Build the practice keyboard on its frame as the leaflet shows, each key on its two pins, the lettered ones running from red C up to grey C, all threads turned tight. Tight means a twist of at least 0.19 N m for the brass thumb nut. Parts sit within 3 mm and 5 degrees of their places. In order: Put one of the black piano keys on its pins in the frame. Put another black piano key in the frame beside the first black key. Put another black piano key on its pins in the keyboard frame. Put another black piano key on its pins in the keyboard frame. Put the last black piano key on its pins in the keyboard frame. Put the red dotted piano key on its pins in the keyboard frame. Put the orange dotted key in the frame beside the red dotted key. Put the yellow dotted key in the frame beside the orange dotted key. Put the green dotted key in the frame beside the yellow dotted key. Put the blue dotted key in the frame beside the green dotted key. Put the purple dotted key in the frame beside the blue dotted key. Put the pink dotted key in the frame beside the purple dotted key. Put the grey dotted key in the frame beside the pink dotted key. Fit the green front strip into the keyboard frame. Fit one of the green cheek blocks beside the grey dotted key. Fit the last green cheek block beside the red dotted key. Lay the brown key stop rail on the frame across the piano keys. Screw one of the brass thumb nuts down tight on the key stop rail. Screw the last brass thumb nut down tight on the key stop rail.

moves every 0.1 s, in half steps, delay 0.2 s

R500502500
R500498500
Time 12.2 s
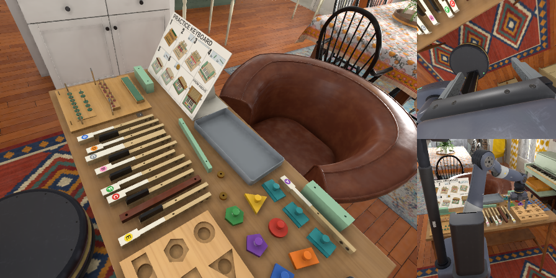C547 R417597294500600501545501411110e354500334

R500488500e496484502
R498480501e496474502
R498484501e496478502
hold
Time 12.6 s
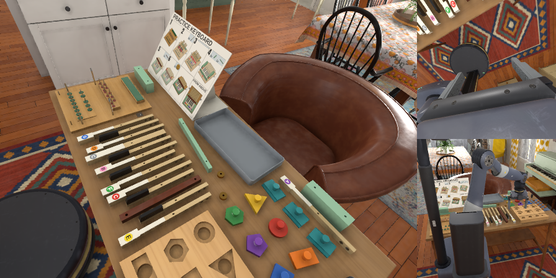C547 R417594294500600501545501411110e354498334

R500502500
hold
hold
hold
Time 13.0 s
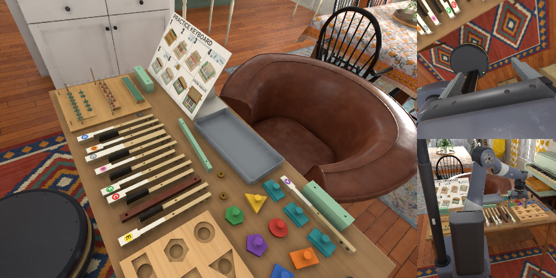C547 R417593294500600501545501411110e354496334

B503495501
B509487504
B516477508
B522468511
B527461513
B532455515
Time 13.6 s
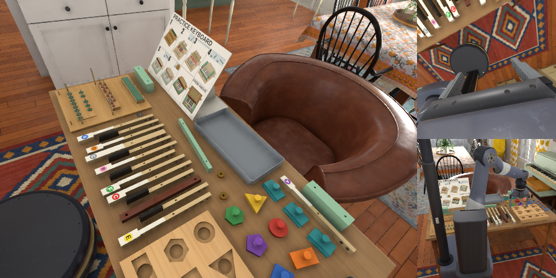C547 R423593292500600501546501411110e360496331

B535450516
B536448517
B537447518
B536450517
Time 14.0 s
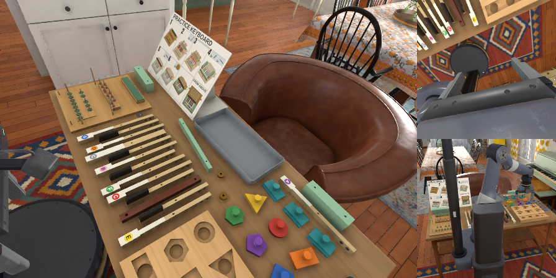C547 R446593286500600501550501413110e381496322

B534452516
B529458513
B524464512
B518474509
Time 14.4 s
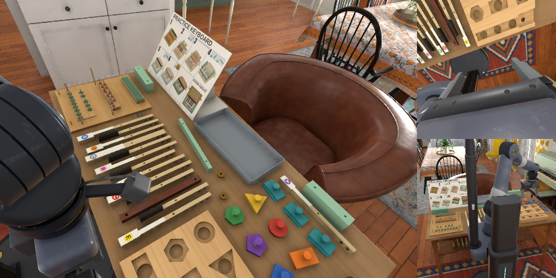C547 R473593280500600501554501416110e406496313

B512483506
B505493502
hold
hold
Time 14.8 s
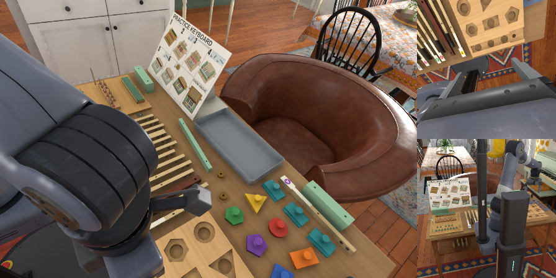C547 R489593277500600501557501418110e420496308

hold
hold
R500512513500500500460
R499524531500500500460
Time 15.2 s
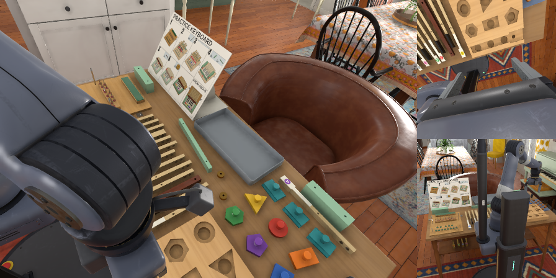C547 R488593277500600501557501418110e420496308

R500540553500500500460
R501554572500500500460
R499562584500500500460
R500562586500500500460
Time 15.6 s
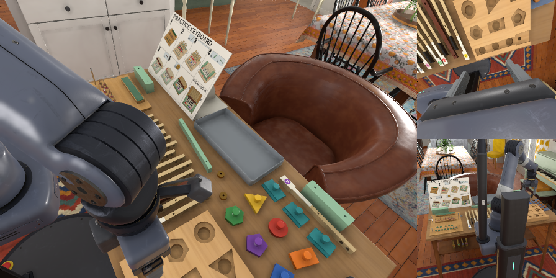C547 R488599286500600501556501417082e421496309

R500562586501500497460
R501564588501500497463
R500564586
R501566588
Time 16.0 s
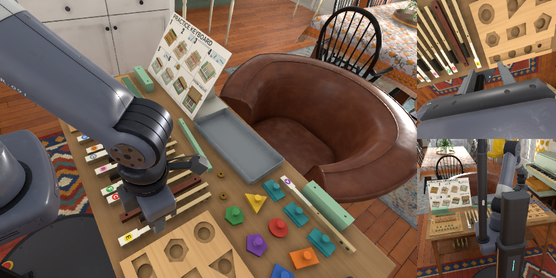C547 R489613304500600500556500417046e427497314

R502564585
R500564586
R500562586
R501562583
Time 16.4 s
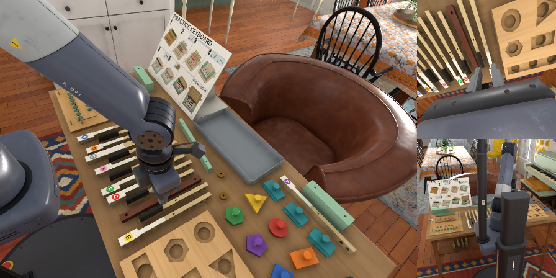C547 R489627324500600500556500417023e436502320

R501560579
R502558574
R501554564
R501546550
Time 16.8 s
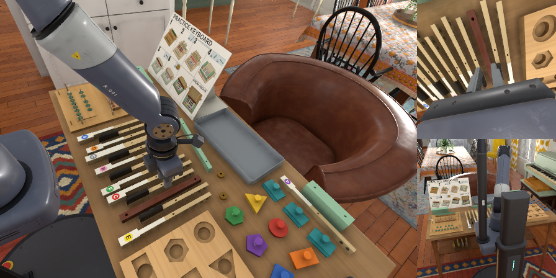C547 R489640342500600500556500417023e447509331

R500536533
R500524518
R501512506
hold
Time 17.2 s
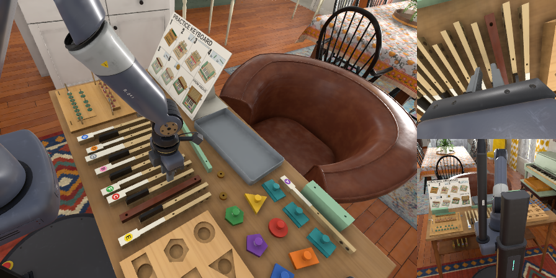C547 R490650352500600500556500417023e454516340

hold
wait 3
R498502496
hold
hold
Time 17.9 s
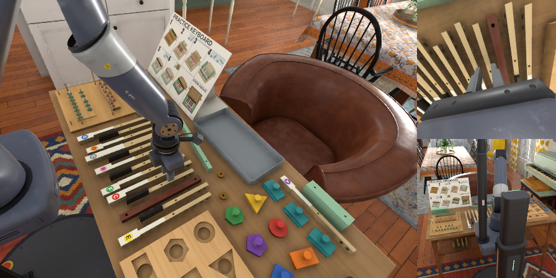C547 R490650352500600500556500417023e454517340

hold
R497502499500500500497
R496506497
R497508495
R497510495
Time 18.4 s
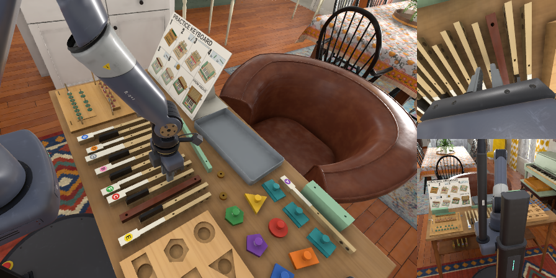C547 R489650352500600500556500417020e454517340

R497510495
R498510496
R499512498
R499512498
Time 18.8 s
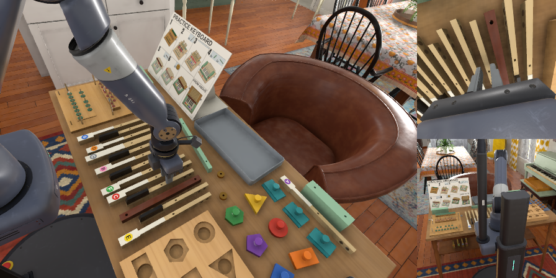C547 R489652351500600500556500417020e455517340

R499512498
R500512500
R500512500
R499510498
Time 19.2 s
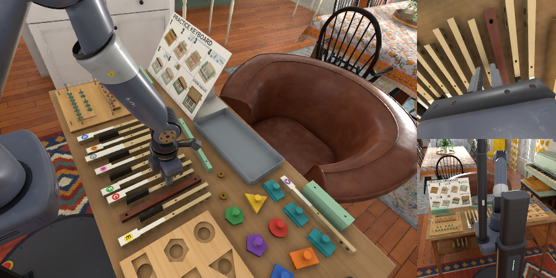C547 R489654350500600500556500417020e457519340

R499512498
R497512499
R498512501
R500512500
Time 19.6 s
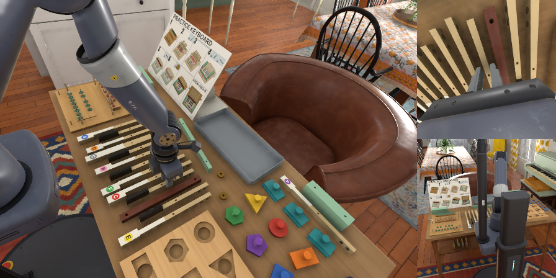C547 R489657351500600500556500417020e458521341

R500510500
R499510498
hold
R499504498
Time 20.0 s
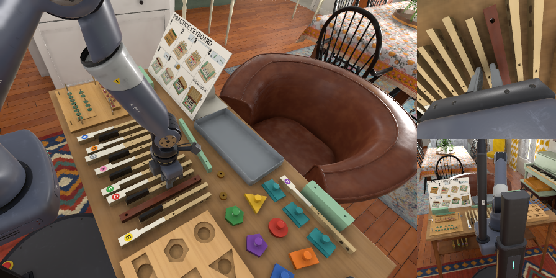C547 R489659351500600500556500417020e460523341

R497502499500500500480
hold
hold
hold
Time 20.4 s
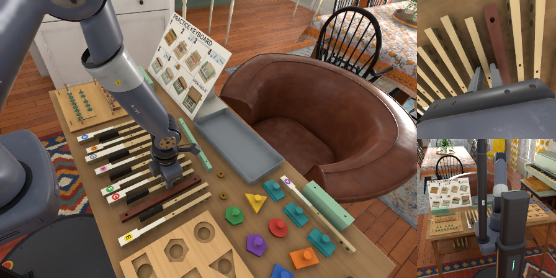C547 R489659351500600500556500417016e460523341

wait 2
R500486500
R498466501
R495440504
R490418511
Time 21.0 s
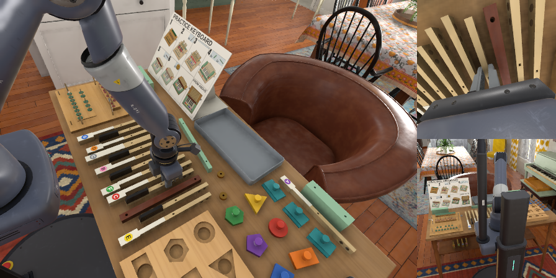C547 R489658351500600500556500417012e459522341

R479412530
R465420547
R455442565
R448462577
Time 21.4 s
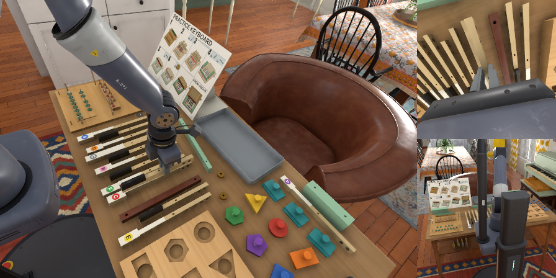C547 R487641354500600500556500417012e447511339

R440480585
R439492588
R440500590
R439502588
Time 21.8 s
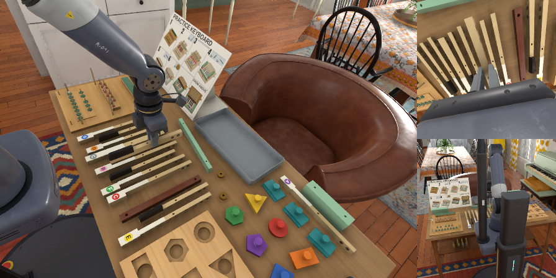C547 R475632371500600499556499417012e434505345

R440504590
R442502589
R439502588
R439502588
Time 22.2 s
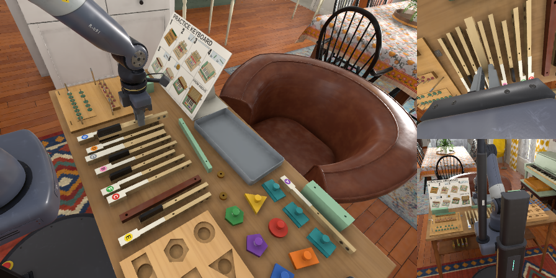C547 R462631391500600499556499417012e427505355

R440504590
R442504589
R440502590
R439502588
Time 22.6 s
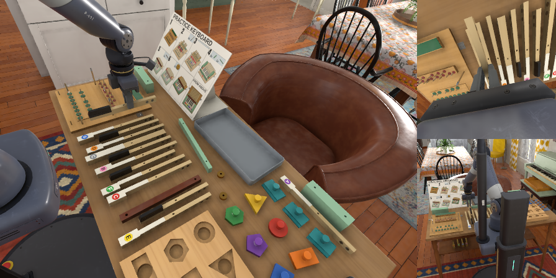C547 R449631410500600499556499417012e421508365

R440502590
R441502591
R441500587
R439500588
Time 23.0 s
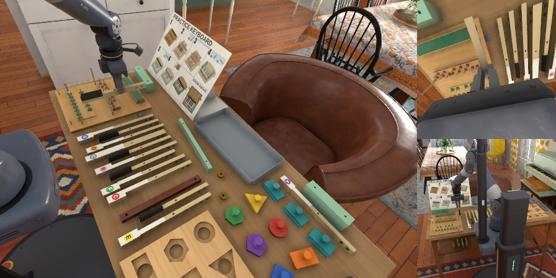C547 R435631431500600499556499417012e415514375

R441504587
R445508581
R448514577
R452522571504498500500
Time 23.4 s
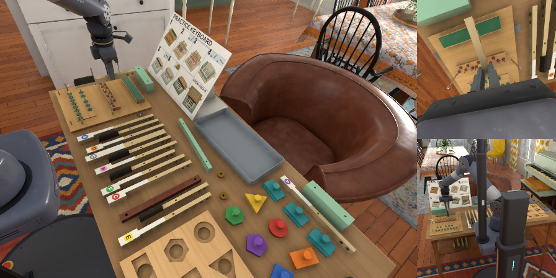C547 R422632450500600499556499417012e408522385

R462534555
R472540539502500499500
R485536520
R494526507
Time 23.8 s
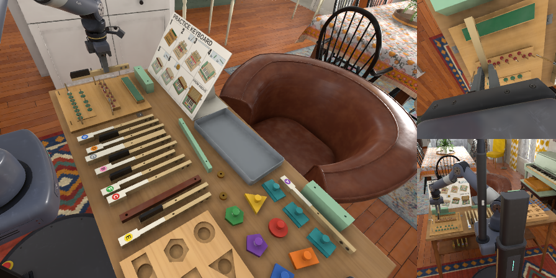C547 R412636466500600500557500418012e403533395

R500512500501500502500
R501504497
hold
hold
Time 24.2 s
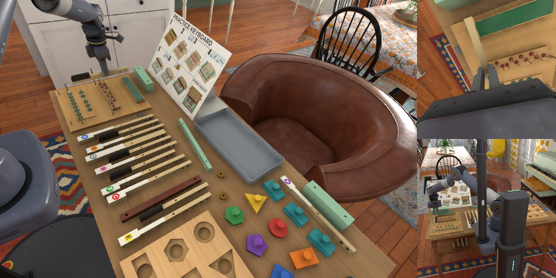C547 R410642469500600500557500418012e402538398

hold
R500502500
R501506502
R501510502
R500510500
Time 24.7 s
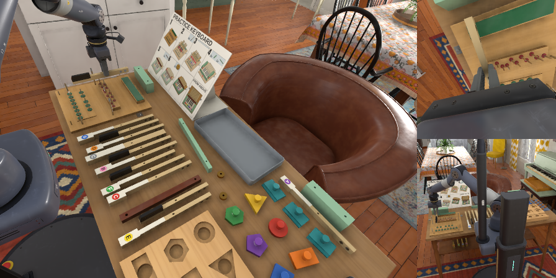C547 R410643469500600500557500418012e402538398

R500510500
R500510500
R501510497
R501510497
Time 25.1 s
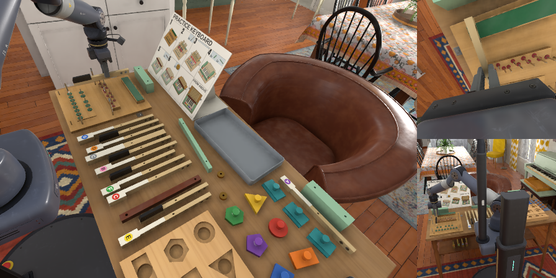C547 R410645470500600500557500418012e402540399

R501510497
R499510498
R499510498
R499512498
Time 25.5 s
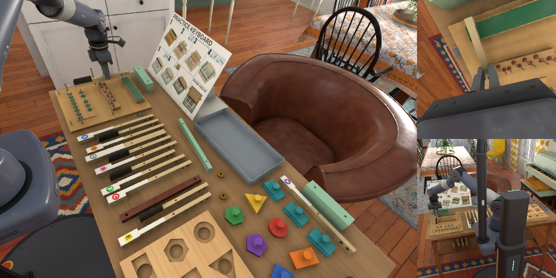C547 R410647470500600500557500418012e403541400

R499512498
R499510498
R499508498
R499510498
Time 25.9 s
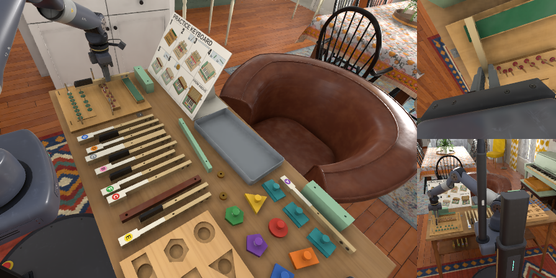C547 R410649470500600500557500418012e403543401

R499510498
R500508500
R500504500
hold
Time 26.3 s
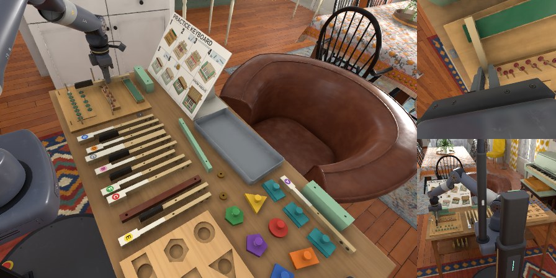C547 R410651470500600499557500418012e403544401

R499502498
hold
R499500498502500499510
R499500498502500499506
hold
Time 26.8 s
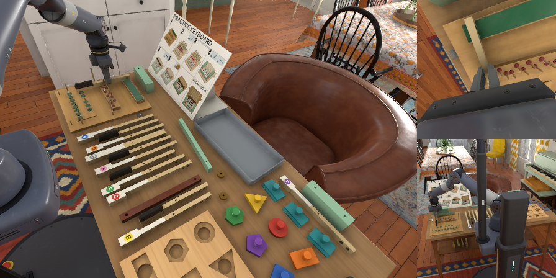C547 R410652470500600500557500418012e403544401

hold
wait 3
R499486498
R502472495
R516460473
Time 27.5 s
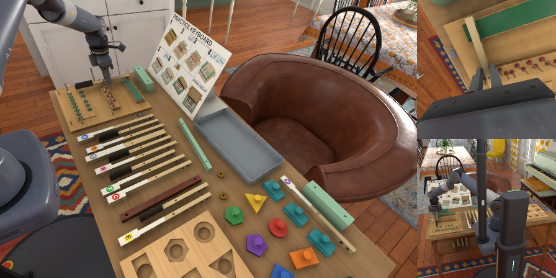C547 R410652470500600500557500418018e402544401

R535456446
R548466429
R553482420498500501505
R555492415
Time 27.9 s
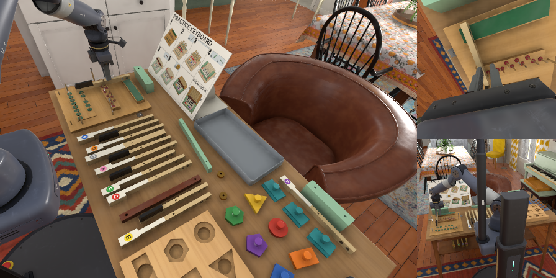C547 R414644464500600501557500418018e404535396

R556496412
R555500415
R555500415
R553502416
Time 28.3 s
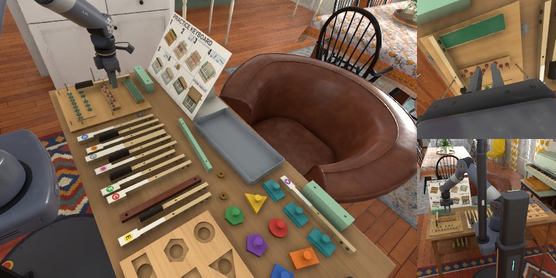C547 R426641446500600500557500418023e411524387

R553502416
R552506418
R550510424
R547518430
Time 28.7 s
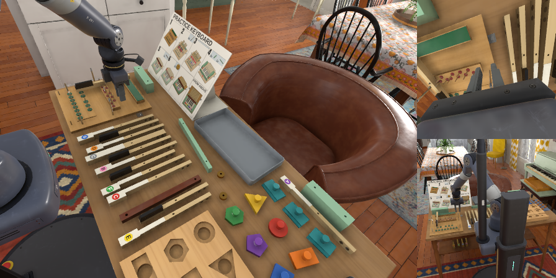C547 R438641428500600500557500418023e418518378

R542526434
R532536450
R522542466
R511536482
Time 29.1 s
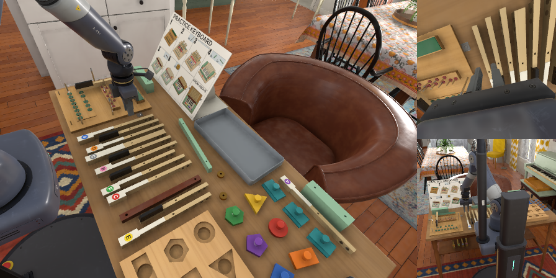C547 R448645412500600500557500418023e425516373

R505524491
R500512496
hold
hold
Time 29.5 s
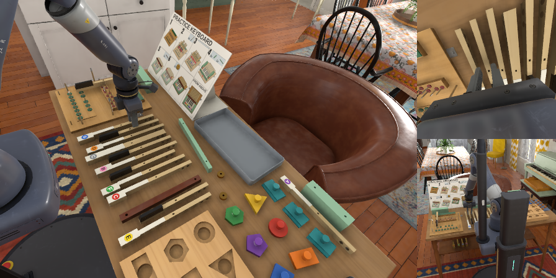C547 R451652408500600500557500418023e430520375

hold
R502502499500500500497
R502506499
R502512499
R502512499
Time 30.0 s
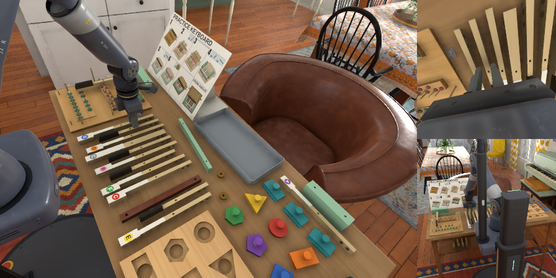C547 R452653408500600500557500418020e430520375

R501512497
R501512497
R499512498
R499512498
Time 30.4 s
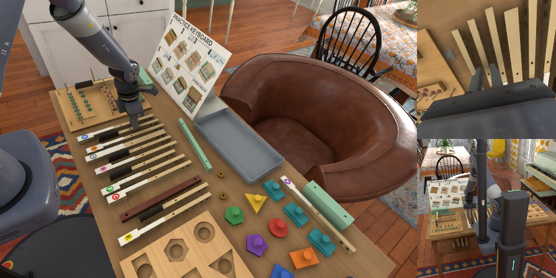C547 R452655408500600500557500418020e431522376

R499512498
R500512500
R500512500
R499510498
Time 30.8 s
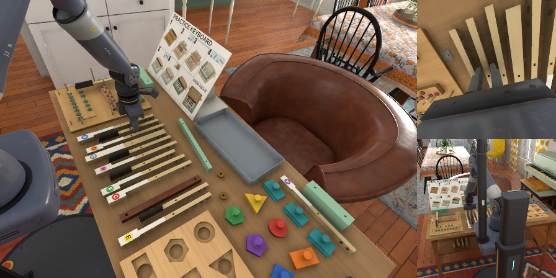C547 R452658408500600500557500417020e432524378

R501508497
hold
hold
R498502496500500500480
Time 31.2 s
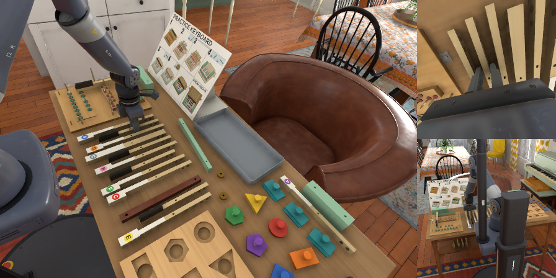C547 R452659408500600500557500418020e432525378

hold
hold
hold
hold
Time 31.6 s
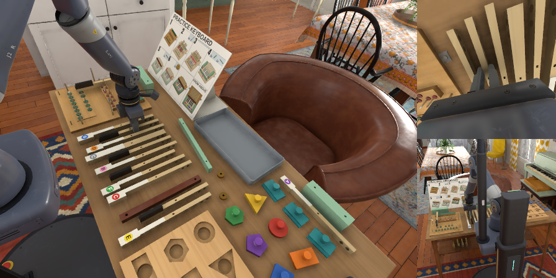C547 R452660408500600500557500417012e433525379

hold
R499484498
R500466500
R497440504
R492420511
R481414526
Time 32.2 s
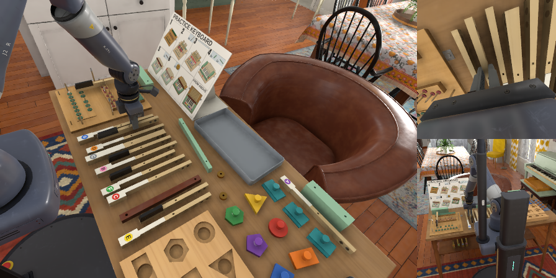C547 R452654408500600500557500418012e431522377

R469420543
R456438562
R448456577
R444478583
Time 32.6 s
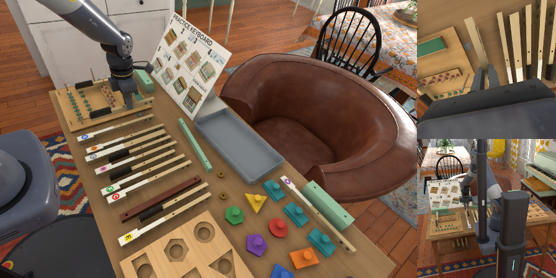C547 R446636416500600500557500418012e423512370

R443492586
R442500584
R441500587
R442504584
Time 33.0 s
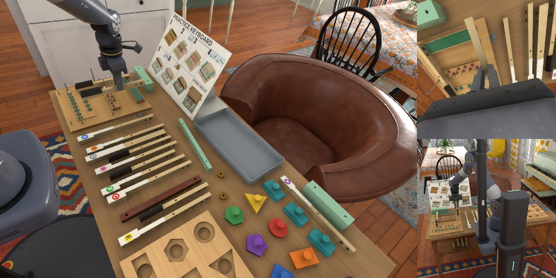C547 R434631434500600499557499418012e415514376

R445508581
R449516575
R455524565
R465536552
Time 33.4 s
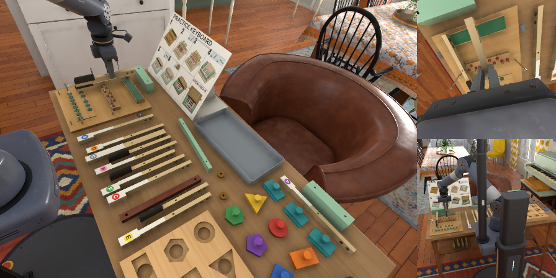C547 R421632453500600499557499418012e409522386

R474544539
R487538519
R495526504
R499514498502500499500
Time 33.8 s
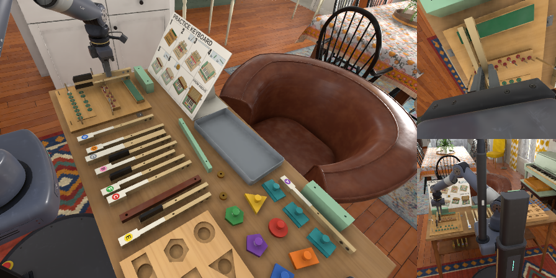C547 R414641464500600499557499418012e405534396

hold
hold
hold
hold
hold
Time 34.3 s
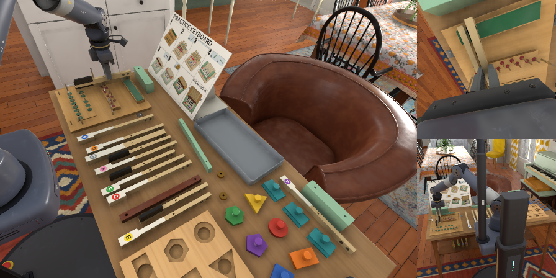C547 R414643464500600500557500418012e404535396

R501498497
hold
R501500497
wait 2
R499502498
R499506498
R499510498501500502500
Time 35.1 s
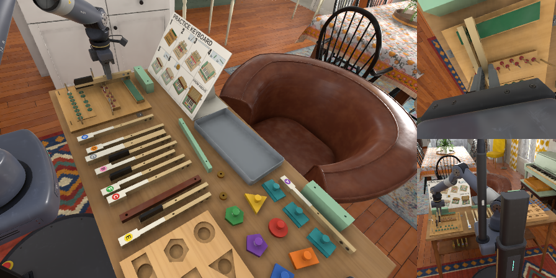C547 R414643464500600500557500418012e405535396

R501510497
R501510497
R499512498
R499512498
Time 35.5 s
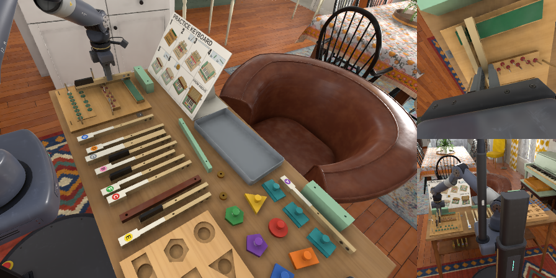C547 R414644464499600500557500418012e405536396

R499512498
R501510497
R501510497
R499510498
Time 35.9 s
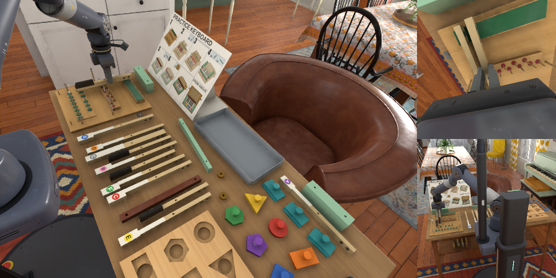C547 R414647464499600500557500418012e405538398

R499512498
R499512498
R501512497
R501510497
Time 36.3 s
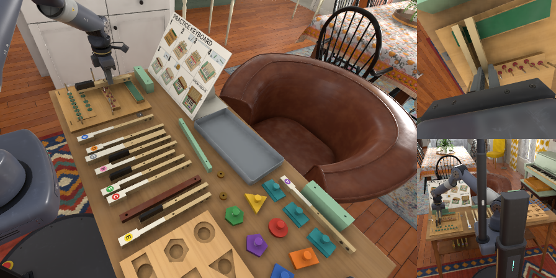C547 R414649464499600500557500418012e405539398

R499510498
R499506498
hold
hold
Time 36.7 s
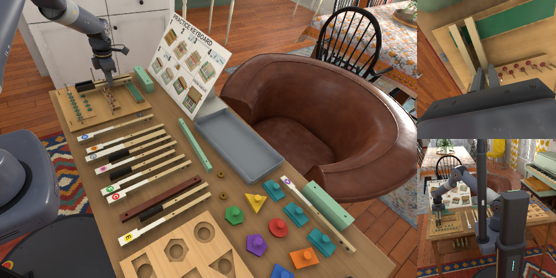C547 R414652464499600500557500418012e405540399

R501502497500500500510
R501502497500500500506
hold
R499500498
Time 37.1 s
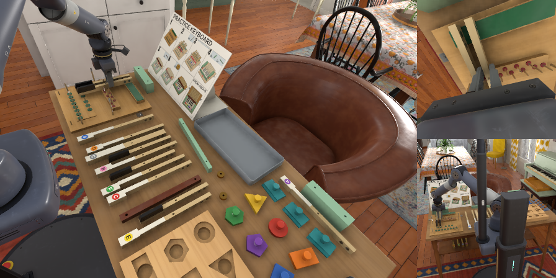C547 R414652464499600500557500418021e405540399

hold
hold
hold
hold
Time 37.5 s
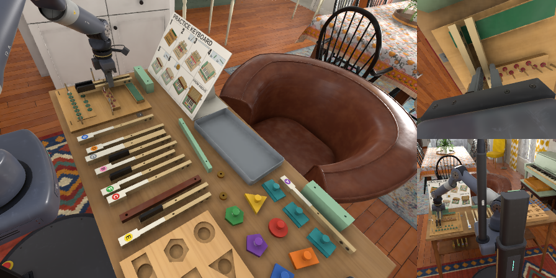C547 R414652464499600500557500418018e405540399

hold
R501484497
R505468491
R521458468
R538458440
R551468421
R556482412499500498505
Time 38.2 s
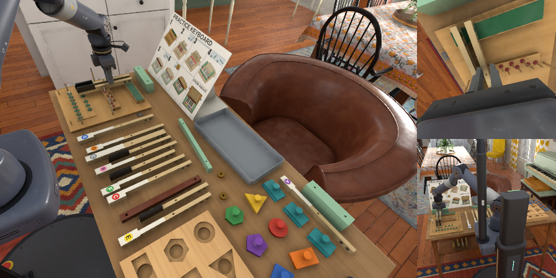C547 R417645460499600500557500418018e407531393

R560494410
R561498408
R559500409500500500500
R559500409
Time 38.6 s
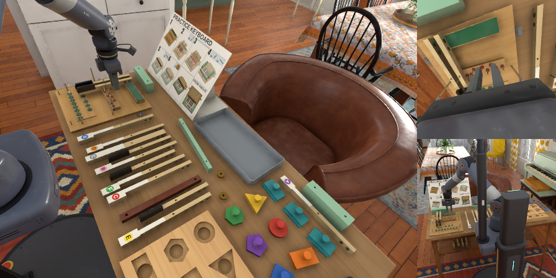C547 R428641443500600500557500418023e412523386

R560500410
R560502410
R559502409
R558502411
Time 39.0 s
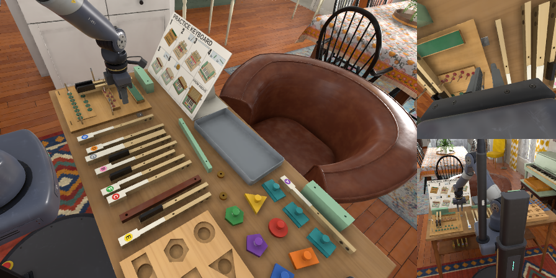C547 R441641424500600500557501418023e420516376

R557504414
R554508417
R550516422
R546526428
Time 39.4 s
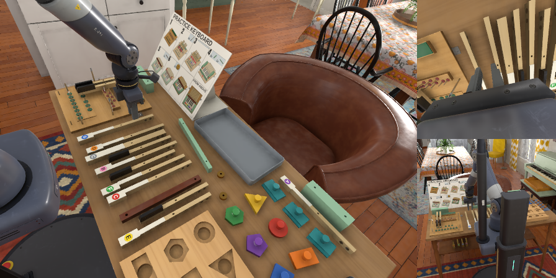C547 R454641405500600501557501418023e428513367

R537538443
R526544461
R512536479
R504526489
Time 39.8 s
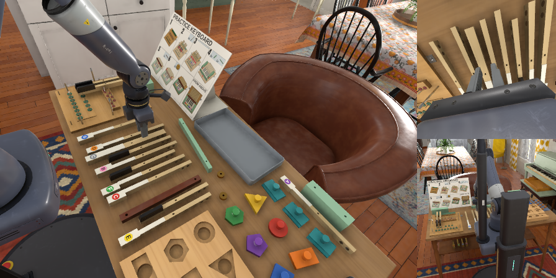C547 R464647389500600501557501418023e437514362

R501514497
hold
hold
hold
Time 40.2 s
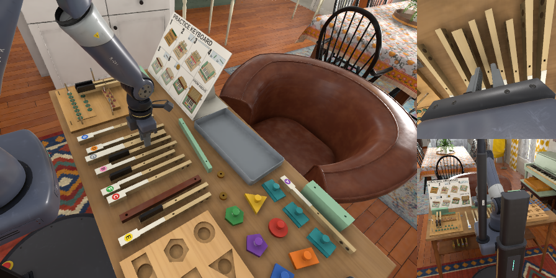C547 R466652387500600500556500417023e441518363

hold
hold
R499502498
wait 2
R499504498500500500497
R499508498
R499510498
R499512498
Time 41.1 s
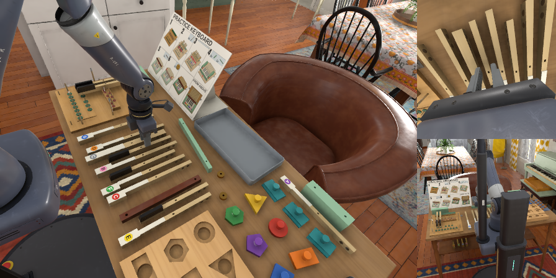C547 R466653387500600500556500417020e441518364

R499512498
R499512498
R499512498
R499512498
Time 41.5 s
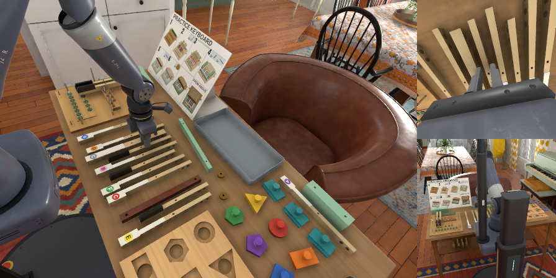C547 R466655387500600500556500417020e442519364

R499512498
R500514500
R500512500
R499510498
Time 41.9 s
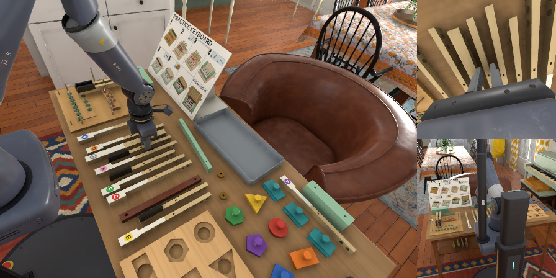C547 R466658387500600500556500417020e444522366

R499508498
hold
hold
R501502497500500500480
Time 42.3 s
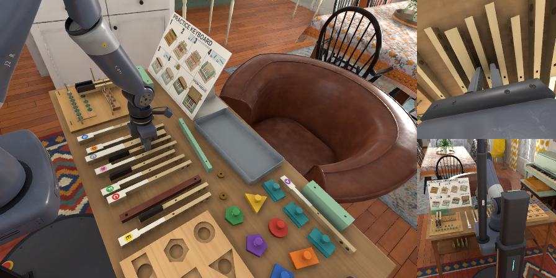C547 R466660387500600500556500417020e444523367

hold
hold
hold
hold
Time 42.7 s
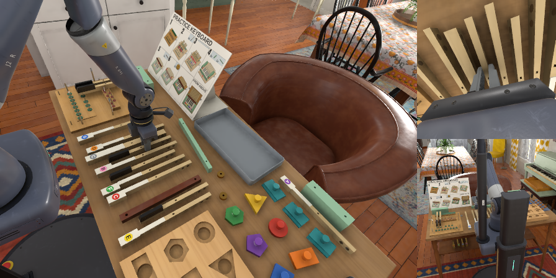C547 R466660387500600500556500417012e444523367

hold
R499484498
R500464500
R495438504
R490418511
R478412528
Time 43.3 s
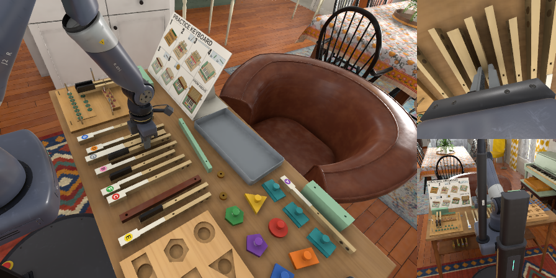C547 R466656387500600500556500417012e443520365

R466420549
R452440568
R446462578
R441480587
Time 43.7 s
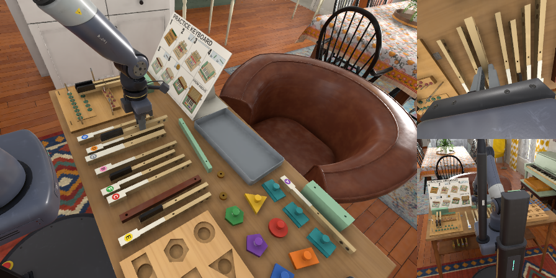C547 R462637393500600500557500418012e430509359

R440494590
R438500590
R439502588
R440502590
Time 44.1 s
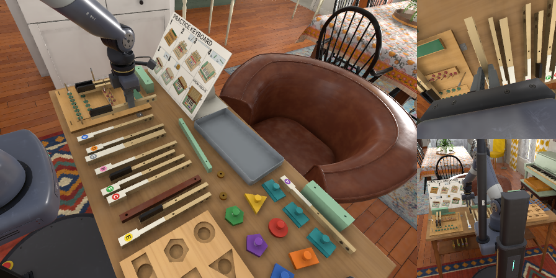C547 R449631412500600499557499418012e421509365

R438502590
R441504587
R442508584
R448516577503502501500
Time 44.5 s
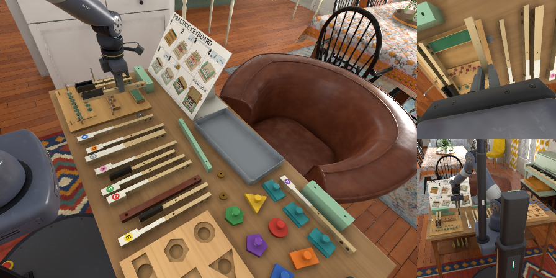C547 R436631432500600499557499418012e415514376

R452524568
R462536555
R472544539
R487538519
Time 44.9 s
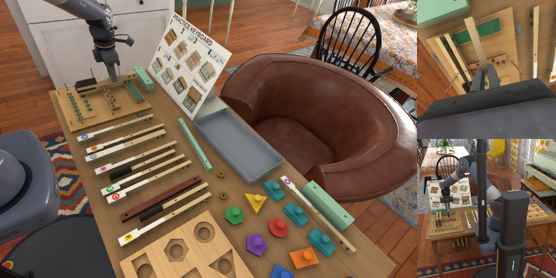C547 R424635450500600500556500417012e409523386

R496526506
R500514500
hold
hold
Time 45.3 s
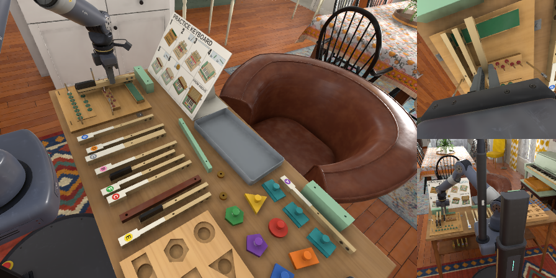C547 R420642456500600500556500417012e408530392

hold
hold
hold
R500500496
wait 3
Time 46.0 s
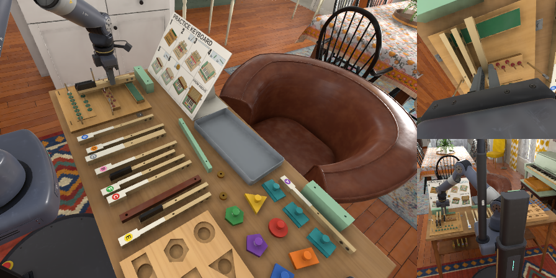C547 R420643455500600500556500417012e408530392

R499502498
R499506498500498500500
R499510498
R501510497
R501510497
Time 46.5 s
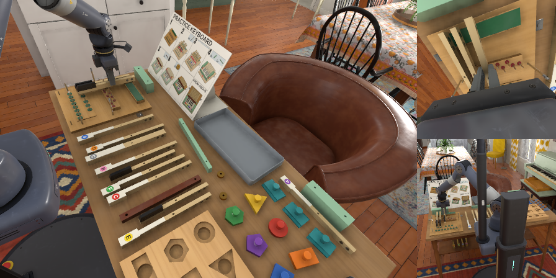C547 R420644455500600500557500418012e408530392

R501512497
R499512498
R499512498
R499510498
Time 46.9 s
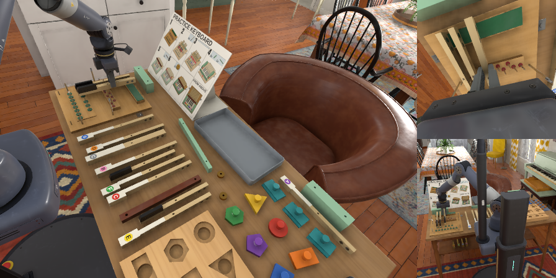C547 R420646455500600500557500418012e408531393

R499510498
R499510498
R501510497
R501510497
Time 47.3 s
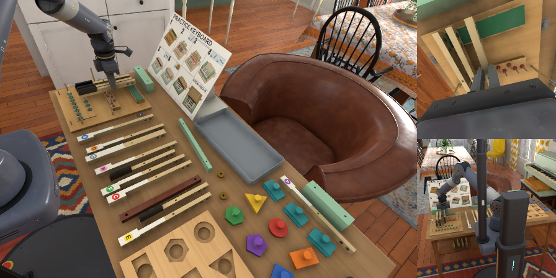C547 R420648455500600500557500418012e408533394

R501512497
R499512498
R499510498
R499506498
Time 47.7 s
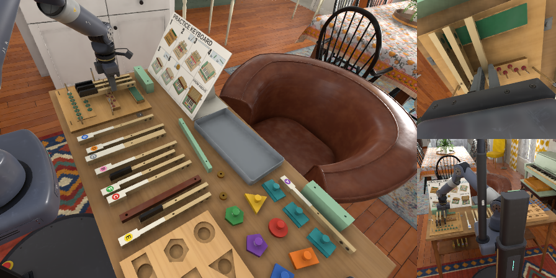C547 R420651455500600500557500418012e408534395

hold
hold
R501500497500500500510
R501500497500500500506
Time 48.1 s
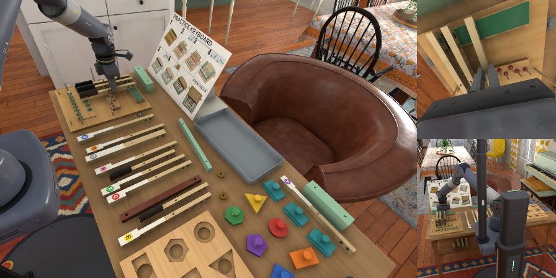C547 R420652455500600500557500418012e408535396

hold
hold
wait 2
R499486498
R504470494
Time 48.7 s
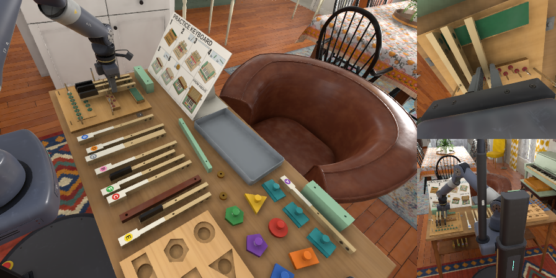C547 R420652455500600500557500418018e409535396

R517460470
R533458443
R546466423
R551482415500500500505
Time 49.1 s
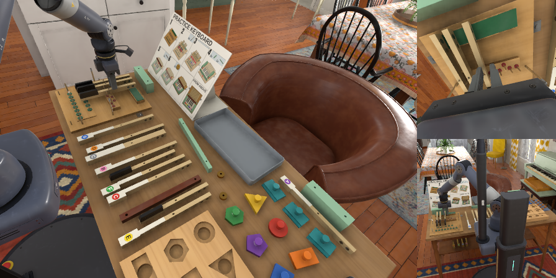C547 R423645451500600500557500418018e409530392

R552492412
R553496409
R553500409
R552502412
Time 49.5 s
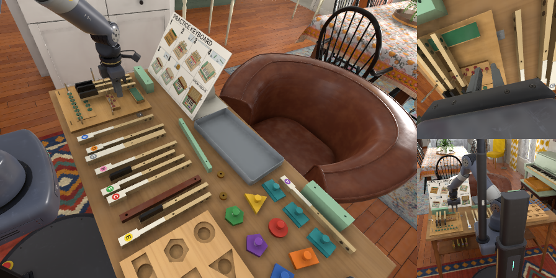C547 R434641433500600501557501418023e415520382

R552502412
R554500408
R553500411
R552502412
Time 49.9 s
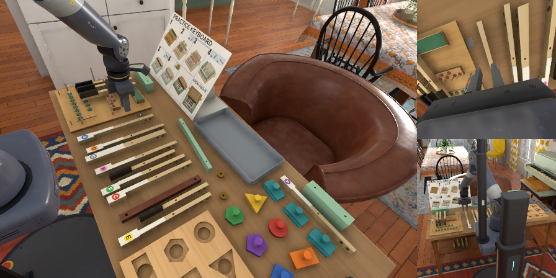C547 R447641411500600501557501418023e424513370

R552502412497498499500
R552502412
R551506415
R550510417
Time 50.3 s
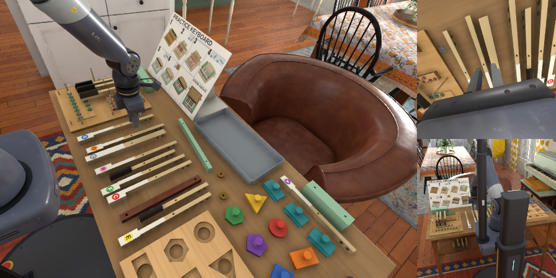C547 R457641394500600500557500418023e429510363

R546518423
R539528433
R531538448
R522542463
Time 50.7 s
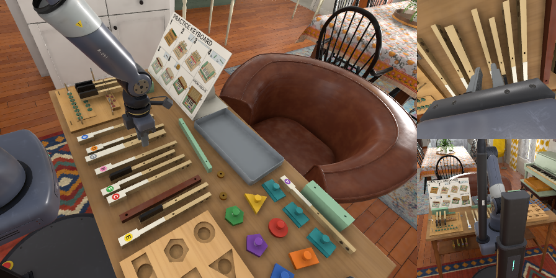C547 R469645375500600500557500418023e439511353

R512536479
R505526491
R499514498
hold
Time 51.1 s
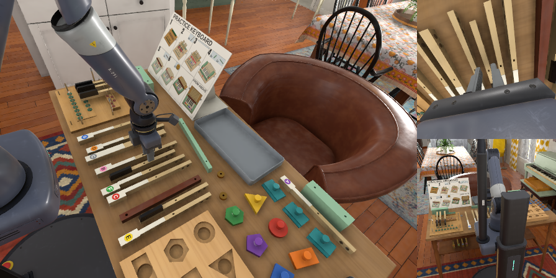C547 R472652370500600500557500418023e446516353

hold
R499502498
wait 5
R500504500500500500497
R500508500
R499512498
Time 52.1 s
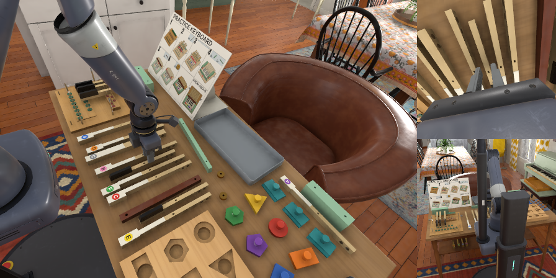C547 R472653370500600500557500418023e447516354

R499512498
R499512498
R500512500
R499512498
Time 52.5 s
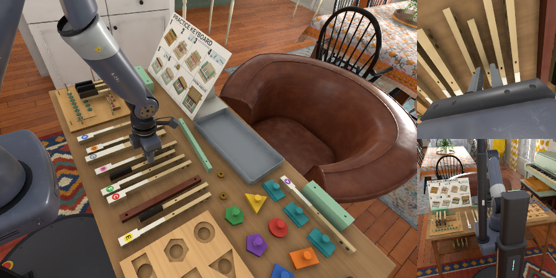C547 R472654370500600500557500418020e448517354

R499512498
R499512498
R500512500
R499512498
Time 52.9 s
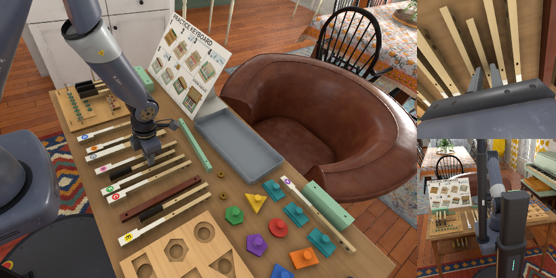C547 R472657370500600500557500418020e449519355

R499512498
R499508498
hold
R499502498502500499480
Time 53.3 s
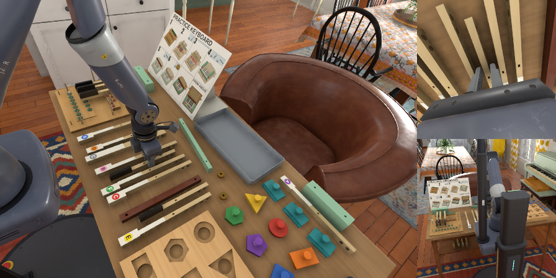C547 R472659370500600500557500418020e451521356

hold
hold
hold
hold
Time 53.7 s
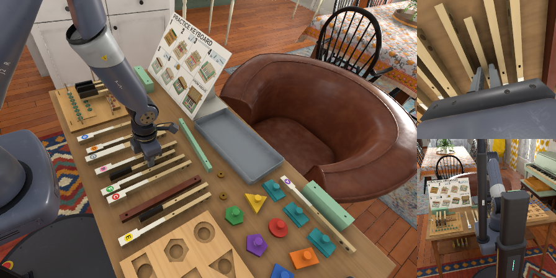C547 R472660370500600500557500418013e451521356

hold
R500484500
R498464501
R495440503
R492420511
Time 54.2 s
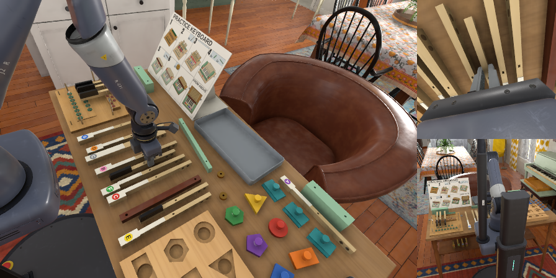C547 R472658370500600500557500418012e450520356

R480414529
R468420550
R459440568
R451462580
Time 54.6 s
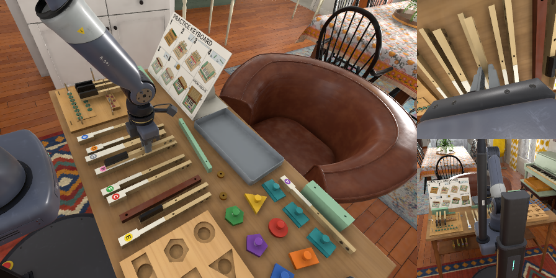C547 R470642373500600500557500418012e438509351

R448482586
R447494589501502502500
R446500592
R446502592
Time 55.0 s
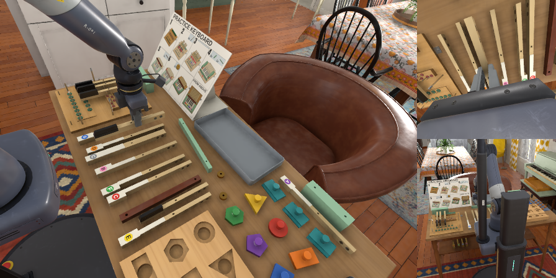C547 R459631390501600500557500418012e426505354

R444504592
R444502592
R444502592
R445502590
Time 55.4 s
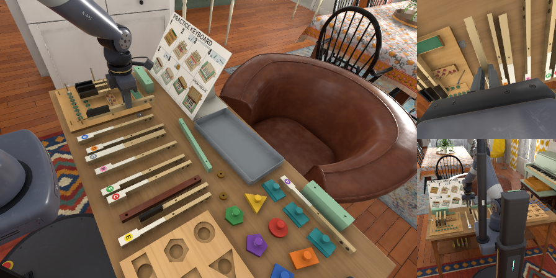C547 R447631411500600500556500417012e420508365

R447506589
R449508585502502499500
R452516577
R457524569
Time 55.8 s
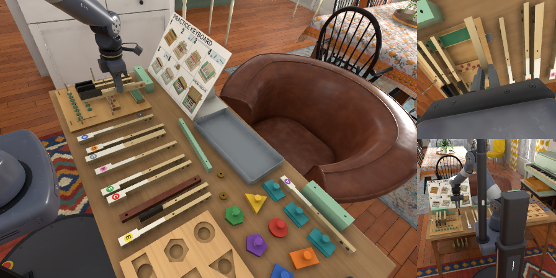C547 R435632431500600499556499417012e415514375

R466536555503500501500
R477544540
R488538521
R494528507
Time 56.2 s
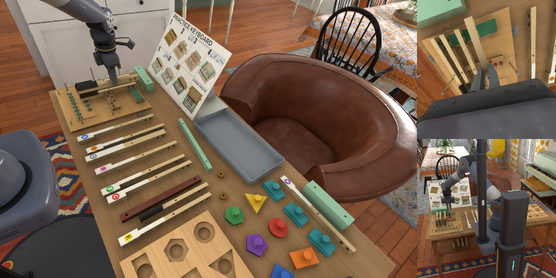C547 R425637447500600500556499417012e410522386

R499514498
hold
hold
hold
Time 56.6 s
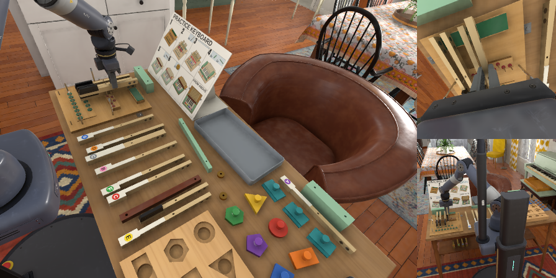C547 R424643450500600500556500417012e410527390

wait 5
R501502497
R501506497
R501510497500498500500
R499510498
R499510498
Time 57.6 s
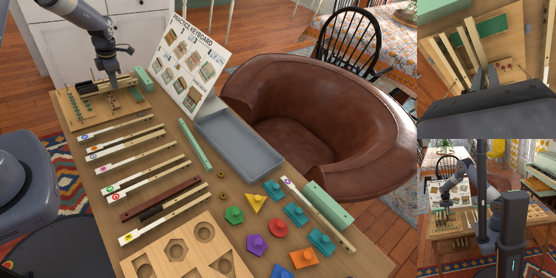C547 R424644450500600500556500417012e410528390

R499510498
R499512498
R499512498
R499510498
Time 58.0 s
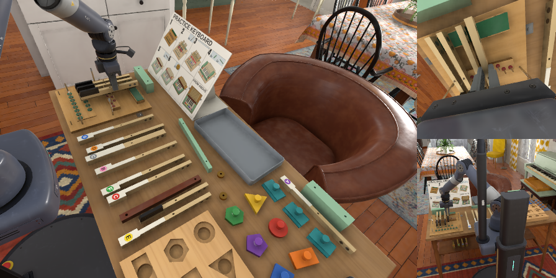C547 R424646450500600500556500417012e410529391

R501510497
R501512497
R501512497
R499510498
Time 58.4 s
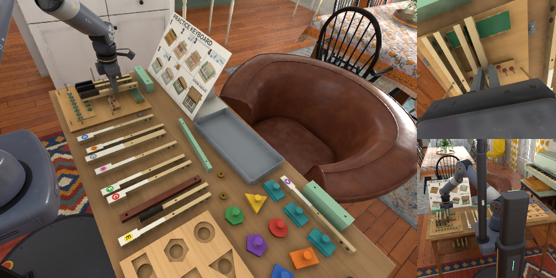C547 R424648450500600500557500417012e410530392

R499510498
R499510498
R499510498
R499508498
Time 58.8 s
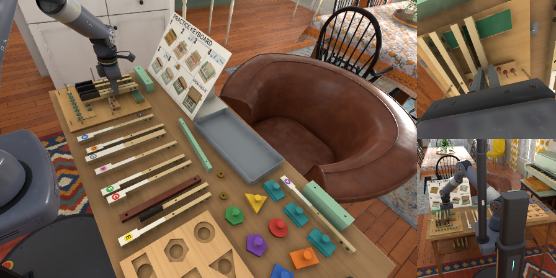C547 R424651450500600500556500417012e411532393

hold
hold
hold
R501500497501500502510
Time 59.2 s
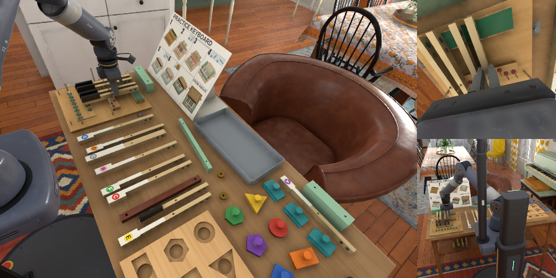C547 R424652450500600500556500417012e411532393

R501500497501500502506
R501500497500500500500
hold
hold
hold
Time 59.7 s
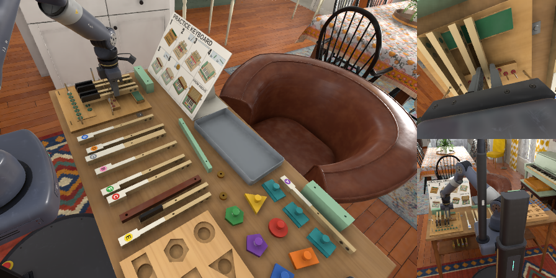C547 R424652450500600500557500417018e411532393

R499486498
R504470494
R520458471
R536456446
R549466426
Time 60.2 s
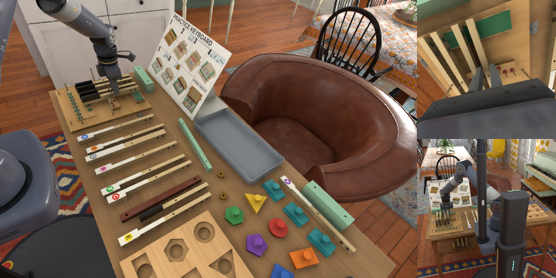C547 R425647449500600500557501418018e411528390

R558482416500500500505
R560492410
R559498413
R559500413
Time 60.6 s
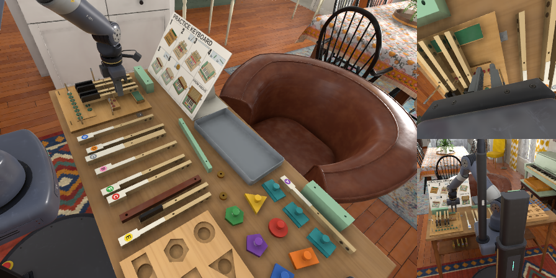C547 R434641435500600501557501418018e416520382

R559500413497500499500
R558502411
R557502414
R559502413
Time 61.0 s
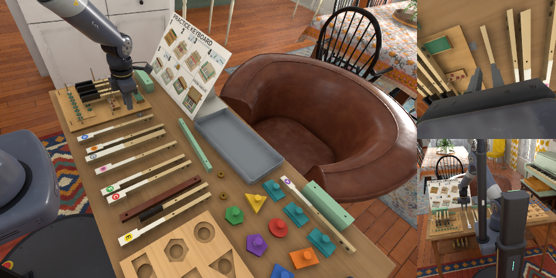C547 R447641416499600500557501417023e423515372

R560500415
R558502416
R558502416
R559502413
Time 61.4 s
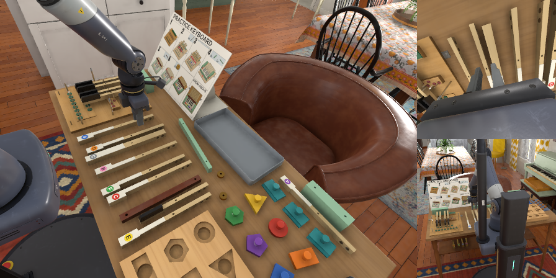C547 R460641397499600500557501418023e431512363

R559500413
R557502414
R559502413
R560502415
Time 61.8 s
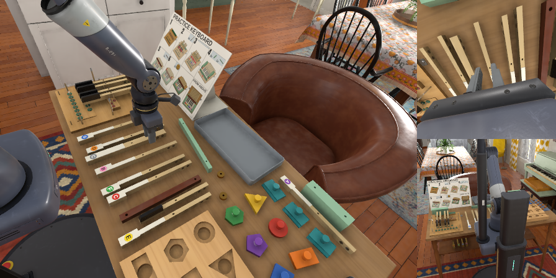C547 R473641378499600501557501418023e439510352

R560502415
R555506419
R554512422
R551518425
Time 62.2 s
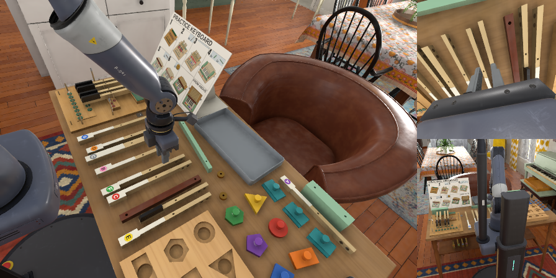C547 R486641359499600501556501417023e446511342

R547526434
R535536448
R523544465
R513538481
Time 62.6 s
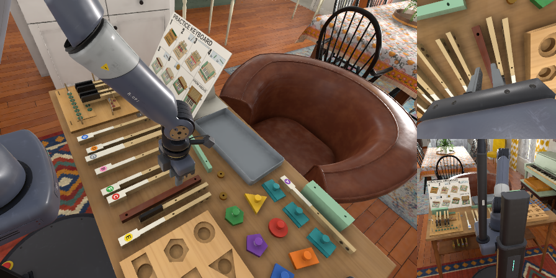C547 R499646342500600501557501418023e456517332

R503526492
R499512498
hold
hold
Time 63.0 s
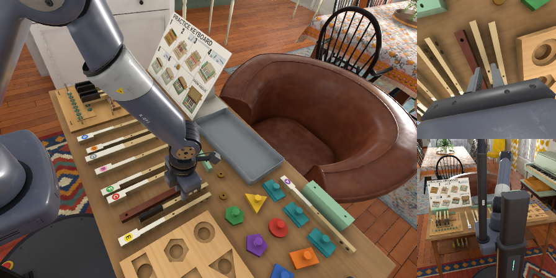C547 R501652338500600501557501418023e461521331

hold
hold
R498502501
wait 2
R500502500
hold
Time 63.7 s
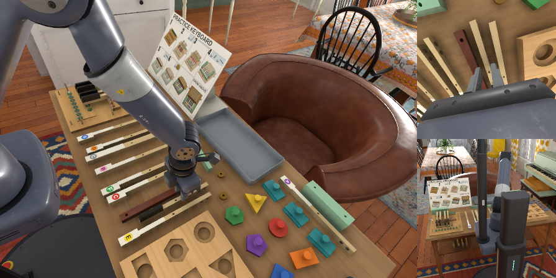C547 R501653338500600500556500417023e461521331

R498502501500500500497
R499504498
R499508498
R499512498
R499512498
R499512498
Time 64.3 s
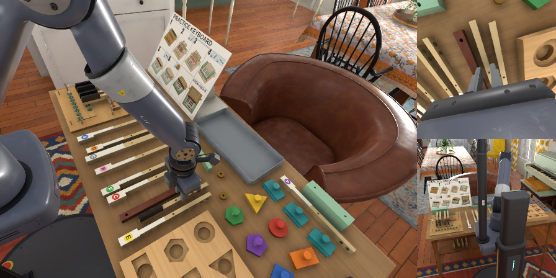C547 R501653338500600500556500417020e461521331

R499512498
R497512499
R498512501
R500512500
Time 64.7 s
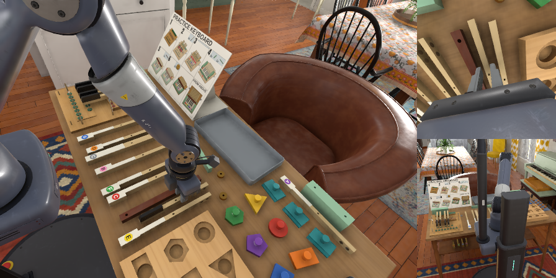C547 R501656338500600500556500417020e463523332

R500512500
R499512498
R497510499
R497506499
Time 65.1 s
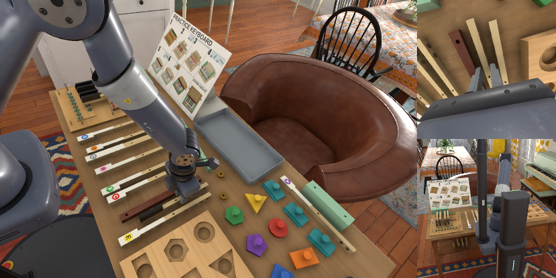C547 R501658338500600500556500417020e464525332

hold
R499502498500500500480
hold
hold
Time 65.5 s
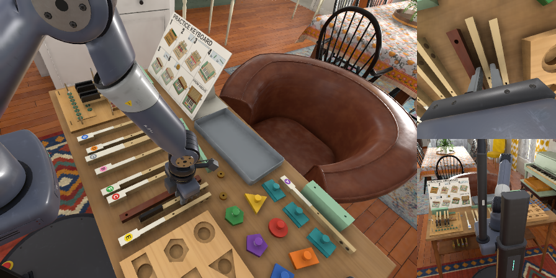C547 R501659338500600500556500417020e465526332

hold
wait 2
R500484500
R498466501
R494440505
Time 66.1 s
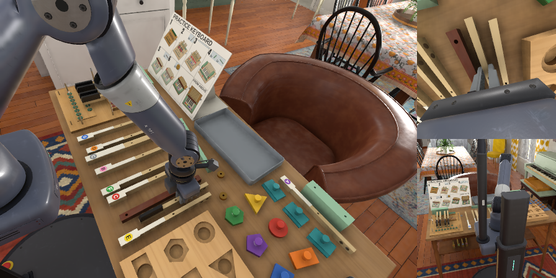C547 R501659338500600500556500417012e464525332

R491418513
R479412530
R464422546
R454440563
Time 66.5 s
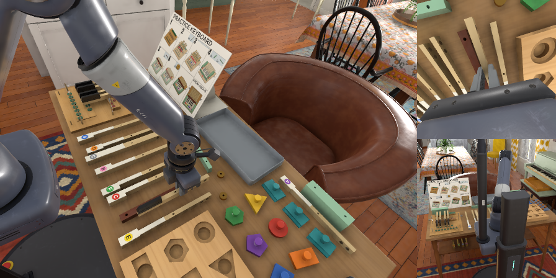C547 R500646340500600500556500417012e457517331

R445460576
R440480585500500500500
R440492585
R439500586
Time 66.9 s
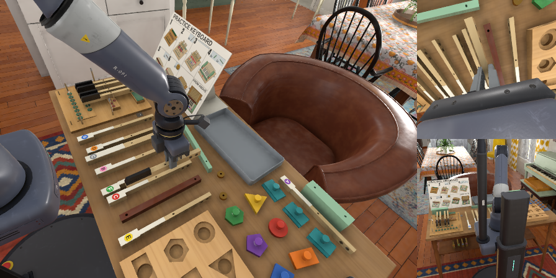C547 R491632353500600500556500417012e443507337

R438502589
R438502589
R438502589
R438502589
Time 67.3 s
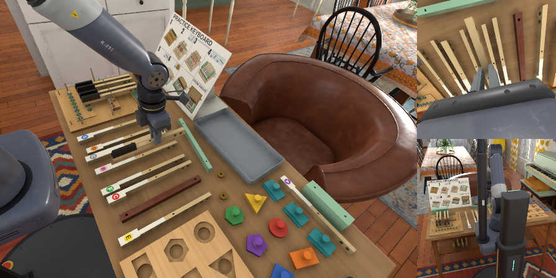C547 R477631373500600499556499417012e435505346

R438504589
R439504588
R439502588
R440502590503500501500
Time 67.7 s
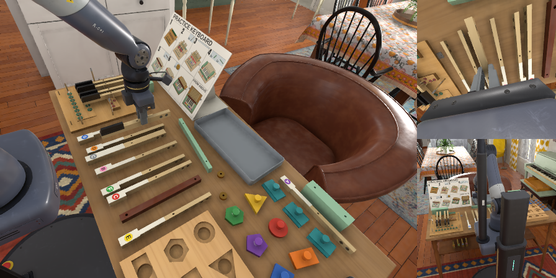C547 R463631392500600499556499417012e428506355

R439502588
R439502588
R441502587
R441504587
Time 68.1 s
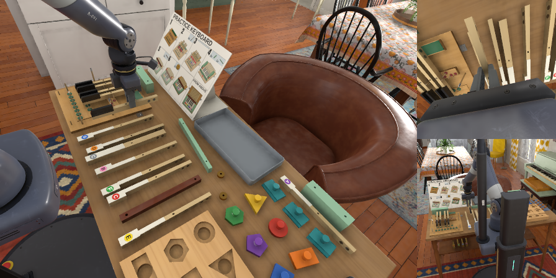C547 R450631412500600499556499417012e422509365

R443510582
R448516573
R453524566
R463536553
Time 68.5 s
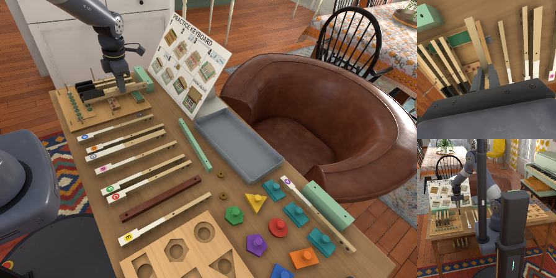C547 R437632431500600499556499417012e416514376

R474544539503500501500
R485538520
R494526505
R499512498
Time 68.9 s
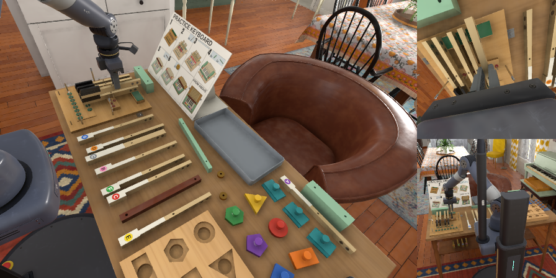C547 R429639444500600499556500417012e412522385

hold
R501502497
hold
hold
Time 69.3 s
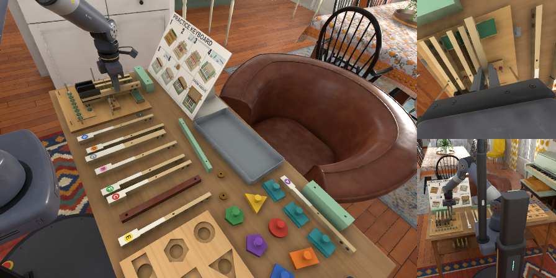C547 R428643445500600500556500417012e412525387

hold
R500500496
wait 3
R499502498
R499506498
R499510498
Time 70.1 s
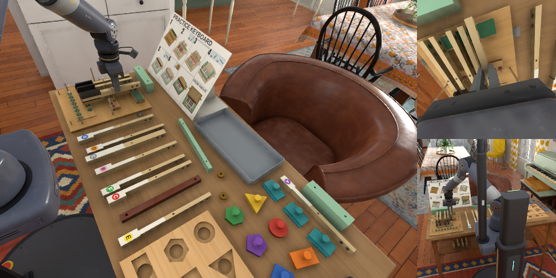C547 R428643444500600500556500417012e412525387

R501512497
R501510497
R499510498
R499510498
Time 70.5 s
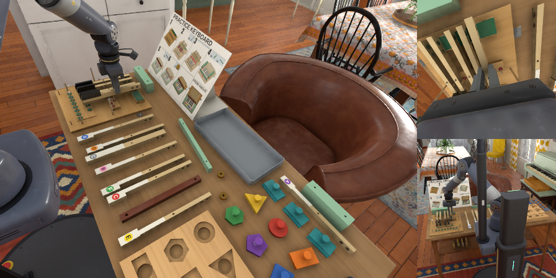C547 R428645444500600500556500417012e413526388

R499512498
R501512497
R501510497
R499510498
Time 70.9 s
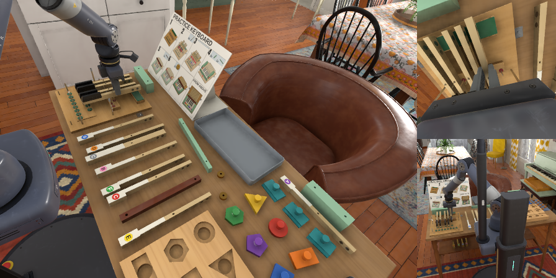C547 R428647444500600500556500417012e413527389

R499510498
R499510498
R501512497
R499512498
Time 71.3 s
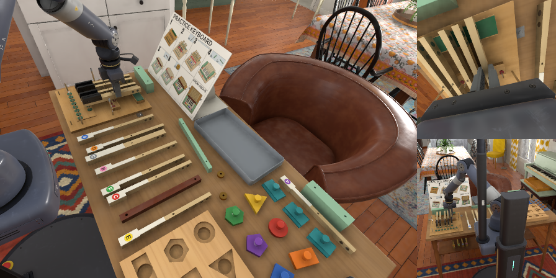C547 R428649444500600500556500417012e413528390

R499510498
R499506498
hold
hold
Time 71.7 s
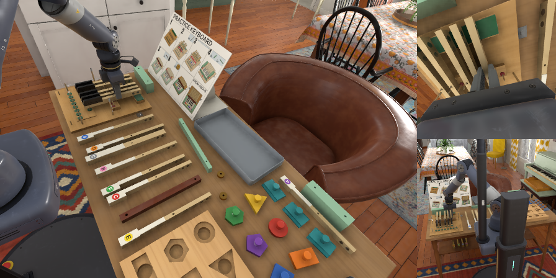C547 R428651444500600500556500417012e413530391

R501500497500500500510
R501502497500500500506
hold
R499500498
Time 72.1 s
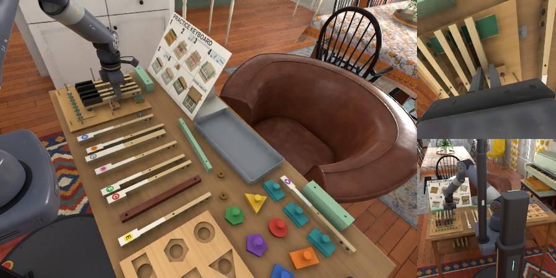C547 R428652444500600500556500417020e413530391

hold
hold
hold
R501486497
R503468492
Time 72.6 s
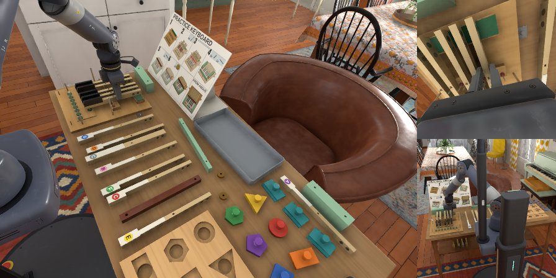C547 R428652444500600500556500417018e413530391

R521458468
R539456442
R554468422
R559484413500500500505
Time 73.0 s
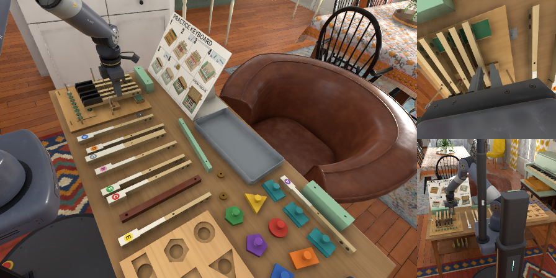C547 R431645440500600500556500417018e414525387

R558494411
R558498411
R560500410
R559502413
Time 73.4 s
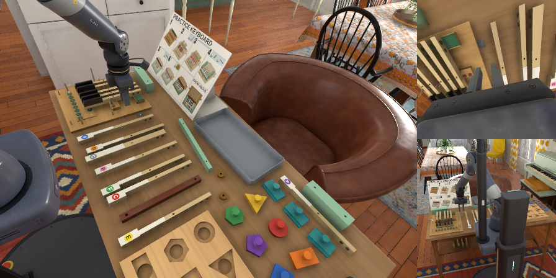C547 R444641421499600501556501417023e420517376

R560502410
R560500410
R559500409497502499500
R560502410
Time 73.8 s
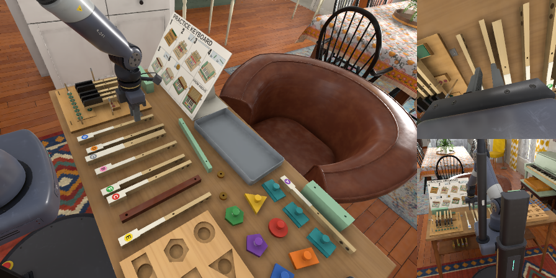C547 R457641402499600501556501417023e428513367

R561502412499500498500
R561504412
R557508414
R552512418
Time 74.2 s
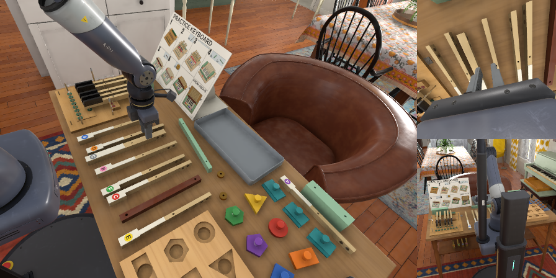C547 R470641383500600501556501417023e436511356

R549522426
R545532435
R534544451
R522550466
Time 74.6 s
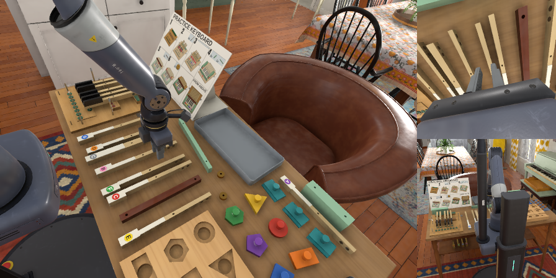C547 R482644365500600501556501417023e445512347

R512542483
R504528494
R499514498
hold
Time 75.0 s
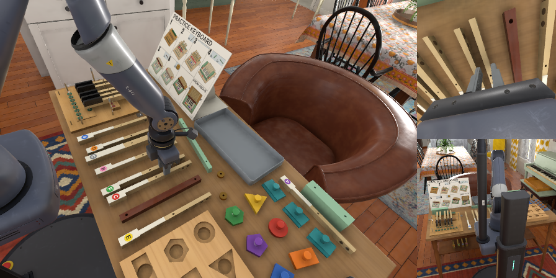C547 R486653359500600500556500417023e454518345

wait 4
R500502500
hold
hold
hold
R499504498500500500497
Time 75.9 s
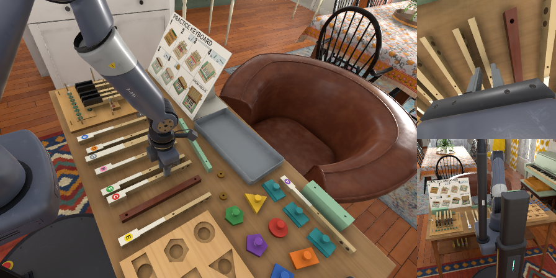C547 R486654359500600500556500417023e455519346

R499506498
R501508497
R501510497
R499510498
R499510498
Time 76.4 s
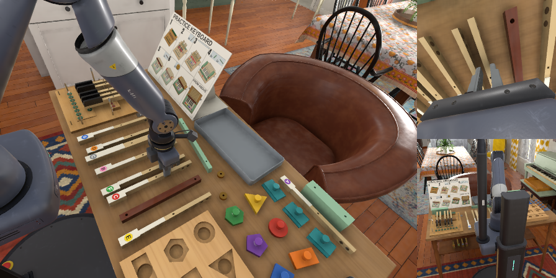C547 R486655359500600500556500417020e455520346

R499510498
R499510498
R499508498
hold
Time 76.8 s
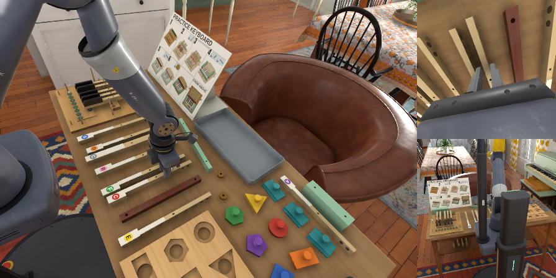C547 R486657359500600500556500417020e457521346

hold
R500500500500500500480
hold
hold
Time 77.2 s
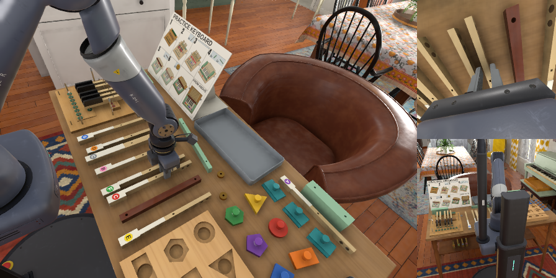C547 R486658359500600500556500417020e457522347

R497502499
hold
hold
hold
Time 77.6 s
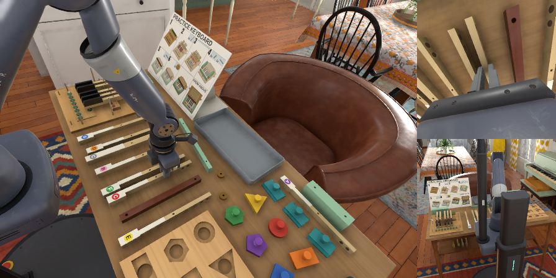C547 R486658359500600500556500417012e457522347

R499486498
R500468500
R497442504
R492422511
R479414525
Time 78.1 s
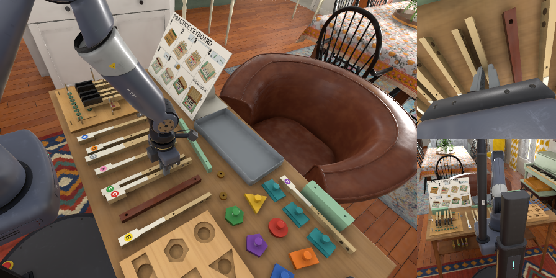C547 R486653359500600500556500417012e455519346

R467420544
R456436562
R448458573
R443476582
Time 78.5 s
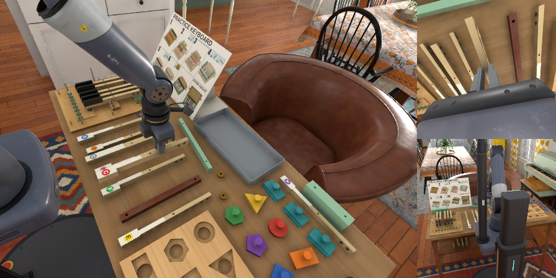C547 R481634367500600500556500417012e441508344

R441492583
R440498585
R439502586
R439502588
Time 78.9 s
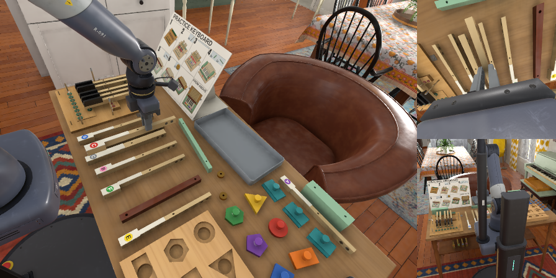C547 R467629387500600499556499417012e429505352

R439502588
R439502588
R440502585
R440502585
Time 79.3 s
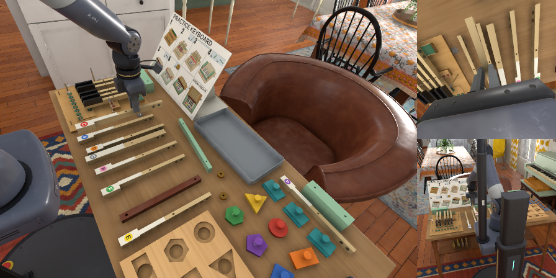C547 R455629404500600499556499417012e424506359

R440502585
R440502585
R441502587
R442502584
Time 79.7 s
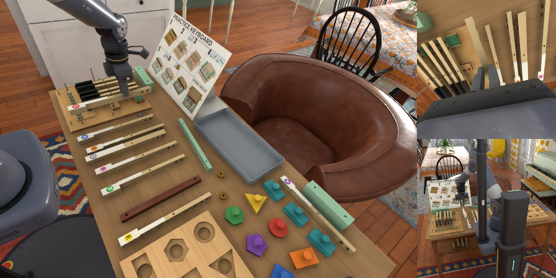C547 R440630426500600499556499417012e417512372

R442502584
R441502583
R439502586
R441504583
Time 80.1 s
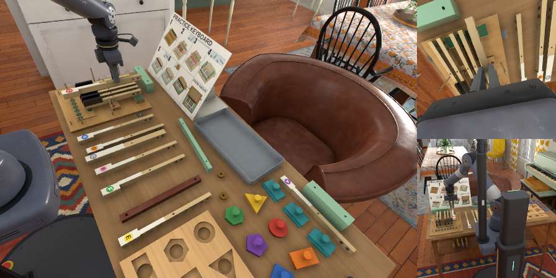C547 R429630443500600499556499417012e412517379

R443506582
R447514575503500501500
R452522567
R463532553
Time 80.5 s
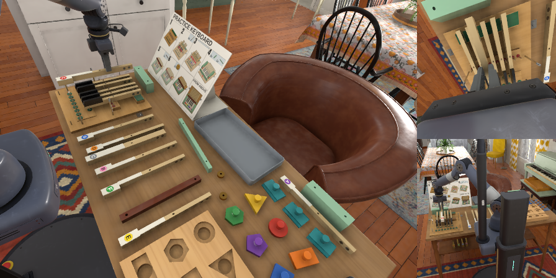C547 R415631463500600499556499417012e404529392

R473540537
R484536518
R494526505
R500512500
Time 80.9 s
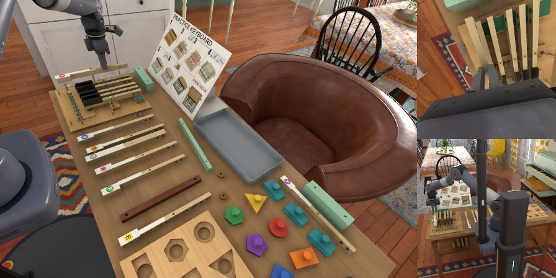C547 R408639472500600500556500417012e401539399

R501504497
hold
hold
hold
hold
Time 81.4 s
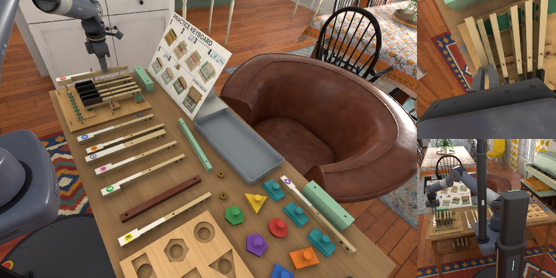C547 R408640472500600500556500417012e401540399

hold
R500500496
hold
R501500497
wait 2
R499502498
R498506496502500499500
R498508496
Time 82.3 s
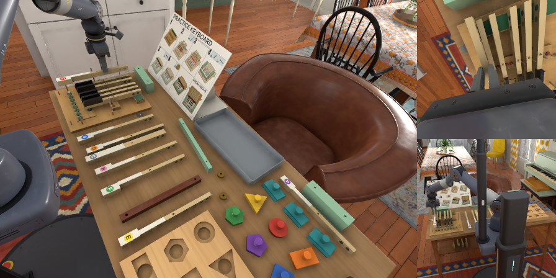C547 R408640472500600500556500417012e401540399

R501508497501500497500
R501510497
R499510498502500499500
R499510498
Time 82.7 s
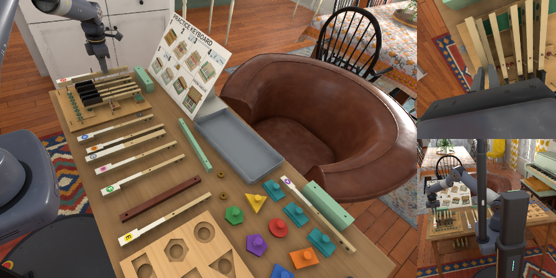C547 R408642472501600501556500417012e401540399

R499510498
R500512496
R500510496
R501510497502500499500
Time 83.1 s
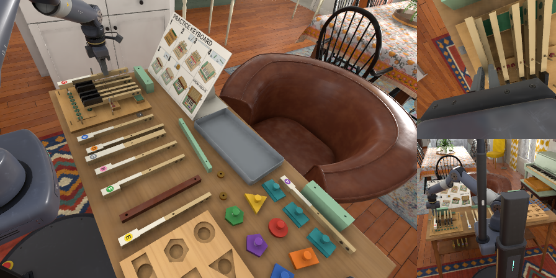C547 R408644472501600501556500417012e401541400

R499510498501500497500
R499510498
R499510498
R499510498
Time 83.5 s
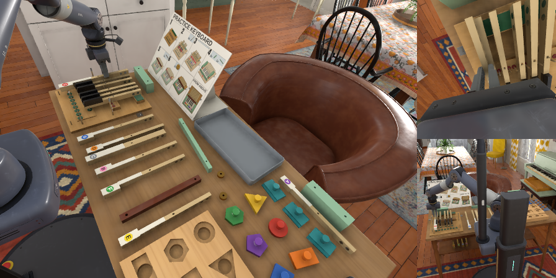C547 R408646472502600502556500417012e401542400

R499508498
R499506498502500499500
hold
hold
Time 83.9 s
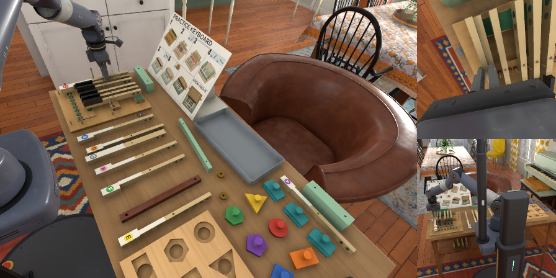C547 R408648472502600502556500417012e401543401

hold
R501500497500500500510
R501500497500500500506
hold
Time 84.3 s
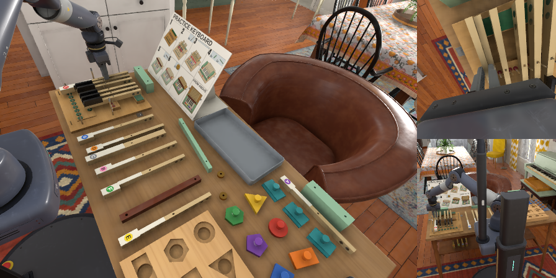C547 R408649472503600502556500417012e400543401

hold
hold
hold
R500486496
R506472489499500503500
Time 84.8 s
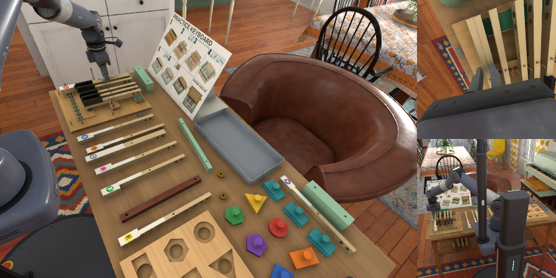C547 R408649472503600502556500417018e401543401

R528474461497500504500
R548486429495500504500
R558494416
R560500410498500501505
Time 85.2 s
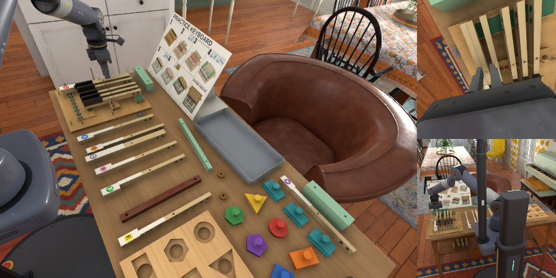C547 R414644464500600501556500417018e404535396

R561502408
R562504410
R561504412
R562504410
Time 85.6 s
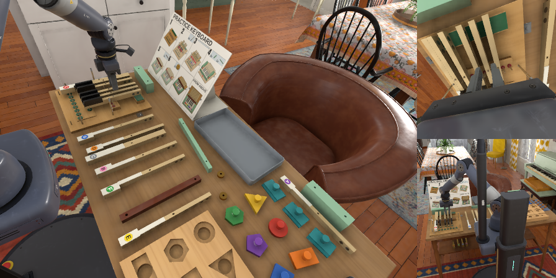C547 R425644447500600500556500417023e410527390

R561504408
R560506410
R559506413
R556508417
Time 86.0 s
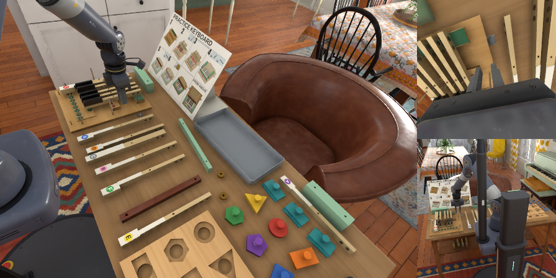C547 R439645428500600500556500417023e418520381

R553514420
R551520425
R544528438
R533534452
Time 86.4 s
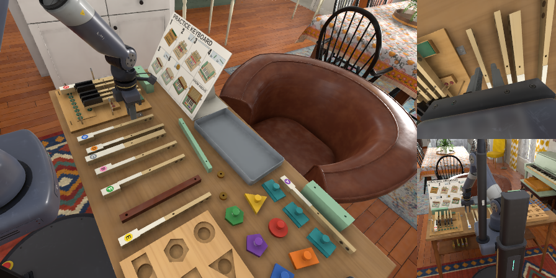C547 R451647410500600500556500417023e427517374

R518532472
R507524486
R502512495
hold
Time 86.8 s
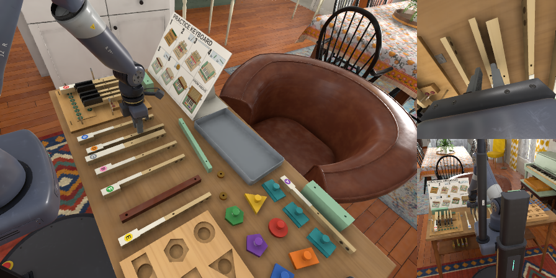C547 R457654401500600500556500417023e435520372

R499502498500500500500
R499502498
R499502498500500500497
R502504499
R502508499
R500510500
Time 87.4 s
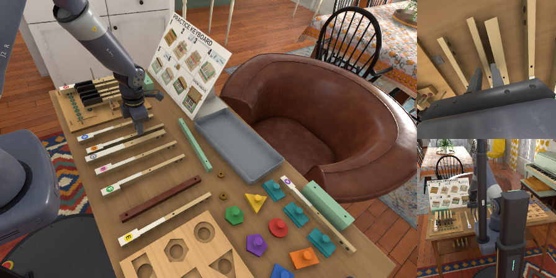C547 R457654401500600500556500417020e435520372

R499510498
R499510498
R501510497
R499510498
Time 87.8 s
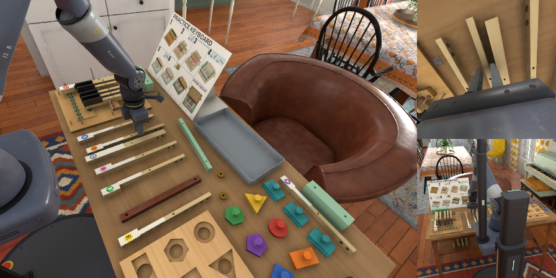C547 R457656401500600500556500417020e435522373

R499508498
hold
hold
R499502498500500500480
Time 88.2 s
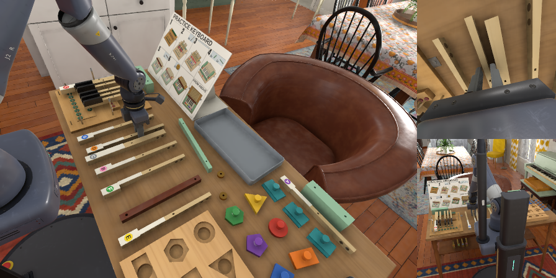C547 R457658401500600500556500417020e436523374

hold
hold
hold
hold
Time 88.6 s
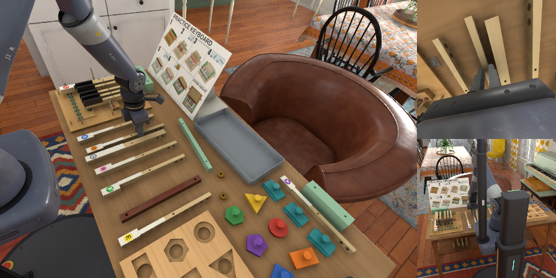C547 R457658401500600500556500417012e436523374

hold
R501486497
R499466498
R496440502
R492420511
R481414526
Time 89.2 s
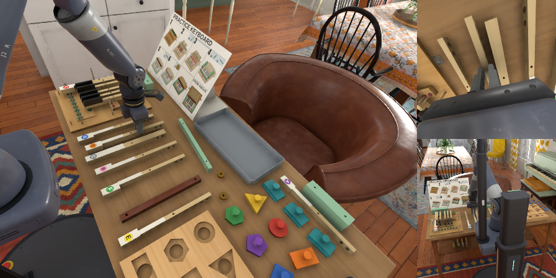C547 R457651402500600500556500417012e433518371

R469420543
R456436562
R448460573
R441478583
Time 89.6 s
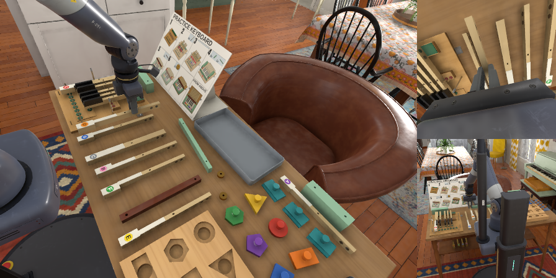C547 R452634409500600500556500417012e425510366

R439490586
R440498583
R439500586
R439502586
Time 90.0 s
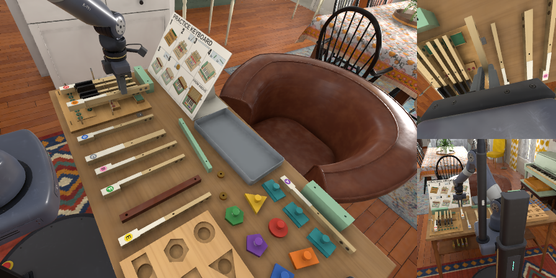C547 R439630427500600499556499417012e417511371

R441502583
R441504583
R442508580
R447514575
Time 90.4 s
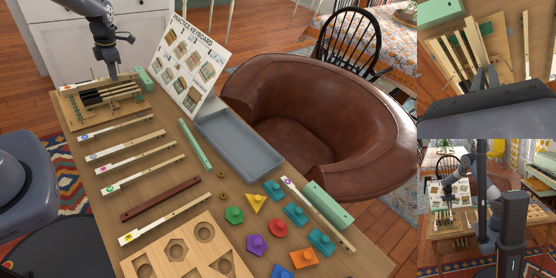C547 R426630446500600499556499417012e411518381

R452522567
R463534553503500501500
R473540537
R485536520
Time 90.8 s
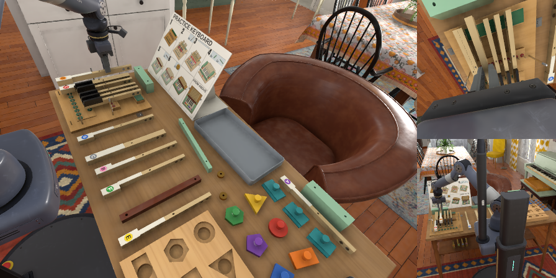C547 R414635463500600499556499417012e404531393

R494526507
R499514498
hold
hold
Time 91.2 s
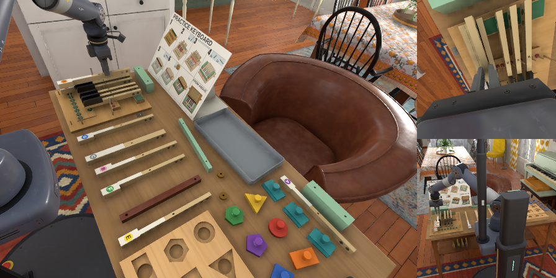C547 R412641467500600500556500417012e403535396

hold
R501502497
R501506497502500499500
R499510498
R498510496502500499500
R498510496
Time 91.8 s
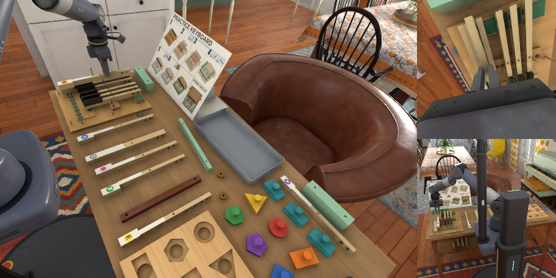C547 R412641466500600500556500417012e403536397

R501512497501498497500
R501512497
R499512498502500499500
R499510498
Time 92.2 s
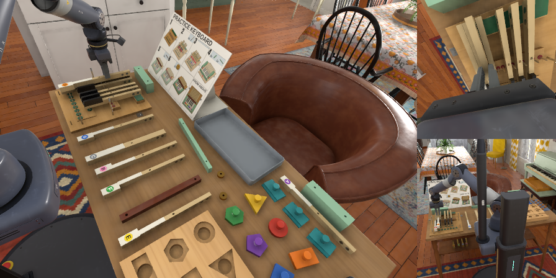C547 R412644466501600501557500418012e403536397

R499512498
R499512498
R499510498
R501510497501500497500
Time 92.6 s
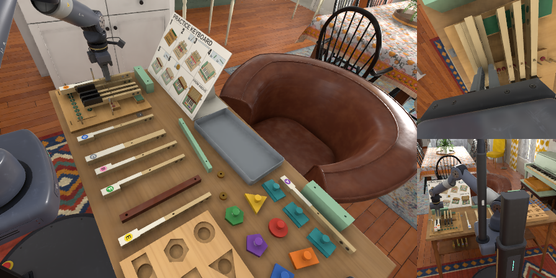C547 R412647466501600502556501417012e403538398

R501510497
R498508496
hold
hold
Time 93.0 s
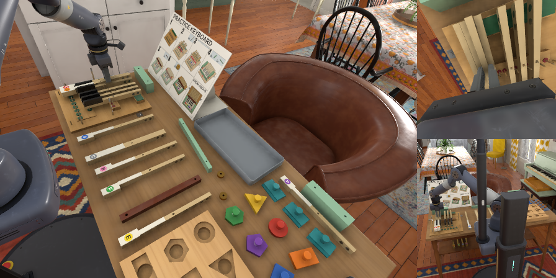C547 R412648466503600502556500417012e403539398

hold
R501500497500500500510
R501500497500500500506
hold
hold
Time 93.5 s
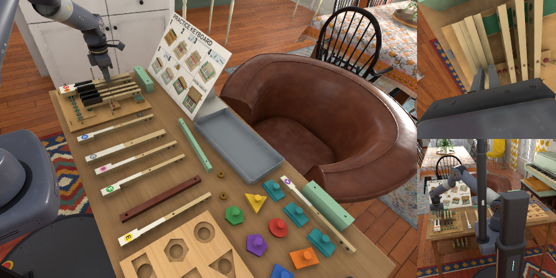C547 R412649466503600502556500417012e403539398

R499502498
hold
hold
hold
R501486497
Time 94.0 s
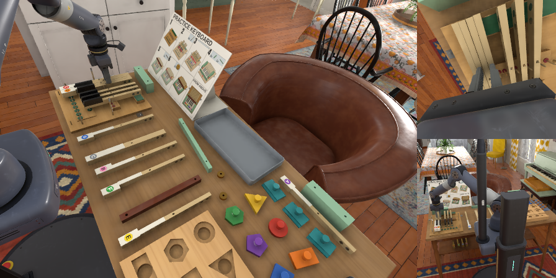C547 R412649466503600502556500417018e403539398

R506472489499500503500
R525472460497500504500
R545482431497500504500
R556492417
R558498411498500501505
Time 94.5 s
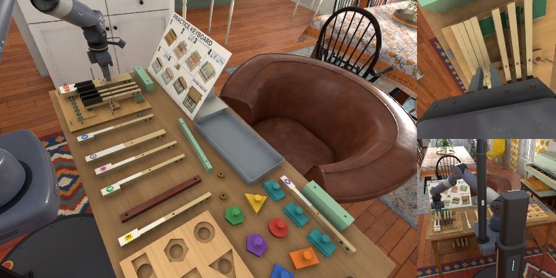C547 R414645463501600501556500417018e404534396

R558500411498500501500
R558502411
R556502412
R557502409
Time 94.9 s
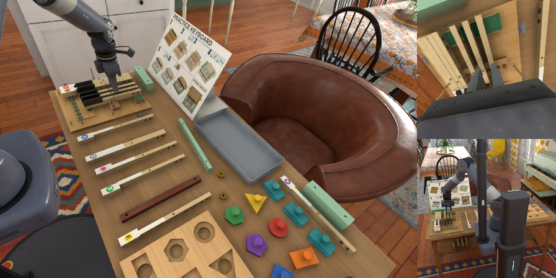C547 R428643442500600500556501417023e414523385

R560502410
R558504411
R557504409
R556502412
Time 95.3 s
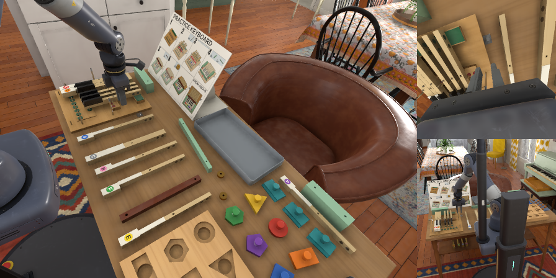C547 R439644425500600501556501417023e419518378

R558504411
R557504414
R559504413
R558502411
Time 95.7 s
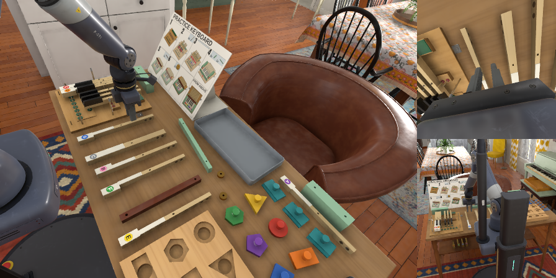C547 R452644406500600501556501417023e428514369

R556502412
R558504411
R559504413497500499500
R557504414
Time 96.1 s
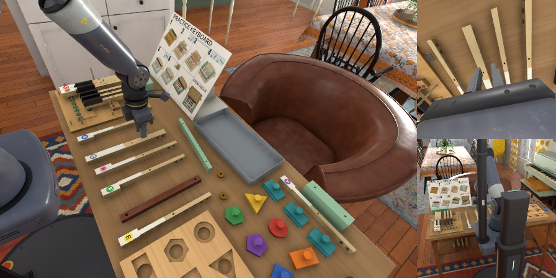C547 R465645386500600501556501417023e436512359

R558504411
R557504414
R557504414
R557504414
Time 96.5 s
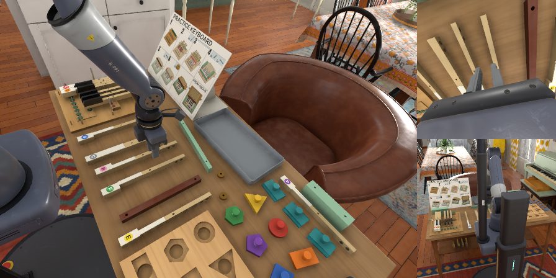C547 R479645365500600500556501417023e447512345

R558506416
R555508419
R550512424
R548518427
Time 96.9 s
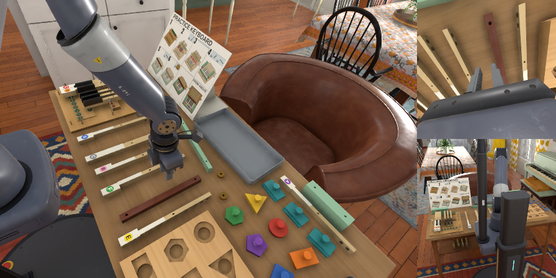C547 R490646348500600501556501417023e452514337

R539526442
R530534455
R518530472
R506522489
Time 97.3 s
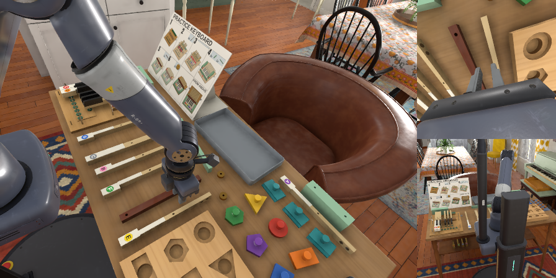C547 R501650333500600501556501417023e459518328

R501514497
hold
hold
hold
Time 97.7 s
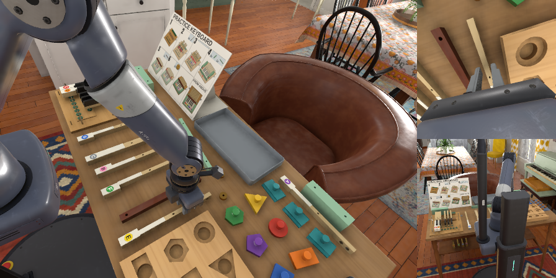C547 R503654329500600500556500417023e463522326

hold
hold
R498502501
hold
R498502501
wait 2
R498502501500500500497
R498504501
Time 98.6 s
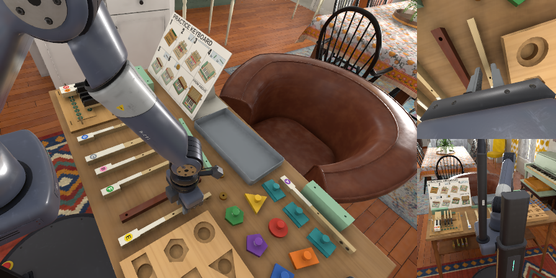C547 R503655329500600500556500417023e463523326

R499508498
R499510498
R499510498
R500508500
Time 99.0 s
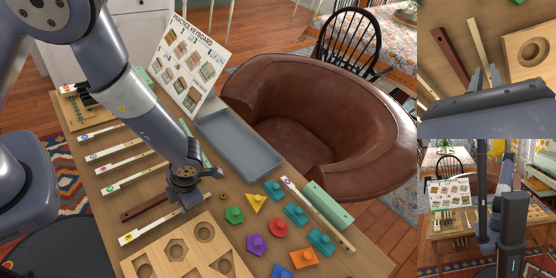C547 R503656329500600500556500417020e464523326

R500508500
R497510499
R497510499
hold
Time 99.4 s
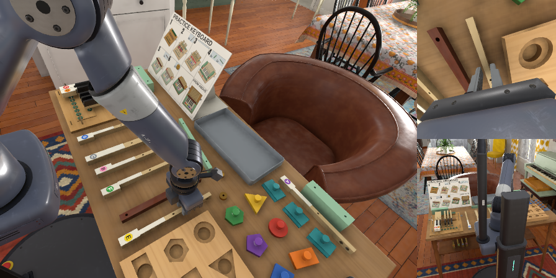C547 R503657329500600500556500417020e465524326

hold
R500500500500500500480
hold
hold
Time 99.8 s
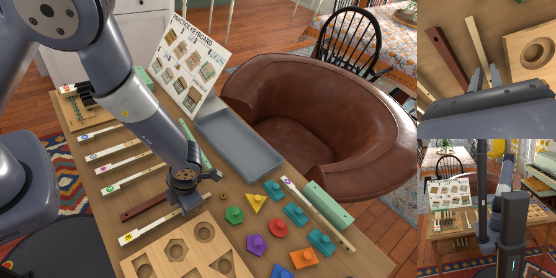C547 R503658329500600500556500417020e465525326

hold
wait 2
R497486499
R498464501
R496436506
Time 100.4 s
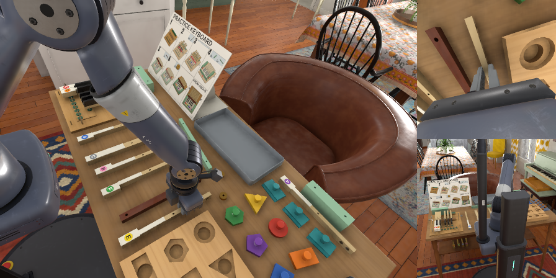C547 R503658329500600500556500417012e465525326

R491418513
R477412531
R464420550
R452440568
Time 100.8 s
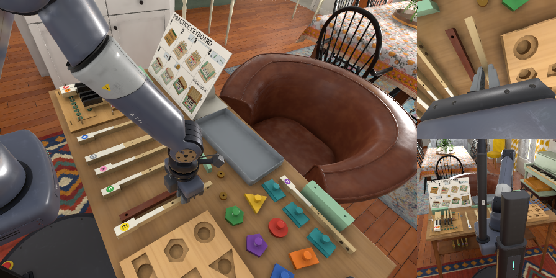C547 R501640333500600500556500417012e453513327

R445462581
R439480588
R438492590
R438500590
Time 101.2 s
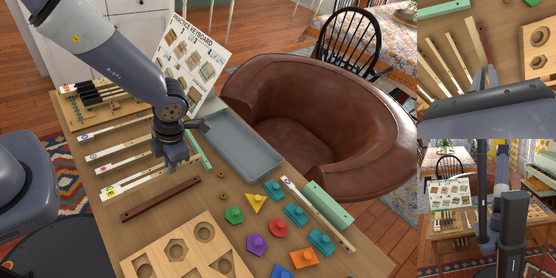C547 R491630348500600500556500417012e443506332

R438502593
R438504590
R438504593
R439502592
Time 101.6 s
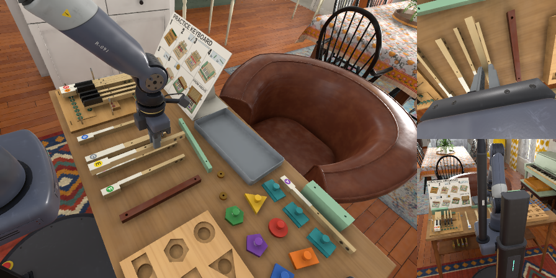C547 R477630368500600499556499417012e435504341

R438502590
R438502590
R438502593
R439502592
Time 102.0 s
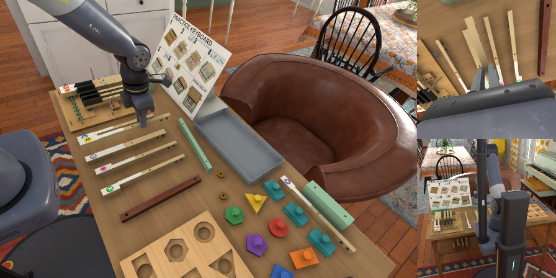C547 R464630388500600499556499417012e428504351

R439502592
R439502592
R440502594503500501500
R439502592
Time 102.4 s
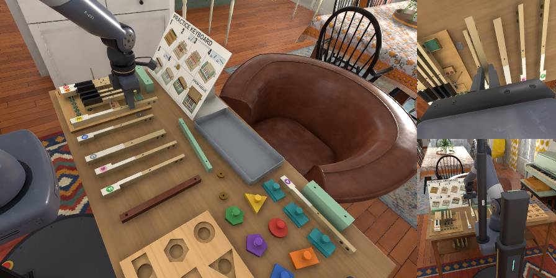C547 R450630408500600499556499417012e422507361

R440502590
R439502592
R439502592
R440504590
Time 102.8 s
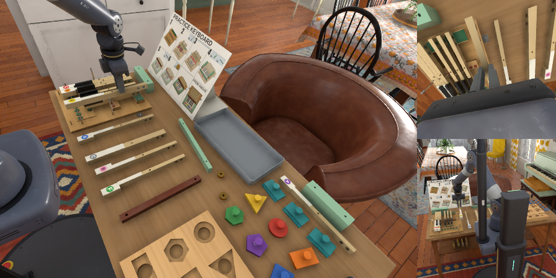C547 R435630432500600499556499417012e414513375

R441506587
R446514578
R452520571
R461532558
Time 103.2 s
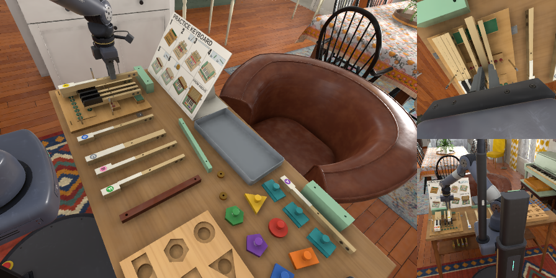C547 R422631451500600499556499417012e408522386

R470542545
R484538523
R495526504503500501500
R499514498
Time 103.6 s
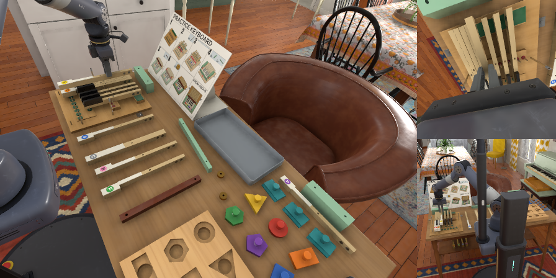C547 R416638461500600499557499417012e406530392

hold
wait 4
R500500496
hold
R501500497
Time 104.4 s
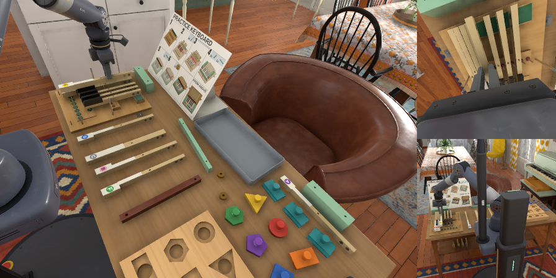C547 R416641461499600500556500417012e405532394

hold
R501500497
hold
R501504497
R499508498501500497500
R499512498
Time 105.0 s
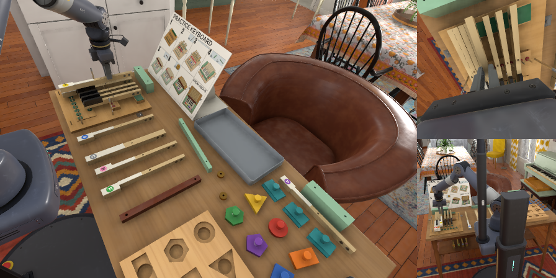C547 R416641461499600500556500417012e406532394

R499512498502500499500
R501510497502500499500
R501510497
R499512498
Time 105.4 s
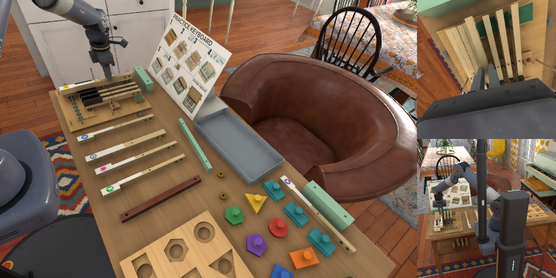C547 R416643461501600501556500417012e405533394

R499512498502500499500
R499512498
R498512496
R499512498501500497500
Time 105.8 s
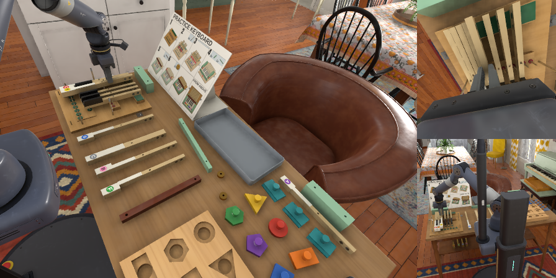C547 R416645461501600502556501417012e405533395

R499510498
R499510498
R501510497
hold
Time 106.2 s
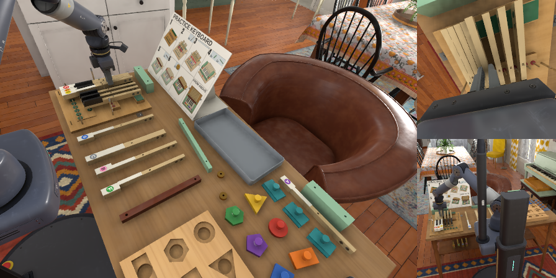C547 R416648461503600502556500417012e405535396

hold
hold
R499500498500500500510
R499500498500500500506
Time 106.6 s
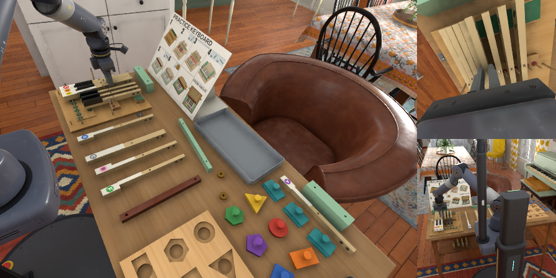C547 R416649461503600502556500417012e405535396

hold
hold
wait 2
R500486496
R504474489499500503500
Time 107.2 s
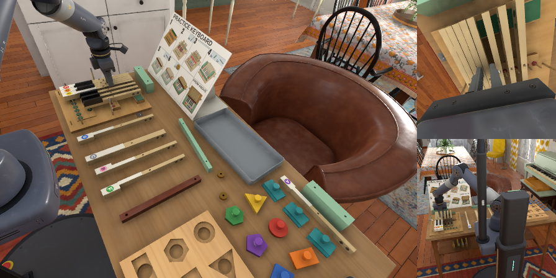C547 R416649461503600502556500417018e405535396

R522474463497500504500
R545484435497500504500
R555490419
R557498414498500501505
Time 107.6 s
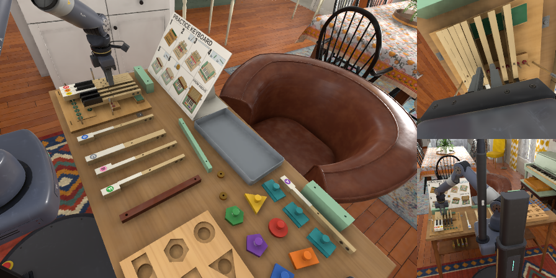C547 R421644453500600501556500417018e408529391

R557502414
R557502414
R557502414
R558504411
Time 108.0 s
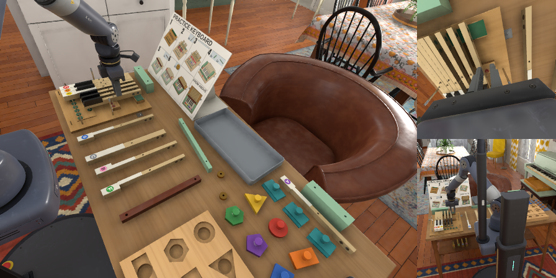C547 R432643437500600500556500417018e414523385

R558504411
R556504412
R557504414
R556504417
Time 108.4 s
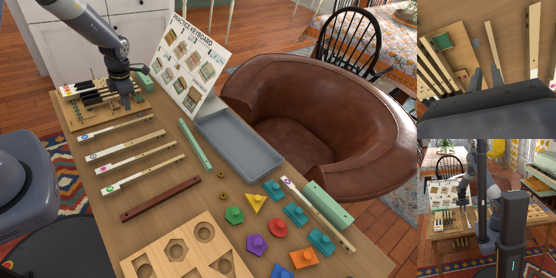C547 R444644418500600500556500417023e422517376

R555504415
R555504415
R558504411
R557504414
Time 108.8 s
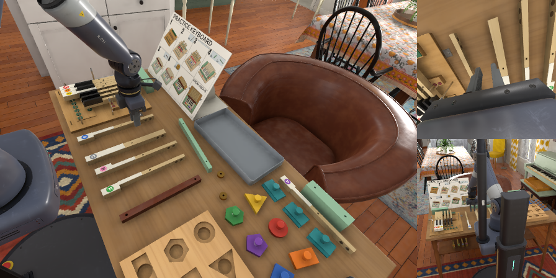C547 R457645399500600500556500417023e430514367

R556506417
R551510421
R549514426
R546520432
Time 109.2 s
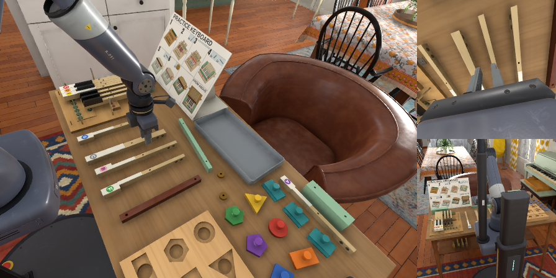C547 R471646379500600501556501417023e441513355

R537528443
R530534455
R516530473
R507522488
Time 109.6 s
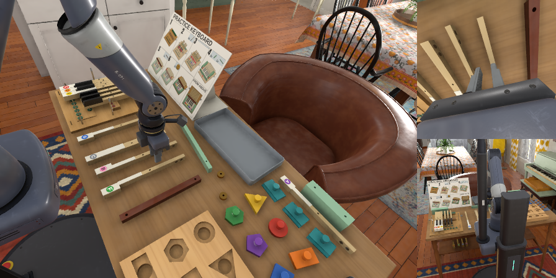C547 R479650367500600501556501417023e447515350

R501512497
R500506500
hold
hold
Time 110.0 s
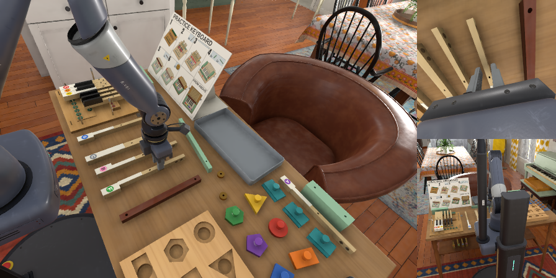C547 R480654365500600500556500417023e452518350

hold
hold
hold
R498502501
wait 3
R499504498500500500497
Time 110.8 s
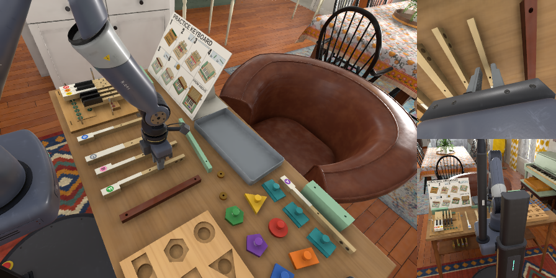C547 R480654365500600500556500417023e452519350

R499506498
R499508498
R499510498
R500510500
R500510500
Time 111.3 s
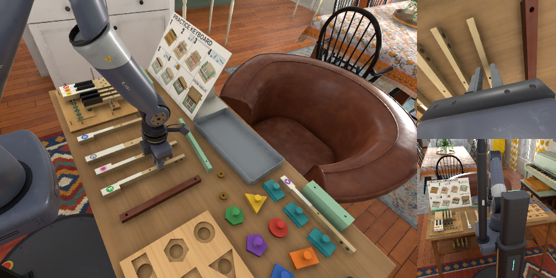C547 R480656365500600500556500417020e453520351

R497510499
R497510499
R499508498
hold
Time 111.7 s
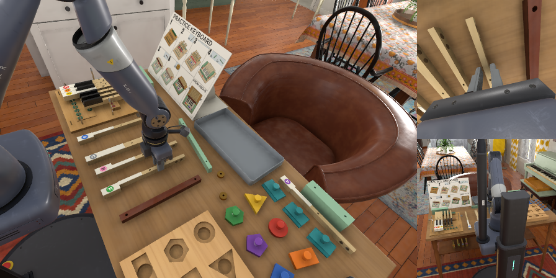C547 R480657365500600500556500417020e453521351

hold
R499502498500500500480
hold
hold
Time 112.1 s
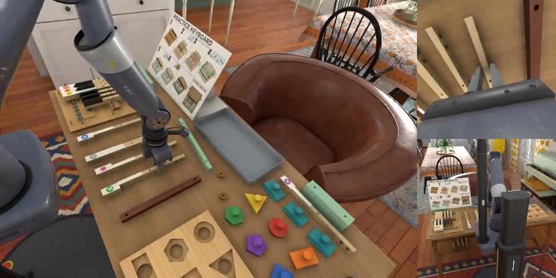C547 R480658365500600500556500417019e454521351

hold
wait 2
R500486500
R498468501
R495442503
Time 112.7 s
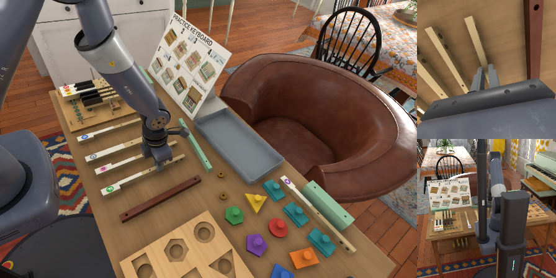C547 R480658365500600500556500417012e454521351

R493422508
R483414525
R469420543
R457440560
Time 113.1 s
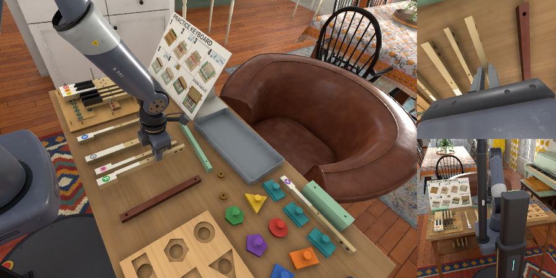C547 R478641368500600500556500417012e442510347

R450458572
R446476578
R442490584
R441498587
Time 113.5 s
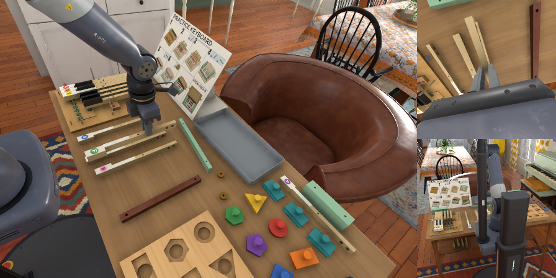C547 R469631381500600500556500417012e432505349

R442502584
R443502586
R440502585
R442502584
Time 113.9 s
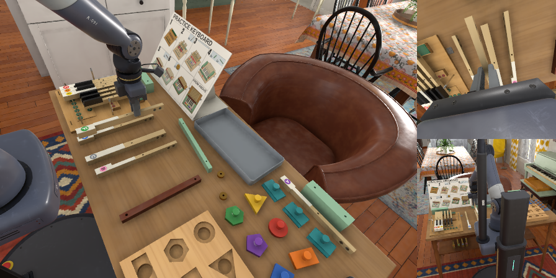C547 R455630403500600499556499417012e424507360

R441502587
R444502583
R442502584
R442502584
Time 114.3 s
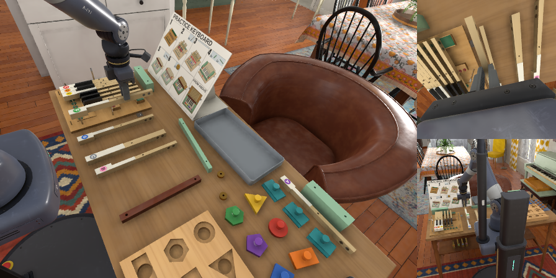C547 R442630422500600499556499417012e418510370

R442502584
R443504582
R446508578
R448516573
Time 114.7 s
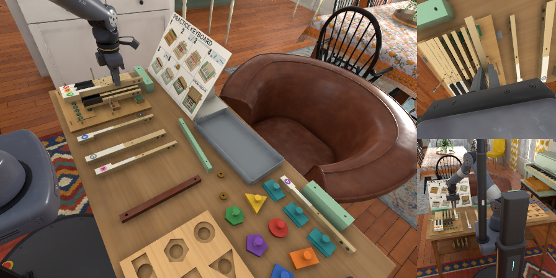C547 R431630438500600499556499417012e413515377

R453522566
R465532552
R475540536
R486536518503500501500
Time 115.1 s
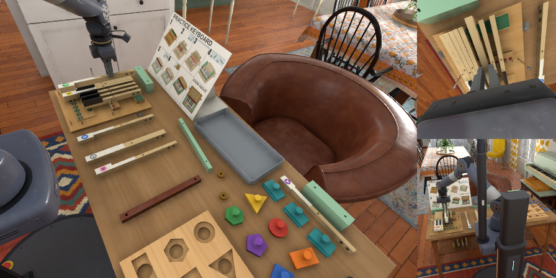C547 R419635455500600499556499417012e407526389

R495524504
R499512498
R501504497
hold
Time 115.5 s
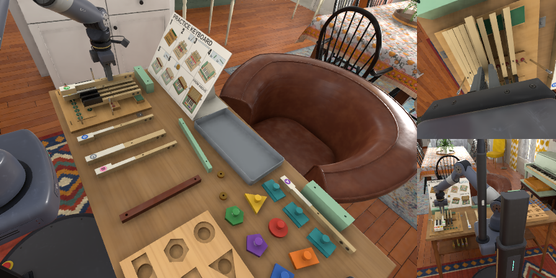C547 R417641458500600500556500417012e406530392

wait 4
R500500496
hold
hold
hold
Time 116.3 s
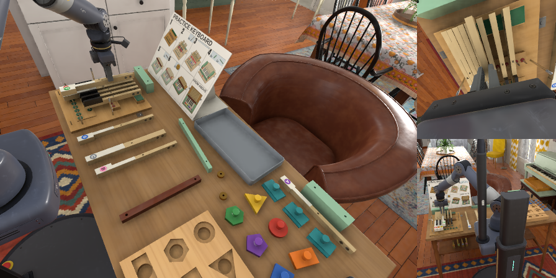C547 R418641458500600500556500417012e406530392

R499502498
R499506498502500499500
R499510498
R499510498
R499510498501500497500
R501512497
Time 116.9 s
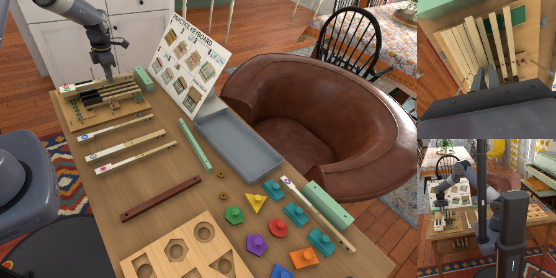C547 R418642458500600501556501417012e406531393

R501512497
R501512497
R499512498502500499500
R499512498
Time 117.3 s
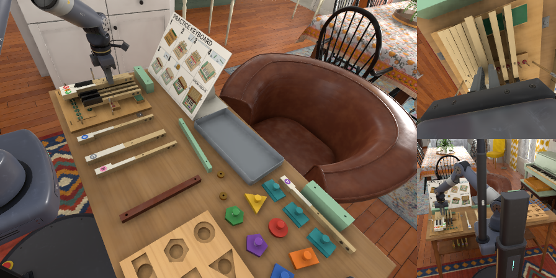C547 R418644458501600501556500417012e406531393

R499510498
R499510498
R499510498502500499500
R499510498
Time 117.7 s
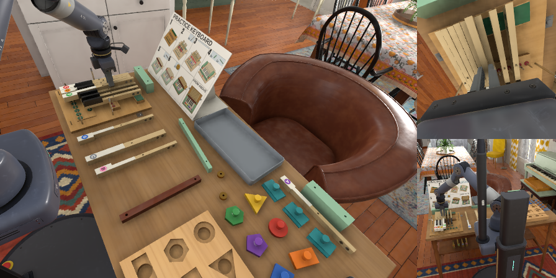C547 R417647458502600502556500417012e406533394

R501506497
hold
hold
R499502498
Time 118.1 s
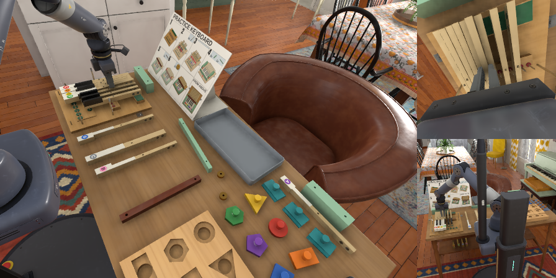C547 R417649458502600502556501417012e406533395

hold
R499500498500500500510
R499500498500500500506
hold
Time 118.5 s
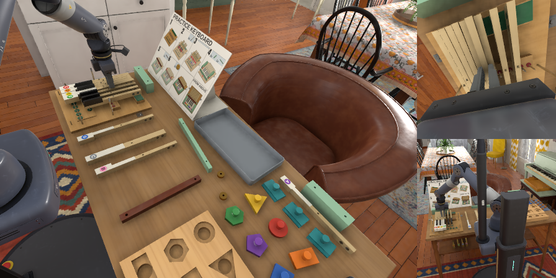C547 R417649458502600502556501417012e406534395

hold
hold
hold
R502486495
R507472486498500501500
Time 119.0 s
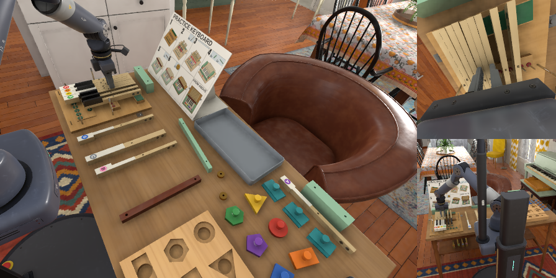C547 R417649458502600502556500417018e406534395

R526474457497500504500
R545488426497500504500
R555496410
R558502407498500501505
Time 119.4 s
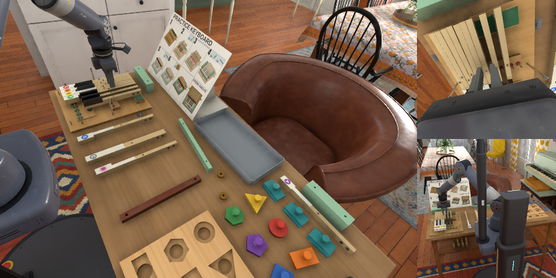C547 R421644452501600501556500417018e408529392

R556506408
R555510410
R552516416
R548522423
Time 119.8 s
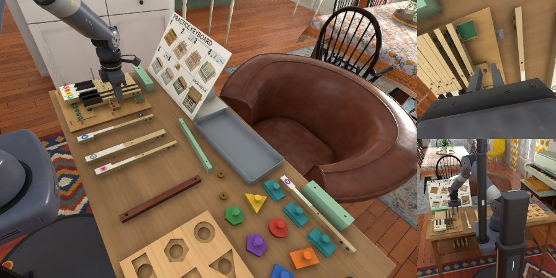C547 R434645432500600500556500417023e415521383

R540528435
R531534448
R517532470
R508526485
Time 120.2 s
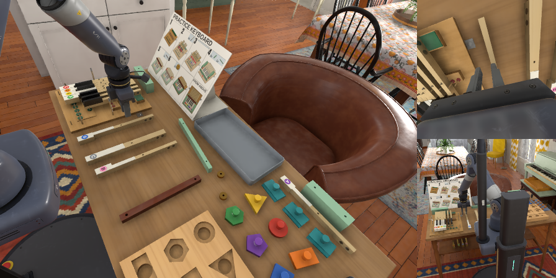C547 R444650416500600500556500417023e423519378

R502514495
hold
hold
R499502498500500500497
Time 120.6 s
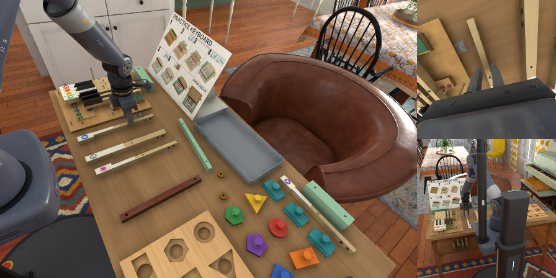C547 R445654414500600500556500417023e426522379

R499504498
R499508498
R499510498
R499510498
R501510497
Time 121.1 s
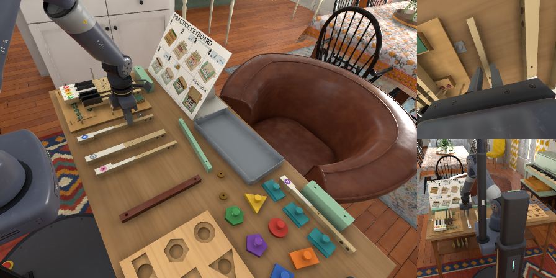C547 R445655414500600500556500417020e426522379

R502510499
R500510500
R499508498
hold
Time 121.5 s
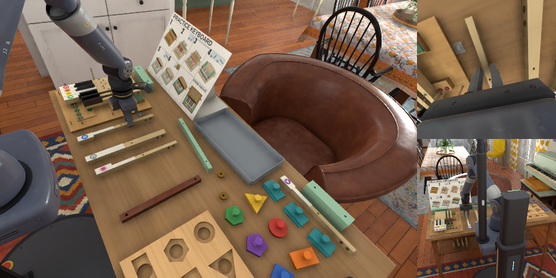C547 R445657414500600500556500417020e427524381

hold
R499502498500500500480
hold
hold
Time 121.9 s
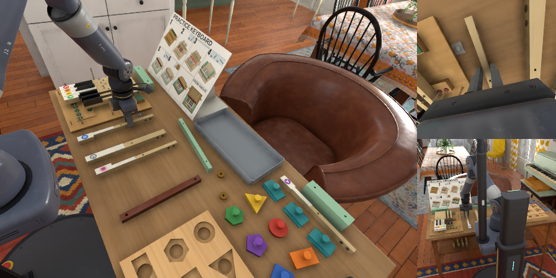C547 R445658414500600500556500417020e427524381

hold
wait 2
R501486497
R499466498
R496438502
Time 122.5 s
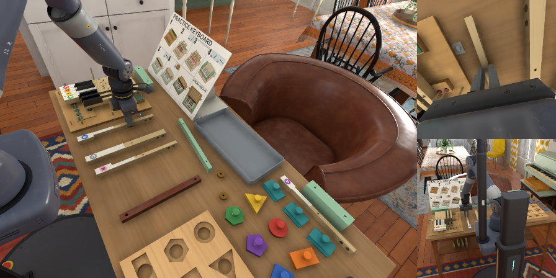C547 R445658414500600500556500417012e427524381

R493416510
R483410525
R471416542
R461438562
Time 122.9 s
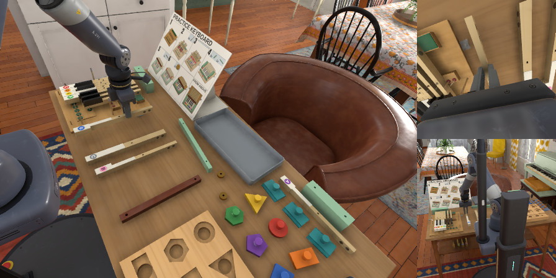C547 R445645415500600500556500417012e423516375

R453460579
R448484586
R447498584
R449510579
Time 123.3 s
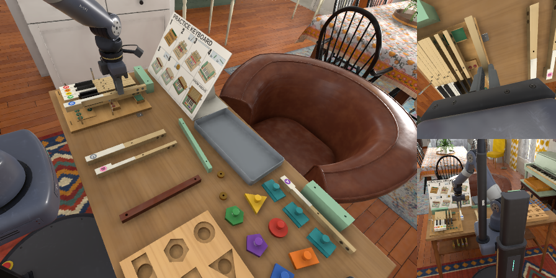C547 R436631428500600499556499417012e415512373

R454522572503500501500
R463536557
R475544540
R486538522
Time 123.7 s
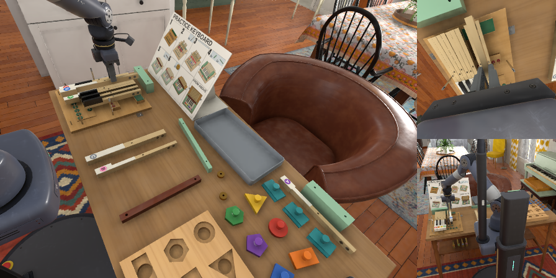C547 R424633448500600499556500417012e409522386

R496526506
R499512498
hold
hold
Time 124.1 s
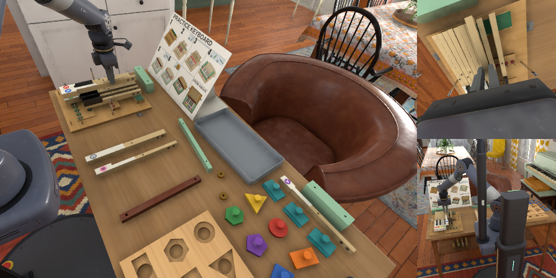C547 R421640452500600500556500417012e408527390

R501502497
R499506498
R499510498502500499500
R499510498
R498510496501500497500
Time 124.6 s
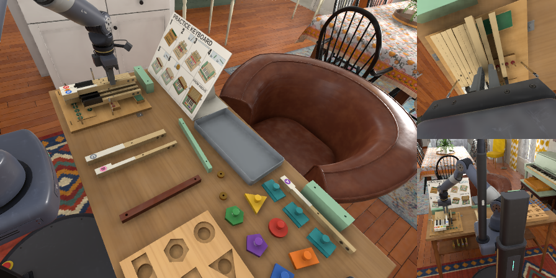C547 R421641452500600500556500417012e408527390

R499512498
R499512498
R501510497502500499500
R501510497
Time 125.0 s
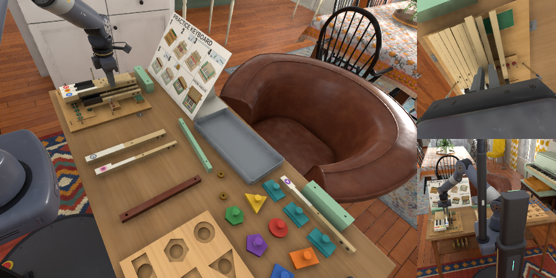C547 R421643452501600501556500417012e408528391

R499512498
R499512498
R499512498502500499500
R501512497
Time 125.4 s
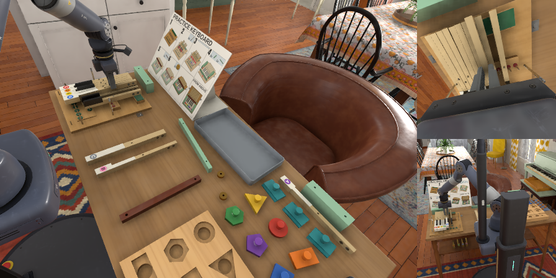C547 R421646452502600501556500417012e408529391

R501510497
R499508498
R499506498
hold
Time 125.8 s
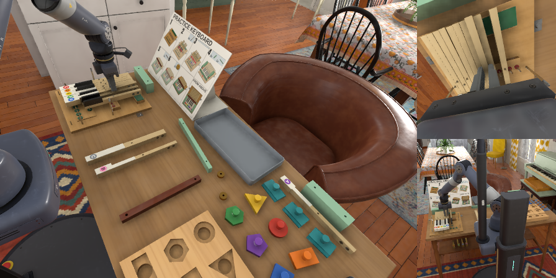C547 R421648452502600502556500417012e408530392

hold
hold
R499500498500500500510
R499500498500500500506
hold
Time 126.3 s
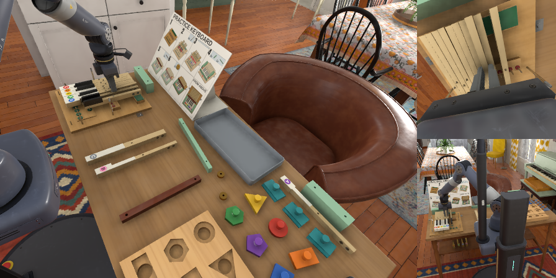C547 R421649452502600502556501417012e408531393

hold
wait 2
R501488497
R501476497498500501500
R499464498
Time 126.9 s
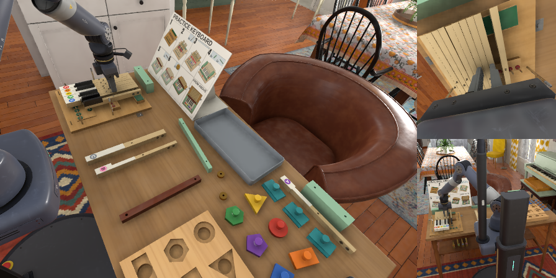C547 R421649452502600502556500417018e408531393

R499458498497500504500
R499464498
R501478497
hold
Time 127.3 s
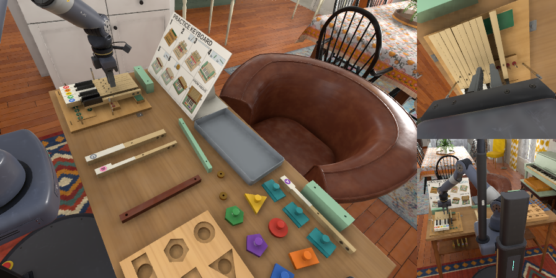C547 R421641452501600501556500417018e408527390

R499498498
hold
hold
hold
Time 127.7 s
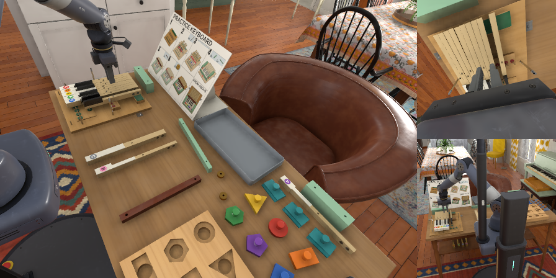C547 R421638452500600500556500417018e408526389

B504494500
B510483500
B517471500
B523462500
B528455500
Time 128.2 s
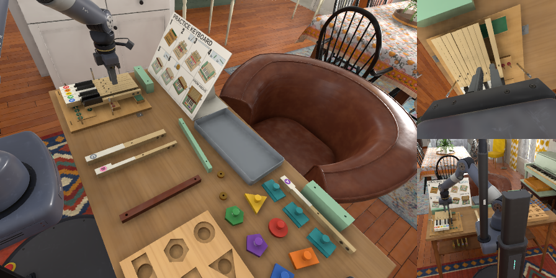C547 R426638450501600500556500417018e411525387

B531451500
B532448500
B531449500
B529454500
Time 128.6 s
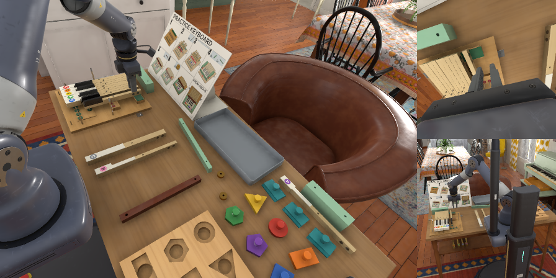C547 R448638440500600500556500417018e432525378

B525460500
B519468500
B512479500
R497500499500500500500 B506491500
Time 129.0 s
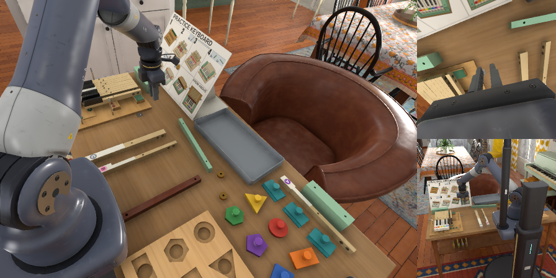C547 R469639431500600500556500417018e454526369

hold
hold
hold
hold
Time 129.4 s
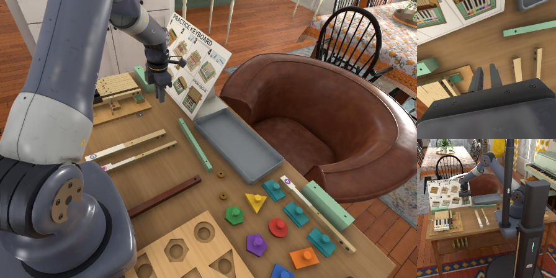C547 R473638430500600500556500417018e460526366

R512502488500504500505
R527502477500510500500
R551502458500516500500
R571504445500522500500
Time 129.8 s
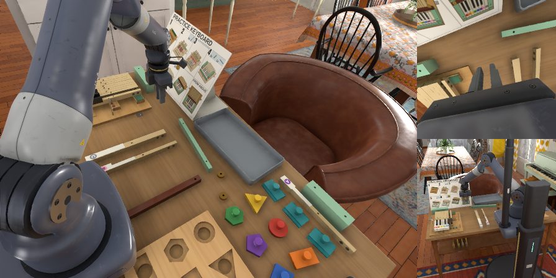C547 R474639428500600500555500416022e460525366

R580506436500526500500
R581506438502526499500
R584506434500528500500
R582504435500528500500
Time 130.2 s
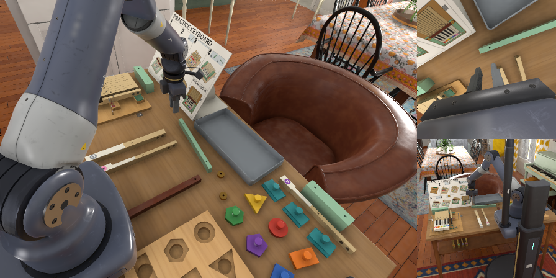C547 R490639416500600500539500408023e468522361

R582504435500528500500
R580506436500526500500
R582506435499526498500
R582506435499528498500
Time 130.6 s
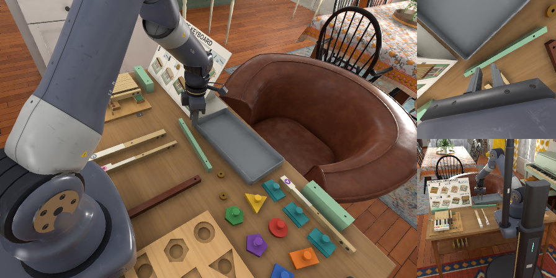C547 R511640401499600501517501401023e481520352

R584506434500528500500
R582506435500526500500
R584506434500528500500
R582506435499528498500
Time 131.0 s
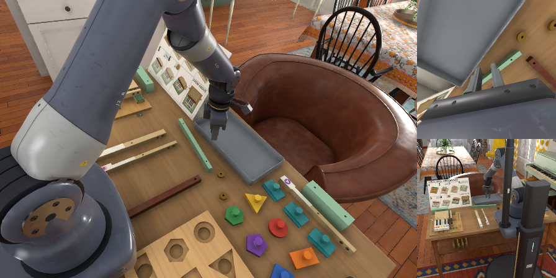C547 R527641389500600501499501400023e488520347

R583506437499526498500
R585506436500526500500
R582506435500528500500
R582506435499528498500
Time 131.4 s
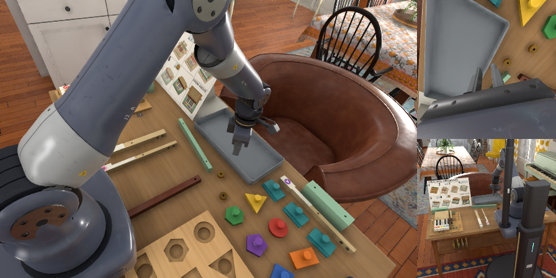C547 R545643375500600501478500402023e499522340

R580506436499526498500
R582506435500526500500
R585504436500528500500
R585506436499528498500
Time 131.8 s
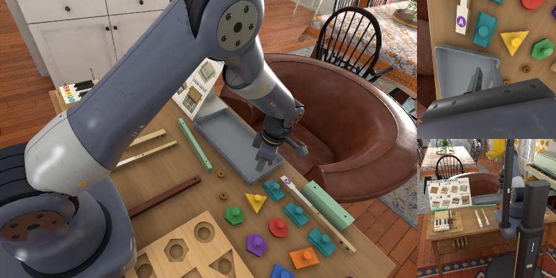C547 R563644360500600500458500409023e508526332

R580506436499528498500
R580506436500528500500
R581506438500526500500
R581506438499526498500
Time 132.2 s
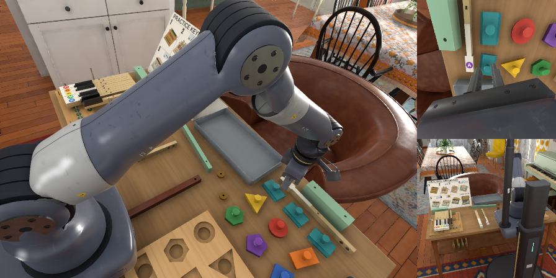C547 R582644346500600500440500420023e518534325

R576506440499526498500
R573506444499524498500
R565508450500520500500
R552508460500518500500
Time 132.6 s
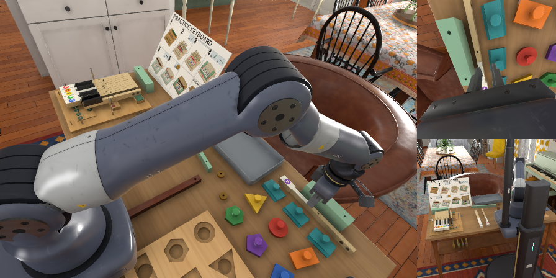C547 R600646333500600500425500434023e527545317

R536508472499512498500
R521506484499506498500
R507502492
R501502497
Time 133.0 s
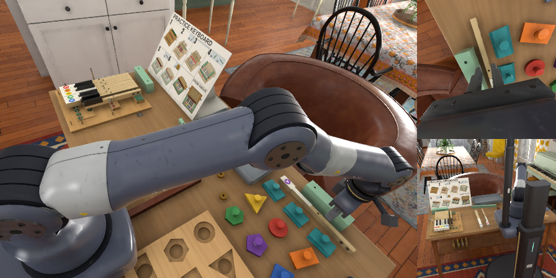C547 R610647325499600500418500442023e532556312

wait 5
R498500501
hold
hold
hold
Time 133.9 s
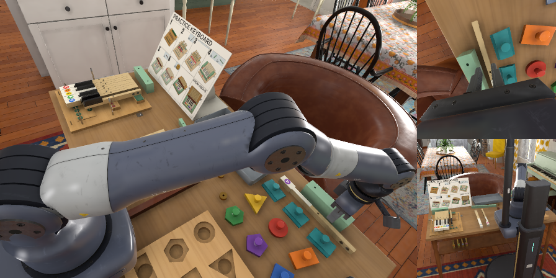C547 R610647325500600500418500443023e533558312

R497502499500502500497
R496506500
R496510500
R496512500
R496512500
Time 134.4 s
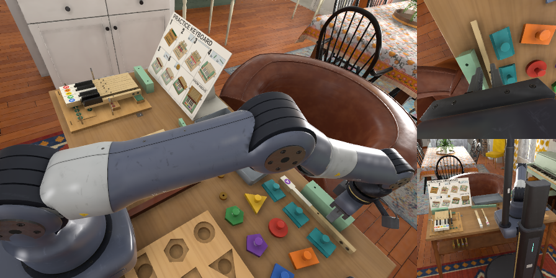C547 R610648325500600500417500444020e533558312

R497512499
R497512499
R497512499
R498512501
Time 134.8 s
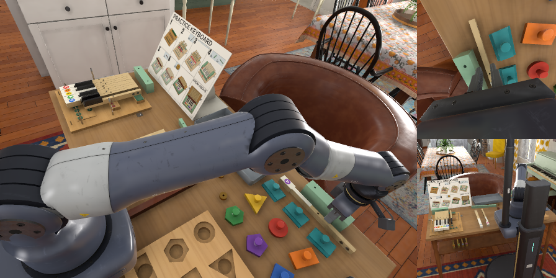C547 R610650325499600500417500444020e533559312

R500512500
R499512498
R497512499
R498512501
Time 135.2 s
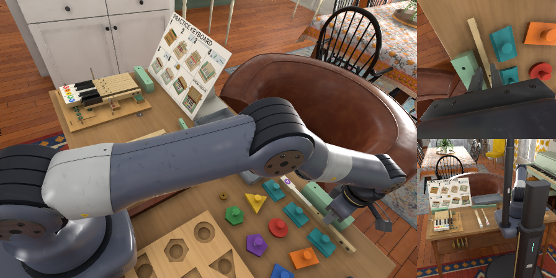C547 R610653325499600500417499444020e534561312

R498512501
R499512498
R499512498
R499512498
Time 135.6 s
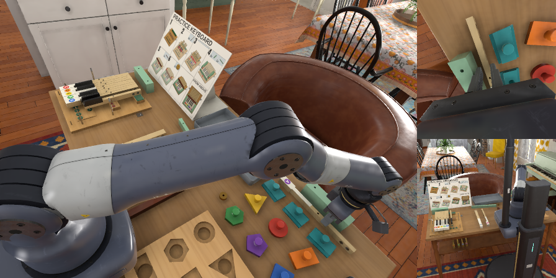C547 R610655325499600500417500444020e534562312

R498512501
R500502500
hold
hold
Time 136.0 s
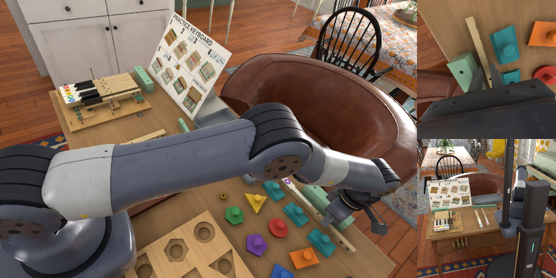C547 R610656325500600500417500444019e534563312

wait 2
R497502499
R497500499500500500503
R497490499
R497476499
R497464499
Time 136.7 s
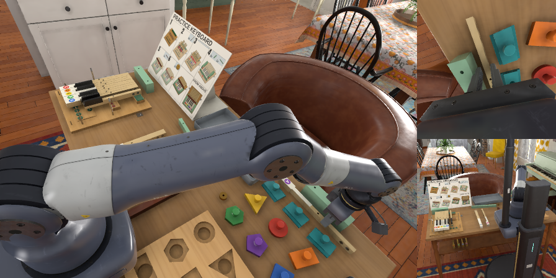C547 R610656325500600500417500444023e534563312

R499458498
R499466498
R497480499
R497492499
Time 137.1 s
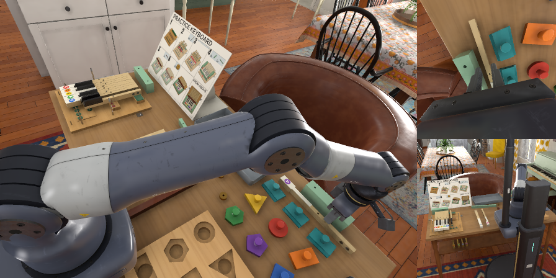C547 R610649325500600500417500444023e533558312

hold
R500500500
hold
R498502501500500500497
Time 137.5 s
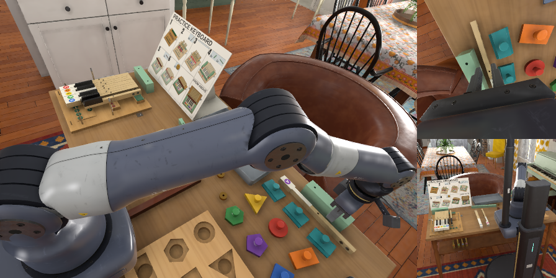C547 R610646325500600500417500444023e533557312

R498504501
R498508501
R497512499
R497512499
R499512498
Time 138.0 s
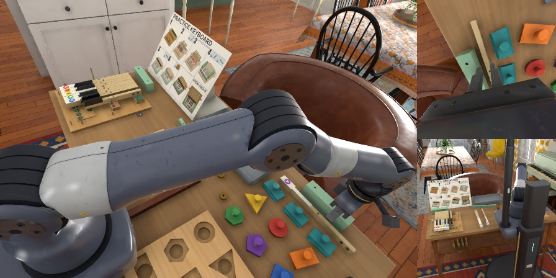C547 R610647325500600500417500444020e533558312

R500510500
R498510501
R497512499
R497512499
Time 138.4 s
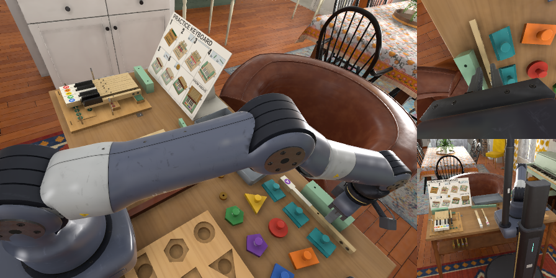C547 R610649325499600500417500444020e533559312

R499512498
R500512500
R498512501
R498510501
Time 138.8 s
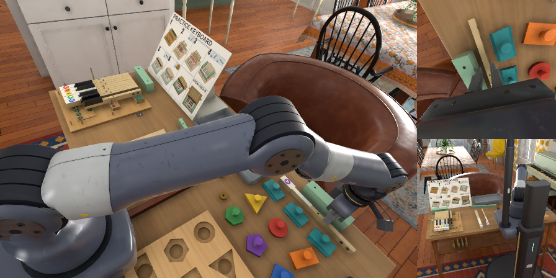C547 R610652325499600500417499444020e534561312

R499510498
R499510498
R497510499
R498512501
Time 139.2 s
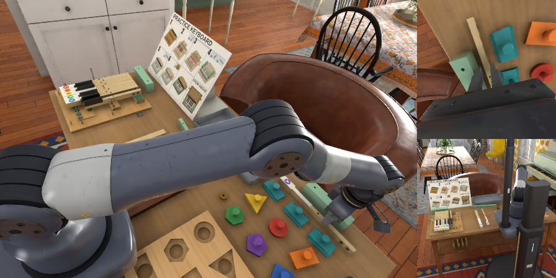C547 R610654325499600500417500444020e534562312

R498512501
R499510498
R499512498
R500502500
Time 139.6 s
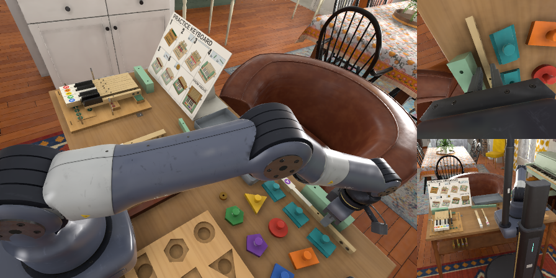C547 R610656325500600500417500444019e534563312

hold
hold
hold
hold
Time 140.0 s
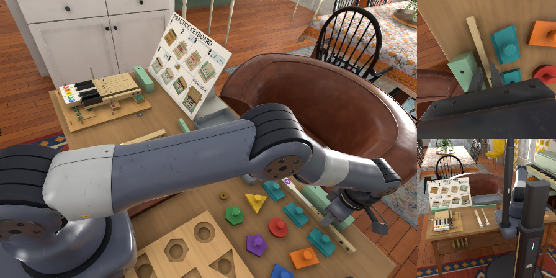C547 R610656325500600500417500444020e534563312

R497502499
hold
R497500499
R496500497
R496500495
R496500495
R496500497
R497500499
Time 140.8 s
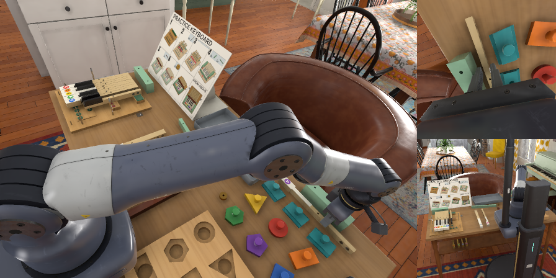C547 R610656325499600500417500444020e534562312

hold
hold
hold
R498504501
R498508501
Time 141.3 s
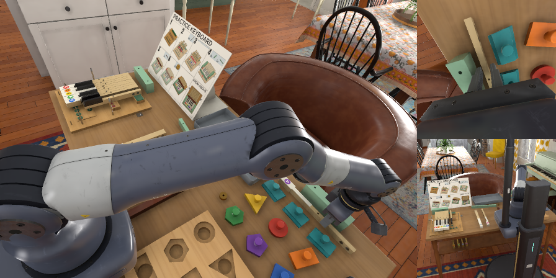C547 R609656324499600500417500444020e534562312

R497510499
R499508498
hold
hold
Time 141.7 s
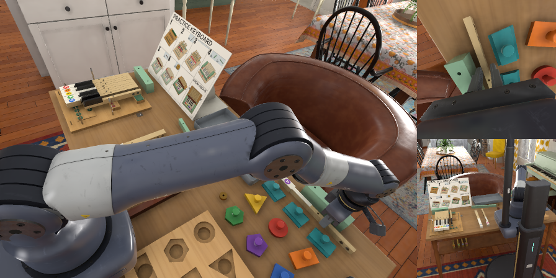C547 R609658325499600500417500444020e534563312

R498500501500500500480
hold
hold
hold
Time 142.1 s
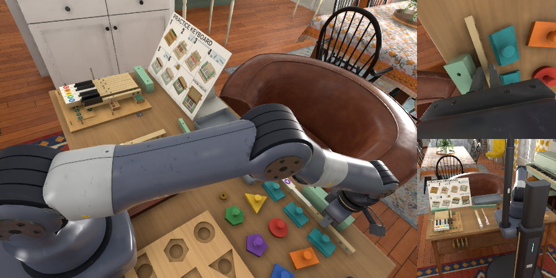C547 R609658325499600500417499444013e534563312

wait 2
R497484499
R498462501
R493434503
R485414509500498500500
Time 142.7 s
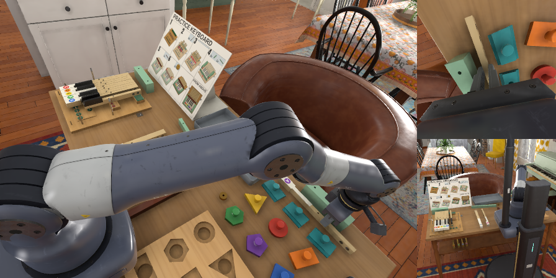C547 R609655325499600500417500444012e534562312

R465410521500492500500
R445418534500486500500
R425438548500482500500
R413460554500480500500
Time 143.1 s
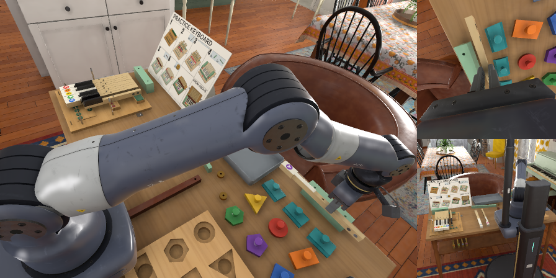C547 R604638328500600500420500440012e529548313

R410482557500478500500
R406492559501478502500
R404498560501478502500
R406500559501478502500
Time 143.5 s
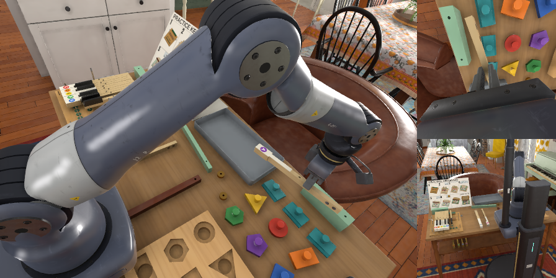C547 R586630341501600500430500428012e517530318

R406500559501476502500
R406500559500476500500
R406500559500478500500
R405500562501478502500
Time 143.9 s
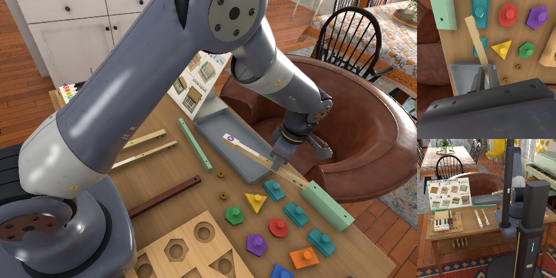C547 R565630354500600500444500417012e507520325

R407500561501476502500
R406502559500476500500
R406500559500478500500
R406500559501478502500
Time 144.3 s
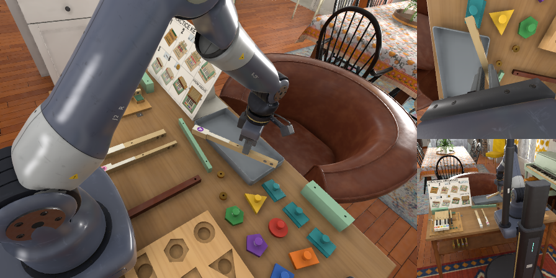C547 R545629368500600500459500409012e496514331

R406500559501476502500
R408502558501478502500
R408500558503478501500
R408500558503478501500
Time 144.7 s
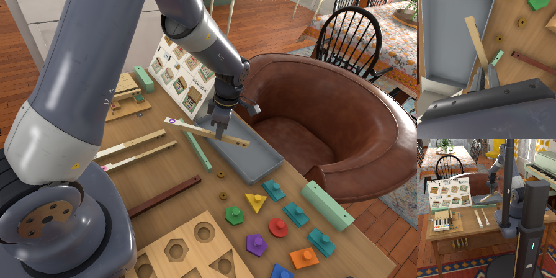C547 R524629381500600499476500403012e485511337

R409500560500478500500
R407502561500476500500
R408502558501478502500
R408502558501478502500
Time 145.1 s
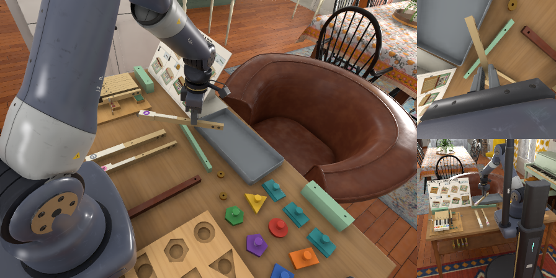C547 R504629395501600500493500400012e475510344

R408500558501476502500
R409500560501476502500
R409500560501478502500
R406502559500478500500
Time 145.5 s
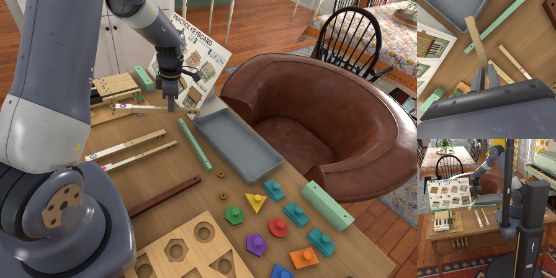C547 R484629408500600500511500401012e465512350

R410500557502478499500
R409500560503478501500
R407500561501478502500
R410502557500478500500
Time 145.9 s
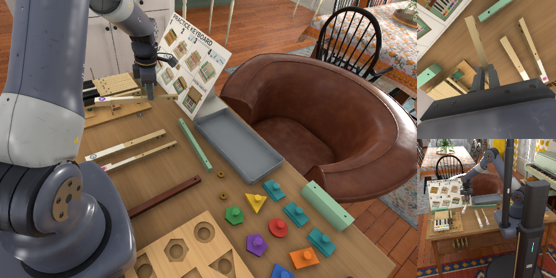C547 R463629422501600500527500404012e455516357

R411504559500478500500
R414506558501478502500
R419512553501480502500
R425518548501482502500
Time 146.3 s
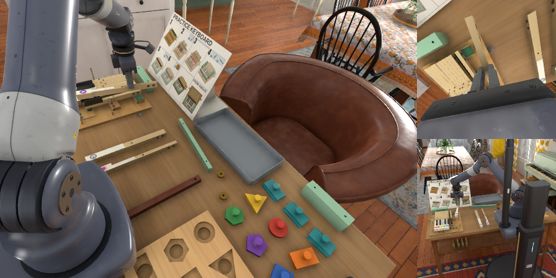C547 R443630436501600499543499410012e445523365

R439530539501484502500
R455538527503488501500
R474536514503494501500
R489526505501498502500
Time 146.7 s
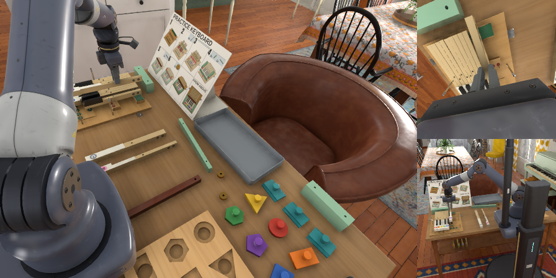C547 R428635446500600499555500416012e437533372

R500514500
hold
hold
hold
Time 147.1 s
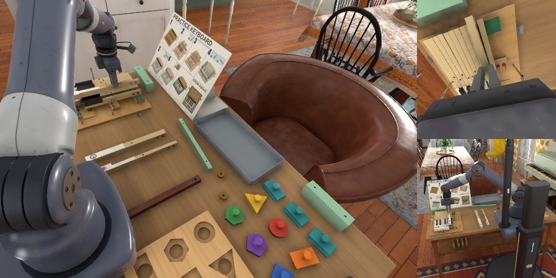C547 R426640447499600500556501417012e435538375

hold
hold
R503502496
hold
R501500497
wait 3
R498504496501500497500
R496508497
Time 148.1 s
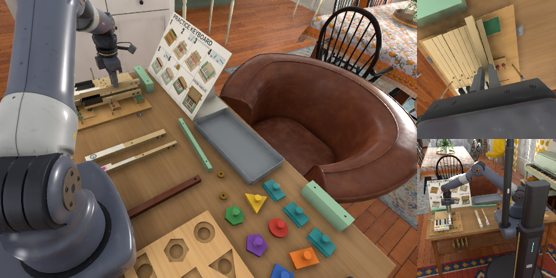C547 R426640447499600500556500417012e436538375

R496510497501500497500
R499510498
R499512498
R499512498
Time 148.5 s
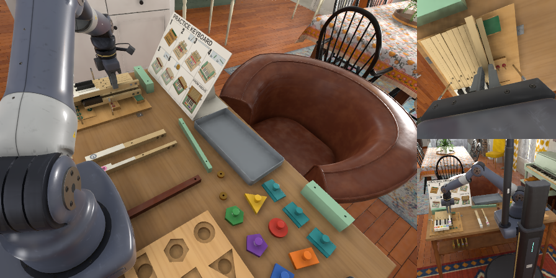C547 R425641447501600500556500417012e435538375

R499512498502498499500
R501510497
R501510497
R499512498
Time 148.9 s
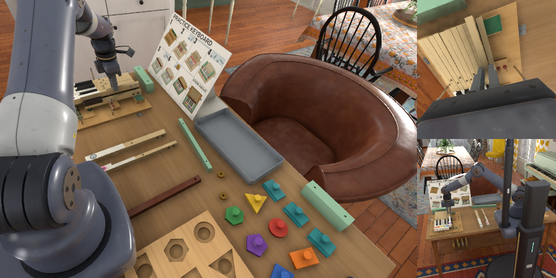C547 R425644447502600501557500418012e434539376

R499512498
R499510498501500497500
R501510497
R499512498
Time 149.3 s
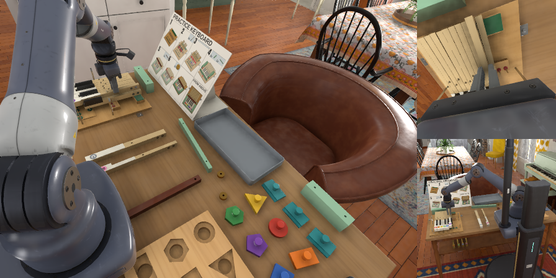C547 R425646447502600501557500418012e434541376

R501512497
R499508498
R502504499
hold
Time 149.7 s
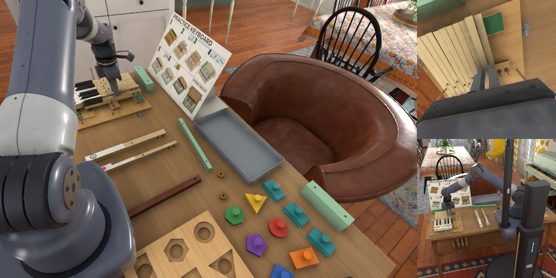C547 R425648447503600501557500418012e434542377

hold
R499500498
R499500498500500500510
R499500498500500500506
hold
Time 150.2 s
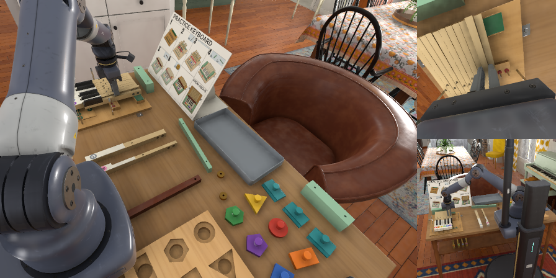C547 R425649447503600501557500418012e434542377

hold
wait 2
R501488497
R507474490
R525474464499500503500
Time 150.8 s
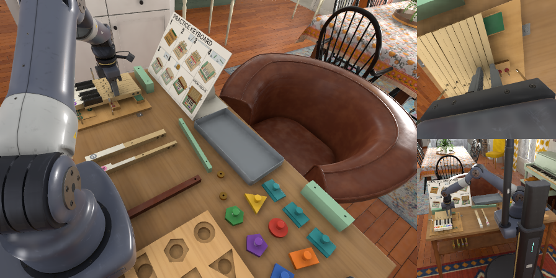C547 R425648447503600501557499418018e434542377

R547484434498500505500
R557492418
R559498413498500501505
R559504413498500501500
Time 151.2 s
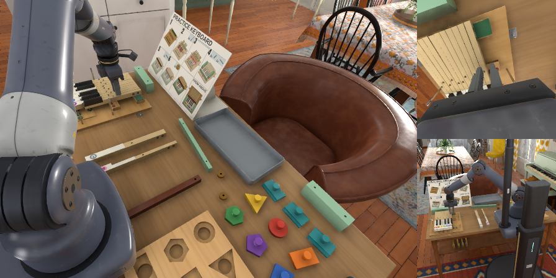C547 R430644440501600501557500418018e437534373

R560506415
R560504415
R561504414
R559504413
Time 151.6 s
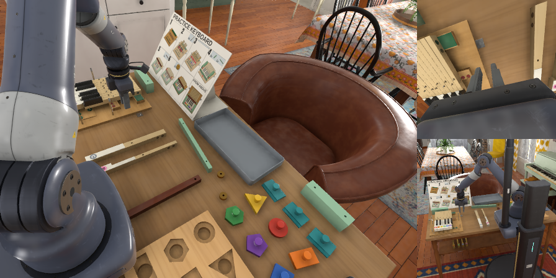C547 R445644419500600501557501418023e446521363

R558506416
R557508418
R555510419
R551514425
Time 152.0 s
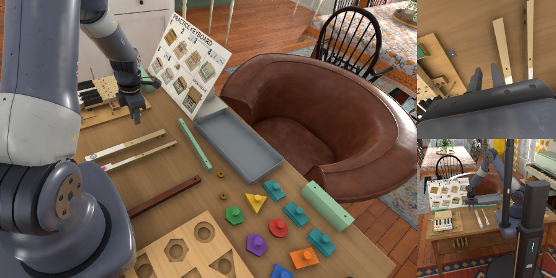C547 R456645403500600501557501418023e452515357

R549520431
R539528442
R528534456
R517530475
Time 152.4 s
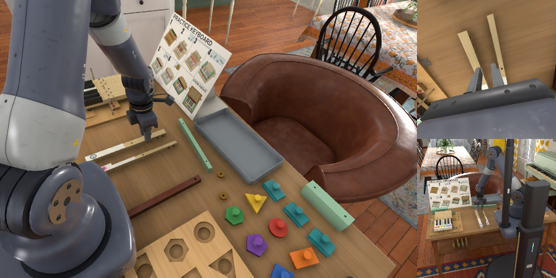C547 R468648386500600501557501418023e460513353

R507524488
hold
hold
hold
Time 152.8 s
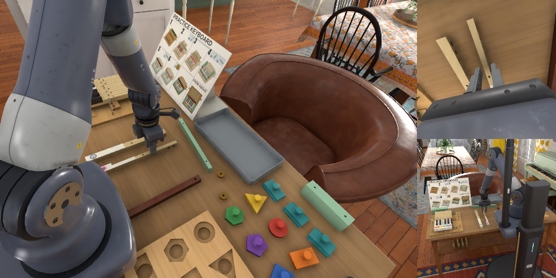C547 R472654380500600500557500418023e464516356

R500504500500502500497
R500508500
R498510501
R498510501
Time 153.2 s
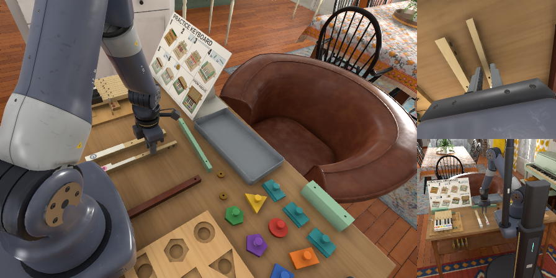C547 R472655380500600500556500417020e464516356

R500510500
R499510498
R499508498
R501508497
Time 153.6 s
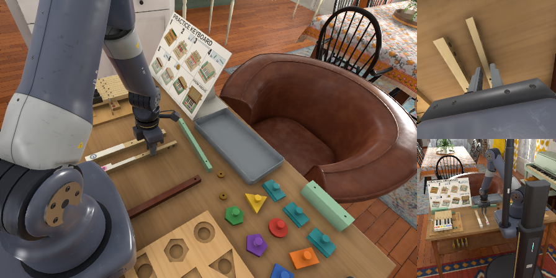C547 R472657381500600500556500417020e464518358

R501508497
hold
hold
R500500500500500500480
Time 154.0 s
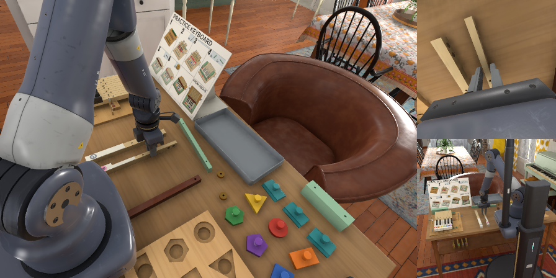C547 R472658381500600500556500417020e465519359

hold
hold
R501502497
hold
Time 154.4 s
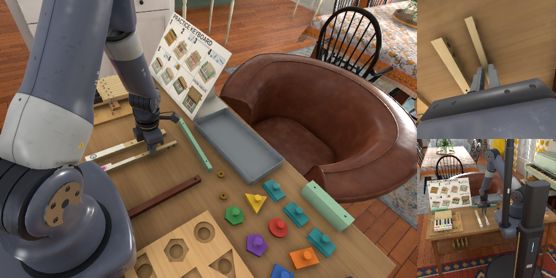C547 R472658381500600500556500417012e465519359

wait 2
R499488498
R499470498
R498444501
R494426507
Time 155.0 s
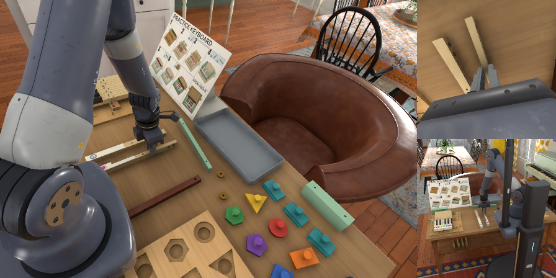C547 R472656381500600500556500417012e465518358

R484418523
R474422539
R461436554
R452454567
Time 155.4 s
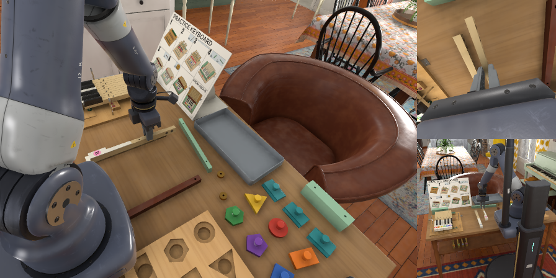C547 R469639385500600500556500417012e460508347

R447474575
R445488581
R443496582
R441500583
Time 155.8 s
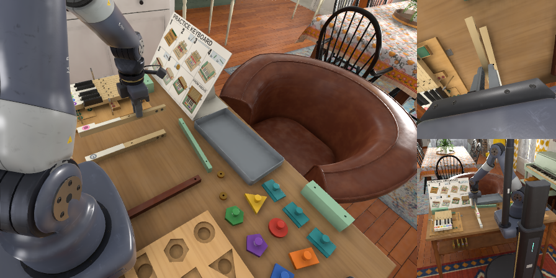C547 R457630402500600500556499417012e451508348

R440502583
R442502580
R445504576
R447510575
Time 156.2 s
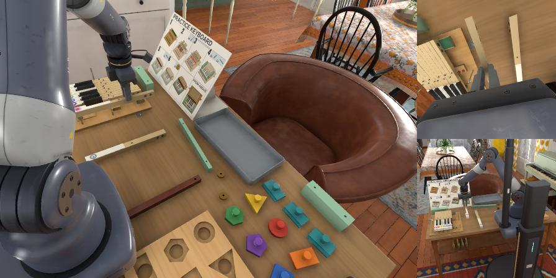C547 R445630418500600499556499417012e446513355

R451516569
R454524563
R467534547
R476540533
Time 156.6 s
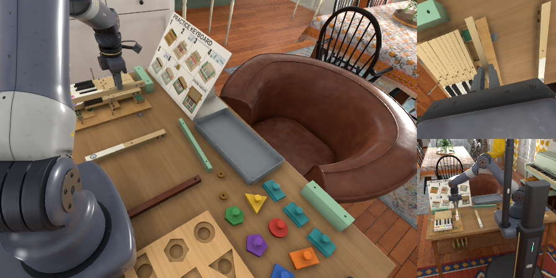C547 R434632435500600499556499417012e440523365

R487534519
R495524504
R499512498
R501504497
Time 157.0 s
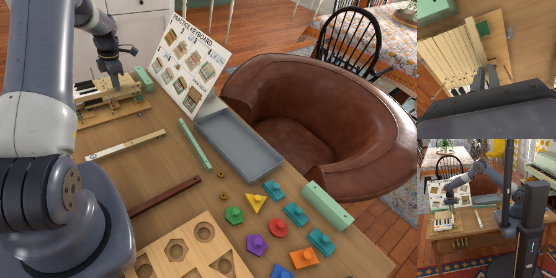C547 R429640441500600500556500417012e437533372

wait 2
R501502497
R499506498501500497500
R499510498
R499512498501498497500
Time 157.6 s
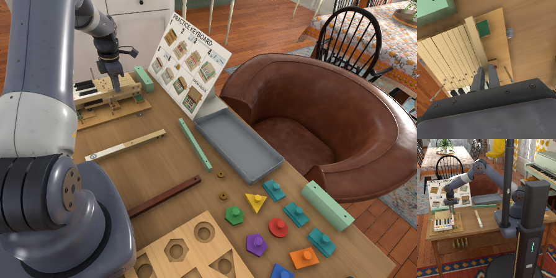C547 R429641441500600500556500417012e437534372

R502512499
R499512498
R499510498
R501510497502500499500
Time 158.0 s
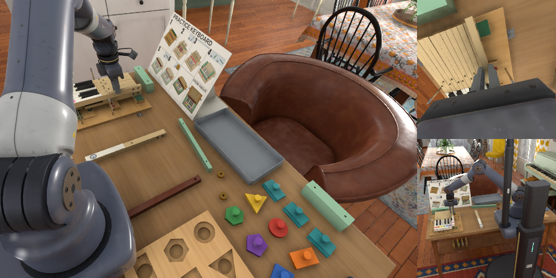C547 R429643441502600500557499418012e436535373

R501512497
R499512498
R499512498
R501512497502502499500
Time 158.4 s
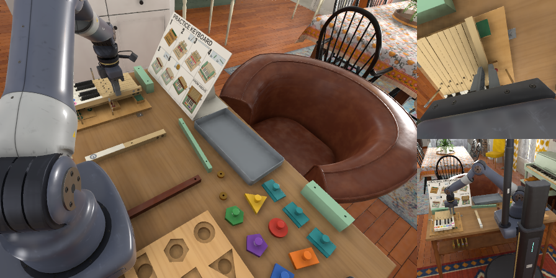C547 R429645441502600501557500418012e436536374

R501512497
R499510498
R499506498
R499504498
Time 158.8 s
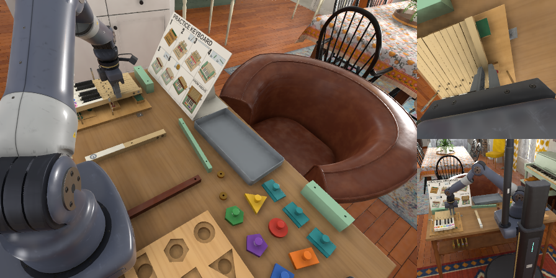C547 R429648441503600502556500417012e436537374

hold
hold
R499500498500500500500
R499500498500500500510
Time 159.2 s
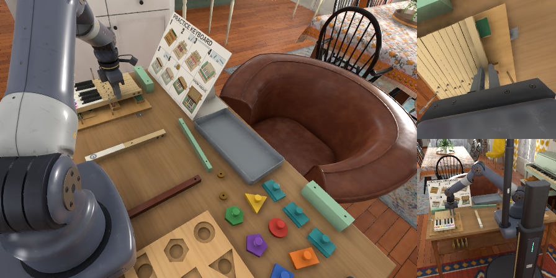C547 R429649441503600502556500417012e435538375

R499500498500500500506
hold
hold
hold
hold
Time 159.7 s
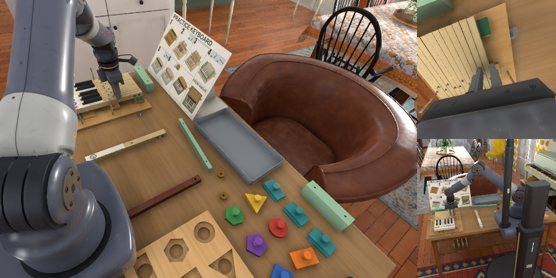C547 R429649441503600501556499417018e435538375

R501488497
R505474491
R522474463499500503500
R542486434498500505500
R551494419498500505500
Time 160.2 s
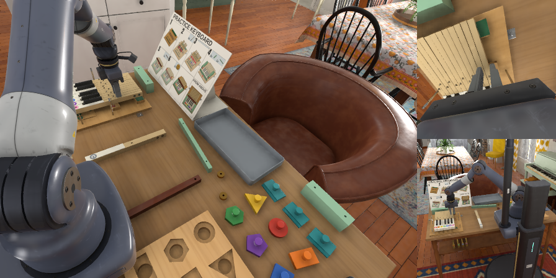C547 R430645440503600501556500417018e436535373

R552500414499500503515
R555504410498500501500
R556506412
R553510416
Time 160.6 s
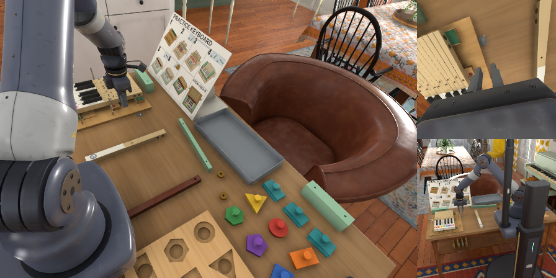C547 R441644422500600501556501417026e442524366

R551512419
R547516425
R544522429
R537530441
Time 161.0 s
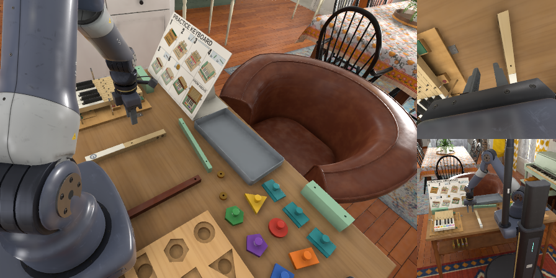C547 R452646404500600500556500417033e449517360

R526534457
R515530475
R506522489
R502514495
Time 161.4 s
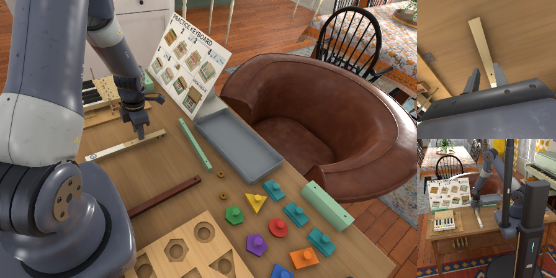C547 R459652393500600500556500417033e454517359

R501506497
hold
hold
R500502500500500500497
R500506500
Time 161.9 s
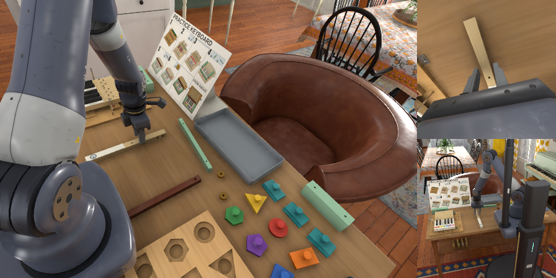C547 R460654393500600500556500417033e455519361

R499508498
R497510499
R498510501
R500510500
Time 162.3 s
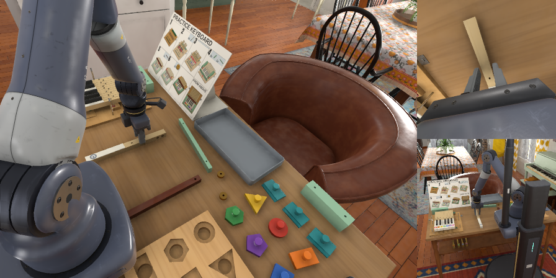C547 R460655393500600500556500417030e455519361

R501510497
R501510497
hold
hold
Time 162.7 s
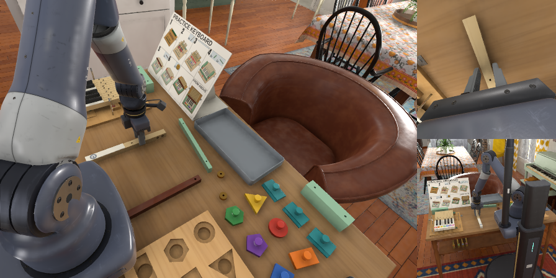C547 R460657393500600500556500417030e455521363

R500502500500500500470
hold
hold
hold
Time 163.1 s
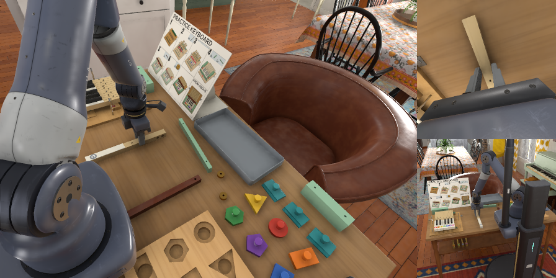C547 R460658393500600500556500417022e455521363

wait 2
R501486497
R499466498
R498438501
R494418507
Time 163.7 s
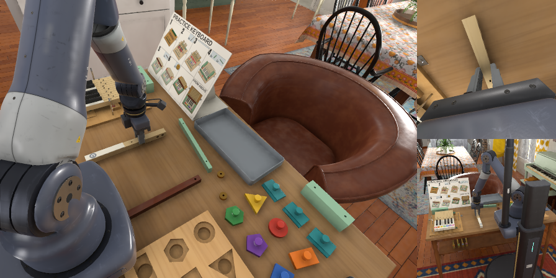C547 R460656393500600500556500417022e455520362

R486410522
R476414538
R465428558
R454448572
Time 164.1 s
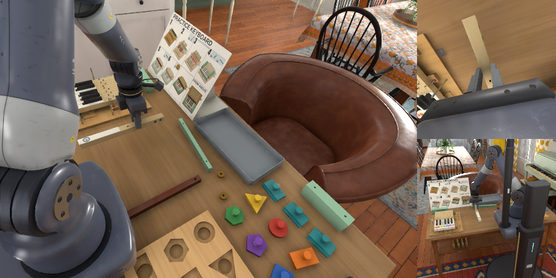C547 R457638397500600500556500417022e452511351

R448470582
R446488587
R448502586
R448510582
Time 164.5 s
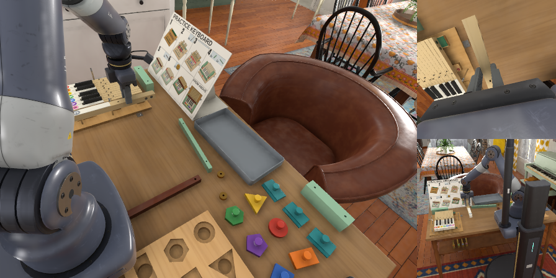C547 R445627416500600499556499417022e445512354

R451520576
R458530566
R470542549
R479550532
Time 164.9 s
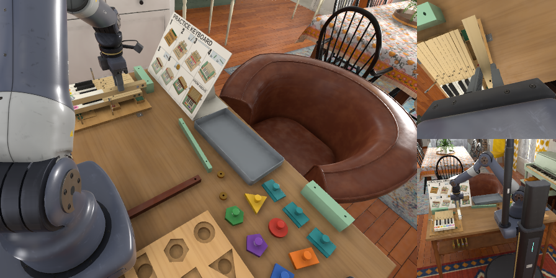C547 R436630431500600499556499417022e441520362

R490542516
R495528504
R499512498
R501504497
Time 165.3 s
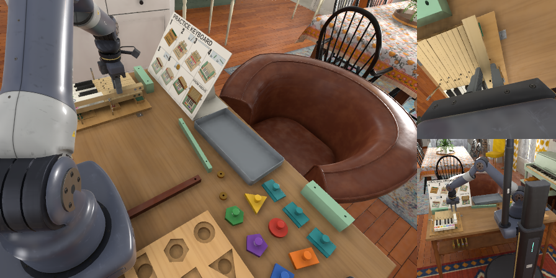C547 R432639438500600499556499417022e438530370

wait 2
R501502497
R501506497502500499500
R501510497
R501510497501500497500
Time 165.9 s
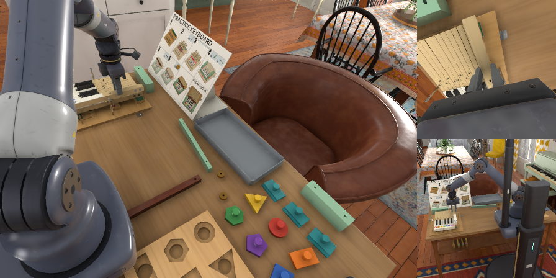C547 R432640438500600500556500417022e438531371

R501510497501500497500
R501510497
R501512497
R501510497502500499500
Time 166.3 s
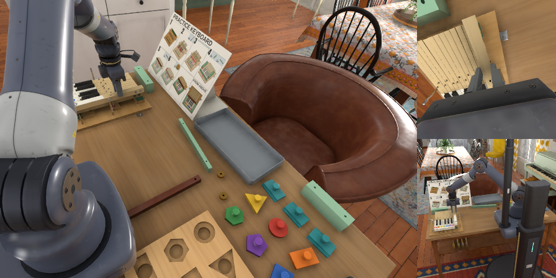C547 R432643437502600501556500417022e438532371

R499510498
R499510498
R499510498
R499510498
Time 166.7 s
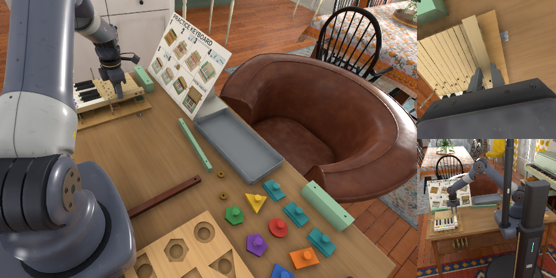C547 R432645437502600501556500417022e437532372

R499510498502500499500
R502510499
R501510497
R501510497
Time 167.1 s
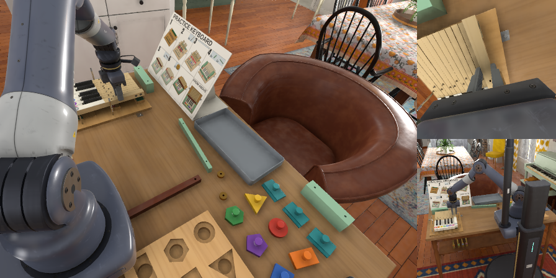C547 R432647437502600502556500417022e437534372

R499508498
hold
hold
hold
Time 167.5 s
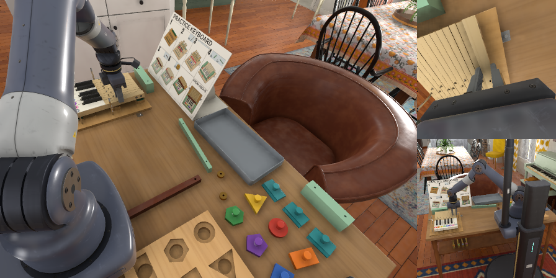C547 R432649437502600502556500417022e437535373

R501500497500500500510
R501500497500500500506
hold
hold
hold
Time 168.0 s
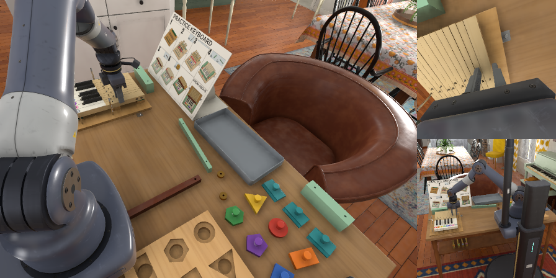C547 R432649437503600502556500417028e437535373

hold
R504486498500498500500
R513472494498492501500
R546476485497470504500
R581486475497448504500
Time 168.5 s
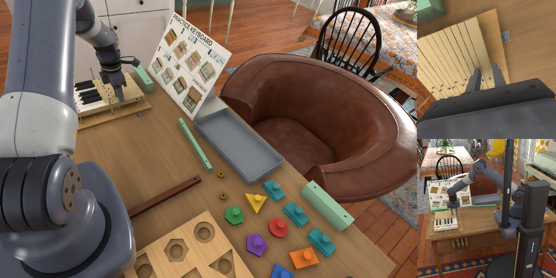C547 R432647437502600502557500418028e437534373

R597496472496436502500
R603500470497432499497
R603504470499432498500
R605506469499430498500
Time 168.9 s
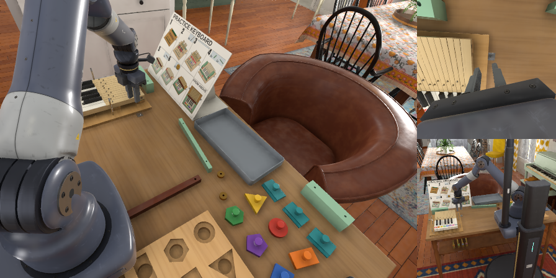C547 R450644432500600500585500447028e446529370

R603506470499432498500
R601508471500432500500
R597510472500434500500
R589514474497440499500
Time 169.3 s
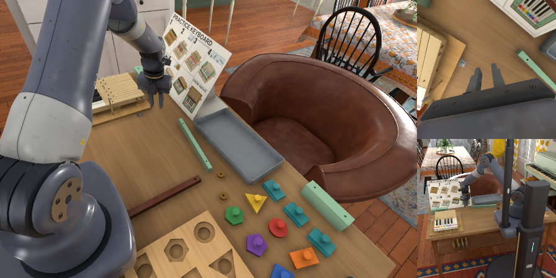C547 R476645425500600501600500502025e462527367

R576518478499448498500
R562522482499458498500
R538522487499474498500
R518520492500486500500
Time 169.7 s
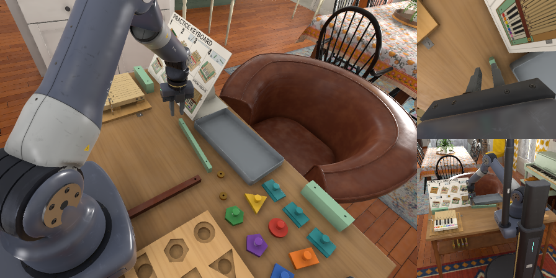C547 R491648421500600500593500538025e470529366

hold
R502504499
hold
hold
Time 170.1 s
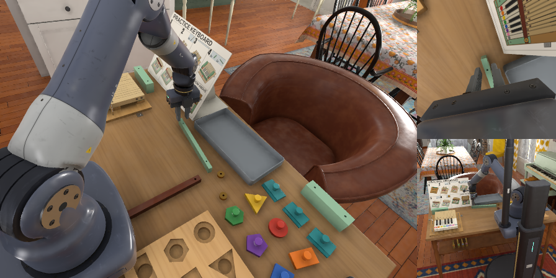C547 R495651420500600500588500547025e474531366

R498500496
hold
R499502498502500499497
R499508498
R499510498
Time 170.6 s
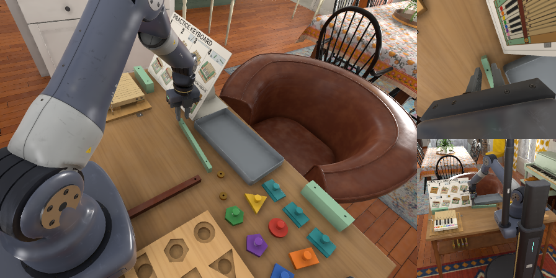C547 R495651420500600500589500547025e474531367

R499512498500502500500
R499512498
R499512498
R499510498
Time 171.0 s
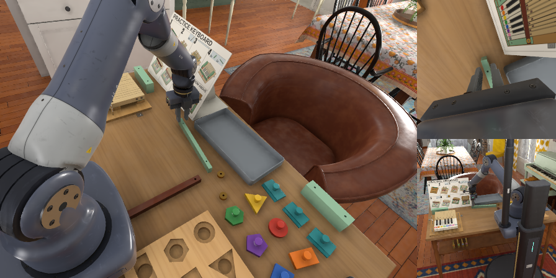C547 R495653420500600500589500546022e474532367

R499512498
R499512498
R499512498
R499512498
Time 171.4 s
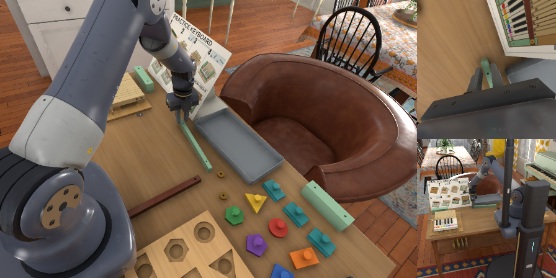C547 R495656420500600500589500546022e474534368

R501512497
R501510497
R501510497
R499508498
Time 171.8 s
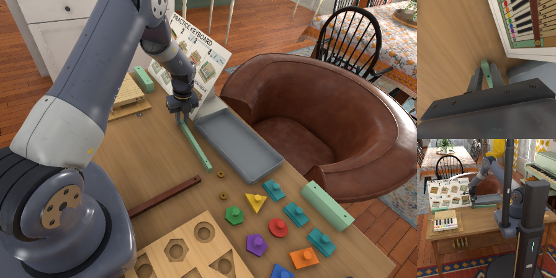C547 R495658420500600500589500546022e474536369

hold
hold
R499500498500500500479
hold
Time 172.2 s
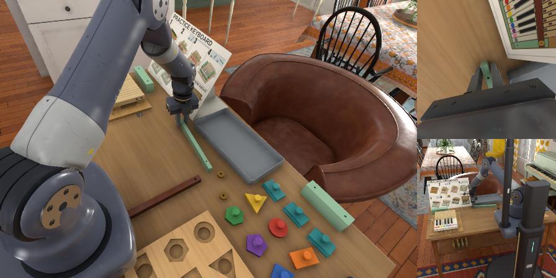C547 R495660420500600500589500546022e475537370

hold
hold
hold
hold
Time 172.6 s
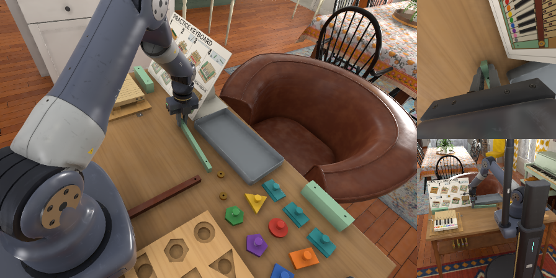C547 R495660420500600500589500546013e475537370

R501490497
R501474497
R499450498
R499434498
R499434498
R499448498
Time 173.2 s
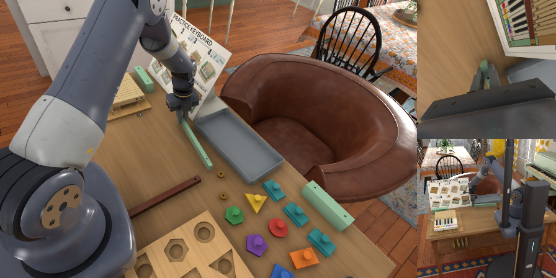C547 R495654420500600500589500546013e474533367

R499462498
R499478498
R501490497
hold
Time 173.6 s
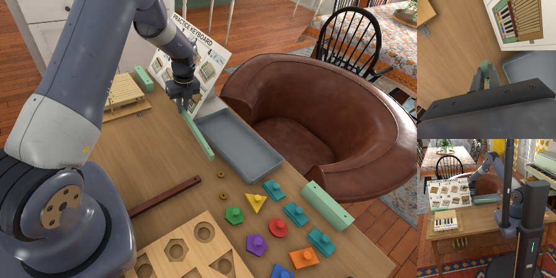C547 R495642420500600500589500546013e472526363

hold
hold
B500504500
B502515500
B503527500
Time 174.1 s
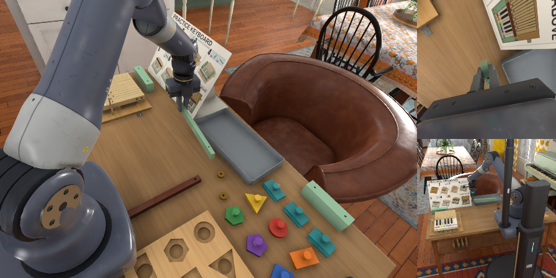C547 R495640420500600500589500546013e472525362

B503531500
B502522500
hold
R503498492500500500500
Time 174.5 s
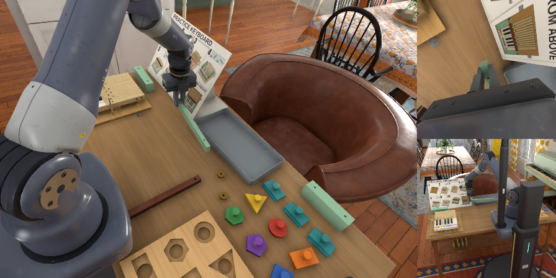C547 R490640429500600500589500546013e467525371

hold
hold
hold
hold
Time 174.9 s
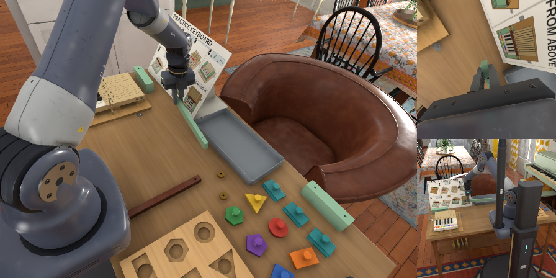C547 R490640430500600500589500546013e466525372

hold
R499486498
R495470498
R466466503
R435470508500498500500
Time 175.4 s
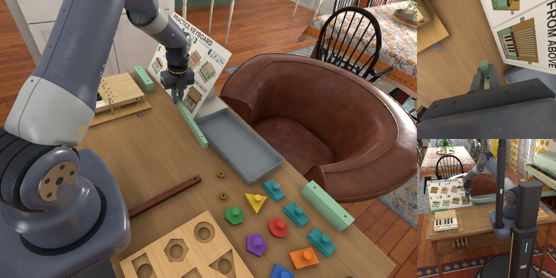C547 R489638430500600500589500546013e465523371

R413482512500496500500
R400490513
R396498513500498500500
R396500513500496500500
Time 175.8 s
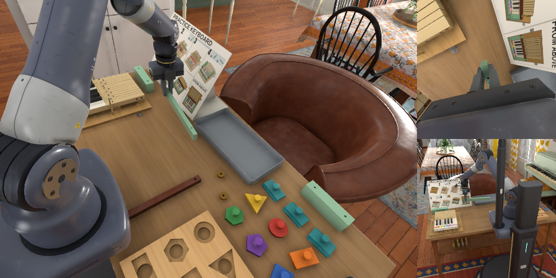C547 R477633432500600500588500547013e459520370

R399500514
R397500515501498502500
R397500515501496502500
R397500515
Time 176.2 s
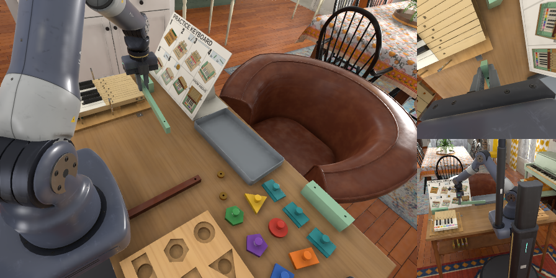C547 R454632436501600500587499549013e447520372

R396500513498496501500
R399500514
R397500515501498502500
R395502516501496502500
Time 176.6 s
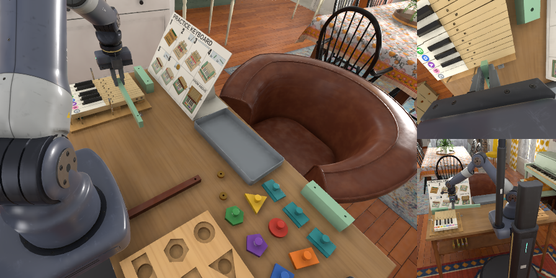C547 R431632440500600500586500551013e435522374

R399502514
R397502515500498500500
R399500516500498500500
R399500516501496502500
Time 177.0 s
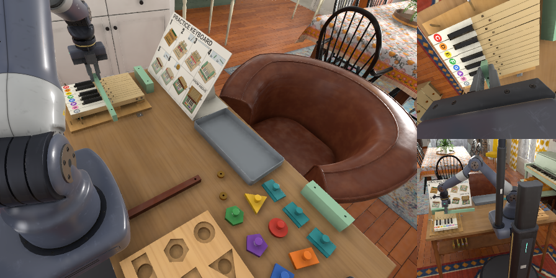C547 R408632443500600499585500553013e424526376

R401504515501496502500
R405510513
R411516513500498500500
R419524511
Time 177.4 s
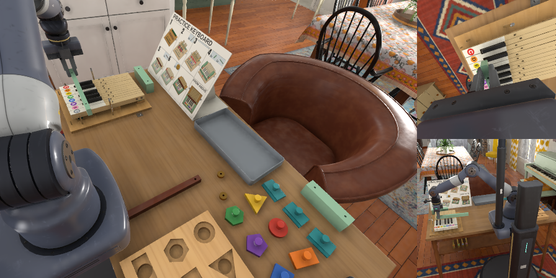C547 R385632447500600499584500555013e412534378

R436536510501498502500
R459542506
R478536501501498502500
R493526499
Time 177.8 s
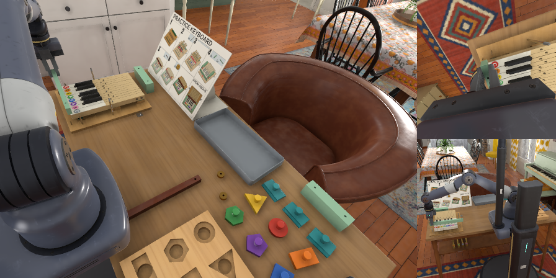C547 R368638450500600499583500556013e402546381

R500512500
R502504499
hold
hold
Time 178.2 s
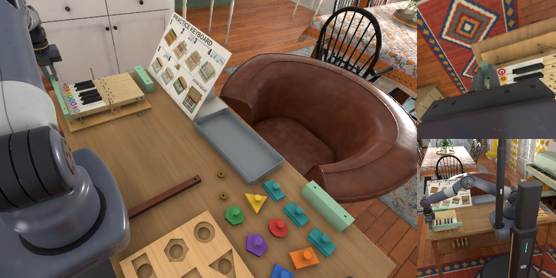C547 R365644450499600500582501557013e400551382

hold
R501504497
R501508497
R501512497
R502512499
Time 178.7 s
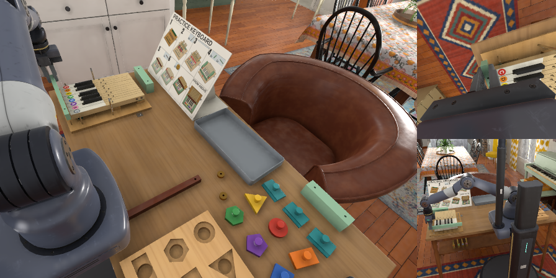C547 R365644450499600500582501557013e400551382

R502512499
R502512499
R499512498
R499510498
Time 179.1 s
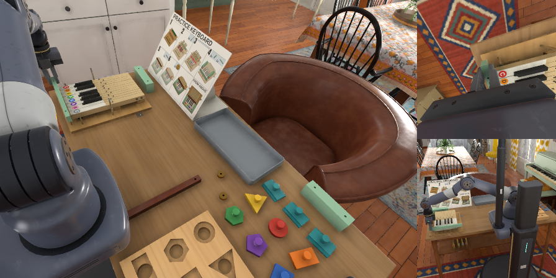C547 R365647450499600500582501557013e400552382

R501510497
R502512499
R502512499
R501512497
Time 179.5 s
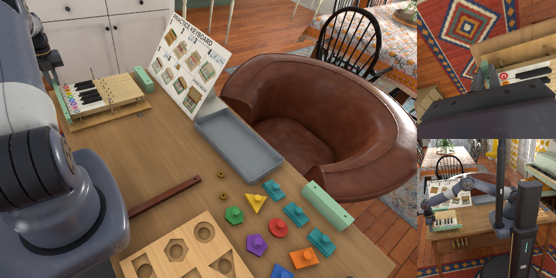C547 R364649450499600500582501557013e400554383

R501512497
R501512497
R502510499
R502510499
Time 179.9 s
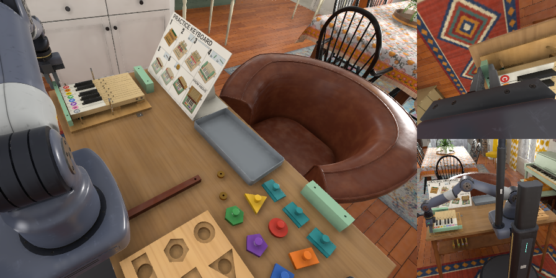C547 R364652450499600500582501557013e400556383

R502512499
R501512497
R501512497
R501512497
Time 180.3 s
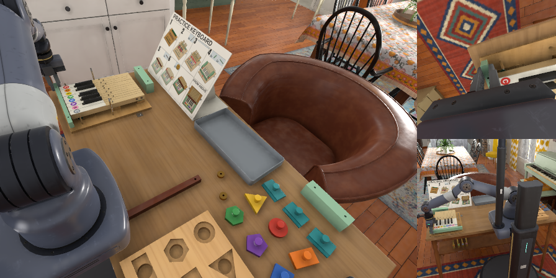C547 R365654450499600500583501557013e399557384

R500512500
R500508500
R502504499
hold
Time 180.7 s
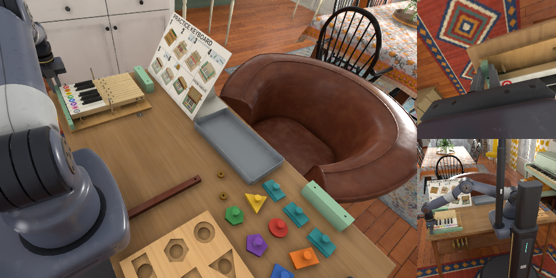C547 R365656450500600499582501557013e399559384

hold
R499502498501500502510
R499502498501500502506
hold
hold
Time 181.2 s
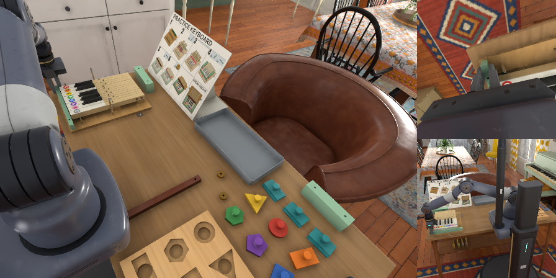C547 R364656450499600499582501557017e399559384

R502500499
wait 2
R501480497
R503456496
R513426494
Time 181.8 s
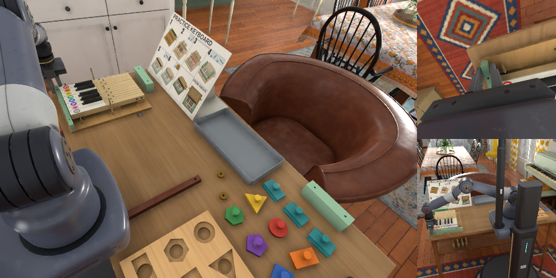C547 R364655450499600500583501556019e400557384

R528404489501500497500
R553406477
R577424466
R598450459
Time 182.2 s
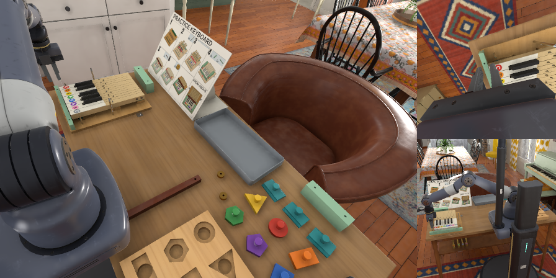C547 R368639449500600500582500557019e402547381

R605474455499500498526
R610490453
R614498451
R610500453
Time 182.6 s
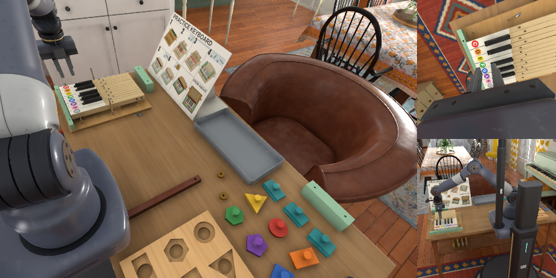C547 R390629440500600500583500556028e413527373

R610500453
R608502452
R612502452
R612502452
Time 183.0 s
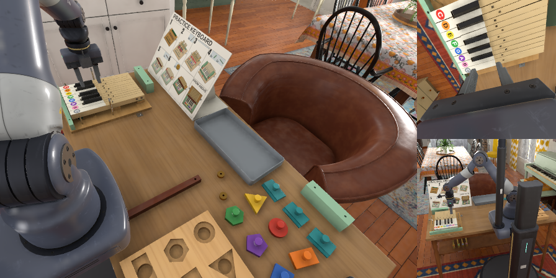C547 R414629430500600501583500556045e426517367

R609500454
R610500453
R610502453
R612502452
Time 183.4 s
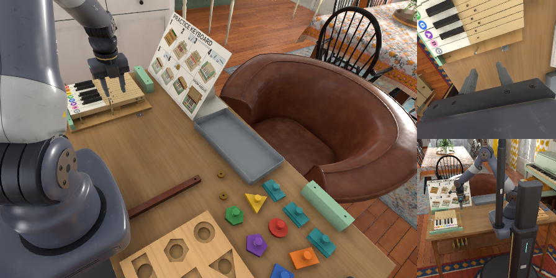C547 R438629420500600501583500556045e438510361

R612502452
R609500454499498498500
R610500453
R609502454
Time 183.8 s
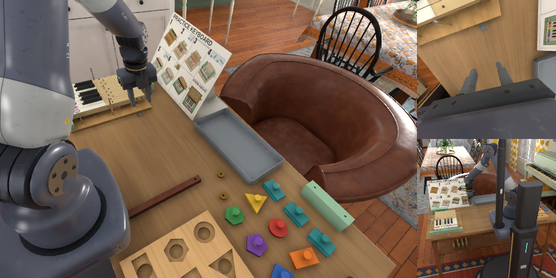C547 R463629409500600501583500556045e450507356

R610502453
R610502453
R613500454
R611500455
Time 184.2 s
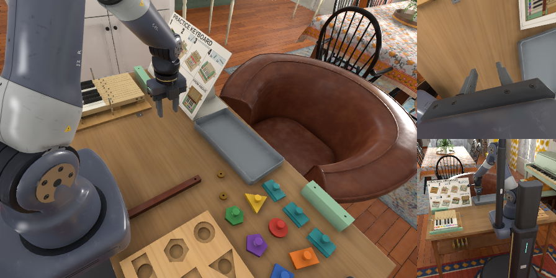C547 R487629399500600501582500557045e461506351

R611502455
R611502455497500499500
R610502453
R611500455
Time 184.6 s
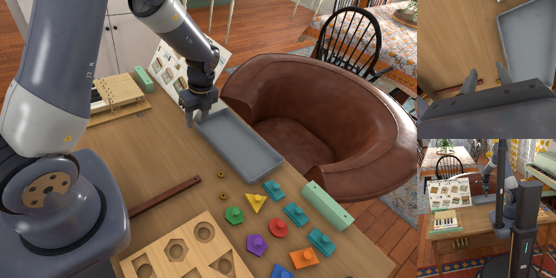C547 R511629389500600501582500557045e473508347

R613502454
R611502455
R611502455
R609500454
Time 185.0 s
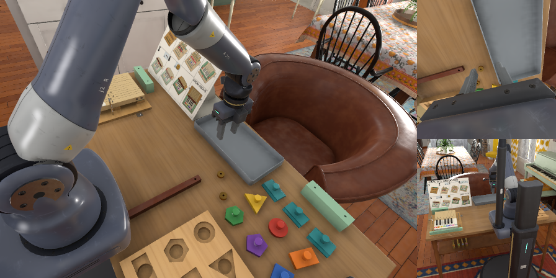C547 R536629379500600500582500557045e485512343

R610502453
R610502453
R609502454
R609500456499502498500
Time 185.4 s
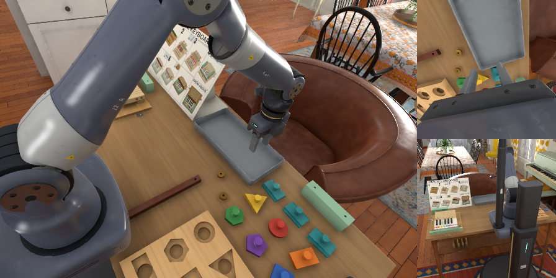C547 R560629369500600500582500557045e498519338

R611502455
R603510456
R600518458
R587532464
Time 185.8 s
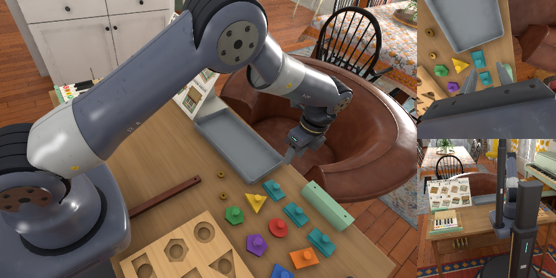C547 R585629359500600500582500557045e511532334

R575546467
R555558476
R535564486
R517550494
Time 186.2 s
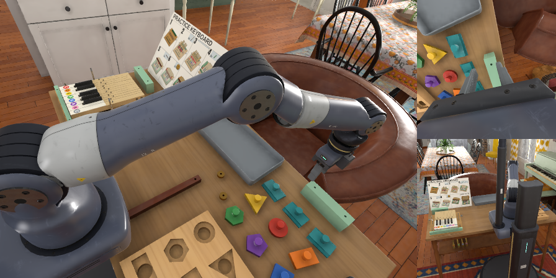C547 R603637351500600500582500557045e523552330

R505534497
R500516500
R500506500
hold
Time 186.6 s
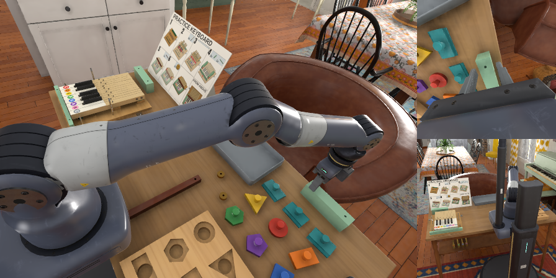C547 R606647350500600500582500557045e527564330

hold
R497500499
hold
R497502499500500500497
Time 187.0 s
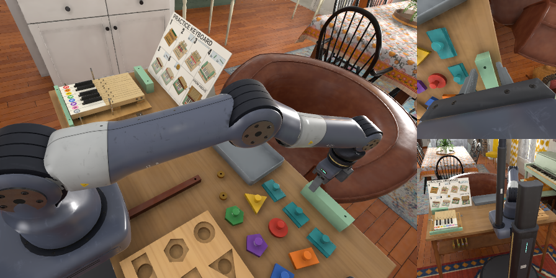C547 R606647350500600500582500557045e527565330

R498504496
R499506494
R499508494
R498508496500502500500
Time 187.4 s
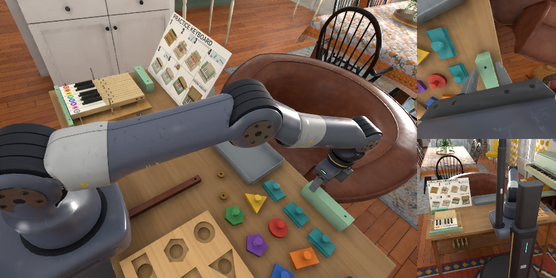C547 R606647349500600500582500557042e527565330

R496510497
R497510499
R499510498
R500510500
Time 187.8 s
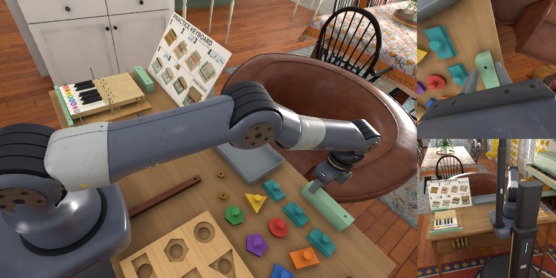C547 R606649349500600500583500556042e528565329

R497508499
R497506499
hold
hold
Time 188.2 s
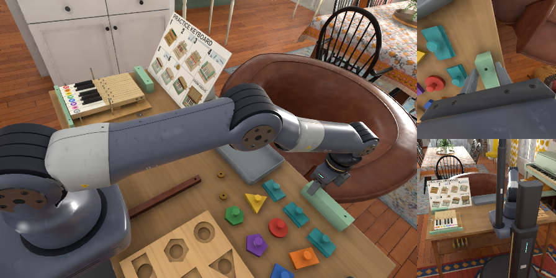C547 R606651349500600500583500556042e528567329

R500500500500500500460
R500500500500500500460
R497500499500500500461
R497500499
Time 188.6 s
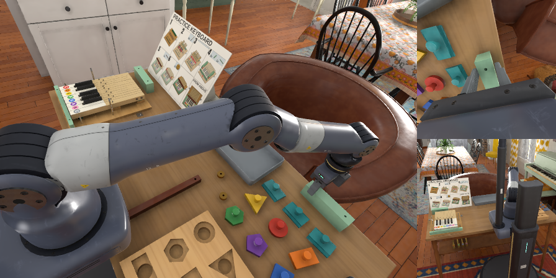C547 R606651349500600500583500556036e528567329

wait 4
R498500501
hold
hold
R497500499
hold
R497498499
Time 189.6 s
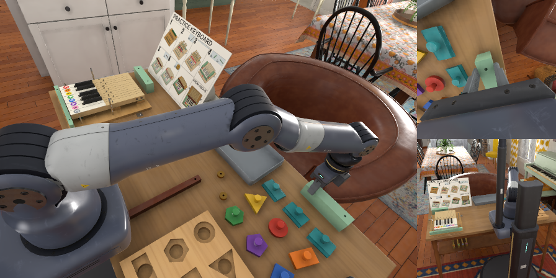C547 R606651349500600500583500556034e528567329

R497488499
R499472498
R500452500
R498436501
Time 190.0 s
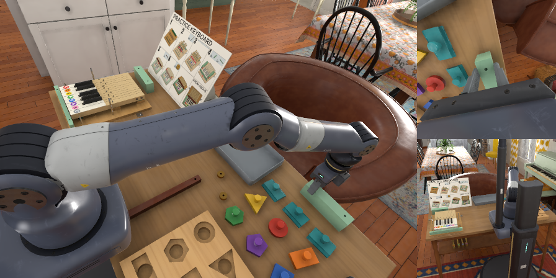C547 R606650349500600500583500556034e528566329

R498434501
R497446499
R497466499
R499478498
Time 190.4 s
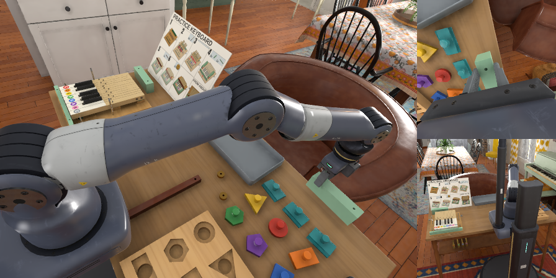C547 R606638349500600500583500556034e526559329

R499490498
hold
hold
hold
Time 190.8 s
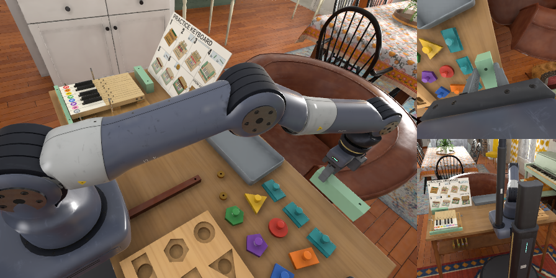C547 R606632349500600500583500556034e526557329

B498503500
B492511500
B485522500
B477532500
R495498503499500498500 B471541500
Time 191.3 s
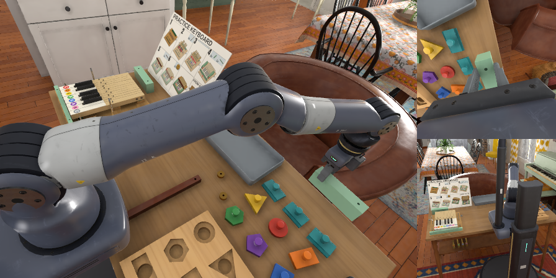C547 R604633349499600500583500556034e523557330

B467546500
B466548500
B467547501
B469544501
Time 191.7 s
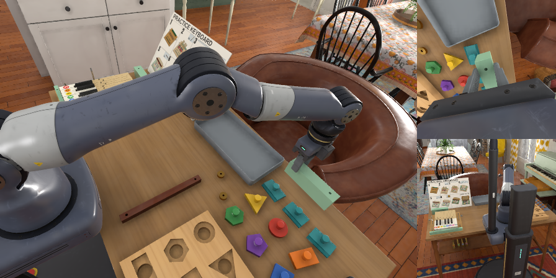C547 R584632357500600500583500556034e503556337

B474537500
B480528500
B487518500
B495507500
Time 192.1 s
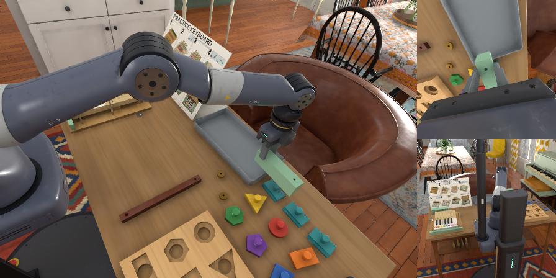C547 R562632365500600500583500556034e482556345

hold
hold
hold
hold
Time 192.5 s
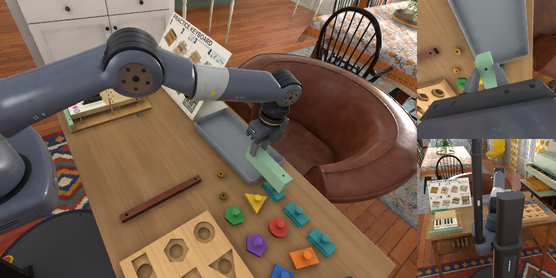C547 R557632367500600500583500556034e476556347

R483498506500506500500
R463498515500512500500
R435492526499520498500
R412490534499528498500
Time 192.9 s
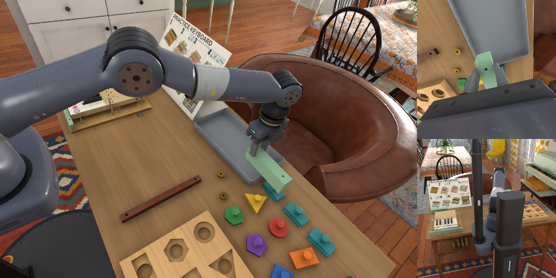C547 R556632367500600500584500555034e476555347

R401490539500532500500
R398492541501534502500
R398492541500534500500
R396492542500534500500
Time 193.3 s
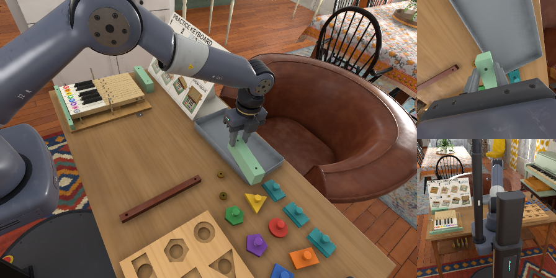C547 R539631375501600500593499537034e466536351

R399492543501532502500
R399492543501534502500
R398490541500534500500
R400490540500534500500
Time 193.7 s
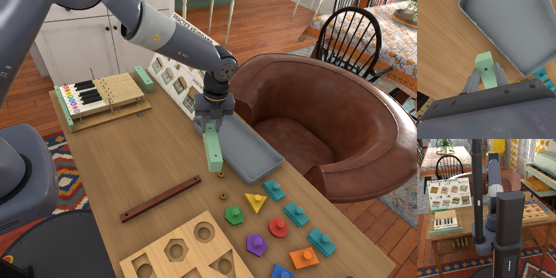C547 R517629385501600500599499512034e454523355

R400492540501534502500
R400492542501532502500
R400492542500532500500
R401492539500534500500
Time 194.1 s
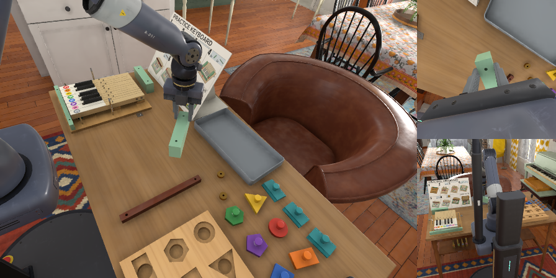C547 R495627394500600500599500485034e441514358

R400492540501534502500
R399492543501534502500
R400492542500534500500
R402492541500534500500
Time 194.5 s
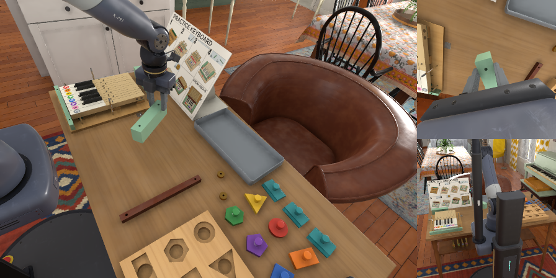C547 R470625405500600500591500458034e426507362

R402492541501534502500
R402494541501534502500
R409496538501532502500
R413498536501530502500
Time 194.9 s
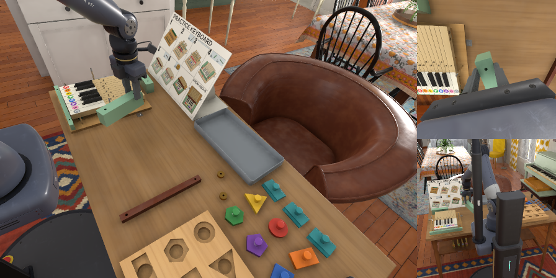C547 R451623414501600500578499438034e418505364

R422500532501526502500
R435504526501522502500
R459512517501514502500
R482514508499506503500
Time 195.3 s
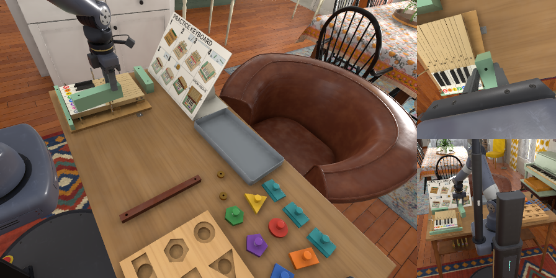C547 R431623422501600500562499422034e409504367

R495510503
hold
hold
hold
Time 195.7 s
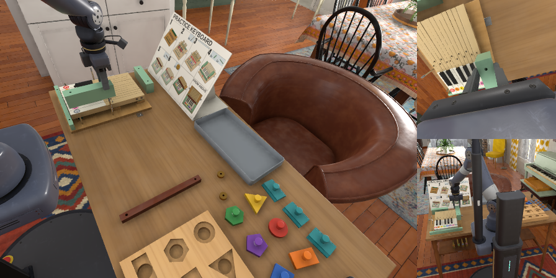C547 R426625425500600499557500418034e407505370

hold
hold
hold
R501502497
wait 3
R500502496
R499504494503500501500
R499506494
R499510494
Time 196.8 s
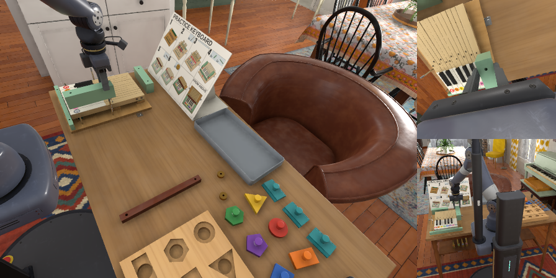C547 R426626424499600500557500418034e407505370

R500512496
R500512496
R498510496
R499510498
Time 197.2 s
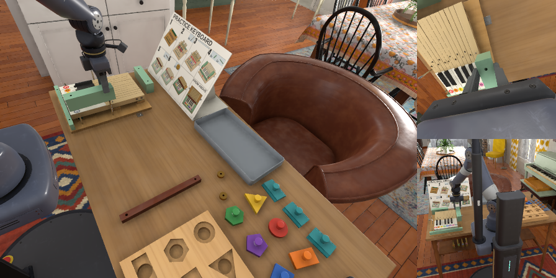C547 R426628424499600500557501418034e408506371

R499508498
hold
hold
hold
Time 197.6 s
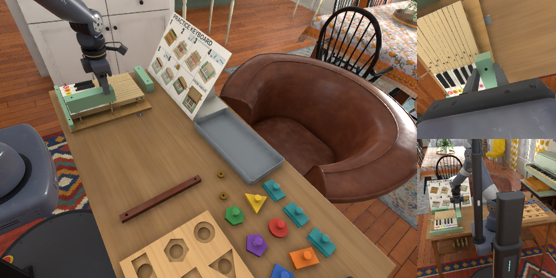C547 R426629424500600501557501418034e408507372

R498512496
R498522496
R498530496
R498534496
R498536496
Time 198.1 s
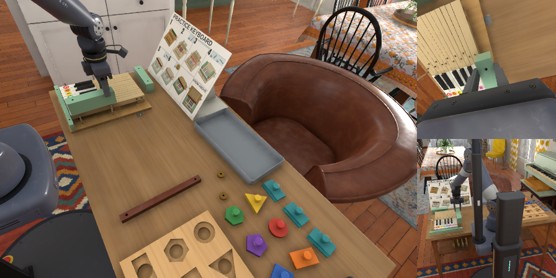C547 R426632424500600501557501418034e408508373

R498536496
R498534496
R498534496
R496532497
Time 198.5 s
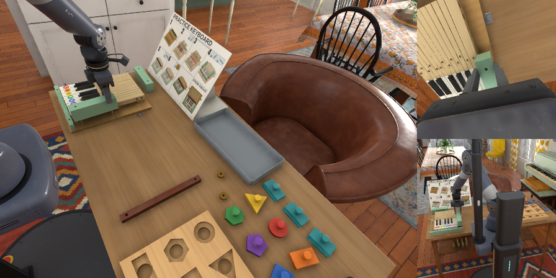C547 R426640424500600501557501418034e410511378

R496528495
R497524495
R497518495
hold
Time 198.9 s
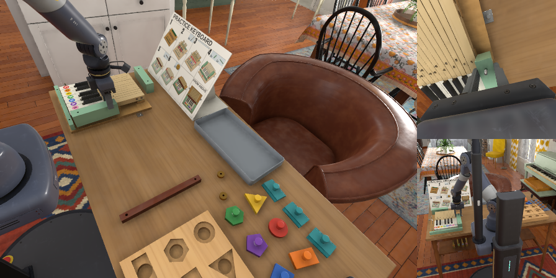C547 R426646424500600501557501418034e411515382

hold
hold
R499500498500500500500
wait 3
R499502498500500500510
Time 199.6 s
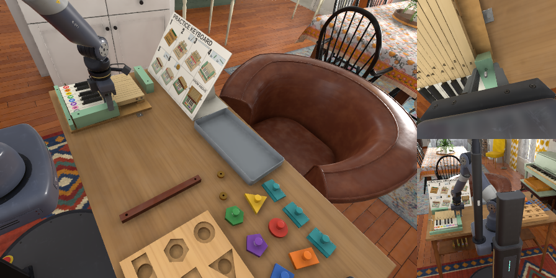C547 R426648424500600501557501418034e412517384

R499502498500500500506
hold
R501500497
hold
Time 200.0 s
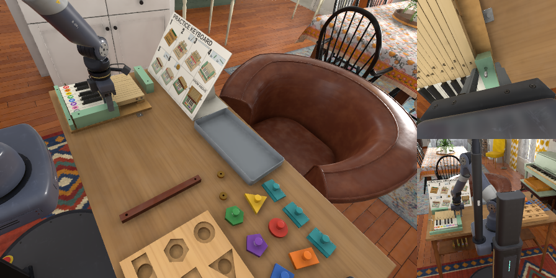C547 R426648424500600500557500418040e412517384

hold
R499486498
R501466502500504500500
R510442517500518500500
R520432539500538500500
R531444563500556500500
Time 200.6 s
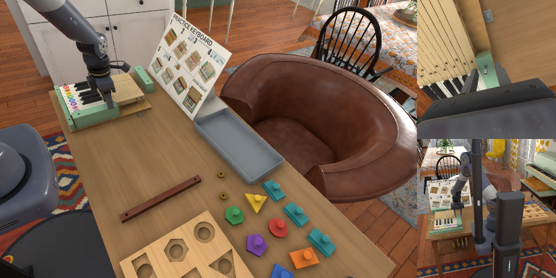C547 R426642425500600500554500416040e411513380

R540466576500570500505
R543484582500576500500
R543494582500576500500
R543500584502576499500
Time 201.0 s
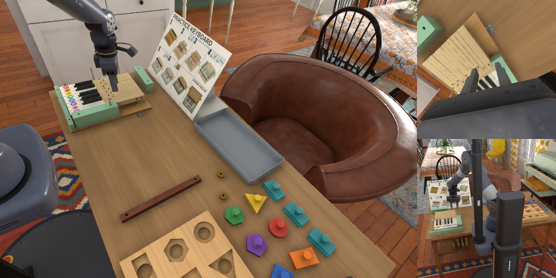C547 R432632437500600500519500402041e412514381

R543504582502576499500
R541508578502574499500
R539514574502570499500
R536528567502564499500
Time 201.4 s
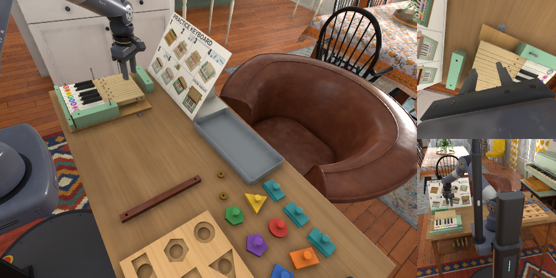C547 R441631455500600499462499407045e416525390

R531542561502558499500
R523552544502542499500
R515556528502526499500
R506546513502514499500
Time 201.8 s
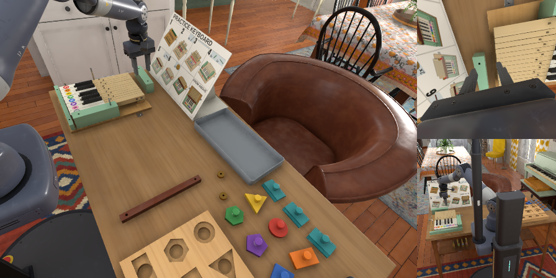C547 R449637470500600499423499436045e421541400

R502532504
R500514500
hold
hold
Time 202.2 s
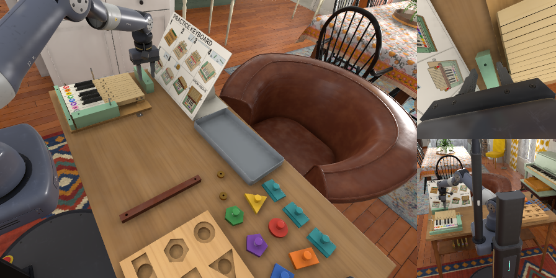C547 R451647475500600499415500447045e423552404

hold
hold
R500502496501500502497
R499506494
R500508496502500499500
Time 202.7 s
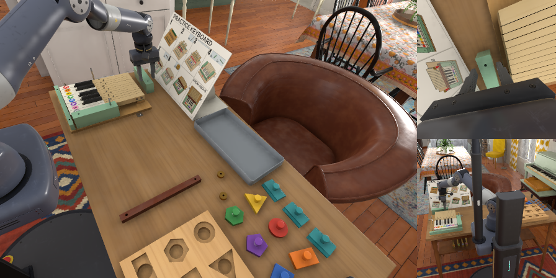C547 R451647475500600500415500447044e423552404

R500510496
R500512496
R500512496
R499510498
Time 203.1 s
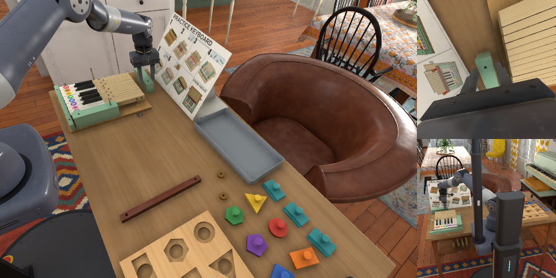C547 R452649474500600500415500447042e423552404

R499510498
R499508498
hold
hold
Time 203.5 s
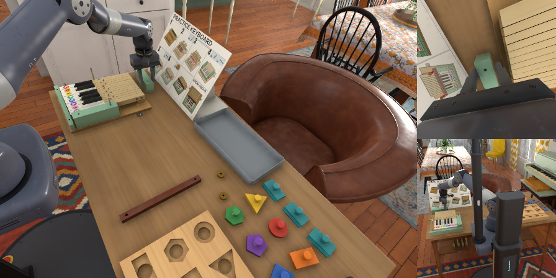C547 R452651474500600500415500447042e423553405

R499500498500500500460
R499500498500500500460
R499500498500500500460
hold
hold
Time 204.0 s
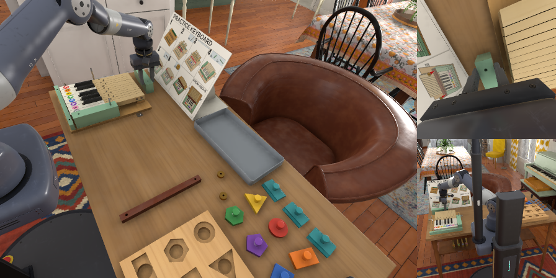C547 R452651474500600500415500447035e423553405

hold
R498484496
R496464497
R492436497500494500500
R480418496500484500500
R456414496500464500500
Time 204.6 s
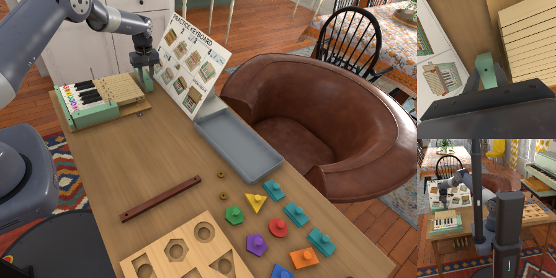C547 R451648474500600500415500447034e423551404

R433424494500446500500
R417444492500436500500
R412464490500430500500
R407480490498426501500
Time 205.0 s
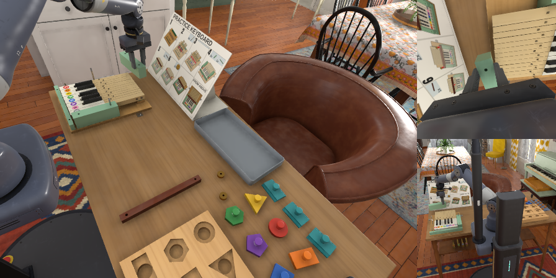C547 R442630473500600500432500427034e417538400

R408486492499426503500
R411490493501428502500
R408490492500428500500
R412492490500430500500
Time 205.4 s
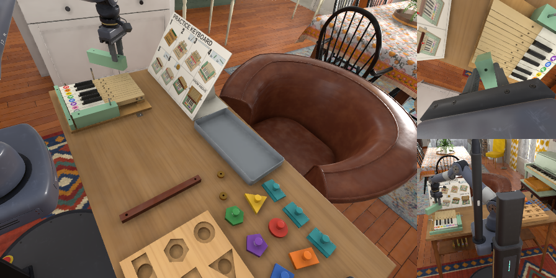C547 R422625472500600500481500402034e406530397

R420494493501434502500
R429498494501442502500
R439504493500452500500
R460508494498470501500
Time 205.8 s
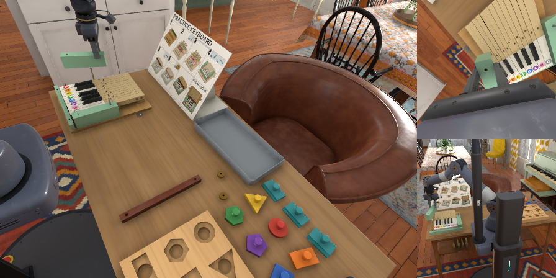C547 R403623471500600500533500406034e397526396

R481512498499486503500
R495510498501494502500
hold
hold
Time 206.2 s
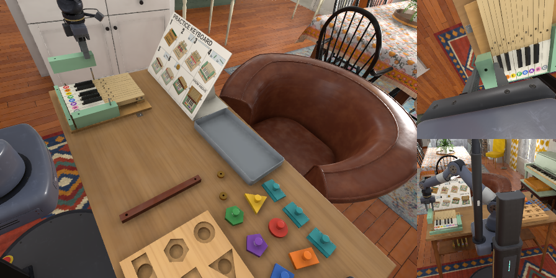C547 R394625470500600500556500417034e392526396

hold
R501502497
R498506496
R498508496
R499510498498500501500
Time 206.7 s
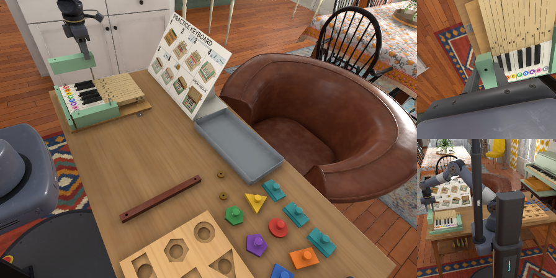C547 R394625470500600501557501418034e392526396

R501510497
R501510497
R500510496
R499510498
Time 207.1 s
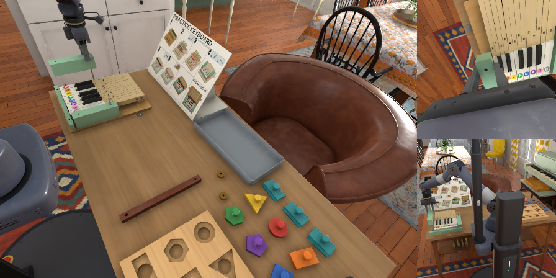C547 R394627470500600500557500418034e392527397

R499510498
hold
R501510497501500502500
hold
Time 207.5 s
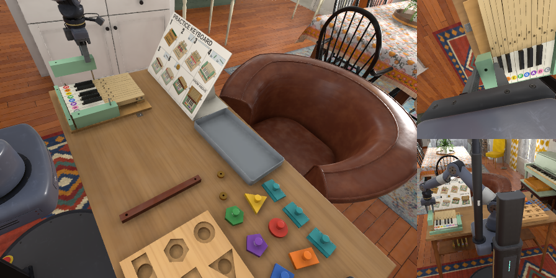C547 R394628470500600500557500418034e392528397

hold
hold
R500506496
R502506495
R503506496
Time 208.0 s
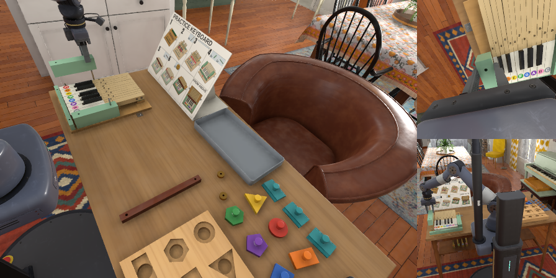C547 R394628470499600500557501418034e392527397

R502506499
hold
R500506500
R498506501
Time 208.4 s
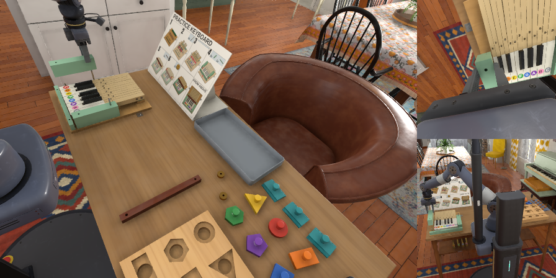C547 R394628470499600500557501418034e393527397

R497506499
R496506497
R497506495
hold
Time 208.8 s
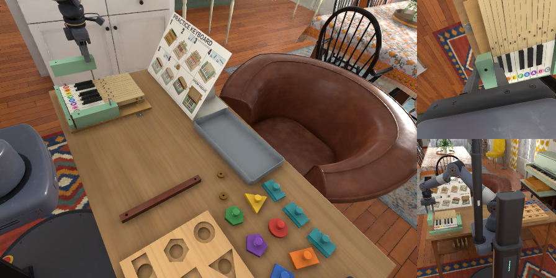C547 R394628470500600500556500417034e392528397

R499506494
R502506495
hold
R501506497
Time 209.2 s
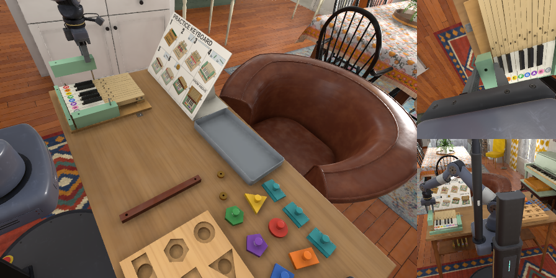C547 R393628470500600501557501418034e392527397

hold
R499508498
R500510496
hold
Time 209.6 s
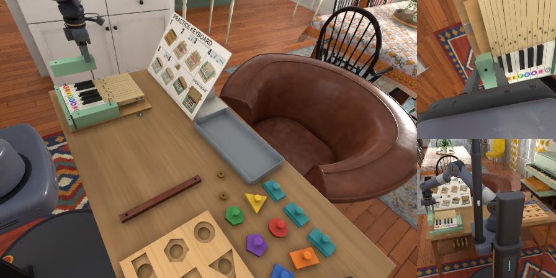C547 R394628470499600500557501418034e392527397

hold
hold
R502506495
R504504494
R505504496
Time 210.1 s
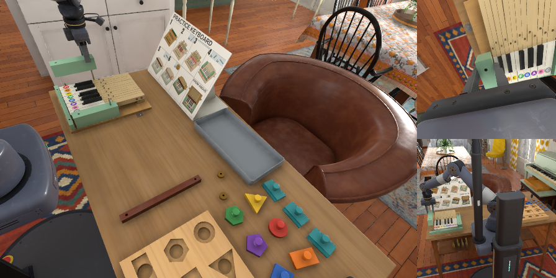C547 R394628470499600501557501418034e392527397

R504504498
R501504502
R498502501
R494500501
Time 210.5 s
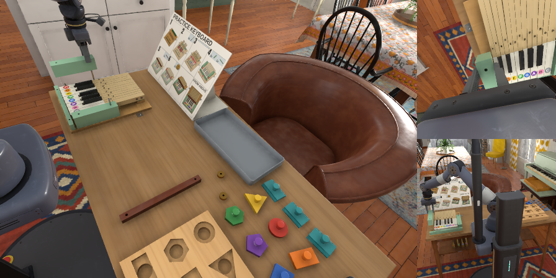C547 R394628470499600500557501418034e393527397

R495498498
R494500496
R495500494
R496500491
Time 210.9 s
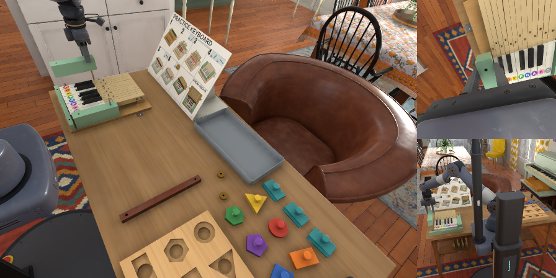C547 R394629471500600500556500417034e392528397

R500500491
R503498492
R502500495
R499500498
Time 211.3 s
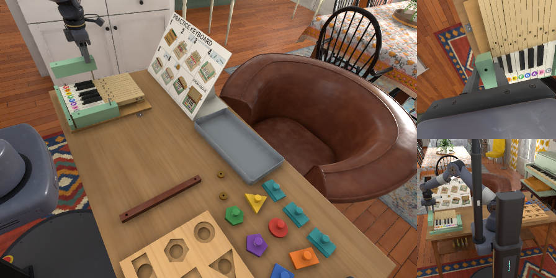C547 R394629470500600501557501418034e392527397

hold
R497504499
hold
R499502498
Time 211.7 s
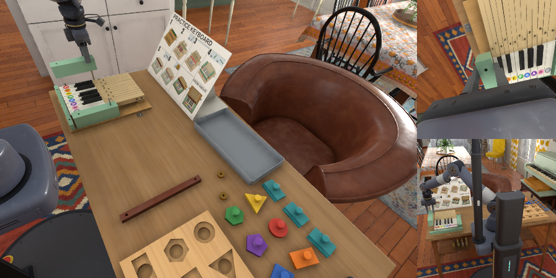C547 R394629470499600500557501418034e392528397

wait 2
R498512496
R498522496
R498530496
R498534496
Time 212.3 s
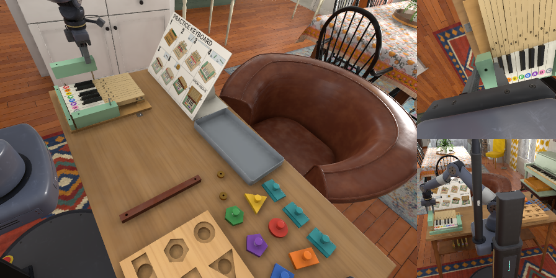C547 R394630470499600500557501418034e392528397

R498538496
R498536496498498501500
R498536496
R497536495
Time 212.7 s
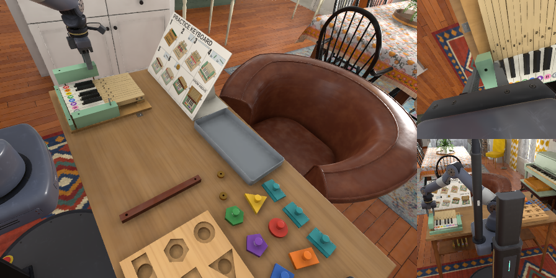C547 R394637470500600501556501417034e392531400

R497534495
R496530495
R496522495
R497516495
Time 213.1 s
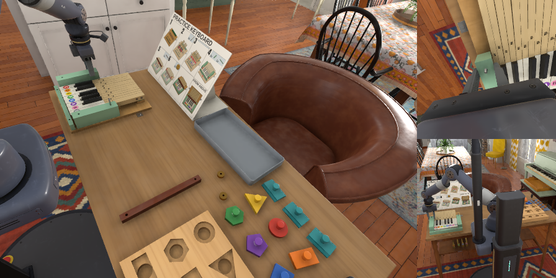C547 R394644470500600500557500418034e392536402

R497510495
hold
hold
R499500498500500500500
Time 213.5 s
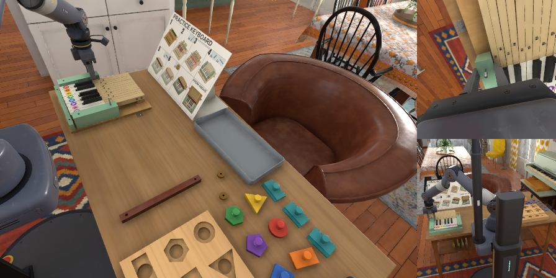C547 R394648471500600500557500418034e392537403

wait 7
R499500498500500500510
R499500498500500500506
hold
hold
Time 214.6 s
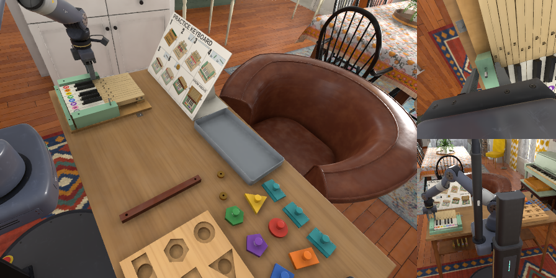C547 R394647471500600500557500418044e392538404

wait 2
R501486497
R502466495
R510440480
R522426461
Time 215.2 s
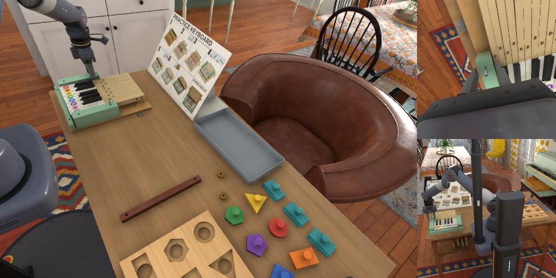C547 R394645470500600500557500418040e392537403

R537434438
R551454419500500500490
R556476408
R559490404
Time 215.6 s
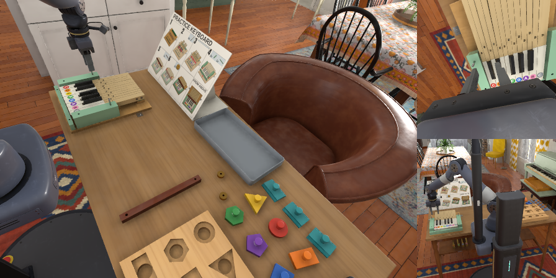C547 R400631461500600500557500418040e395524394

R561498403
R559500404
R559500404
R559500404
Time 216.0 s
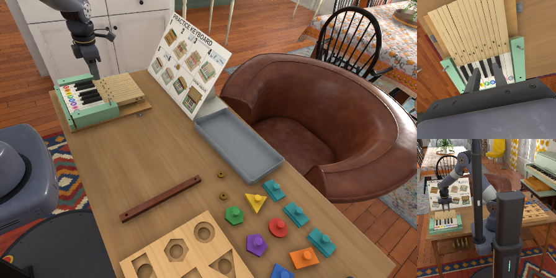C547 R414629438500600501557501418030e402511379

R559502404
R557502405
R559502404497500499500
R559500404
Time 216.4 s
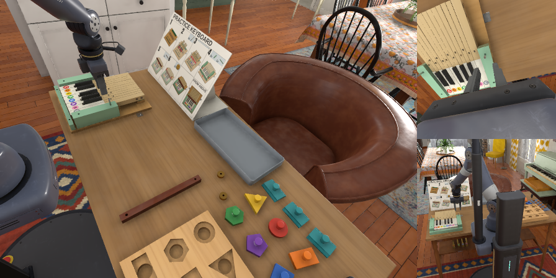C547 R426629420500600501557501418030e407506371

R560500406
R559502404
R558502407
R558502407
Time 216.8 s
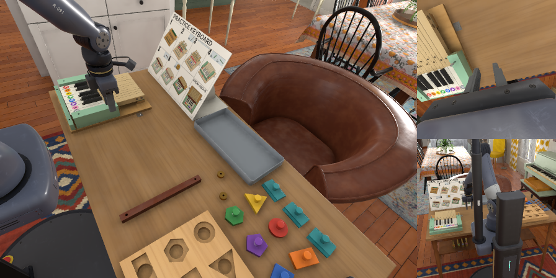C547 R439628399500600500557501418030e413501360

R560502406
R559502409
R560502406
R562502405
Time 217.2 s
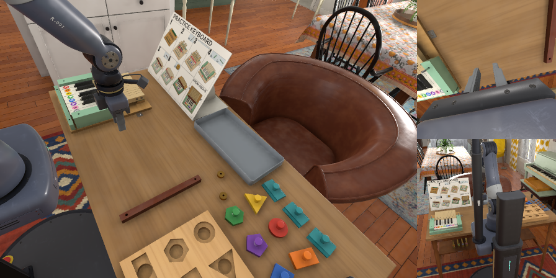C547 R451629378500600501557501418030e418499350

R560502406
R560506406497498499500
R558514411
R554524417
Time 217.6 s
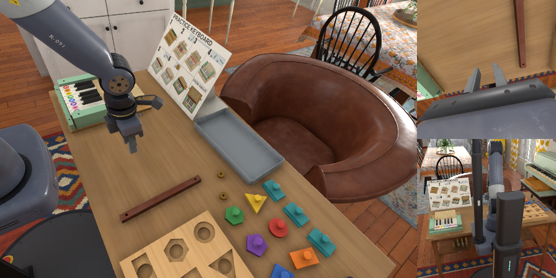C547 R466629355500600501557501418030e425499338

R548538427
R542552439
R531562457
R521568470
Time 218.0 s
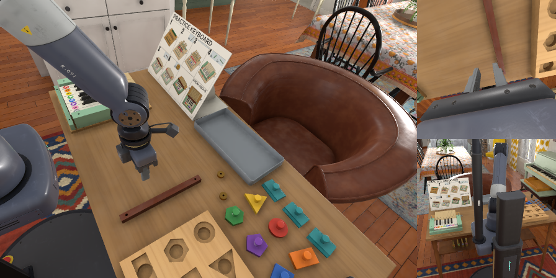C547 R475635340500600501558501418030e434502333

R513570481
R507566488
R505548496
R502530499
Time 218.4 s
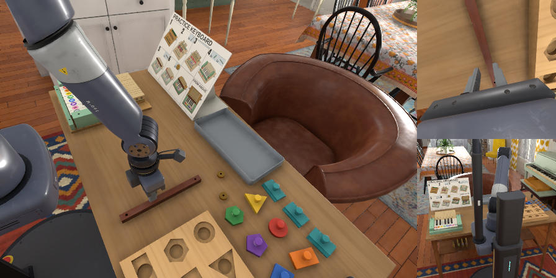C547 R479650334500600500558500418030e448511331

R499514498500500500500
R499506498
hold
hold
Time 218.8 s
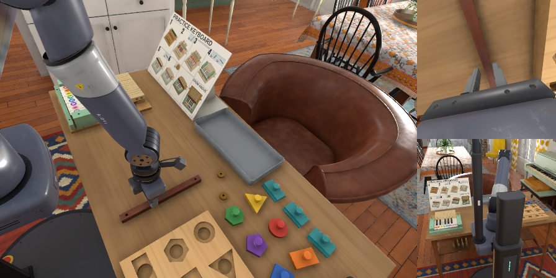C547 R480655334500600500558500418030e455517332

hold
hold
R498502501
hold
R498502501
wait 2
R500502500500500500497
R500504500
R502508499
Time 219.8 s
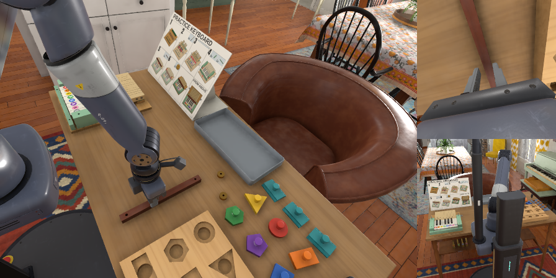C547 R480655334500600500558500418030e455517332

R503510496
R503510496
R502510499
R502512499
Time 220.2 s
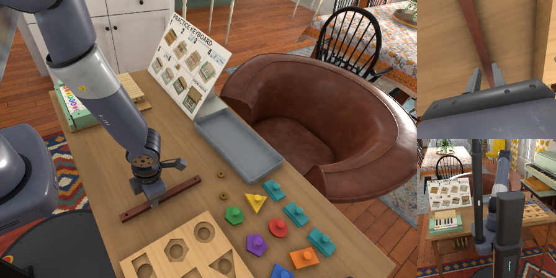C547 R480656334500600500558500418027e456518332

R500512500
R499510498
R499510498
R500512500
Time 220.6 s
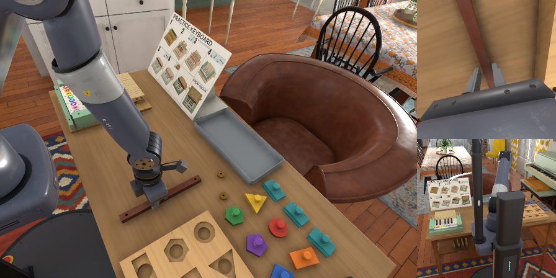C547 R480658334500600500558500418027e457520332

R500512500
R498510501
hold
hold
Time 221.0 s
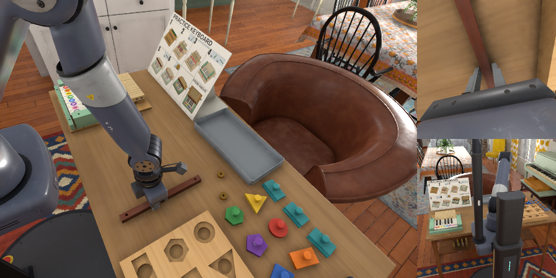C547 R481660334500600500558500418027e459521332

R499502498500502500473
hold
hold
hold
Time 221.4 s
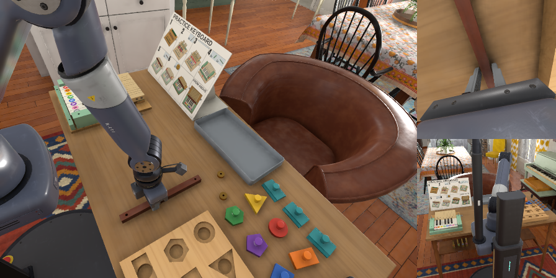C547 R480661334500600500557500418023e459522332

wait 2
R500486500
R496468502
R489448514500494500500
R480436529500486500500
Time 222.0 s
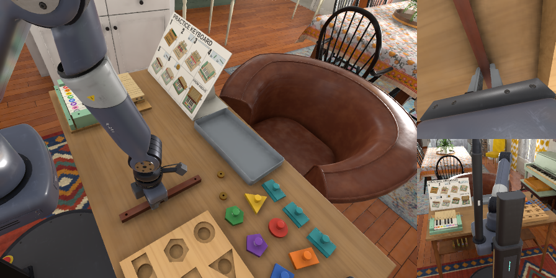C547 R481660334500600500557500418019e458521332

R465440554500476500500
R454456572500468500500
R448470582500464500500
R447480584502464499500
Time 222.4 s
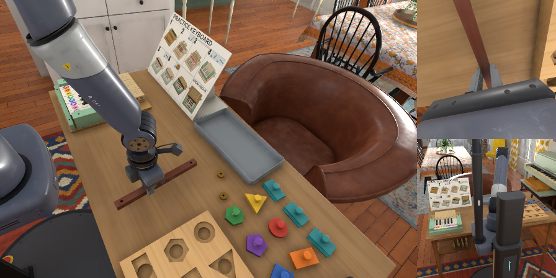C547 R476647340500600500565500424019e446510335

R446488587503464501500
R447490589503464501500
R447490589501462502500
R444492588501462502500
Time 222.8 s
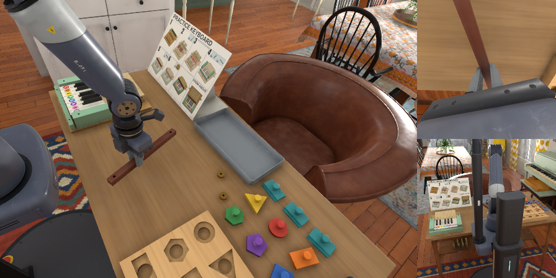C547 R465641359500600499583499445019e436506346

R445492590503462501500
R447490589503462501500
R447490589500462500500
R447492589500462500500
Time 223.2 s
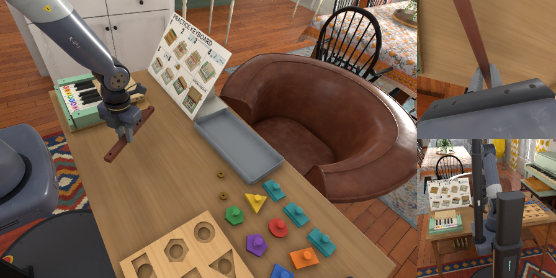C547 R451638381500600499597500474019e424504358

R447492589503464501500
R447492589503464501500
R447492589501462502500
R447490589501462502500
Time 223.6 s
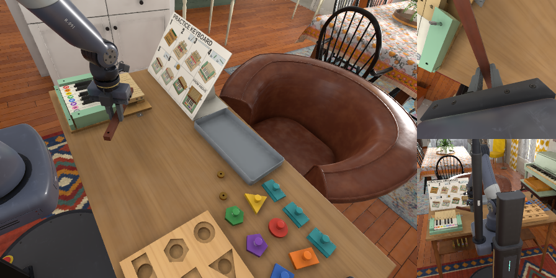C547 R441636398501600499600499499019e418505364

R447490589503462501500
R449492585503464501500
R452494582501466502500
R454496577500468500500
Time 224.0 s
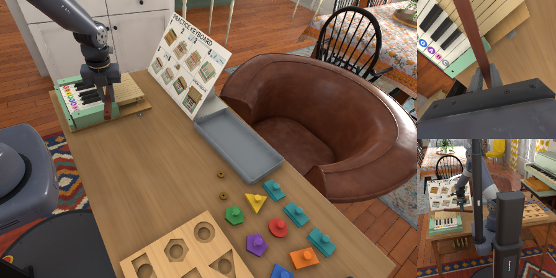C547 R429634418500600500596500528019e410507372

R459500568500472500500
R465506554501476502500
R478510534501484502500
R490514516
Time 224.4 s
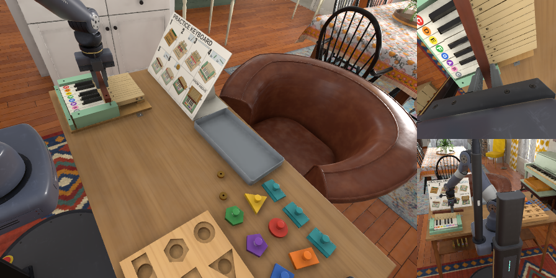C547 R419633435500600499587500550019e405512380

R497510504502498499500
hold
hold
hold
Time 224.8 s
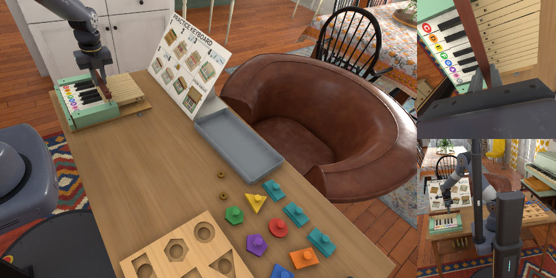C547 R415635440500600499583500556019e404515384

hold
hold
R501500497
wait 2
R501502497
R501504497501500502500
R502508499
R500510500
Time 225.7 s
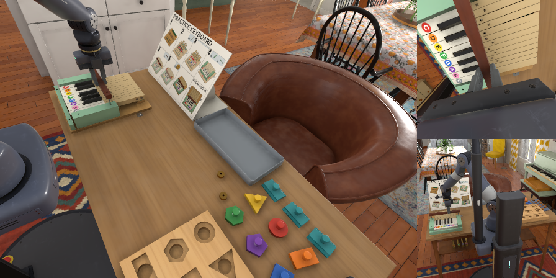C547 R416635440500600500582500557019e404515384

R500512500
R499510498
R501510497
hold
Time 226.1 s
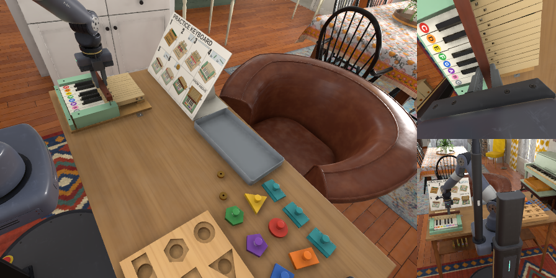C547 R416637440499600500583501556019e404516385

hold
R499500498
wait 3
R499502498
R499506498
R499510498
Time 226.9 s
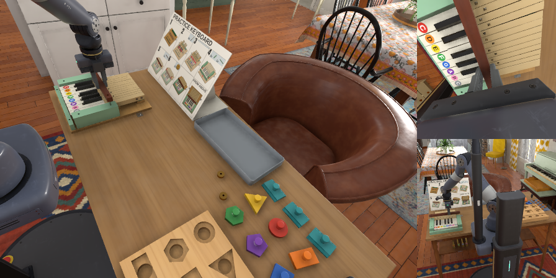C547 R416638440499600500583501556019e404516386

R501512497
R501512497
R499512498
R499512498
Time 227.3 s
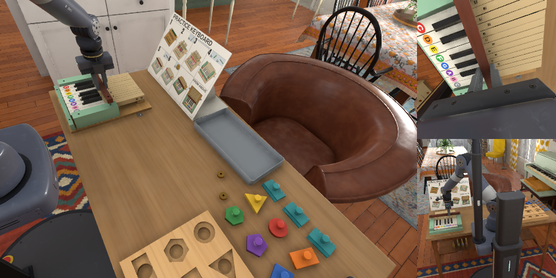C547 R416640440499600500583501556019e404517387

R499512498
R501512497
R499512498
R499510498
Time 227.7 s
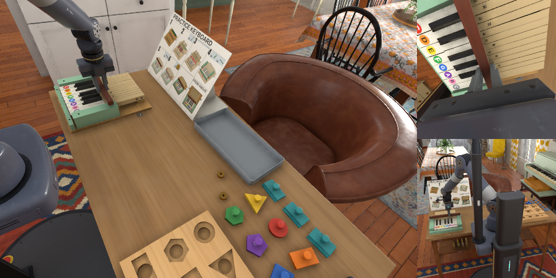C547 R416642440499600500583500556019e405519388

R499508498
R501508497
hold
hold
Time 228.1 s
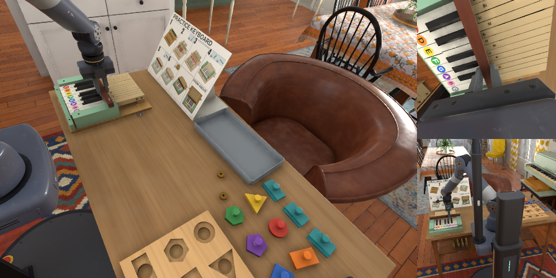C547 R416644440499600500583500556019e405520389

R499500498
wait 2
R499500498498500501510
R499500498498500501506
hold
R501502497
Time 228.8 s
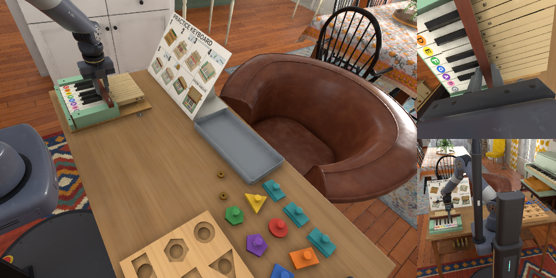C547 R416645440499600499583501556028e405520390

hold
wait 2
R501484497
R506468495
R529456478502498499500
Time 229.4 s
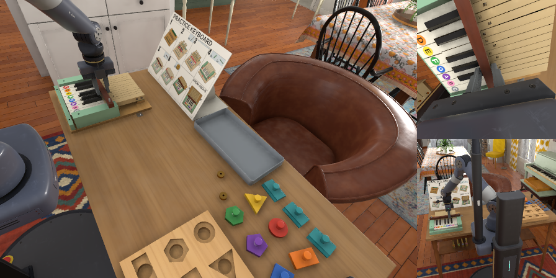C547 R416645440499600499583501556025e405520390

R555456461502494499500
R575466447500492500500
R586482442500492500514
R589494441499492498500
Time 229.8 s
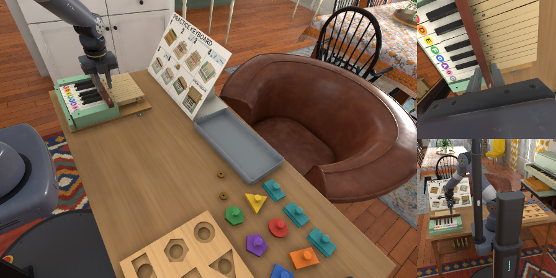C547 R422636436499600500581500558025e407514383

R588500439499492498500
R588500439500492500500
R589500441500490500500
R589502441499490498500
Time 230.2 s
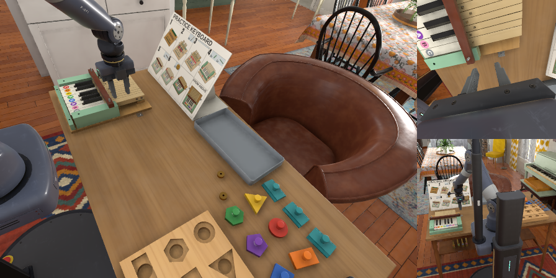C547 R441634423499600500578501563039e417511375

R588502439499492498500
R588502439499492498500
R591502440499492498500
R587502442499492498500
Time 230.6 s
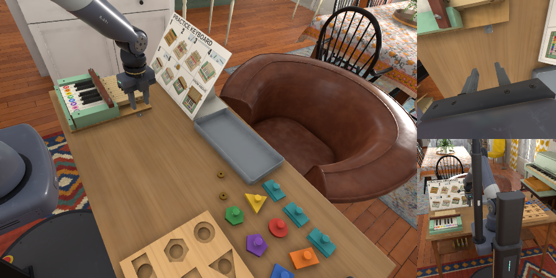C547 R461633410499600500573500568039e427511368

R587502440500492500500
R587500442500492500500
R587502442499492498500
R587502442499492498500
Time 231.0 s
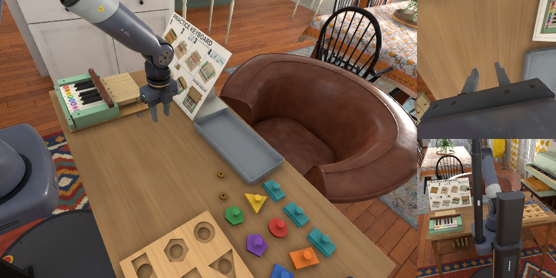C547 R481633397499600500569500573039e437513362

R588502439499492498500
R589500441499492498500
R587502442500492500500
R584508443500492500500
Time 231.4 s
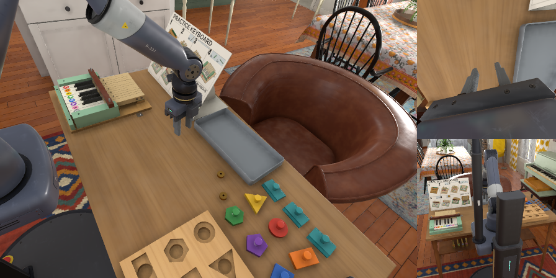C547 R500633384500600500564500577039e447517355

R580516445499492498500
R574528450499492498500
R566542456499494498500
R550554466499496498500
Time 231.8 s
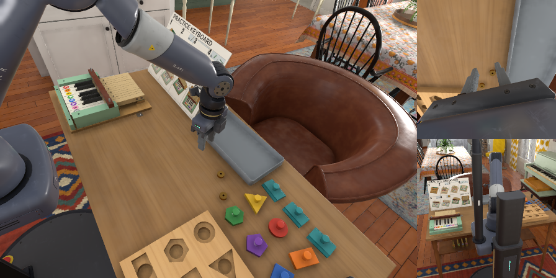C547 R521636370499600500558500581039e460527348

R536560474500496500500
R524562485
R514560491
R505544496
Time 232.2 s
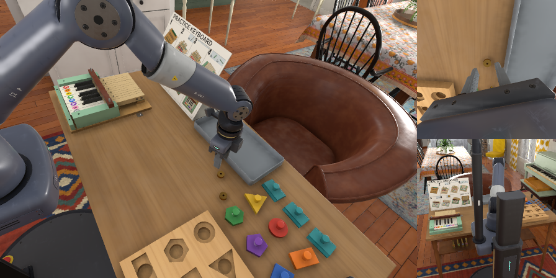C547 R531646364499600500555500583039e467536346

R499530498
R497514499
hold
hold
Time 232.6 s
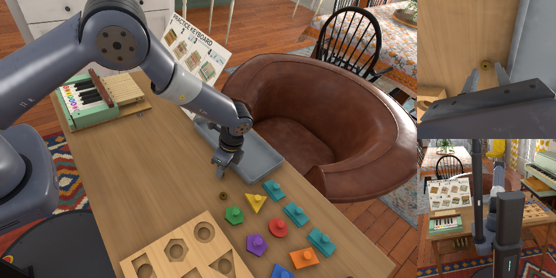C547 R533656363499600500555500583039e471543347

hold
hold
hold
R498500501
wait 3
R497504499499500498493
R496506500
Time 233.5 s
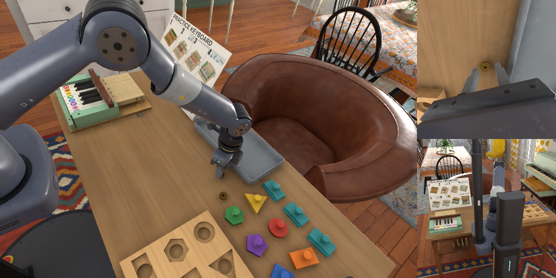C547 R533656363499600500555500583039e471543347

R496508500
R496508497
R496510497
R497510499
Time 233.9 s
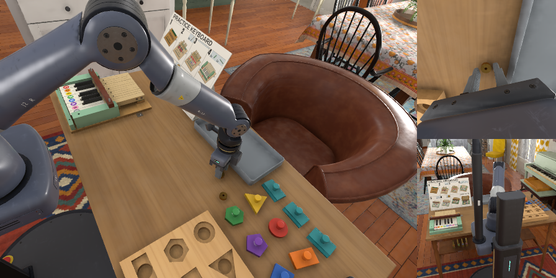C547 R532657363500600500555500583032e471543347

R498510501
R498510501
R499510498
R499510498
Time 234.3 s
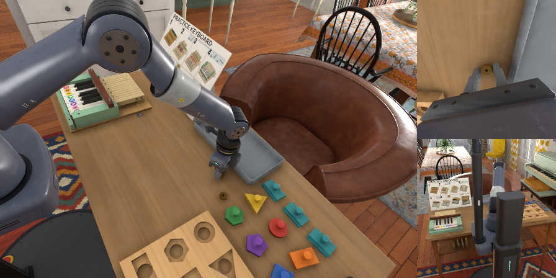C547 R532659363500600500555500583032e471544347

hold
hold
R500502500500500500468
hold
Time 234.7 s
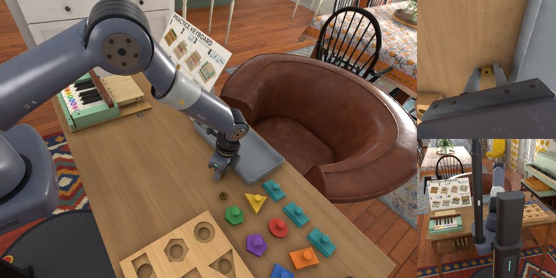C547 R532661363500600500555500583032e472545347

hold
R497500499
hold
hold
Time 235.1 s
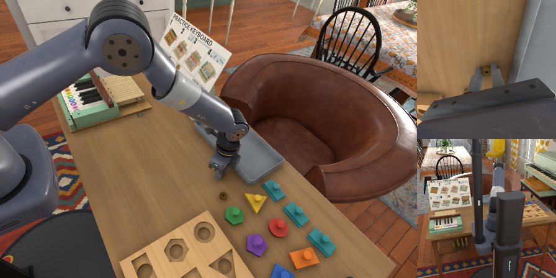C547 R532661363500600500555500583022e472545347

hold
R499484498
R495464503500498500500
R478442510500492500500
R457432522500484500500
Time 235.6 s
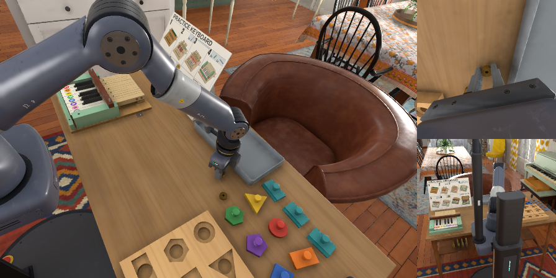C547 R532658363500600500555500583022e472544347

R435440537500476500500
R417458545501470502500
R409474551501464502500
R405482553500462500500
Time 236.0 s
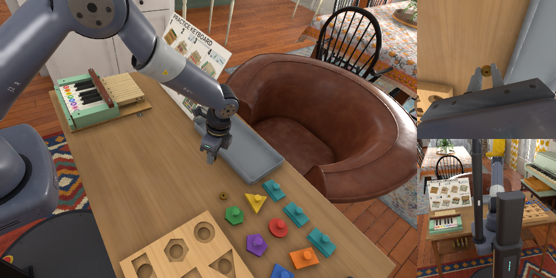C547 R521645369500600500543500590022e463531349

R404486554500462500500
R403486552501462502500
R405488551501464502500
R404490554500462500500
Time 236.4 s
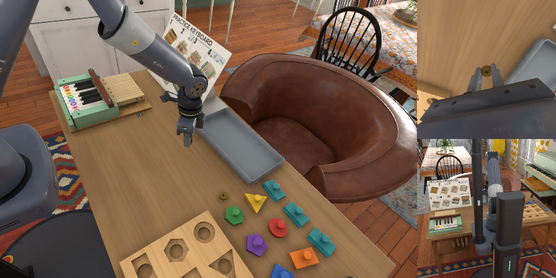C547 R500641381501600500515500599022e452521355

R404490554500462500500
R404488554501462502500
R405488553501464502500
R405488553501464502500
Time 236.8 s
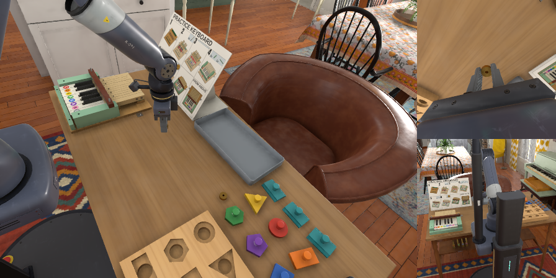C547 R479638393501600500486500599022e440514361

R404488554501462502500
R407488552500462500500
R407490552500464500500
R409490551501464502500
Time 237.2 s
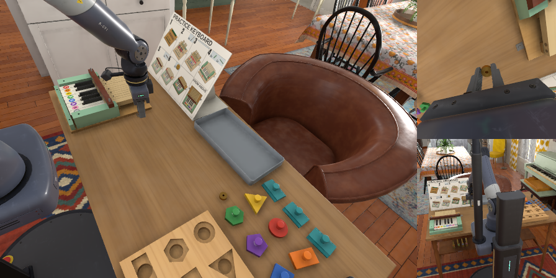C547 R458635406500600500459500591022e428510366

R413492550501466502500
R416494548501468502500
R425498544501470502500
R439504535501476502500
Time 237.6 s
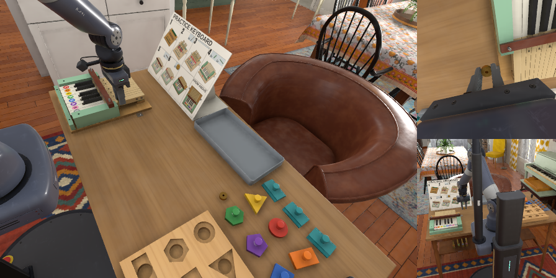C547 R438633417501600500436501577022e416508371

R460510523501484502500
R480514509502492504500
hold
R499504498
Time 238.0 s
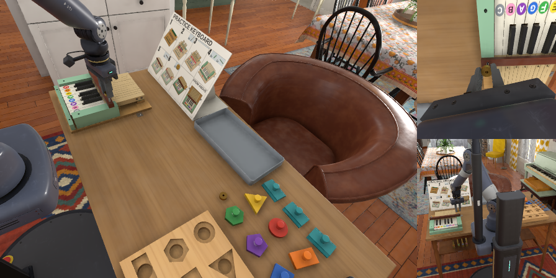C547 R427634424500600500425500566022e410509375

hold
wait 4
R503502496
hold
hold
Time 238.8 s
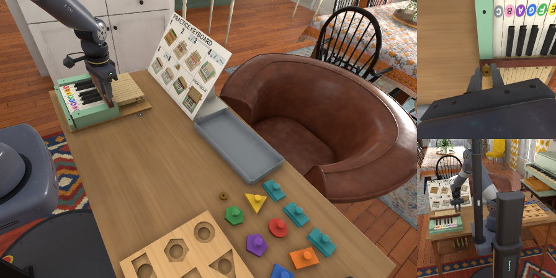C547 R426635424499600500424499565022e410510376

R499500498
hold
R499504498499500498500
R499508498
R500510500498500501500
R502510499
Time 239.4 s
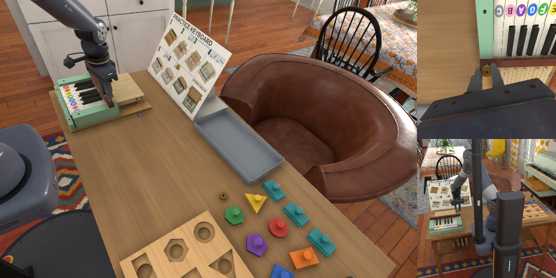C547 R426635424499600500424499565022e410510376

R501510497
R499510498
R499510498
R499510498
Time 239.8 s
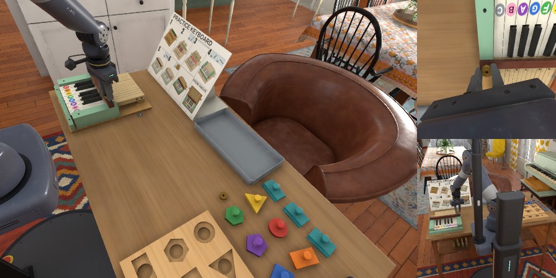C547 R427637424499600499424500565022e410511378

R499510498
R499510498
hold
hold
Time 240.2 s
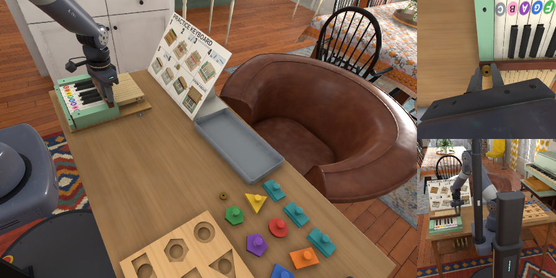C547 R426639424499600499424500565022e411512379

R499500498500500500500
hold
R499500498500508500500
R499500498500548500500
R499500498500590500500
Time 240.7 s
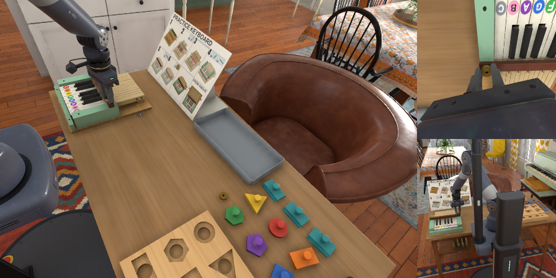C547 R427640424499600499425500566022e411513380

R499500498500608500500
R499500498499612498500
R500500496499614498500
R500500496500614500500
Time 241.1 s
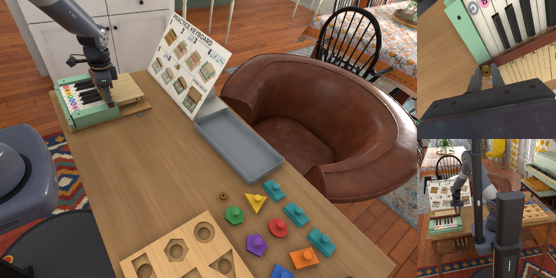C547 R426640424499600499470500596022e411513380

R500500496500614500500
R500500496499612498500
R499500494499614498500
R499500494500614500500
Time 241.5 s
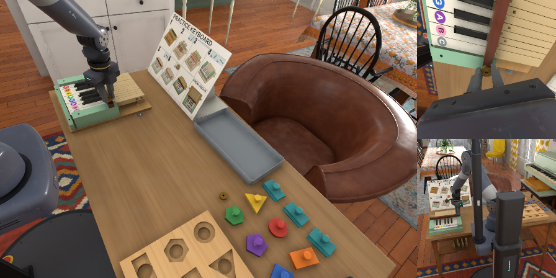C547 R426640425499600499553501584022e411513380

R499500494498612501500
R498500492498614501500
R497500493500612500500
R497500493498614501500
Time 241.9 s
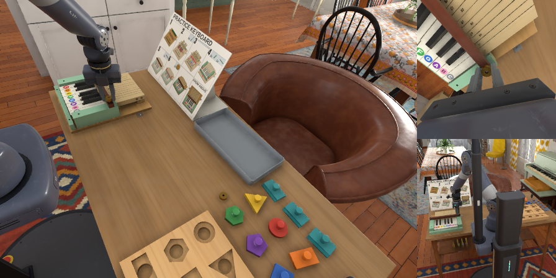C547 R427640425499600500599501514022e411513380

R497500493498614501500
R497500493498614501500
R495500494498612501500
R495500494498614501500
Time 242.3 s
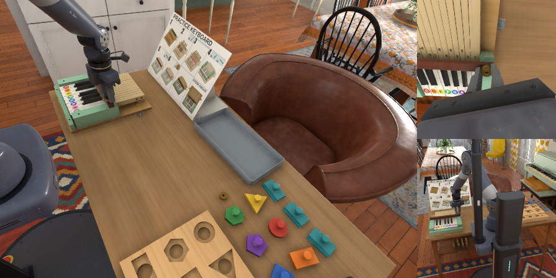C547 R427640425499600500575500434022e411513380

R495500494498614501500
R493500494498614501500
R494500496498614501500
R494500496500614500500
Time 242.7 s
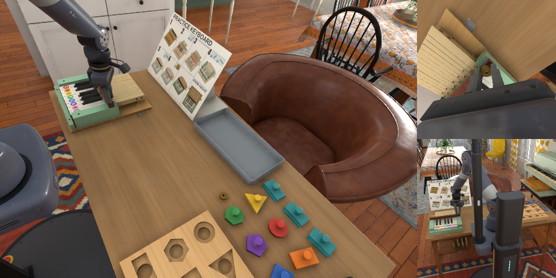C547 R427640424500600500500500400022e411513379

R494500496500612500500
R495500498500612500500
R495500498500614500500
R495500498500606500510
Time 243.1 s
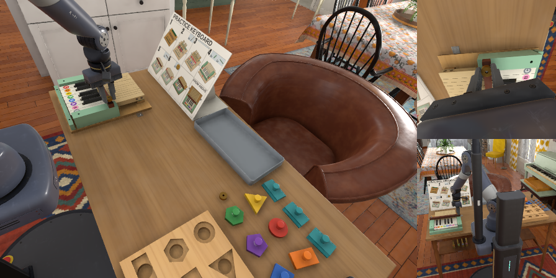C547 R427640424500600499424499435022e411513380

R495500498500566500509
R497500499
hold
R501502497500500500500
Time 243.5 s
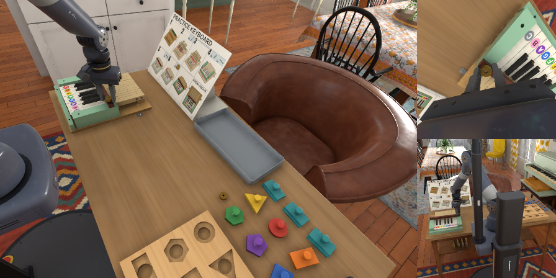C547 R426640424499600499400499501031e411513380

hold
hold
R501498497500452500500
R501496497501406502500
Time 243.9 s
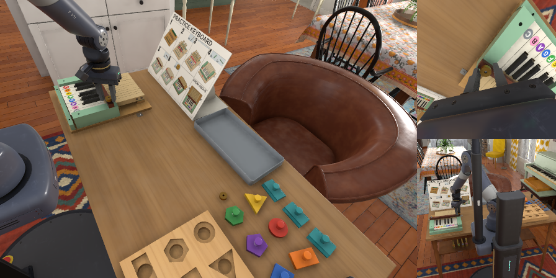C547 R426640424499600499400499502031e411513380

R499498498501392502500
R499500498500390500500
R499500498500388500500
R501502497501390502500
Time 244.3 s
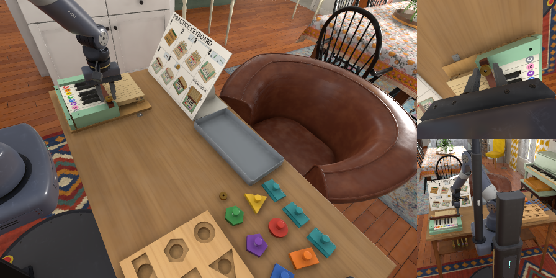C547 R426639424499600499420499440031e411512379

R502502499501388502500
R502502499500388500500
R499500498500388500500
R499500498501390502500
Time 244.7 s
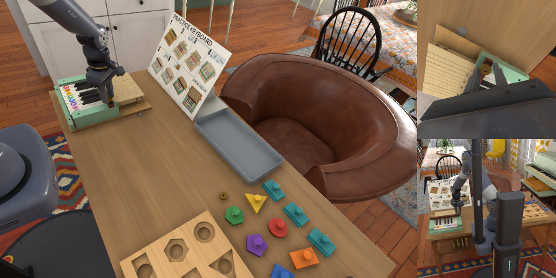C547 R427639424499600499492499400031e411512379

R501502497501390502500
R501502497500390500500
R499502498500390500500
R499500498500388500500
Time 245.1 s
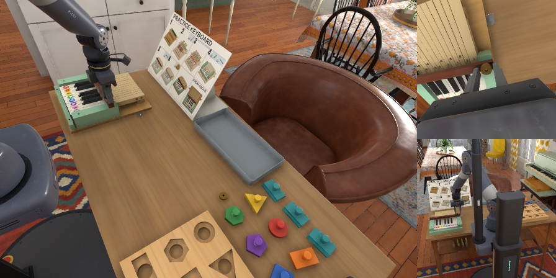C547 R427639424499600499569500428031e411512379

R501500497500390500500
R501502497500388500500
R499502498500390500500
R499502498501388502500
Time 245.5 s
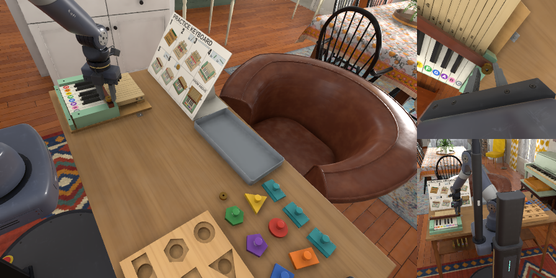C547 R426639424499600499599501514031e411512379

R499500498501388502500
R501502497500388500500
R501502497500390500500
R499502498500388500500
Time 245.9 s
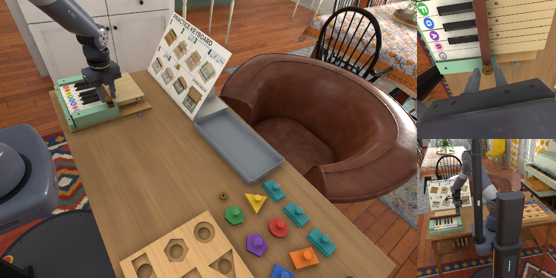C547 R426639424499600499555501584031e411512379

R500500500500388500500
R501500497500390500500
R501502497501388502500
R501502497501394502500
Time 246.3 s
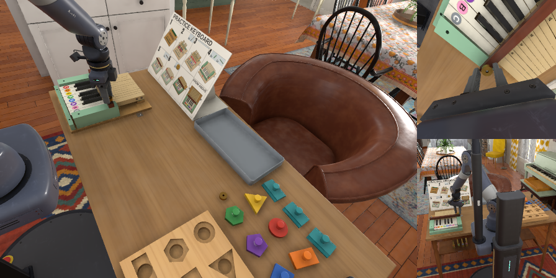C547 R426639424499600499484501599031e410512379

R499502498500434500500
R499500498500478500469
hold
hold
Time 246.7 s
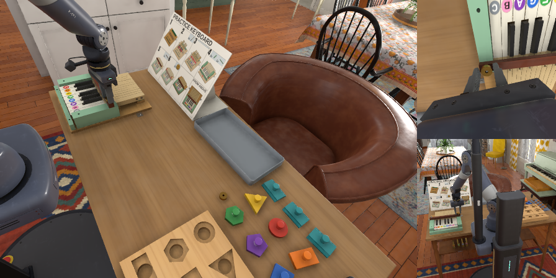C547 R426639424499600499430500572025e411512379

hold
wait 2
R500502500502548499500
R500502500502594499500
R502502499500610500500
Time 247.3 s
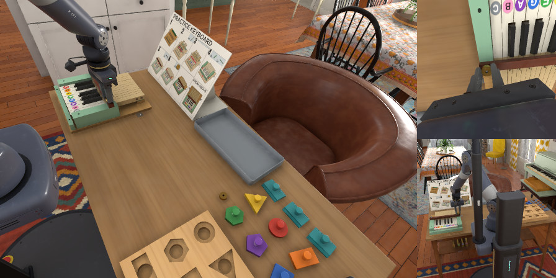C547 R426639424499600499434500575022e411512379

R501502497499612498500
R503502496499614498500
R503502496499612498500
R502502495499612498500
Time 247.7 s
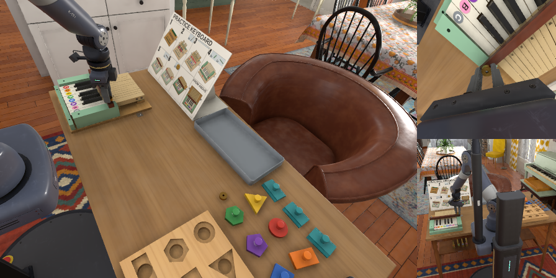C547 R426640425499600499511501599022e411512379

R501502493499612498500
R501502493498610501500
R500502491498612501500
R500502491497612499500
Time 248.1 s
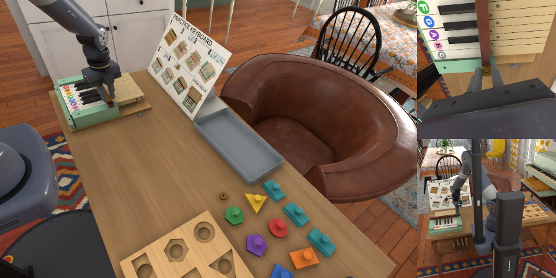C547 R426640425499600500575501566022e411512379

R498502492497612499500
R498502490498612501500
R496502491498612501500
R496502491498612501500
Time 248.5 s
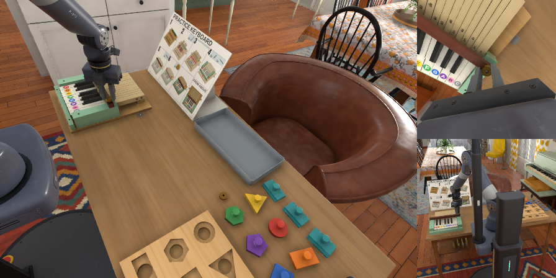C547 R427640425499600500597501477022e411512379

R494502492498612501500
R494502492498612501500
R494502492498612501500
R492502493498610501500
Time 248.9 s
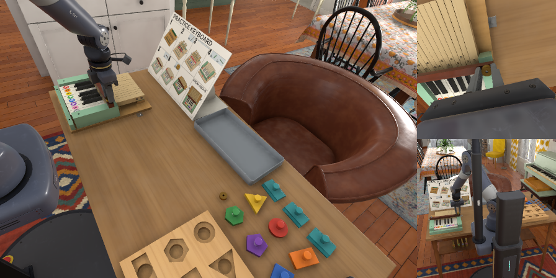C547 R427640425500600500557500418022e411512379

R493502494498610501500
R491502495498612501500
R492502497501612502500
R492502497501610502500
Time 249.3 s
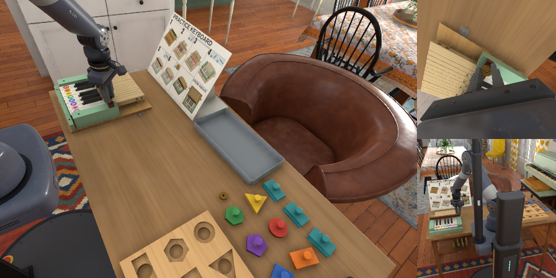C547 R427640424500600499476499403022e411512379

R493502499501612502500
R493502499500612500500
R496502500500602500510
R496502500501564502509
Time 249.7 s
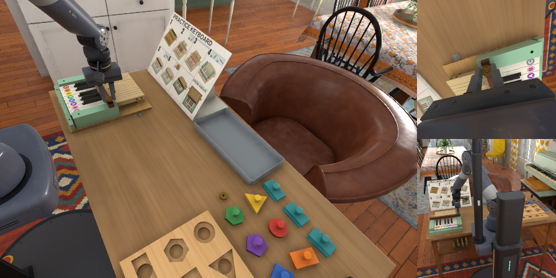C547 R427640424500600499411499455022e411512379

hold
R499500498500504500500
hold
hold
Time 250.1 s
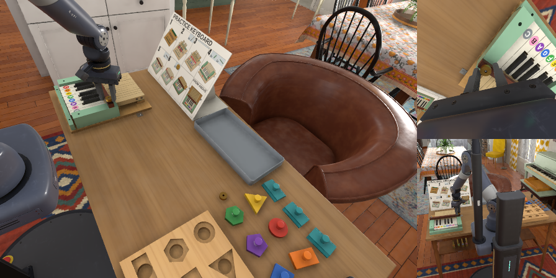C547 R426640424499600499400499502031e411513379

hold
R501502497500452500500
R501502497500406500500
R499502498501392502500
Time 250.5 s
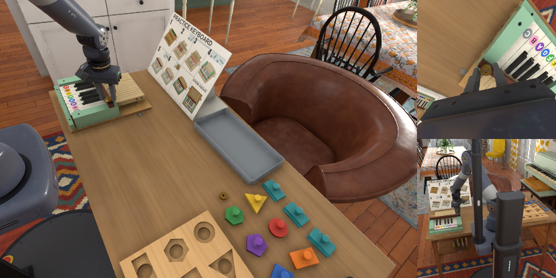C547 R426640424499600499400499497031e411512379

R499502498501390502500
R501502497501390502500
R501500497501388502500
R499500498500388500500
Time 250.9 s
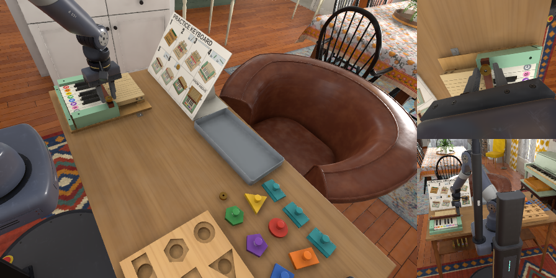C547 R426640424499600499434499425031e411513379

R499502498500388500500
R499502498501388502500
R501502497501390502500
R501500497500390500500
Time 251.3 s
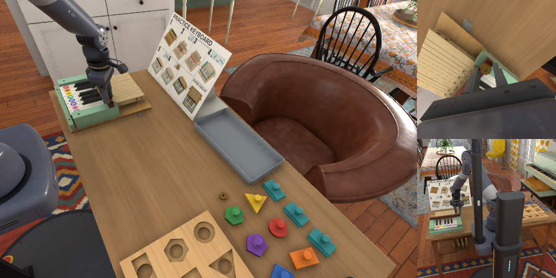C547 R426640424499600499513499401031e411512379

R501500497500388500500
R499502498501390502500
R499502498501390502500
R501502497500390500500
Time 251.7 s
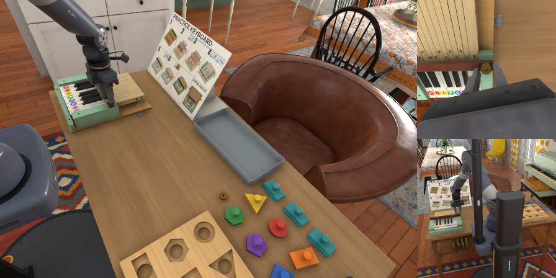C547 R426640424499600499583500444031e411512379

R501500497500390500500
R499502498500388500500
R500502500500388500500
R499502498501390502500
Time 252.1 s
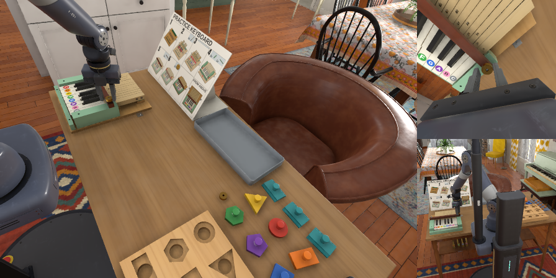C547 R426640424499600499597501525031e411512379

R501500497501388502500
R501500497500388500500
R499502498500388500500
R499502498500390500500
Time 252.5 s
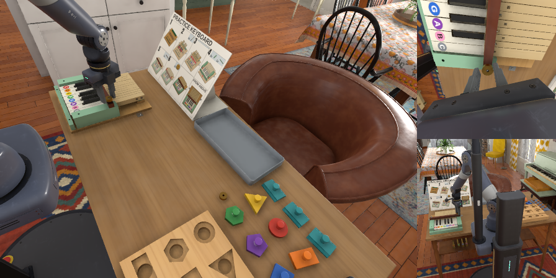C547 R426640424499600499546501589031e411512379

R502500499501390502500
R501500497501388502500
R501502497500394500500
R499502498500434500500
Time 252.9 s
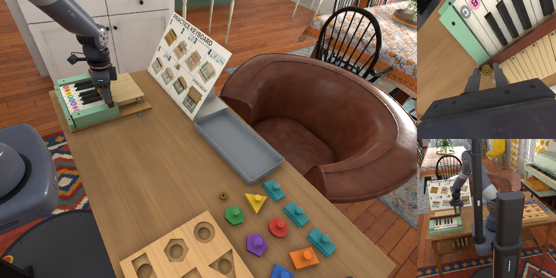C547 R426640424499600499455501589031e411512379

R499502498500478500469
hold
hold
hold
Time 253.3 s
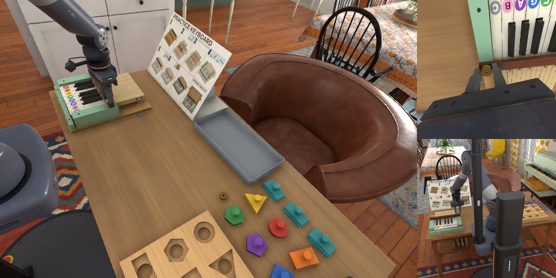C547 R426640424499600498431501572024e411513379

hold
hold
R500500500502548499500
R500500500502594499500
R502500499500610500500
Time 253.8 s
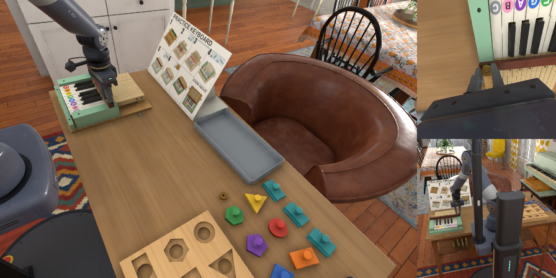C547 R426640424499600499442501581022e411512379

R501500497500610500500
R501500497500612500500
R502500495499612498500
R502500495499612498500
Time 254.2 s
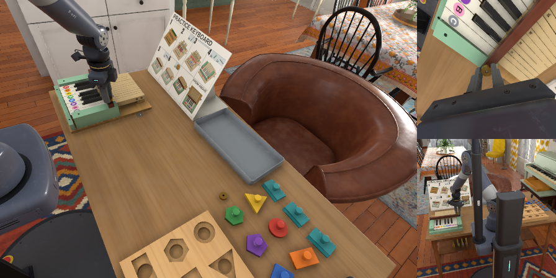C547 R426640425499600499510501599022e411513379

R501500493499612498500
R501500493499610498500
R498500492498612501500
R498500492498614501500
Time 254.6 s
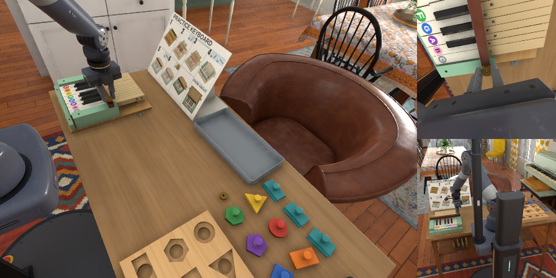C547 R426640425499600500581501558022e411513379

R498500492498612501500
R498500490498610501500
R496500491498610501500
R496500491498612501500
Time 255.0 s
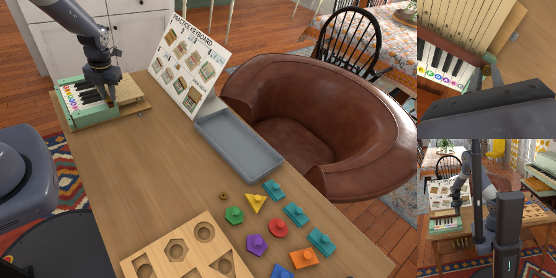C547 R427640425499600500597501478022e411513379

R494500492498612501500
R494500492498614501500
R494500492498610501500
R493500494498610501500
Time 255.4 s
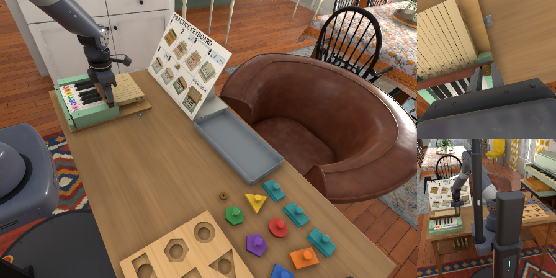C547 R427640425500600500547500412022e411513379

R493500494498610501500
R493500494500610500500
R494500496501610502500
R492500497501610502500
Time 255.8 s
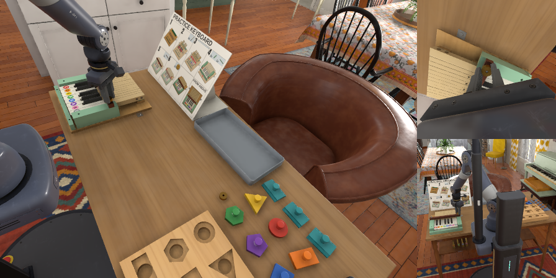C547 R427640424500600499465499406022e411513379

R493500499501612502500
R495500498500610500500
R496500500500602500510
R496500500500564500509
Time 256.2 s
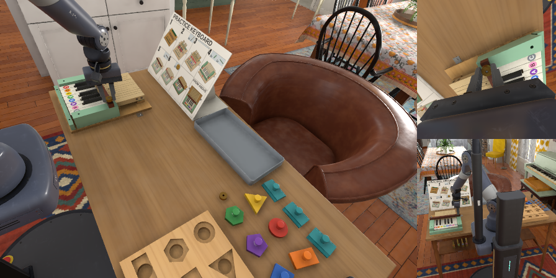C547 R427640424499600499407499463022e411513379

hold
hold
hold
hold
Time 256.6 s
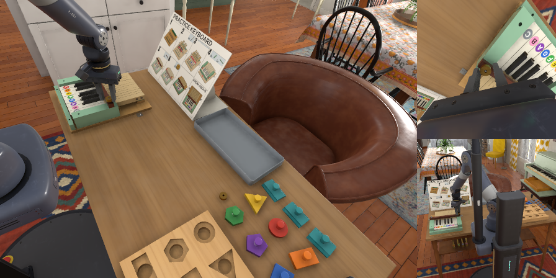C547 R426640424499600499400499501031e411513380

R501502497501454502500
R501502497501406502500
R499502498500390500500
R499502498500388500500
R499502498501388502500
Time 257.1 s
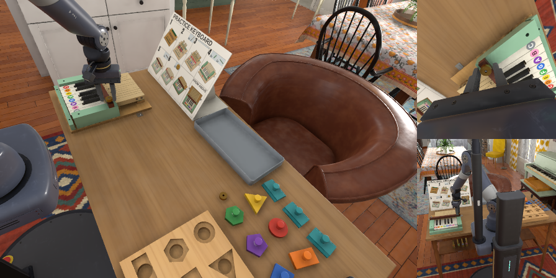C547 R426640424499600499409498458031e411513380

R501500497501388502500
R501500497501388502500
R501502497501388502500
R499502498500390500500
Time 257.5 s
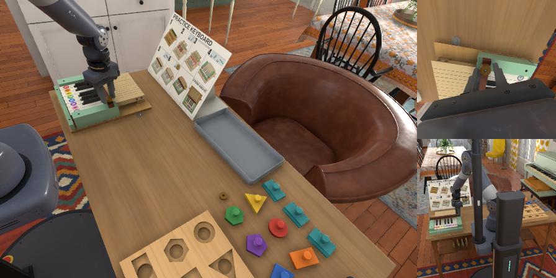C547 R426640424499600499461499408031e411513379

R499502498500388500500
R499500498501390502500
R501500497501390502500
R501502497500390500500
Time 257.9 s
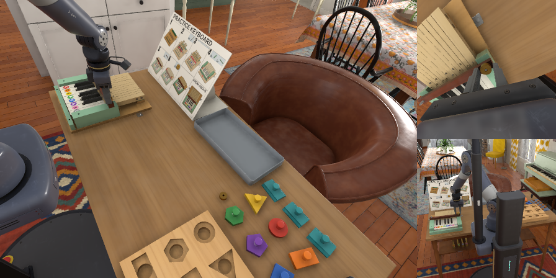C547 R426640424499600499544499410031e411513379

R501502497500388500500
R500502500501390502500
R500500500501390502500
R501500497500388500500
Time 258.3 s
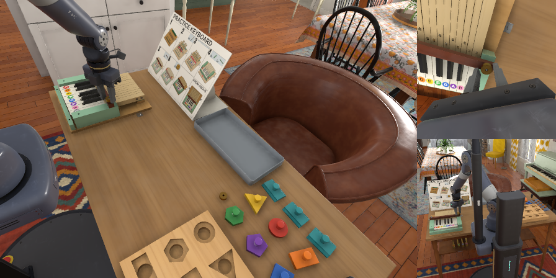C547 R426640424499600499596500473031e411513379

R501500497500390500500
R499502498500390500500
R499502498500388500500
R499502498501390502500
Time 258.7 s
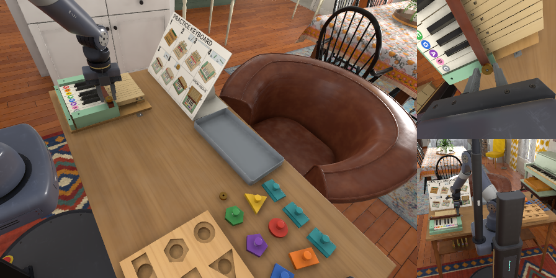C547 R426640424499600499584501554031e411513379

R501502497501386502500
R501502497500388500500
R499500498500390500500
R499500498501390502500
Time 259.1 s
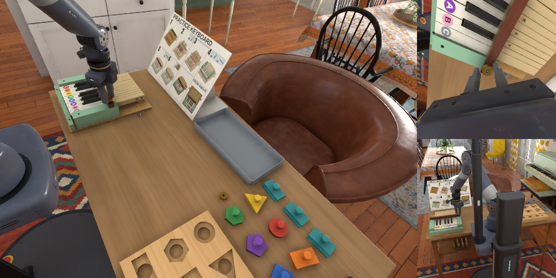C547 R426640424499600499515501599031e411513379

R501500497501396502500
R501502497500436500500
R499502498500476500469
hold
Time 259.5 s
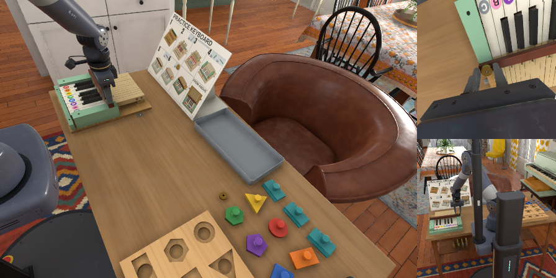C547 R426640424499600499434500575031e411513379

hold
hold
hold
hold
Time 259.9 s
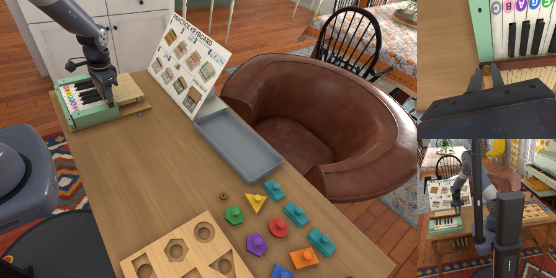C547 R426640424499600498430501571022e411513380

R500500500502548499500
R500502500502594499500
R502500499500610500500
R501500497500610500500
R501500497499610498500
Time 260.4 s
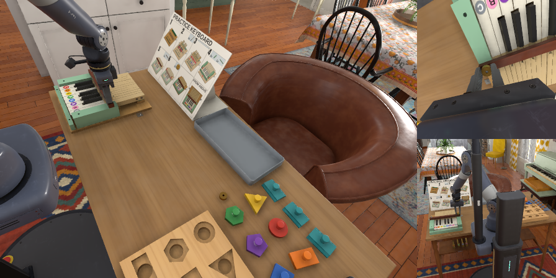C547 R426640424499600499459501591022e411513379

R502502495499610498500
R502502495499610498500
R501502493499612498500
R501502493499610498500
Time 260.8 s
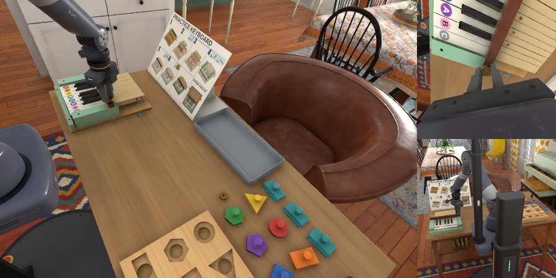C547 R426640425499600499541501591022e411513380

R500502491498610501500
R498502492498610501500
R498502492498610501500
R498502490498612501500
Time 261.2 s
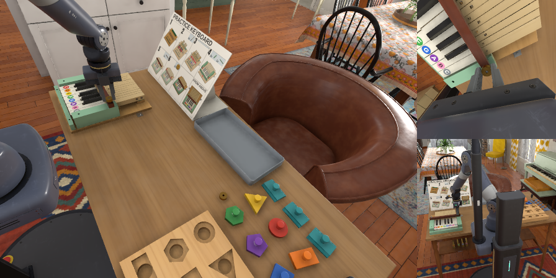C547 R427640425499600500596501530022e411513380

R496502491498612501500
R496502491498610501500
R494502492498610501500
R494502492498612501500
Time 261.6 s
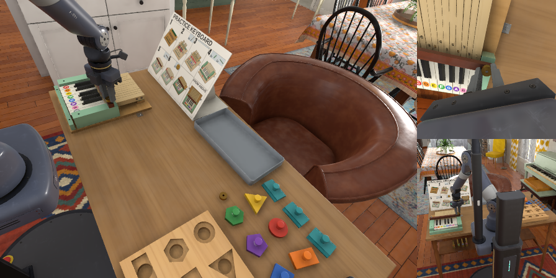C547 R427640425500600500585500448022e411513380

R494502492498612501500
R492502493498612501500
R493502494498610501500
R491502495499610503500
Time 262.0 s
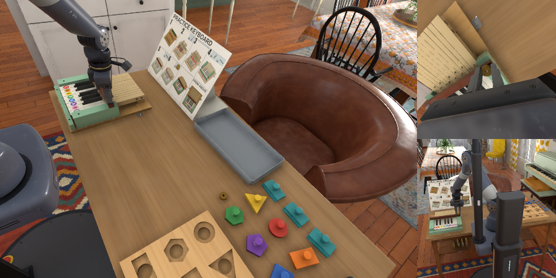C547 R427640424500600500507500400022e411513379

R492502497501612502500
R492502497500610500500
R493502499500612500500
R493502499501612502500
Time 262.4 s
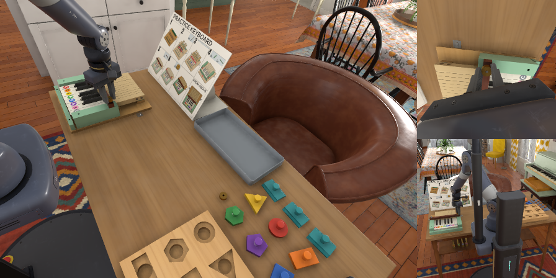C547 R427640424500600499438499421022e411513379

R496502500501606502510
R496502500500566500509
hold
hold
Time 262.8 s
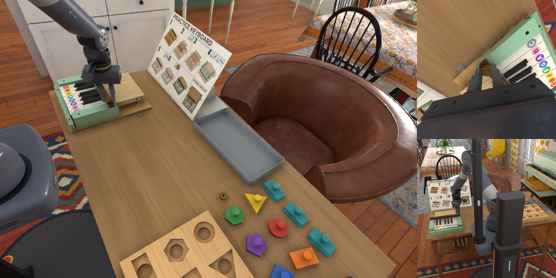C547 R427640424499600498400499493023e411513380

R501500497503500501500
hold
hold
hold
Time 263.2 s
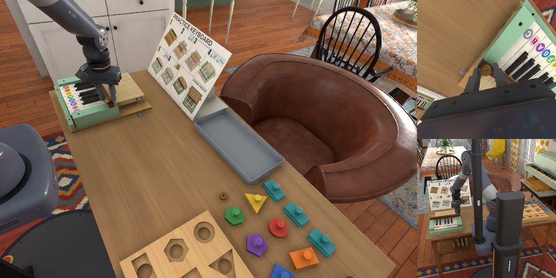C547 R426640424499600499400499502031e411513379

R499502498500452500500
R499502498500406500500
R499502498500392500500
R501500497500390500500
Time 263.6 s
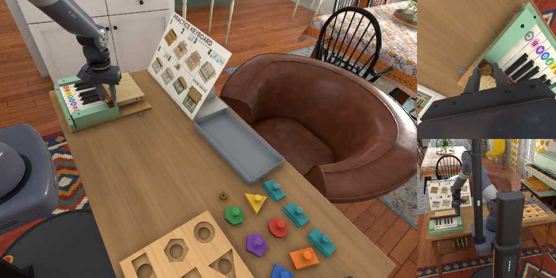C547 R426640424499600499401499488031e411513379

R501500497501390502500
R501502497501388502500
R499502498500390500500
R499502498500388500500
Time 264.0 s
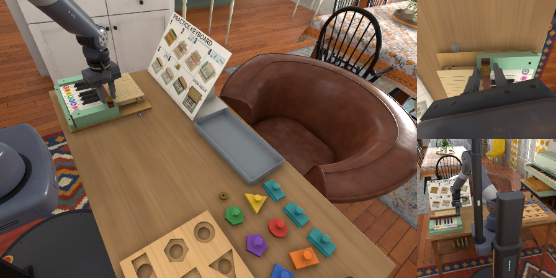C547 R426640424499600499443499418031e411513379

R499500498500388500500
R501502497500390500500
R501502497501390502500
R501502497499388503500
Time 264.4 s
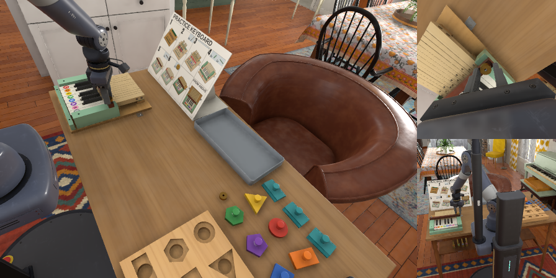C547 R426640424500600499533499406031e411513379

R500500500500388500500
R500500500500388500500
R499500498500388500500
R501502497500388500500
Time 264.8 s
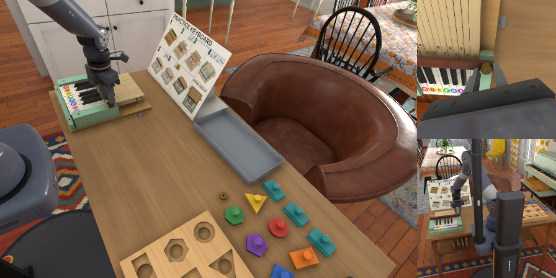C547 R426640424499600499588500453031e411513380

R501502497501390502500
R501502497501390502500
R499502498500390500500
R499500498500388500500
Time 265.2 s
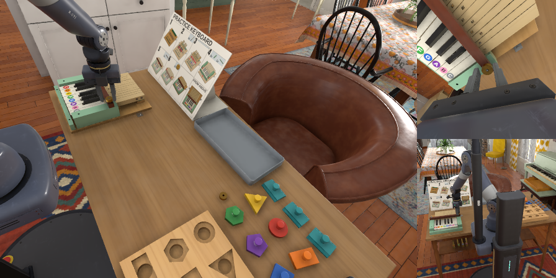C547 R426640424499600499594501535031e411513380

R499500498500388500500
R501502497501390502500
R501502497501390502500
R501502497500390500500
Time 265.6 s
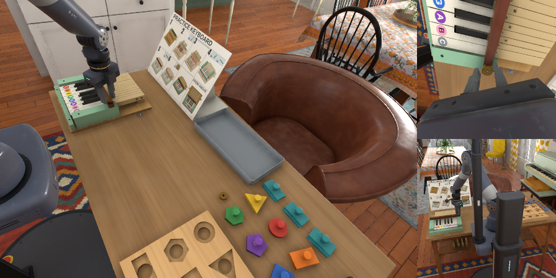C547 R426640424499600499535501594031e411513380

R499500498500388500500
R499500498501398502500
R502502499501436502500
R501502497500478500469
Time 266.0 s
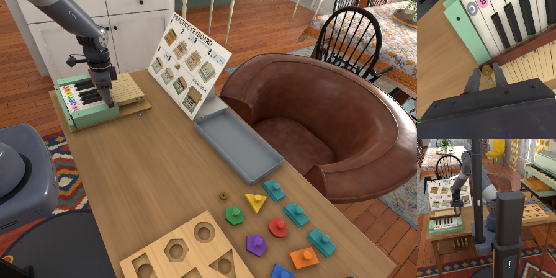C547 R426640424499600499445501584031e411513380

hold
R499500498
hold
hold
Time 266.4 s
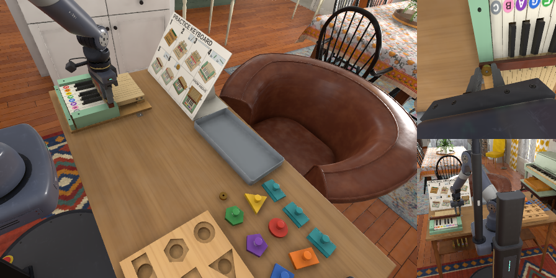C547 R426640424499600498430500572023e411513380

hold
R499500498502548499500
R499502498502594499500
R501500497500612500500
R501500497500610500500
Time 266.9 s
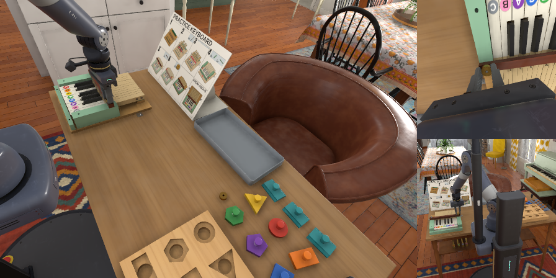C547 R426640424499600499441500581022e411513380

R501500497499610498500
R500500496499612498500
R500502496499614498500
R499502494500610500500
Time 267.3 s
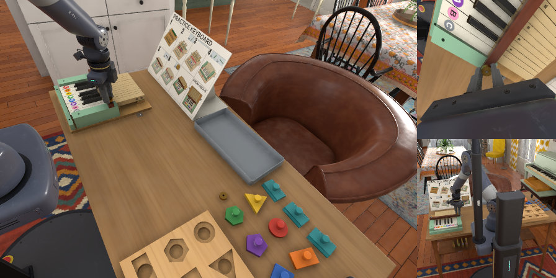C547 R426640425499600499532501595022e411513380

R499500494500612500500
R499500494498612501500
R498500492498610501500
R498500492498612501500
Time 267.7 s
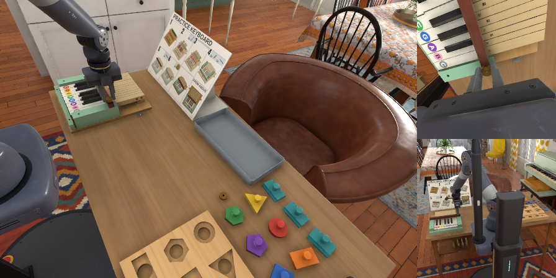C547 R427640425499600500592501538022e411513380

R498502492498614501500
R496502491498612501500
R496500491498612501500
R494500492498606501500
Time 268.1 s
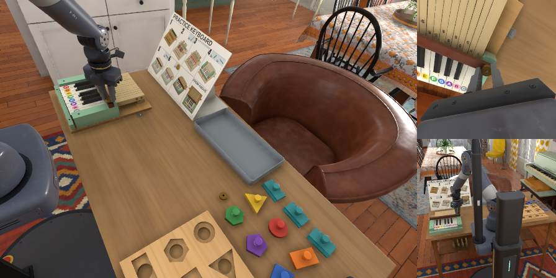C547 R427640425499600500590500456022e411513380

R494500492498582501500
R495502494498554501500
R495502494498546501500
R493502494498542501500
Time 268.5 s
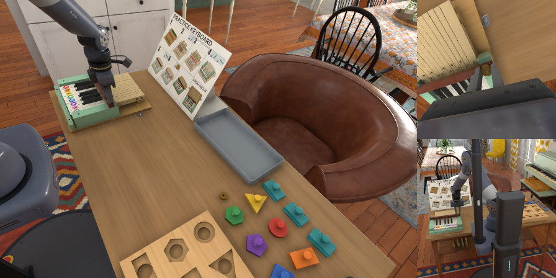C547 R427640425500600499546500411022e411513380

R499500498500484500500
hold
hold
hold
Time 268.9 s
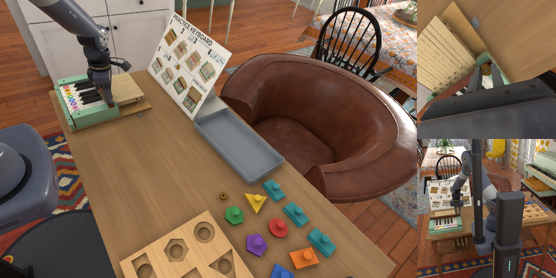C547 R427640424500600499532499405023e411513380

hold
R501502497500508500500
R501502497500520500500
R499502498500528500500
R499502498500528500500
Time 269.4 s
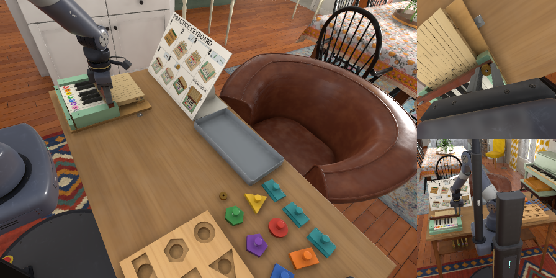C547 R427640425500600499535499406022e411513380

R499502498502518499500
hold
R502502499500504500500
hold
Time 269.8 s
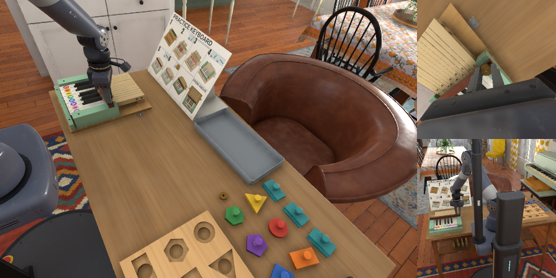C547 R427640424500600499520499402023e411513380

hold
R502500499500502500510
hold
R499502498
hold
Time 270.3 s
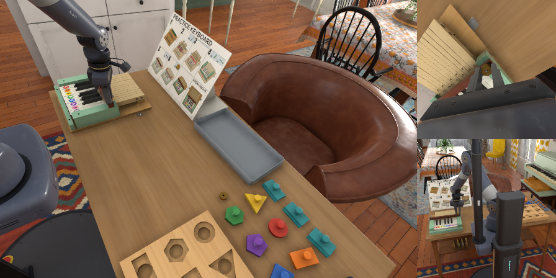C547 R427640425500600499519499402028e411513380

hold
hold
R505486497502500499500
R515470493502496499500
R540468472502482499500
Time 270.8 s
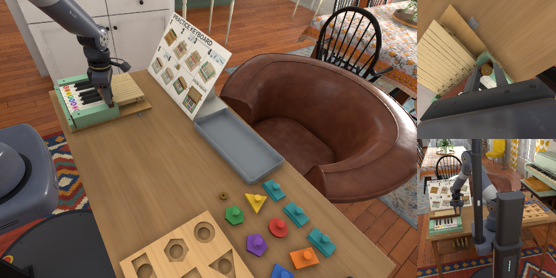C547 R427640425500600499519499402033e411513380

R565478450502468499500
R580488436500460500500
R585494432499458498507
R587498431499456498500
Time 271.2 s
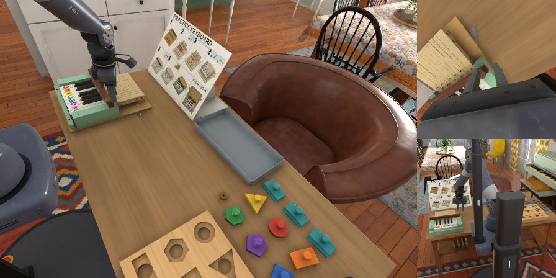C547 R435634419500600501531501405033e414509373

R587500431497456499500
R585502432497456499500
R585502432499456498500
R586502433499458498500
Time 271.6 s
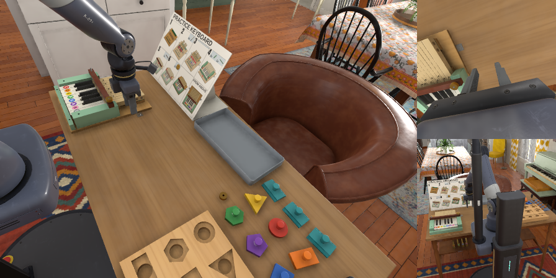C547 R454633405500600501560501420040e423507365

R587502431497456499500
R586502433497456499500
R584502434499458498500
R585502432499458498500
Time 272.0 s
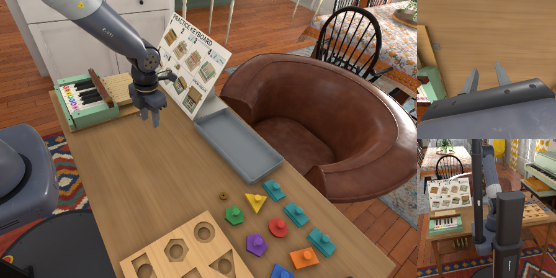C547 R473633390500600501583500444040e433508357

R586502433497458499500
R586502433497456499500
R586502433499456498500
R584500434499456498500
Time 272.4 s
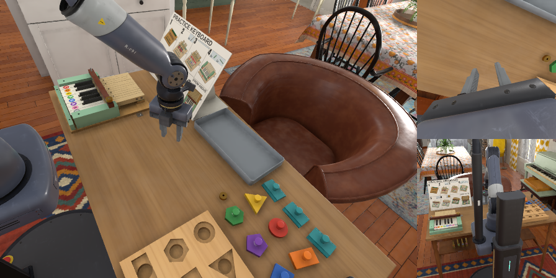C547 R495633373500600501597500478040e445513348

R584502434499458498500
R582508435499460498500
R578514439497460499500
R571526445497464499500
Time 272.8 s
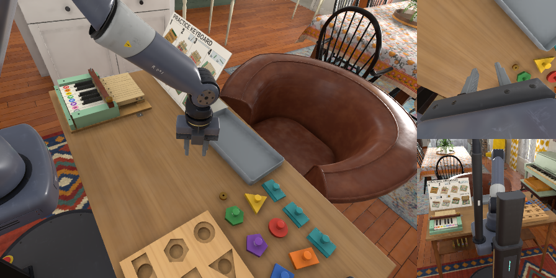C547 R514633358501600501599499510040e455519341

R563540451500468500500
R549552459500474500500
R537560470499480498500
R523564483499488498500
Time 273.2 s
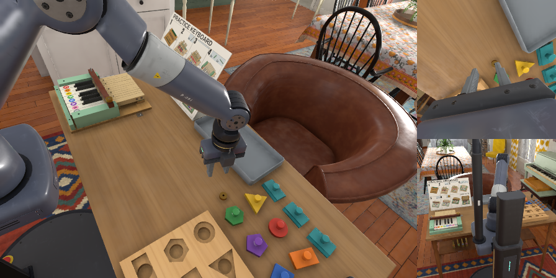C547 R527639348500600501594500534040e463527337

R513562490499494498500
R506548495
R502528499
R498514501
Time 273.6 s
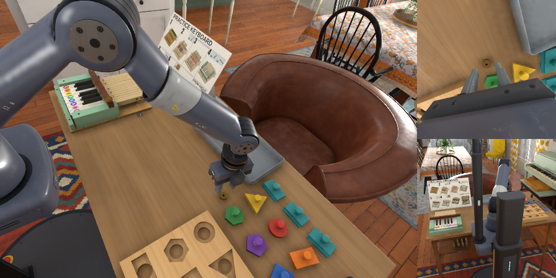C547 R533652343500600500590500544040e471538335

hold
hold
hold
hold
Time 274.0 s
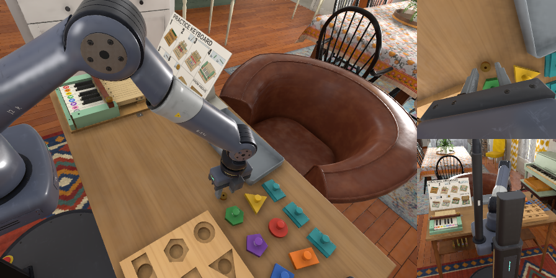C547 R534656343501600500590499544040e472540335

hold
R497500499
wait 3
R498502501500500500493
R497506499
R499510498
R498512496
R499510498
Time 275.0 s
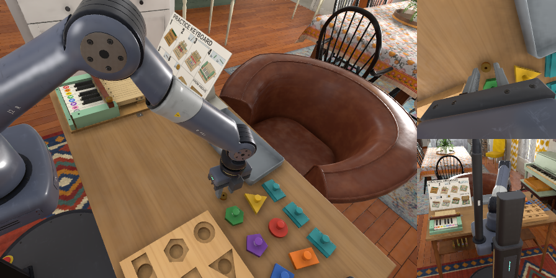C547 R533656343501600500590499544033e472541336

R497510499
R498512501
R497512499
R499510498
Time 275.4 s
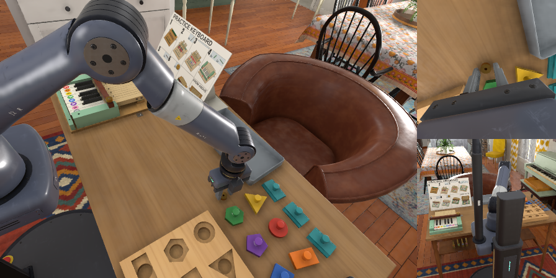C547 R534658343501600500590499544033e473542335

R499508498
R498506501
R498504501
hold
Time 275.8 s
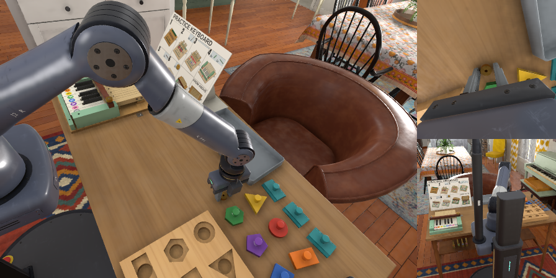C547 R534660343501600500590499544033e473543336

R499502498500500500468
hold
hold
R498500501
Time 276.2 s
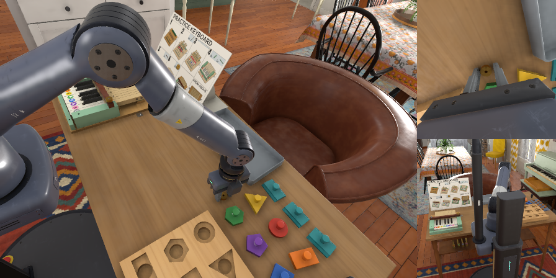C547 R534661343501600500590499544032e474543336

hold
hold
hold
R500484500
R496466502
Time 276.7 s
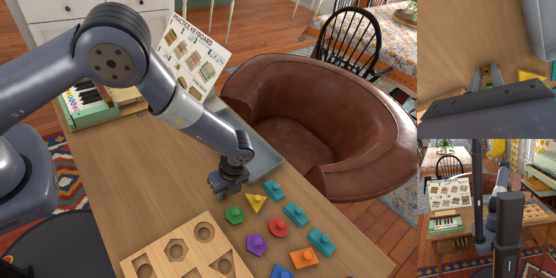C547 R533661343501600500590499544022e474543336

R484446512502494499500
R469436528500486500500
R447442547498478501500
R430458563498470501500
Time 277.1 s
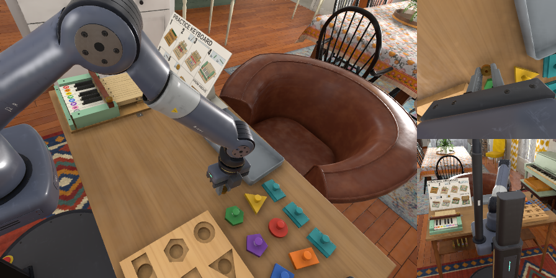C547 R530650346501600501588499548022e468535337

R422474569500464500500
R422486569501464502500
R420490570501464502500
R419492573500464500500
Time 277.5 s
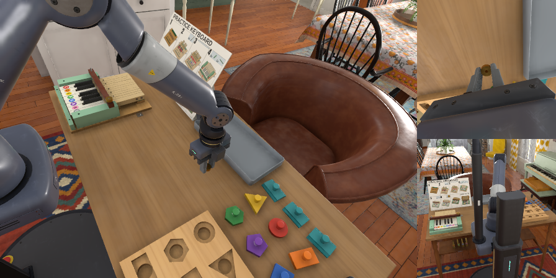C547 R515643361501600500573499569022e458524345

R421494572500464500500
R420494570501464502500
R422492569501464502500
R421492572500462500500
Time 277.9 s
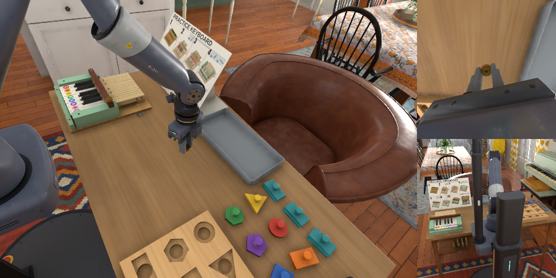C547 R499642375501600500554500584022e451519352

R421494572500464500500
R420494570501464502500
R421492572503464501500
R421492572500464500500
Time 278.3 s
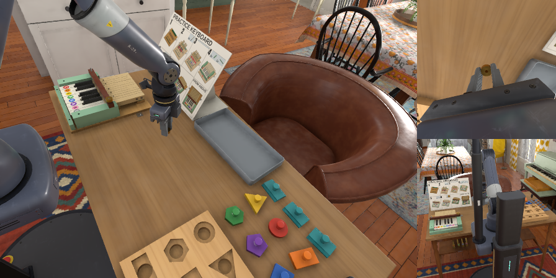C547 R482640391501600500529500596022e442515360

R422494569500464500500
R422494569501464502500
R423494571501464502500
R423492571500464500500
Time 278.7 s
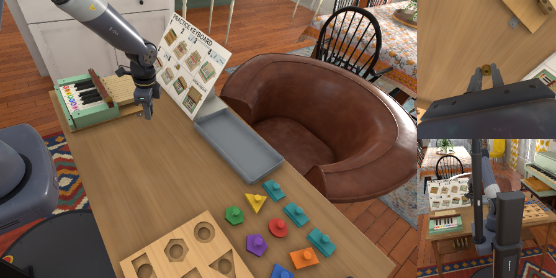C547 R465638407501600500501500600022e431513368

R421492572502464499500
R422494569501464502500
R421494572501464502500
R423494571500464500500
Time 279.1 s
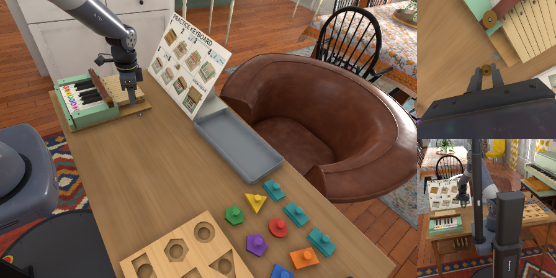C547 R447636424501600500473500596022e421513375

R422494569500464500500
R423492571501464502500
R423492571501464502500
R425494570500464500500
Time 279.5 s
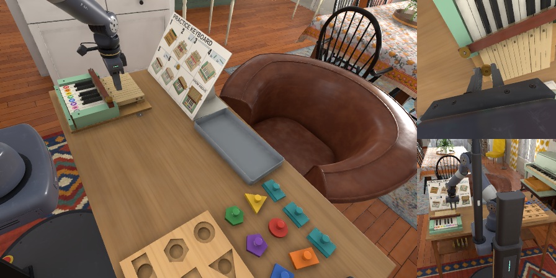C547 R430635440501600500448501585022e412516383

R425494570502464499500
R422494569503464501500
R427496565501466502500
R430498563500468500500
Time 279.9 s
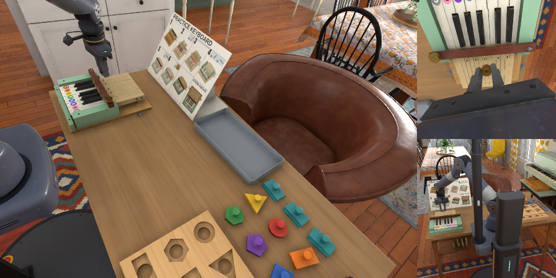C547 R411633458501600500424500565022e401522392

R440502557500472500500
R450506545501478502500
R469512528499486503500
R486514513499492503500
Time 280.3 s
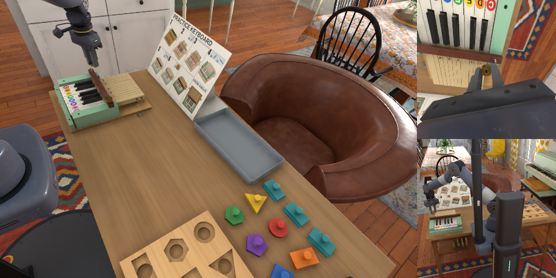C547 R399633469501600500413501548022e395528397

R495510503
hold
hold
hold
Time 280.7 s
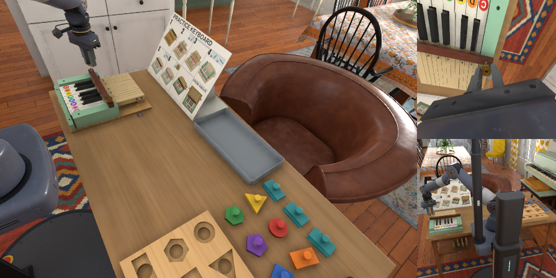C547 R395635472499600499410500544022e393533400

hold
hold
hold
R503500496
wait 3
R499502498
R498504496
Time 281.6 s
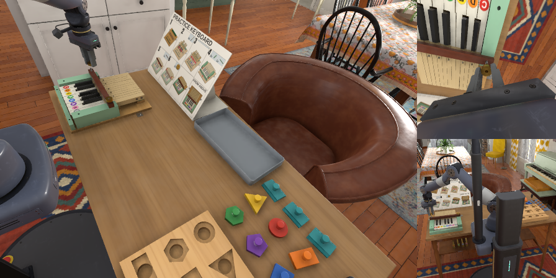C547 R396635472499600499410500544022e394532400

R495508494502498499500
R495510494
R497508495
R500510496
R499512498
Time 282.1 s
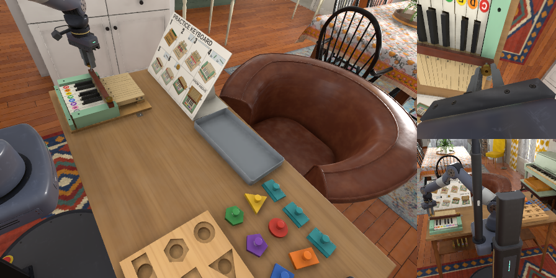C547 R395636471500600500410500543022e393532400

R499512498
R501510497
R501510497
R501508497
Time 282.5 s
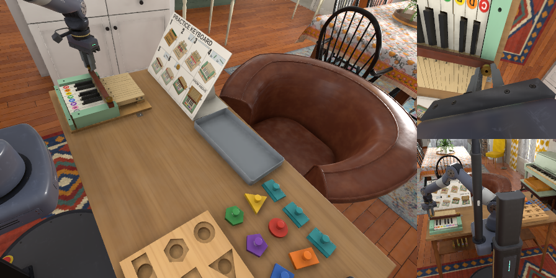C547 R395639471500600500410500543022e393533401

hold
hold
R500500500500548500500
R500500500500594500500
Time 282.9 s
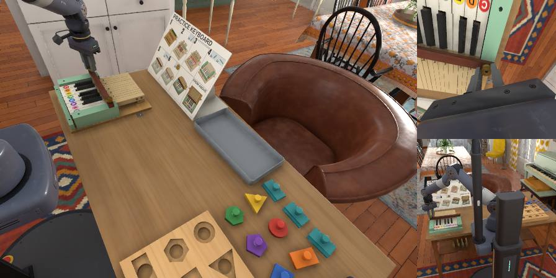C547 R395640471499600500410500543022e393534401

R500500500502612499500
R500500500502614499500
R500500500502610499500
R502500499503614501500
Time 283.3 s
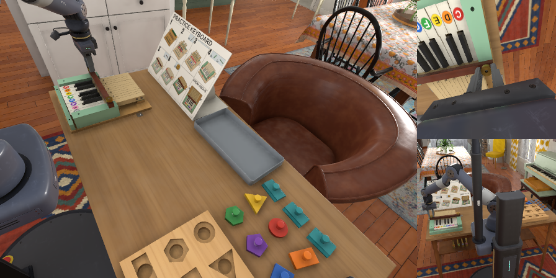C547 R395640471500600500447500585022e393534401

R500500500503612501500
R500502500502612499500
R500500500503612501500
R500500500503612501500
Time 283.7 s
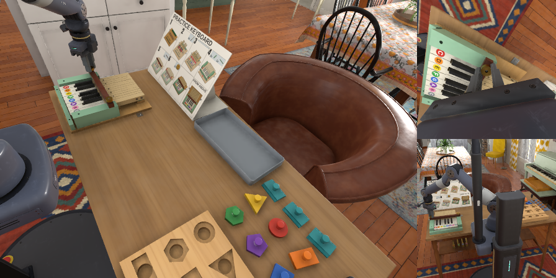C547 R395640471500600500528500596022e393534401

R500500500503612501500
R500500500503612501500
R500500500502612499500
R500502500502612499500
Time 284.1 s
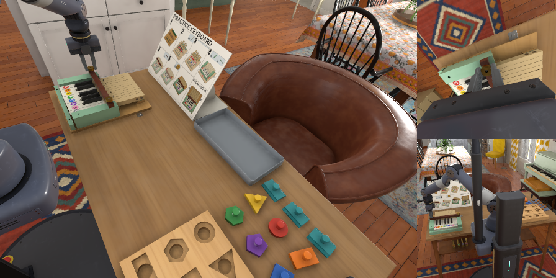C547 R395640471500600499591500542022e393534401

R500500500503612501500
R502500499503612501500
R502500499502612499500
R500500500502610499500
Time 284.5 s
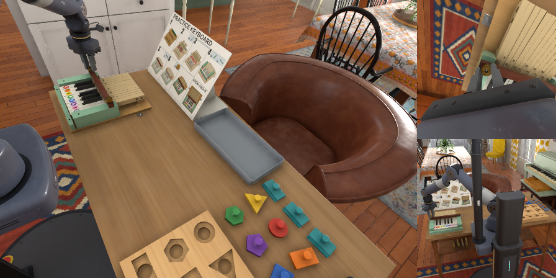C547 R395640471500600499586500449022e393534401

R500500500502612499500
R500502500502612499500
R502500499502614499500
R502500499502612499500
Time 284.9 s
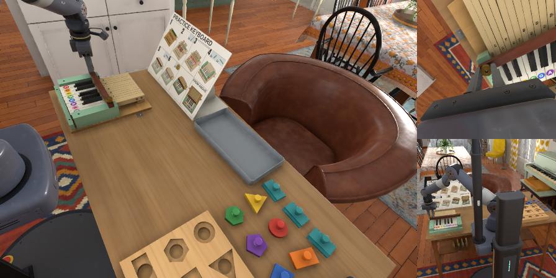C547 R395640471500600499530499404022e393534402

R502500499504612498500
R502500499504614498500
R500502500502612499500
R500502500502604499510
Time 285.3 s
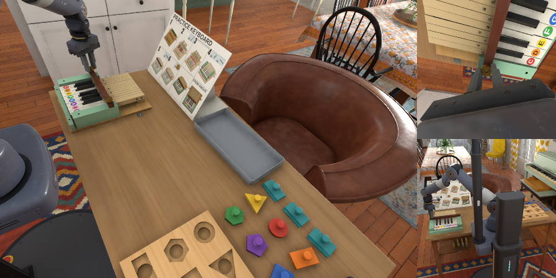C547 R395640471500600499447499415022e393534401

R500502500502566499509
hold
hold
R501500497
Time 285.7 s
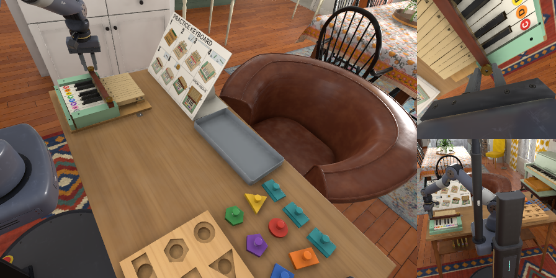C547 R395640471500600499405500469031e393534402

hold
hold
R501498497500454500500
R501498497500406500500
R499498498500390500500
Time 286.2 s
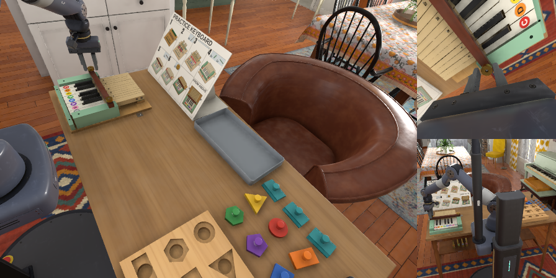C547 R395640471500600500404500470031e393534402

R499500498500388500500
R499500498500388500500
R501502497499388498500
R501502497499390498500
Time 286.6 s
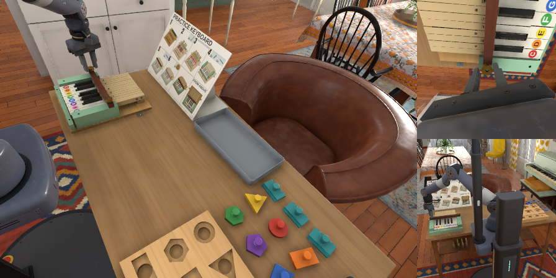C547 R395639471500600500451500413031e393534401

R498502496498390501500
R501500497498388501500
R501500497500388500500
R499500498499390498500
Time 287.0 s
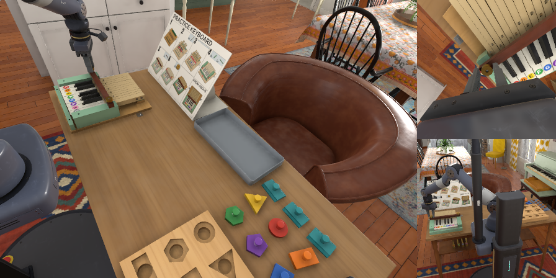C547 R395640471500600500533500406031e393534401

R499500498499390498500
R499502498500390500500
R501502497500388500500
R501500497499390498500
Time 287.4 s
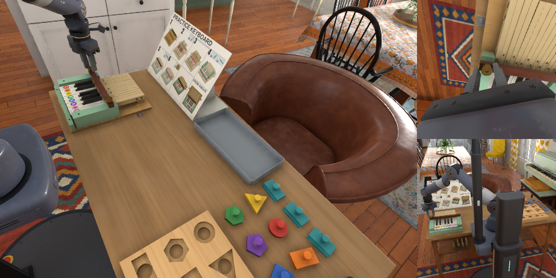C547 R395640471500600500596500473031e393534401

R501500497499390498500
R499500498498388501500
R499500498498390501500
R502502499500390500500
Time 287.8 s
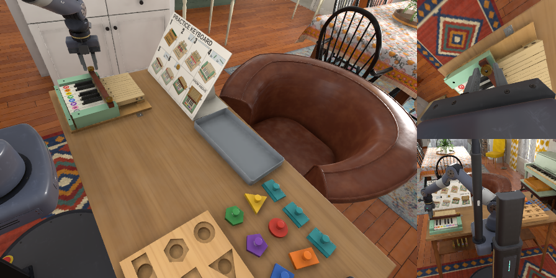C547 R395640471500600500589500545031e393534401

R501502497499388498500
R501500497499388498500
R499500498500388500500
R499500498500388500500
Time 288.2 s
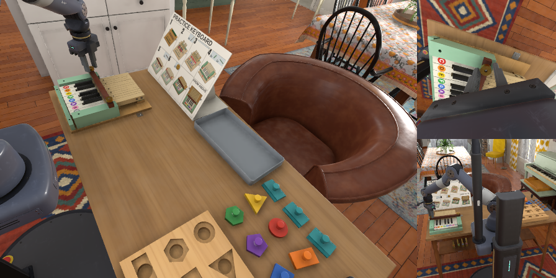C547 R395640471500600499516501599031e393534401

R499502498500392500500
R499500498500390500500
R501500497500398500500
R501500497500434500500
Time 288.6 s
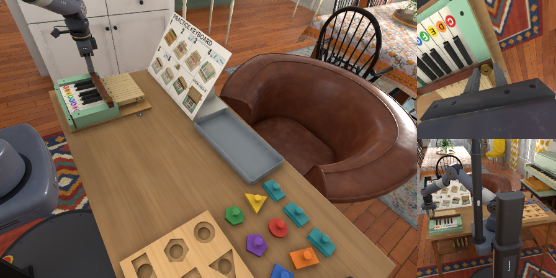C547 R395640471500600500437500578031e393534401

R502502499500476500469
hold
hold
hold
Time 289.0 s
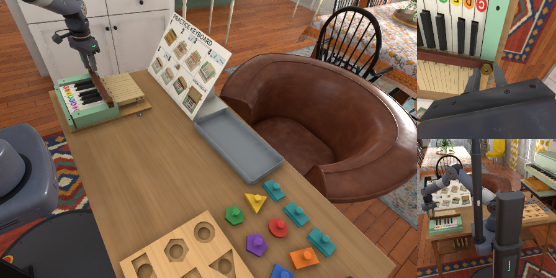C547 R395640471500600500412500547026e393534401

hold
hold
R499500498502546499500
R499500498502594499500
R499500498500610500500
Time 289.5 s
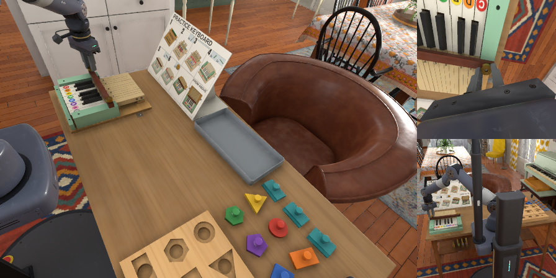C547 R395640471500600500414500551022e393534401

R499500498501610502500
R499500498503612501500
R499500498503610501500
R499500498503612501500
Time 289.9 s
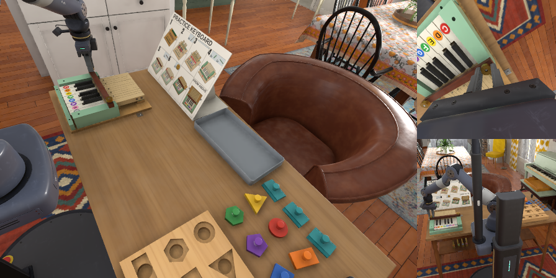C547 R395640471500600500479500598022e393534401

R498500501503612501500
R498500501503610501500
R498500501503612501500
R498500501503612501500
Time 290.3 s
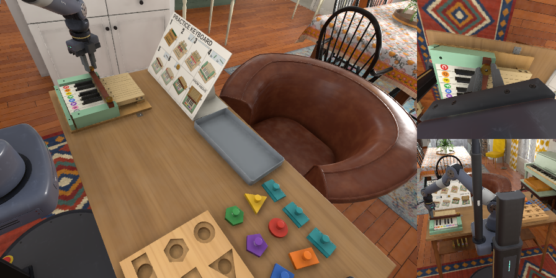C547 R395640471500600499567501574022e393534401

R499500503503610501500
R501500502504614500500
R501500502504612498500
R501500502502612499500
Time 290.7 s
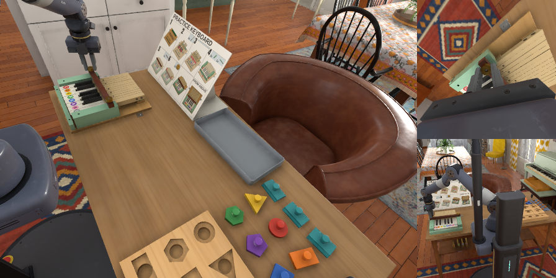C547 R395640471500600499600500509022e393534401

R501500502503612501500
R501500502502612499500
R503500501502610499500
R503500501504610498500
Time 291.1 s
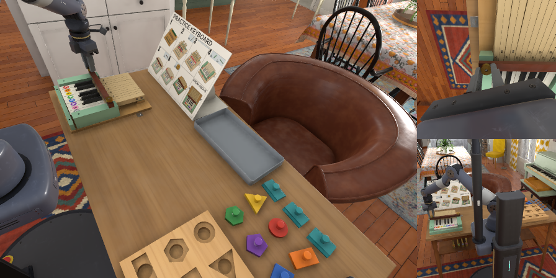C547 R395640471500600499573500431022e393534401

R503500501504614498500
R503500501502614499500
R503500501503612501500
R504500498504612498500
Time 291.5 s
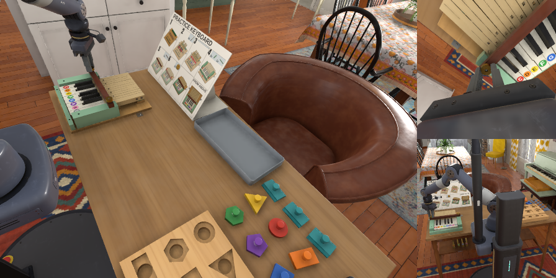C547 R394640471500600499497499400022e393534401

R504500498502610499500
R504500498502612499500
R504500498502606499510
R501500497502564499509
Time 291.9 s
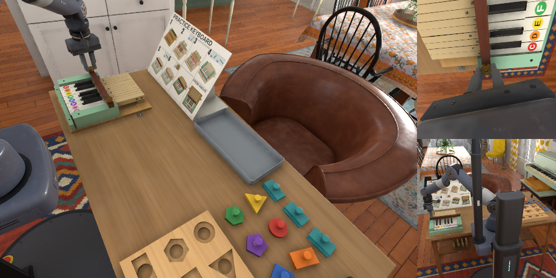C547 R395640471500600499423499436022e393534401

R501500497
hold
hold
R499502498500500500500
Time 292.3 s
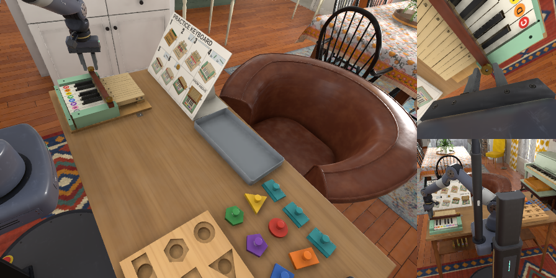C547 R395640471500600500404500471031e393534401

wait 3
R501500497500452500500
R501500497500406500500
R501500497500390500500
R501502497500390500500
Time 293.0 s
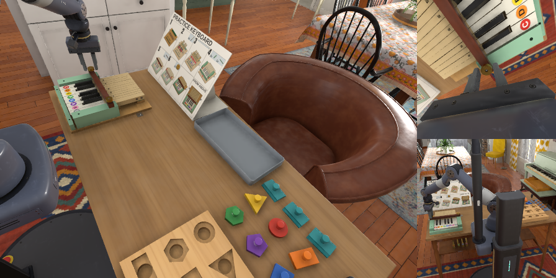C547 R395640471500600500409500458031e393534401

R499502498500390500500
R499500498499388498500
R499500498499390498500
R501500497500390500500
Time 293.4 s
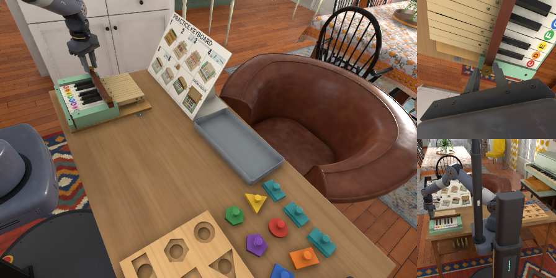C547 R395640471500600500472500404031e393534401

R501502497498388501500
R502500499497390499500
R500500500499388498500
R499502498500390500500
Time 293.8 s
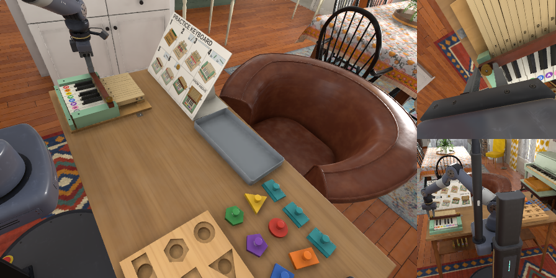C547 R395640471500600500552500415031e393534401

R501502497500390500500
R501500497500388500500
R499500498499388498500
R499500498499390498500
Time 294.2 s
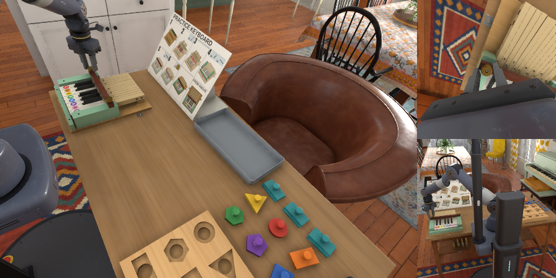C547 R395640471500600500598500482031e393534401

R501502497500388500500
R501500497500390500500
R501500497499390498500
R499500498499388498500
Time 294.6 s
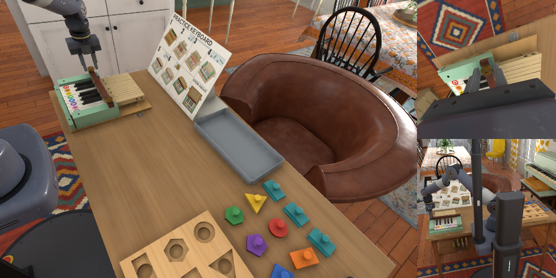C547 R395640471500600500578500563031e393534401

R499502498499388498500
R499502498499386498500
R501500497498388501500
R501500497498390501500
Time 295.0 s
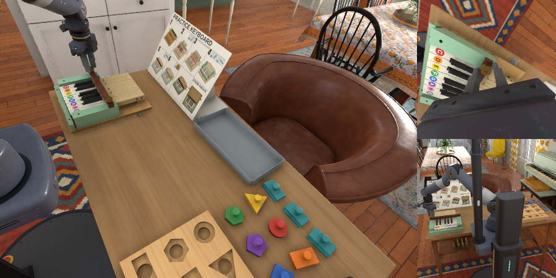C547 R395640471500600500494500600031e393534401

R501502497500388500500
R499502498500394500500
R499500498500434500500
R499500498502480499469
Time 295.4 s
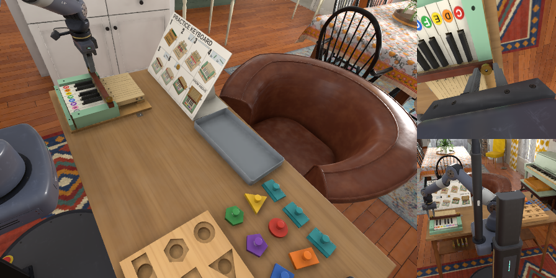C547 R395640471500600500429500570031e393534401

hold
R501500497500500500500
hold
hold
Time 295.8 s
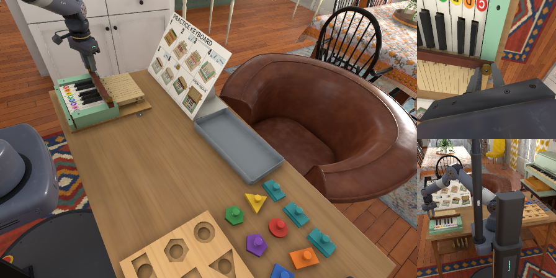C547 R395640471500600500412500547024e393534401

hold
R499500498500548500500
R499500498500594500500
R499500498500610500500
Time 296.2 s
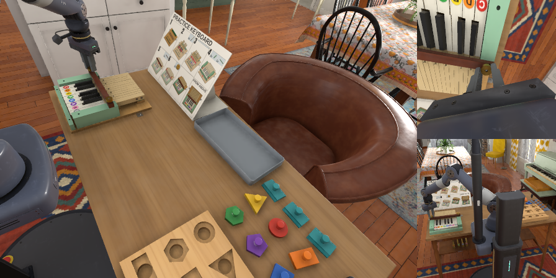C547 R395640471500600500414500551023e393534401

R499500498503612501500
R500500500503612501500
R500500500500610500500
R500500500500612500500
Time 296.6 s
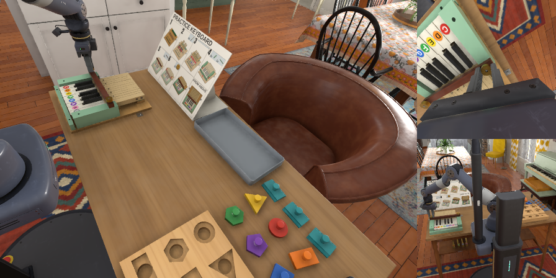C547 R395640471500600500479500598023e393534401

R500500500503612501500
R500500500503610501500
R500500500503610501500
R500500500503610501500
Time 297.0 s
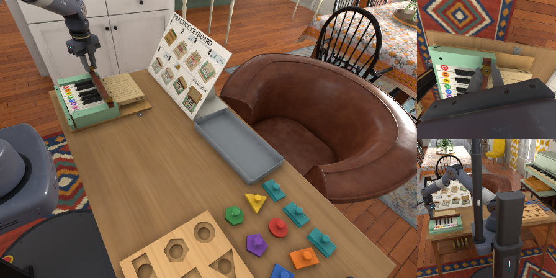C547 R395640471500600499568500573022e393534401

R500500500503610501500
R500500500502612499500
R500500500502612499500
R500500500503614501500
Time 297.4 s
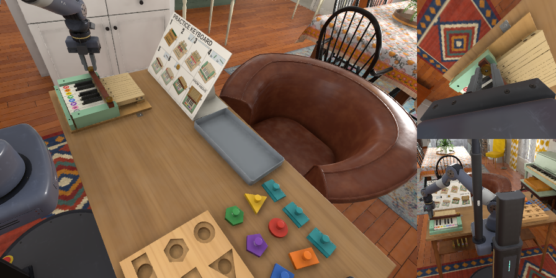C547 R395640471500600499600500510022e393534401

R500500500503612501500
R502500499503612501500
R502500499503612501500
R502500499502612499500
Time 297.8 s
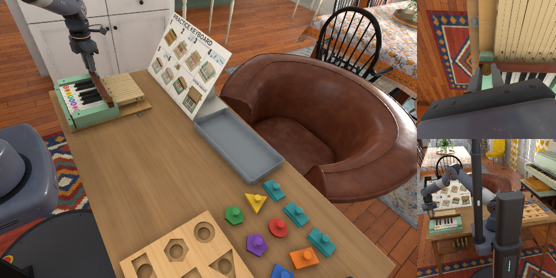C547 R395640471500600499573500432022e393534401

R502500499502614499500
R500500500503612501500
R502500499503612501500
R502500499502610499500
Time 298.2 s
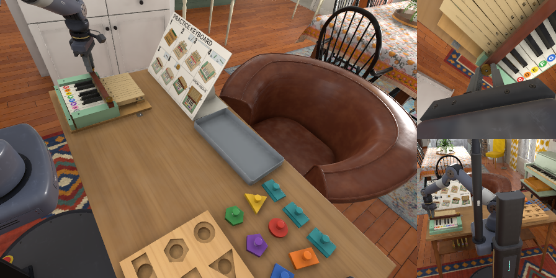C547 R395640471500600499496499400022e393534401

R502500499502612499500
R502500499502610499500
R502500499502602499510
R502500499502564499509
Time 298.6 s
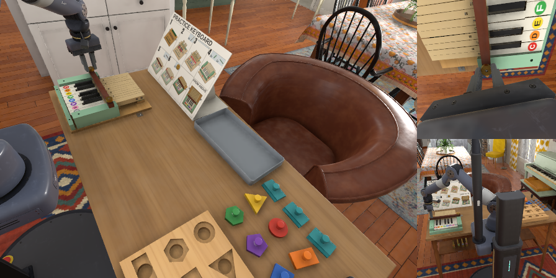C547 R395640471499600499423499437022e393534401

hold
hold
hold
hold
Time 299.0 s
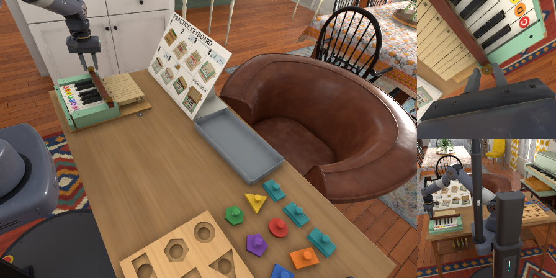C547 R395640471500600500404500471031e393534401

R499502498500454500500
R499502498500406500500
R499502498499390498500
R501500497499388498500
R501500497500388500500
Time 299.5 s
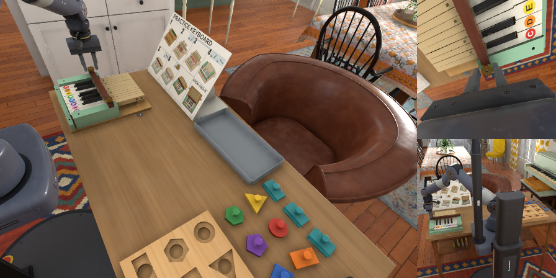C547 R395640471500600500420500440031e393534401

R501500497500390500500
R499500498500390500500
R499502498499390498500
R501502497499390498500
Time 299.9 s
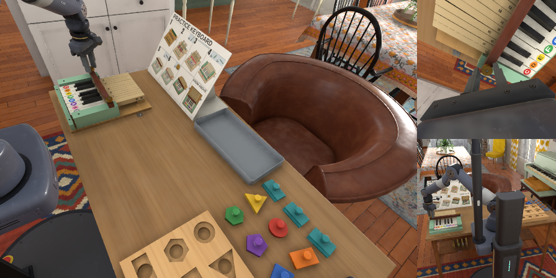C547 R395640471500600500492500400031e393534401

R501500497497386499500
R501500497498390501500
R499502498500390500500
R499502498500388500500
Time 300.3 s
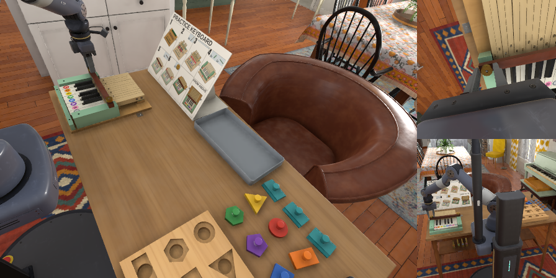C547 R395640471500600500570500428031e393534401

R499500498499388498500
R501500497499390498500
R501500497500390500500
R501500497498390501500
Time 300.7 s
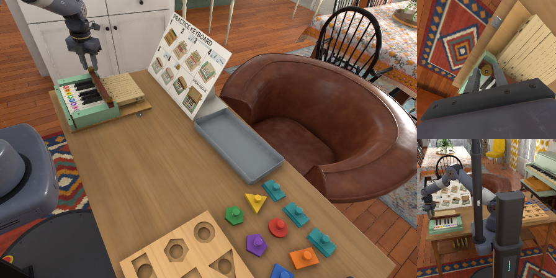C547 R395640471500600500599500515031e393534401

R501500497499390498500
R499502498499388498500
R499502498500388500500
R499502498500388500500
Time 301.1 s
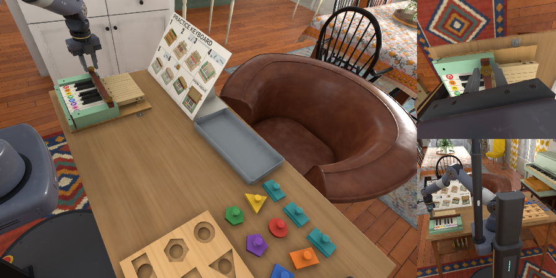C547 R395640471500600500564500577031e393534401

R501500497499388498500
R501500497499390498500
R499500498500390500500
R499500498500390500500
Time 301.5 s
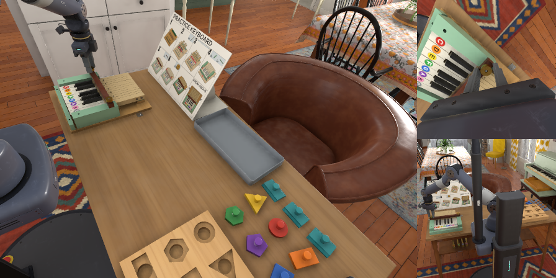C547 R395640471500600500473500596031e393534401

R502500499500394500500
R501502497500436500500
R501502497500478500469
R499500498
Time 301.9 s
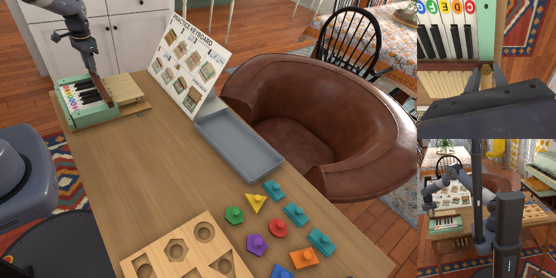C547 R395640471500600500416500555031e393534401

hold
hold
hold
hold
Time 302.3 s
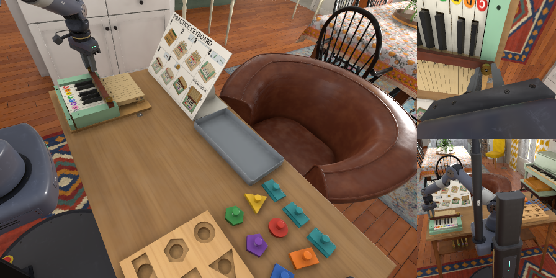C547 R395640471500600500411500546023e393534401

R499500498500548500500
R499500498500594500500
R499500498500608500500
R499500498502610499500
R499500498502612499500
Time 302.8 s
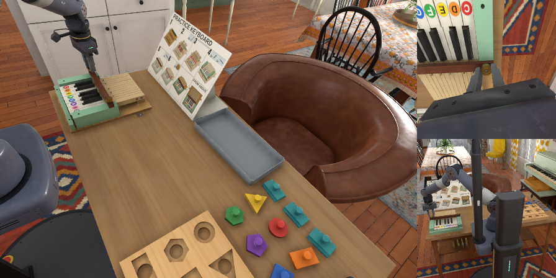C547 R395640471500600500433500574023e393534401

R500500500503612501500
R500500500503612501500
R500500500503612501500
R500500500503610501500
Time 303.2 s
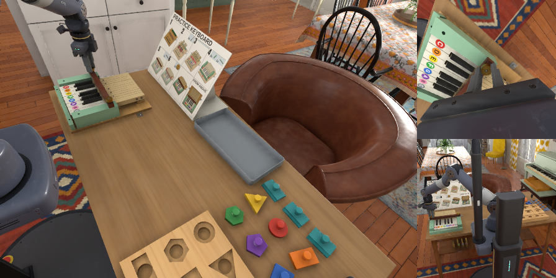C547 R395640471500600499510501599022e393534401

R500500500503612501500
R500500500503612501500
R500500500502612499500
R500500500502612499500
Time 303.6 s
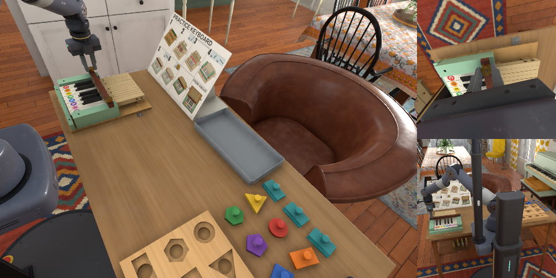C547 R395640471500600499582501558022e393534402

R501500502502610499500
R501500502504610498500
R501500502504610498500
R501500502502614499500
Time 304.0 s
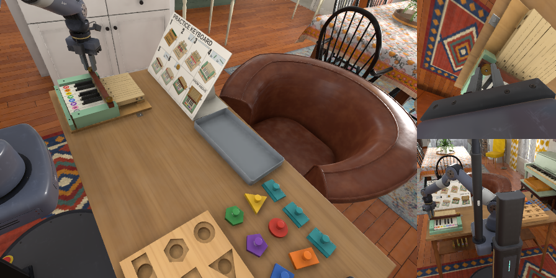C547 R395640471500600499597500477022e393534402

R503500501503612501500
R503500501503612501500
R503500501502610499500
R502500499504612498500
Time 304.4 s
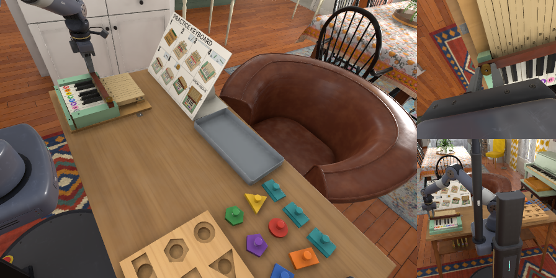C547 R395640471500600499547499412022e393534402

R502500499504610498500
R502500499502612499500
R502500499503610501500
R502500499503610501500
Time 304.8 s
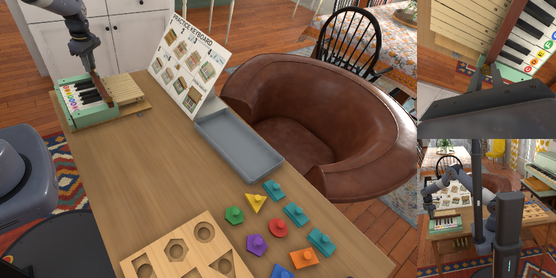C547 R395640471500600499465499406022e393534402

R502500499502604499510
R502500499502566499509
hold
R501502497500504500500
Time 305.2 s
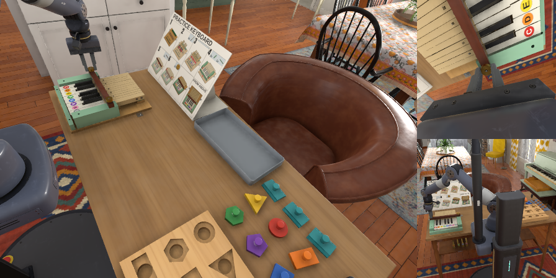C547 R395640471500600500408500461022e393534402

hold
hold
hold
R499500498500452500500
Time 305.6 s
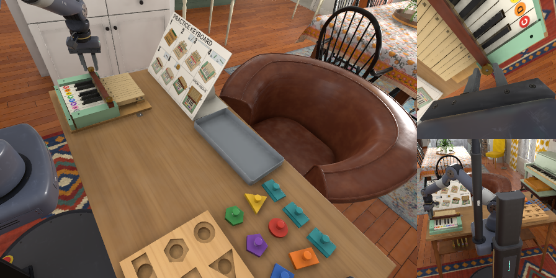C547 R395640471500600500404500471031e393534402

R499500498500406500500
R499500498500388500500
R501502497499388498500
R501502497499388498500
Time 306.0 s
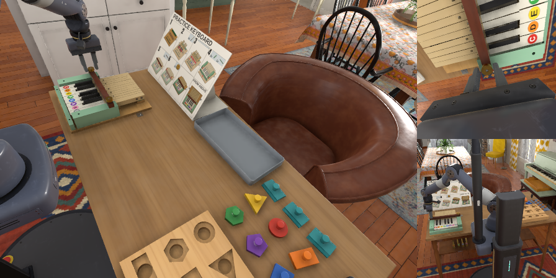C547 R395640471500600500426500433031e393534402

R498500496500388500500
R499500498500390500500
R501500497500388500500
R501502497497388499500
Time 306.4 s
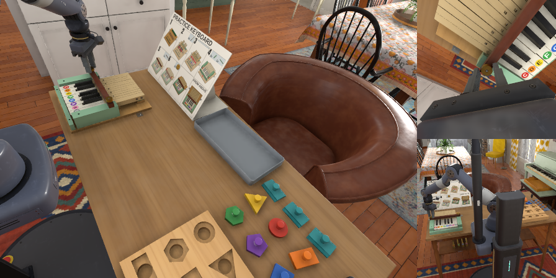C547 R395640471500600500502500400031e393534401

R501500497499388498500
R499500498500390500500
R499500498500390500500
R502502499499388498500
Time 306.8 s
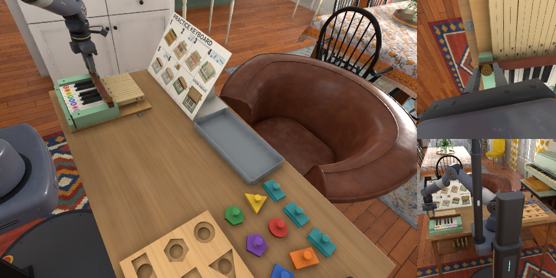C547 R395640471500600500576500435031e393534401

R501502497499388498500
R499500498497390499500
R499500498497390499500
R499502498500390500500
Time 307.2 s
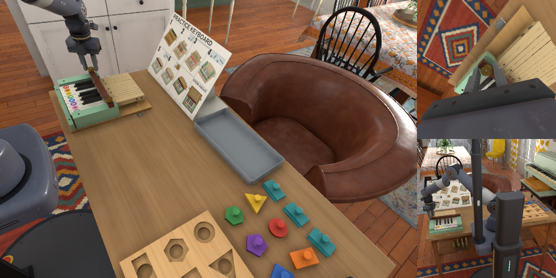C547 R395640471500600500599500515031e393534401

R501500497500388500500
R501500497500390500500
R501500497500388500500
R501502497499388498500
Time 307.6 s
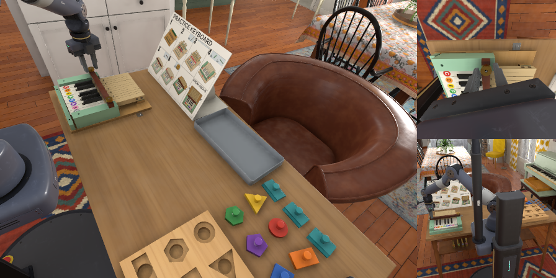C547 R395640471500600500555500584031e393534401

R499502498499390498500
R499500498500390500500
R501500497500390500500
R501500497499388498500
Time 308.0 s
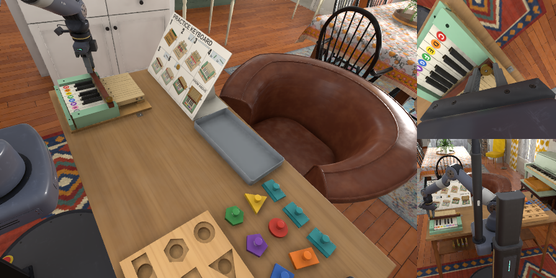C547 R395640471500600500474500597031e393534402

R499502498499396498500
R499502498500436500500
R501500497500476500469
hold
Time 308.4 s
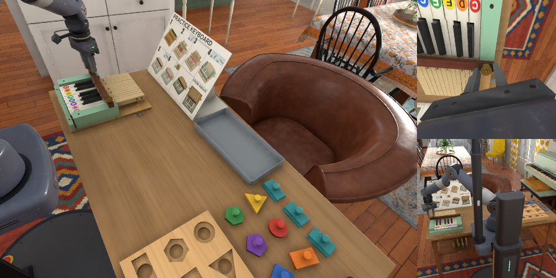C547 R395640471500600500414500551031e393534401

R500500500
hold
hold
hold
R500500500501548502500
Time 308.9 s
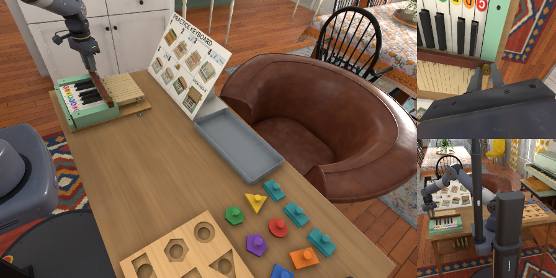C547 R395640471500600500412500547022e393534401

R500502500501596502500
R500502500503614501500
R500500500503614501500
R500502500503614501500
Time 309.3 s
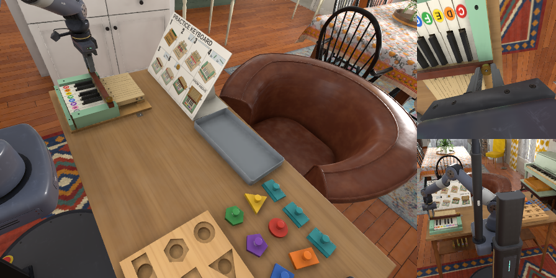C547 R395640471500600499441500581022e393534402

R500502500503616501500
R500502500503614501500
R500502500503612501500
R500500500503614501500
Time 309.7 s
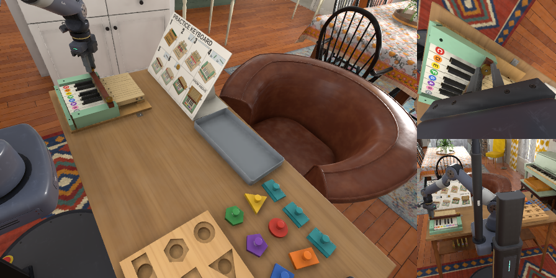C547 R395640471500600499523501597022e393534402

R500500500503614501500
R500500500503614501500
R500500500502612499500
R500502500502612499500
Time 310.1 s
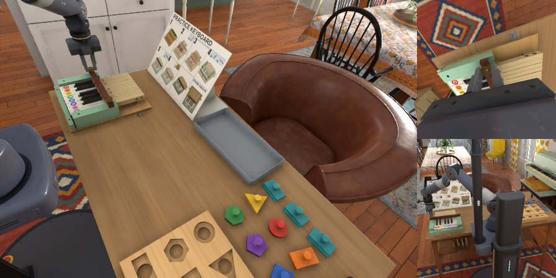C547 R395640471500600499590501545022e393534402

R500502500502614499500
R500500500502612499500
R501500502504608498500
R503500501504582498500
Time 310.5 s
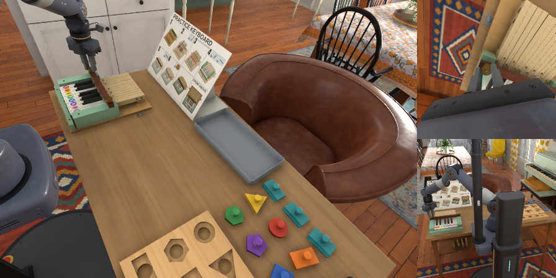C547 R395640471500600499592500462022e393534402

R502500499502556499500
R502500499503546501500
R502500499503542501500
R501500497500486500500
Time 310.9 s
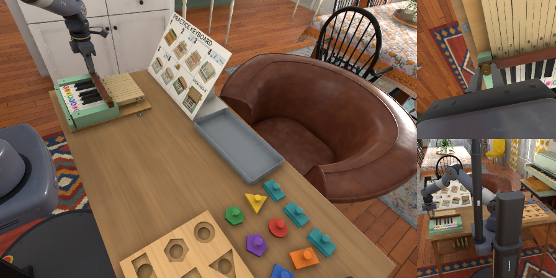C547 R395640471500600500558500419022e393534402

hold
hold
hold
hold
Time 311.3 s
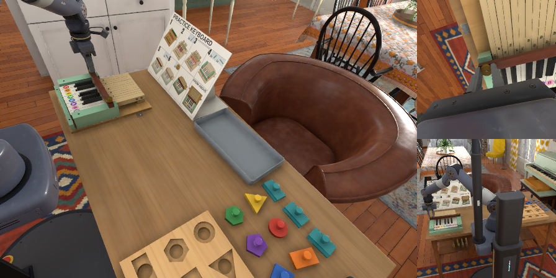C547 R395640471500600500559500419022e393534401

R499500498500508500500
R499500498500520500500
R499502498500526500500
R501502497500528500500
R501502497500518500500
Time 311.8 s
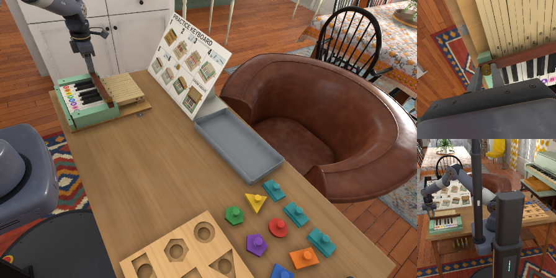C547 R395640471500600500550500414022e393534402

hold
hold
R499502498500504500500
R499502498500504500510
hold
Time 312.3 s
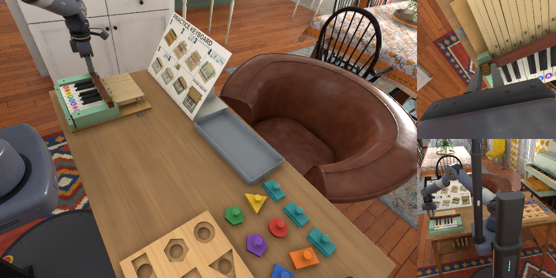C547 R395640471500600500544500410023e393534402

hold
R501500497
hold
hold
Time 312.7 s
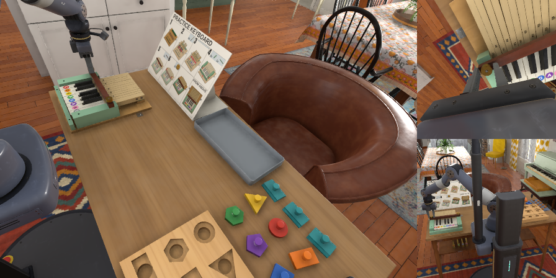C547 R395641471500600499543499410033e393534402

hold
R501488497
R501474497500500500540
R500454496500500500540
R499438498500500500540
R499424498500500500540
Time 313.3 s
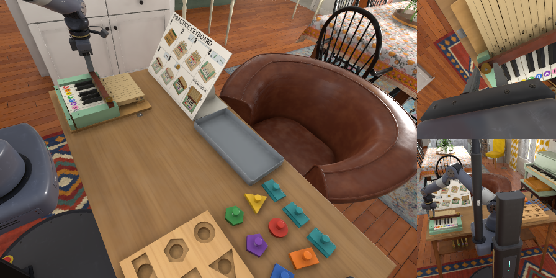C547 R395638471500600499543499410034e393533401

R499422498500500500540
R501432497500500500540
R501448497500500500540
R499466498
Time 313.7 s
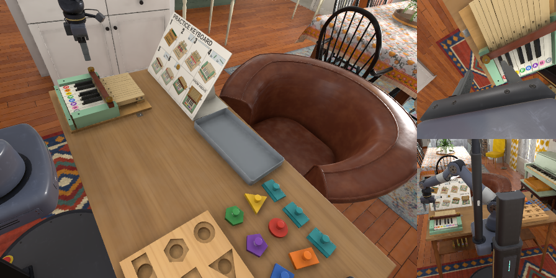C547 R395622471500600500543500410070e393525395

R499480498
R499490498
R501498497
hold
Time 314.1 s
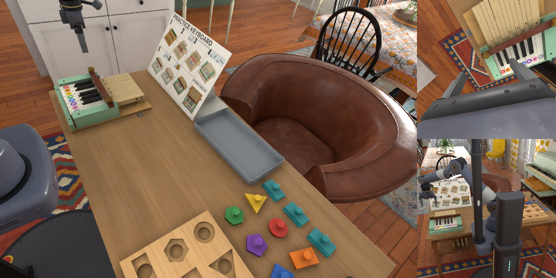C547 R395613471500600500543500410110e393522393

hold
hold
hold
hold
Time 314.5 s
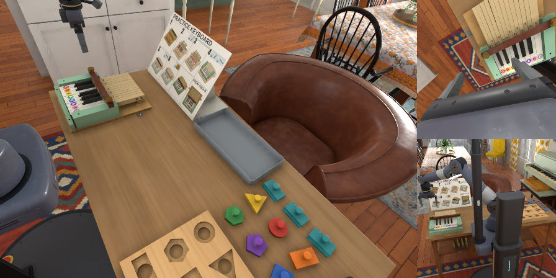C547 R395613471500600499543500410110e393522393

hold
hold
hold
hold
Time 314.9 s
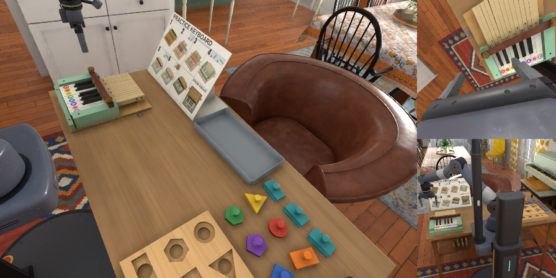C547 R395613471500600499543499410110e393522393

done
